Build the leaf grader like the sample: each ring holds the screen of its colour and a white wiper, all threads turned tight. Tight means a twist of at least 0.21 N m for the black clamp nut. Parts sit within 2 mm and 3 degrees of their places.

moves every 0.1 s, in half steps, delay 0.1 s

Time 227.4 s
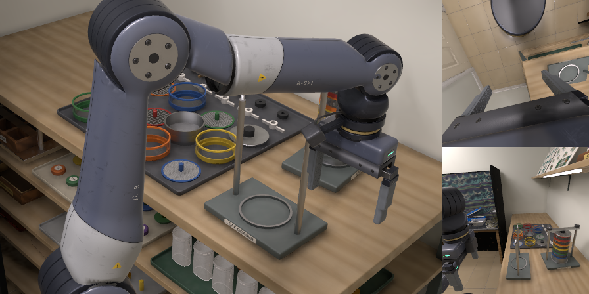C533 R554657466500600501426500568110e479578433

hold
R500490500
R500476500
R500454500
R499434498
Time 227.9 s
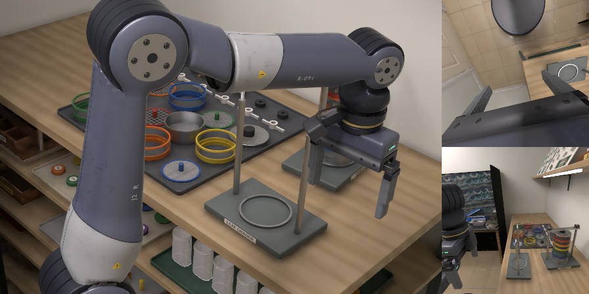C533 R554653466500600501426500568110e479578432

R499428498
R502432499
R502446499
R500462500
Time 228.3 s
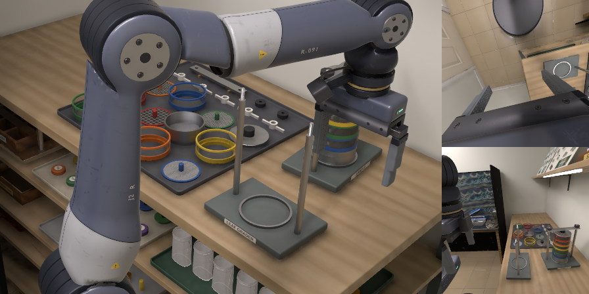C533 R554638466500600501426500568110e477578432

R500478500
R500492500
hold
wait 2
B501504500
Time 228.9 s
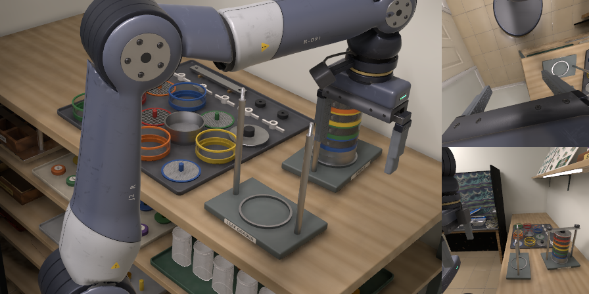C533 R554634466500600501426500568110e477578432

B504511499
B507520499
B509527499
B511534499
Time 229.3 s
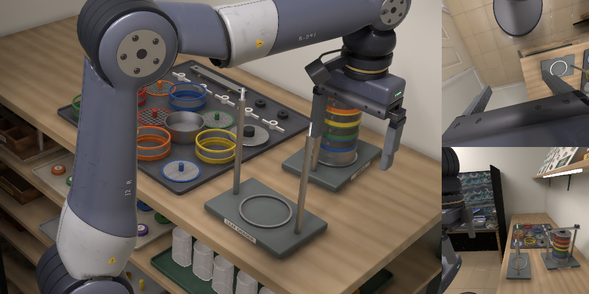C533 R551634471500600501426499568110e473578439

R497498500 B514540498
B516546498
B518551498
R498500501 B519556497
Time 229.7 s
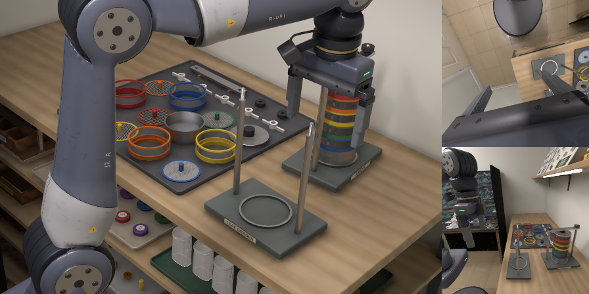C533 R542634488500600501427500568110e463578457

B521560497
B522563497
B522565497
B523566497
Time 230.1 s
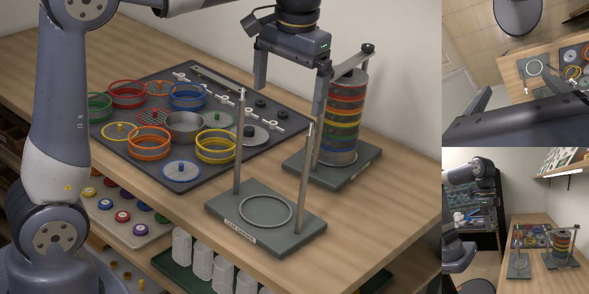C533 R529634512500600501427500569110e450578482

B523566497
B523566497
B522565497
B522563498
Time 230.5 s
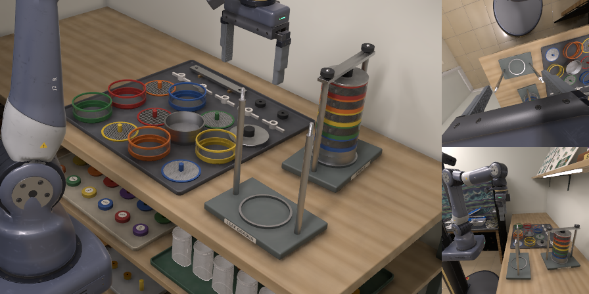C533 R517634535500600501428500569110e439578502

B521560498
B519556497
B517551497
B516546498
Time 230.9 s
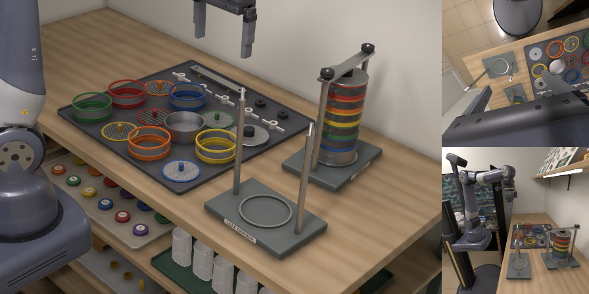C533 R503634562500600501429500570110e424578532

B514539499
B511533499
B509526498
B506519499
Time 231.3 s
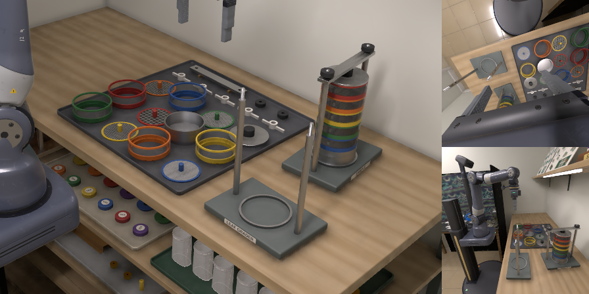C533 R495634577500600501429500570110e417578546

B504511500
hold
hold
hold
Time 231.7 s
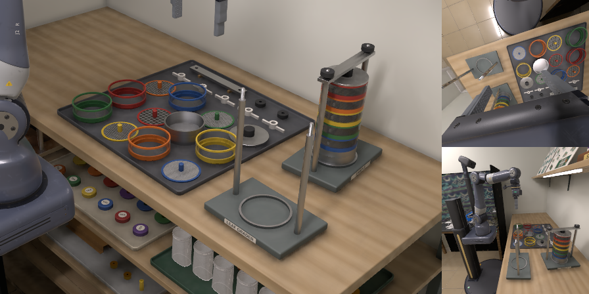C533 R494634581500600501429500570110e416578549

hold
hold
E497500
E479503
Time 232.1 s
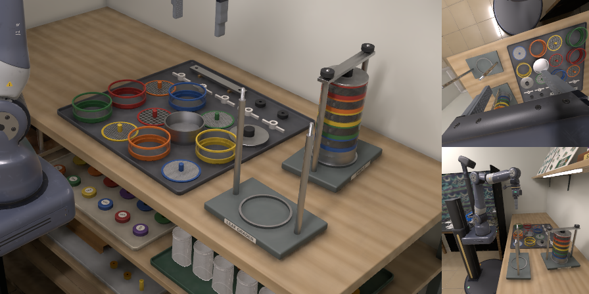C533 R494634580500600501429500570110e416578549

E451507
E426511
E420512
E438509
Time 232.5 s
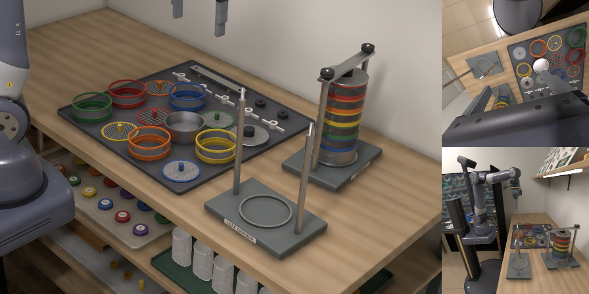C533 R494634580500600501429500570110e416578549

hold
hold
hold
hold
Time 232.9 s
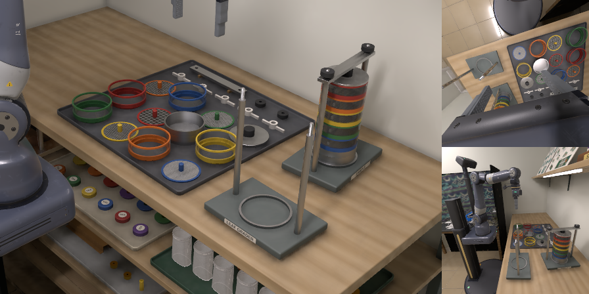C533 R494634580500600501429500570110e416578549

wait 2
R500500500
R498506508500504500500
R496518520500508500500
R493544535500512500500
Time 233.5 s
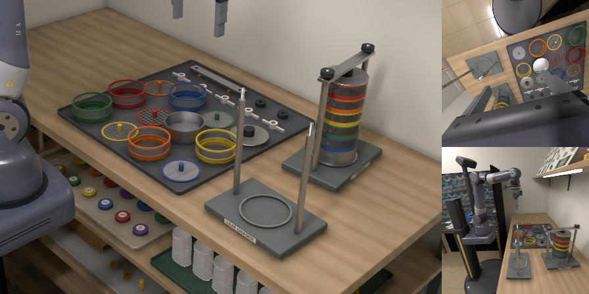C533 R493636583500600501431500572110e416578550

R490570544500518500500
R489590555500522500500
R489598560500522500500
R489600560500522500500
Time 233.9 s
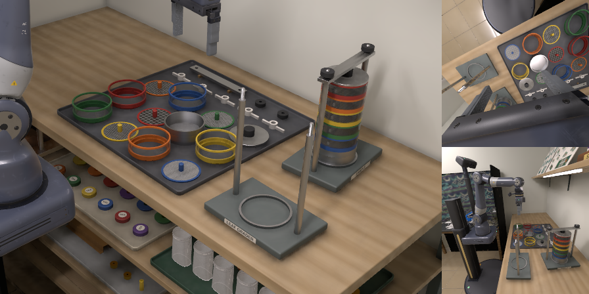C533 R492654594500600500443500582110e420579554

R490600558501522498500
R488600557501522498500
R488602557500522500500
R490600558502522501500
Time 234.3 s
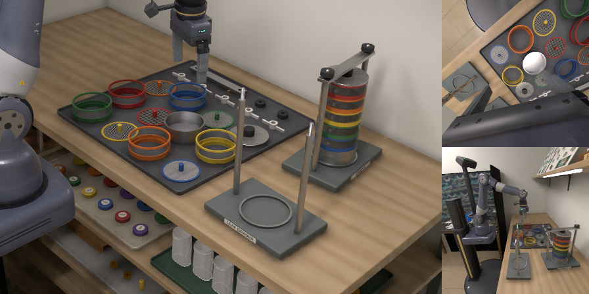C533 R490674606500600500456501590110e425582560

R490602558503522499500
R489602555501520498500
R490598549500518500500
R493588539500516500500
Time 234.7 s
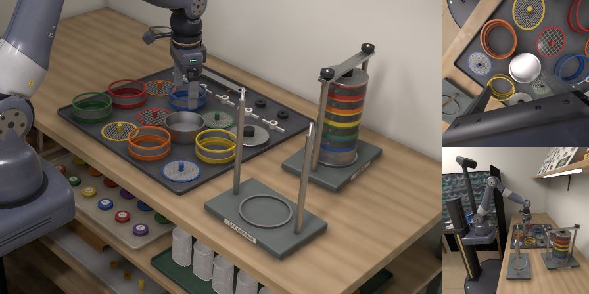C533 R487697619500600499471501596110e435588572

R494574528503512499500
R496556516503506499500
R497536505
R498516499
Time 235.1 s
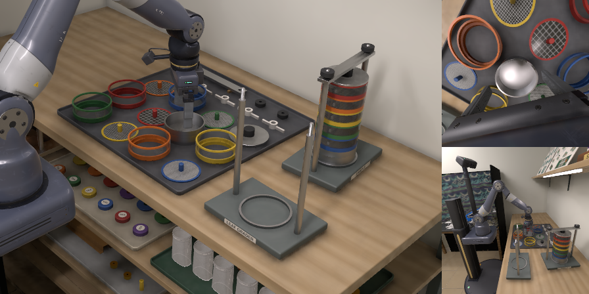C533 R487713624500600500478500598110e442597582

R499504497500500500500
hold
hold
R498498499
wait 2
R499496497
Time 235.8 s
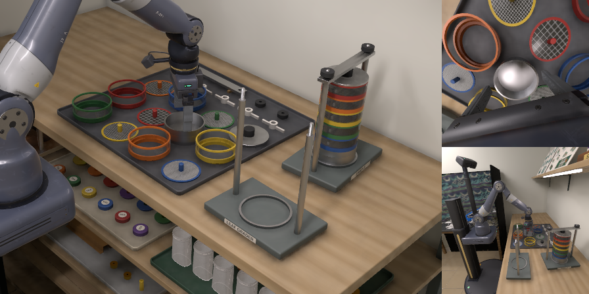C533 R487713624500600500478500598110e442597583

hold
hold
hold
R501508498
R503516499
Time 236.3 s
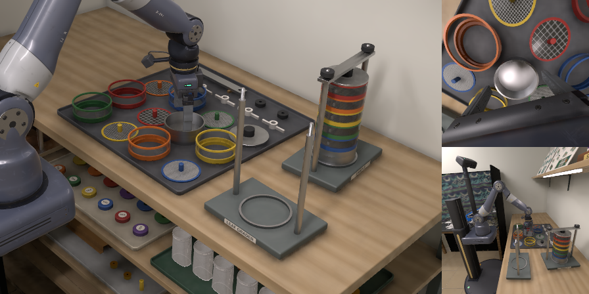C533 R487713624500600500478500598110e442597583

R506520501
R506520501
R503522499
R499520497
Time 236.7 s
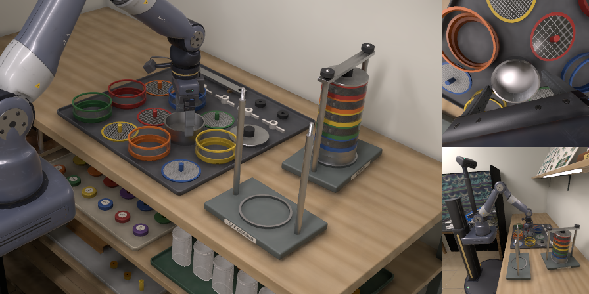C533 R488718624500600500478500598110e445600585

R499516497
R498512499
hold
hold
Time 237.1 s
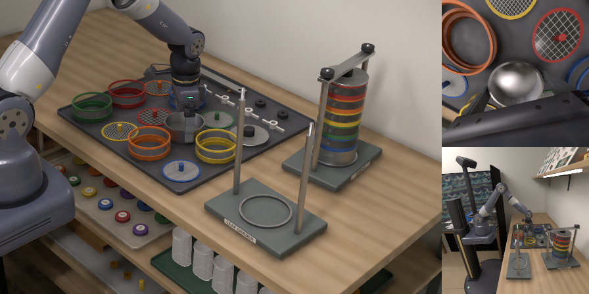C533 R488721624500600500478500598110e446601586

R501498498
hold
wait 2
R498498499500500500485
hold
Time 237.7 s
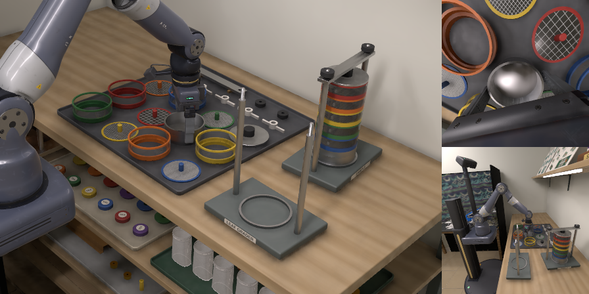C533 R488721624500600500478500598110e446601586

hold
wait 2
R499498497500500500493
R499488497500500500504
R501470498
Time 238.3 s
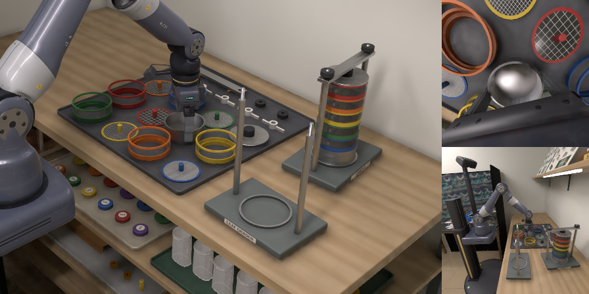C533 R488721624500600500478500598100e446601586

R502446496
R504424493
R517410482
R535410460
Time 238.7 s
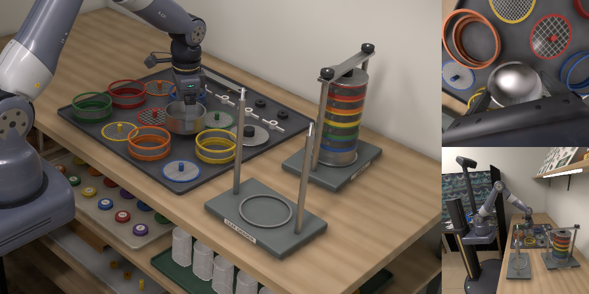C533 R488711624500600500478500598100e442596582

R551414439
R561420428
R565428424
R569432421500498500500
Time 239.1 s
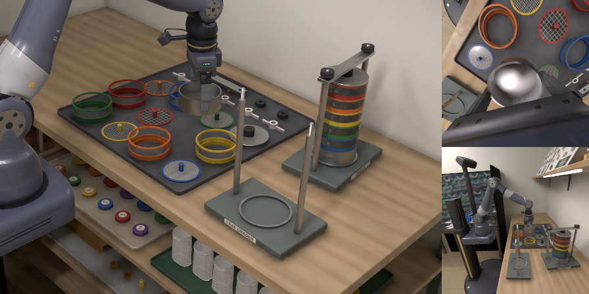C533 R500690610500600500478500598100e440589568

R572438420
R575444418
R577454414498498499500
R578462413498496499500
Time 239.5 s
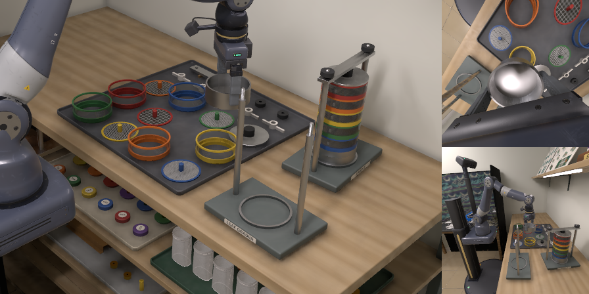C533 R516677592500600500477500597100e445590561

R576474409500494500500
R572486403500492500500
R560502396500492500500
R539520396500492500500
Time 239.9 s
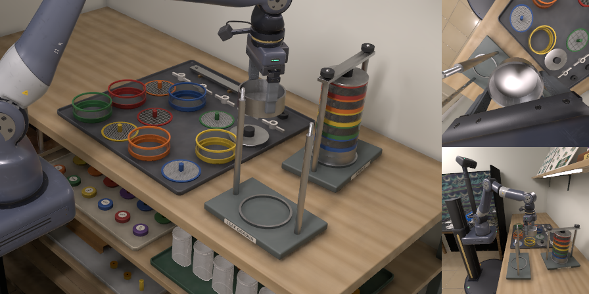C533 R531673575500600500473500596100e452593555

R517544400
R499568409498502499500
R487586423498508499500
R480598440500512500500
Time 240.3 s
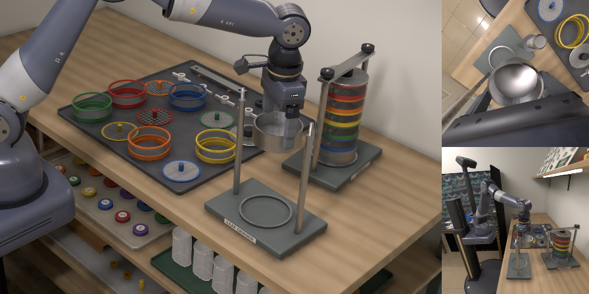C533 R536685551500600500471500596100e458597545

R479600459500512500500
R485592476499508497500
R490572488499504497500
R495550497500502500500
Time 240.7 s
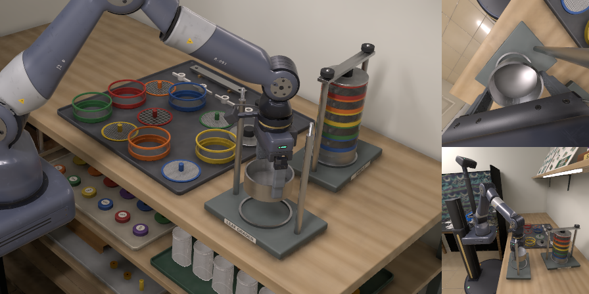C533 R533704543500600500478500597100e462600543

R497528501
hold
R498498499
hold
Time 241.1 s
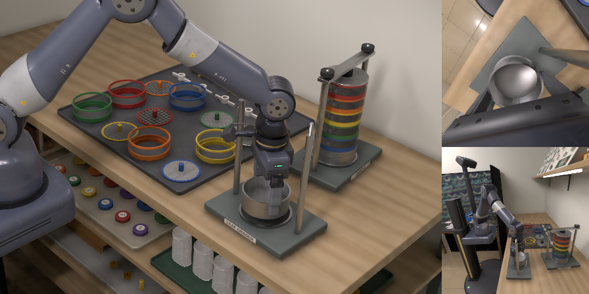C533 R532712542500600500479500598100e465603543

hold
R501500498
R502504496
R501510498
R500514500
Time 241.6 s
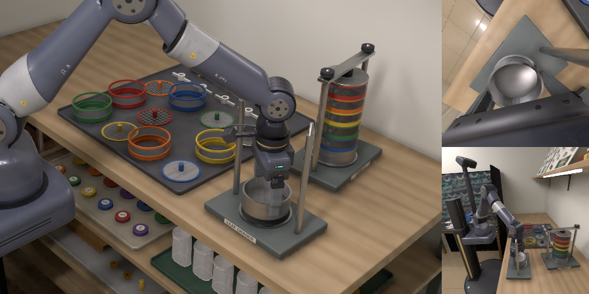C533 R533713542500600500478500598100e466604543

R498512499
R498510499
R498508499
R497506501
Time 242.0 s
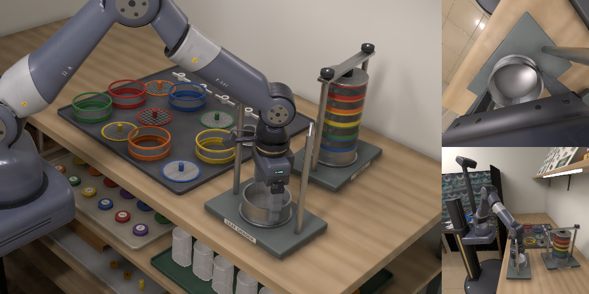C533 R533716542500600500478500598100e467606542

R497502501
hold
hold
R500498500500500500510
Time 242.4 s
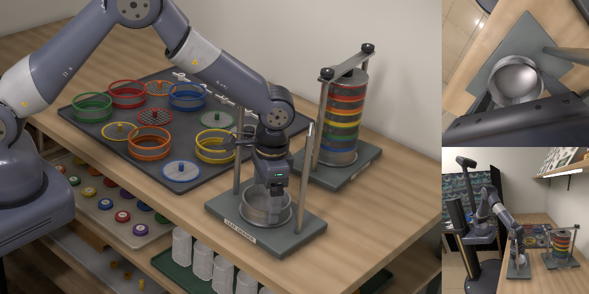C533 R533717542500600500478500598100e467606543

hold
hold
R498500499
R498496499
R498482499
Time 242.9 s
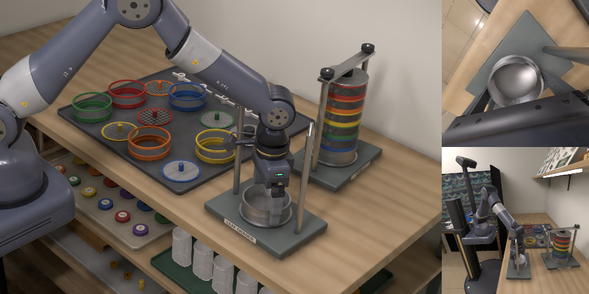C533 R533717542500600500478500598110e467606543

R498462499
R499440502
R499422506500502500500
R496402516499508502500
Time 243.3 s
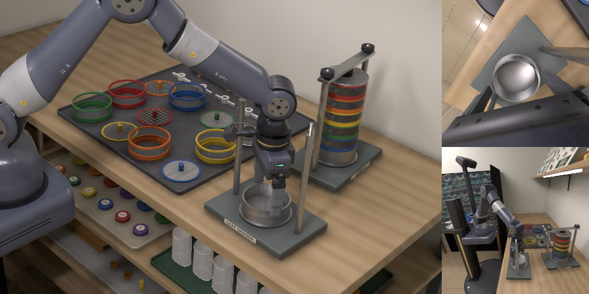C533 R533707542500600500479500598110e462601543

R491388525498512504500
R485386537498518504500
R477396547498524504500
R463418557495528502500
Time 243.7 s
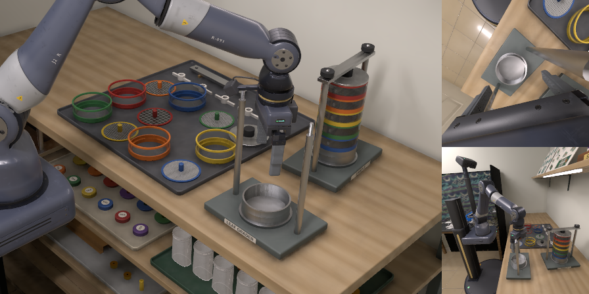C533 R531683549498600499490501599110e453593546

R451440562492532498500
R435470567490538497500
R420496569491542495500
R413522569494544494500
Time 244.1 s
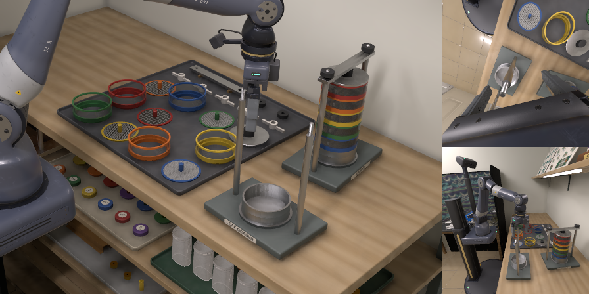C533 R521673561498600494512506599110e444588551

R413542562496546495500
R414564554501548498500
R420576548505548498500
R427588543509546496500
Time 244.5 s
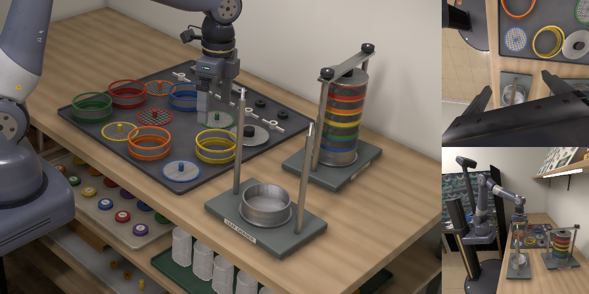C533 R502682575499600491545508589110e434583555

R438594535511540497500
R456588524510532498500
R470578514508522498500
R483558507504512497500
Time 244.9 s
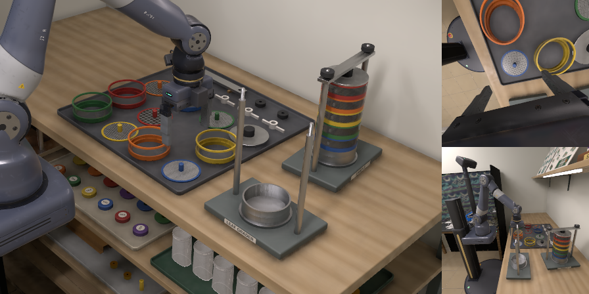C533 R489702583499600498570502571110e435585559

R492540502
R499518502
R499504497502500501500
hold
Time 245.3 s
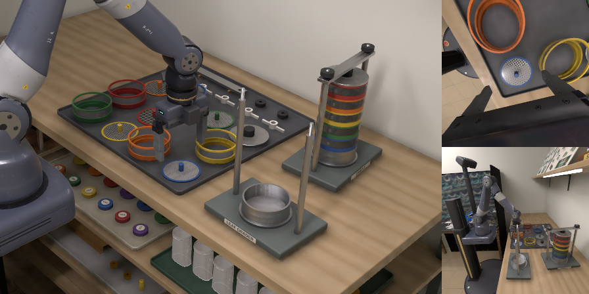C533 R487711584500600499574500567110e439587562

hold
R500500500500500500460
R500500500500500500460
R500500500500500500460
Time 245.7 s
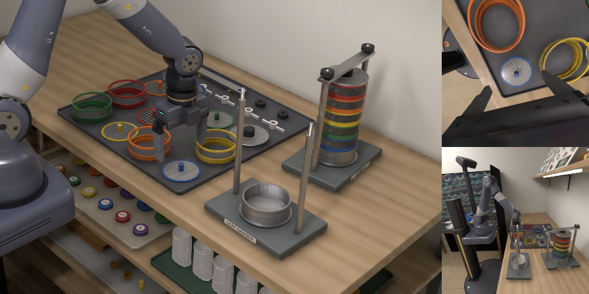C533 R487711584500600500574500567100e439587562

R500498500500500500460
R500498500500500500460
R501498498500500500460
R501500498500500500460
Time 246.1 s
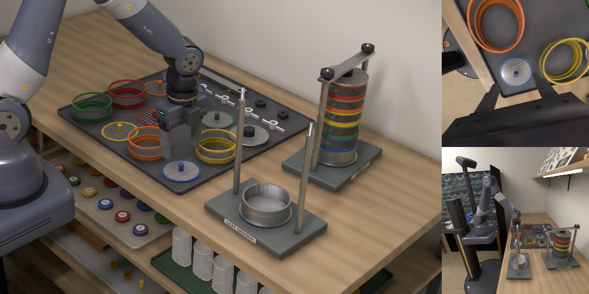C533 R487711584500600500574500567064e439587562

R500500500500500500464
hold
hold
hold
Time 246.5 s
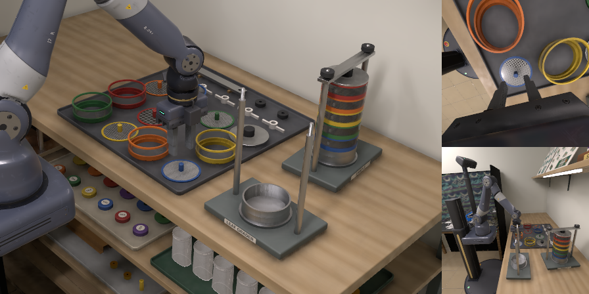C533 R487711584500600500574500567033e440588562

hold
R499500497
R499510497
R498522499
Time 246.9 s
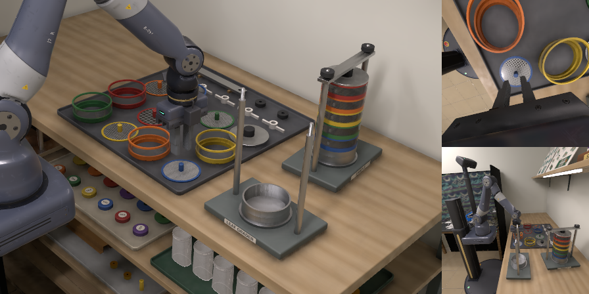C533 R487712584500600500574500567024e440588562

R500530500
R500532500
R501532498
R499532497
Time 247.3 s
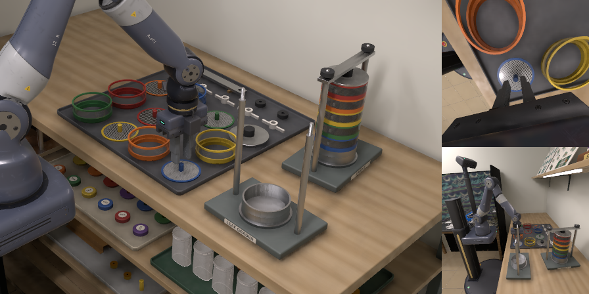C533 R487718584500600500574500567024e444590564

R498524499
R498516499
R498508499
hold
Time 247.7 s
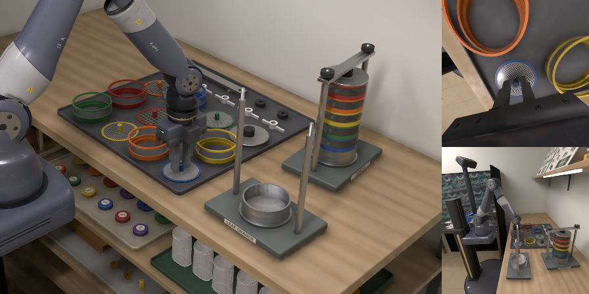C533 R487723584500600500574500567024e448593565

R500500500
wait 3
R498498499501500498483
hold
R501500498500500500500
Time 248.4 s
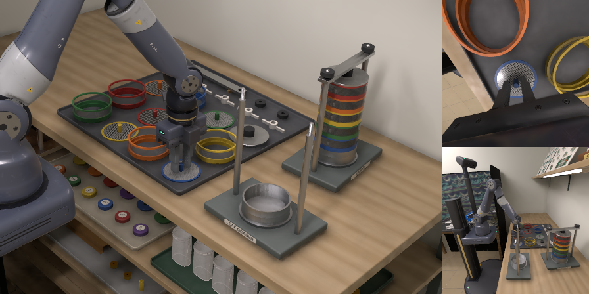C533 R487724584500600500574500567019e448593566

R501500498
hold
hold
R498490499
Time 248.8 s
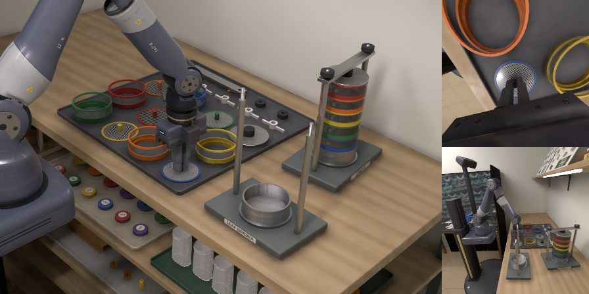C533 R487723584500600500574500567011e448593566

R498472499500500500504
R499454497
R497440496
R497442510
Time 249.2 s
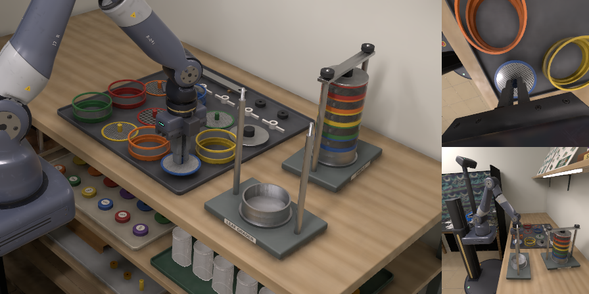C533 R487716584500600500574500567011e444590564

R496458534
R497476564
R500488593
R502494612
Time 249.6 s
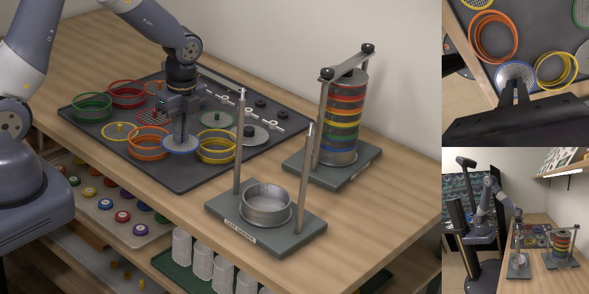C533 R487708594500600500574500567011e438587564

R502498619
R502502619
R502502619
R502500619
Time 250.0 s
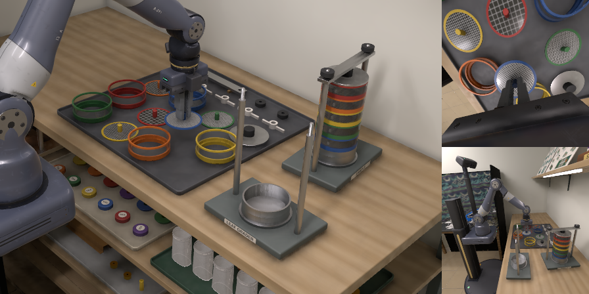C533 R487708620500600499574501567011e440593577

R502500619
R502500619
R503500617
R503502606
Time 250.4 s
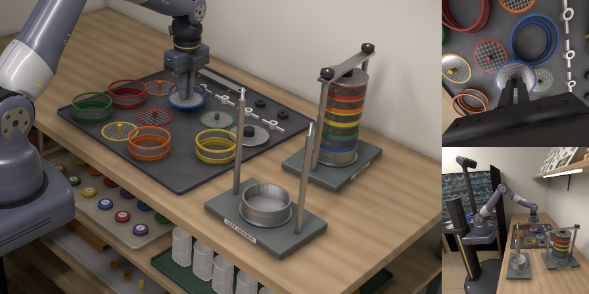C533 R488708646500600499574501567011e442603591

R500504589
R501510562
R501516532501502498500
R501516512
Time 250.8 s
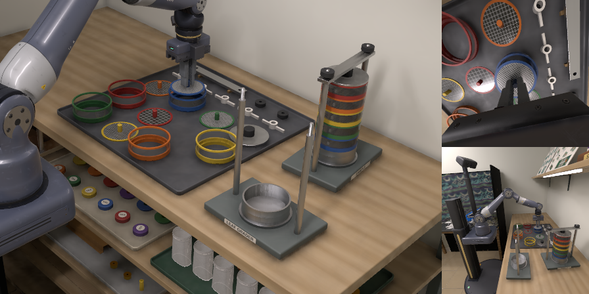C533 R488710664500600500574500567011e443614602

hold
hold
R499498497
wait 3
R502498496
hold
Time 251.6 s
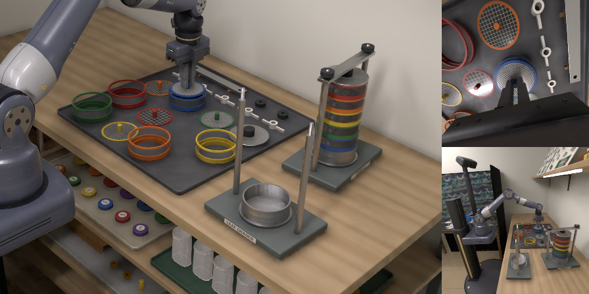C533 R488712665500600500574500567011e443616604

hold
hold
R499500497
R499502497
R499504497
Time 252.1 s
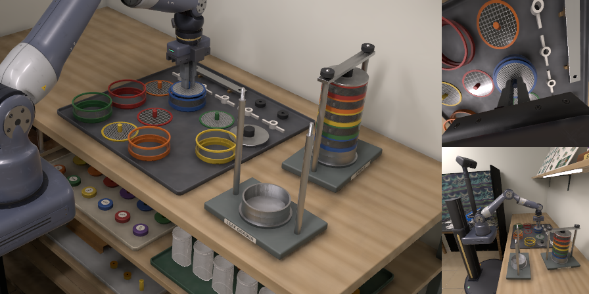C533 R488712665500600500574500567011e444616604

R498504499
R498512499
R499520497
R499524497
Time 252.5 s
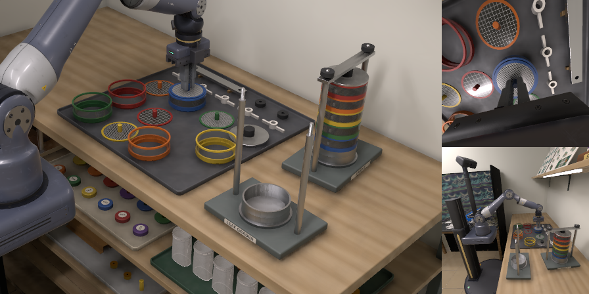C533 R488714665500600500574500567011e444617604

R499524497
R499522497502498501500
R499518497
R499510497
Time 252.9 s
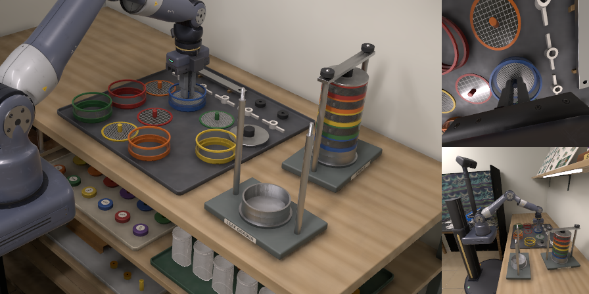C533 R488719665500600500574500567011e445619605

hold
hold
R501498498500500500520
hold
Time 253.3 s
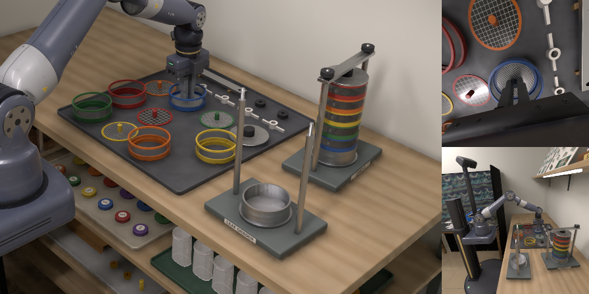C533 R488721664500600500574500567011e445620606

hold
hold
hold
hold
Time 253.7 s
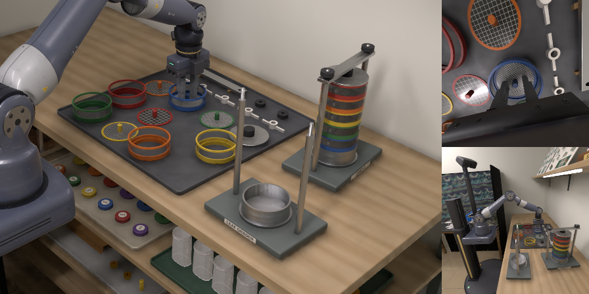C533 R488721664500600500574500567031e445620606

R498488499
R498468499
R509452500
R529452502501500498500
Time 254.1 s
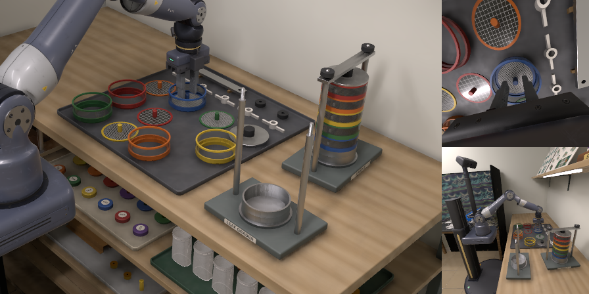C533 R488716665500600500574500568031e445618605

R557464508
R588478513500498500500
R596502515
R583528515499500502500
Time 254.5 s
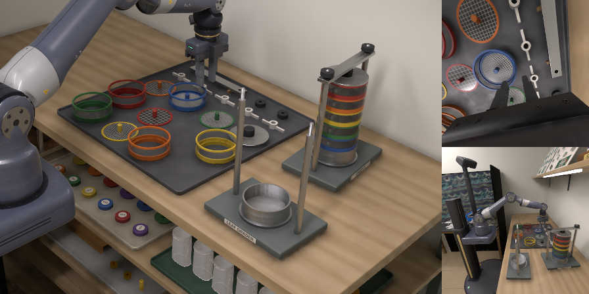C533 R503710667500600500573500568031e450623605

R555540511500502500500
R529540504
R511526501
hold
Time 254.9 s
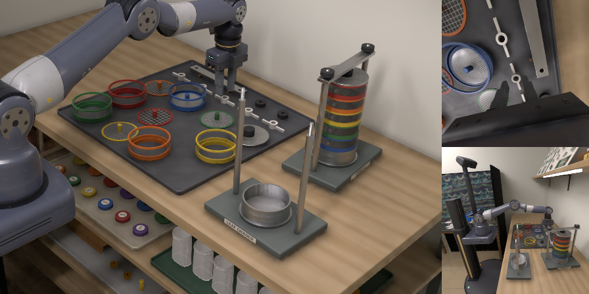C533 R513719669500600500574500568031e458642608

R500500500
hold
hold
R499504497
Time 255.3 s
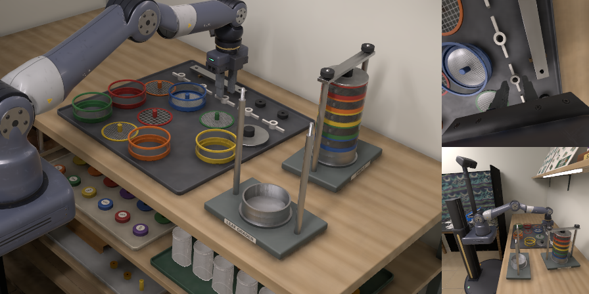C533 R514719669500600500574500568031e458642608

R499512497
R501518498
R500520500
R499516497
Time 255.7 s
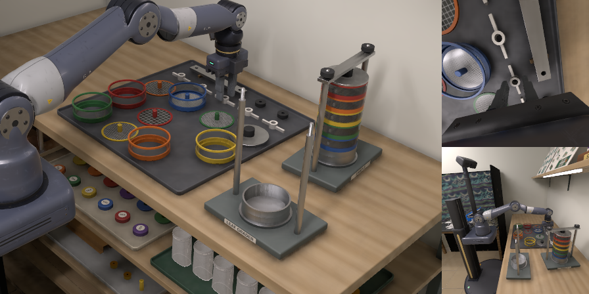C533 R514723669500600500574500568031e458644608

R499512497
hold
hold
hold
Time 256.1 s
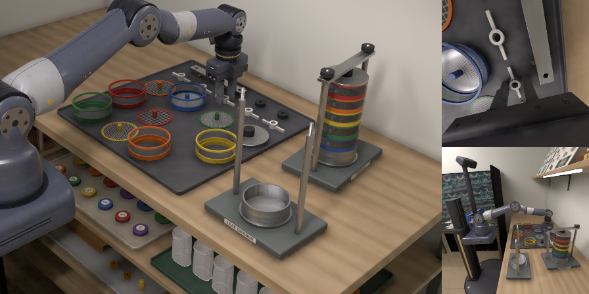C533 R514724669500600500574500568031e459645609

hold
R498498499500500500484
hold
hold
hold
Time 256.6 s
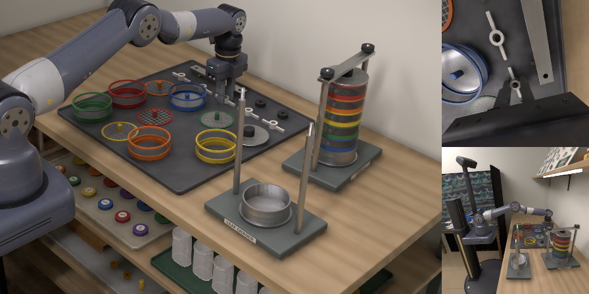C533 R514724669500600500574500568021e459645609

R499496497
R499478497500500500492
R495456497
R479438493
R460434490
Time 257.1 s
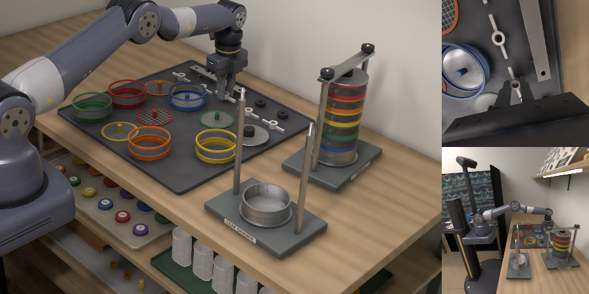C533 R513720669500600500574500568021e458642608

R435450486
R415472482
R411488480500502500500
R423500484
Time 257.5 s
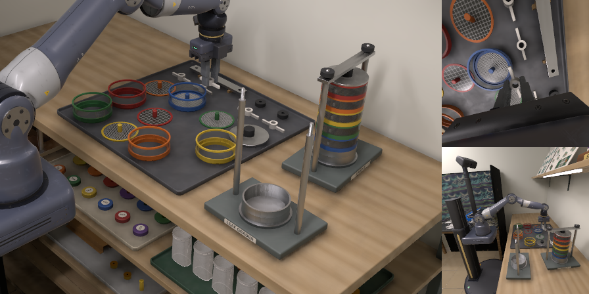C533 R498709666501600500574499567021e447619604

R449514489
R477522492
R493516496
hold
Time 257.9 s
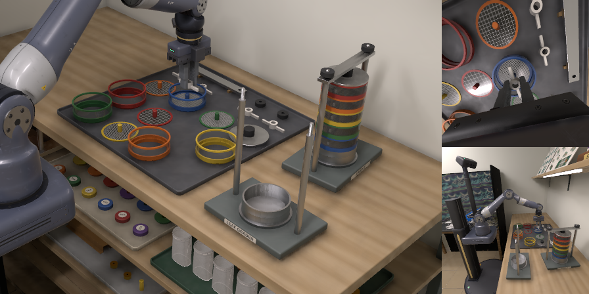C533 R488713664500600500574500567021e444616604

hold
hold
R499502497
R498506495
R498512495
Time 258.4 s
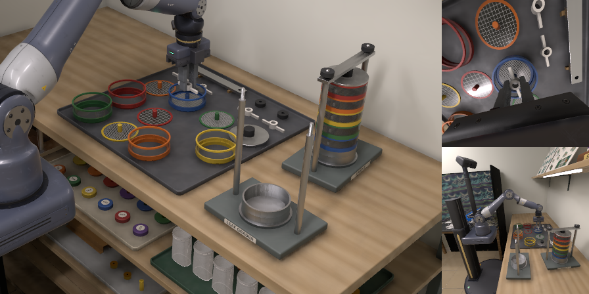C533 R488714664500600500574500567021e444616604

R499516497
R498520499
R500522500
R500524500
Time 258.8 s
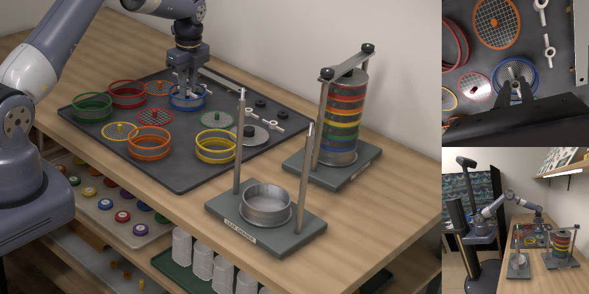C533 R488717664500600500574500567021e444618605

R501522498
R499512497
hold
hold
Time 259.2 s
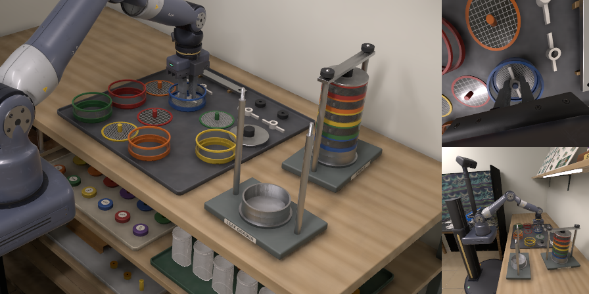C533 R488722665500600500574500567021e445620606

R499498497500500500533
hold
hold
hold
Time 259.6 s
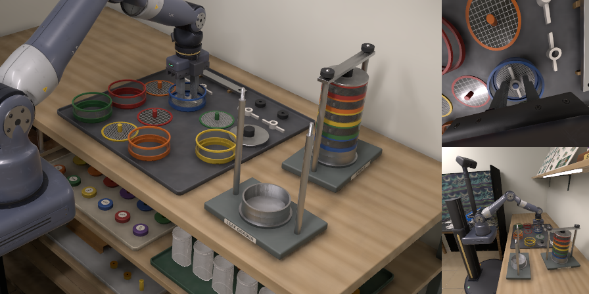C533 R488722664500600500574500567042e445620606

hold
hold
R500486500
R500466500
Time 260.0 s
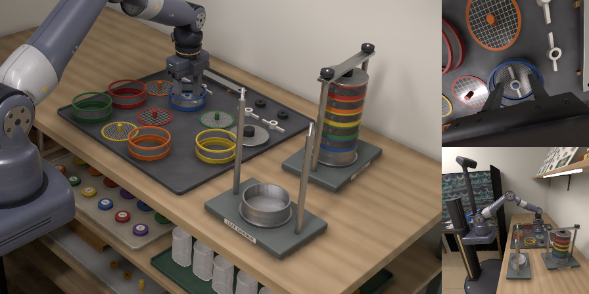C533 R488721664500600500574500567054e445620606

R499450497500506500500
R499448497500514500500
R501466498500520500500
R500494500500522500500
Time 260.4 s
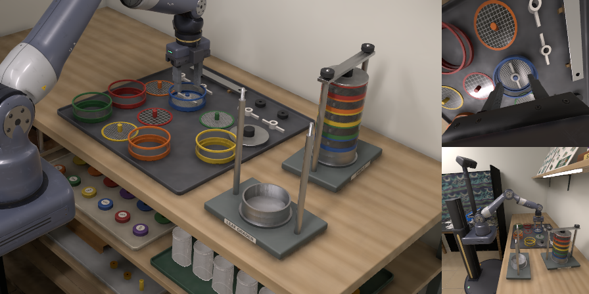C533 R488711665500600500580500560054e443615604

R499510497500516500500
R499506497
R499500497500502500500
hold
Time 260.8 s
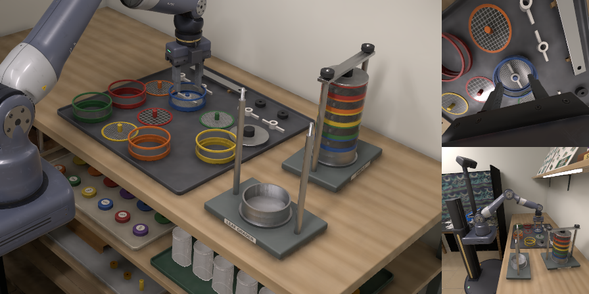C533 R488713665500600500585500553054e444616604

hold
R501498498500500500540
R501498498500500500540
R499498497500500500540
R498498499500500500540
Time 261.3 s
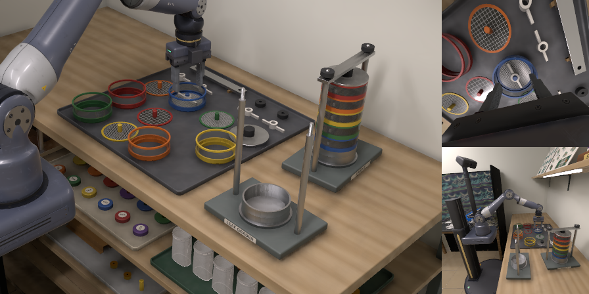C533 R488713665500600500585500553065e444616604

R498498499500500500536
hold
hold
hold
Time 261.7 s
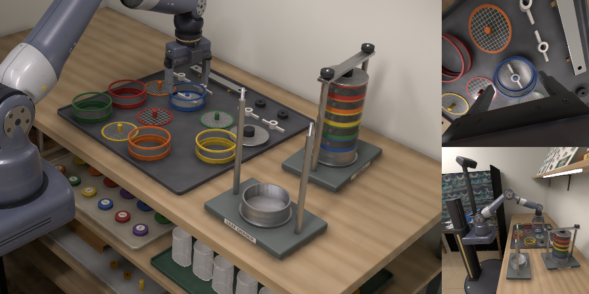C533 R488713665500600499585500553101e444616604

hold
R501498498
R501502498
R499510497
R499518497
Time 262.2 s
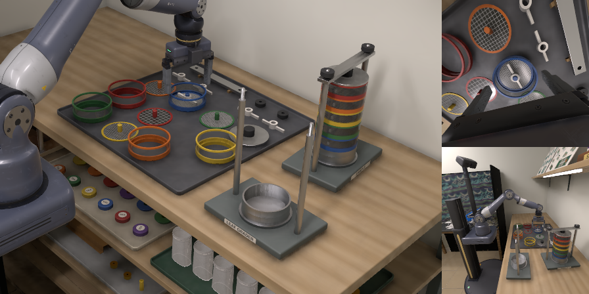C533 R488714665500600499585500553110e444617604

R499522497
R499522497
R499522497
R499520497
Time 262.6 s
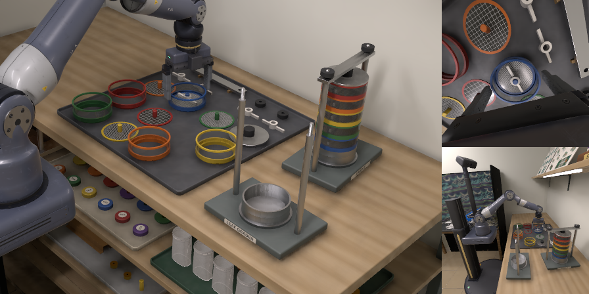C533 R488718665500600499585500553110e445619605

R501514498
R501508498
R499504497
hold
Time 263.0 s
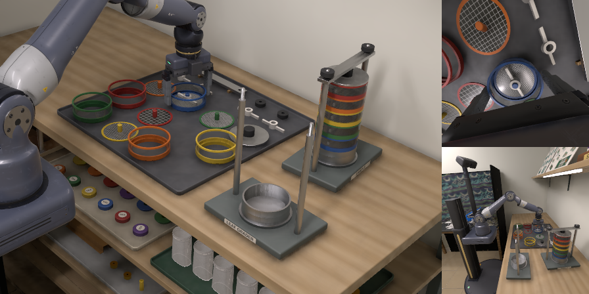C533 R488722665500600499585500553110e445621606

hold
hold
R499498497502500501485
hold
R501498498
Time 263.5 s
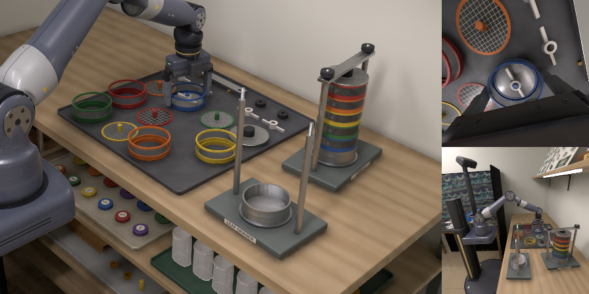C533 R488722665500600500585500553106e445620606

hold
R500488500
R499468497500500500494
R499452497
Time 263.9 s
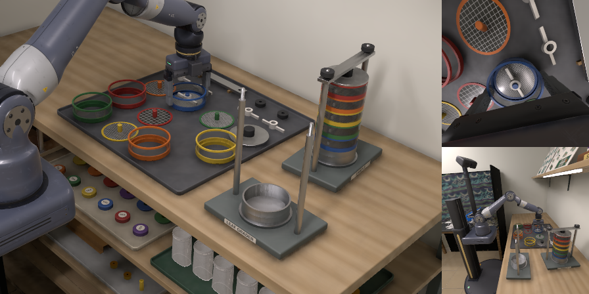C533 R488721665500600500585500553100e445620606

R501448498
R506458489
R513470475500498500500
R525480457
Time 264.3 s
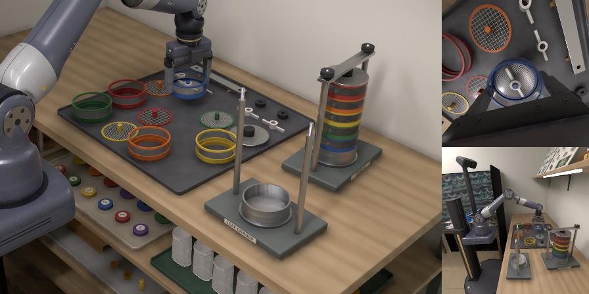C533 R489711664500600500585500553100e444615603

R536486440500496500500
R543490428500496500500
R547492421500496500500
R550492415500496500500
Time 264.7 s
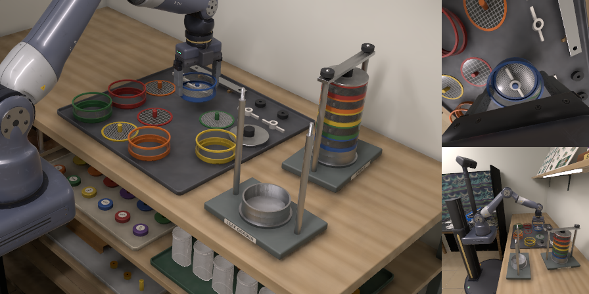C533 R496708652500600500583500556100e447611596

R549490413500496500500
R548490414498496499500
R550490415498494499500
R550492415500494500500
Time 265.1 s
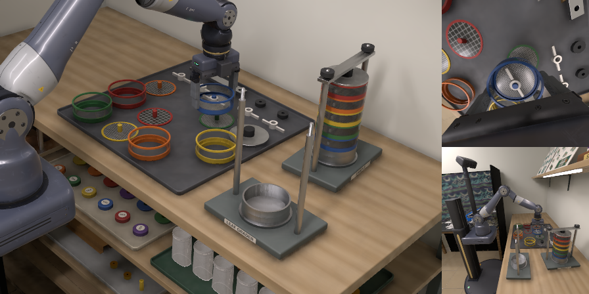C533 R508707631500600500581500559100e452606584

R548492414500496500500
R547492416500496500500
R546492414500496500500
R546492414500496500500
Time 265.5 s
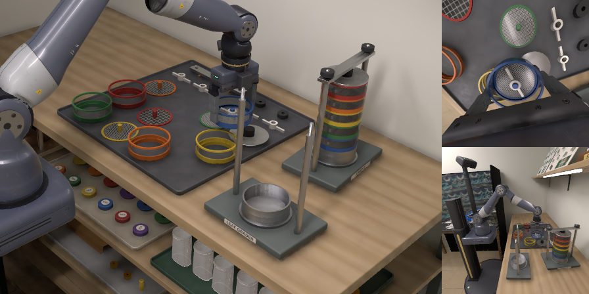C533 R518706615500600500579500561100e456604577

R546492414500496500500
R543492414498496499500
R542492413498496499500
R542492413500496500500
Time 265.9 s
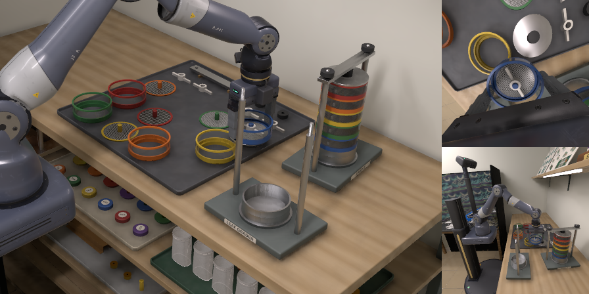C533 R528704596500600500577500564100e460604568

R540492412500496500500
R533492409
R527492406
R517492405500504500500
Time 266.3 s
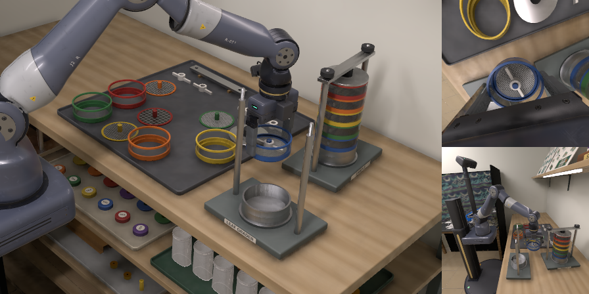C533 R537703574500600500575500566100e465605557

R505490405500508500500
R493490408498512499500
R481492413498514499500
R478494427500514500500
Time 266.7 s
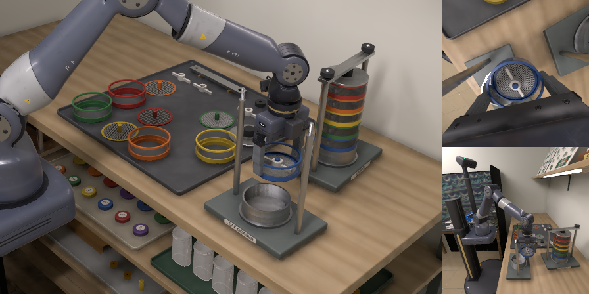C533 R538701554500600500580500561100e464602547

R476498442500512500500
R482508461500510500500
R488516480
R494516490
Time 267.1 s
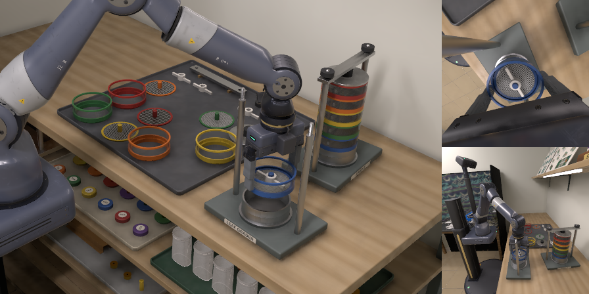C533 R534702543500600500584500554100e462600543

R498508499
hold
hold
hold
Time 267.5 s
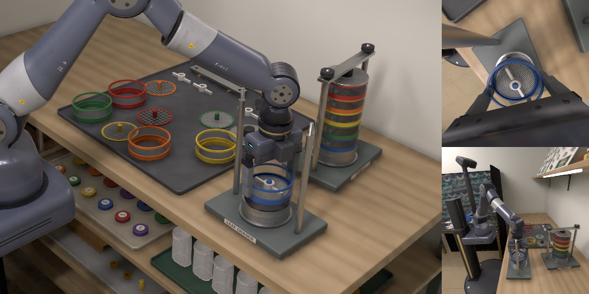C533 R533704542500600500584500554100e462601543

R498498499
hold
R497498501
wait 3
R498500499500502500500
R498504499
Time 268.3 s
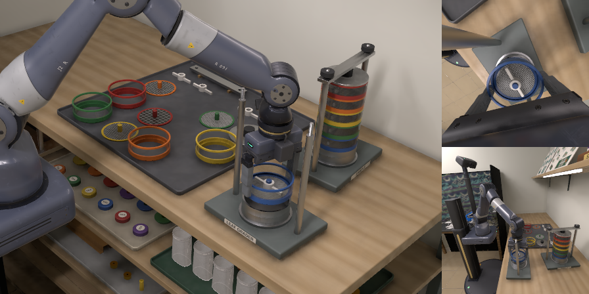C533 R533704542500600500585500553100e462601543

R498510499
R497512501
R497512501
R498510499
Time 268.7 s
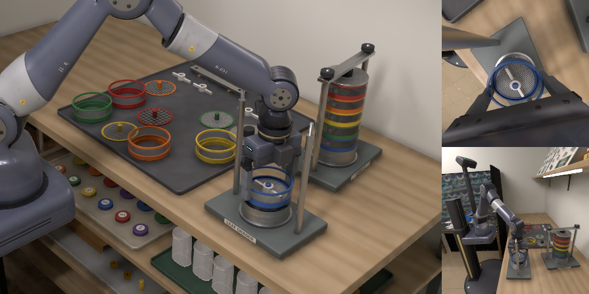C533 R533707542500600500585500553100e463602543

R498508499
R498506499
R497504501
hold
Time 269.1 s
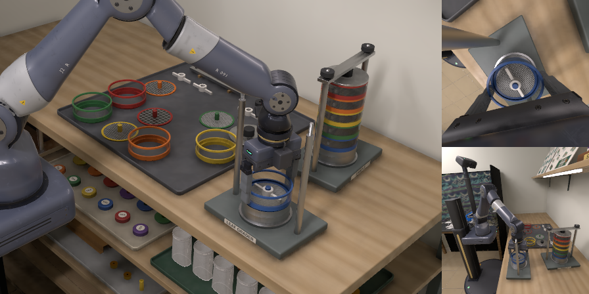C533 R533709542500600500585500553100e464603543

hold
hold
R500500500500500500510
hold
hold
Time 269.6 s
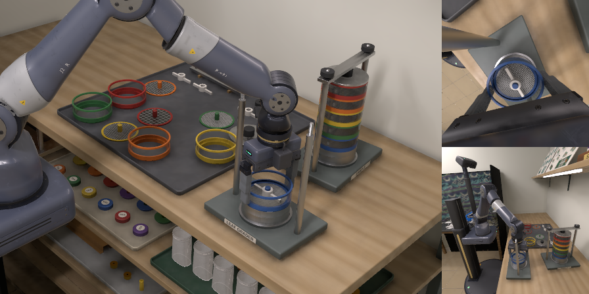C533 R533709542500600500585500553109e464603543

hold
R498488499
R498472499
R497452501
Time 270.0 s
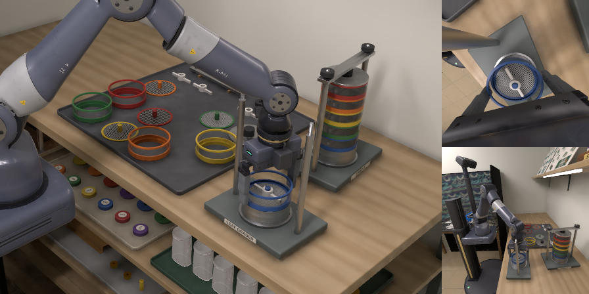C533 R533708542500600500585500553110e464602543

R496436503500502500500
R494418511500504504500
R488398523500508509500
R477396540499512511500
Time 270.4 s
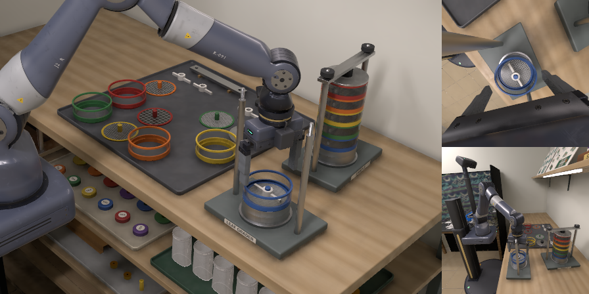C533 R532692544498600500586502551110e457596544

R468406556498514512500
R461430574498512512500
R457458588498506508500
R459486598498498504500
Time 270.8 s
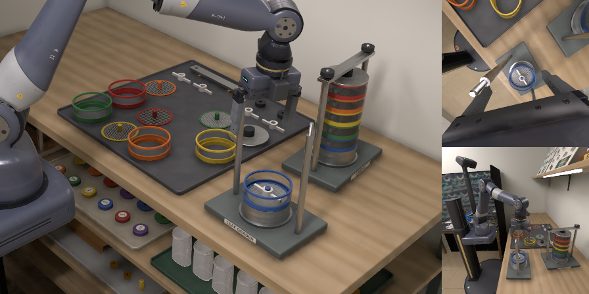C533 R526675555490599499589509544110e452593548

R460510605498494499500
R464530610497494496500
R470542611500494496500
R478548609502494496500
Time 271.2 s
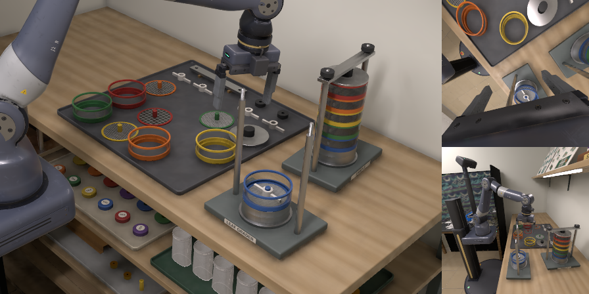C533 R517677581490599497588510546110e448592560

R481552608502496496500
R483556609503498495500
R484558607503498495500
R485558605503496495500
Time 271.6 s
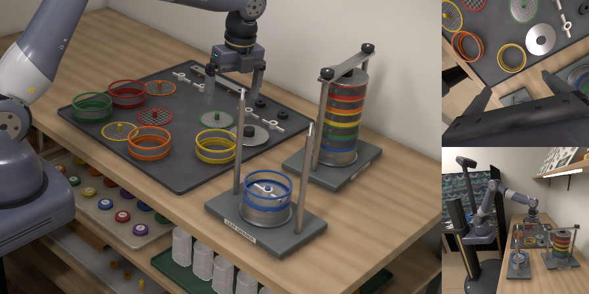C533 R514688602493600497587507548110e449595569

R484560602503494495500
R482562602503496495500
R484562602503496495500
R485560592503496495500
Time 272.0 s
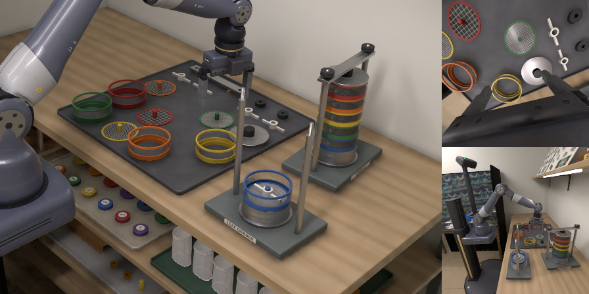C533 R510703629497600498586503551110e453607586

R488558573505496496500
R492548550
R497538528
R499526511501500498500
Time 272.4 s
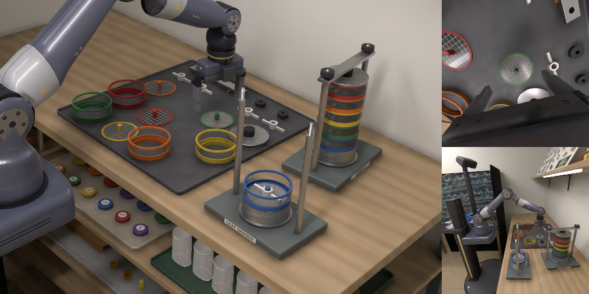C533 R508714643499600499585501553110e454614593

hold
R498500499
hold
hold
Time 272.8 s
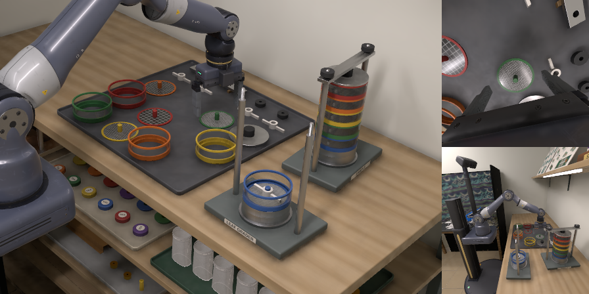C533 R508718644500600500585500553110e455617595

R499504497500500500460
R501512498500500500460
R501518498500500500460
R499520497500500500460
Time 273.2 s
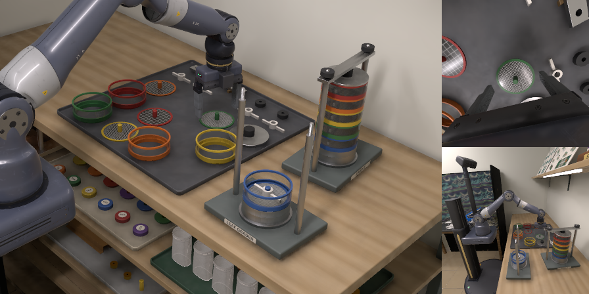C533 R508720644500600500585500553095e455617595

R499518497500500500460
R498512499500500500460
R498504499502500501460
R498500499502500501460
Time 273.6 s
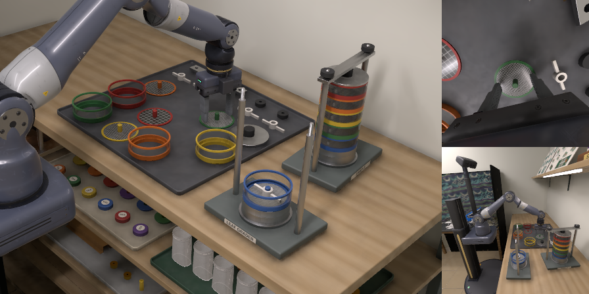C533 R508723644500600500585500553059e456619596

hold
hold
hold
R499498497500500500480
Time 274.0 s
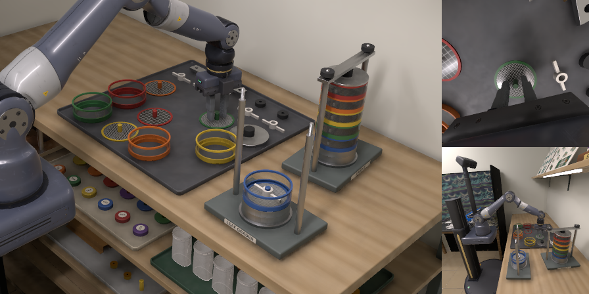C533 R508723644500600500585500553023e456619596

hold
hold
hold
R500496500
R498482499501500498496
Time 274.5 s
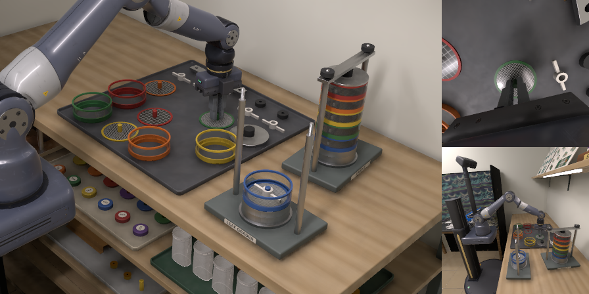C533 R508723644499600500585500553011e456619596

R494466499
R474458498500500500504
R448460500
R419466500500502500500
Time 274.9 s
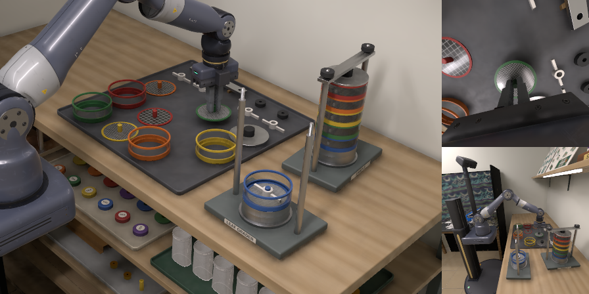C533 R502715644500600500585500553011e451612594

R396470499500504500500
R385474500500504500500
R382478501499504502500
R382484501499504502500
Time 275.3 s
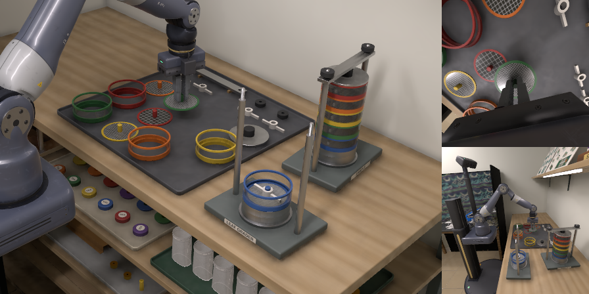C533 R481711645501600500586499551011e441603592

R383486499500504500500
R380488500500504500500
R382490501499504502500
R385494500499504502500
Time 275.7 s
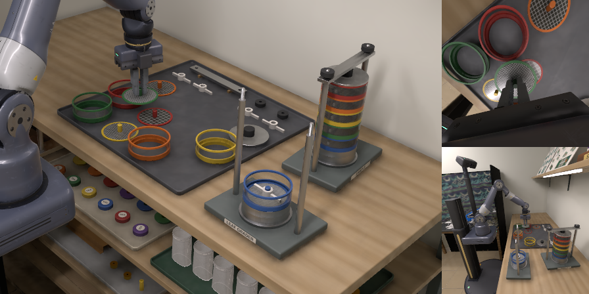C533 R452708646500600499588500548011e423593590

R389496500502504501500
R403500498502504501500
R421506499
R453514500
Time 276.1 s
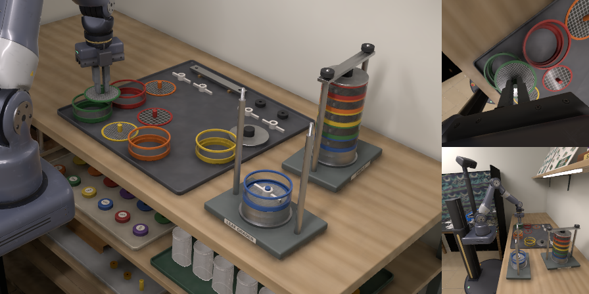C533 R432708646501600500589500546011e415590589

R479520498
R495514497
R501502498500502500500
R501498498
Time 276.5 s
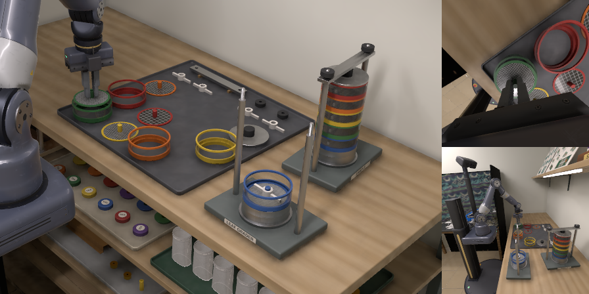C533 R428711646500600500589500546011e412591591

hold
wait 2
R503498499
hold
hold
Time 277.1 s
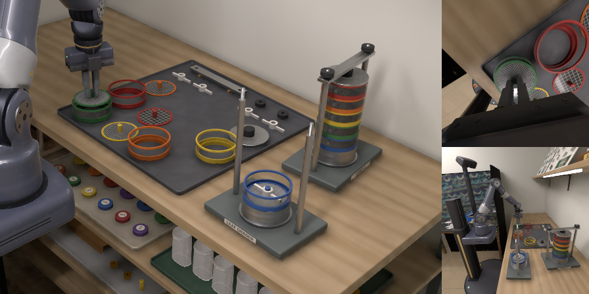C533 R428711646500600500589500545011e413591591

hold
R501500498
R500502500
R500506500
R499510497
R499516497
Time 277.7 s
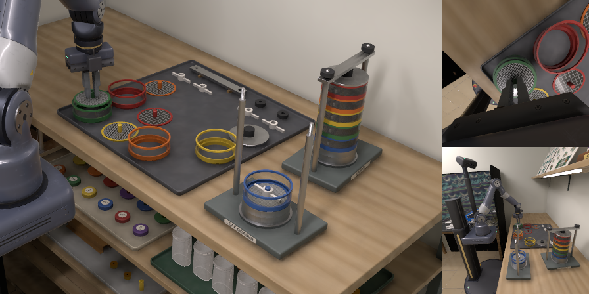C533 R428712646500600500589500545011e413591592

R499522497
R501524498
R501526498
R501524498
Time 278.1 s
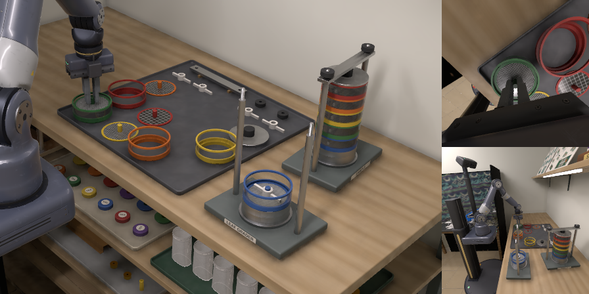C533 R428717646500600500589500545011e414594595

R501518498
R499510497
hold
hold
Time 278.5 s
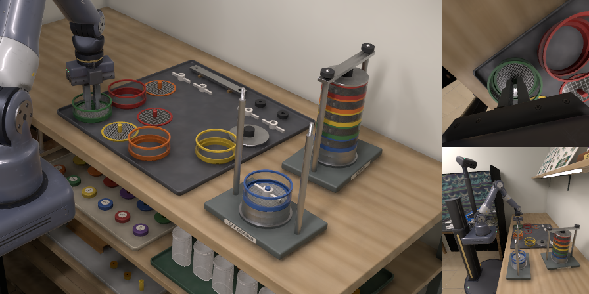C533 R428721646500600500589500545011e414596597

hold
R501498498500500500520
hold
hold
hold
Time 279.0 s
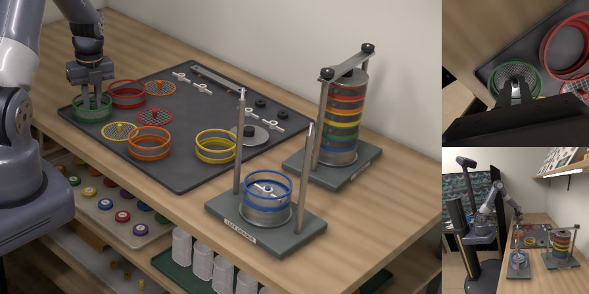C533 R428721646500600500589500545023e414596597

hold
hold
R501488498
R501470498
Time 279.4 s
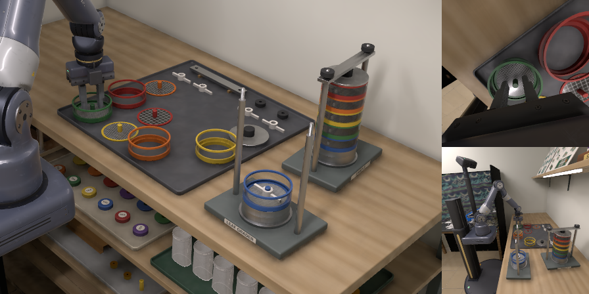C533 R428721646500600499589500545031e414596597

R506456501
R517454507502500501500
R539462521503500504500
R566476537506498506500
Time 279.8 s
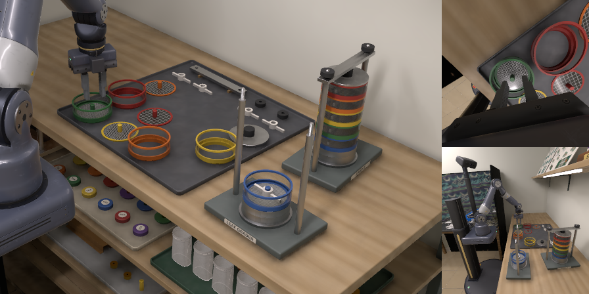C533 R432711648499600501589500545031e415592592

R589490550508498506500
R600498555508500506500
R607502559510500507500
R609504560511500506500
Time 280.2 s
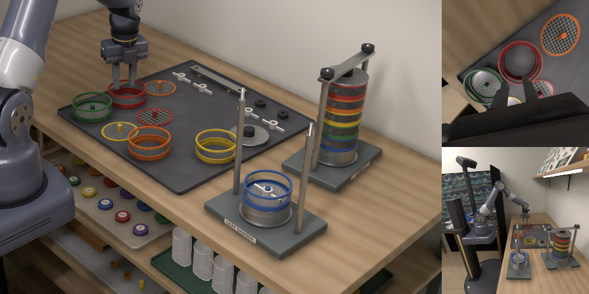C533 R450710659494600506589502546031e423597596

R609504560509500505500
R607506559510500503500
R607512559512500504500
R605516558512500502500
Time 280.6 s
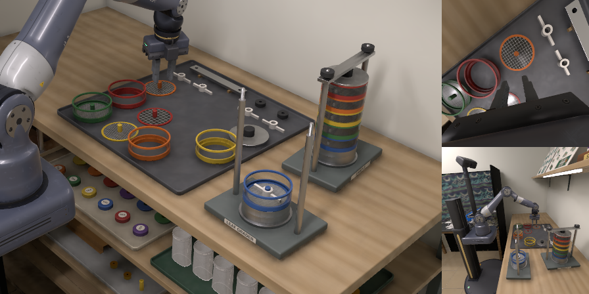C533 R474711672490599513589503546031e437610603

R598520554511502501500
R584520547509502500500
R561520535507500499500
R540520523506500501500
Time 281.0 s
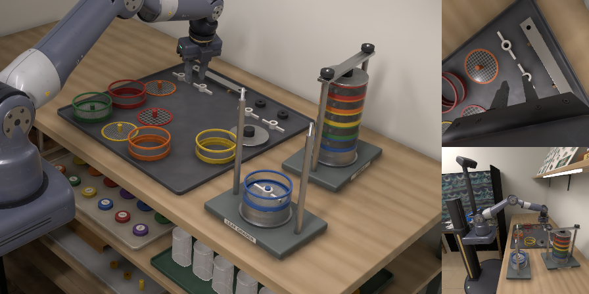C533 R495716684489597520589501546031e452634609

R520514513
R508506502
hold
hold
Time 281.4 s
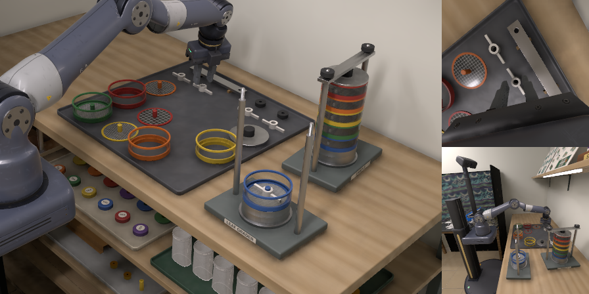C533 R498718686488597521589501546031e454639610

hold
hold
R498498499
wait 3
R499504497
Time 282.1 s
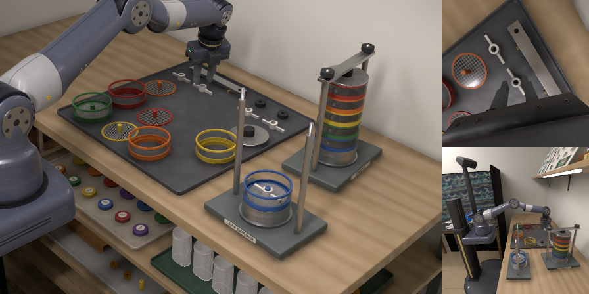C533 R498718686488597521589500546031e454639610

R497512496
R498518495
R499520497501500498500
R501516498
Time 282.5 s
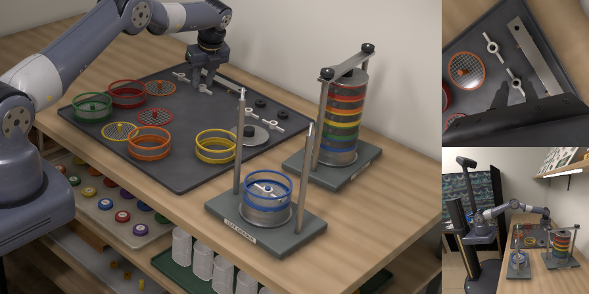C533 R498722686489597521589500546031e454640611

R499510497
R499504497
hold
hold
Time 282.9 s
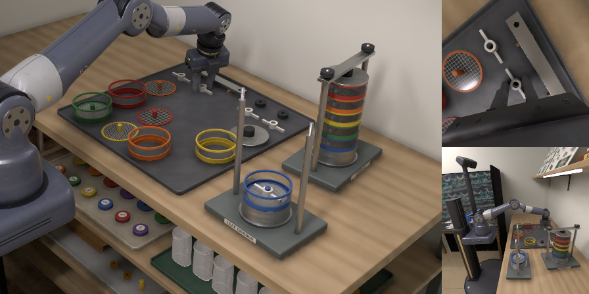C533 R498724686489597522589500546031e454640611

R501498498500500500484
hold
hold
hold
R499494497
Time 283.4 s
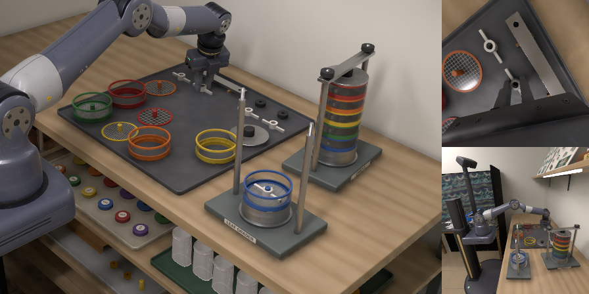C533 R498724686489597521589500546020e454641611

R497480496500500500493
R489466494500500500504
R470456484500502500500
R449456468
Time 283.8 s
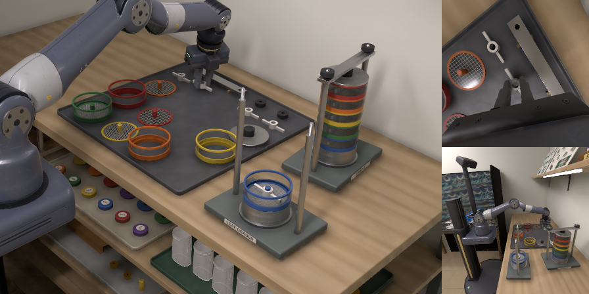C533 R497720685489597521589500546020e453637610

R426458456500502500500
R410466448500504500500
R404472442
R399478439499504502500
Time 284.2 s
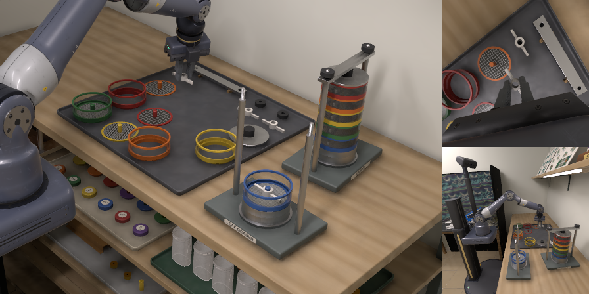C533 R479711676490597522590499543020e441611602

R397484438499504502500
R396488440499504502500
R397492438
R395494437499504502500
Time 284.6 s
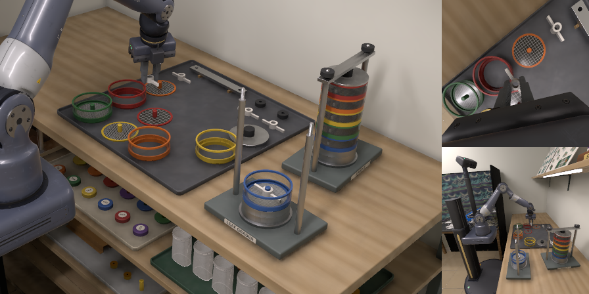C533 R460709665490597523591499541020e431600595

R399498439500504500500
R402500441500504500500
R416504449
R433510460499502502500
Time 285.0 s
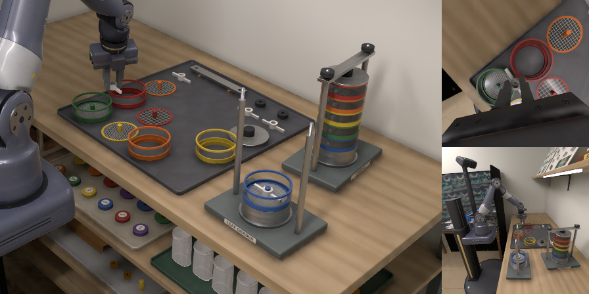C533 R438708652491597523592499538020e419590587

R459518476
R482520488
R494514494
R499504497
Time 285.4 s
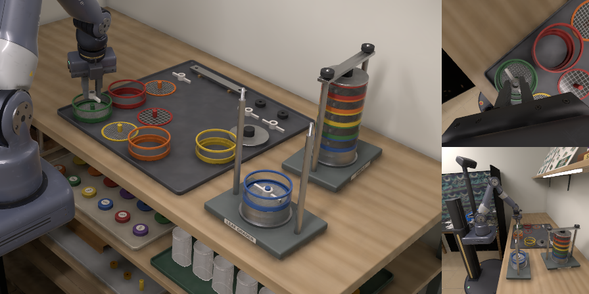C533 R427712646491597523593500537020e415588586

hold
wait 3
R503500499
hold
hold
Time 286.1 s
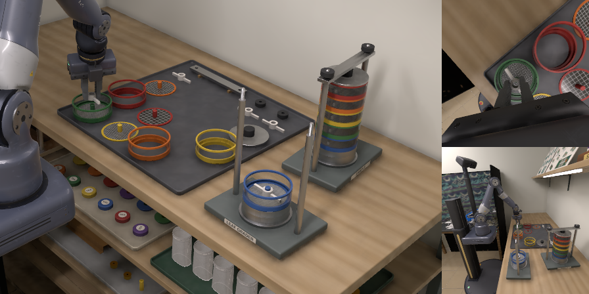C533 R428713646491597523593500537020e416589586

hold
R500502500
R499506502500502500500
R500512500
R501518498
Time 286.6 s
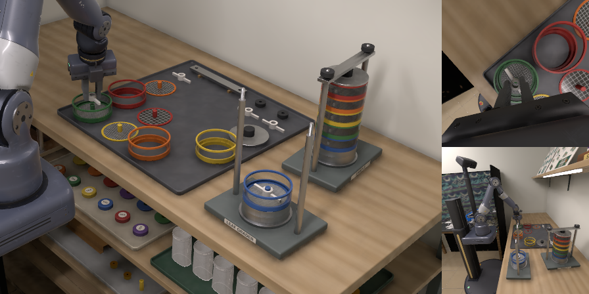C533 R428714647491597522593500537020e416589587

R501522498
R498526499
R498526499
R501522498
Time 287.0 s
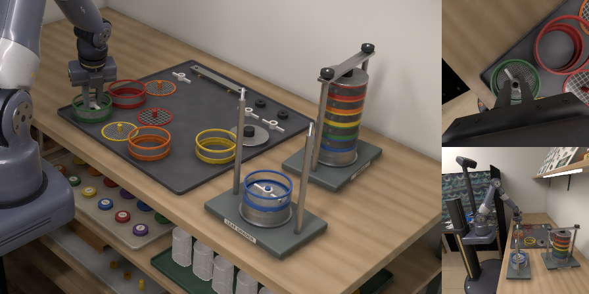C533 R427719647491597522593500536020e417592591

R501512498
hold
hold
R501498498500500500528
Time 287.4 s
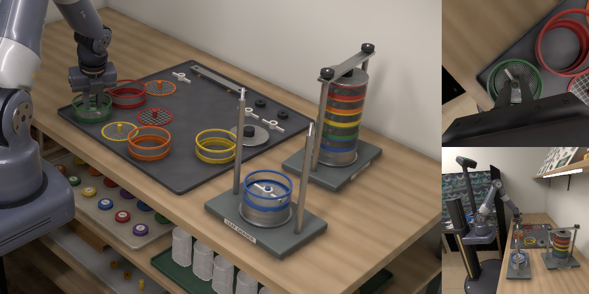C533 R428722647491597523593500536020e418593593

hold
hold
hold
hold
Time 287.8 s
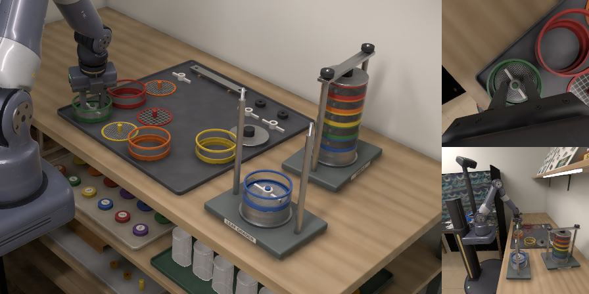C533 R428722647491597522593500536045e418593593

R499500497
R499496497
R501480498
R501462498
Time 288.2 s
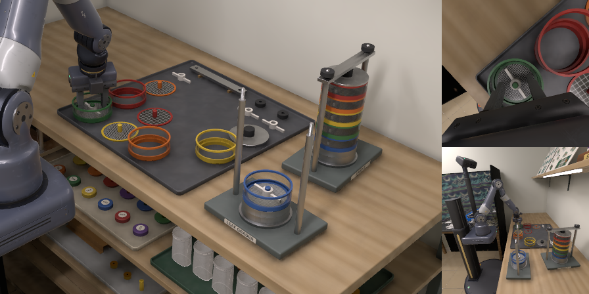C533 R427721647491597522593500537048e418593592

R499454497495506497500
R499454497487514495500
R501470498476526494500
R504488497471532491500
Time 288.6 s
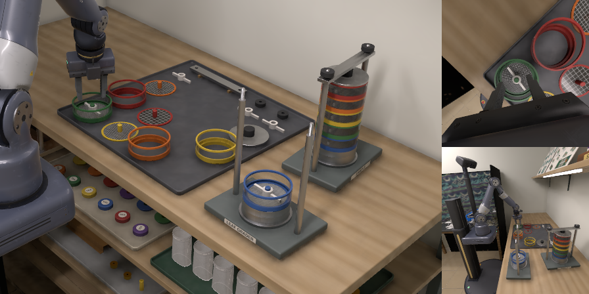C533 R427711646496599513597501526048e414589587

R504506497474524493500
R502512496484516496500
R502510496
R499502497498502499500
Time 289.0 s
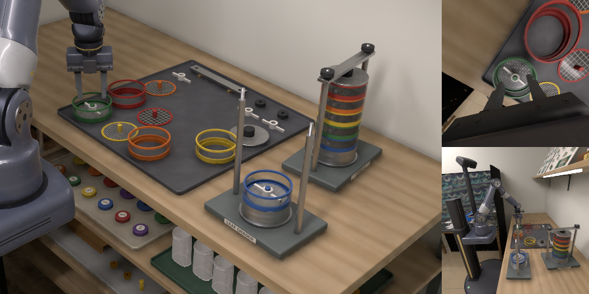C533 R428713646500600500599500513048e413592592

hold
hold
R501500498500500500540
R501500498502500501540
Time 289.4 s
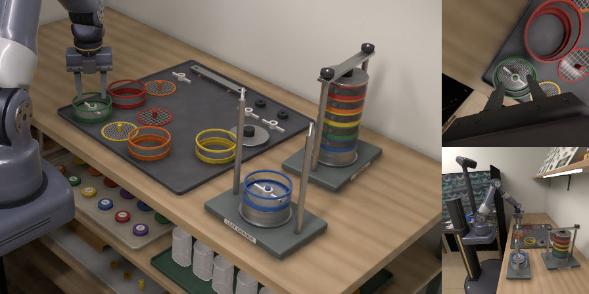C533 R428713646501600500599500513051e413592592

R501498498502500501540
R501498498500500500540
R501498498500500500540
hold
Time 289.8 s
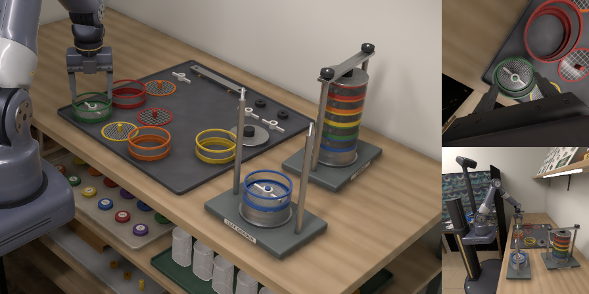C533 R428713646500600500599500513087e413592592

hold
hold
hold
hold
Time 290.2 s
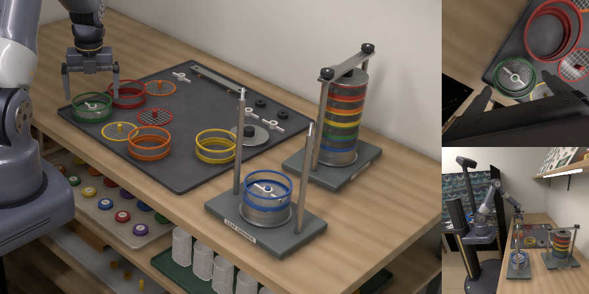C533 R428713646500600500599500513109e413592592

R499500497
R499508497
R499514497
R499520497
R499522497
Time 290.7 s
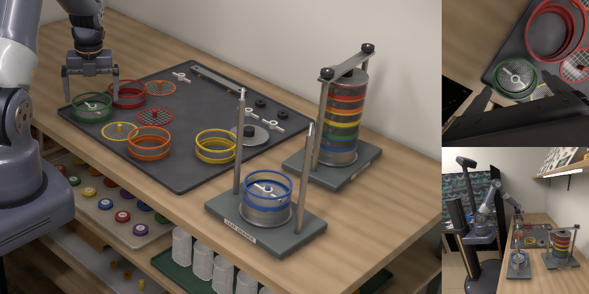C533 R428715646500600500599500513109e413593593

R499524497
R499522497
R499516497
R501512498
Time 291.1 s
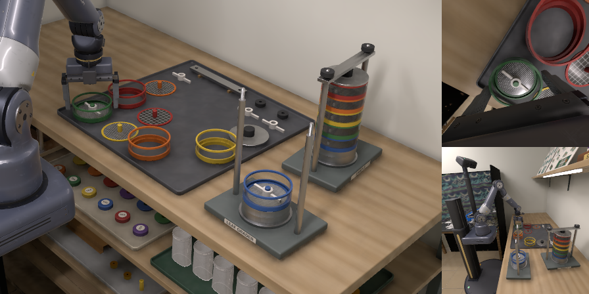C533 R427721646500600500599500513109e414595596

hold
hold
hold
R499498497500500500486
hold
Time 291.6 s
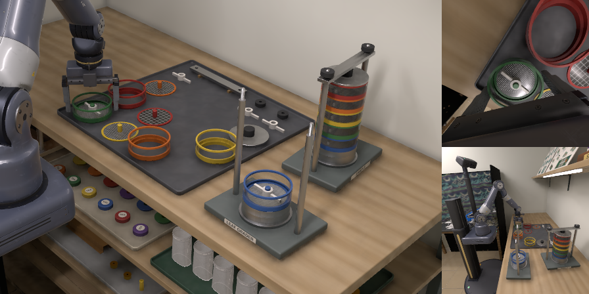C533 R428722646500600500599500513109e414596597

hold
hold
hold
R501498498500500500493
R501488498500500500504
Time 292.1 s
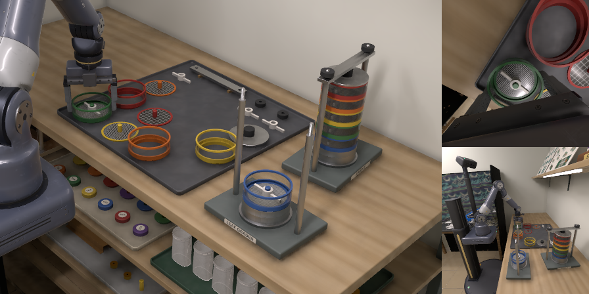C533 R427722646500600500599500513100e414596597

R501470498
R501454498
R502446496
R506448489
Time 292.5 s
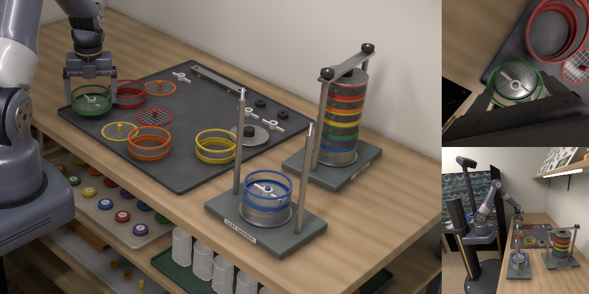C533 R428713646500600500599500513100e413592592

R515458476
R529466459
R539468444
R546468431
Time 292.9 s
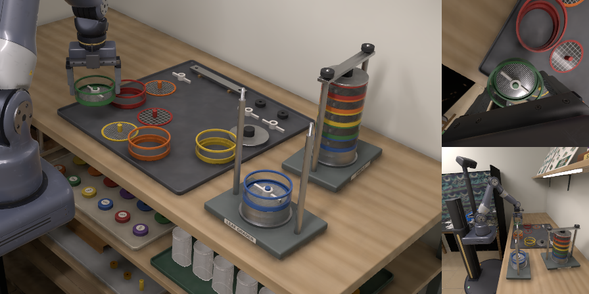C533 R432706640500600500599500513100e413588585

R549468424
R550472423
R552472423500502500500
R552474423
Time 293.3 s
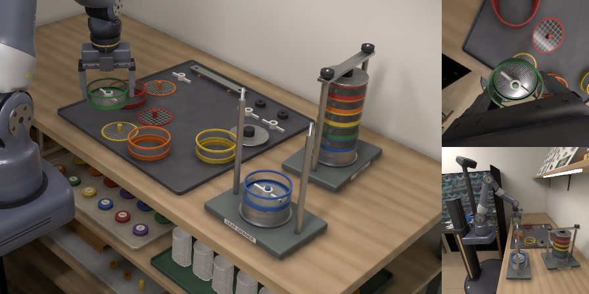C533 R443700623500600501599500513100e415582572

R552474423
R552476424
R553476422
R553476422
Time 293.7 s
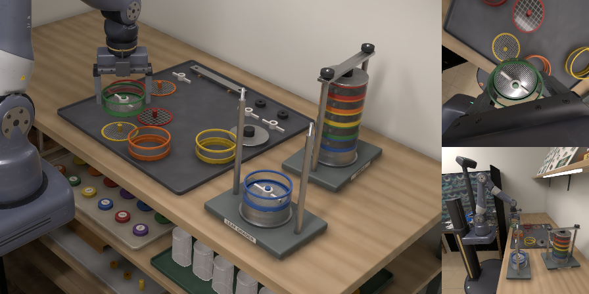C533 R455694605500600501599500512100e414579558

R555476423
R555478423
R554480424
R555480423
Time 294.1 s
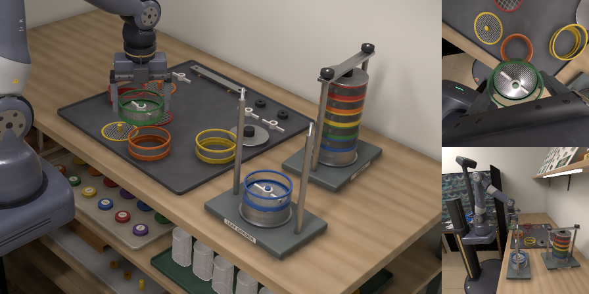C533 R467689588500600501599500512100e413577551

R557480424
R558480425
R558480425
R558482425497500501500
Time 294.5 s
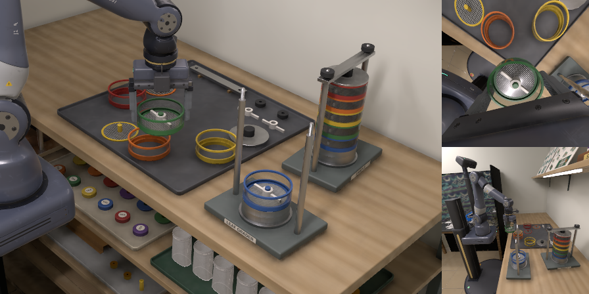C533 R479685571500600501599500512100e415577548

R560484425
R561484428
R563484429
R566488431
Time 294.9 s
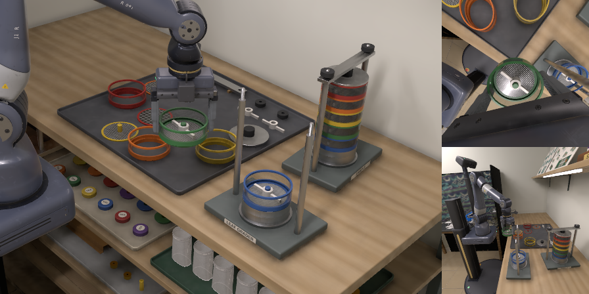C533 R490682557500600500599500512100e419578546

R568490432
R573492439
R576498450500498500500
R579506463500496500500
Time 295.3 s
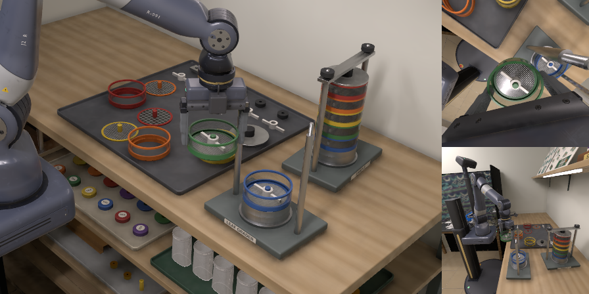C533 R508680542499600500599501513100e434583542

R579514479501494498500
R578524494499494497500
R578534507498492499500
R568540513500492500500
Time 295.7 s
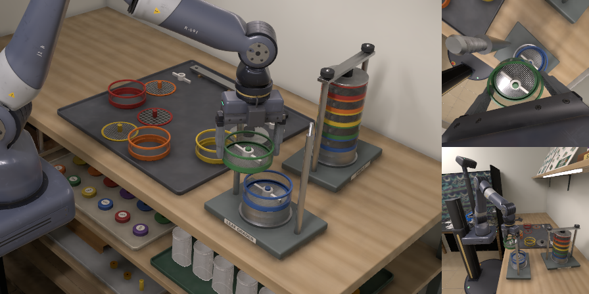C533 R525685540500600500598501518100e450591542

R549544515
R530542512501496498500
R512536507
R504524502
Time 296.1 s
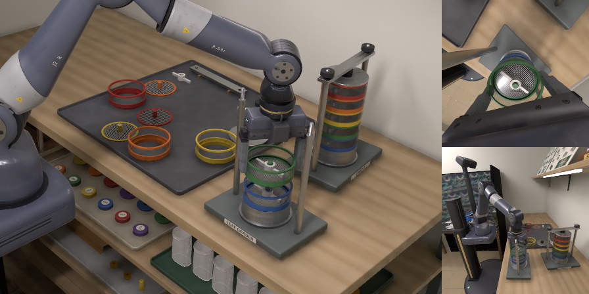C533 R533695542500600500598500521100e459598542

R499510502
hold
hold
R498498499
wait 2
R496498500
hold
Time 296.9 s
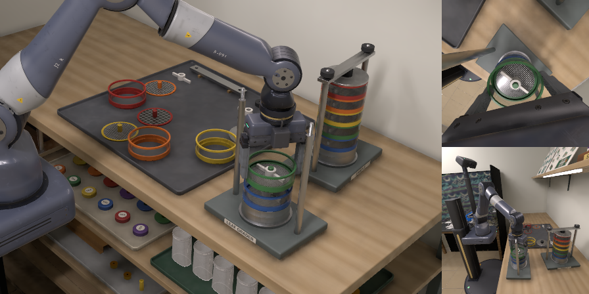C533 R533696542500600500598500521100e459598543

hold
hold
R497502501
R497504501
R497508501498498499500
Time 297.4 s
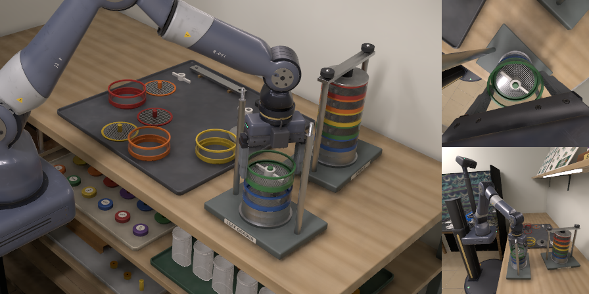C533 R533696542500600500598500521100e459598543

R498510499
R498510499500500500500
R498508499
R498508499
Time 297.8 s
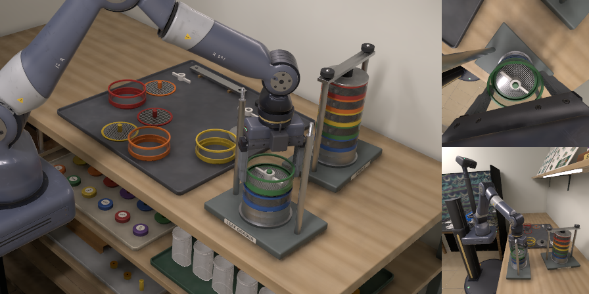C533 R533699542500600500598500522100e460599543

R498506499
hold
R497500501
hold
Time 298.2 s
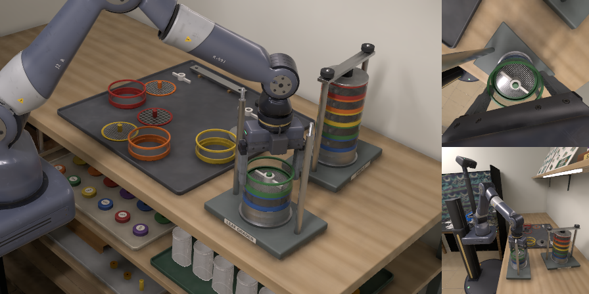C533 R533700542500600500598500521100e460599543

hold
R498500499500500500510
hold
hold
hold
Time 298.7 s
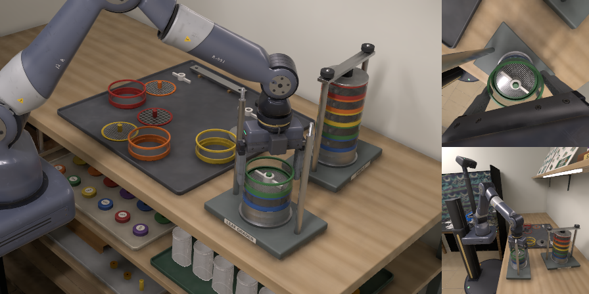C533 R533700542500600500598500521110e460599543

R500490500
R500472500
R496450503
R492434507
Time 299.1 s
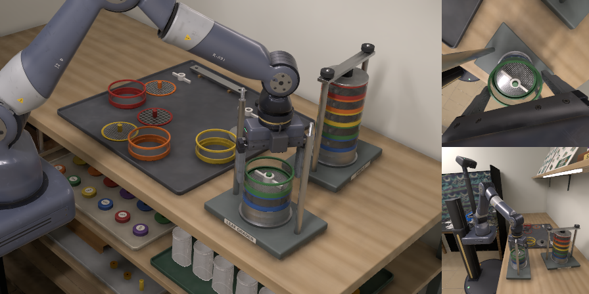C533 R533696542500600500598500521110e458597543

R477420517502500501500
R455410533506498501500
R435418549506498501500
R423440563504498500500
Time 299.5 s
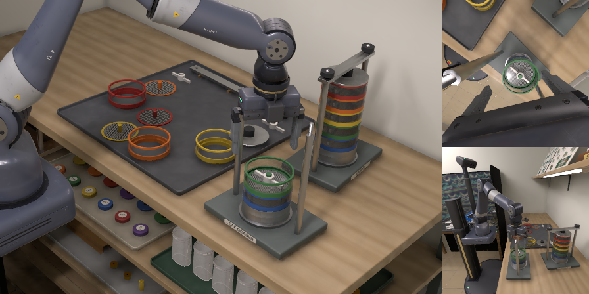C533 R528681546500600502598499522110e450591544

R415468575504500500500
R411492582503500499500
R413514583
R415528584
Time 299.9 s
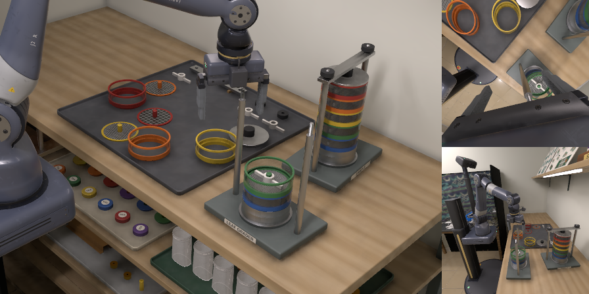C533 R508673564501600504597498523110e430581549

R415538584499500502500
R416544582497500501500
R418548581
R419550579
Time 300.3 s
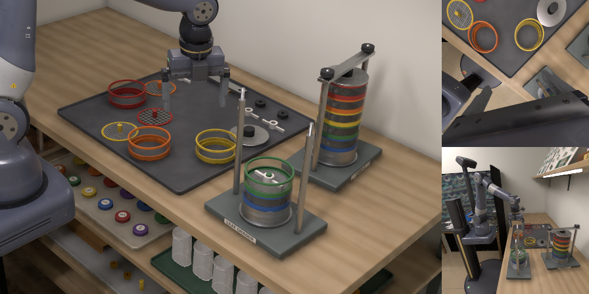C533 R489682583501600503597499523110e423580554

R420554578500500500500
R420554578
R422554579499500502500
R423556577
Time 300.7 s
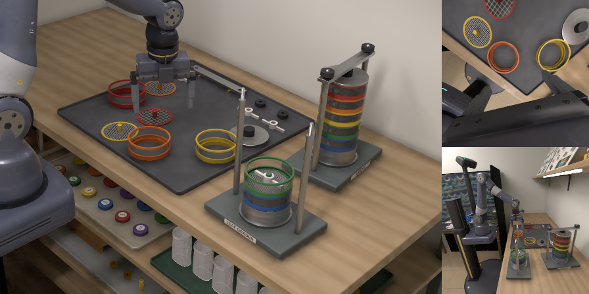C533 R474693598501600502597499523110e422580559

R422558579500502500500
R423558577500502500500
R431558570499500502500
R444556559
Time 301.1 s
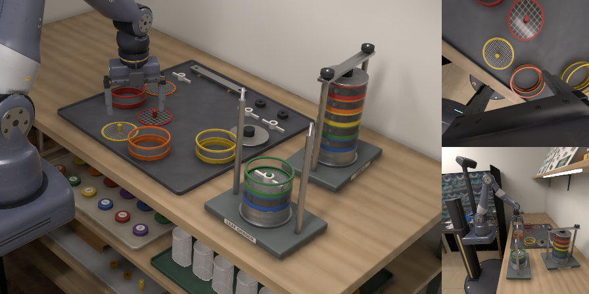C533 R455707617501600500598499522110e422585575

R460550542
R476540524
R490526510
hold
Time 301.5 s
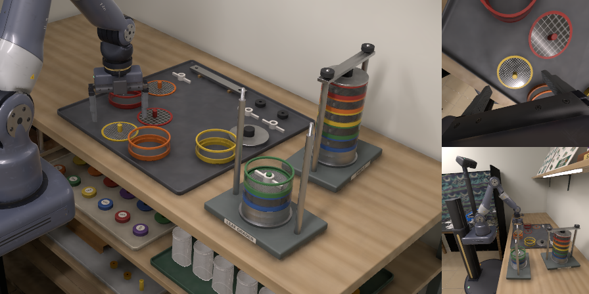C533 R447716625500600500598500522110e423589583

R501502498
hold
hold
hold
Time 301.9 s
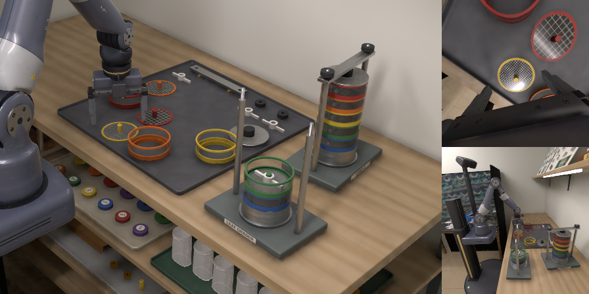C533 R447718625500600500598500522110e423590584

hold
R501498498
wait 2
R503506499500500500460
R503514499500502500460
R503520499500502500460
R501522498500500500460
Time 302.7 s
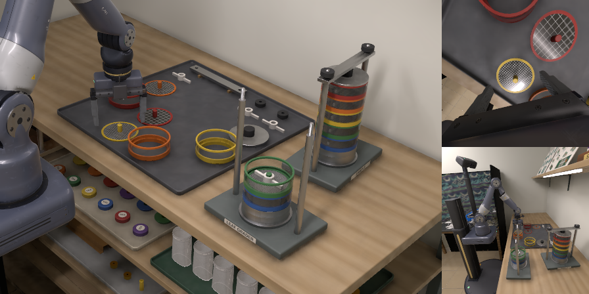C533 R448719625500600500598500521098e424591585

R501518498500500500460
R499514497500500500460
R501506498500500500460
R501502498500500500462
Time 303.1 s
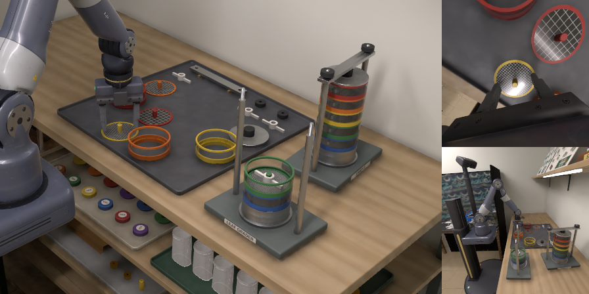C533 R448724625500600500598500521057e426593588

hold
R498498499
hold
R499498497500500500482
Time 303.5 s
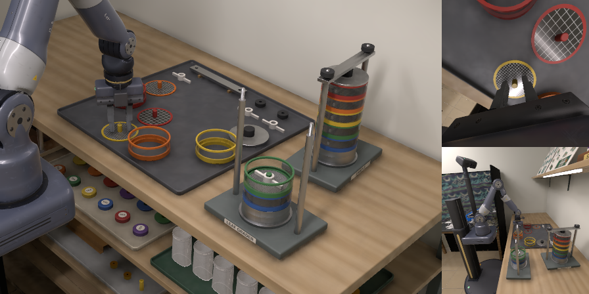C533 R448724626500600500598500521024e426593588

hold
hold
hold
R500496500
R500478500500500500496
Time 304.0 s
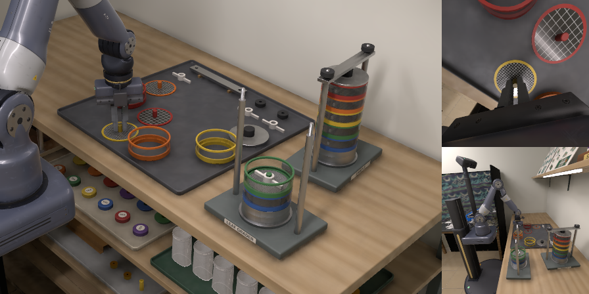C533 R448724625500600500598500521011e426593588

R504458502
R513442509501502498500
R527440517500506500504
R549454510500508500500
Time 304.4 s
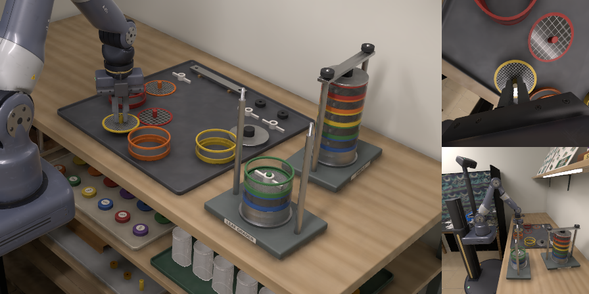C533 R450714627500600500598500520011e423589582

R572472500500510500500
R595486476500510500500
R609494454500508500500
R616496439500508500500
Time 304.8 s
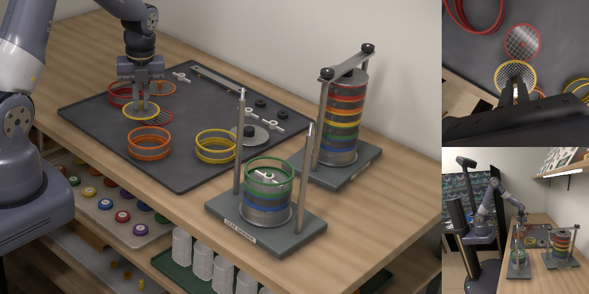C533 R464709626500600500599500514011e428589580

R615498437501508498500
R614498439501506498500
R612498442498506499500
R599502451498508499500
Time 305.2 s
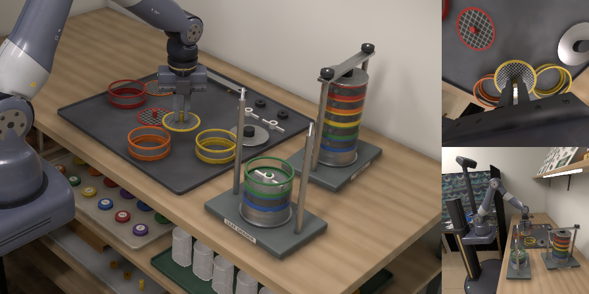C533 R489708613500600501600500508011e441592575

R582506462
R552514475501504498500
R524522488
R506514497
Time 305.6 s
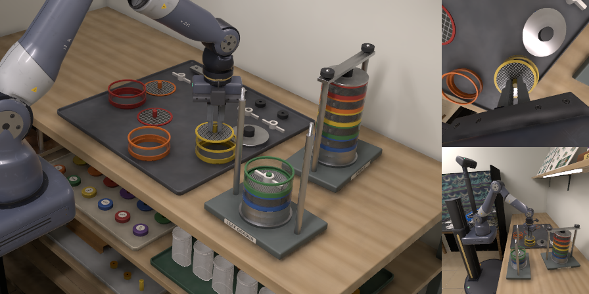C533 R507710604500600500600500503011e452598572

R501504498
hold
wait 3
R497498501
hold
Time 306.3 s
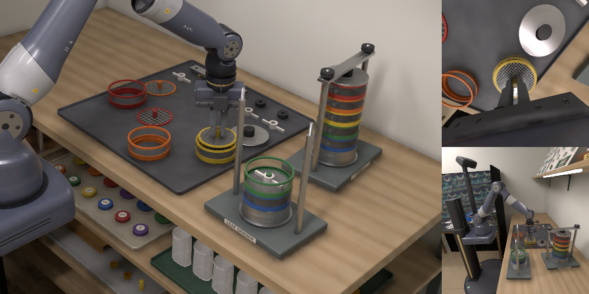C533 R508712604500600500600500504011e452599572

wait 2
R499500497
R497502496
R497504496
R499506497
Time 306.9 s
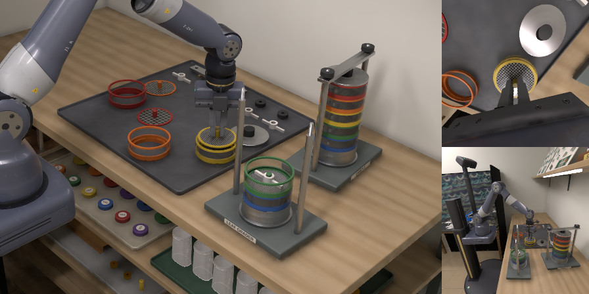C533 R508712604500600500600500504011e452599573

R499514497
R498520499
R498524499
R500526500
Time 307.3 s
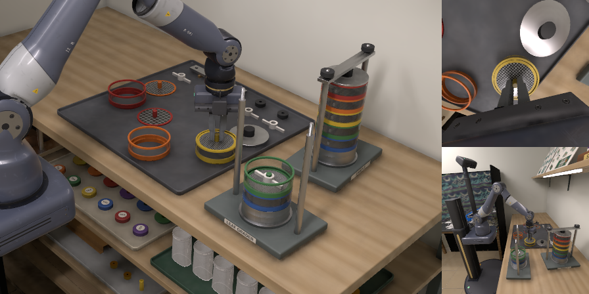C533 R508716604500600500600500503011e454601574

R498524499
R498518499
R498510499
hold
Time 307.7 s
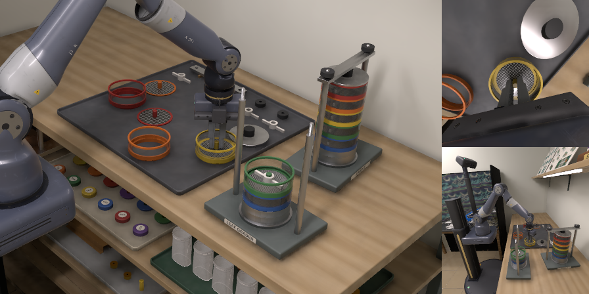C533 R507721604500600500600500503011e456603575

hold
R499498497500500500520
hold
hold
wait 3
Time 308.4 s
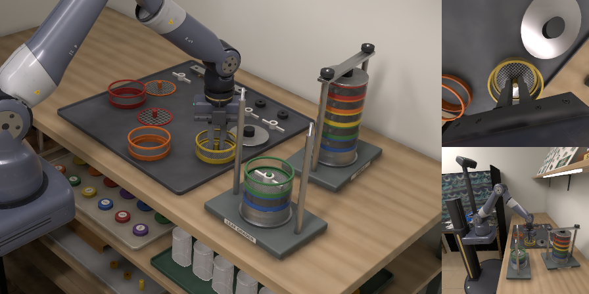C533 R508721604500600500600500503023e456603575

hold
hold
R500496500
R500478500
R500460500
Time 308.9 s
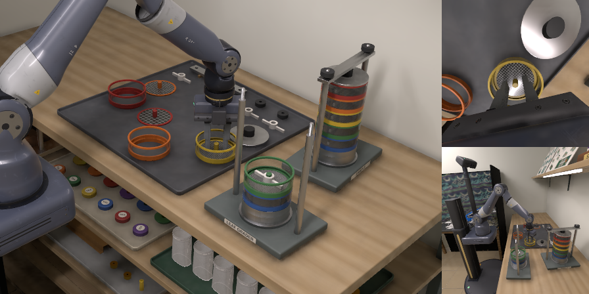C533 R508720604500600500600500503031e455602574

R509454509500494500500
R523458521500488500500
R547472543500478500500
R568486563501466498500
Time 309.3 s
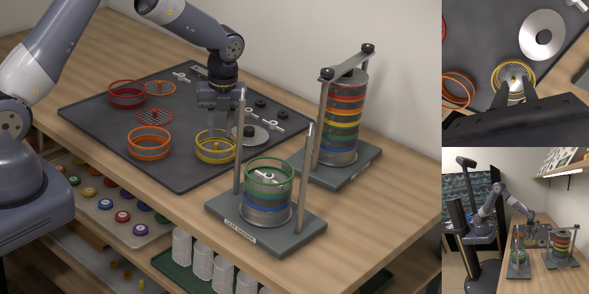C533 R510712606500600500600500508031e453600574

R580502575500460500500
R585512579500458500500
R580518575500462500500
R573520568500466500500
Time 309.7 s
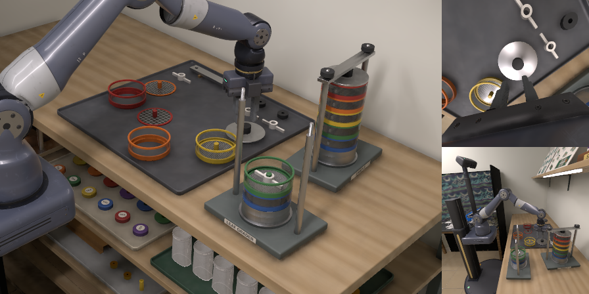C533 R527711622500600500593500536031e463615582

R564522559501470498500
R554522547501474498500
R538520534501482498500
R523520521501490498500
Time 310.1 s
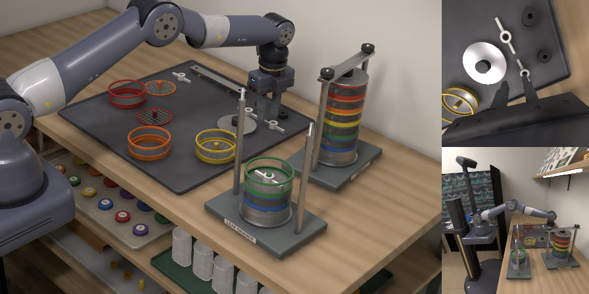C533 R541716635499600499582501557031e472639590

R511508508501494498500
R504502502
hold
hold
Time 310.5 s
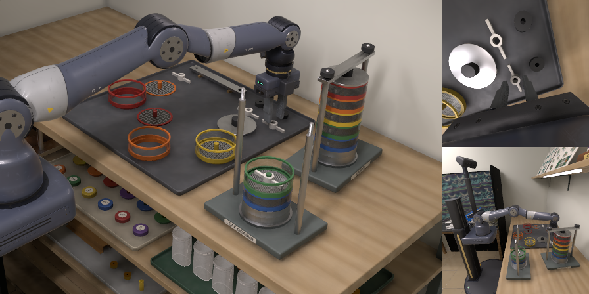C533 R544719638500600499579500561031e474649592

R499488497496490495500
R500480496490474490500
R500484496484456483500
R502492496480446478500
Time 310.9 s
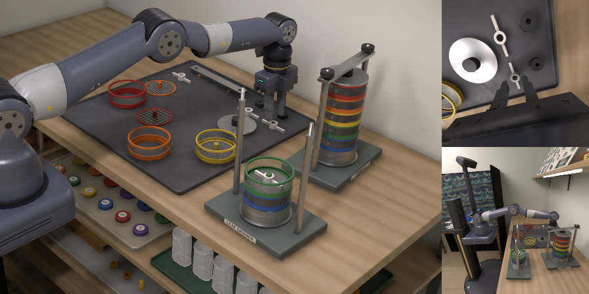C533 R544717637508599493567500575031e471644594

R501502498484454480500
R500510500491470486500
R501508498497486494500
hold
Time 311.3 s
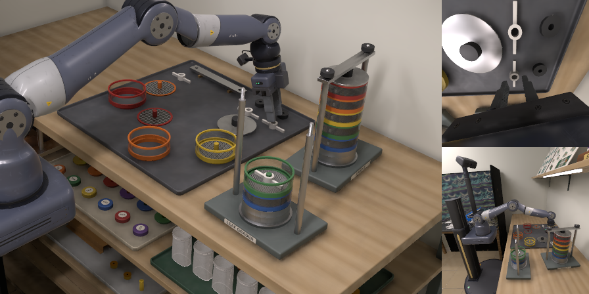C533 R545718637521597489547500588031e468638595

hold
R499504497
R499512497
R499520497
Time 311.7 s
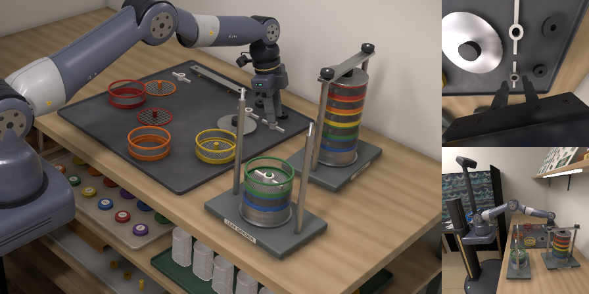C533 R545720637521597488546500589031e468638595

R498522499
R498518499
R498510499
R498504499501500498500
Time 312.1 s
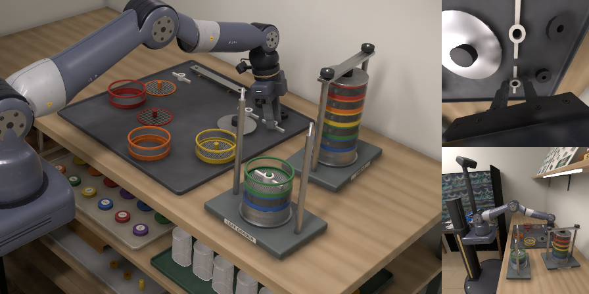C533 R545724637521597488547501589031e469640596

hold
hold
R499498497
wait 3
R499498497
hold
hold
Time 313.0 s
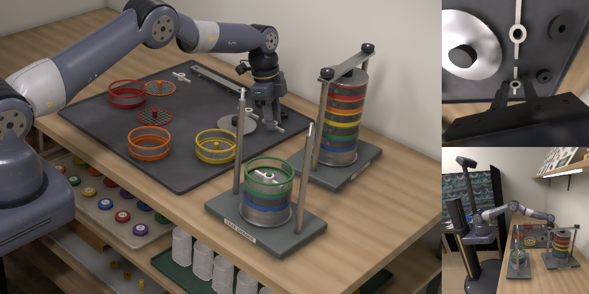C533 R545724637522597489547500589031e469640596

hold
R500498500500500500484
hold
hold
R499498497
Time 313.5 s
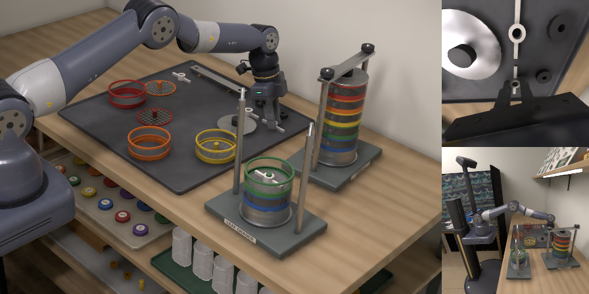C533 R545724637522597489547500589020e469640596

hold
R499498497500500500494
R497488496
R494470494
R479456480500502500500
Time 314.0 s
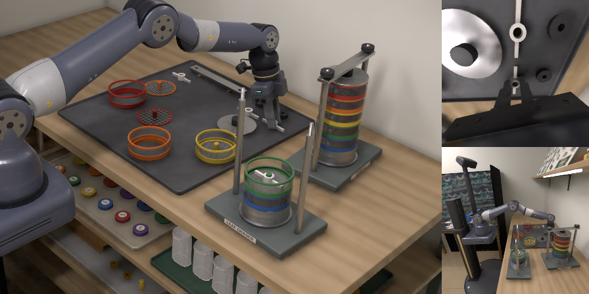C533 R545722637522597488547500589020e468639595

R456452459500506500500
R434454437500510500500
R416460424502514501500
R407468414499514502500
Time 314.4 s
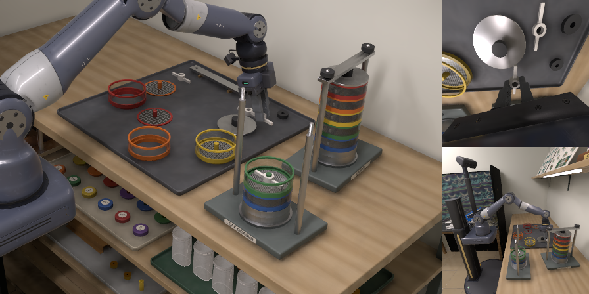C533 R534713627521597488551500586020e463622590

R404476408499514502500
R410488414499514502500
R423498427499512502500
R442510447499508502500
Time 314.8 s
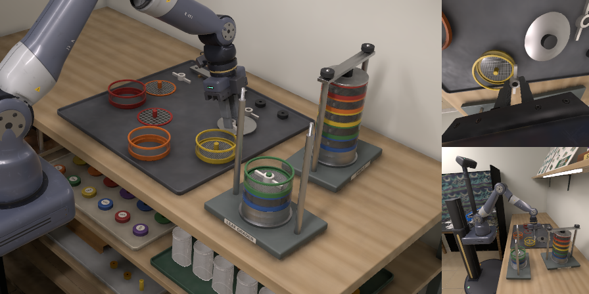C533 R514709609520597486560499580020e451601580

R469520470500506500500
R487520486
R496510495
hold
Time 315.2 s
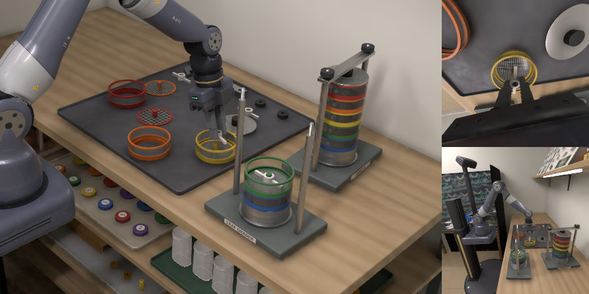C533 R508713603519597485563500578020e448598577

hold
R498502499500498500500
R499506497500496500500
R499512497
R498518499
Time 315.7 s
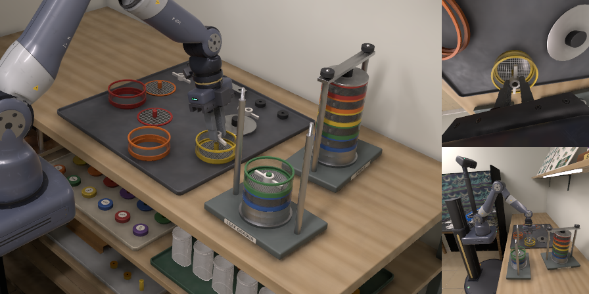C533 R508713603519597485562500579020e448598577

R498524499
R498526499
R500524500
R500522500
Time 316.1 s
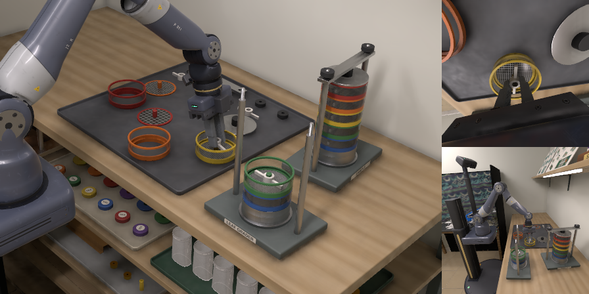C533 R508719603519597485561500579020e451601579

R499512497
R499502497
hold
hold
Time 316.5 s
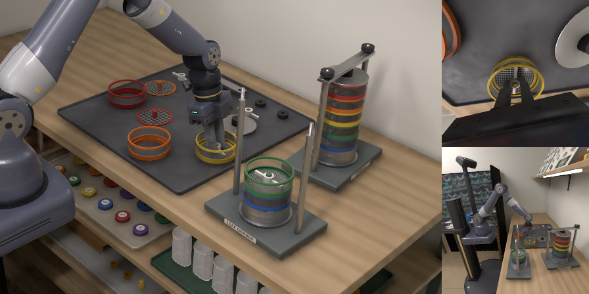C533 R508721603520597485561500579020e451602580

R498500499500500500534
hold
hold
hold
hold
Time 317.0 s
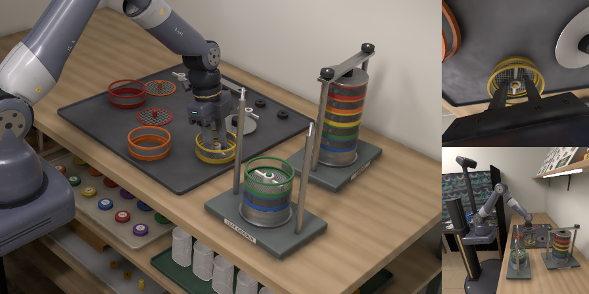C533 R508722603520597485561500579045e451602580

hold
R501490498
R501474498
R500460500502504501500
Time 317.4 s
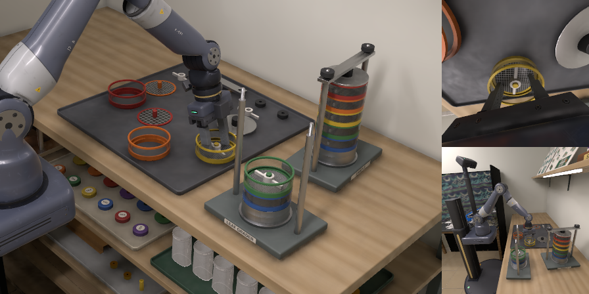C533 R508721603519597485561500579054e451602579

R499454497504512505500
R499460497509526509500
R499476497515542515500
R497492501518550517500
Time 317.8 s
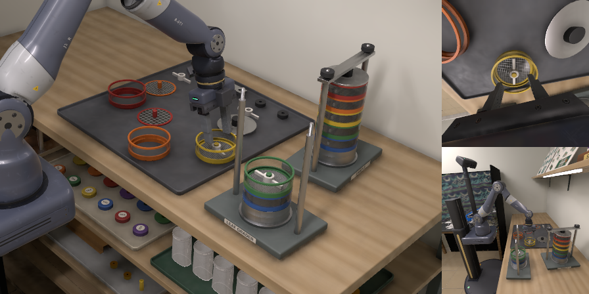C533 R508712603513598488572499569054e449598575

R496498503518552514500
R495502502515542510500
R497510501511526506500
R498512499505512503500
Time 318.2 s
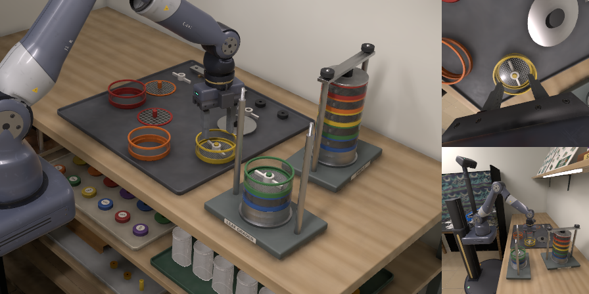C533 R508712603501600498591500541054e452599573

hold
R499500497
R498500499501500498500
hold
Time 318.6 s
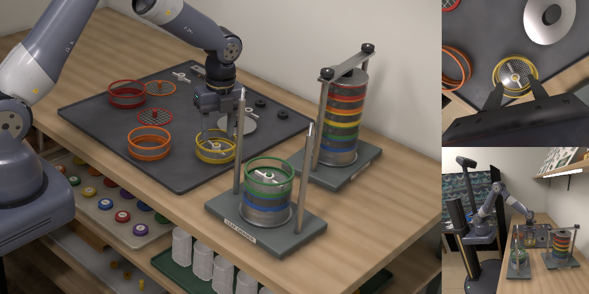C533 R508713604500600499592500538054e453599573

hold
R501498498500500500540
R501498498500500500540
R499498497500500500540
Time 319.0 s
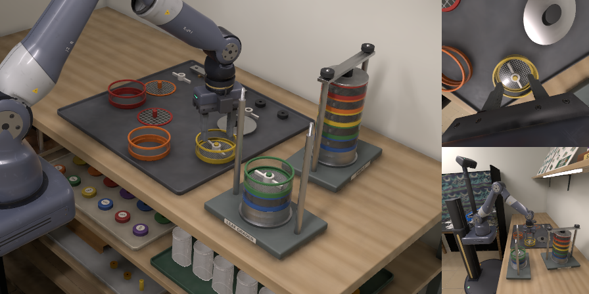C533 R508713604500600500592500538062e453599573

R498498499500500500540
R498498499500500500534
hold
hold
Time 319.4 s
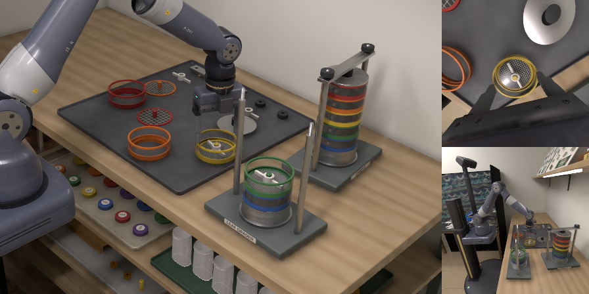C533 R508713604500600500592500538098e452599573

hold
hold
hold
R500504500
R500510500
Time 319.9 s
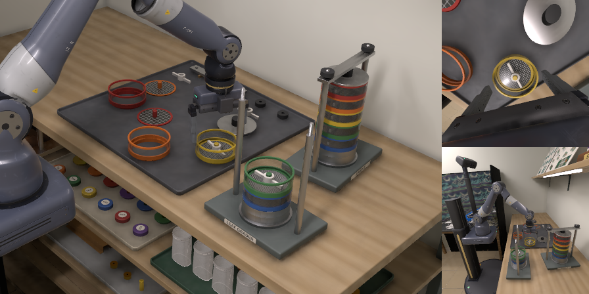C533 R508714604500600500592500538110e453600573

R498518499
R498522499
R498524499
R498522499
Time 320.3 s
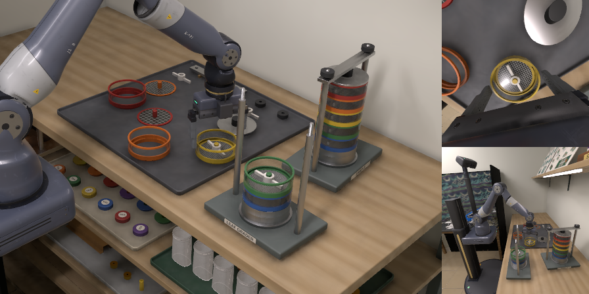C533 R508718604500600500592500538110e454601574

R498520499
R498516499
R499508497
R501502498
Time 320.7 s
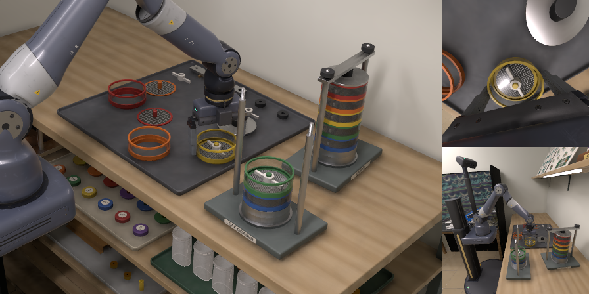C533 R508722604500600499592500538110e456603575

hold
hold
R498498499
R498498499502500501485
hold
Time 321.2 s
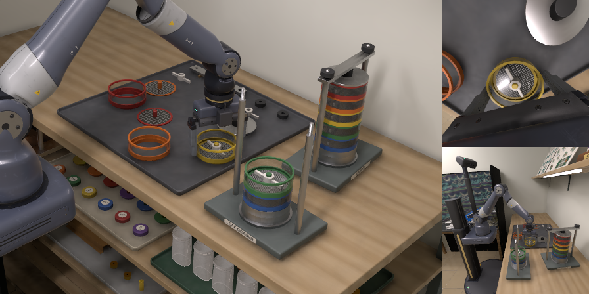C533 R508722604500600500592500538108e456604575

hold
hold
R498488499
R500468500500500500493
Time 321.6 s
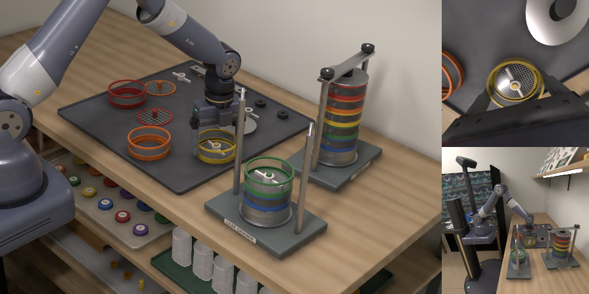C533 R508721604500600500592500538100e456603575

R501444498500502500504
R502422496
R508408493500508500500
R517404489500518500500
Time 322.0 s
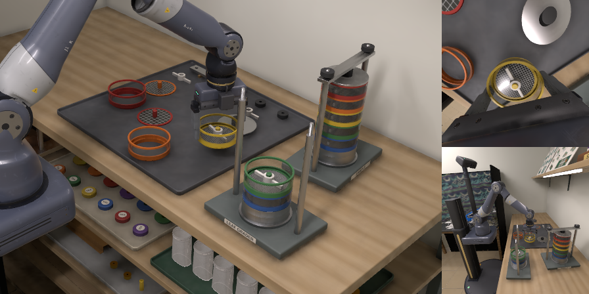C533 R509706603500600500594500535100e450597571

R527410483500526500500
R535412478500532500500
R540418472498536499500
R545422467498536499500
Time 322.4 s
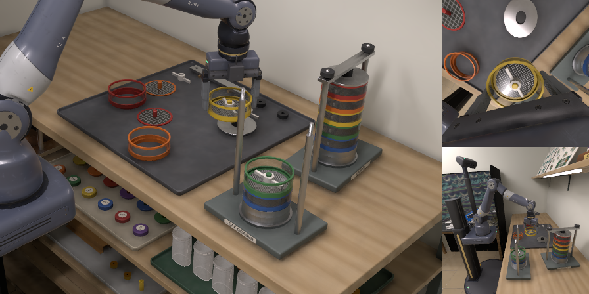C533 R515689599500600500599500516100e447593567

R551424464500532500500
R553426460500528500500
R550432457500520500500
R550436452500510500500
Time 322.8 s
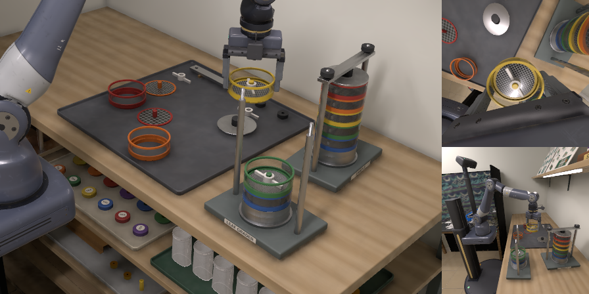C533 R527671590500600500600500492100e450594562

R550442445500496500500
R545452438500482500500
R537466434500474500500
R526480434500468500500
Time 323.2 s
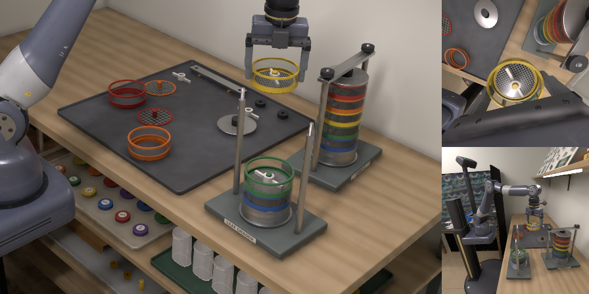C533 R536661579499600500600501500100e454596558

R513498430500462500500
R503512422498460499500
R495526420500462500500
R486540420500464500500
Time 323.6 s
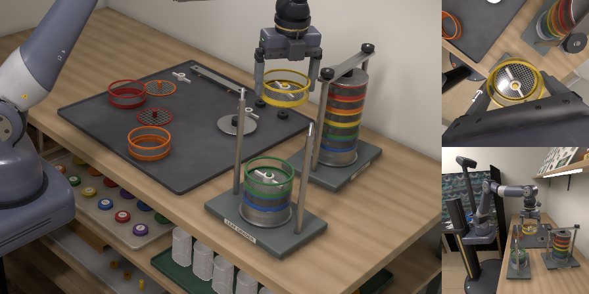C533 R539662563500600500596500528100e456596552

R480552423500468500500
R478560431500472500500
R480566444500478500500
R482568457500484500500
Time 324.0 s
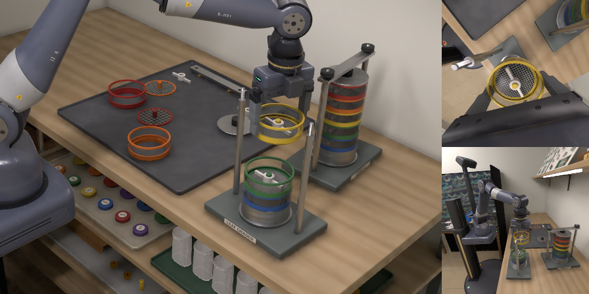C533 R535674547500600500587500549100e454594545

R487562473500490500500
R493546487
R496528498
R497512501
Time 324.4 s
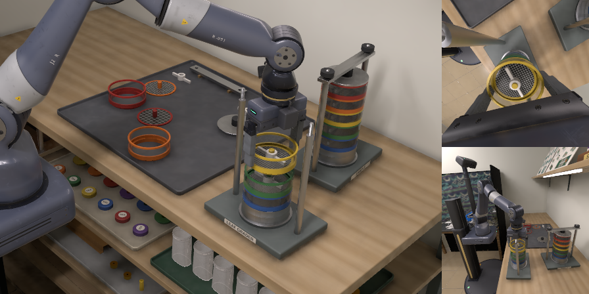C533 R533687542500600500584500554100e456595542

hold
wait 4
R499496502
hold
hold
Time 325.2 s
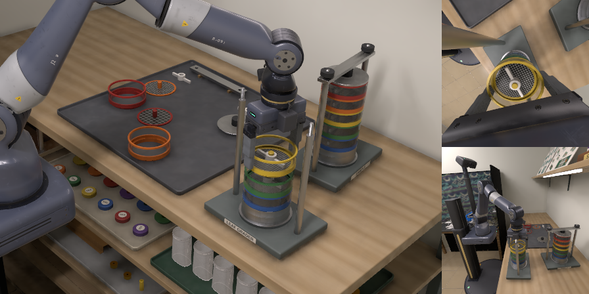C533 R533687542500600500584500554100e456596543

hold
R498502499
R498504499500498500500
R498508499
R498512499
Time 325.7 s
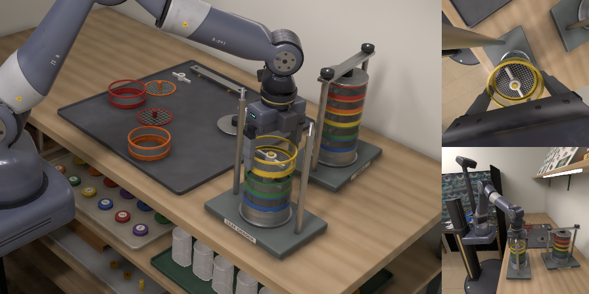C533 R533688542499600500584500555100e457596543

R498512499
R499510502
R497510501
R497508501
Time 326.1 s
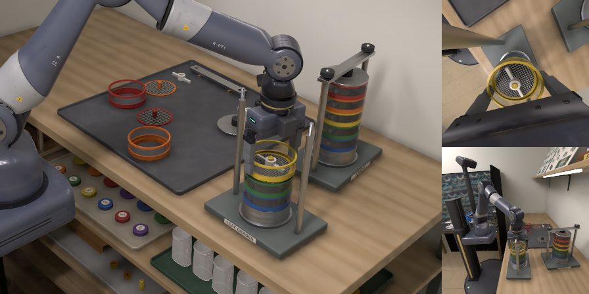C533 R533691542500600500584500555100e457597543

R498504499
hold
hold
R498500499500500500510
hold
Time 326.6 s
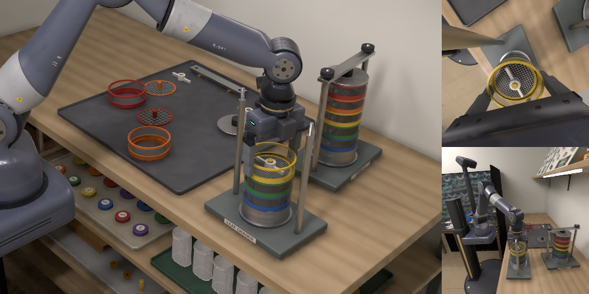C533 R533692542500600500583500555100e458597543

hold
hold
R500488500
R500472500
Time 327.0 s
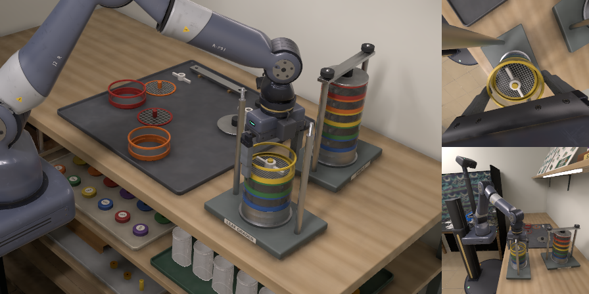C533 R533692542500600500584500555110e458597543

R495454504
R492444511500502500500
R483438532501504503500
R470440561502504505500
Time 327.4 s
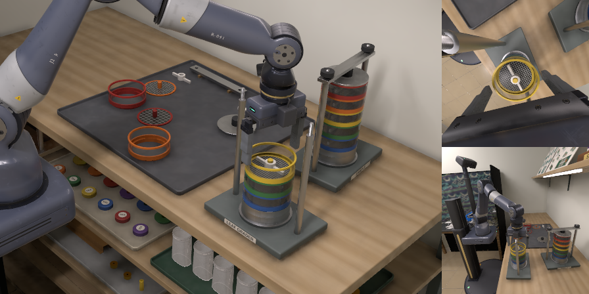C533 R532683543500600500584500555110e454594543

R457450586501506507500
R447466603501508507500
R445486611502508505500
R445500616502508501500
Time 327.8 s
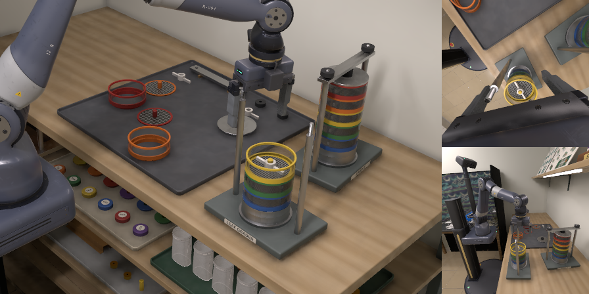C533 R523673564495600501586504550110e446589552

R445512611500508500500
R445522611501508498500
R448528611501508498500
R448530611501506498500
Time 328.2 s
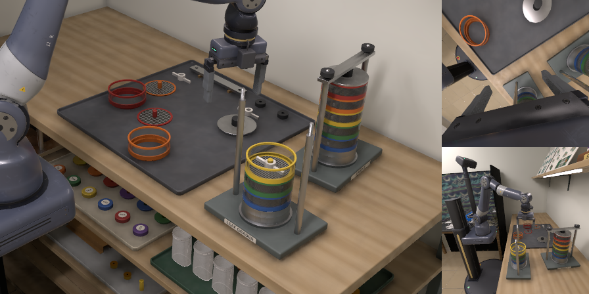C533 R512675586495600501589504545110e441588558

R449532609501506498500
R449532609501506498500
R451532610501506498500
R451532610501506498500
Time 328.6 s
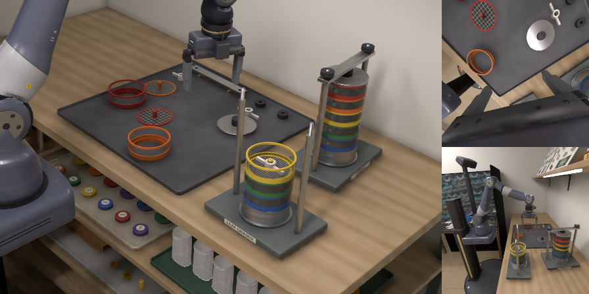C533 R500683613497600501591503540110e439590571

R449534609501506498500
R450534607501504498500
R452536608501504498500
R452536608501504498500
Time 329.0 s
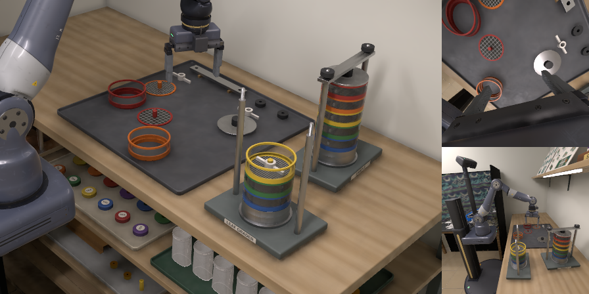C533 R490690635498600501593502537110e438594581

R450538607501504498500
R451538605501506498500
R453540606
R453542606501504498500
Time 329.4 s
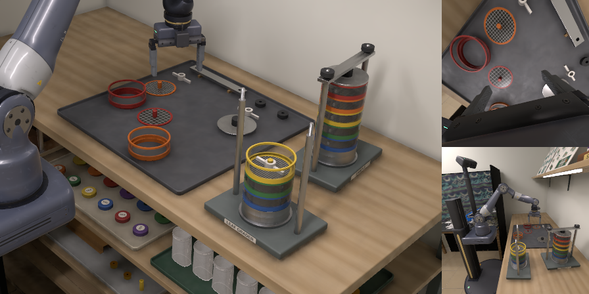C533 R478700662499600500594501533110e436607600

R455544598501504498500
R463542582500504500500
R473538558500502500500
R485532533
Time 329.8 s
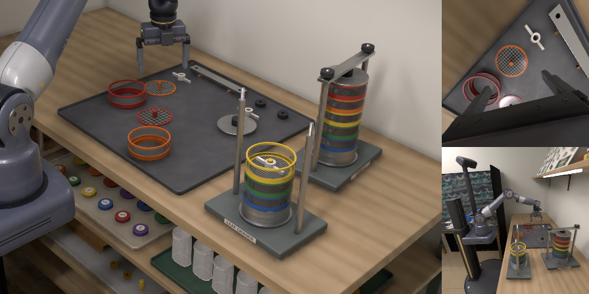C533 R470708681500600500595500530110e434618611

R492522514
hold
hold
hold
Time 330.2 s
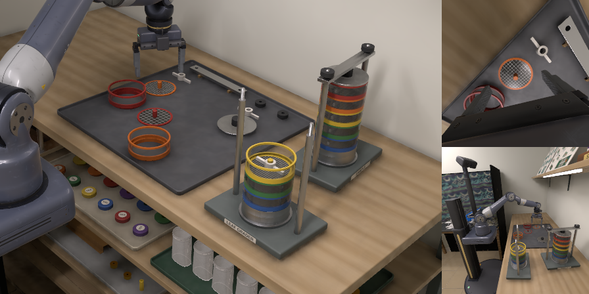C533 R468714686500600500595500530110e434624615

hold
hold
R503498495
hold
hold
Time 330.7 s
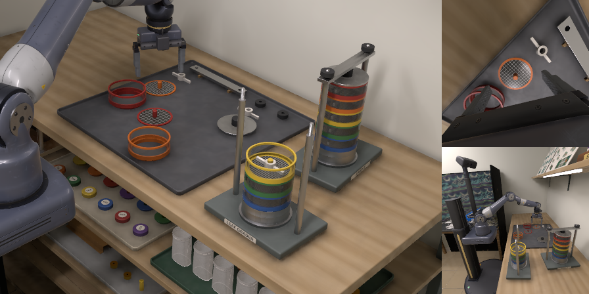C533 R468713685500600500595500530110e434624615

R499498497
hold
R499500497500500500460
R499508497500502500460
R499516497500502500460
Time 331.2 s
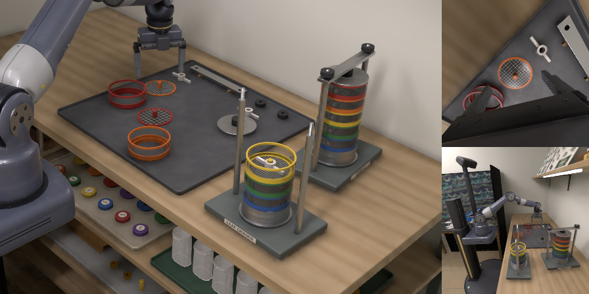C533 R468714685500600500595500530099e434624615

R499522497500500500460
R499524497500500500460
R498526495500500500460
R500524496500500500460
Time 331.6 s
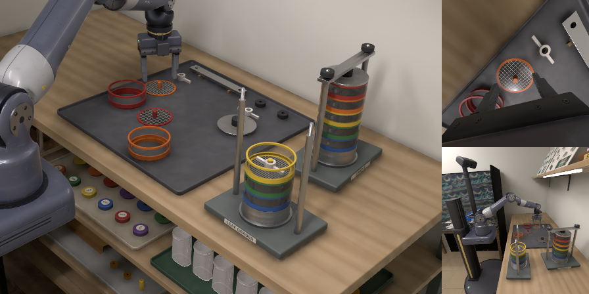C533 R468719685500600500596500529063e435626616

R499518497500500500465
R501512498
hold
R501500498
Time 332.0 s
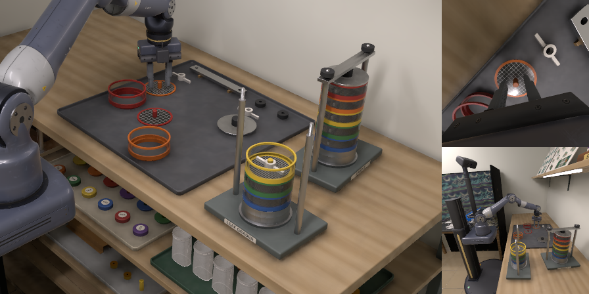C533 R468723685500600499596500529027e435628617

hold
hold
R499498497501500498483
hold
hold
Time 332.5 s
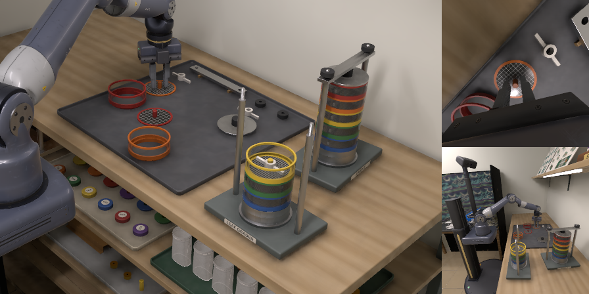C533 R468723685501600500596500529014e435628617

hold
R501496498
R502482496502500501496
R506466492502500501504
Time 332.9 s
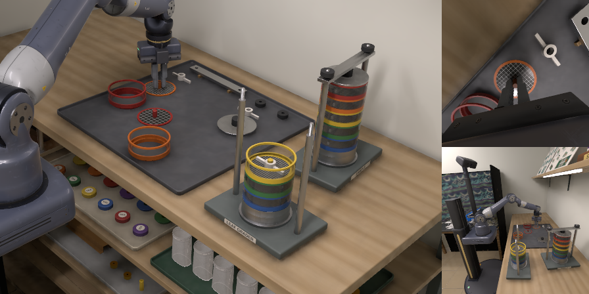C533 R468723685501600500596500529011e435628617

R524460476
R541464454
R545470424
R538472403
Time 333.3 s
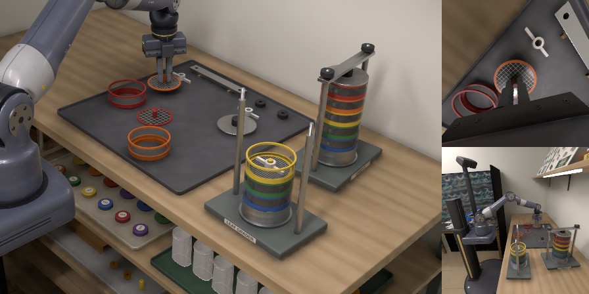C533 R474715678500600501596500530011e438619610

R517474387
R494476379497500501500
R479480378
R473482377
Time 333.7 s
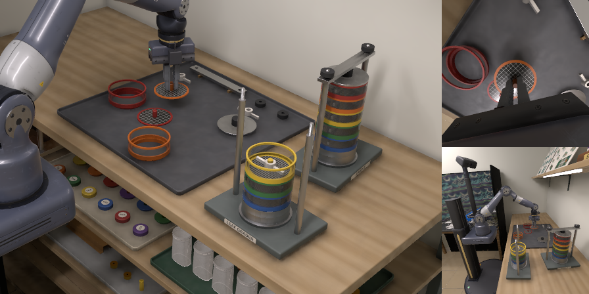C533 R477710654500600500596500529011e436602595

R471486376
R471488376
R475490378
R478492380
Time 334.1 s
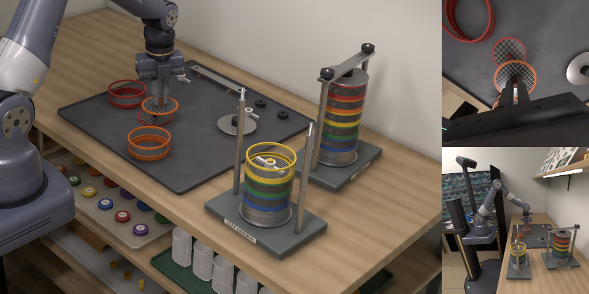C533 R470708627500600500596500529011e431590579

R484498394
R489504415
R495514445
R498520474
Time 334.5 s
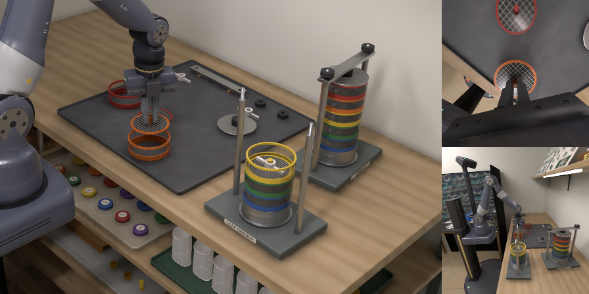C533 R467708606500600500596500529011e429585570

R500514491
hold
hold
R500500500
hold
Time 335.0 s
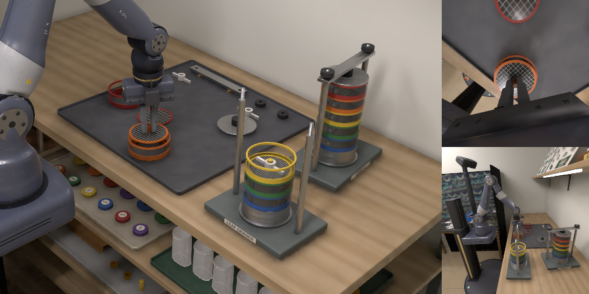C533 R467711604500600499596500529011e429586570

R500500500
R500502500
hold
hold
hold
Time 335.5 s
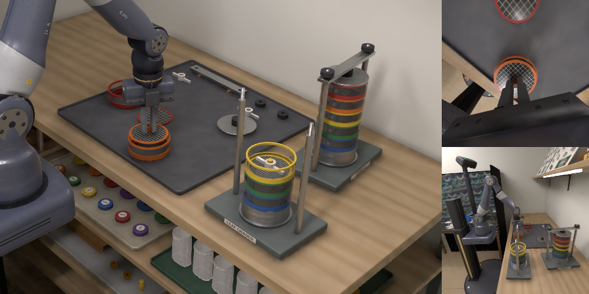C533 R467711605500600499596500529011e430586571

R500502500503500499500
R500504500
R500506500
R500510500501502498500
R500516500
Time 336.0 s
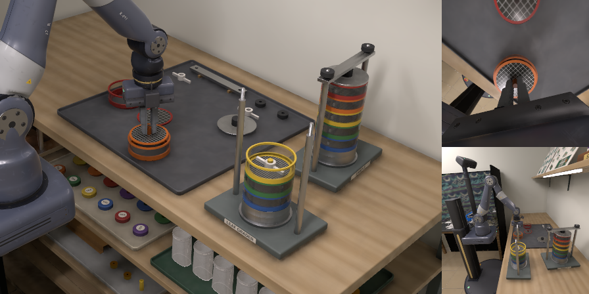C533 R467713605501600501596499529011e431586571

R498520499
R499524497
R501526498
R501524498
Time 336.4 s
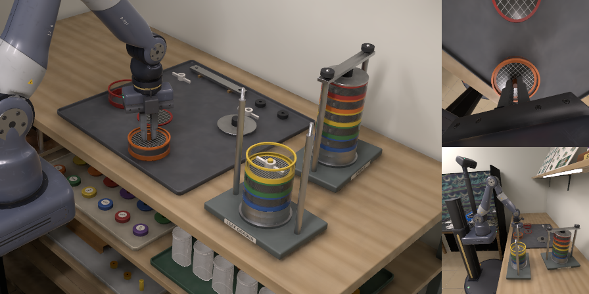C533 R467718605501600501596499528011e434589574

R498520499
R498512499
hold
hold
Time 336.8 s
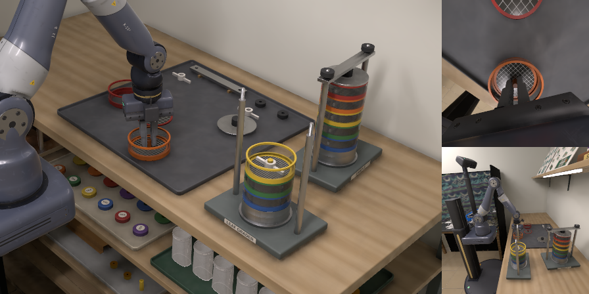C533 R467721605501600501596498528011e435590576

hold
hold
R499498497
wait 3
R501498498500498500520
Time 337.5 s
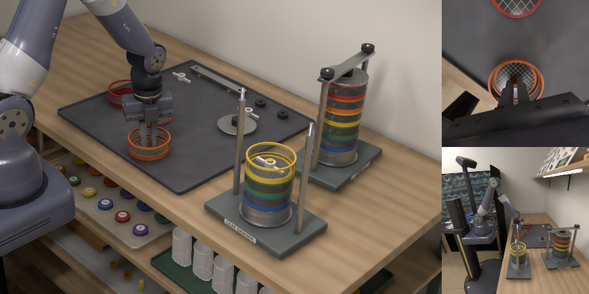C533 R467721605501600501596498528011e435590576

hold
hold
hold
hold
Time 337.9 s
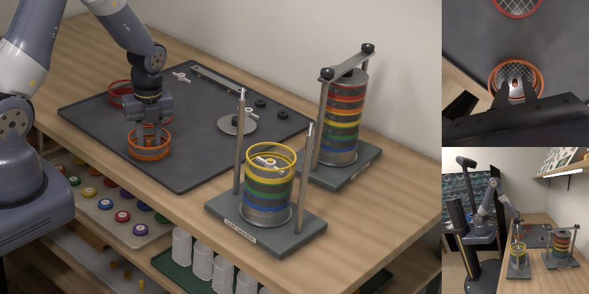C533 R468721605501600501596498529031e435590576

hold
R498490499
R498472499
R505458503500502500500
R515454510502502501500
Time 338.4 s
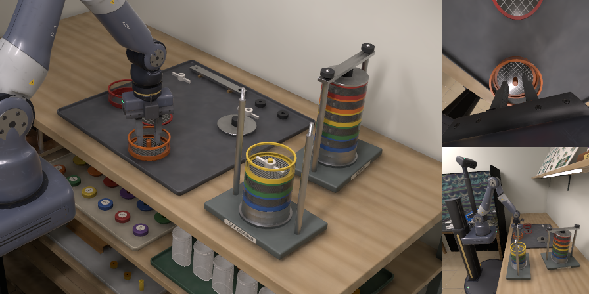C533 R467719605501600501596498529031e434589574

R533460527502502501500
R559474547504504502500
R577488564504508500500
R589498572504508500500
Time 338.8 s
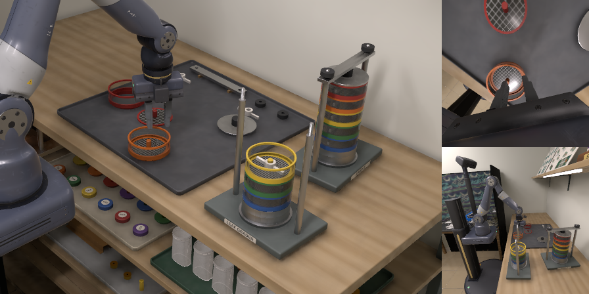C533 R475710611501600502596499527031e433588573

R593504577506506501500
R595510578506506501500
R594512575504508500500
R594514575504508500500
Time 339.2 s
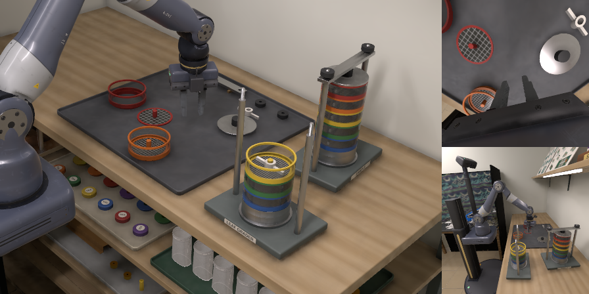C533 R495711627500600506598499522031e445599582

R592516574506508501500
R591516571506506501500
R585516566506506501500
R574516557504506500500
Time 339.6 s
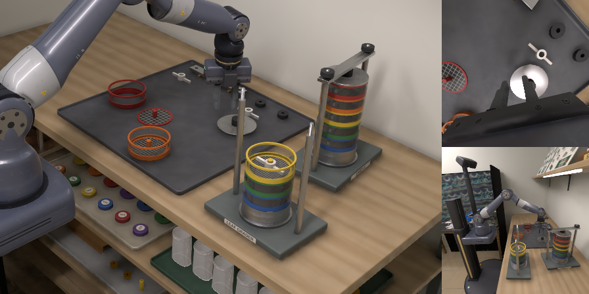C533 R515714643498600509599500517031e458617591

R553516544504504500500
R536516530503504499500
R519512515
R507504504
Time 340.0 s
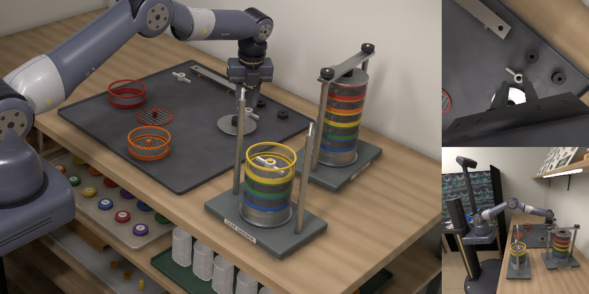C533 R528718654498599511599501513031e466637597

R501500498503500499500
hold
R500498500
hold
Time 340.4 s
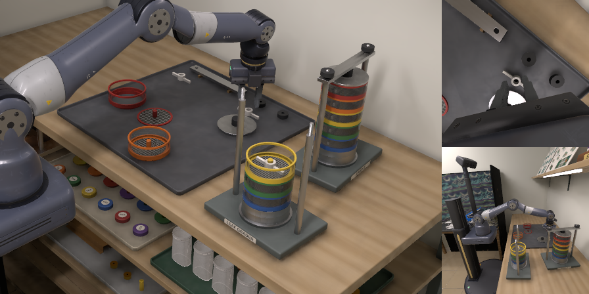C533 R529719654498599512599500513031e466637597

hold
R499502497
R499508497
R499512497
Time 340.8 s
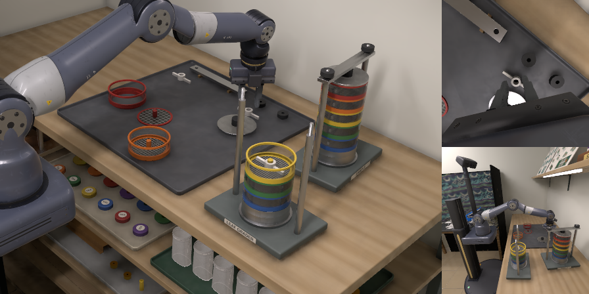C533 R529719654498599512599500513031e467637597

R499514497
R499512497
R499508497
hold
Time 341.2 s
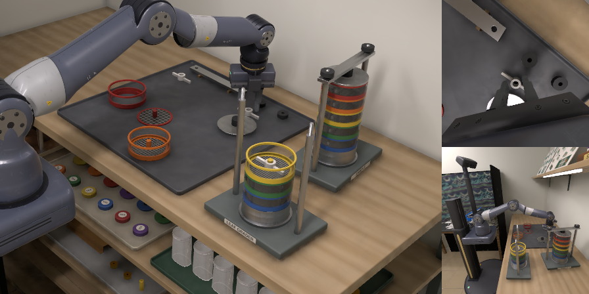C533 R529722654498599512599500513031e467638597

hold
hold
R498500499500500500484
hold
hold
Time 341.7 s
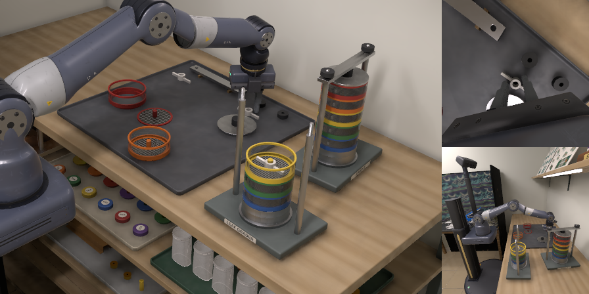C533 R529723654498599512599500513026e467639597

hold
R497486496
R494468494500500500493
R480454482
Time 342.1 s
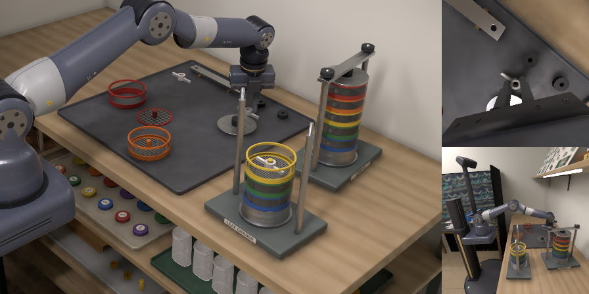C533 R529722654498599512599500513021e467638597

R455450465500498500500
R432452445
R414460432500498500500
R404470421
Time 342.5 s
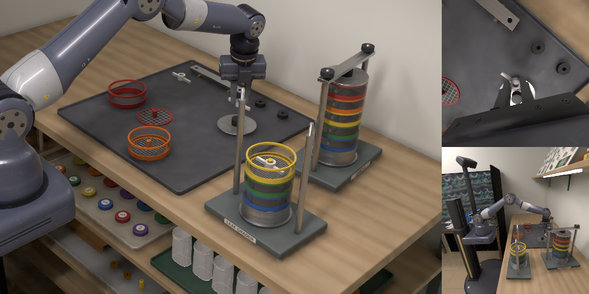C533 R518712645499599513599500513021e457614589

R397480418
R396488415
R394494414499502502500
R396496415
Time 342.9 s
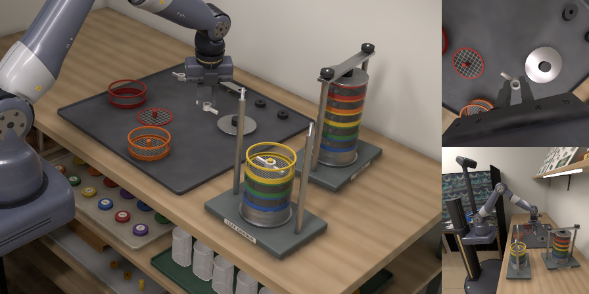C533 R498708630499599513599499514021e447599581

R397498416
R403500419
R415502430499502502500
R439510449
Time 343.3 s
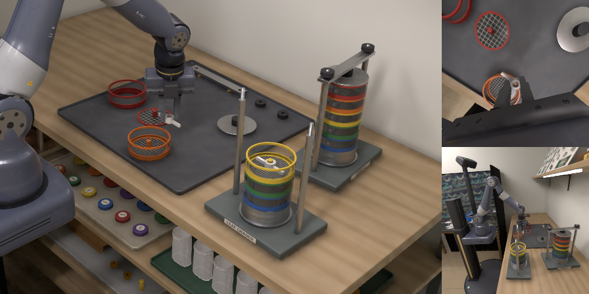C533 R476708612499599513599499513021e433587570

R467520473
R486520488
hold
hold
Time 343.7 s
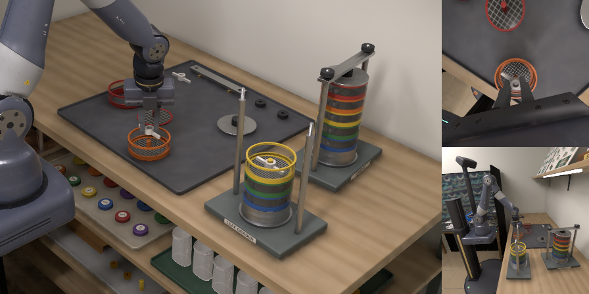C533 R467711605499599512599500512021e430585567

hold
R498504499
R498508499
R498514499
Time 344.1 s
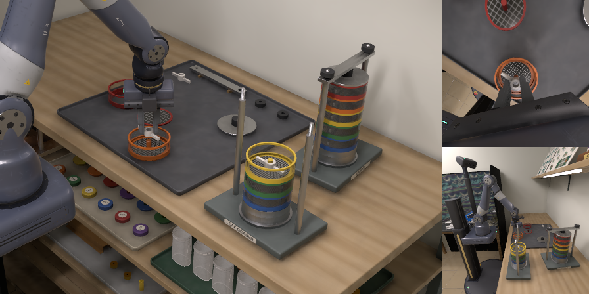C533 R467712605498599512599500512021e430585568

R498518499
R500524500
R502526501
R500526500
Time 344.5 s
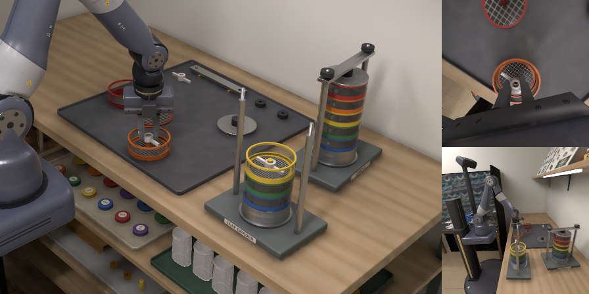C533 R467718605498599512599500512021e434588571

R500522500
R499512497
hold
hold
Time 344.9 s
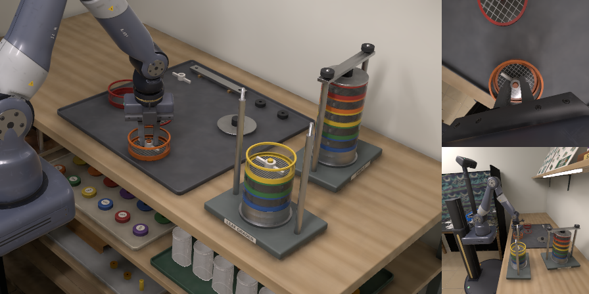C533 R467721605498599512599500512021e436589572

R500500500
R500500500500500500533
hold
hold
hold
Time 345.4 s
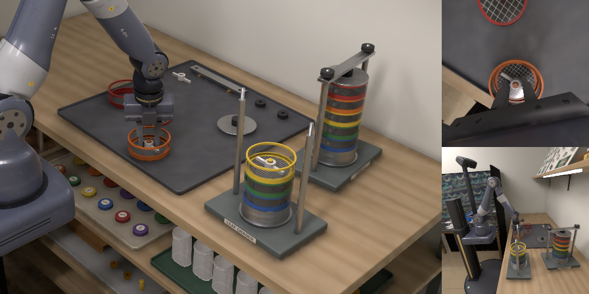C533 R467721606498599512599500512032e436589573

hold
hold
R499496497
R501482498
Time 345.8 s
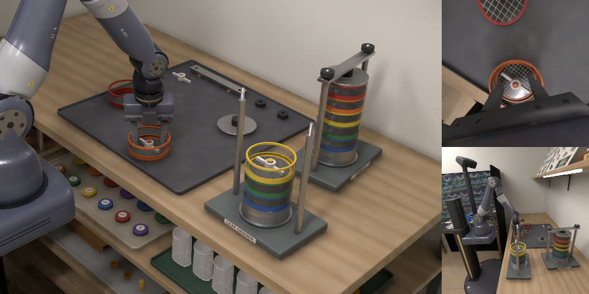C533 R467721606498599512599500512054e436589572

R500466500498500499500
R499460497491500500500
R500464496483498498500
R502482496483498498500
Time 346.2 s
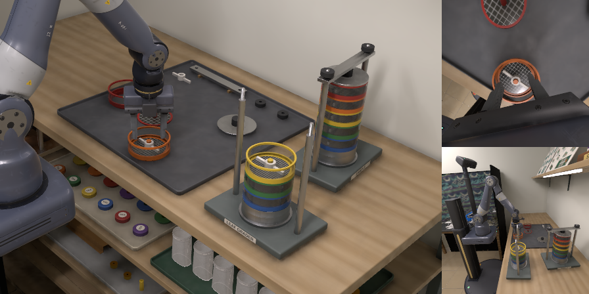C533 R467714605499600508599500512054e431586570

R501500498488498498500
R501506498
R501502498498500499500
hold
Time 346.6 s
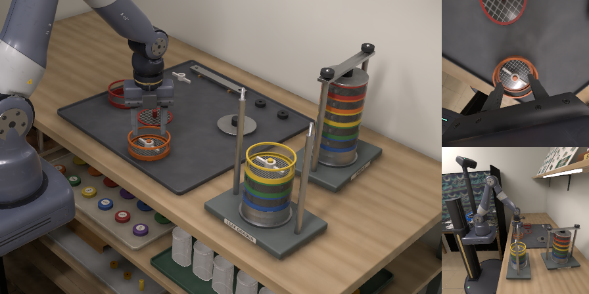C533 R468713605500600500599500513054e431587572

hold
R498500499500500500540
R498500499500500500540
R501500498500500500540
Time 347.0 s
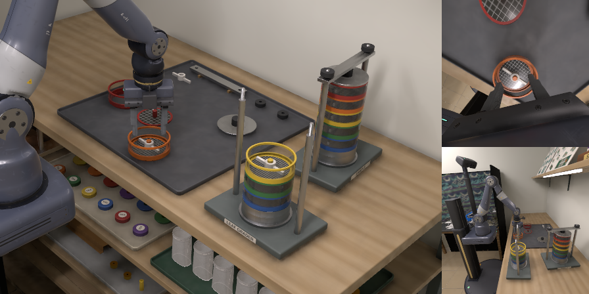C533 R467713605500600500599500513060e431587572

R501498498500500500540
R501498498500500500537
hold
R498500499
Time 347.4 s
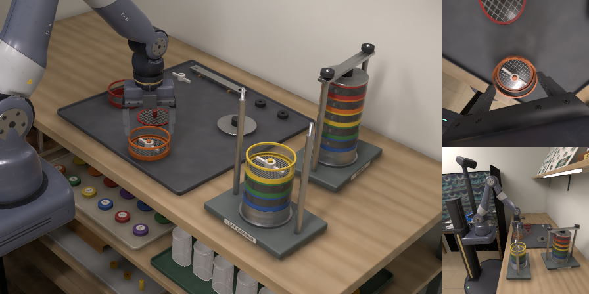C533 R468713605500600500599500513096e431587572

hold
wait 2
R501500498
R501508498
R499516497
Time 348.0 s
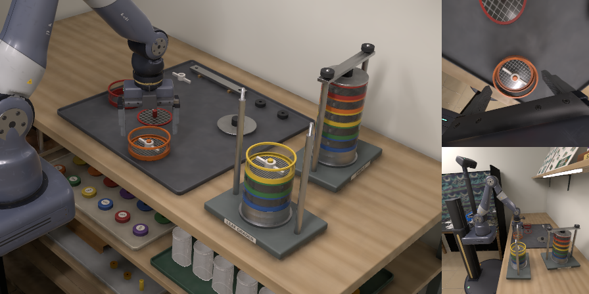C533 R468714605500600500599500513110e432587572

R498520499
R498522499
R499524497
R501524498
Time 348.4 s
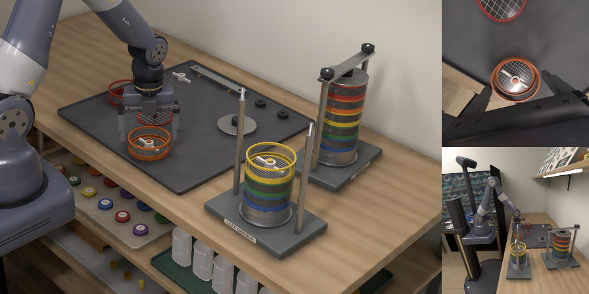C533 R467718605500600500599500513110e434589575

R500518500
R500512500
hold
hold
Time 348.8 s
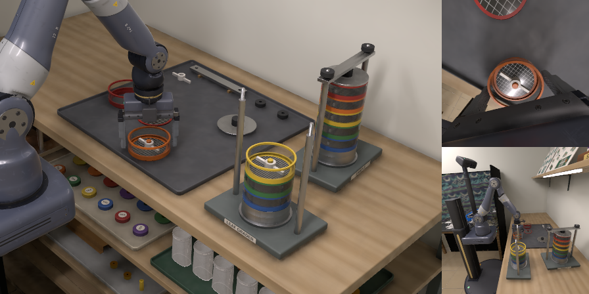C533 R467722605500600500599500513110e436591577

hold
R499500497502500501485
hold
R500500500500500500500
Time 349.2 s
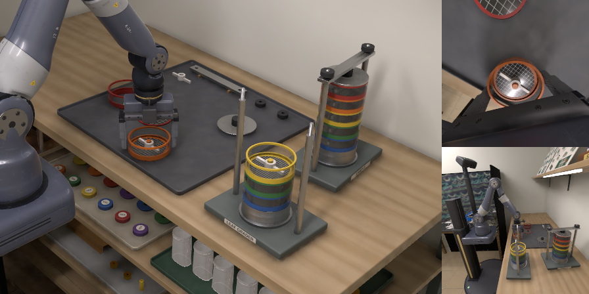C533 R467722605500600500599500513101e436591576

R500498500
R500488500
R501468498500500500493
R501450498500500500504
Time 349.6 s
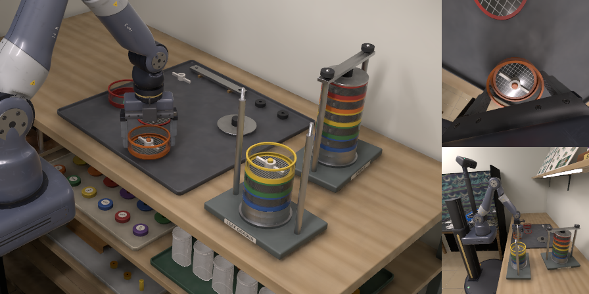C533 R468719605500600500599500513100e435589575

R504442497
R513444493500496500500
R529450488500490500500
R548454482500484500500
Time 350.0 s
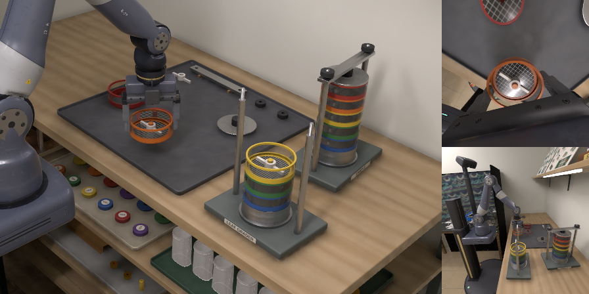C533 R470709604500600500599500515100e430585569

R568454475500480500500
R580458470500476500500
R585460468500474500500
R583462467498476499500
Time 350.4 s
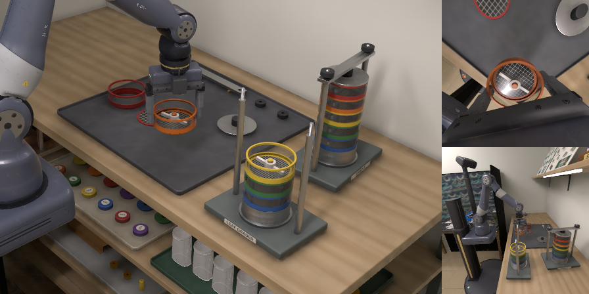C533 R487698598500600501594500533100e433585563

R586462466498476499500
R587464465500478500500
R588466463500478500500
R585468464500480500500
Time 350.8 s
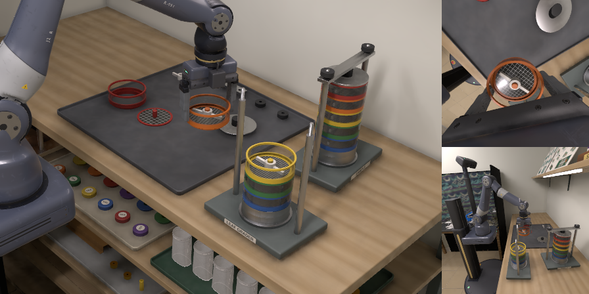C533 R504691591500600500588500547100e438587561

R585468464500482500500
R584470461500484500500
R586470457501486498500
R580470452499490497500
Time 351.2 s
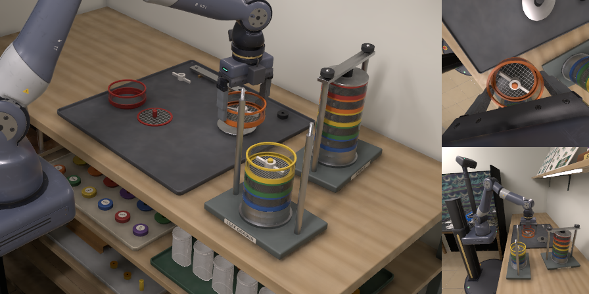C533 R525683581499600500580500560100e451593558

R571472447
R559474441500502500500
R540476433500510500500
R521480423500522500500
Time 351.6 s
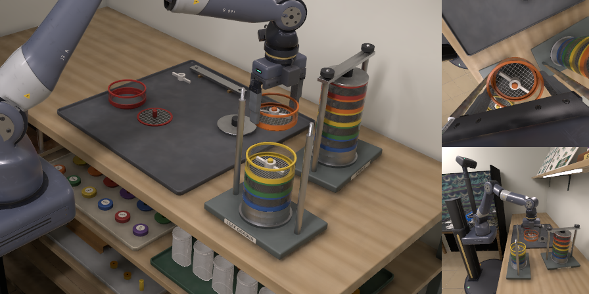C533 R538678568499600500581500559100e458598554

R504482416501534498500
R488488416498542499500
R478492422498544499500
R476498435500540500500
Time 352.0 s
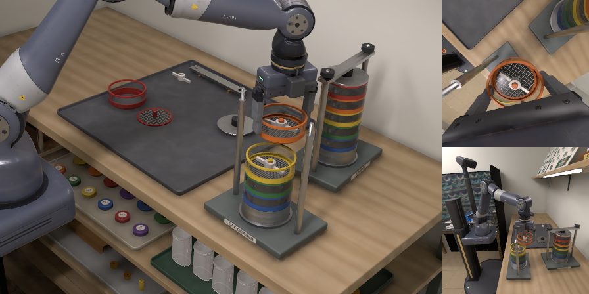C533 R537675553500600500593500537100e457596548

R478502448500534500500
R483510464500526500500
R490516481498514499500
R495516493498506499500
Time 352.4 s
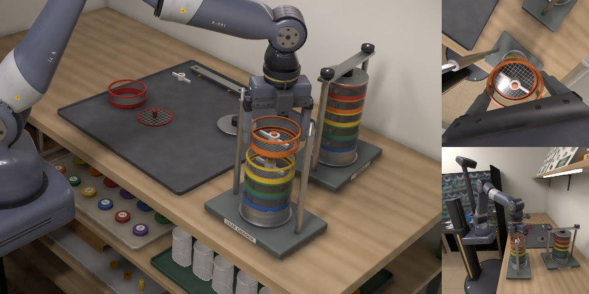C533 R533677542500600500599500514100e453593543

R496508498
hold
hold
R499498502
hold
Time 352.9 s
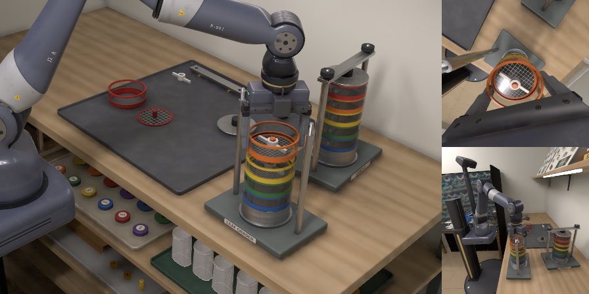C533 R533679542500600500599500513100e453593543

hold
R499498502
hold
hold
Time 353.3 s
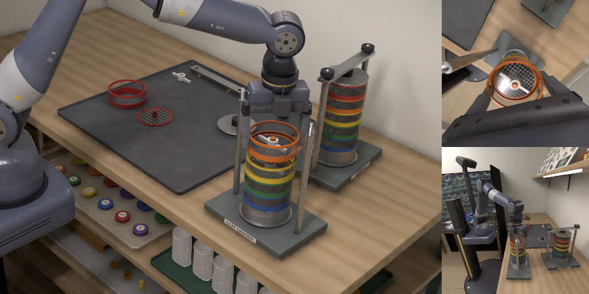C533 R533679542500600500599500513100e453593543

hold
R497502501
R497504501
R497508501
R498512499
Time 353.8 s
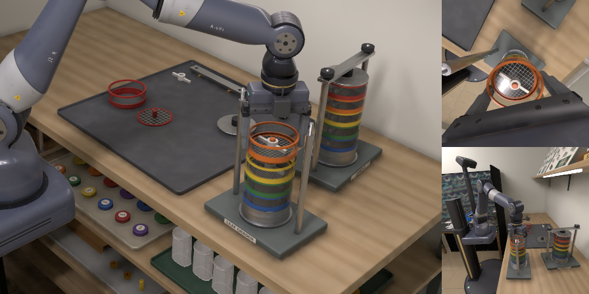C533 R533680543500600500599500513100e454594543

R498512499
R498510499
R498508499
R498506499
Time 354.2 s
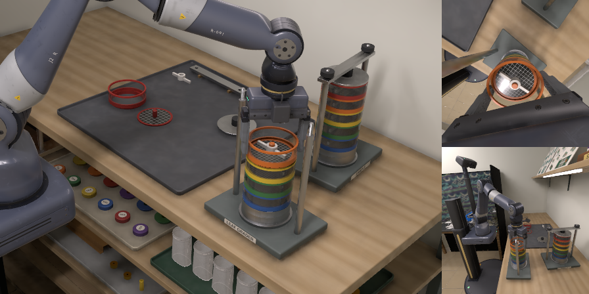C533 R533683542500600500599500513100e454594543

hold
R499500502
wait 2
R499498497
R497498496
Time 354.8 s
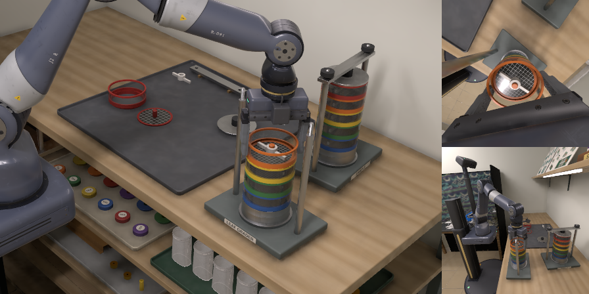C533 R533683543500600500599500513100e455594543

hold
R498500499
hold
hold
R498500499500500500510
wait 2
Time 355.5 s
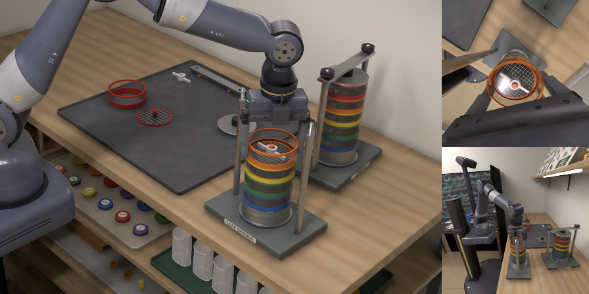C533 R533683542500600500599500513100e454594543

hold
hold
hold
hold
hold
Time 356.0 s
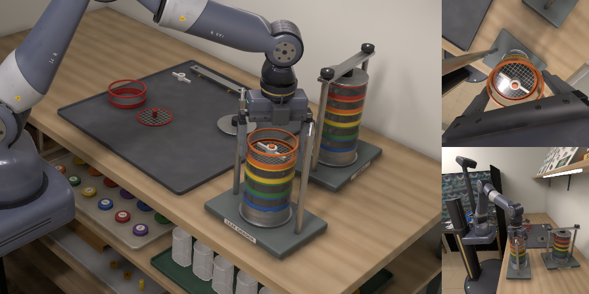C533 R533683542500600500599500513110e454594543

R500490500
R500474500
R496460503
R492454511498500499500
R480458533498502499500
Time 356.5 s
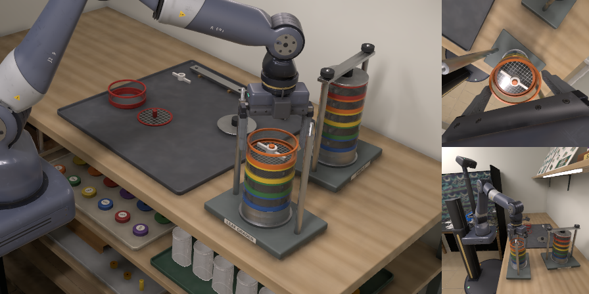C533 R533679542500600500599500513110e453593543

R466468559497502496500
R452482581497502496500
R440494595497504496500
R435508601
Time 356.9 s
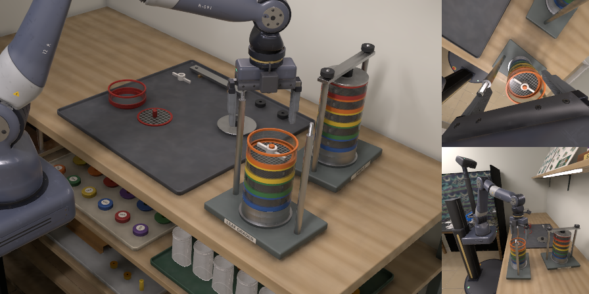C533 R526672554502600498599498512110e445588547

R435518601
R436528599499500502500
R435534597
R435540597
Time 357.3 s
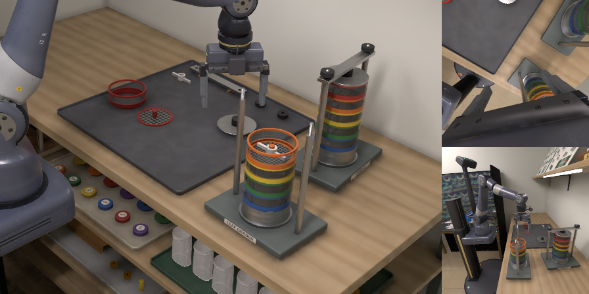C533 R512676576503600497599498510110e437585555

R436544595502500501500
R436548595504500502500
R437548593504498502500
R439550592
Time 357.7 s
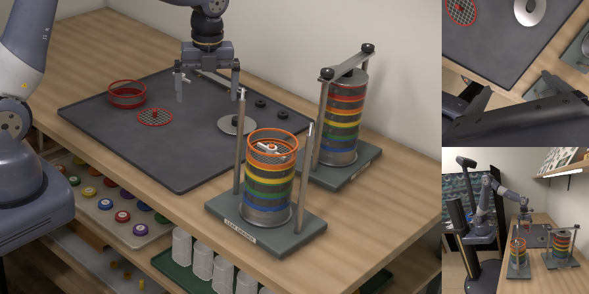C533 R497687600502600497599498511110e434586565

R439552592
R439552592504498502500
R439552590
R440554591
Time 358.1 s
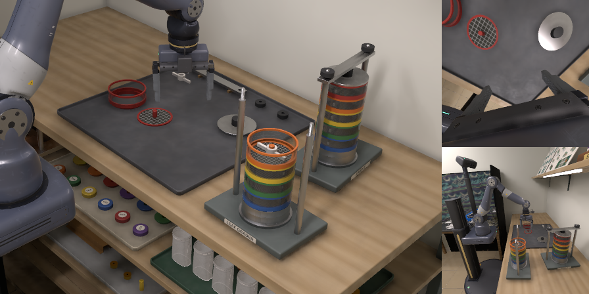C533 R485697619501600498599499512110e434589574

R441554589504498502500
R445554582
R456550565
R468546547
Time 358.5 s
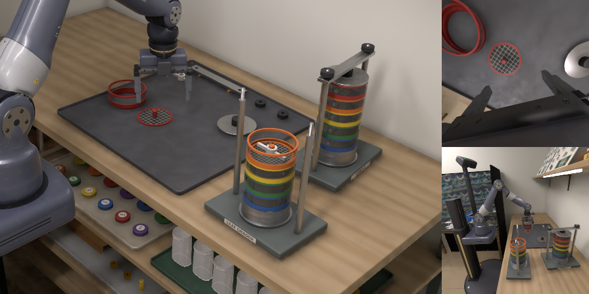C533 R472709638500600499599500513110e434596588

R481538526
R493524510
hold
R499500497
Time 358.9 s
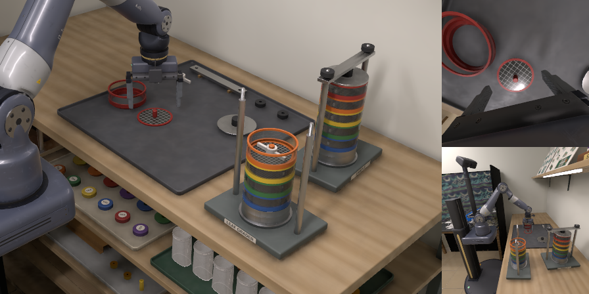C533 R468718646500600499599500513110e434601595

hold
hold
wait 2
R500498496
R501498494
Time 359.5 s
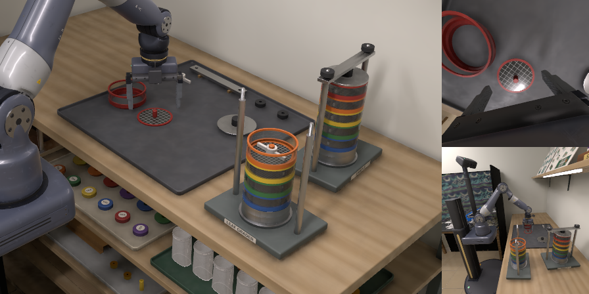C533 R468718645500600499599500513110e434601595

hold
hold
hold
R499504497502500501460
R499512497502500501460
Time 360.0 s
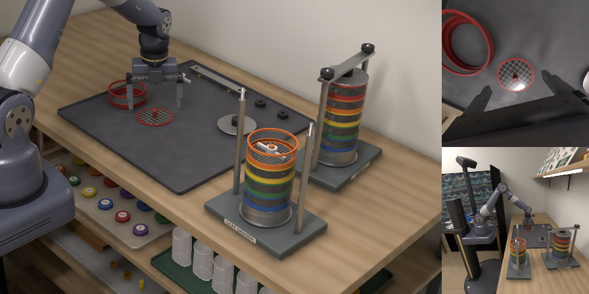C533 R468718645500600500599500513109e434601595

R501518498500500500460
R500520500500500500460
R498516499500500500460
R499512497500500500460
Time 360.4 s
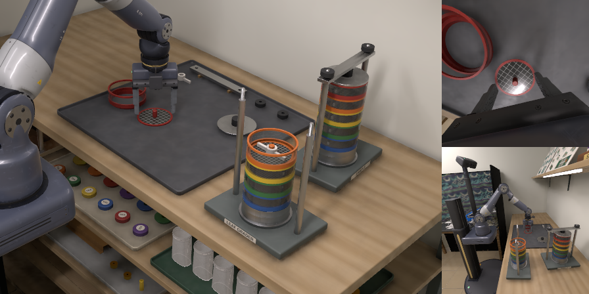C533 R468722645500600500599500513072e435603597

R499506497500500500460
R499500497500500500460
hold
hold
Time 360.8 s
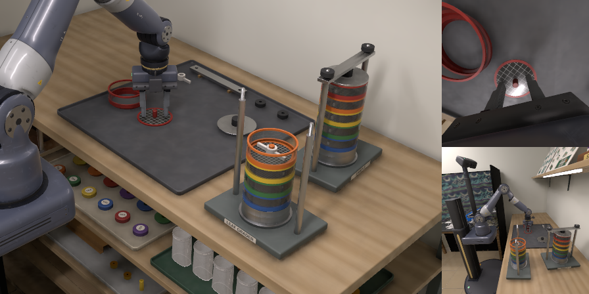C533 R468723645500600500599500513041e436604597

hold
R501498498501500498480
hold
hold
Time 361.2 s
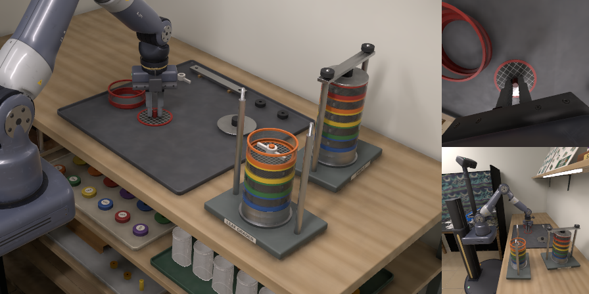C533 R468723645500600500599500513011e436603597

hold
hold
R499486497502500501496
R501466498
R500448500500500500504
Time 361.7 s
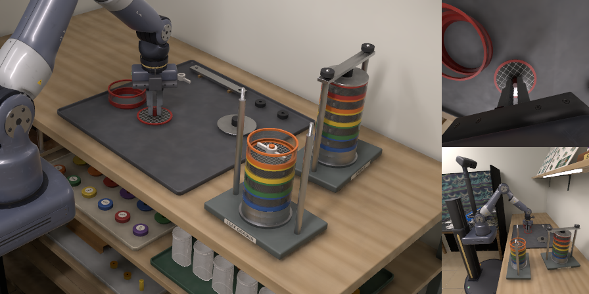C533 R468720645500600501599500513010e435602595

R496436503
R484442514
R468460530
R447478553
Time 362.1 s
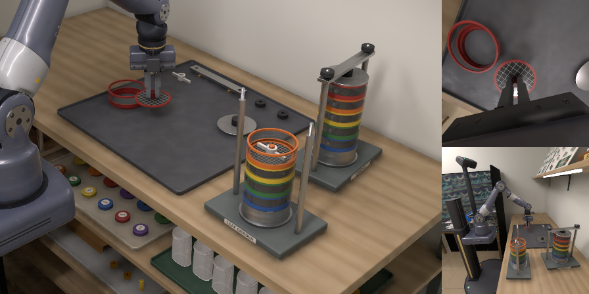C533 R466709647500600500599500513011e431598592

R431488570
R432498568500502500500
R442504558
R462512537
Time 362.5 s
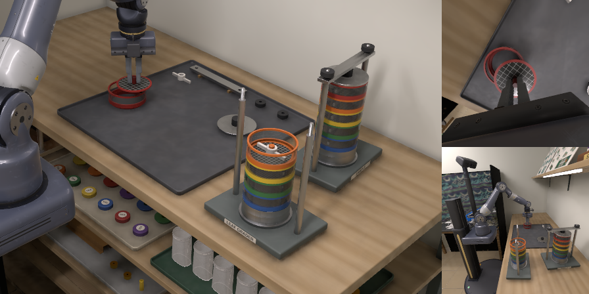C533 R452708662500600500599500512011e425599598

R481522515
R494518503
hold
hold
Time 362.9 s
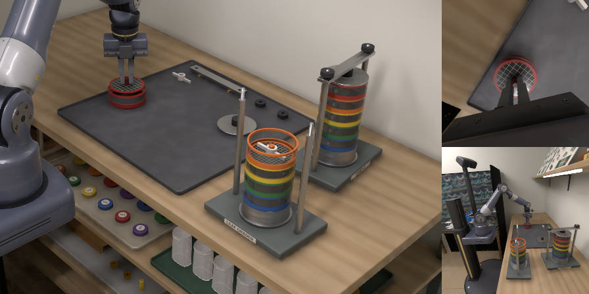C533 R448711666500600500599500512011e423603603

R500500496
R500502496503500499500
R500504496
R499506497
R499514497
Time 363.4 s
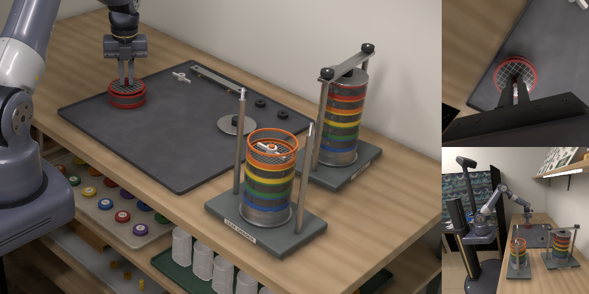C533 R448712665500600501599499512011e423603603

R499520497
R499524497
R501526498
R501524498
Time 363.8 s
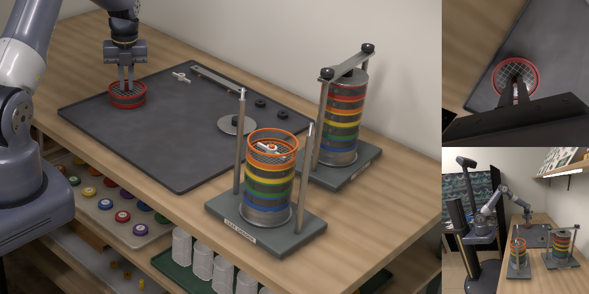C533 R448716665500600501599499512011e423604604

R499518497
R499510497
hold
hold
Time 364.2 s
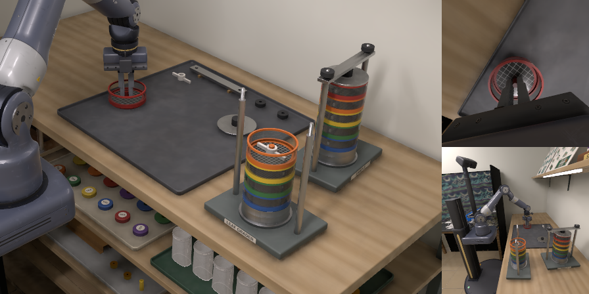C533 R448721665500600501599499512011e424607606

R501498498500500500520
hold
hold
hold
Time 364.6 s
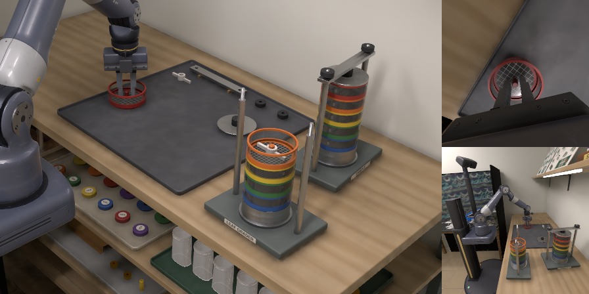C533 R448721665500600501599500512025e424607606

R499498497
hold
R499494497
R501480498
R503464499
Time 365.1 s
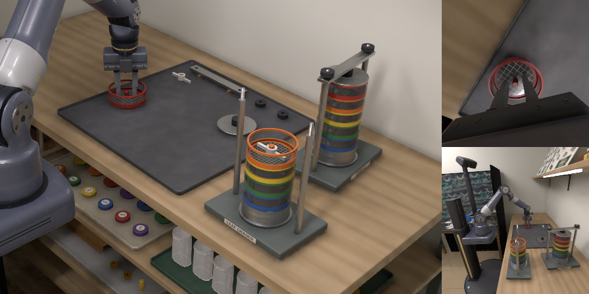C533 R448720665500600501599500512031e424606606

R508456506503498499500
R519456519507494499500
R540468540512488502500
R560482561518482505500
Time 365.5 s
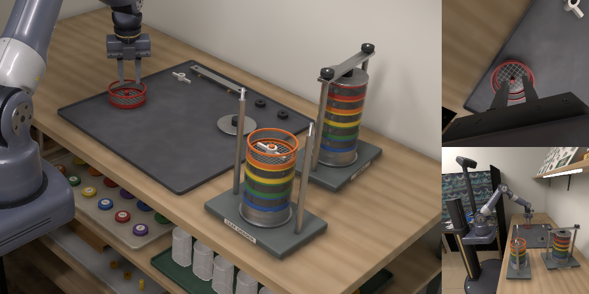C533 R452711670500600506599499517031e425604603

R575498576522478505500
R578508583524476506500
R580516583523476508500
R577520582522478510500
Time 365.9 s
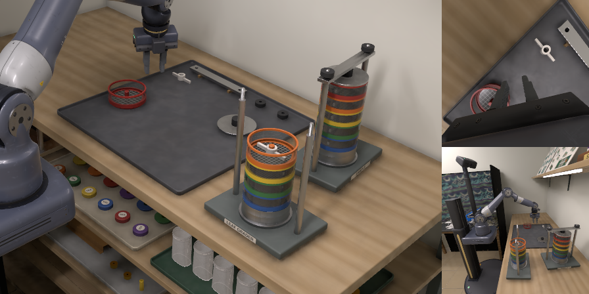C533 R467711686494598520595500532031e433613608

R567522570519480508500
R554520556517484507500
R535520537511490506500
R521518520507494504500
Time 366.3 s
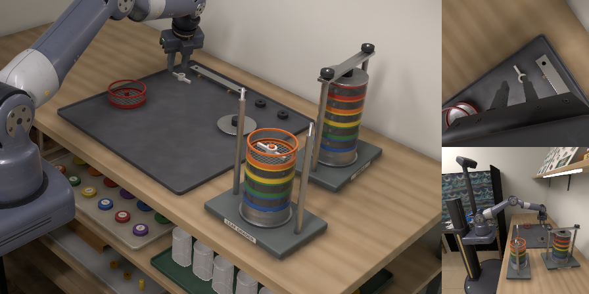C533 R481716701484594530589500545031e446637615

R507510508
hold
R501498498
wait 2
R499504497
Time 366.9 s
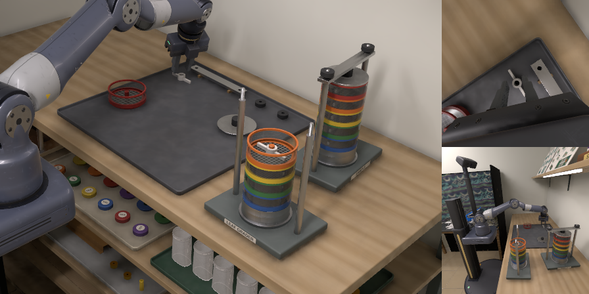C533 R482718702483593532589500546031e447640616

R500512496
R500518496
R501520498
R499518497
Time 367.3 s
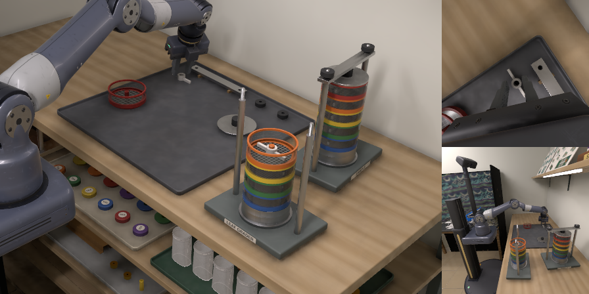C533 R482721702483593532589500546031e448642616

R499512497
R499504497
hold
hold
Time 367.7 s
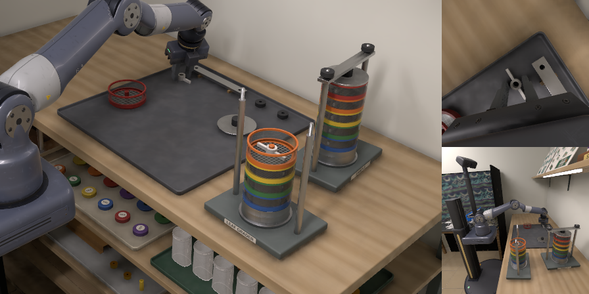C533 R482724702483593532589500546031e448643616

R501498498500500500484
hold
hold
hold
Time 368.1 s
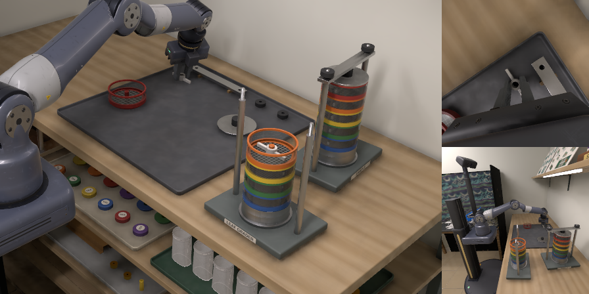C533 R482724702483593532589500546020e448643616

R499496497
R497482496500500500493
R493466492500500500504
R480456478
R463458460
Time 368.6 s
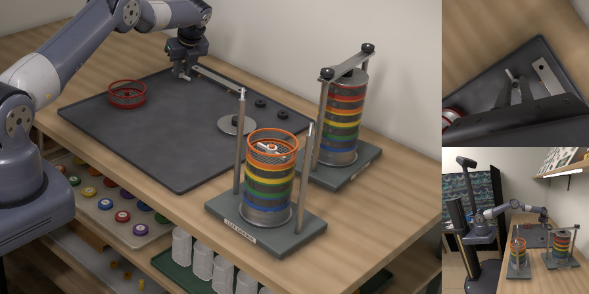C533 R481719701483593532589500546020e446636614

R447460442
R436466432
R429472424
R425476419
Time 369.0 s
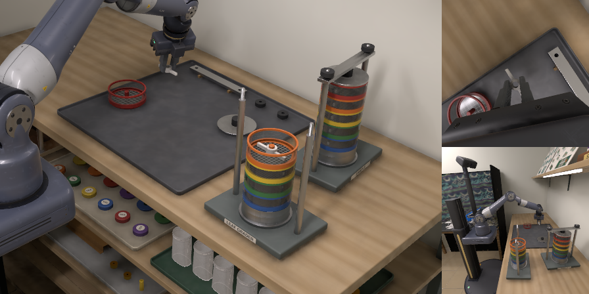C533 R469712688484593532589500546020e438614606

R423482418
R425490419
R435498431
R451506447
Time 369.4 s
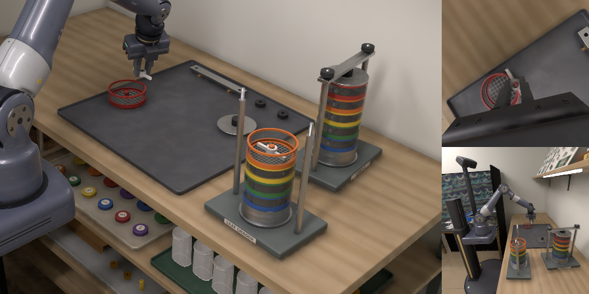C533 R455709673484593532589500546020e431602598

R472516467
R488520484500500500500
R496514495
hold
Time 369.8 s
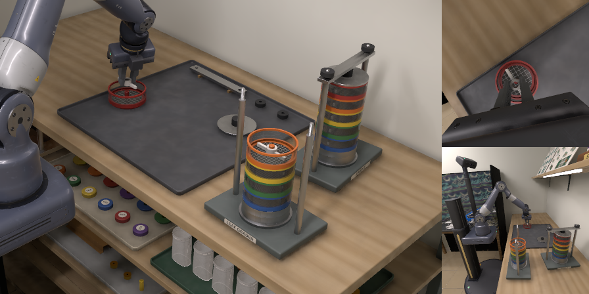C533 R448712666484593532589500546020e428598595

hold
hold
R498502499500502500500
R497506501
R498510499500502500500
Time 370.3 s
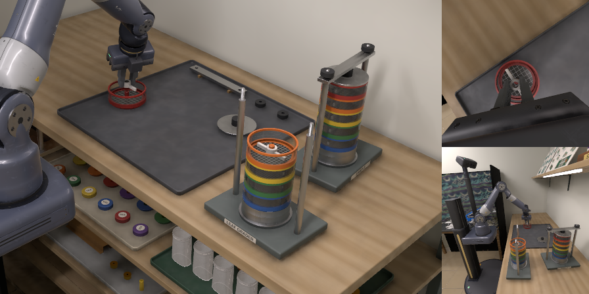C533 R447713666484593532589500545020e428599595

R501516498
R501520498
R501524498
R501524498
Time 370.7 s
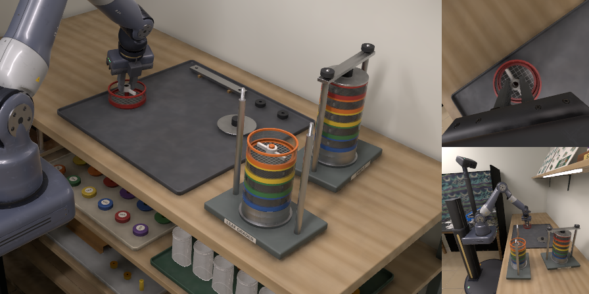C533 R447717666484593532590500544020e429601598

R502522496
R499512497
hold
hold
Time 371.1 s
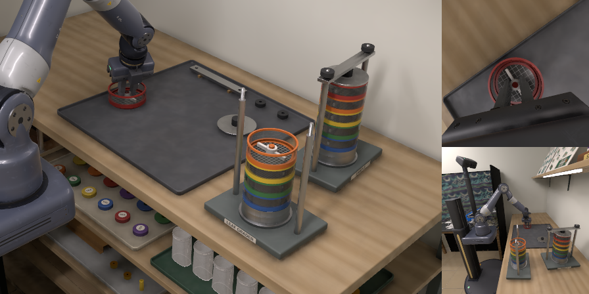C533 R447721666484593532590500544020e430603599

hold
R501498498500500500528
hold
hold
hold
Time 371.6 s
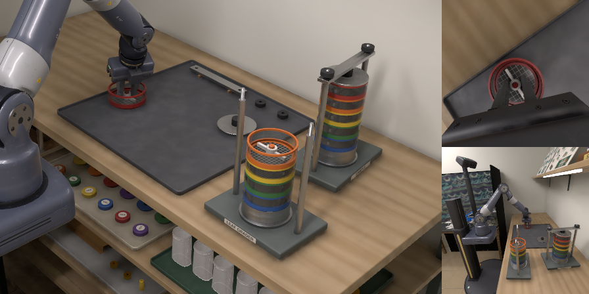C533 R447721667484593532590500544031e430603599

hold
hold
R499488497
R499470497
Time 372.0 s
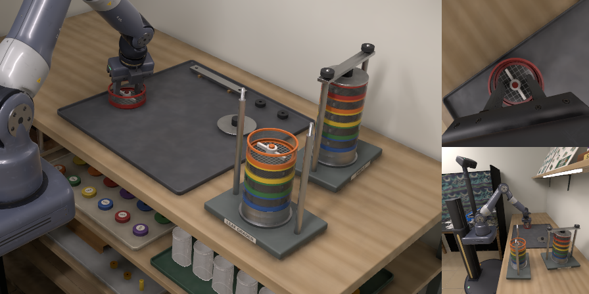C533 R447721666484593532590500544048e430602599

R499456497496500498500
R500452500486500492500
R501462498474498486500
R502480496461496479500
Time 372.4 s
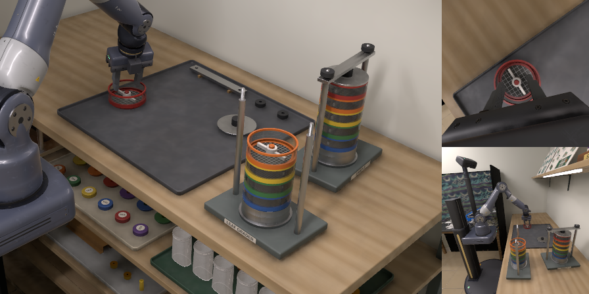C533 R447713666486595527590500544048e427599597

R503498495463498480500
R505510496474498486500
R503510495486500492500
R501504498495500497500
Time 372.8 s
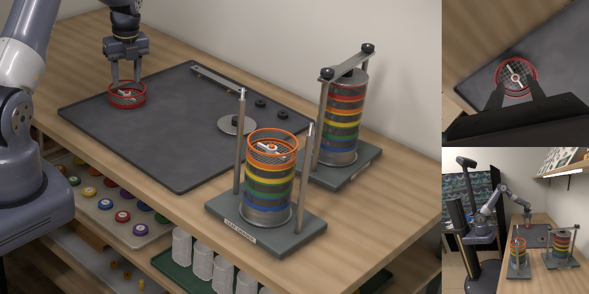C533 R448712666499600503589500546048e423602602

R499500497
hold
hold
hold
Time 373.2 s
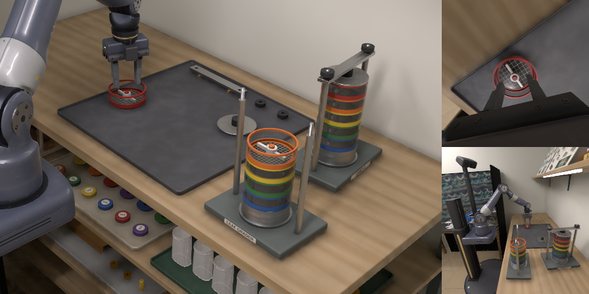C533 R448713666500600500589500546048e423603603

R501498498500500500540
R501498498500500500540
R499498497500500500540
R499498497500500500540
R499498497500500500540
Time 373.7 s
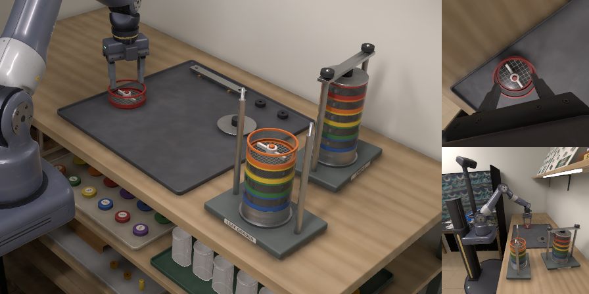C533 R448713666500600500589500546075e423603603

R501498498500500500534
hold
hold
hold
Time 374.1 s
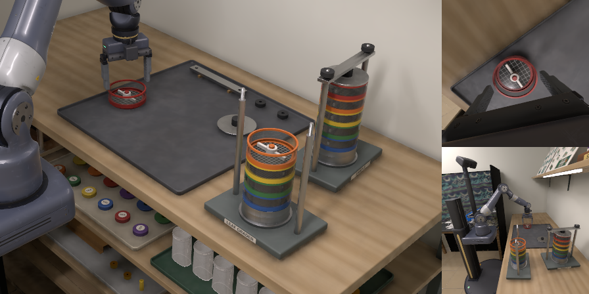C533 R448713666500600500589500546110e423604603

hold
R499500497
R499506497
R499514497
R500520496
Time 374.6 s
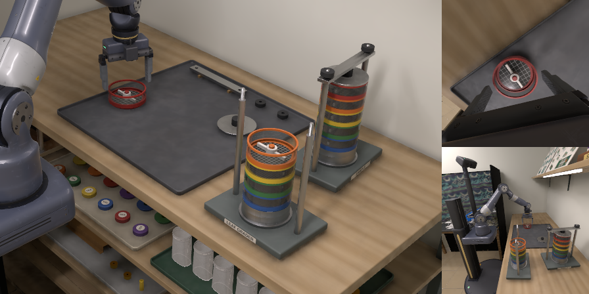C533 R448713666500600500589500546109e423604604

R500524496
R499524497
R499522497
R499516497
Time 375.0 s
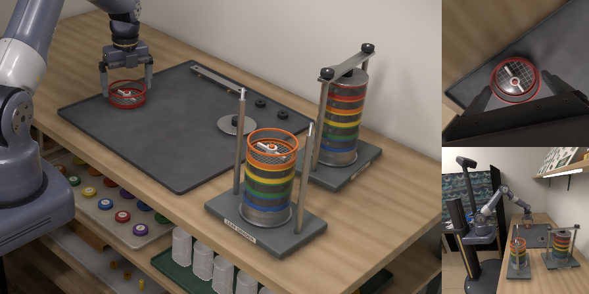C533 R448719665500600500589500546109e424606606

R501512498
hold
hold
hold
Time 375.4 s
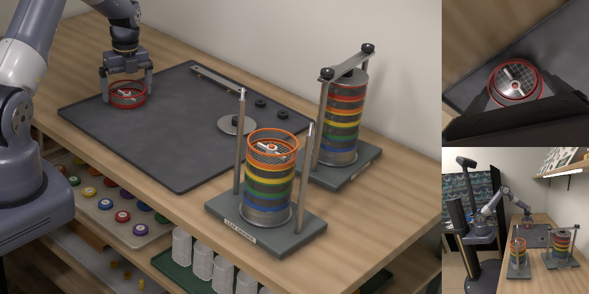C533 R448722666500600500589500546109e424608607

R499498497502500501485
hold
R501498498500500500500
hold
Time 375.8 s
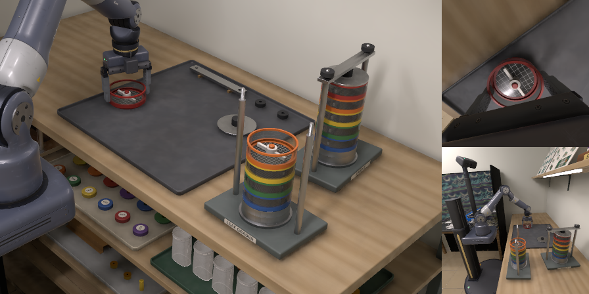C533 R448722665500600500589500546100e425607607

hold
R499498497500500500493
R499488497500500500504
R499470497
R501450498
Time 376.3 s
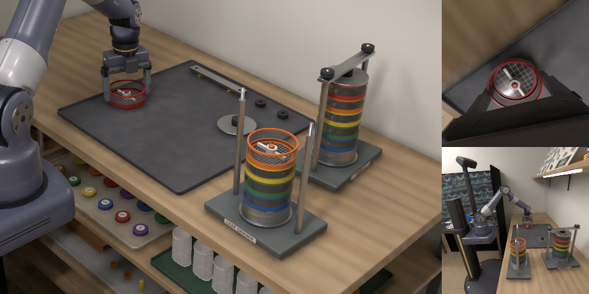C533 R448720665500600500589500546100e424606606

R502438496
R509436487
R518438475
R528442460
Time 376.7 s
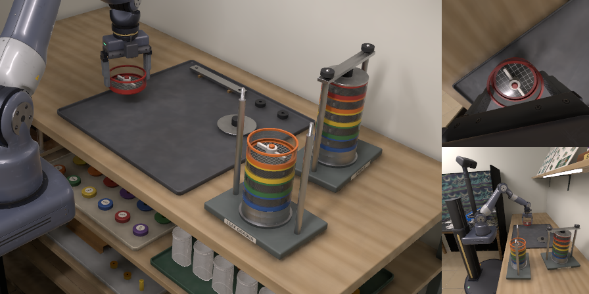C533 R449707664500600500589500546100e423600599

R540444446500498500500
R547446437
R549448433
R550452431500498500500
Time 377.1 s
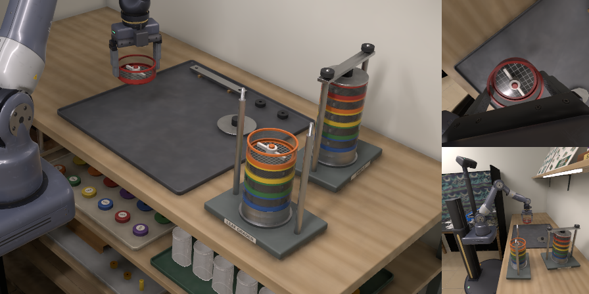C533 R458696652500600500588500547100e424592588

R550452431
R552452432
R550454432
R550454432498498499500
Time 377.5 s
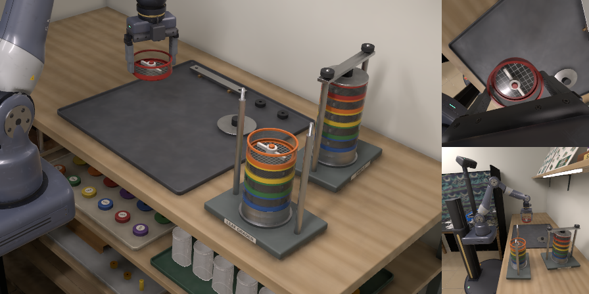C533 R468687639500600501588500548100e425588579

R551454430
R553454431
R552456432500500500500
R552456432
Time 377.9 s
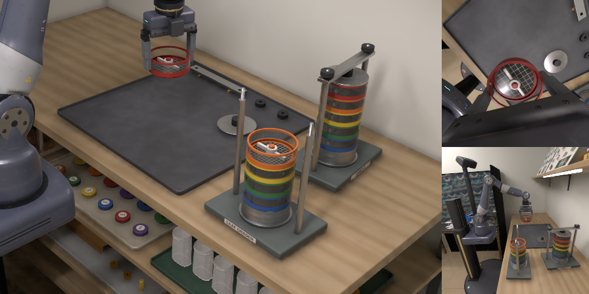C533 R479677624500600500587500549100e425584569

R551456430500498500500
R551458430
R551458430
R553458431
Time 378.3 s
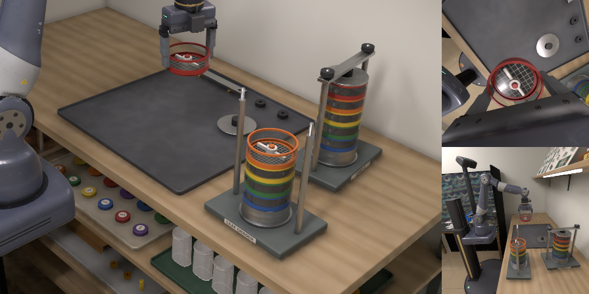C533 R490668609500600501587500550100e426582562

R553460431
R551462430
R552462428
R552462428
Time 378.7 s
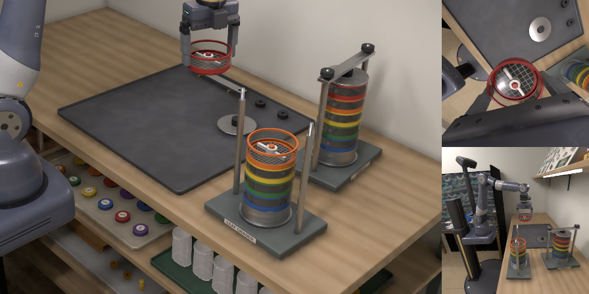C533 R503658592500600501587500550100e429582556

R554464429500498500500
R552466428
R552468428
R551470425
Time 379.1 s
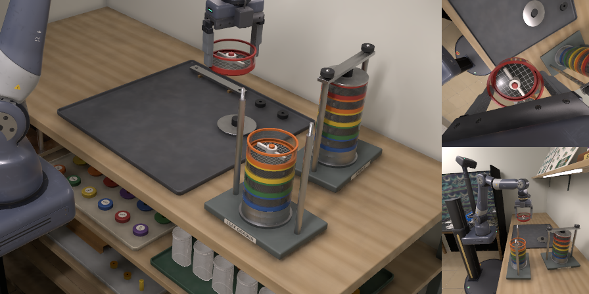C533 R513651579500600501586500550100e434583553

R552476424
R549486422
R545496424498502499500
R538510429
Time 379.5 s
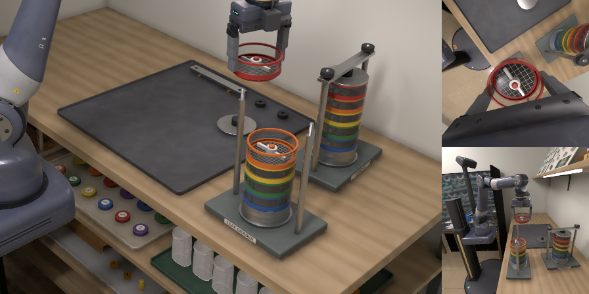C533 R526646560500600501586500550100e443587548

R528524438500504500500
R521540448500504500500
R516554454498504499500
R508566464
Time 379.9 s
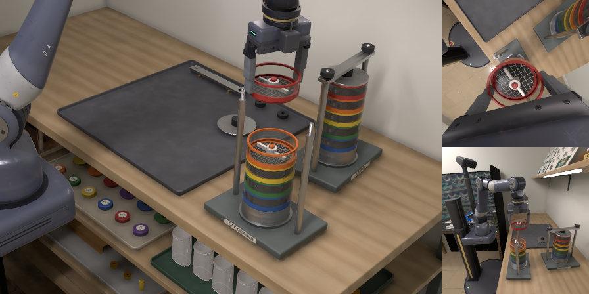C533 R532653547500600500588500548100e449590544

R503574477500502500500
R500568487
R498552495
R498530499
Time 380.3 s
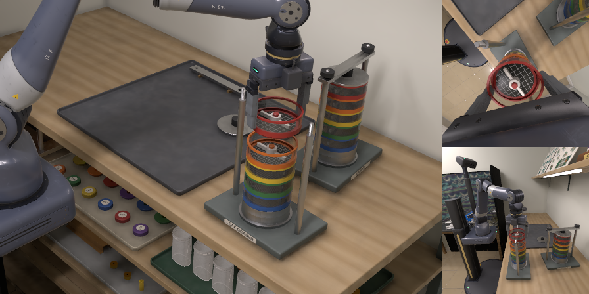C533 R533668542500600500588500547100e452592542

R497510501
hold
hold
hold
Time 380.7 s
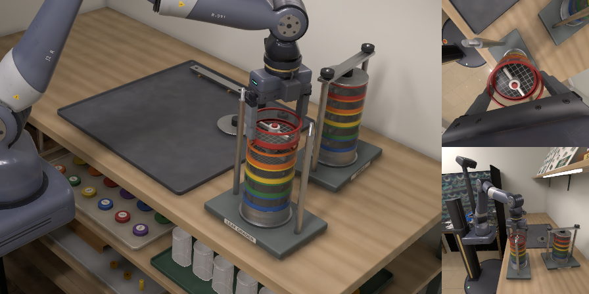C533 R533671542500600500588500547100e452592543

hold
hold
R497498501
R496498503
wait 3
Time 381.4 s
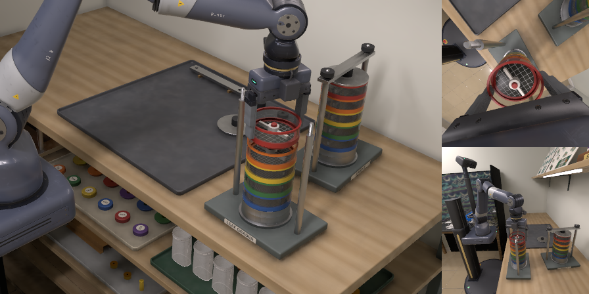C533 R533671542500600500588500547100e451592543

R500500500
R500504500
R498508499
R498510499
R498508499
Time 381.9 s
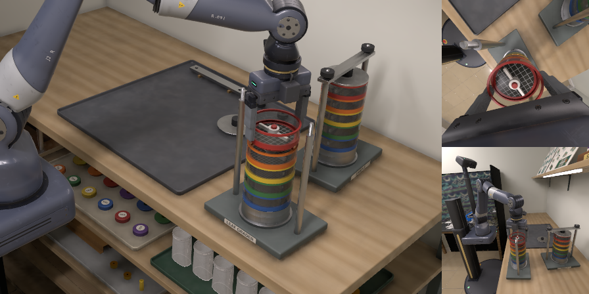C533 R533673542500600500588500547100e452593543

R498508499
R498508499
R498508499
hold
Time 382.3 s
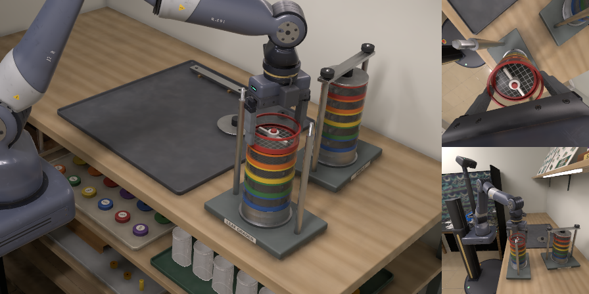C533 R533674542500600500588500547100e452593543

R497500501
hold
hold
R497500501500500500510
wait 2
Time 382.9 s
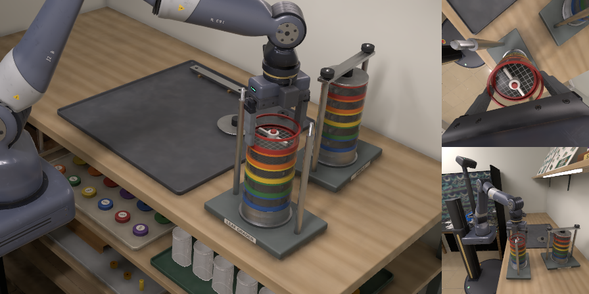C533 R533675542500600500589500547101e452593543

R500500500
R500490500
R500472500
R495460504
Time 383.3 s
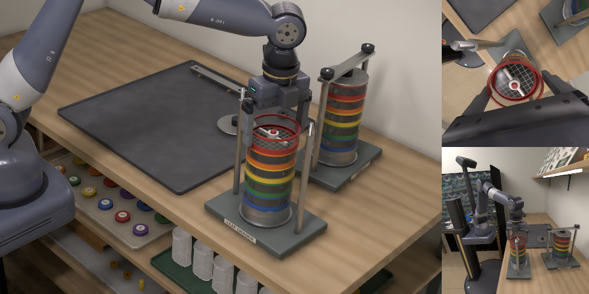C533 R533674542500600500588500547110e452593543

R491456513500502500500
R478466536500504500500
R463484564500506500500
R455506589500508500500
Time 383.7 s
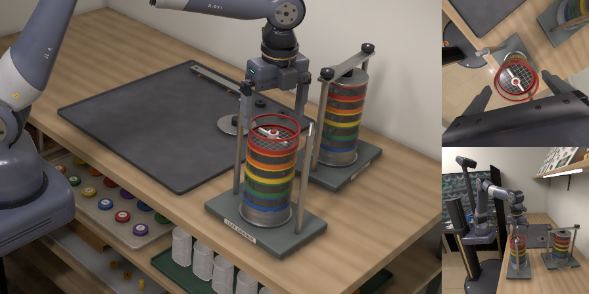C533 R530666548500600500589500545110e447589546

R455526605502508501500
R460542613501506503500
R473550610
R482556610
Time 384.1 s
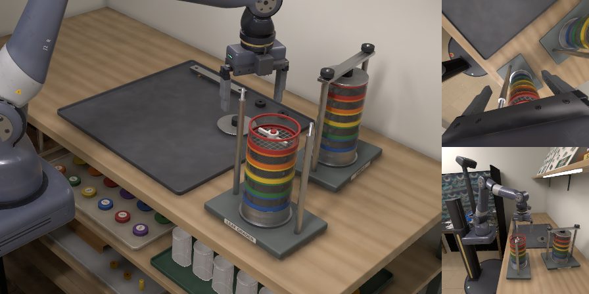C533 R521672571499600500592501540110e444589554

R488560612500498500500
R495558611500496500500
R500558611
R501560609503496499500
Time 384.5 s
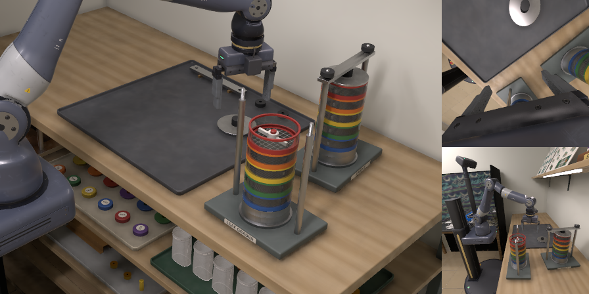C533 R520685596499600499591502542110e451596567

R499564608501496498500
R500568606501496498500
R501568605501496498500
R499568595503496499500
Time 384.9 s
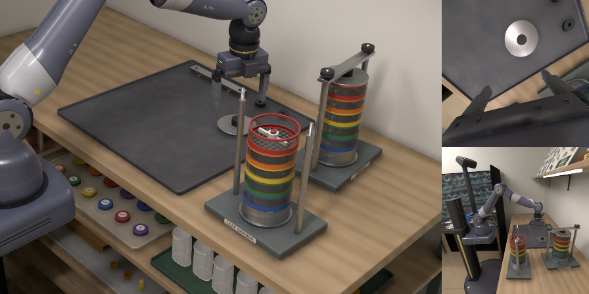C533 R520700620499600499590501544110e457608581

R498564576503496499500
R500556552
R501544528
R500526509501500498500
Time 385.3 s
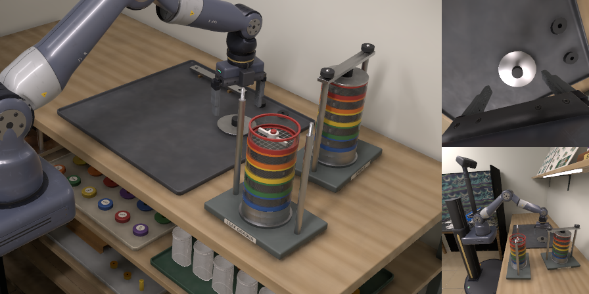C533 R520714635499600500589501546110e461619590

R499510502
hold
hold
hold
hold
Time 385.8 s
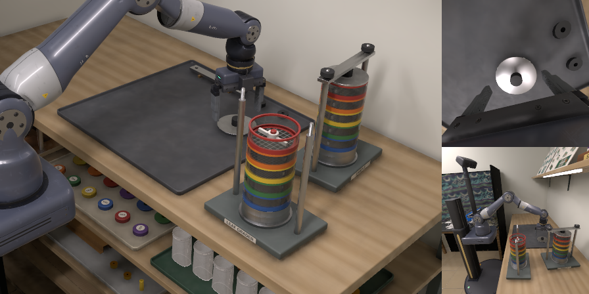C533 R520716636500600500589500546110e461619590

R499498497
R500498496
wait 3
R500506500500500500460
R503514499500500500460
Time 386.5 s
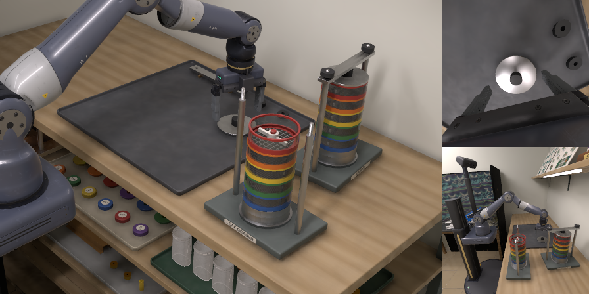C533 R520716636500600500589500546110e461619590

R501520498500500500460
R499522497500500500460
R498518499500500500460
R500512500500500500460
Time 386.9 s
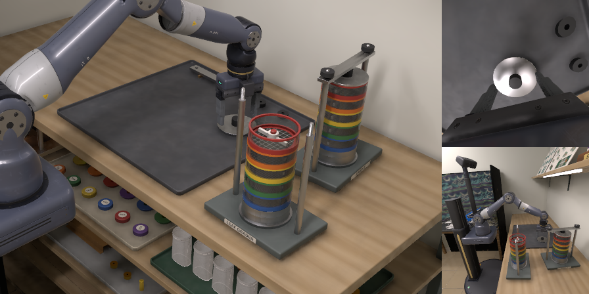C533 R521720636500600500589500546080e462621591

hold
R499500497
hold
hold
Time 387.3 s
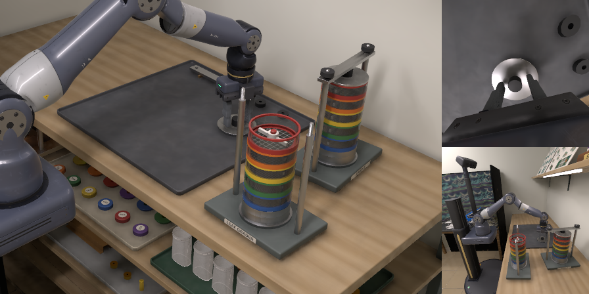C533 R521722636500600500589500546041e462622591

R498498499500500500480
hold
hold
hold
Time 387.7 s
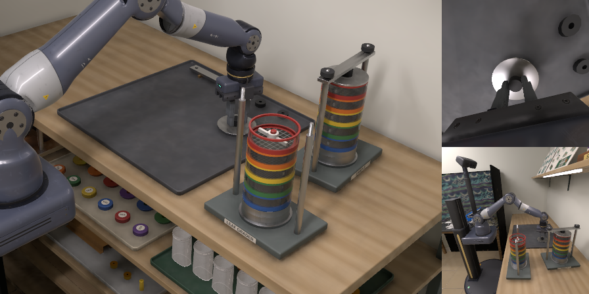C533 R521722636500600500589500546027e462622591

R501496498
R501478498500500500492
R500456496
R501426485
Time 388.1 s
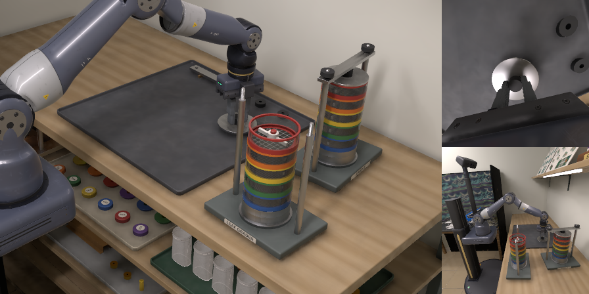C533 R521719636500600500589500546027e462622591

R505404469
R510398447
R513404425
R516410411500502500500
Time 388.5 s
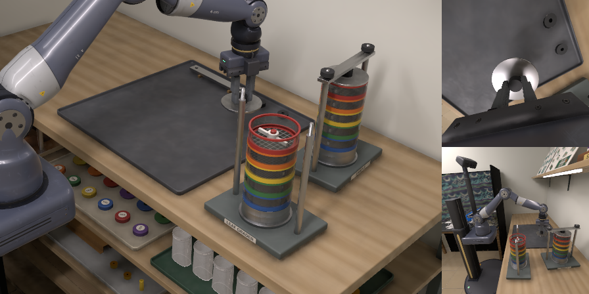C533 R522699627500600500589500546027e458611584

R519414406
R521422405500502500500
R521426400
R521430396
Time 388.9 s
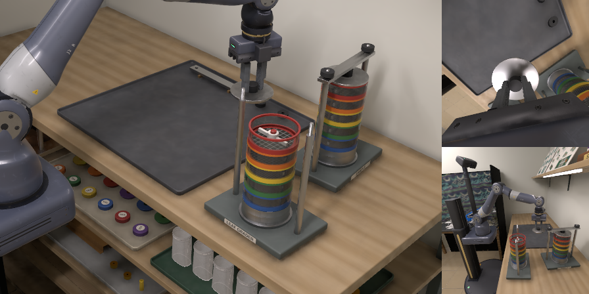C533 R527682606500600500589500545027e455601572

R522432394499502502500
R524436391
R525442389
R527448390
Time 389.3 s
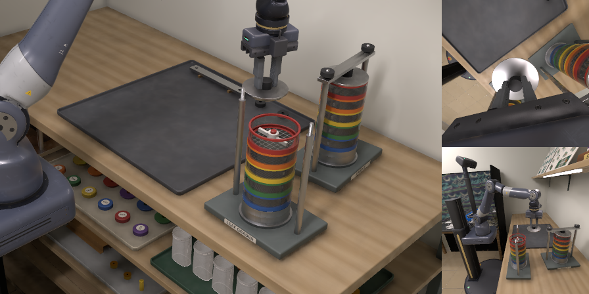C533 R533666580499600500590500544027e453595558

R524456386
R515468383
R501478383500498500500
R487490396
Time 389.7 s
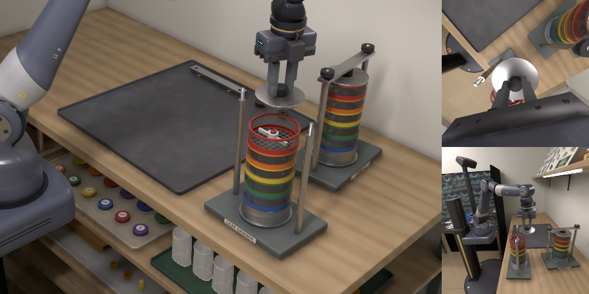C533 R536659555499600501589500545027e453593547

R481504417498498499500
R483516450498498499500
R492522477
R497516494
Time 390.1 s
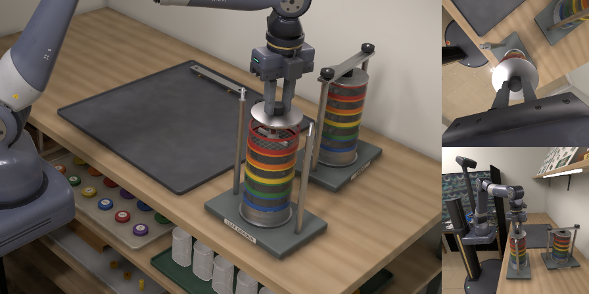C533 R533662542500600500589500546027e450591543

R498504499
hold
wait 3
R496500503
hold
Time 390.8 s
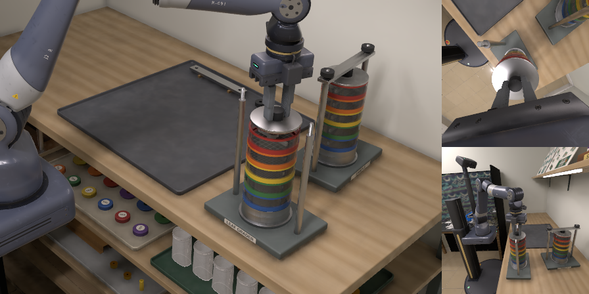C533 R533663542500600500589500546027e450591543

hold
hold
R497500501
R496504500498500499500
R496506500
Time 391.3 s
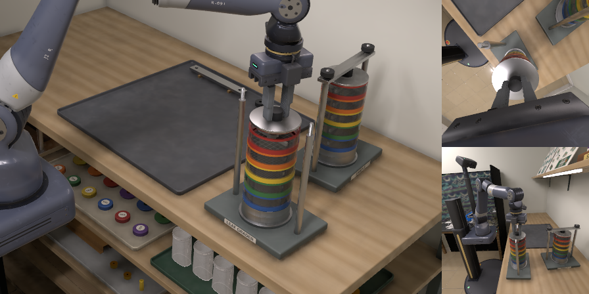C533 R533663543500600500589500546027e450591543

R497508501
R498508499
R498508499
R498508499
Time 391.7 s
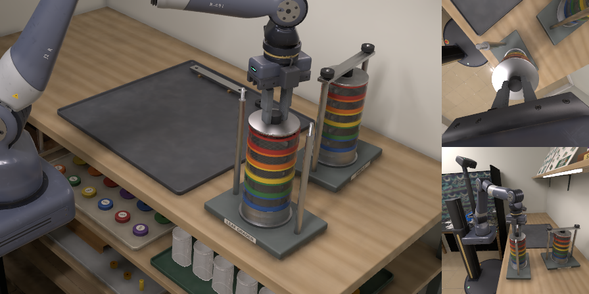C533 R533665543500600499589500546027e450591543

R498506499
R498502499
hold
hold
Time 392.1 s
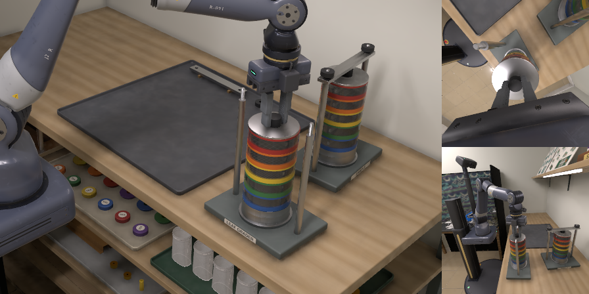C533 R533667543500600499589500546027e450591543

R500500500500500500517
hold
hold
hold
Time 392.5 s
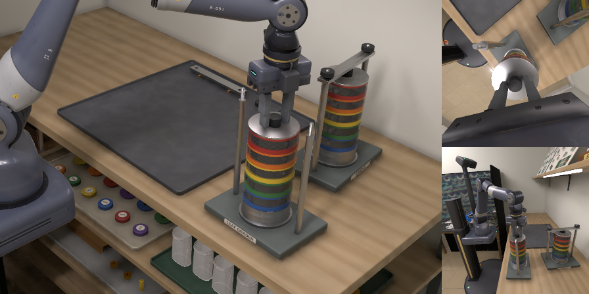C533 R533667543500600499589500546041e450591543

hold
hold
R497488501
R497470501
R497458514
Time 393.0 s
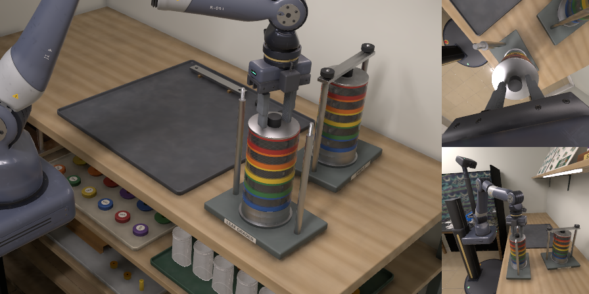C533 R533665543500600499589500546044e450591543

R495458536500498500500
R493468569500496500500
R489482601501494503500
R486494620501492503500
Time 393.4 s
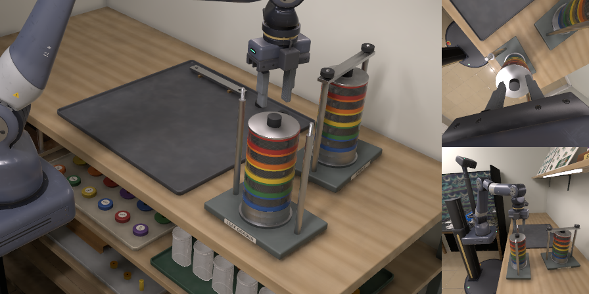C533 R532657554500600499588500548044e448590548

R484502628502492501500
R481508628504492500500
R481516626504492500500
R480522623504490500500
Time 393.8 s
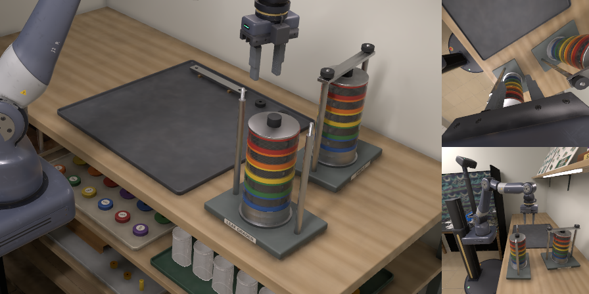C533 R528658582499600501585500553044e449592559

R479524625505490498500
R479528625505492498500
R478532622505492498500
R476534621506492497500
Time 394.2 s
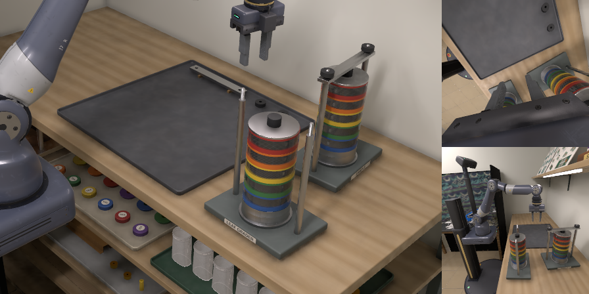C533 R525663606499600503581499558044e450595567

R474536622506492497500
R473540619508494498500
R474546617509494496500
R474548613509494496500
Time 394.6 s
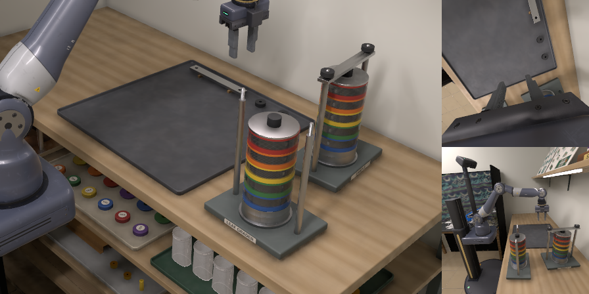C533 R519673636501600508578494563044e451604583

R474552613510494494500
R474556613510494494500
R472558612510494494500
R471560609511494492500
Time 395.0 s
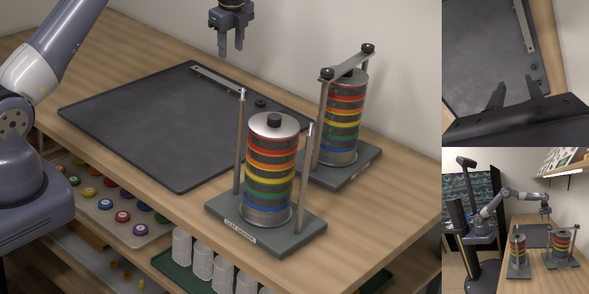C533 R514684658504599513575488565044e452612593

R471562605513494493500
R472568603513496493500
R474572600510496494500
R477574590510496494500
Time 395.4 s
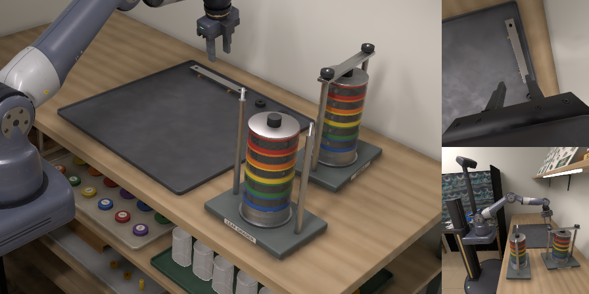C533 R507700685509597522571478567044e450630609

R483572570509498496500
R488562544506498497500
R493548521
R499528506503500499500
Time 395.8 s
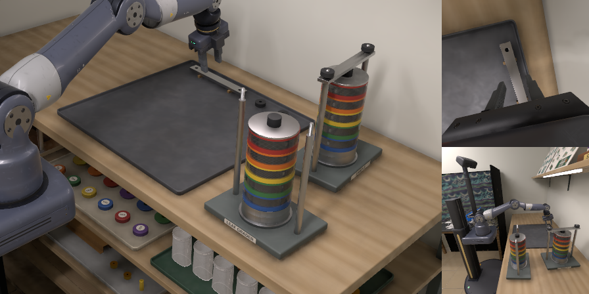C533 R504714699511596527569474567044e450642615

hold
hold
R499498497
hold
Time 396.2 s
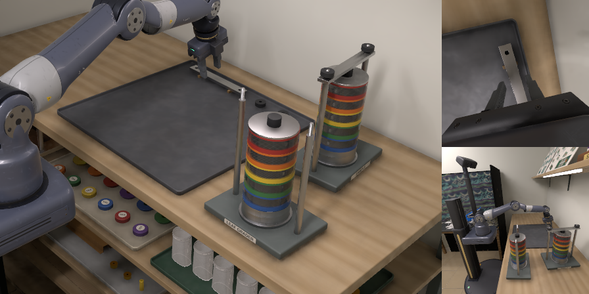C533 R504717700511595528569473567044e450645615

hold
hold
R501496494
hold
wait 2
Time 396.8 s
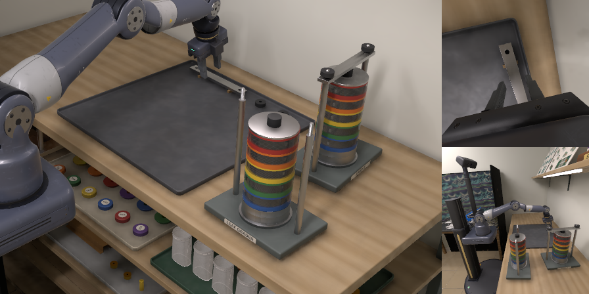C533 R504717699511595528569473567044e450644615

R501506498500500500489
R503514499
R502520501
R504520502
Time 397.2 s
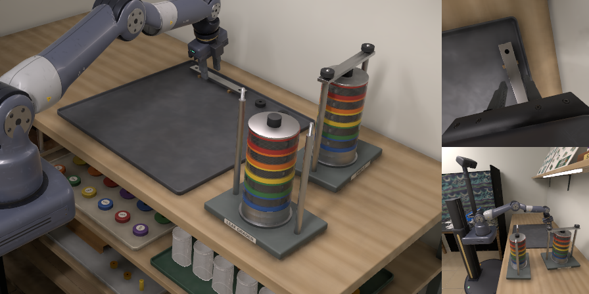C533 R504719699511596527569473567033e450646616

R502516501
R502512501
hold
hold
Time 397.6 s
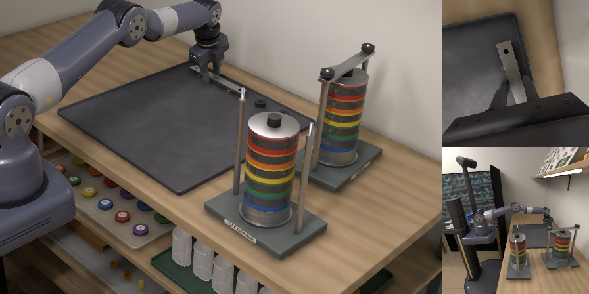C533 R504723700511596527569473567033e451650616

R501504498501500498481
hold
hold
hold
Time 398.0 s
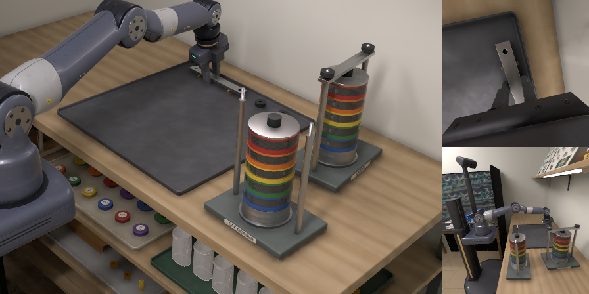C533 R505723700511595527569473567026e450650616

R499500497
R500482496
R501460489
R504430466
R509416437
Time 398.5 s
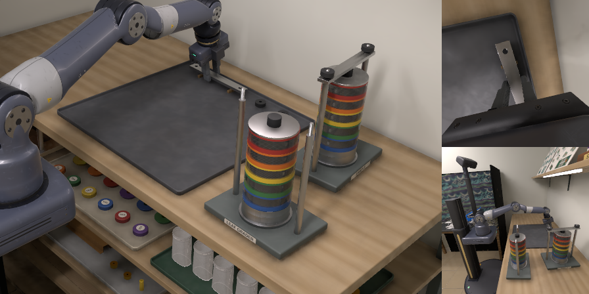C533 R505718699511595528569473567026e450641614

R513414412
R515422399
R517428391
R515434390
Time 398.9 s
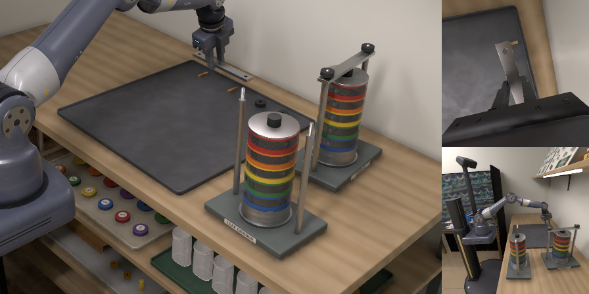C533 R507703682512595528569472567026e449621604

R515436388
R515434386
R517438387
R518440385
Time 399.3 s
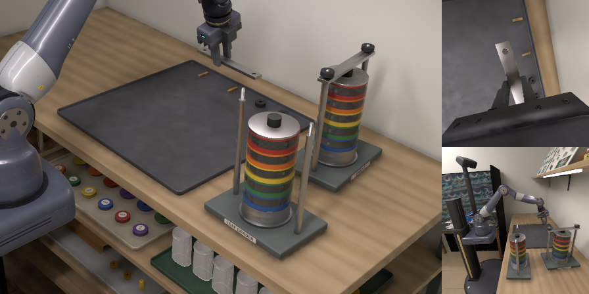C533 R511687655512595528569472567026e446600584

R516442384499500502500
R516442384
R517442382
R518444385
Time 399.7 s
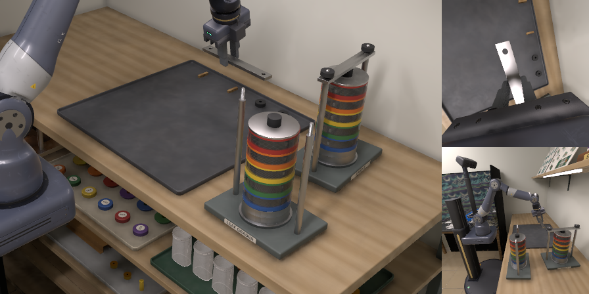C533 R514677633511595528569472567026e442592572

R518446385498502499500
R517446382
R516446384
R517446382500500500500
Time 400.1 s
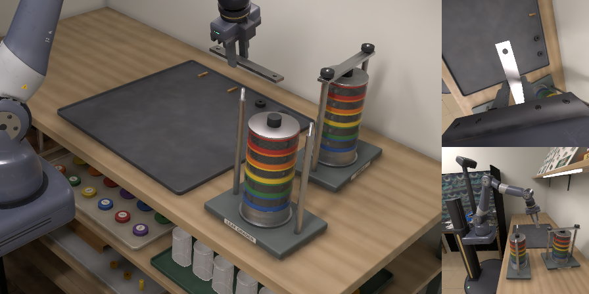C533 R518666608512595528570472566026e437586559

R518448381
R518452381
R517460380
R516466377
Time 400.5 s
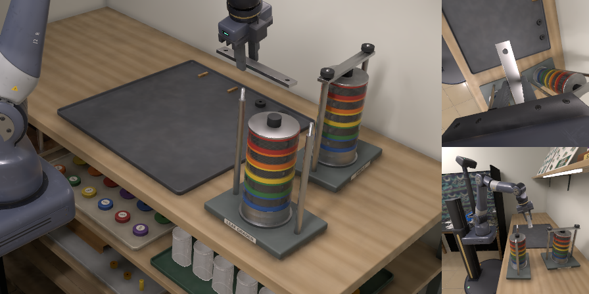C533 R521654579511595528569472566026e433583547

R512476375
R509486378
R507498393
R505510414
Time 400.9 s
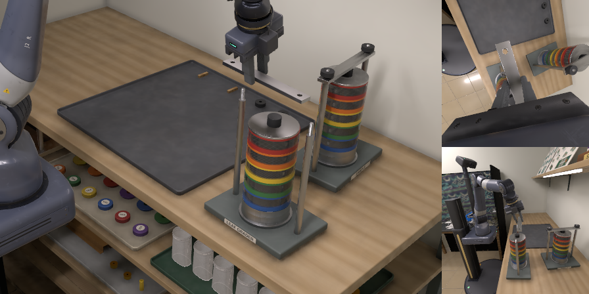C533 R524650552512595528569472566026e434583540

R502520445
R501522473
R499514493
hold
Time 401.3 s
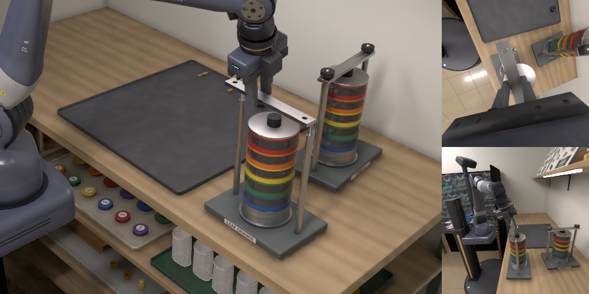C533 R524654542512595528569472566026e436584538

R500498500500500500500
hold
hold
R505496507
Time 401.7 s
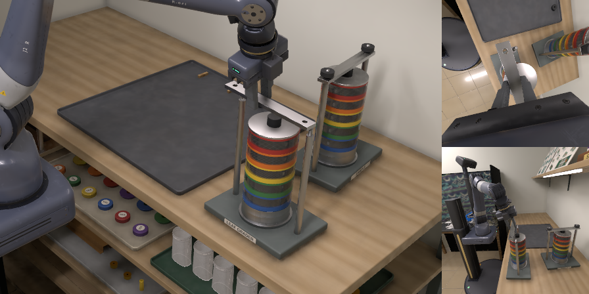C533 R525655542511595528569472566026e436584537

R514498516499500502500
R518500521
R516500517497500501500
R510500510498502499500
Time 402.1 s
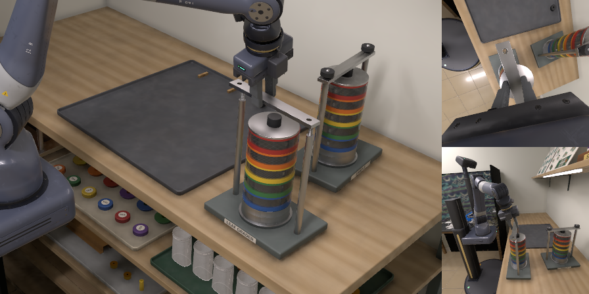C533 R528655545510596527570474567026e440585539

R504500505
R499502502
R497506501
R498506499
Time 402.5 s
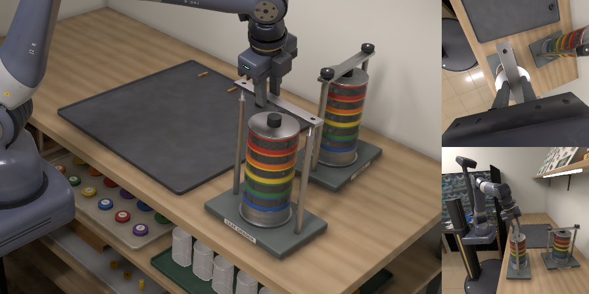C533 R529656546511596527570474566026e440586539

R498506499
hold
hold
hold
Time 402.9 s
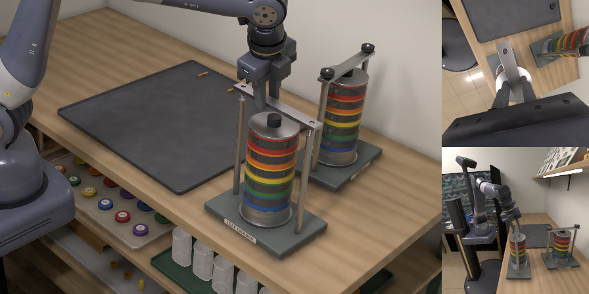C533 R529657546511596527570474566026e440586539

hold
hold
R499498502
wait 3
R497504501
R497512501
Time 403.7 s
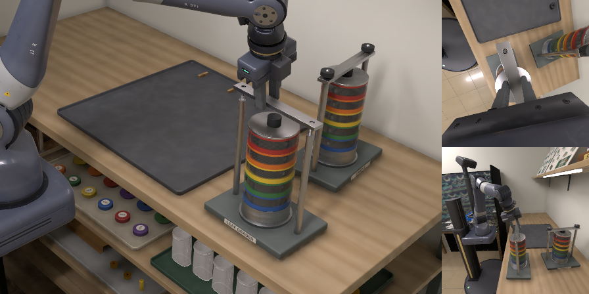C533 R529657547511596527570474566026e441586539

R497518501
R498518499
R498514499
R498508499
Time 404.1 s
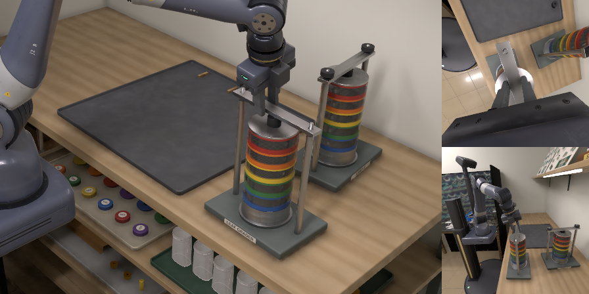C533 R529662547511596527570474566026e441586539

hold
hold
R498500499500500500517
hold
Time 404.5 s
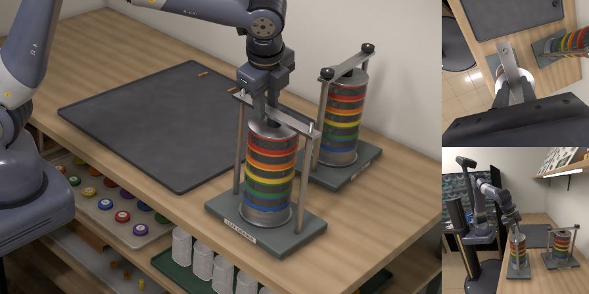C533 R529663547511596526570474566026e441586539

hold
hold
R499496502
R499478502
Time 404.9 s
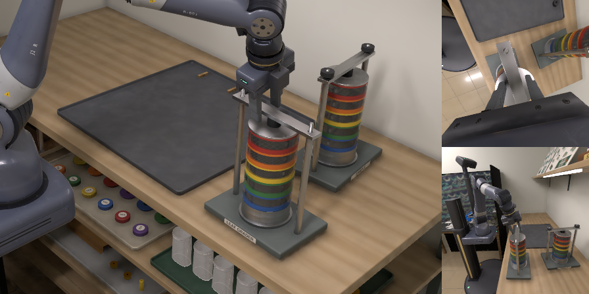C533 R529663547511596527570474566043e441586539

R498460504499496502500
R497452514496488503500
R496456532491478500500
R499476558488464498500
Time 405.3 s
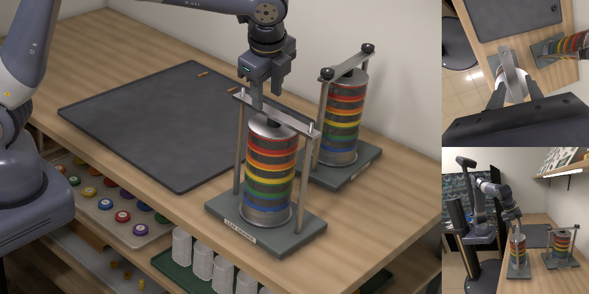C533 R529654549508596525566476571043e441586541

R501500584486454497500
R506522603484452496500
R510534614486452492500
R512544618491454491500
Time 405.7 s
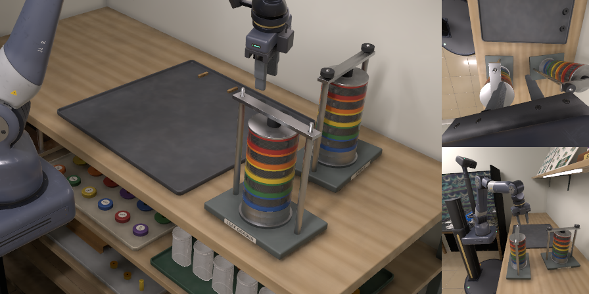C533 R529655565504598517542483589043e443587547

R511548615493460492500
R510550614494462490500
R510552614494462490500
R508554613496462491500
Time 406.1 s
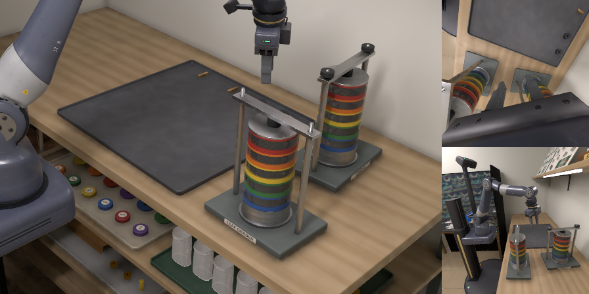C533 R532667594507599511507488599043e451594562

R506558612497462489500
R504558611498462487500
R505560609498462487500
R506562608498464490500
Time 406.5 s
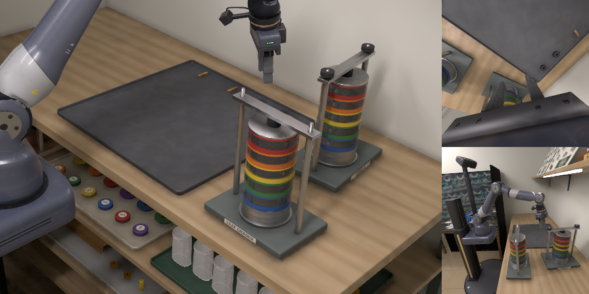C533 R534679619512599510477492597043e456603575

R506564608498466490500
R507566606499466488500
R506568603502466488500
R508572600504468488500
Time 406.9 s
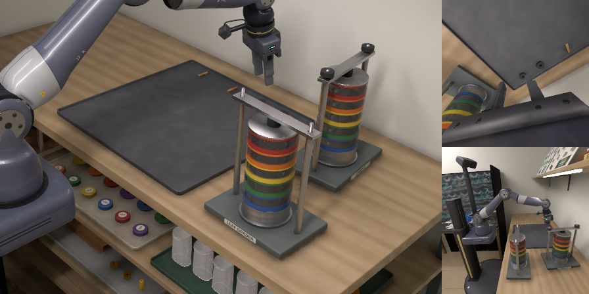C533 R536694643516598513452497588043e461618589

R507574594503472490500
R505574580502476492500
R504568556501482494500
R504552531502490496500
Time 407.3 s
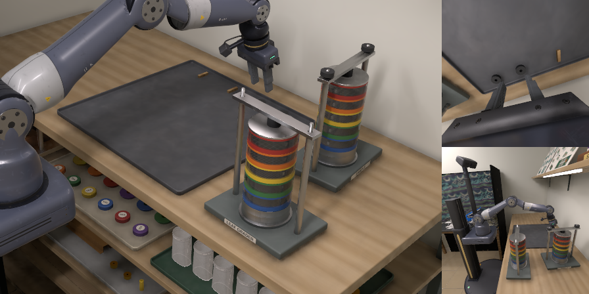C533 R537709661519597517436499577043e463632598

R500536513504496497500
R499518502
hold
R501498498500500500500
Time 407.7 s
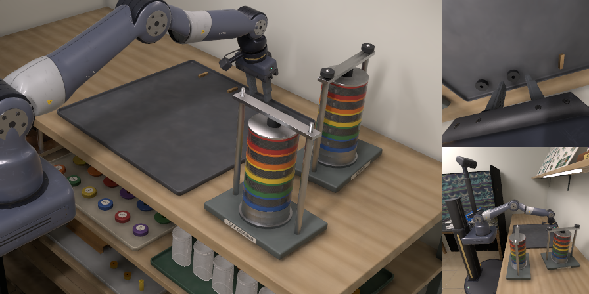C533 R537718665520596519433500574043e464639600

hold
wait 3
R499498497
hold
hold
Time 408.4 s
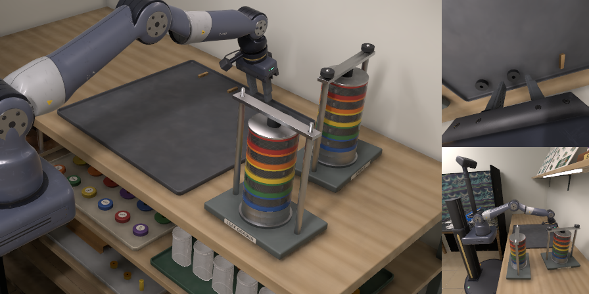C533 R538718665520596519433500574043e464640600

R499504497500500500494
R500512496
R500518496
R501520498
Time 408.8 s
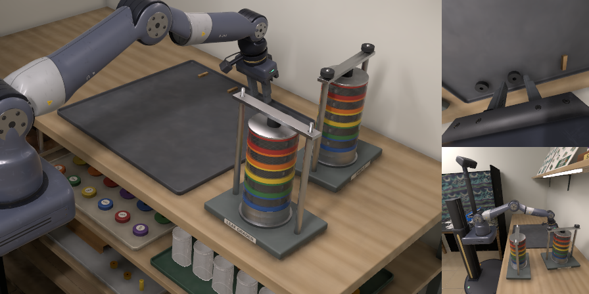C533 R538720665520596519433500574037e465640600

R498518499
R498512499
R498504499
hold
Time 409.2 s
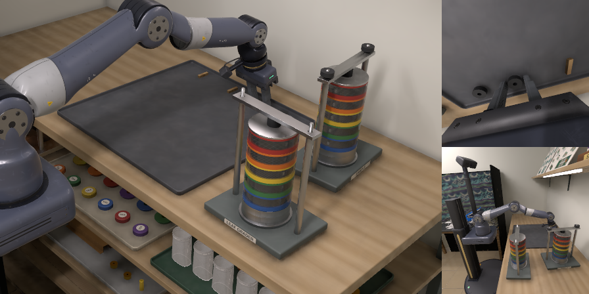C533 R538723665520596519433500574037e465642601

hold
R499498497500500500485
hold
hold
hold
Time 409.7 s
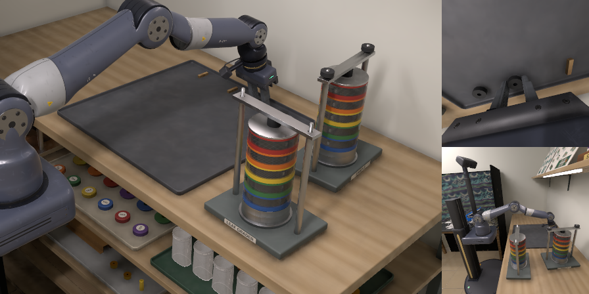C533 R538723665520596519433500574029e465642601

R499494497
R499478497500498500492
R498460490500494500500
R492440468500482500500
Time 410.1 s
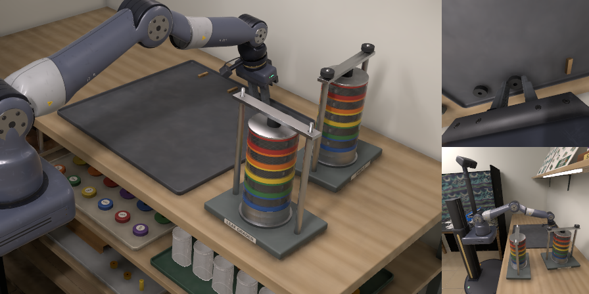C533 R538722665520596519432500574029e465641601

R484428444500470500500
R479422421500458500500
R475424407499450502500
R474424400499446502500
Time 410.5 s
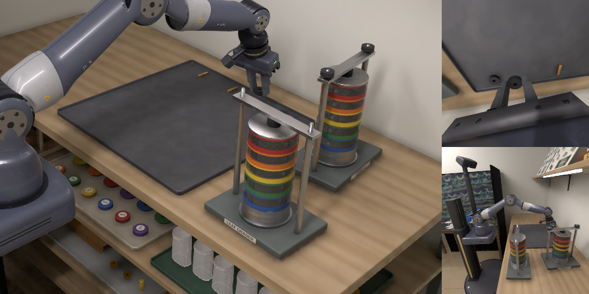C533 R535708654516596523418500558029e462623592

R474428400499444502500
R474430400499444502500
R473430397499444502500
R473432397499444502500
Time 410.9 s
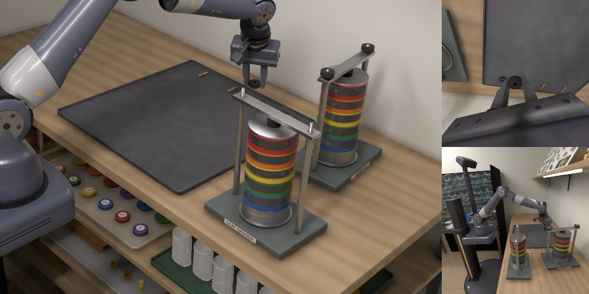C533 R529692632506596527402500519029e458606577

R474430396499442502500
R474432396499442502500
R474432396499442502500
R474432396499444502500
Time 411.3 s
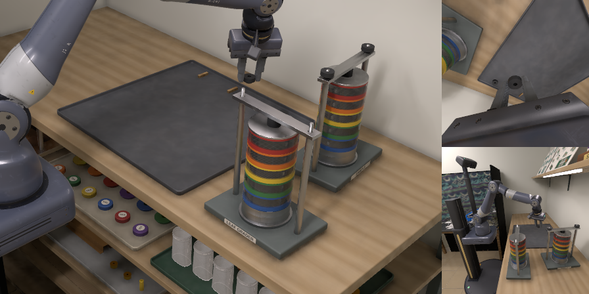C533 R523675607493596527404501471029e451594562

R473432393499442502500
R474432391499442502500
R476434392499442502500
R478440393499444502500
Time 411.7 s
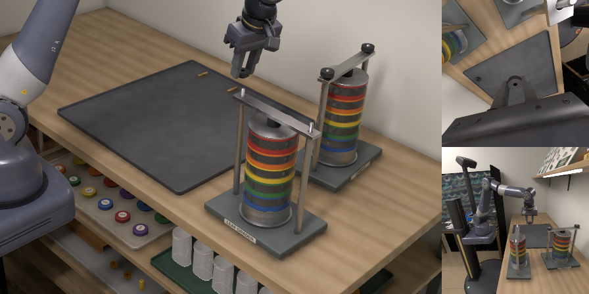C533 R517661584482596521425501434029e446589553

R481448399499446502500
R484460415499454502500
R490476434500464500500
R493496458498476499500
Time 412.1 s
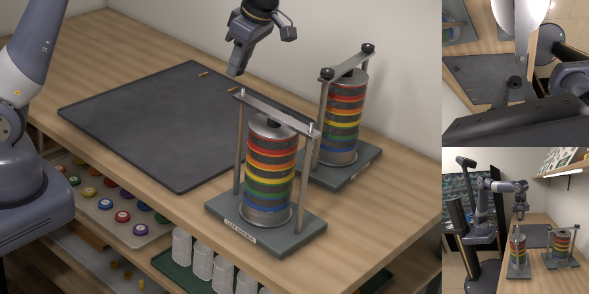C533 R513651566476596514451501413029e444588548

R496512478497488501500
R498512492
R499504497500500500500
hold
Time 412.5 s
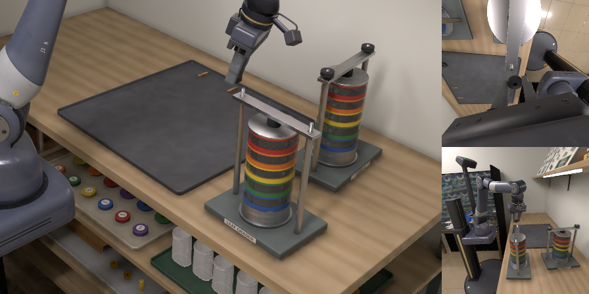C533 R512652560474596510462500408029e444588547

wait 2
R499500502
hold
R499500502
hold
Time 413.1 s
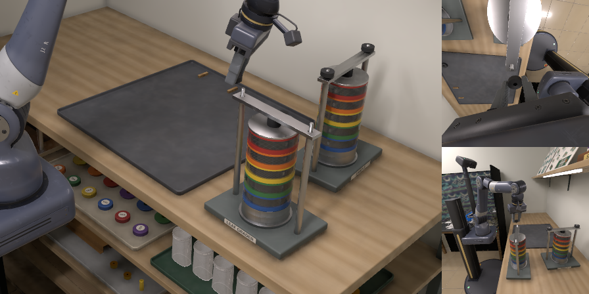C533 R512653560474596511462500408029e444588547

hold
hold
R507500495
R518500492
R520504492
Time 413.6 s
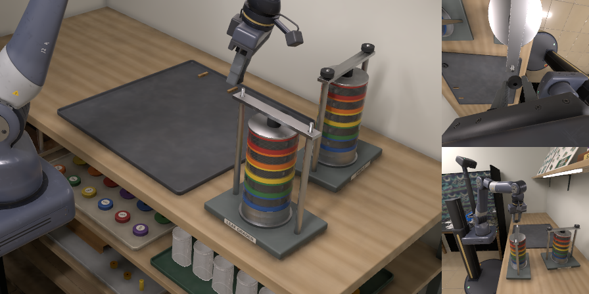C533 R514653560474596511462500408029e446589547

R515510492
R507508495
R502506496
R500506500
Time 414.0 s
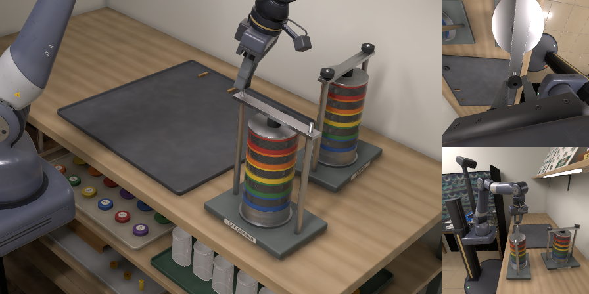C533 R517654559474596511462500408029e448590546

R498510499
R498512499
R500516500
R499514502
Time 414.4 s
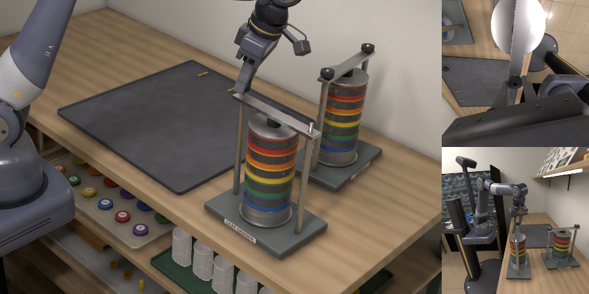C533 R517657559474596511462500408029e449590546

R499510502
R499504502
R499504502
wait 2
R499504502500500500510
R499504502500500500509
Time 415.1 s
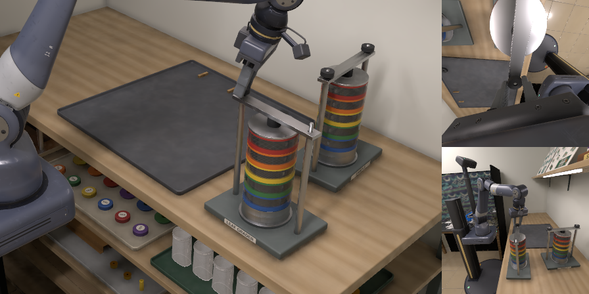C533 R517658558474596510462500408029e449591546

hold
hold
R498498499498506495500
R499496497496518486500
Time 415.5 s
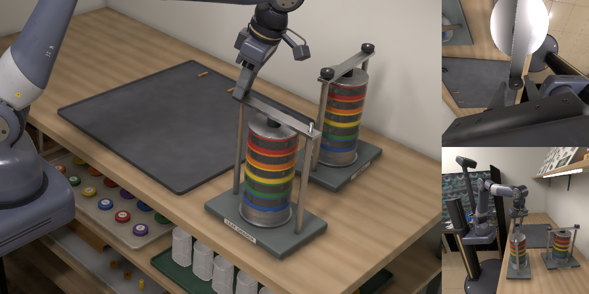C533 R517659559475596510461500408038e448590547

R499496497491530479500
R499498497485538476500
R501500498483540477500
R501500498484534480500
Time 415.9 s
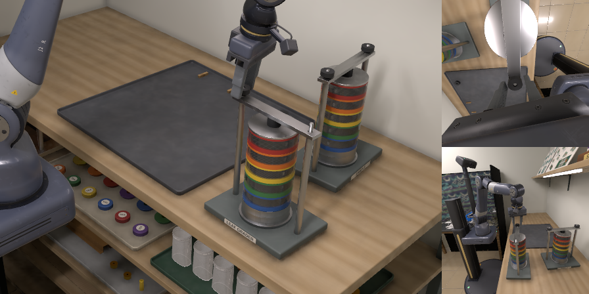C533 R517659558489599507443500417038e441586547

R501500498490524485500
hold
R500498500498502499500
hold
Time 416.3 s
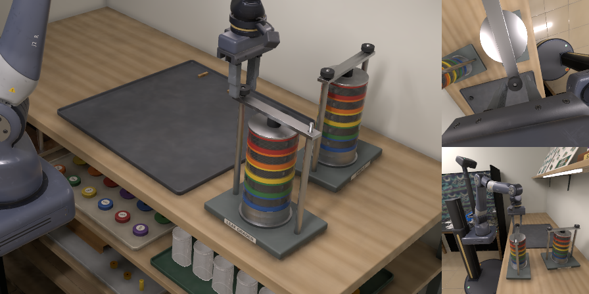C533 R517659558500600501429500429038e436584547

R498500499500500500500
R498500499500510500487
R500498500500530500500
R500498500500558500500
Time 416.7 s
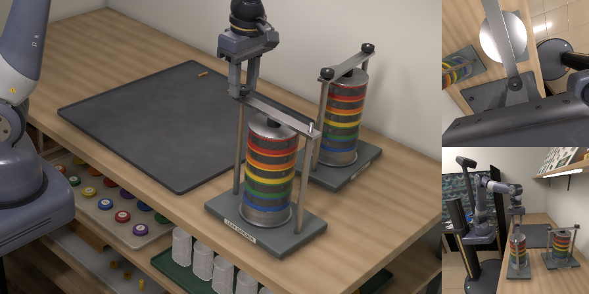C533 R517659558500600500425500434032e436584547

R500500500500590500500
R500500500498608499500
R500500500498614499495
R500500500501614498500
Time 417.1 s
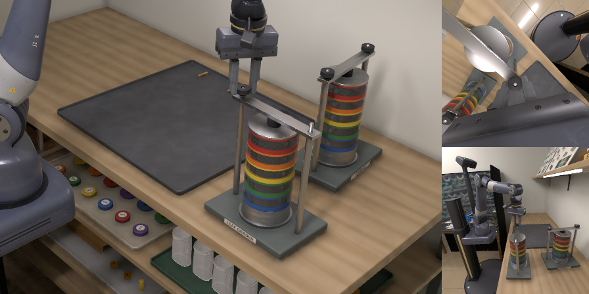C533 R517659558500600500401500486028e436584548

R500500500501614498500
R500500500498614499500
R498500499498614499500
R498500499499616497500
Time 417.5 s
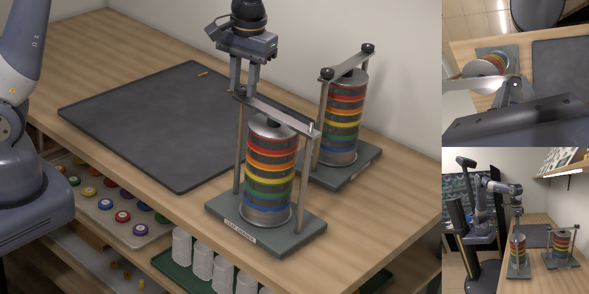C533 R517659558500600500425500566028e436584547

R498500499499614497500
R498500499500614500500
R498500499500614500500
R500500500500616500500
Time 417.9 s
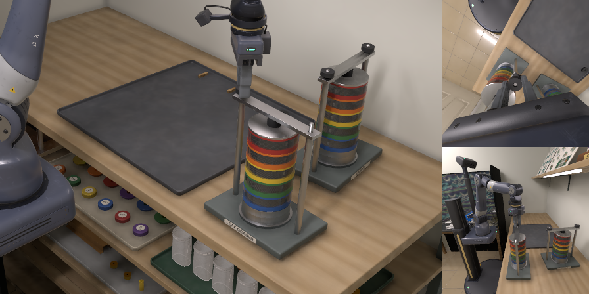C533 R517659558500600500501500600028e436584547

R500500500500616500500
R499500502500614500500
R499500502500616500500
R499500502498616499500
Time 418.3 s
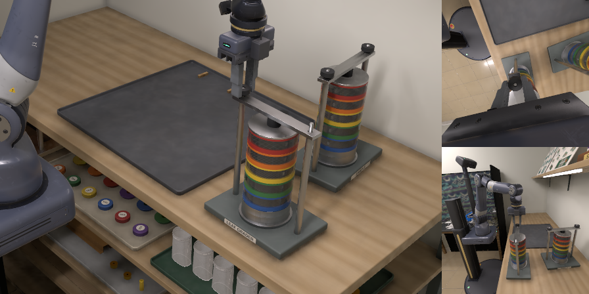C533 R517659558500600500577500564028e436584547

R499500502498614499500
R499500502501616498500
R499500502501614498500
R500500500500614500500
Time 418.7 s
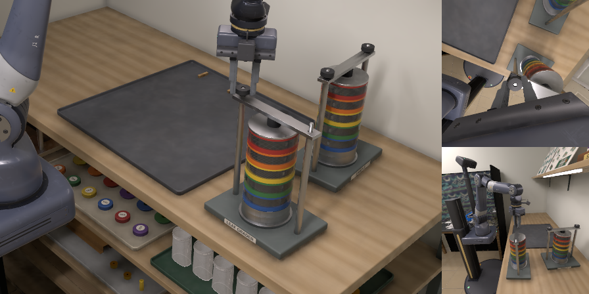C533 R517659558500600500596500472028e436584547

R500500500498614499500
R500500500499602497500
R500500500499576497500
R500500500500546500500
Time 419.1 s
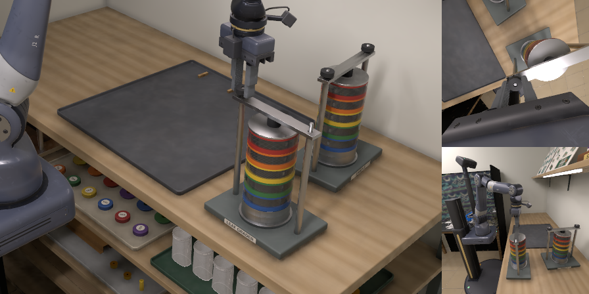C533 R517659558500600500548500412028e436584547

R500500500500520500500
hold
hold
R500498500500478500510
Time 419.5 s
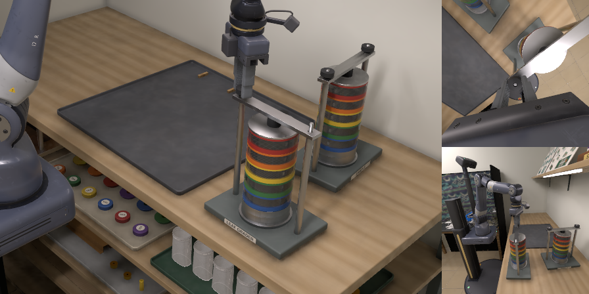C533 R517659558500600500535500406028e436584547

R500498500500452500507
R500500500500420500500
R500500500500396500500
R498500499500384500500
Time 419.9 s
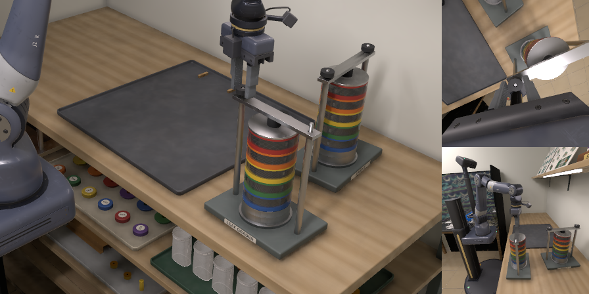C533 R517659558500600500572500431035e436584547

R498498499500382500500
R498498499500382500500
R500498500502380501500
R498500499501382503500
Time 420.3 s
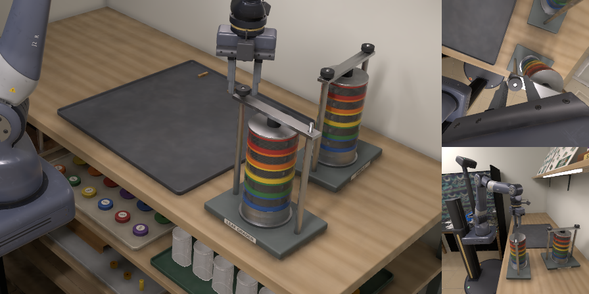C533 R517659558500600500599500513035e436584547

R498500499499382502500
R500500500500380500500
R500498500502380501500
R498498499502382501500
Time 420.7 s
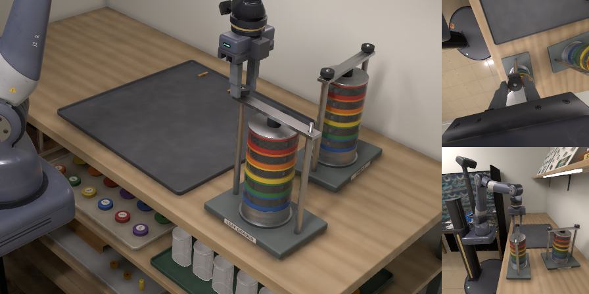C533 R518659558500600500552500585035e436584547

R498500499500380500500
R498500499500382500500
R498500499500382500500
R498498499500382500500
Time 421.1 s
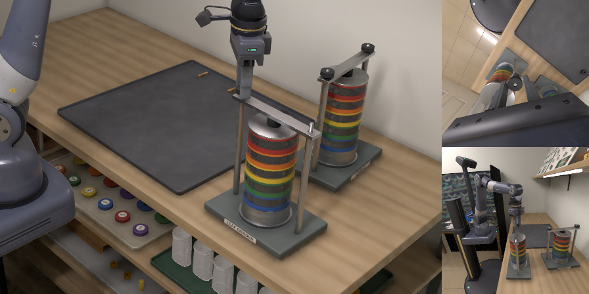C533 R517659558500600500476500597035e436584547

R500498500500380500500
R500500500499380502500
R498500499499380502500
R498498499502382501500
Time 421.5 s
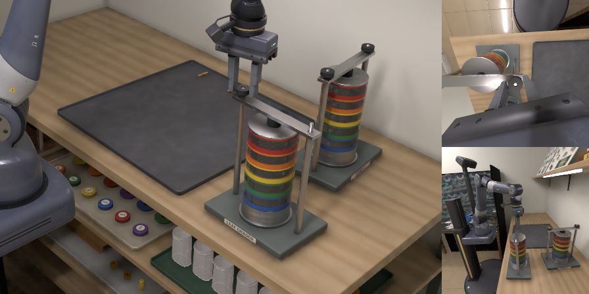C533 R517659558500600500405500532035e436584548

R498498499502382501500
R500500500500384500500
R500500500500392500500
R498500499500434500500
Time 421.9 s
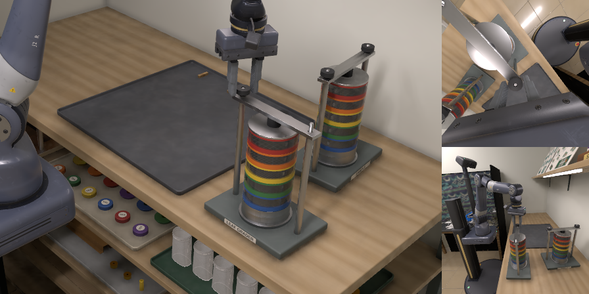C533 R517659558500600500410500456035e436584547

R498498499500476500500
hold
hold
R500500500500522500490
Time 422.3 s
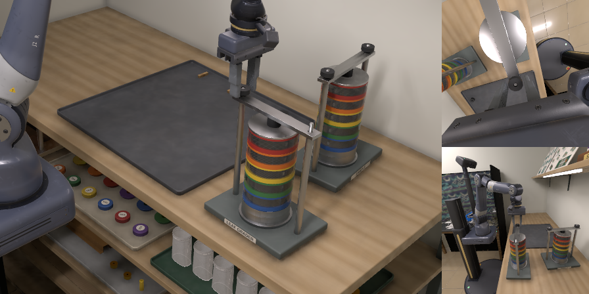C533 R517659558500600500427500431035e436584547

R500500500500548500500
R500500500501578498500
R500500500501604498500
R500500500500616500495
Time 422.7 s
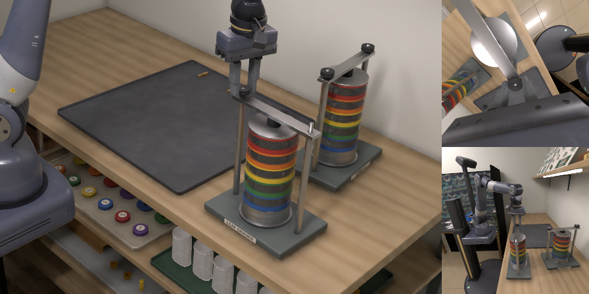C533 R517659558500600500405500470028e436584547

R499500502500618500500
R499500502498620499500
R500500500498618499500
R500500500501620498500
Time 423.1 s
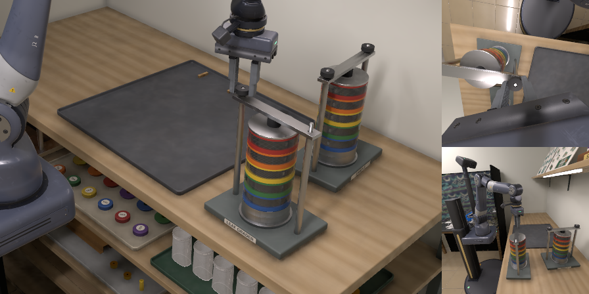C533 R517659558500600500411500545028e436584547

R500500500501618498500
R500500500500618500500
R500500500498620499500
R500500500498620499500
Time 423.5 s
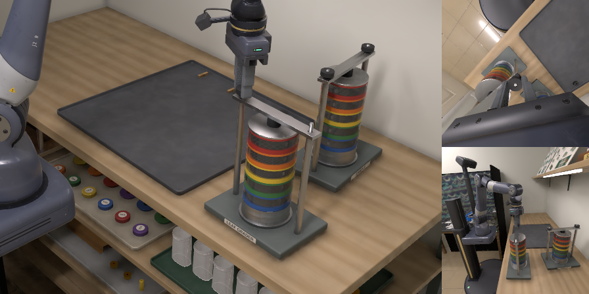C533 R517659558499600500491500600028e436584547

R500500500499618497500
R500500500499618497500
R500500500500620500500
R500500500500620500500
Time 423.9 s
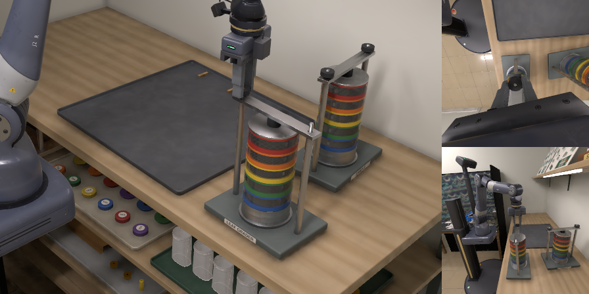C533 R517659558500600500572500569028e436584547

R500500500498620499500
R500500500499618497500
R500500500499620497500
R500500500500618500500
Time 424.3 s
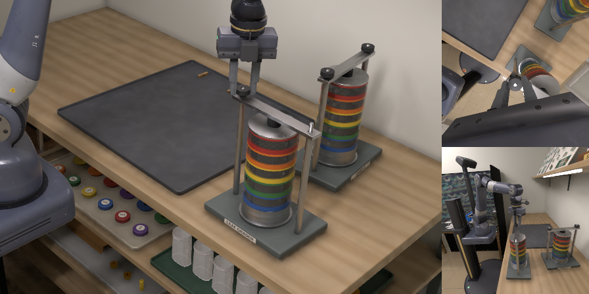C533 R517659558500600500600500497028e436584547

R500500500500618500500
R500500500499618497500
R500500500499608497500
R500500500500566500500
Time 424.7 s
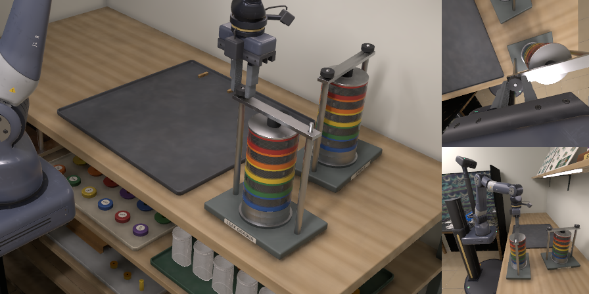C533 R517659558500600500553500415028e436584547

R498500499500524500500
hold
R498500499500500500500
R498500499500496500510
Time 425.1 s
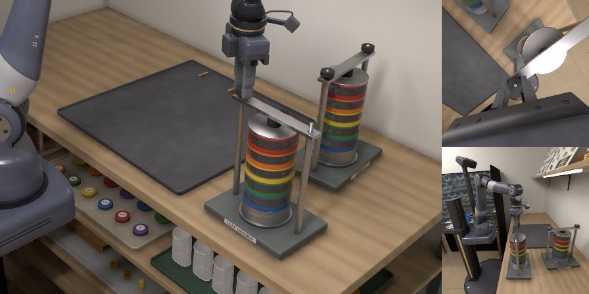C533 R518659558500600500535500406027e436584547

R498500499500480500507
R498498499500456500500
R500498500500422500500
R500498500500396500500
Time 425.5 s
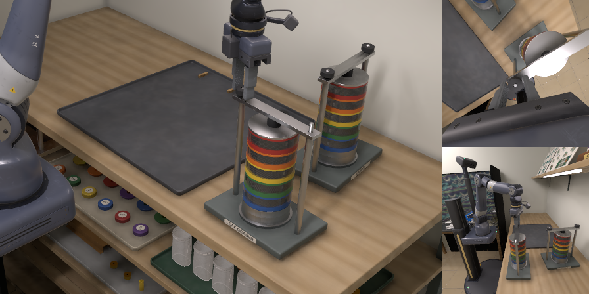C533 R517659558500600500556500417034e436584547

R498500499500384500500
R498500499500382500500
R498500499499380502500
R500498500501382503500
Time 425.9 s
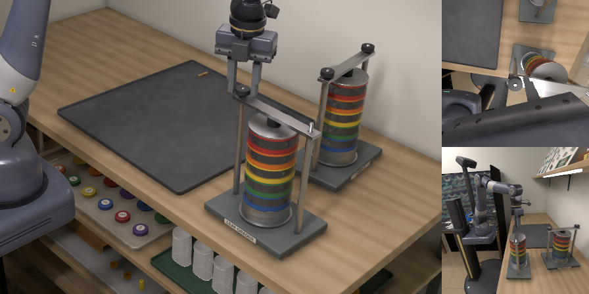C533 R517659558501600500599499490034e436584548

R500498500502382501500
R498500499500382500500
R498500499500380500500
R498498499502380501500
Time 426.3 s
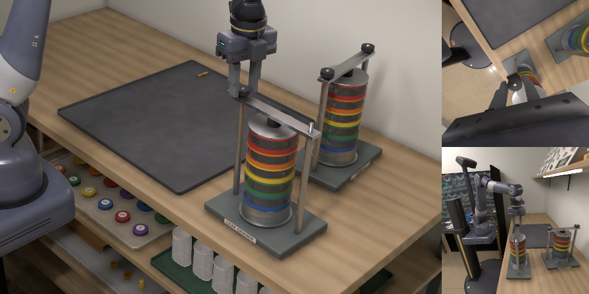C533 R517659558500600500570500571034e436584547

R498498499502382501500
R500500500500382500500
R500500500500380500500
R498500499500382500500
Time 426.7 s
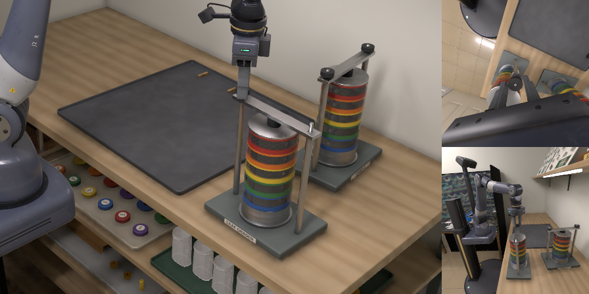C533 R517659558500600500499500600034e436584547

R498498499500380500500
R498498499500382500500
R500500500499382502500
R500500500499382502500
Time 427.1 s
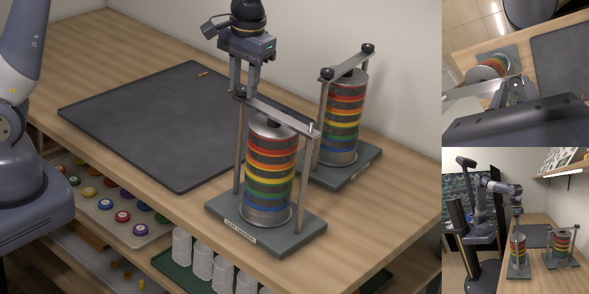C533 R517659558500600500415500553034e436584547

R499500502500380500500
R498498499500380500500
R498498499500380500500
R498498499502382501500
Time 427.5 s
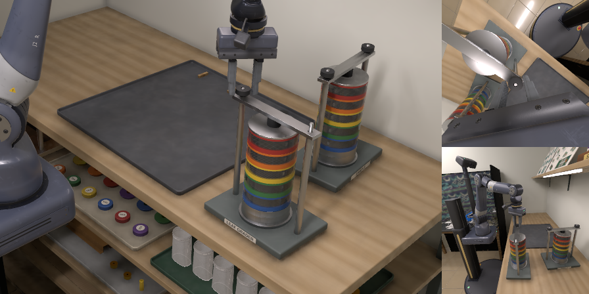C533 R517659558500600500406500466034e436584548

R498500499502390501500
R498500499500404500500
R500500500500442500500
R500498500500478500500
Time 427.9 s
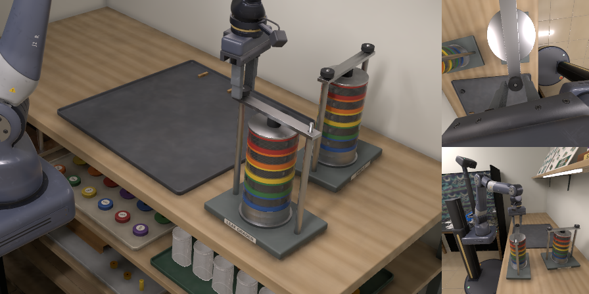C533 R517659558500600500455500411034e436584547

hold
hold
R498500499500522500490
R496500498500548500500
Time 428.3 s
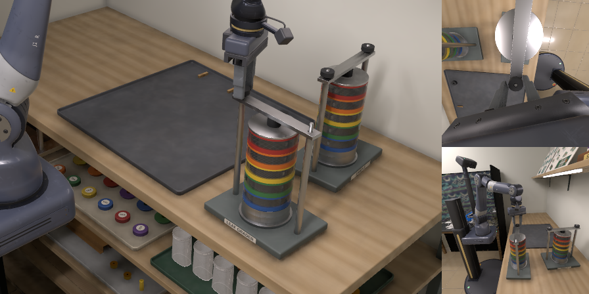C533 R518659558500600500459500409034e436584547

R498500499500578500500
R498500499500604500500
R498500499498616499500
R498500499498618499496
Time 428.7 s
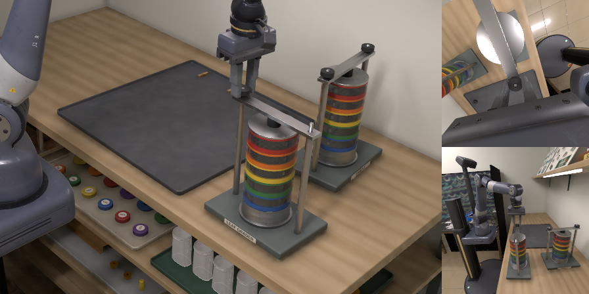C533 R517659558500600500411500454027e436584547

R498500499501618498500
R498500499501620498500
R498500499498618499500
R498500499498620499500
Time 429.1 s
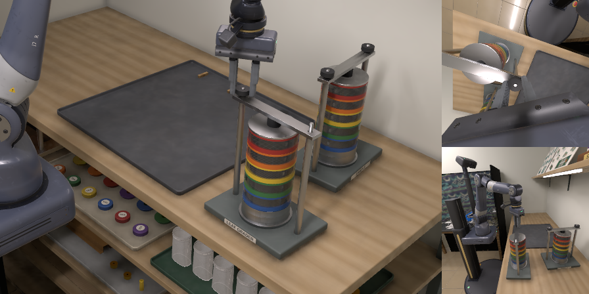C533 R517659558500600500409500541027e436584547

R498500499500620500500
R498498499500620500500
R500498500498618499500
R500498500498620499500
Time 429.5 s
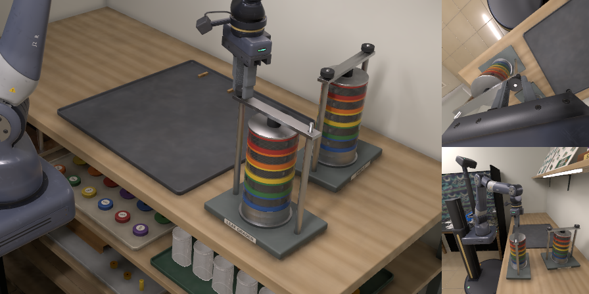C533 R517659558500600500464500593027e436584547

R498500499500620500500
R498500499501618498500
R498500499498620499500
R498500499498618499500
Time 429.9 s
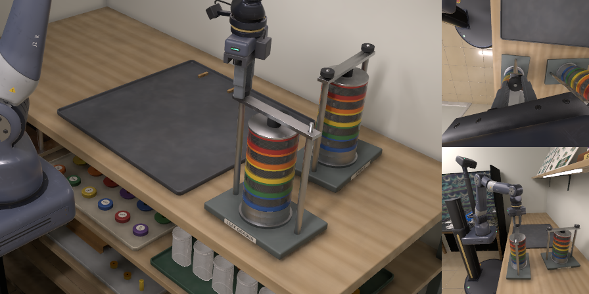C533 R517659558500600500560500580027e436584547

R498500499500620500500
R498500499500620500500
R498500499498620499500
R498500499498618499500
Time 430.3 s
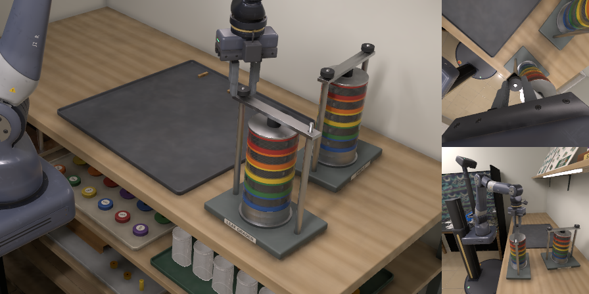C533 R517659558500600500600500503027e436584547

R498500499498618499500
R498500499499618497500
R498500499499612497500
R498500499500598500500
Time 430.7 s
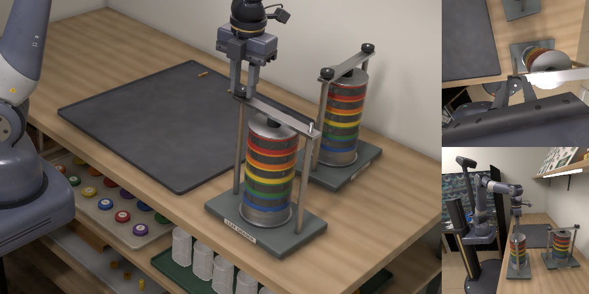C533 R517660558500600500565500424027e436584547

R498498499500558500500
R498498499500520500500
hold
hold
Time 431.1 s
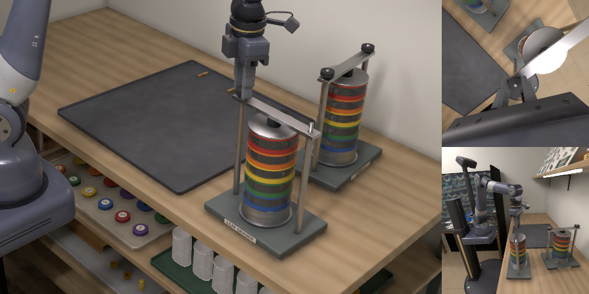C533 R517660558500600500535500406027e436584547

R498498499500478500510
R498498499500452500508
R498498499500422500500
R498500499500396500500
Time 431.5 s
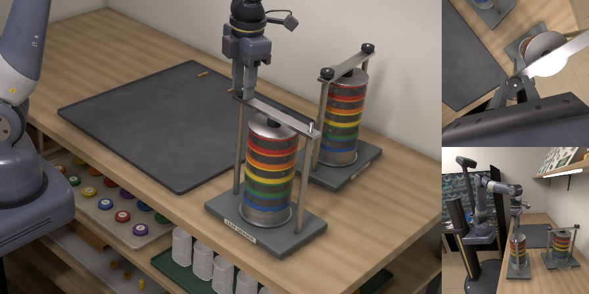C533 R517659558500600500556500417035e436584547

R498500499500384500500
R500500500500382500500
R500500500500382500500
R500500500499380502500
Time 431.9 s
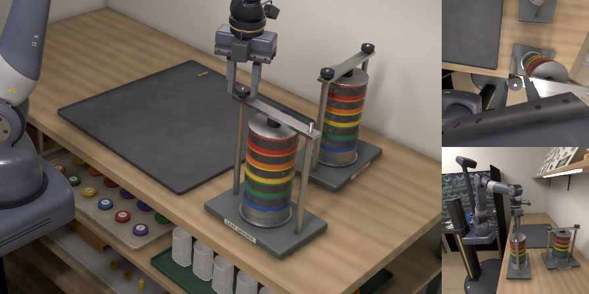C533 R517660558500600500598500478035e436584547

R498498499499382502500
R498498499502382501500
R498498499502380501500
R498500499500382500500
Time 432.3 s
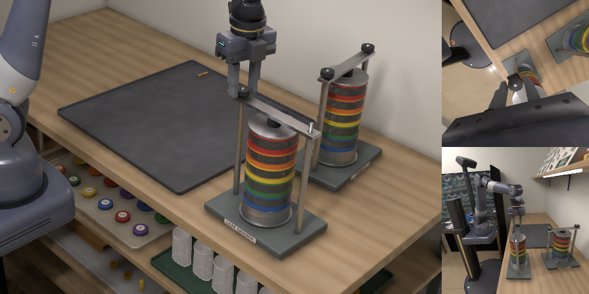C533 R517659558500600500578500563035e436584547

R500500500500382500500
R500498500499382502500
R498498499499382502500
R498500499502382501500
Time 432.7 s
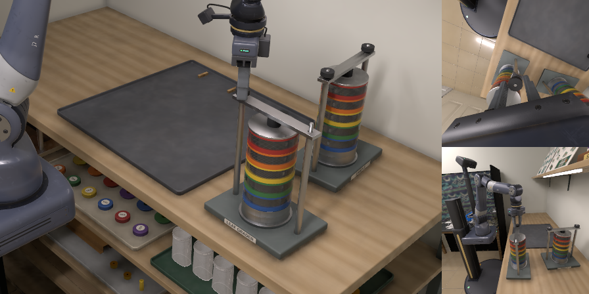C533 R517659558500600500488500599035e436584548

R498500499502382501500
R500500500500380500500
R500500500500382500500
R498498499500382500500
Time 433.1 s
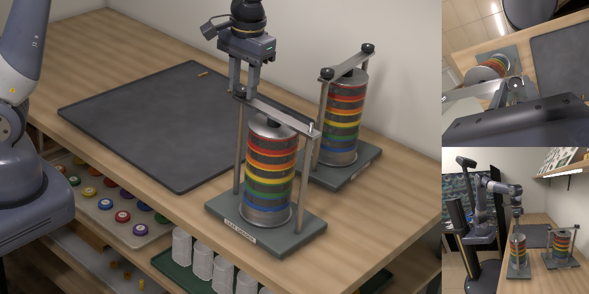C533 R517660558500600500421500562035e436584547

R498498499500382500500
R498498499500382500500
R498500499500382500500
R498500499500382500500
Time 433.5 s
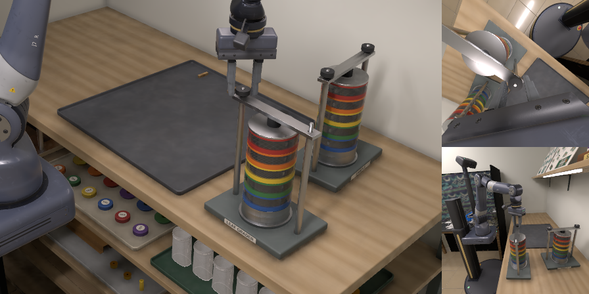C533 R517659558500600500406500467035e436584547

R500500500499390502500
R500498500499404502500
R500498500500442500500
R498498499501480498500
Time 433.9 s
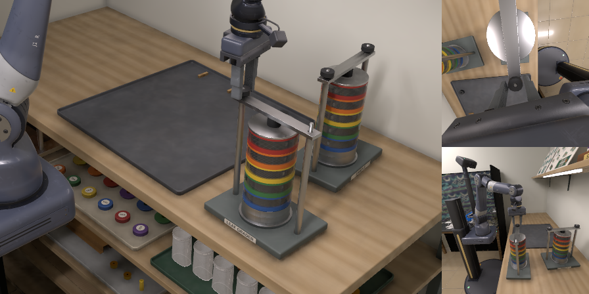C533 R517660558500600500450500413035e436584548

R498500499500496500500
hold
hold
R498500499500522500489
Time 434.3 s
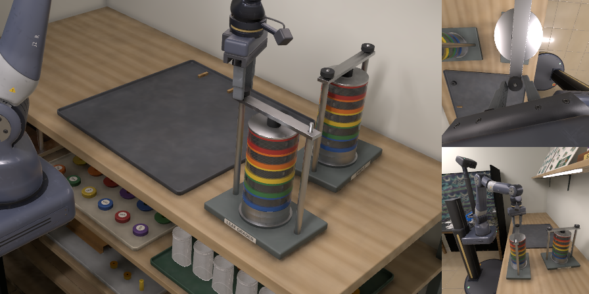C533 R517660558500600500459500409035e436584548

R498500499500548500500
R500500500501578498500
R500500500501604498500
R500500500500618500500
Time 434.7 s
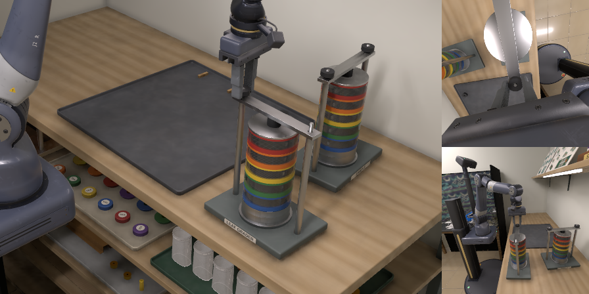C533 R517660558500600500431500428028e436584547

R498500499500618500495
R498500499498618499500
R498500499498620499500
R498500499500618500500
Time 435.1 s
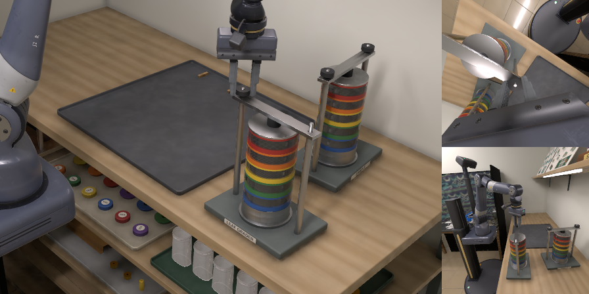C533 R517660558500600500400500509028e436584547

R498500499501618498500
R498500499498620499500
R498500499498620499500
R498500499500620500500
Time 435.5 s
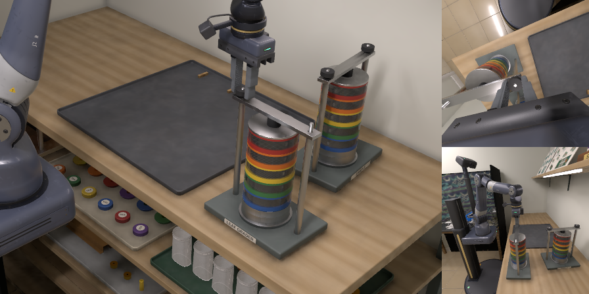C533 R517660558500600500444500583028e436584547

R498500499500620500500
R498500499500618500500
R498500499498618499500
R498500499498618499500
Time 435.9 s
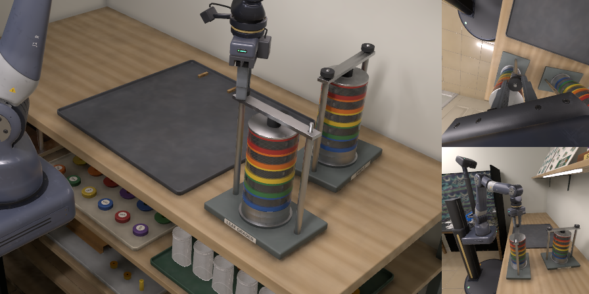C533 R517660558500600500530500595028e436584547

R498500499498620499500
R498500499500620500500
R498500499501620498500
R498500499499618497500
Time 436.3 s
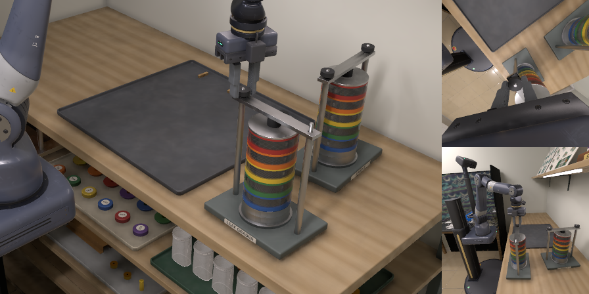C533 R517660558500600500597500525028e436584547

R500500500498620499500
R500498500500620500500
R500498500500616500500
R500498500499610497500
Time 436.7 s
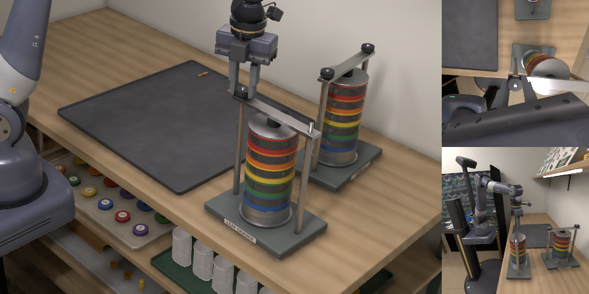C533 R517660558500600500580500440028e436584547

R500500500499598497500
R500498500500558500500
R498498499500520500500
hold
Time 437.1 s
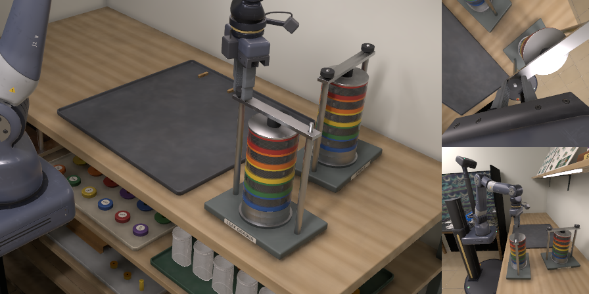C533 R517660558500600500536500407028e436584547

hold
R500498500500480500510
R500498500500454500507
R498500499500422500500
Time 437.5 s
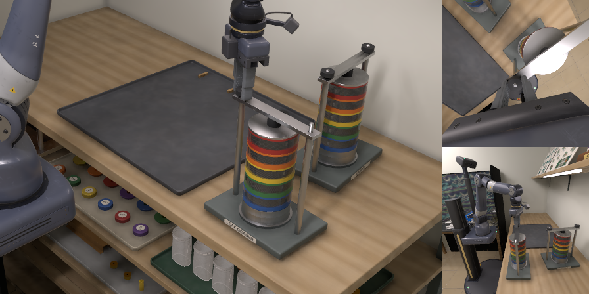C533 R517660558500600500540500408032e436584547

R498500499500394500500
R498500499500384500500
R498500499499380502500
R498498499499382502500
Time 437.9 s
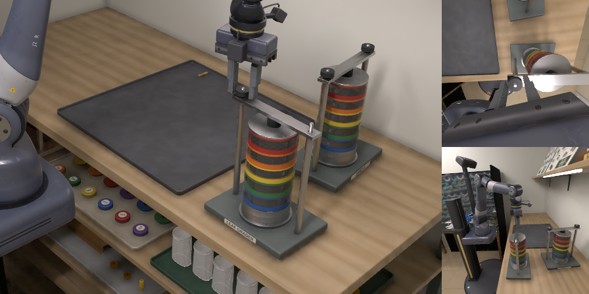C533 R517660558500600500595500468035e436584547

R500498500502382501500
R500498500502380501500
R498500499500380500500
R498500499500382500500
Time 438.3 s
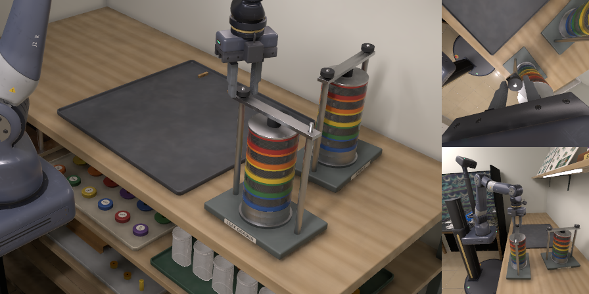C533 R517660558500600500590500545035e436584547

R498500499502382501500
R500500500501382503500
R500498500499382502500
R500498500500382500500
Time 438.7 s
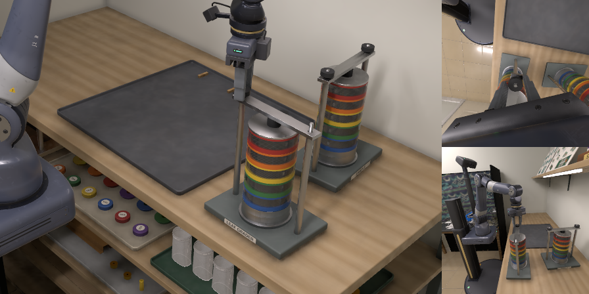C533 R517660558500600500521500598035e436584547

R498500499500380500500
R498500499500380500500
R498498499502380501500
R498498499502382501500
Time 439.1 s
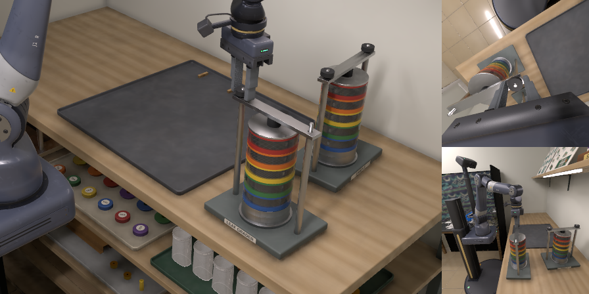C533 R517660558500600500429500570035e436584547

R498500499500382500500
R500500500500382500500
R500498500500382500500
R498500499500384500500
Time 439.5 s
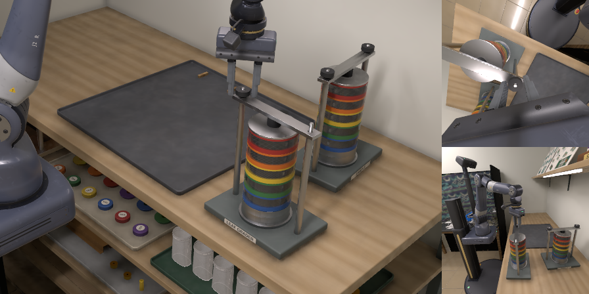C533 R518660558500600500401500488035e436584547

R498500499500392500500
R498498499500434500500
R500498500500476500500
hold
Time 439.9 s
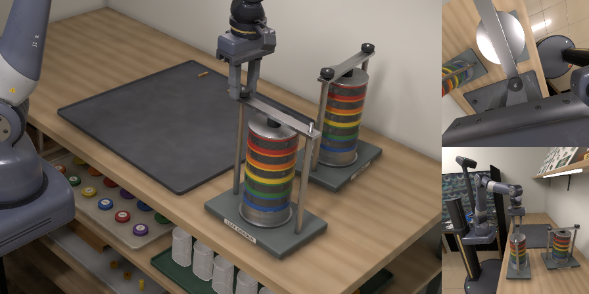C533 R517660558500600500426500433035e436584547

hold
R498500499500502500480
hold
R498498499500500500500
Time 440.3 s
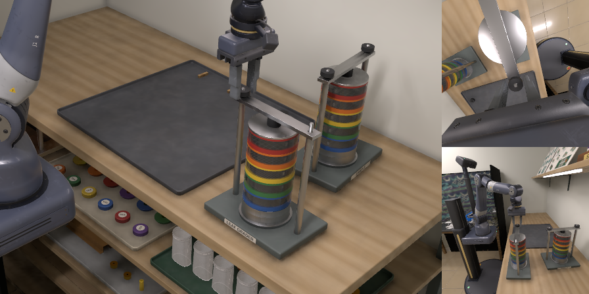C533 R517660558500600500427500432029e436584547

hold
R498498499500504500500
R498498499500520500500
R500498500500544500500
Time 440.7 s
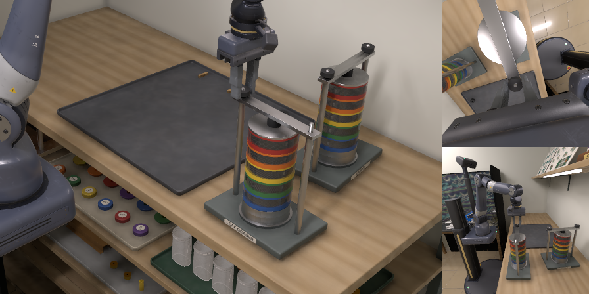C533 R517660558500600500425500434029e436584547

R500498500500578500500
R500498500500604500500
R500498500498614499500
R500498500498618499500
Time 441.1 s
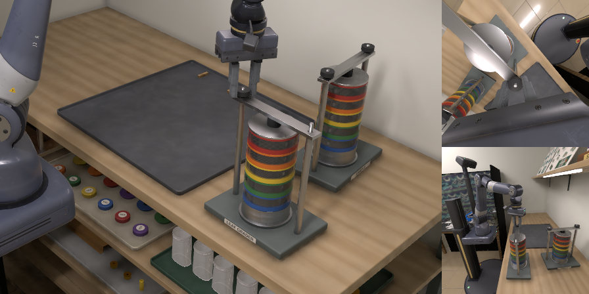C533 R517660558500600500402500481029e436584547

R500498500499620497500
R500498500501620498500
R500498500501618498500
R500498500499620497500
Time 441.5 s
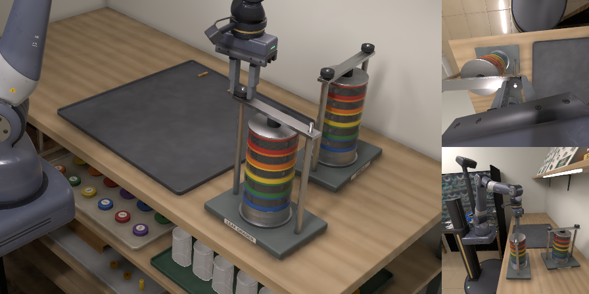C533 R517660558500600500423500564028e436584547

R500498500498618499500
R500498500498620499500
R500498500498618499500
R500498500499620497500
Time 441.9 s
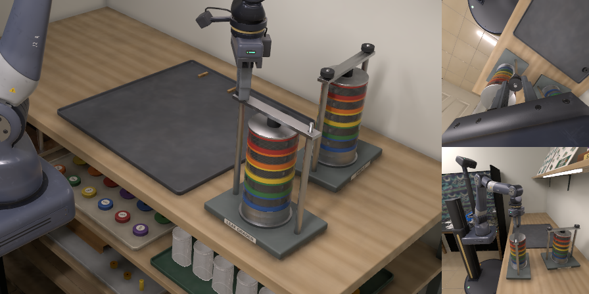C533 R517660558499600501513500599028e436584547

R500498500498620499500
R500498500498618499500
R500498500498620499500
R500498500498616499500
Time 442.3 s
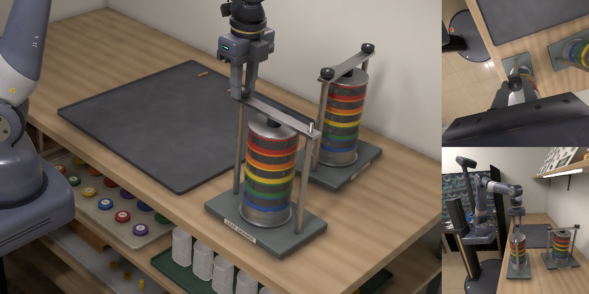C533 R517660558500600500586500551028e436584547

R500498500498608499500
R500498500500590500500
R498498499500554500500
R498498499500520500500
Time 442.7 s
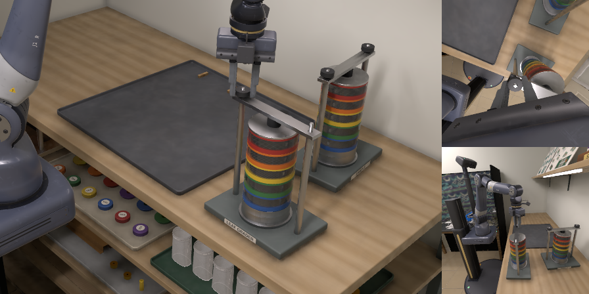C533 R517660558500600500598500480028e436584547

R498498499500504500500
hold
R498498499500506500500
R498498499500532500500
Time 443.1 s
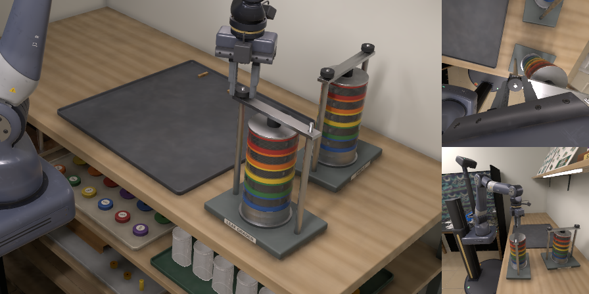C533 R517660558500600500597500476028e436584547

R498498499500554500500
R498498499500540500500
hold
R500498500500504500500
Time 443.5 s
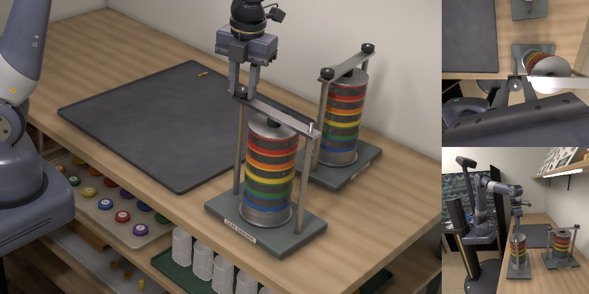C533 R517660558500600500587500451028e436584547

hold
hold
R498498499500524500500
R498498499500544500500
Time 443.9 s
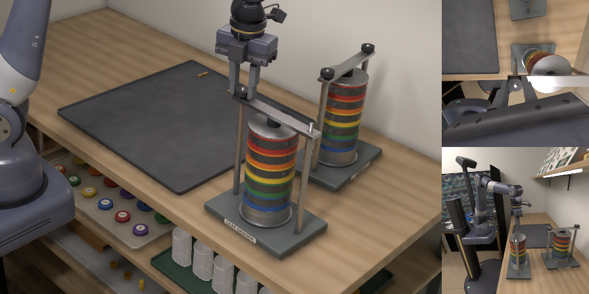C533 R517660558500600500586500448028e436584547

R498498499500532500500
hold
hold
R500498500500536500500
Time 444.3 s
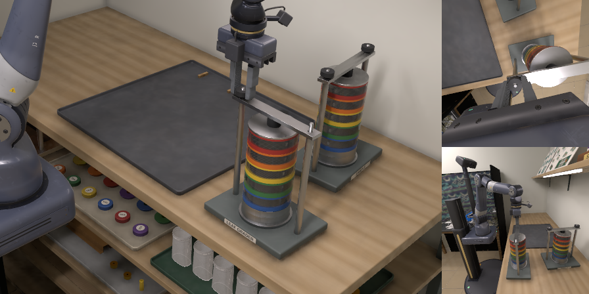C533 R517660558500600500574500433027e436584547

R500498500498564499500
R500498500498548499500
hold
hold
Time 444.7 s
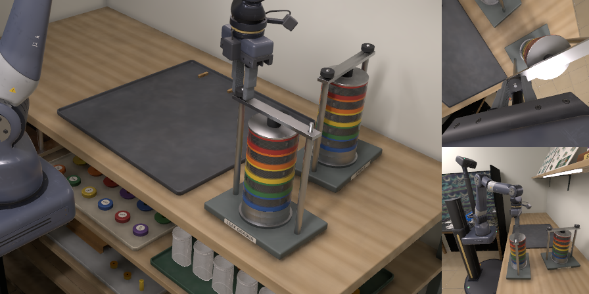C533 R517660558500600500551500414027e436584548

hold
R498498499500504500511
hold
hold
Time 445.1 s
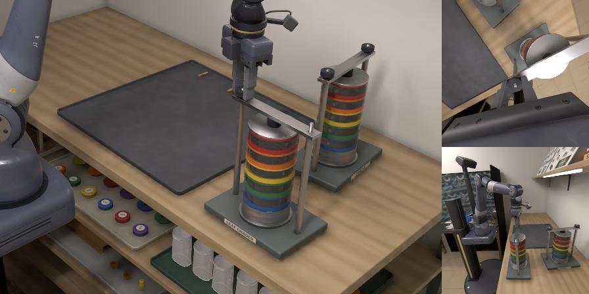C533 R517660558500600500550500413037e436584547

hold
R500488500
R500470500
R505462512501498498500
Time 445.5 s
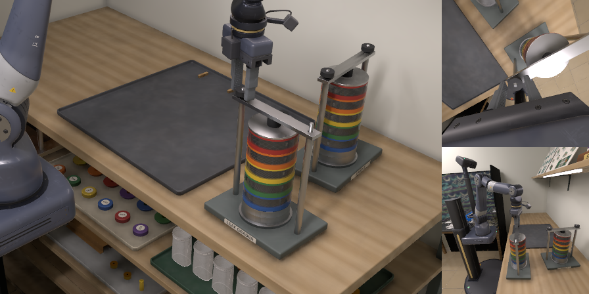C533 R518658558500600500550500413038e436584547

R515468531500494496500
R530490559499490493500
R540514587503486490500
R543538602506486489500
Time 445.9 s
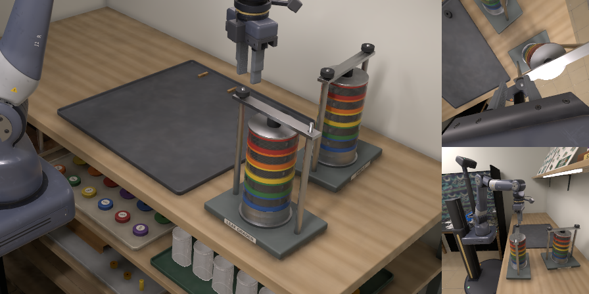C533 R521653565503600500553498415038e438585550

R541556606506486489500
R537568606507488490500
R535572605509488491500
R535574605510488490500
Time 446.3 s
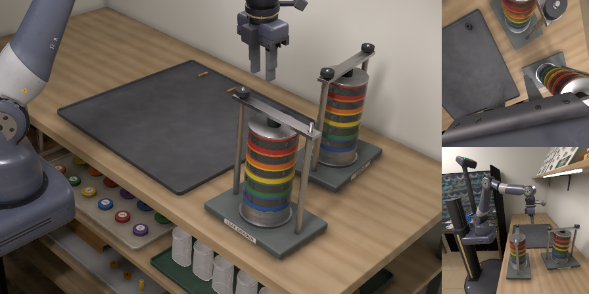C533 R531666591510599505562498422038e449593561

R536576603510488490500
R534574602509488491500
R534574602511488492500
R534576602511488492500
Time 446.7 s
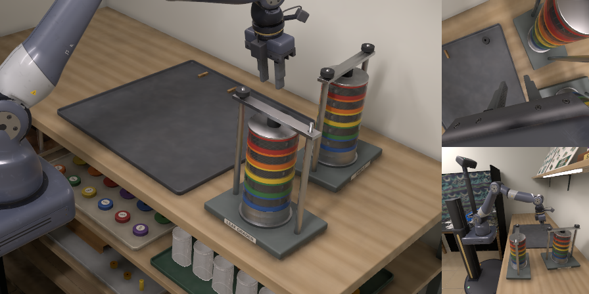C533 R539683614516598513569498428038e458604572

R533578599509488491500
R533578599509488491500
R533580599511488492500
R530578588510490494500
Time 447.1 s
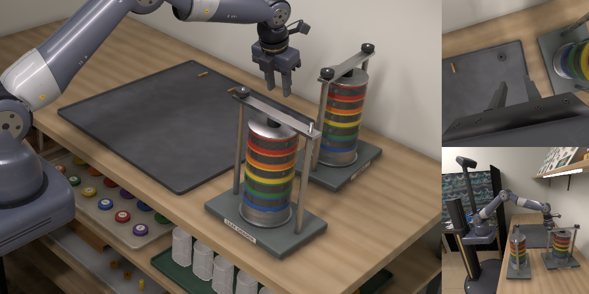C533 R547700636519596521575499434038e467622584

R525574572509492496500
R517562550507494495500
R508548527
R504528509
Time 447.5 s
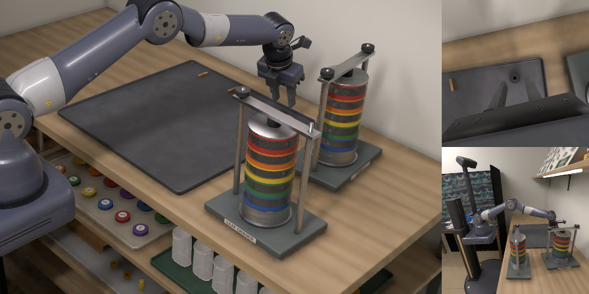C533 R552715650521594527579500438038e471638590

hold
hold
hold
hold
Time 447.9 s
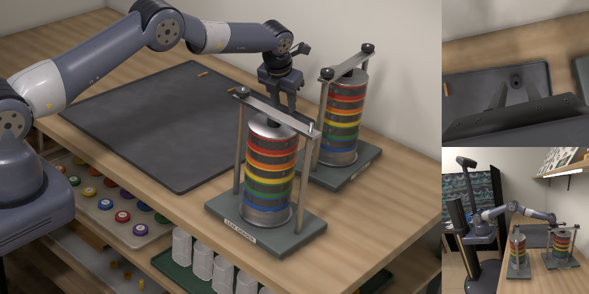C533 R552717651521594527579500438038e472639591

hold
R498498499500498500500
R499498497
hold
hold
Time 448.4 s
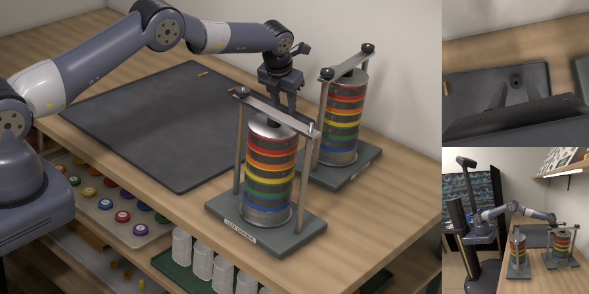C533 R552717651521594527579500439038e472639590

hold
R496506498
R496514498
R498518499
R498518499
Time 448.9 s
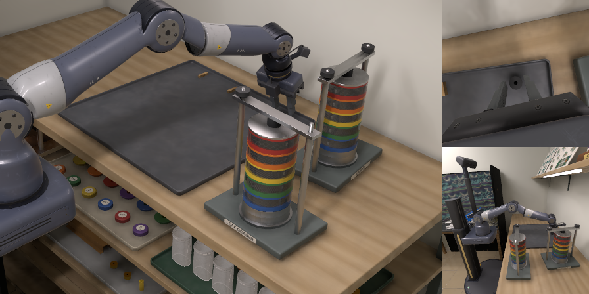C533 R552720651521594527579500439038e472639591

R498516499
R499512497
hold
hold
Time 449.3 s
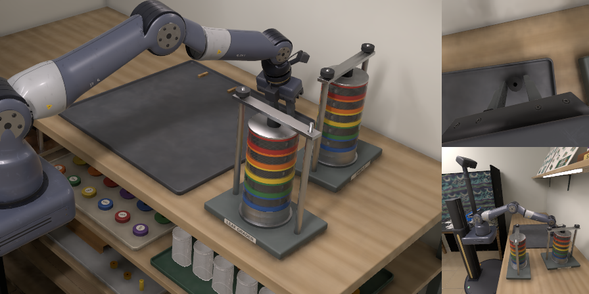C533 R552723650521594527579500439038e473641591

R498498499
hold
R498498499500500500485
hold
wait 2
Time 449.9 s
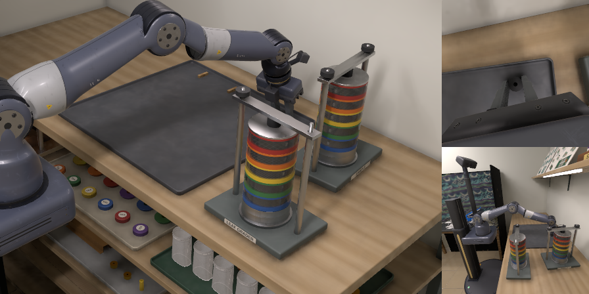C533 R552723651521594527579500439029e473641591

R498496499
R499478497500500500493
R498456490500500500504
R494434465
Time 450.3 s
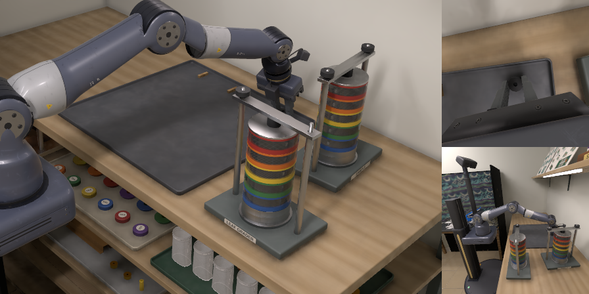C533 R552720650521594527579500439029e472640591

R488418437500498500500
R484414415500496500500
R481422404500494500500
R482424398
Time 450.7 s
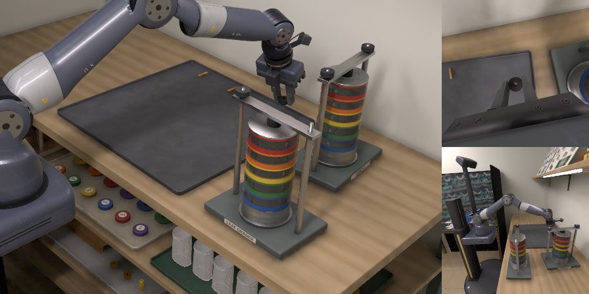C533 R549704636521594528580500441029e469623583

R482424398499496502500
R481426395499494502500
R484430394499492502500
R488432391499490502500
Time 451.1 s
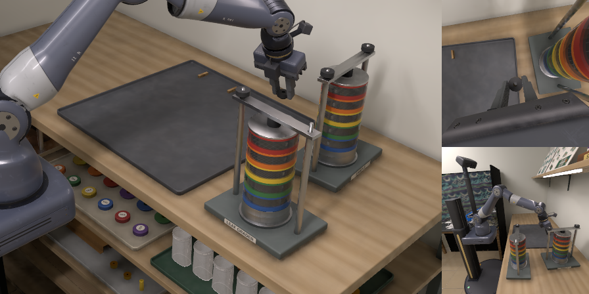C533 R545687613520594529583500444029e461605569

R490436391500490500500
R494436388500488500500
R497440387499486502500
R501442387499484502500
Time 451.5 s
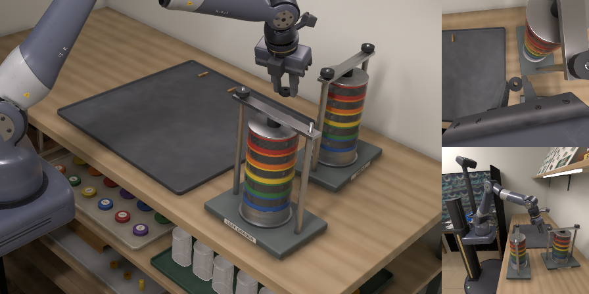C533 R544672586516594530588500453029e454595553

R502442386500484500500
R502444386500482500500
R504444386500482500500
R507448384500482500500
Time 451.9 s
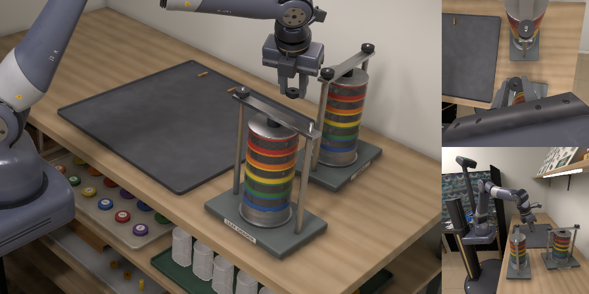C533 R544661564513594532593500463029e453593545

R508452382499480502500
R508460382499480502500
R507470384500482500500
R507482397500484500500
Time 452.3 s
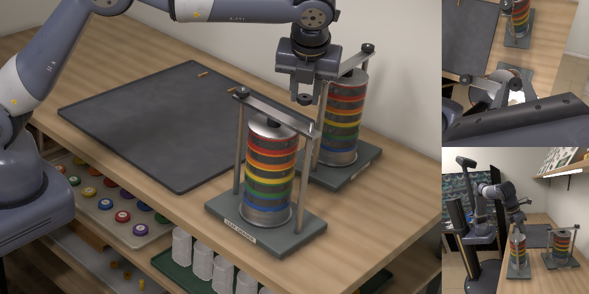C533 R546651535507594534598500479029e459599531

R506496417500486500500
R502512449500490500500
R499520477
R498512495
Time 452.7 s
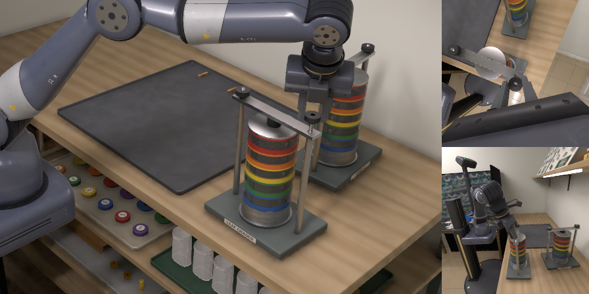C533 R547653523505594534599500486029e463604525

R498504499
hold
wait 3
R498498504
hold
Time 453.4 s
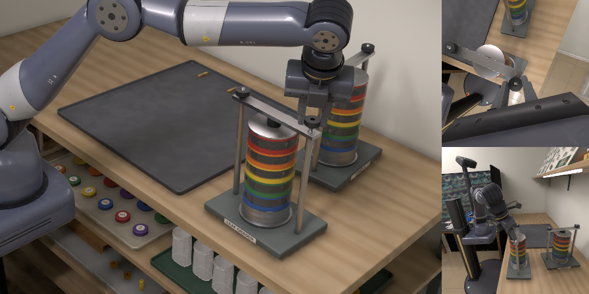C533 R547653522505594534599500486029e463604525

hold
R497500501
hold
R497498501
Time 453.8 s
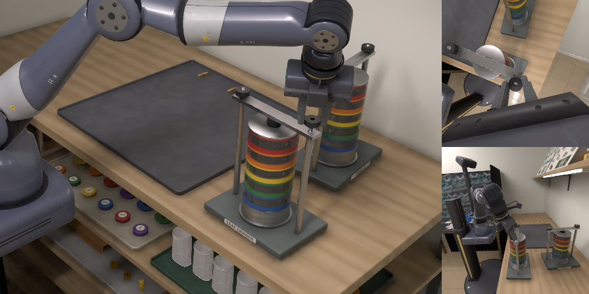C533 R547653523505594534599500486029e463604525

R499496506
R501496514
R503498520
R503498520
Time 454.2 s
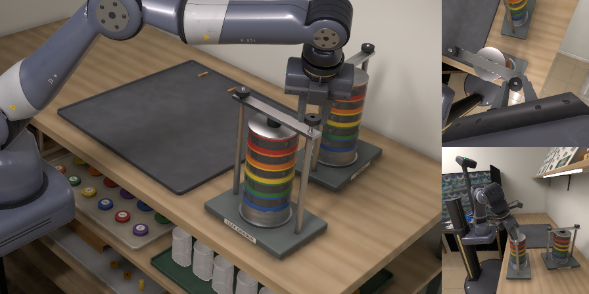C533 R547653525505594534599500486029e463604526

R501500514
R501500507
R499504502
R497508501
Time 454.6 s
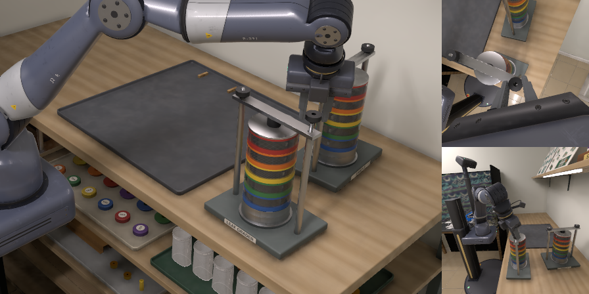C533 R548653527505594534599500486029e464604527

R497510501
R498512499
R498518499
R498522499
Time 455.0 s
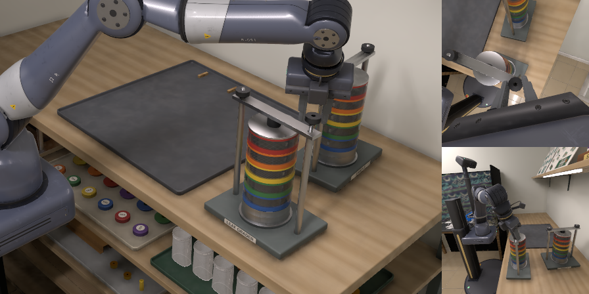C533 R548655527505594534599500486029e464604527

R500516500
R500504500
hold
hold
R500502500500500500510
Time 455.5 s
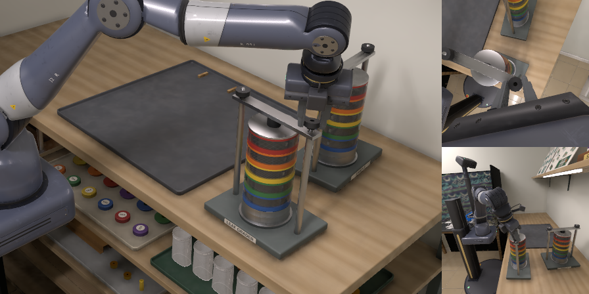C533 R548657527505594535599500486028e464604527

hold
hold
hold
R497496501498488499500
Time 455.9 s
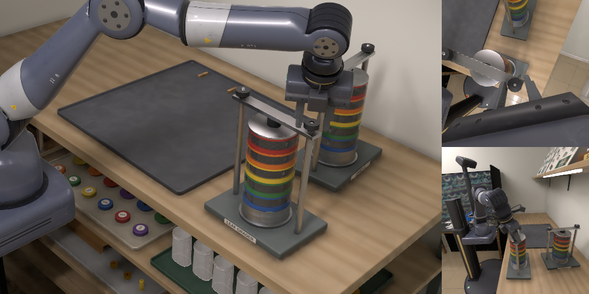C533 R548658527505594535599500486038e464604527

R495496502496464500500
R493498501496442500500
R496498500496430500500
R496500500495420497500
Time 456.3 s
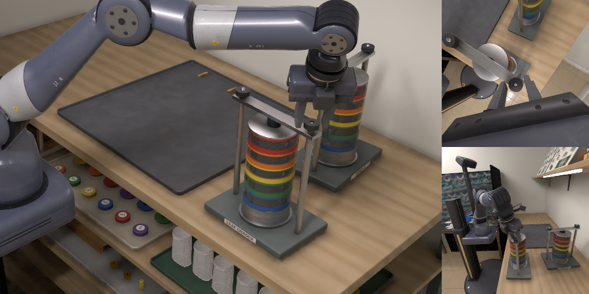C533 R547657527494595532598500517038e470611527

R495502502495432497500
R493500501496466498500
R496500500
hold
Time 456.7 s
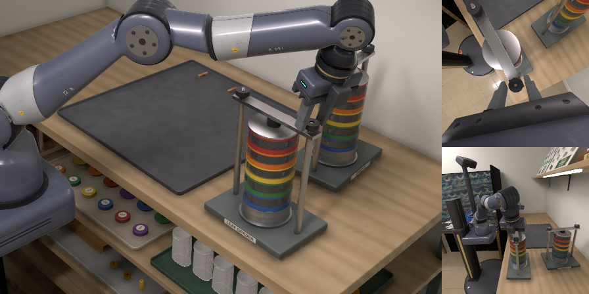C533 R547658527485596525585500553038e474616529

hold
hold
R500500500498520504486
R503502499494542511500
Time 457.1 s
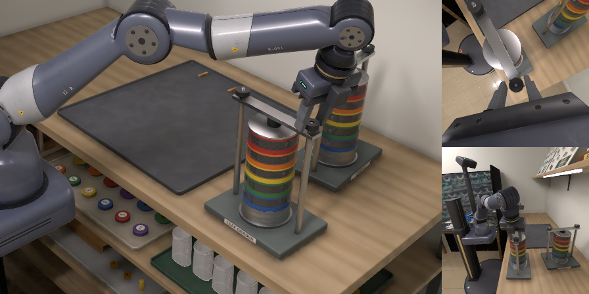C533 R547658527486596525588501548037e474616529

R501502498489568517500
R498500499485592524500
R498500499484604526500
R498500499483606527493
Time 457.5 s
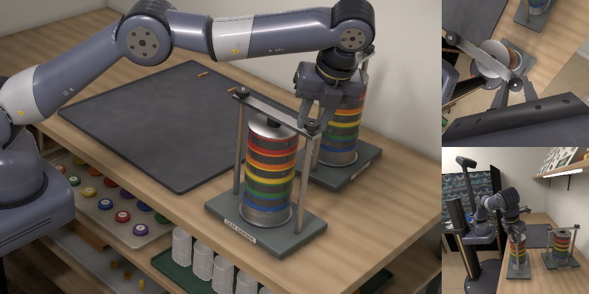C533 R547658527486596525599516497030e474617528

R497498501483604527500
R497498501483604527500
R496498500485606528500
R496498500486602526500
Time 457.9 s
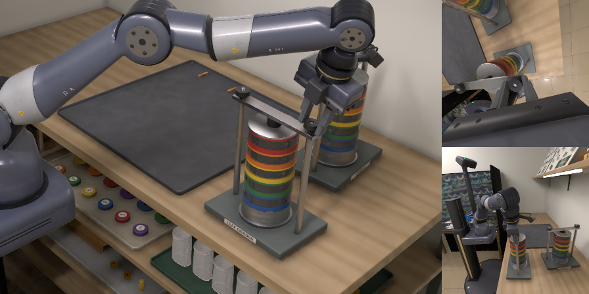C533 R548658527486596524562528426030e474616529

R496498500489580521500
R495498502492556516504
R495498502494528508500
R495498502496508503500
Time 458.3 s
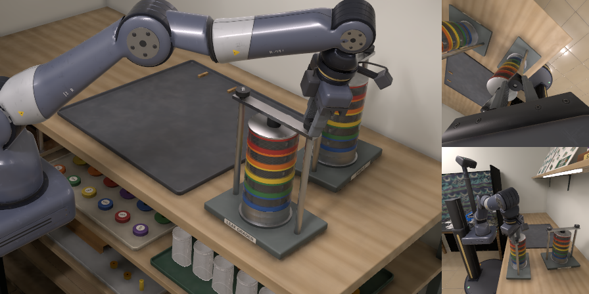C533 R548658527486596525511527404030e474617528

hold
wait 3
R496498503500500500510
R496498503500500500508
hold
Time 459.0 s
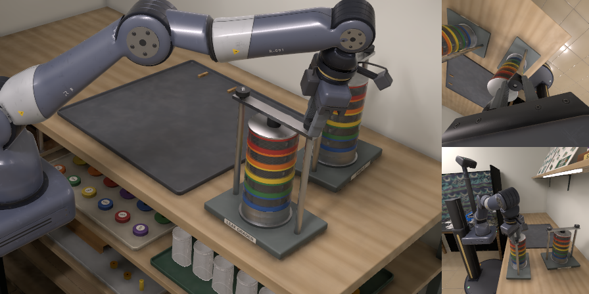C533 R548659527486596525509526404031e474616528

hold
R498498499497492496500
R499498497490482488500
R498498499484468483500
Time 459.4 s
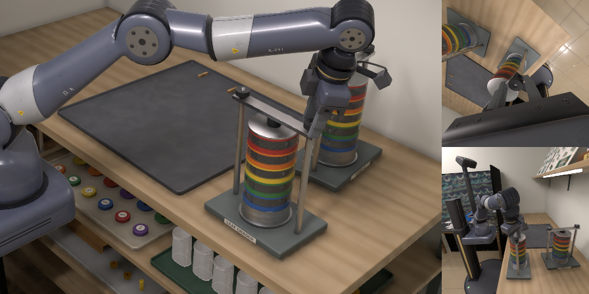C533 R548659527487597522514524404038e472614530

R496498498484452480500
R496498498484432480500
R498496499485416481500
R500496500490404485500
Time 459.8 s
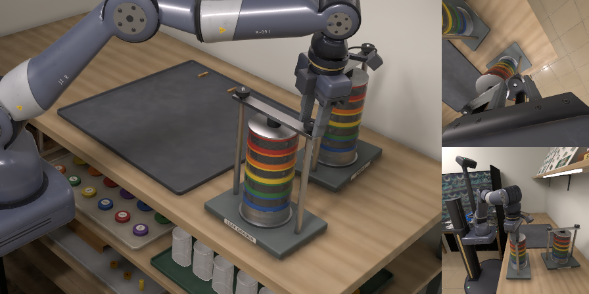C533 R547659526495599509548510413038e467607533

R498498499493396492500
R498500499496394495500
R498498499499394497500
R497498501500392500500
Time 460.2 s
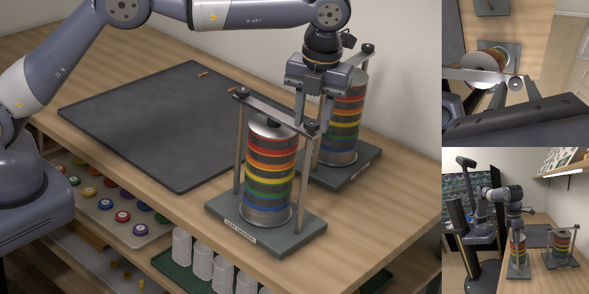C533 R548659526500600500598500479038e464603536

R497498501500392500500
R497498501500392500500
R497498501500392500500
R497500501502392501500
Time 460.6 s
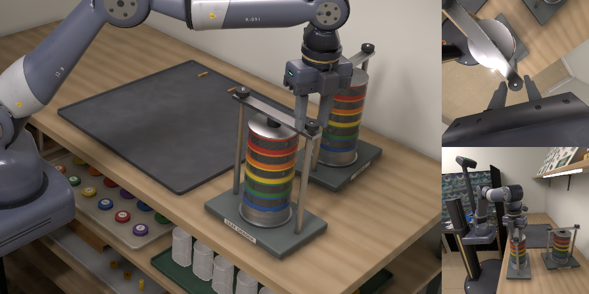C533 R547658526500600500588500548038e464603536

R498500499502392501500
R498500499500392500500
R497498501500392500500
R497498501500390500500
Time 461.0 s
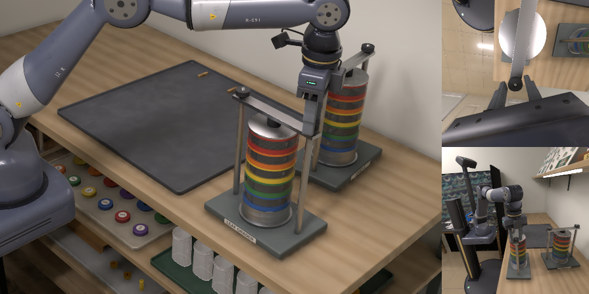C533 R547659526500600500526500597038e464603536

R498498499500392500500
R498498499500392500500
R498498499500392500500
R498498499500392500500
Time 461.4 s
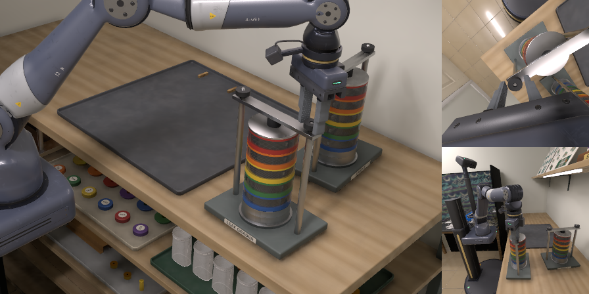C533 R547658526500600500447500585038e464603536

R498498499500392500500
R497500501500392500500
R497500501500394500500
R497498501502392501500
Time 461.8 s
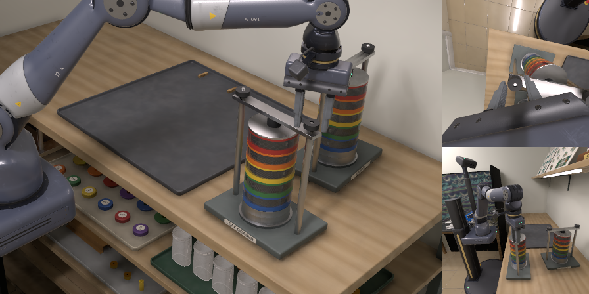C533 R547659526500600500400500509038e464602536

R498498499502392501500
R500500500500394500500
R500498500500392500500
R498498499500404500500
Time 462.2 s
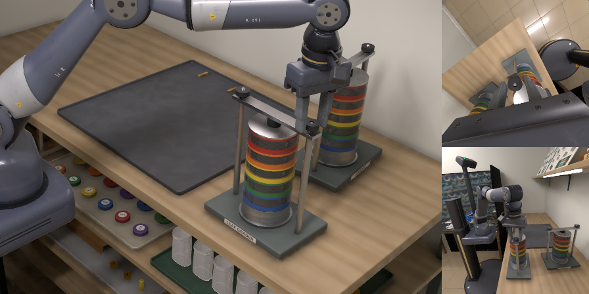C533 R547659526500600501418500442038e464603536

R498498499500428500500
R497498501500456500500
R497498501500482500500
R497498501501496498500
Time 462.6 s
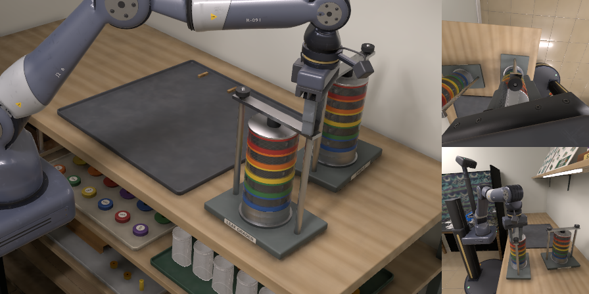C533 R548659526500600500461500408038e464603536

hold
R498498499500500500500
hold
hold
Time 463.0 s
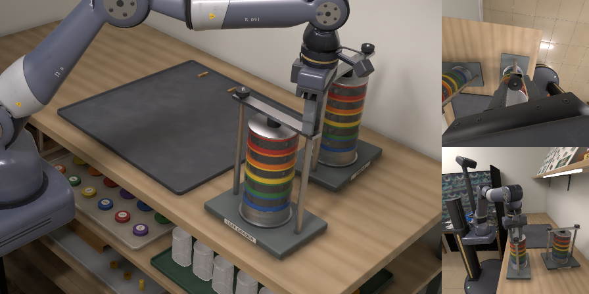C533 R547658526500600500463500407038e464603536

R498500499500522500486
R500500500500548500500
R500498500500578500500
R497498501498604499500
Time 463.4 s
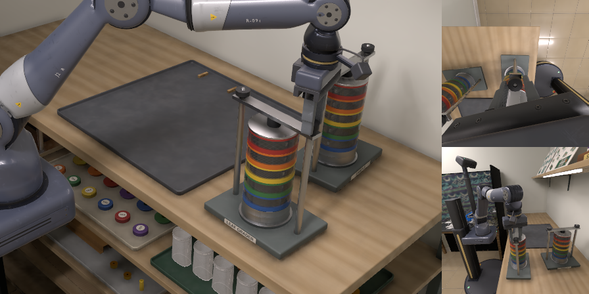C533 R548659526500600501441500419029e464603536

R497498501498616499500
R497498501500618500495
R497498501500618500500
R498498499500618500500
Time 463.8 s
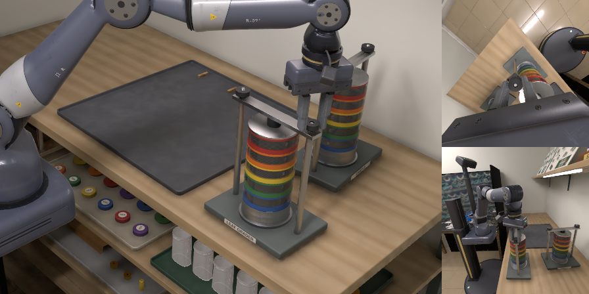C533 R548659526500600500400500492028e464603536

R500498500498620499500
R500498500498620499500
R500498500498620499500
R500498500499618497500
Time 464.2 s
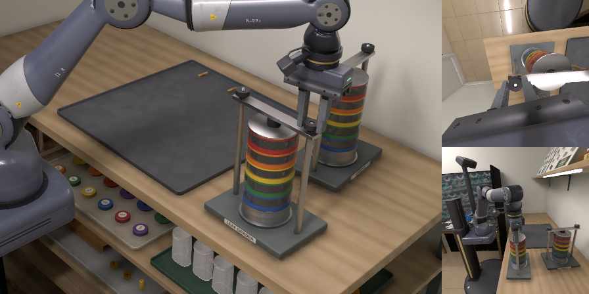C533 R547659526500600500424500565028e464603536

R500498500499620497500
R500498500500618500500
R500498500500620500500
R500498500498618499500
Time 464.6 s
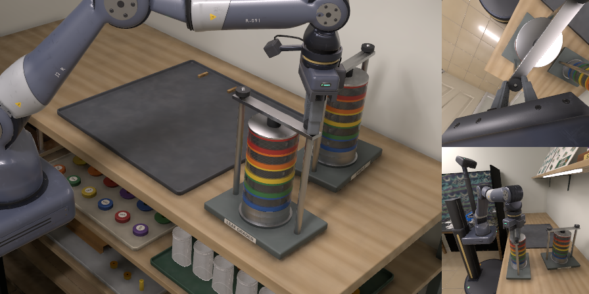C533 R547659526499600501514499599028e464603536

R501498498498620499500
R501498498498620499500
R499498497498618499500
R499498497498618499500
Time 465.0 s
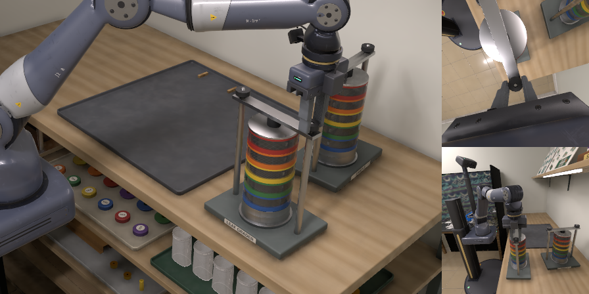C533 R547659526500600501580500559028e464603536

R499498497498618499500
R499498497498618499500
R499498497498620499500
R499498497498620499500
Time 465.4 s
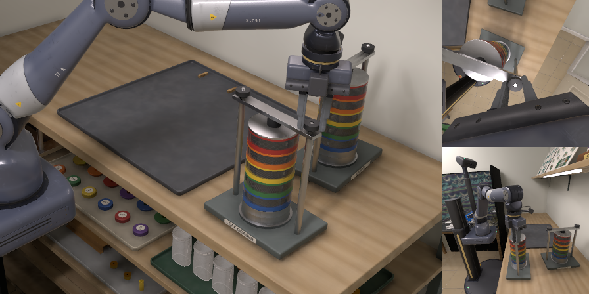C533 R548659526500600501597500476028e464603536

R498498499498618499500
R498498499498616499500
R498498499498594499500
R498498499498566499500
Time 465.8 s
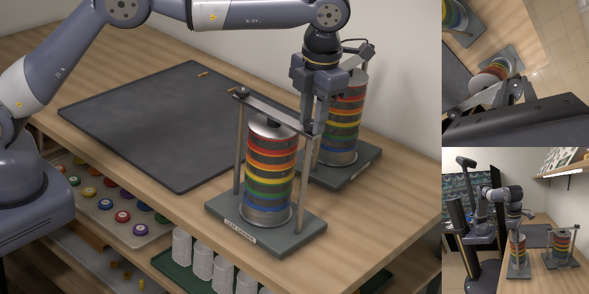C533 R548659526500600501534501406028e464603536

R498498499500536500500
hold
hold
R498498499500478500510
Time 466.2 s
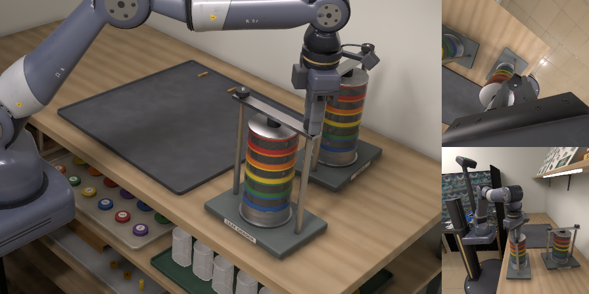C533 R548659526500600501511501401028e464603536

R498498499500454500507
R498498499500422500500
R497498501500396500500
R497498501500384500500
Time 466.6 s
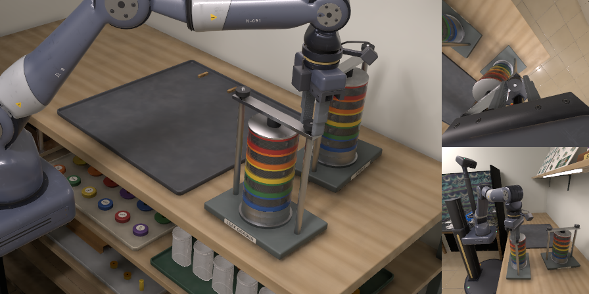C533 R548659526500600500553500415035e464603536

R497498501500380500500
R498500499502380501500
R498500499502380501500
R498500499500382500500
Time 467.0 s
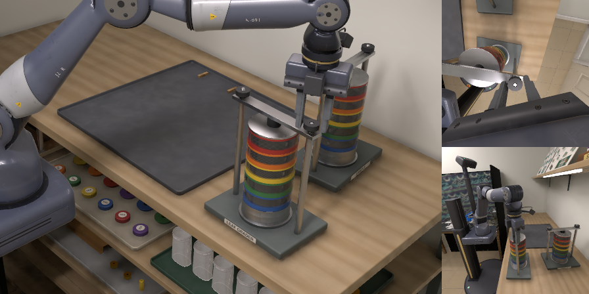C533 R548659526500600500599500488035e464603535

R497498501500382500500
R497498501500382500500
R497498501500382500500
R497498501502380501500
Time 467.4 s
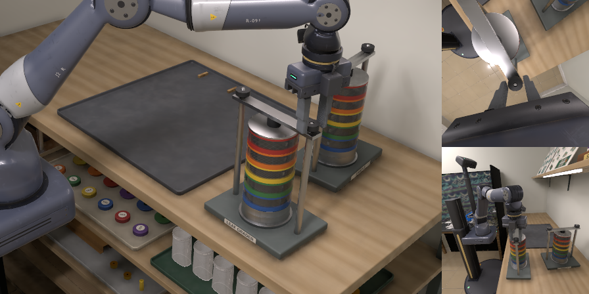C533 R548659526500600500579500561035e464603536

R498498499502382501500
R498500499500382500500
R497498501500382500500
R497498501500380500500
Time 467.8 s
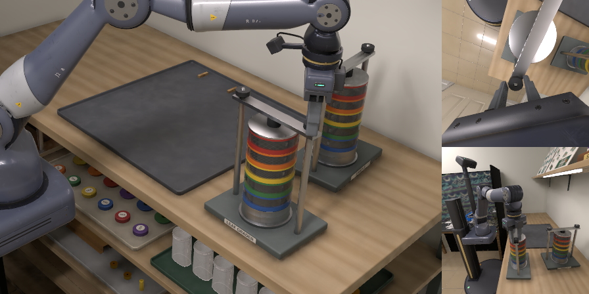C533 R548659526500600500490500599035e464603536

R498500499500382500500
R498498499500382500500
R500498500500380500500
R499498502500380500500
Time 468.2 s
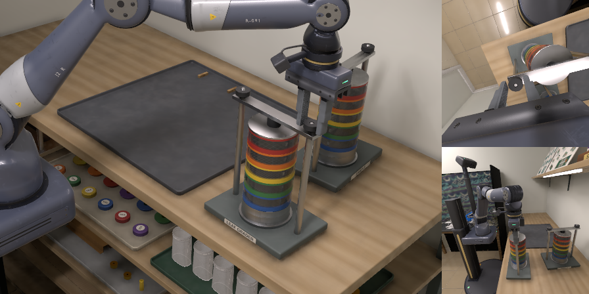C533 R548659526500600500416500554035e464603536

R497500501500382500500
R497498501500384500500
R498498499500392500500
R498498499500432500500
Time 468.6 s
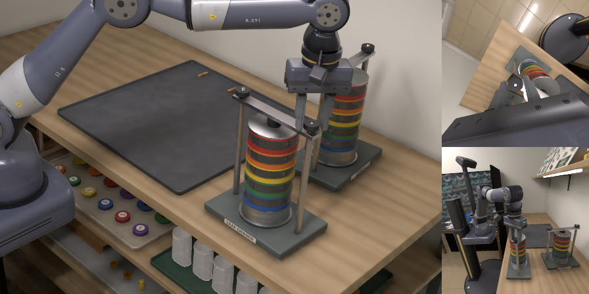C533 R548659526500600500402500479035e464603536

hold
hold
hold
R497500501500522500489
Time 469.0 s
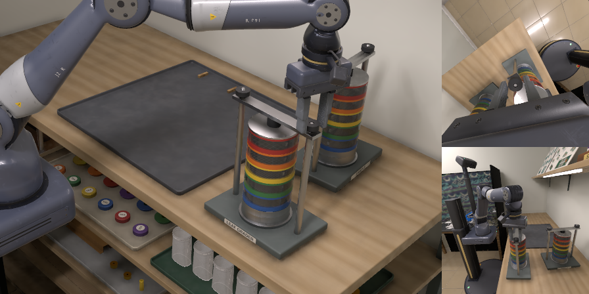C533 R548659526500600500413500451035e464603536

R497500501500546500500
R497498501500578500500
R497498501500604500500
R497498501500616500500
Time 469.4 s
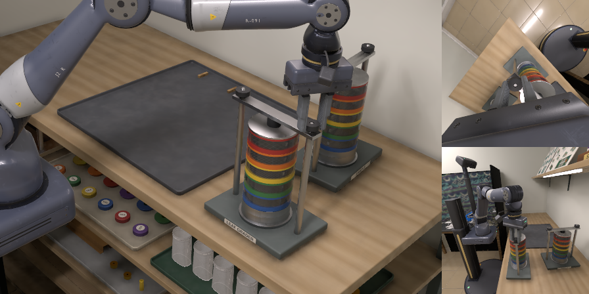C533 R548659526500600500400500493027e464603536

R497498501500620500496
R498498499500618500500
R498498499498618499500
R498498499498620499500
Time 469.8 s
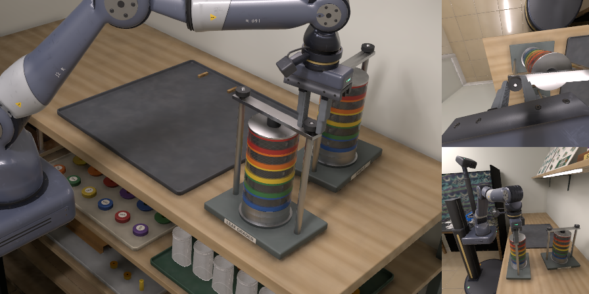C533 R548659526500600501432500573027e464603536

R498498499500620500500
R498498499500618500500
R498498499498620499500
R498498499498620499500
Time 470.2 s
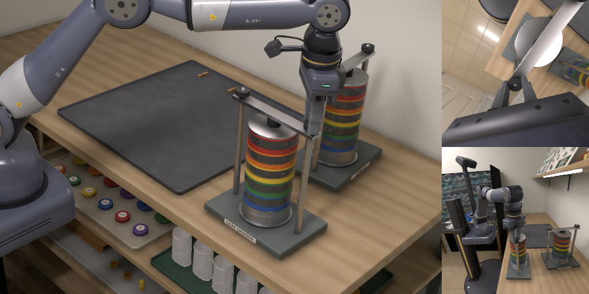C533 R548659526500600501515499599027e464603536

R498498499498620499500
R498498499498618499500
R498498499498618499500
R498498499498618499500
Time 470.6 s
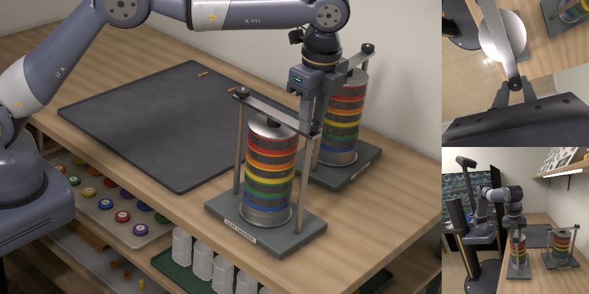C533 R548659526500600501587500549027e464603536

R498498499500618500500
R498498499500618500500
R498498499498618499500
R498498499498618499500
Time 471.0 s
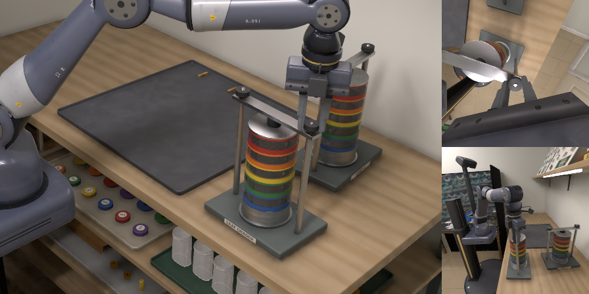C533 R548659526500600501593500463027e464603536

R498498499500618500500
R498498499500618500500
R498498499498608499500
R498498499498568499500
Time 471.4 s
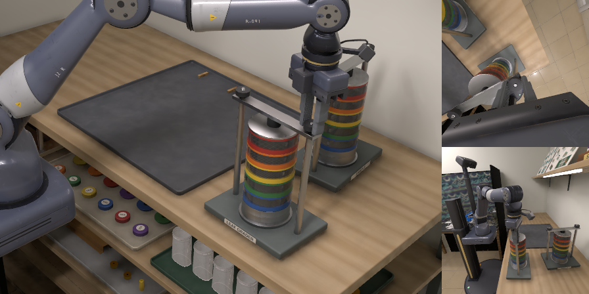C533 R548659526500600501540501409027e464603536

R498498499500524500500
hold
hold
R498498499500478500510
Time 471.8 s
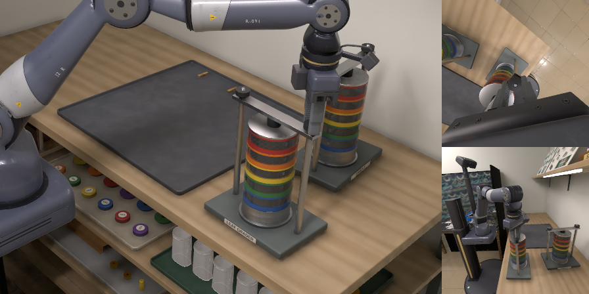C533 R548659526500600501511501401027e464603536

R498498499500454500508
R497498501500422500500
R497498501500396500500
R497498501500384500500
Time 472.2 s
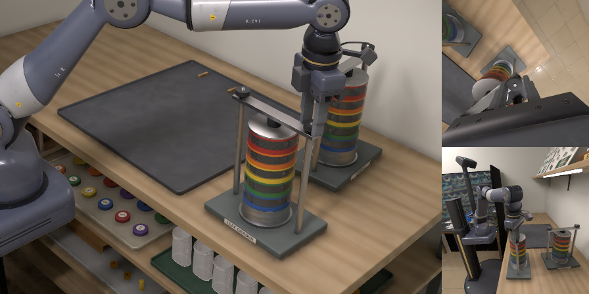C533 R548659526500600501553500415035e464603536

R498500499500382500500
R497500501500380500500
R497498501500382500500
R497498501500380500500
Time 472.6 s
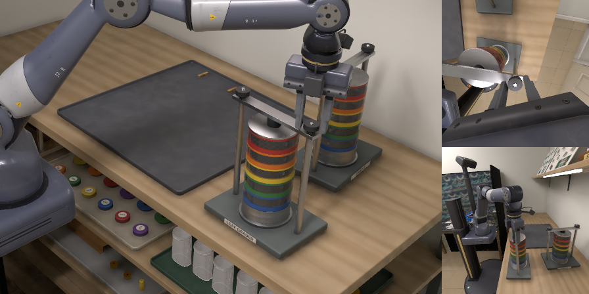C533 R547659526500600500599500488035e464603536

R498498499502382501500
R498498499502382501500
R498500499500380500500
R497498501500380500500
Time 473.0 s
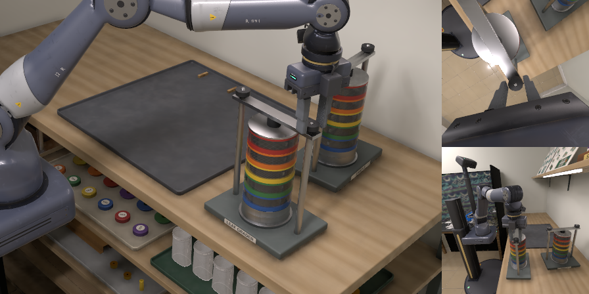C533 R548659526500600501572499570035e464603536

R497498501500380500500
R500500500500382500500
R498498499500382500500
R497498501500382500500
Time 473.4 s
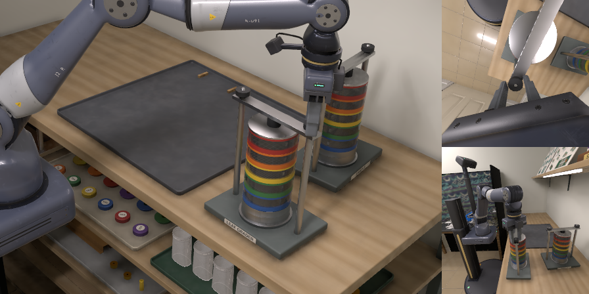C533 R548659526500600500500500600035e464603536

R497498501500380500500
R497500501500380500500
R498498499500382500500
R498498499500382500500
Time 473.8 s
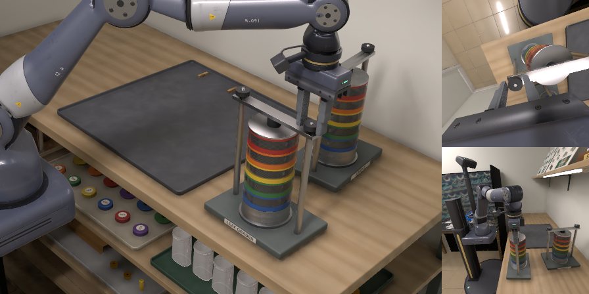C533 R547659526500600500416500554035e464603536

R498498499500382500500
R497500501500380500500
R497498501500382500500
R499498502500388500500
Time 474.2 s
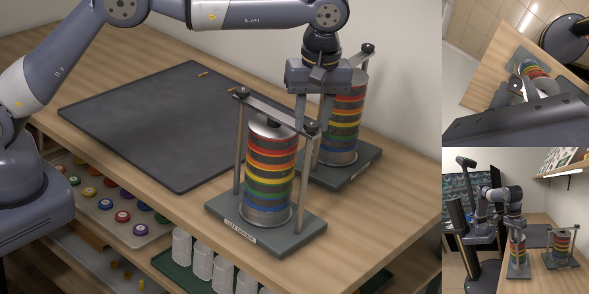C533 R547659526500600500402500479035e464603536

R500498500500404500500
R498500499500442500500
R498498499500480500500
R497498501
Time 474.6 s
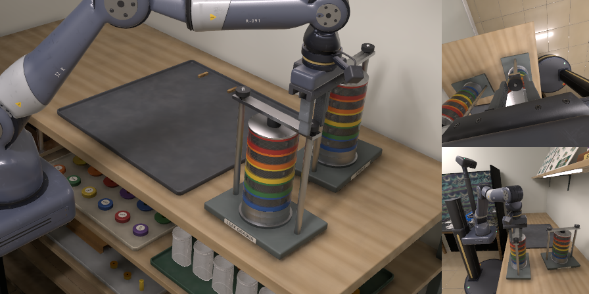C533 R548659526500600500438500422035e464603536

hold
R497498501500504500489
R498498499500520500500
R498498499500544500500
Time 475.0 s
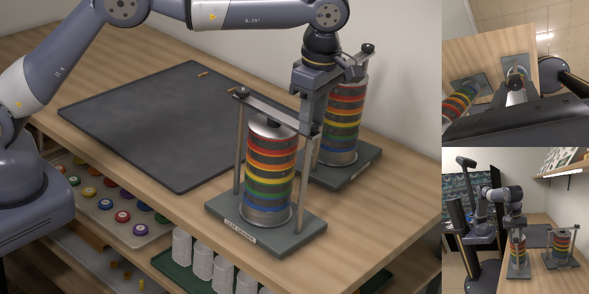C533 R547659526500600500437500422031e464603536

R498500499500578500500
R498500499500606500500
R498500499498616499496
R498500499498618499500
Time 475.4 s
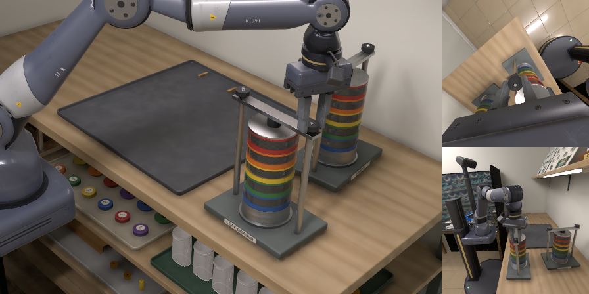C533 R548659526500600501406500466028e464603536

R498500499500620500500
R498500499500620500500
R498500499500618500500
R498500499500620500500
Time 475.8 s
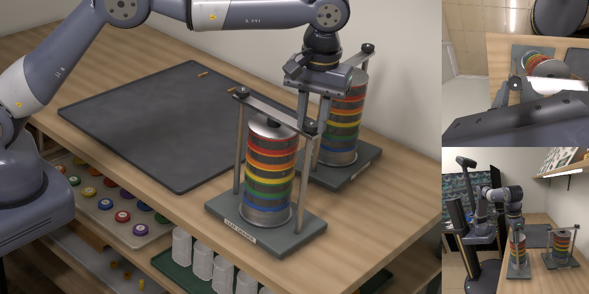C533 R548659526500600501415500552028e464603536

R498500499498618499500
R498500499498618499500
R498500499500620500500
R498500499500620500500
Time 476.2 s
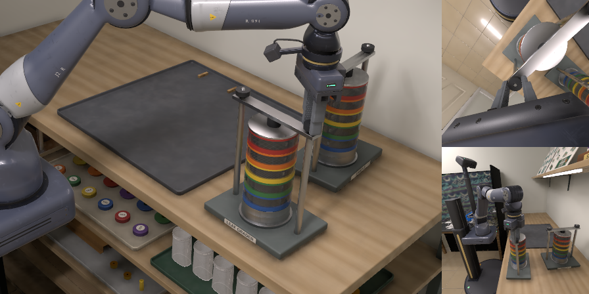C533 R548659526500600500498500600028e464603536

R497500501500620500500
R497500501500620500500
R497500501498618499500
R498500499498618499500
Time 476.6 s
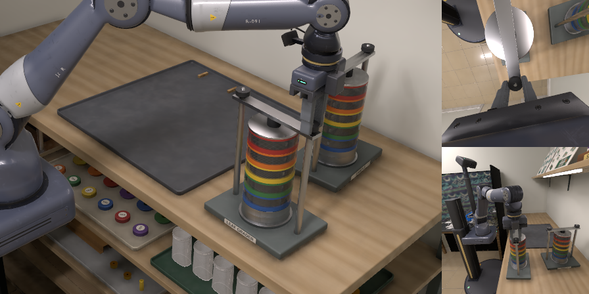C533 R548659526500600501578499563028e464603536

R497500501500618500500
R497500501500618500500
R497500501500618500500
R497500501500620500500
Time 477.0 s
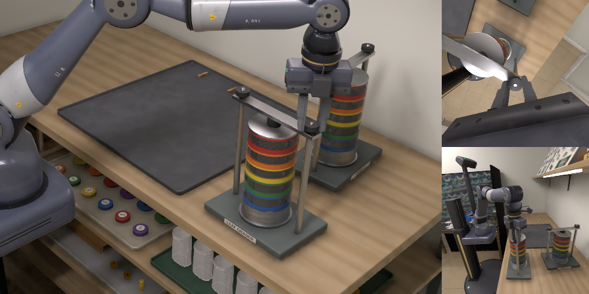C533 R548659526500600500598500480028e464603536

R498500499500620500500
R498500499500618500500
R498500499498612499500
R498500499498596499500
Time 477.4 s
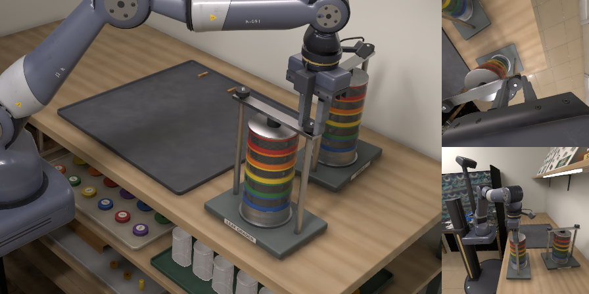C533 R548659526500600501555501416028e464603536

R498498499500558500500
R498498499500520500500
hold
hold
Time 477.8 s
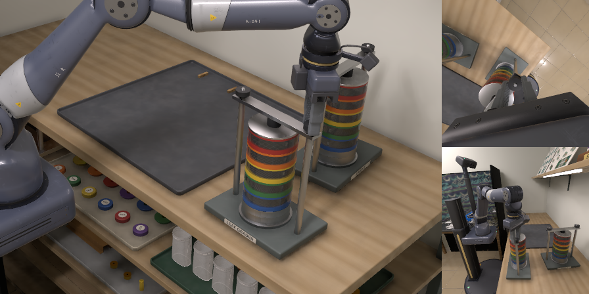C533 R548659526500600501512501401028e464603536

R498498499500480500510
R498498499500454500507
R497500501500422500500
R497500501500396500500
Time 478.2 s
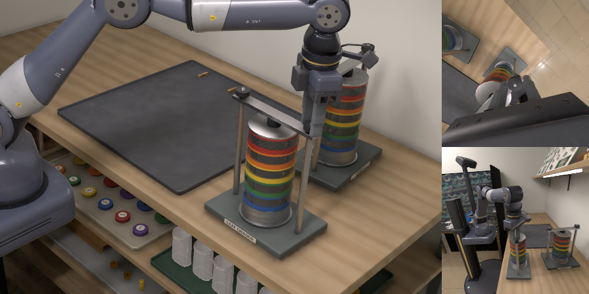C533 R548659526500600500535500406034e464603536

R499498502500384500500
R500498500500382500500
R497498501502380501500
R497498501502380501500
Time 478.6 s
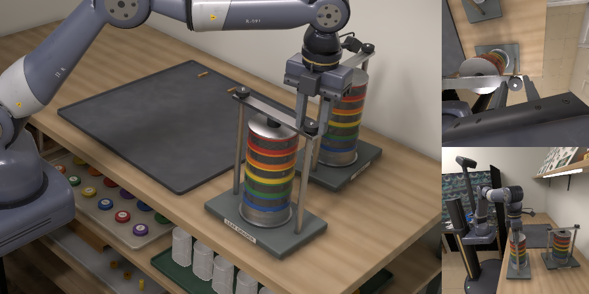C533 R548659526500600500590500456035e464603536

R498498499501382498500
R498498499501382498500
R497498501500380500500
R497500501499380502500
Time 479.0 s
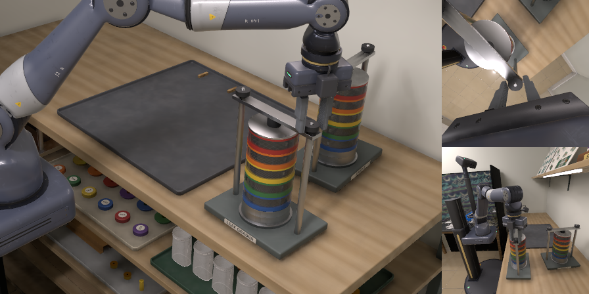C533 R548659526501600500590499543035e464603536

R498500499499382502500
R498498499502382501500
R497498501502382501500
R497498501500380500500
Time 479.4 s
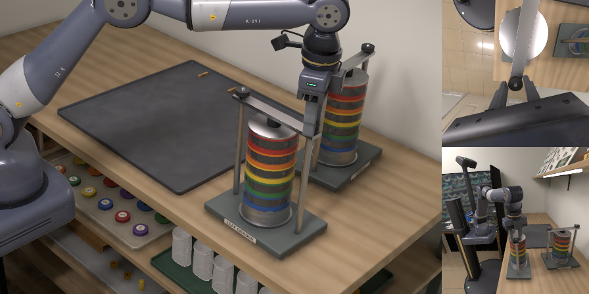C533 R548659526500600501512500599035e464603536

R497500501500380500500
R498498499500380500500
R498498499500382500500
R498498499500382500500
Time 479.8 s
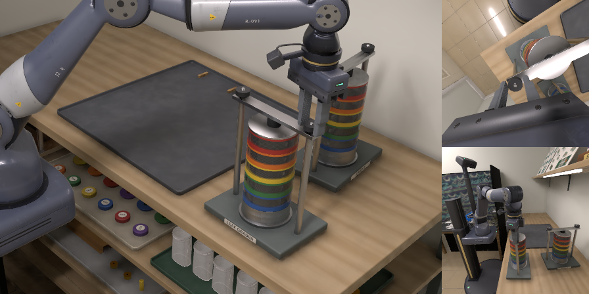C533 R547659526500600500429500571035e464603536

R497500501502382501500
R499500502502382501500
R500498500500382500500
R498498499500382500500
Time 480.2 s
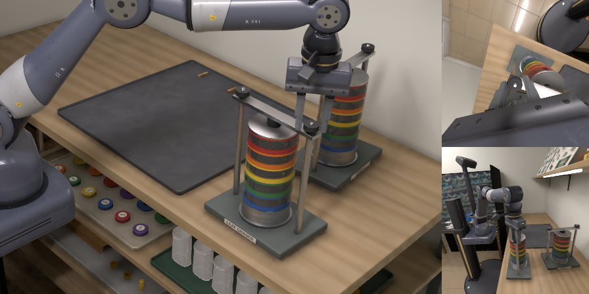C533 R548659526500600501401500490035e464603536

R497498501500390500500
R497498501500404500500
R497498501501442498500
hold
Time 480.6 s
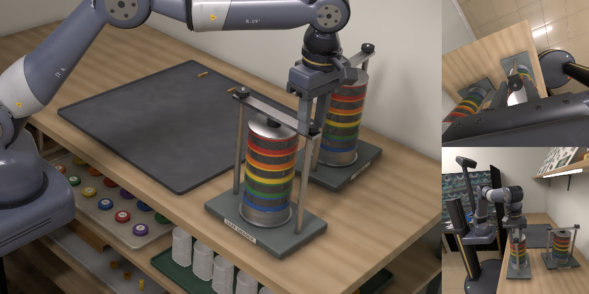C533 R548659526500600500435500424035e464603536

R498498499500496500500
hold
hold
R497500501500522500490
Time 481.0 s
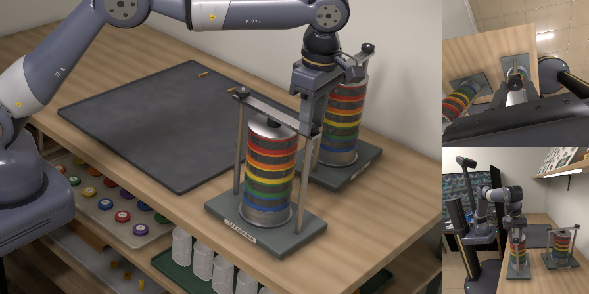C533 R548659526500600500438500421035e464603536

R498500499500548500500
R498498499500578500500
R498498499500604500500
R498498499498616499500
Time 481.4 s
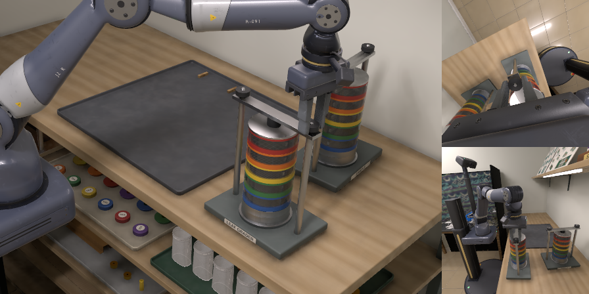C533 R548659526500600501415500447028e464603536

R498498499498620499495
R498498499500620500500
R498498499500620500500
R498498499498618499500
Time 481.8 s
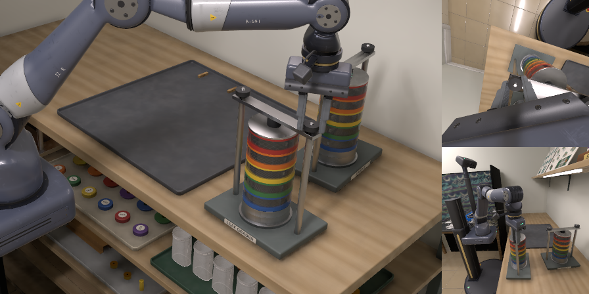C533 R548659526500600501409500542028e464603536

R498498499498618499500
R498498499498620499500
R498498499500620500500
R498498499500618500500
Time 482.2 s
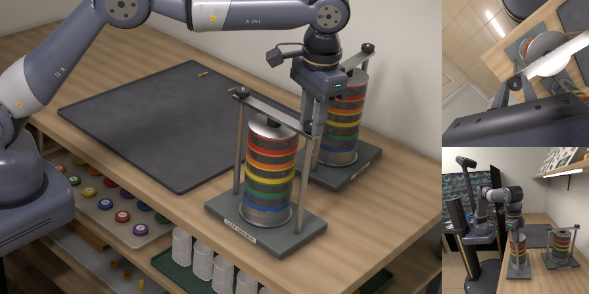C533 R548660526500600500477500597028e464603536

R498498499498618499500
R497498501498620499500
R497498501498618499500
R497498501500618500500
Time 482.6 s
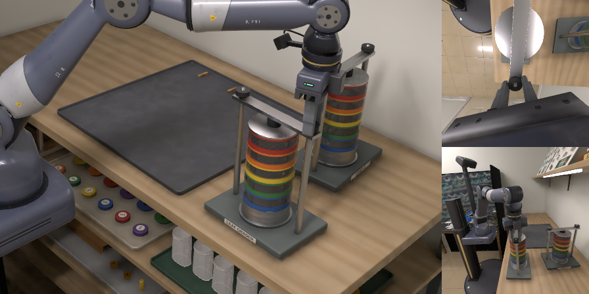C533 R548660526500600500552500585028e464603536

R497498501500620500500
R497498501500620500500
R497498501500618500500
R497498501500618500500
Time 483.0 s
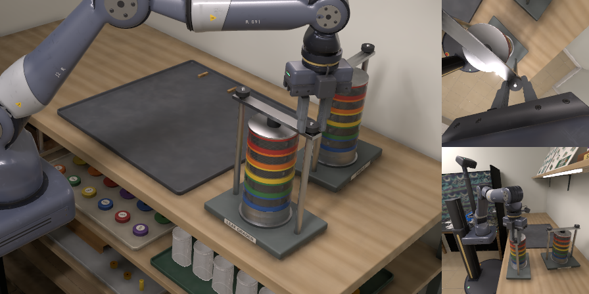C533 R548660526500600501600500501028e464603536

R497498501498618499500
R497498501498618499500
R497498501500616500500
R498498499500612500500
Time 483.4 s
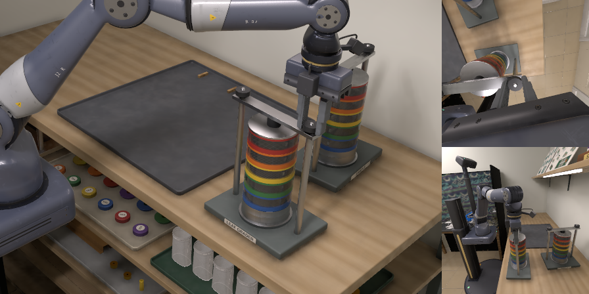C533 R548660526500600500564500423028e464603536

R498498499500598500500
R498498499498560499500
hold
R498498499500504500500
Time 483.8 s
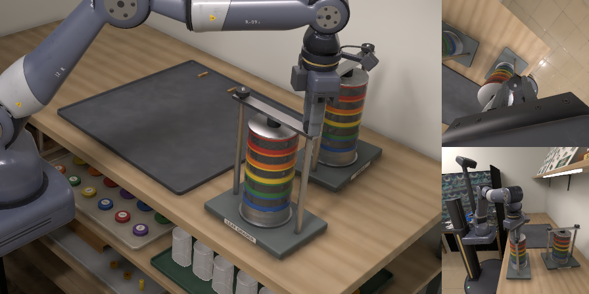C533 R547660526500600501512501401028e464603536

hold
hold
R498498499500478500510
R498498499500452500507
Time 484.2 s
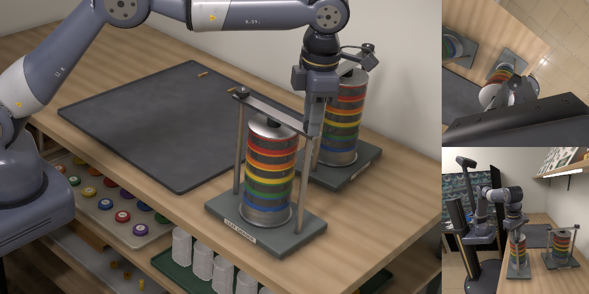C533 R547660526500600500511500401028e464603536

R497498501500422500500
R497500501500396500500
R499498502500384500500
R499498502502380501500
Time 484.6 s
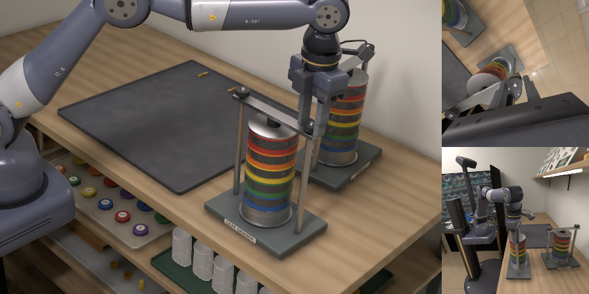C533 R547660526500600500561500421035e464603536

R497498501502380501500
R498500499500382500500
R498498499500380500500
R497498501500380500500
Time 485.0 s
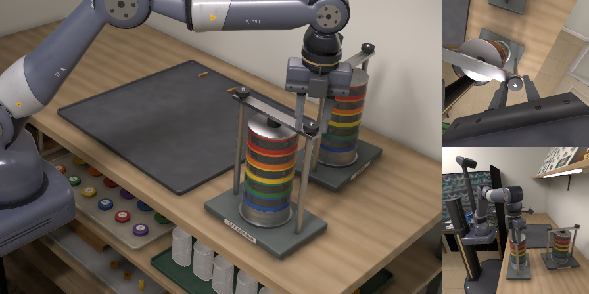C533 R548660526500600500600500510035e464603536

R498498499502382501500
R498498499502384501500
R498500499500396500500
R497498501500414500500
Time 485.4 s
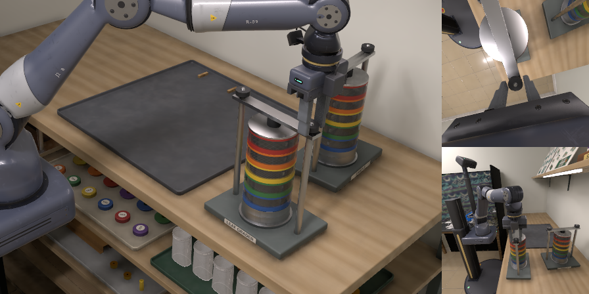C533 R548660526500600500564500577035e464603536

R497498501500450500500
hold
hold
hold
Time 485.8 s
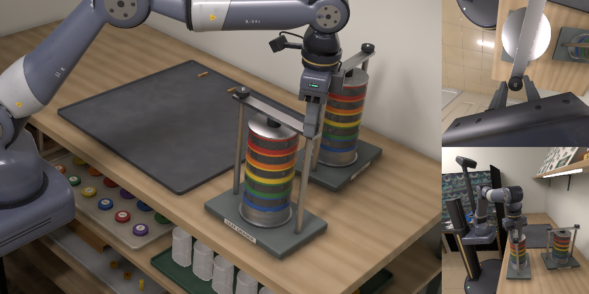C533 R548660526500600500528500596035e464603536

R497498501500500500480
hold
hold
R498500499
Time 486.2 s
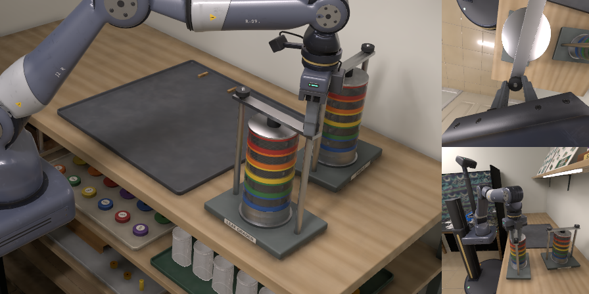C533 R548660526500600500528500596028e464603536

R498500499500512500500
R498500499500532500500
R498500499500560500500
R498500499500592500500
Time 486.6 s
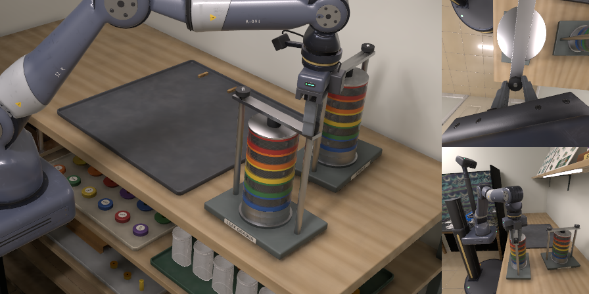C533 R548660526500600500544500590028e464603536

R498500499500612500500
R498500499498618499500
R498500499498606499500
R498500499500582500500
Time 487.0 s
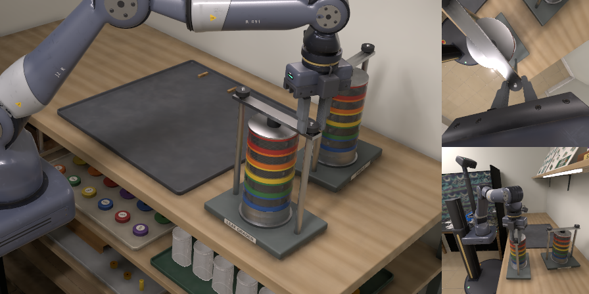C533 R548660526500600500596500529028e464603536

R498500499500550500500
R498500499500522500500
R498500499500506500500
hold
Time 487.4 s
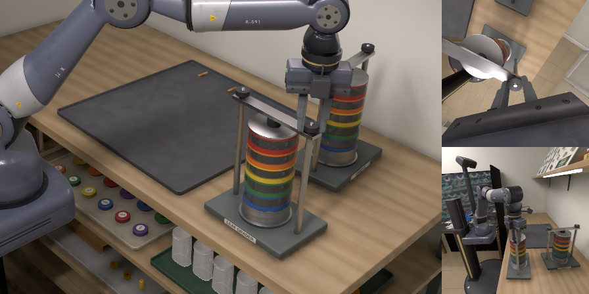C533 R548660526500600501600500498028e464603536

hold
R498500499498534499500
R498500499498564499500
R498500499500548500500
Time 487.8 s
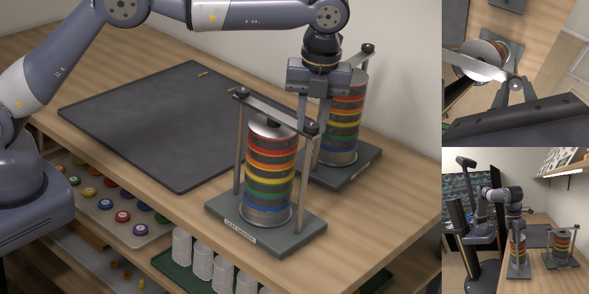C533 R548660526500600500598500481028e464603536

hold
hold
hold
R498500499500534500500
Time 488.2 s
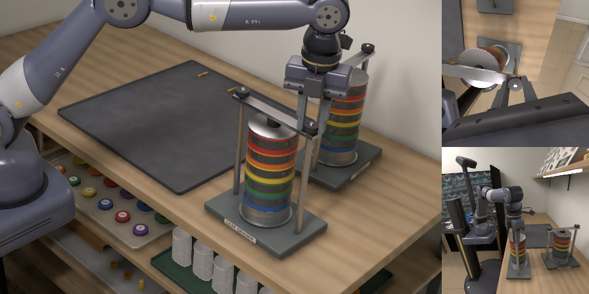C533 R548660526500600501594500467028e464603536

R498500499500564500500
R498500499500548500500
hold
hold
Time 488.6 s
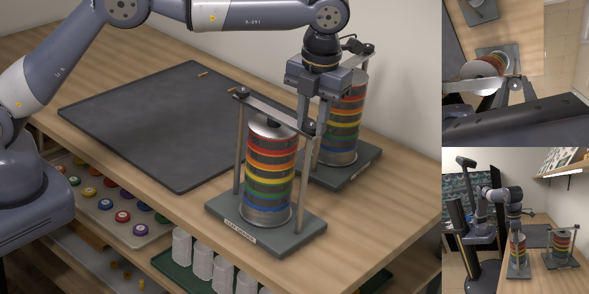C533 R548660526500600501580500440028e464603536

hold
R499500502498536499500
R499500502498564499500
R497500501500548500500
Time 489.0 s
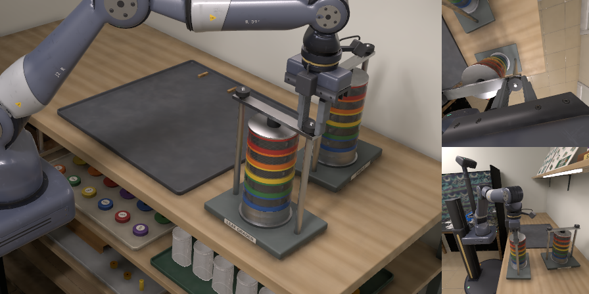C533 R548660526500600500568500427027e464603536

hold
hold
hold
R497500501500518500500
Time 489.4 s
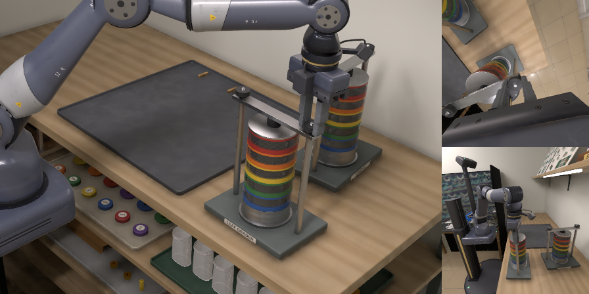C533 R548660526500600500557500418027e464603536

R497500501500532500500
R497500501500524500500
hold
hold
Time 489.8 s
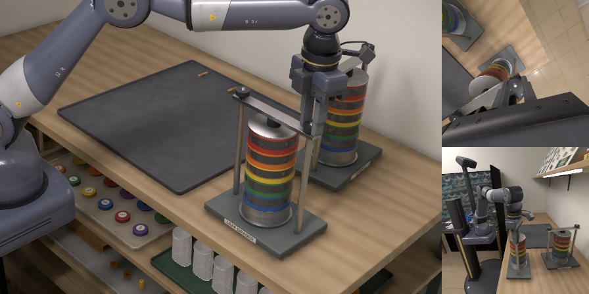C533 R548660526500600500545500411027e464603536

R497500501500504500511
hold
hold
hold
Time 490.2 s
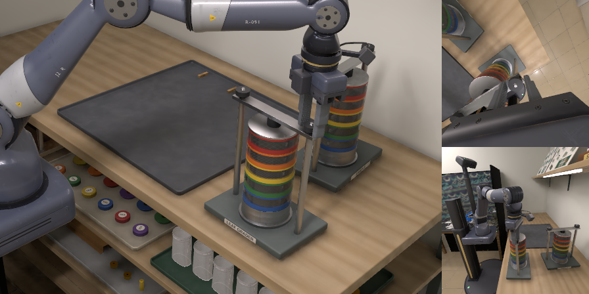C533 R547660526500600500544500410038e464603536

R498494499
R498480499
R497464496
R491460479500504500500
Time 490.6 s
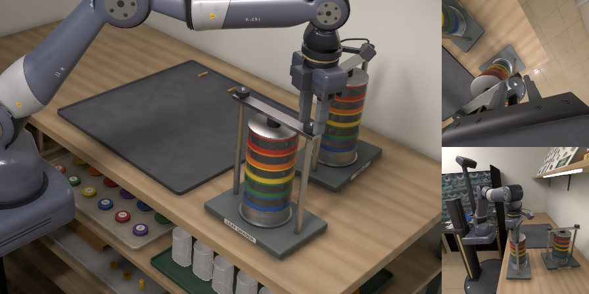C533 R547657526500600500544500410038e464603536

R480462457500510500500
R468468428500516500500
R459472408502520501500
R455474397500522500500
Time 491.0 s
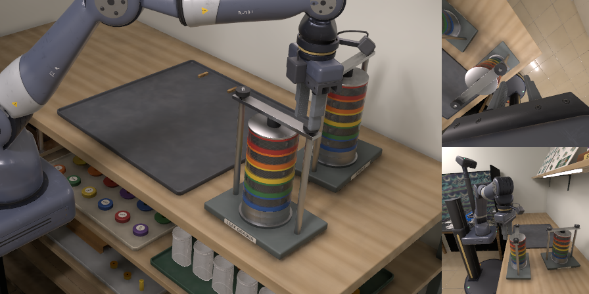C533 R541649512500600501534501406038e460600530

R456478395500522500500
R459482406500518500500
R466486423498514499500
R475496448498512499500
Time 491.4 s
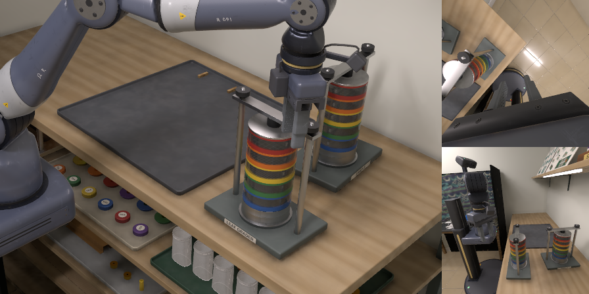C533 R534646493500600501521501402038e456598523

R485506469499508502500
R494506486
hold
hold
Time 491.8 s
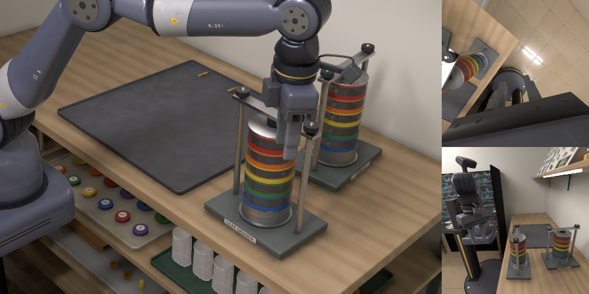C533 R531646487500600501517501401038e455598520

hold
hold
hold
R497498501
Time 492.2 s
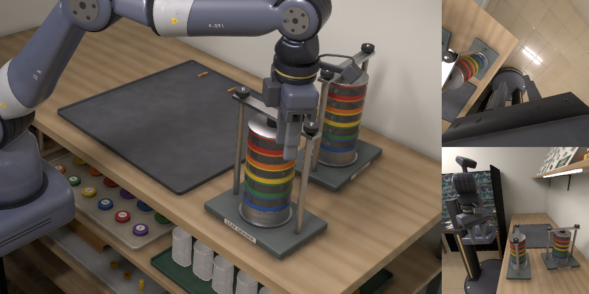C533 R531646487500600500517500401038e455598520

hold
hold
hold
hold
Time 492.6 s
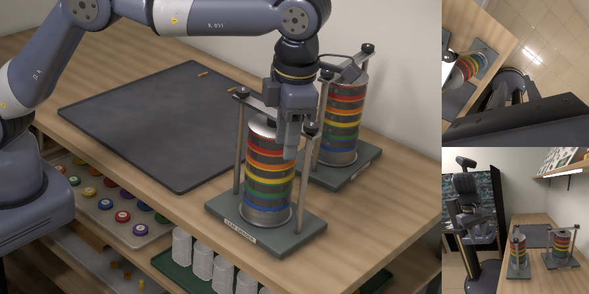C533 R531646487500600500517500401038e454598520

done
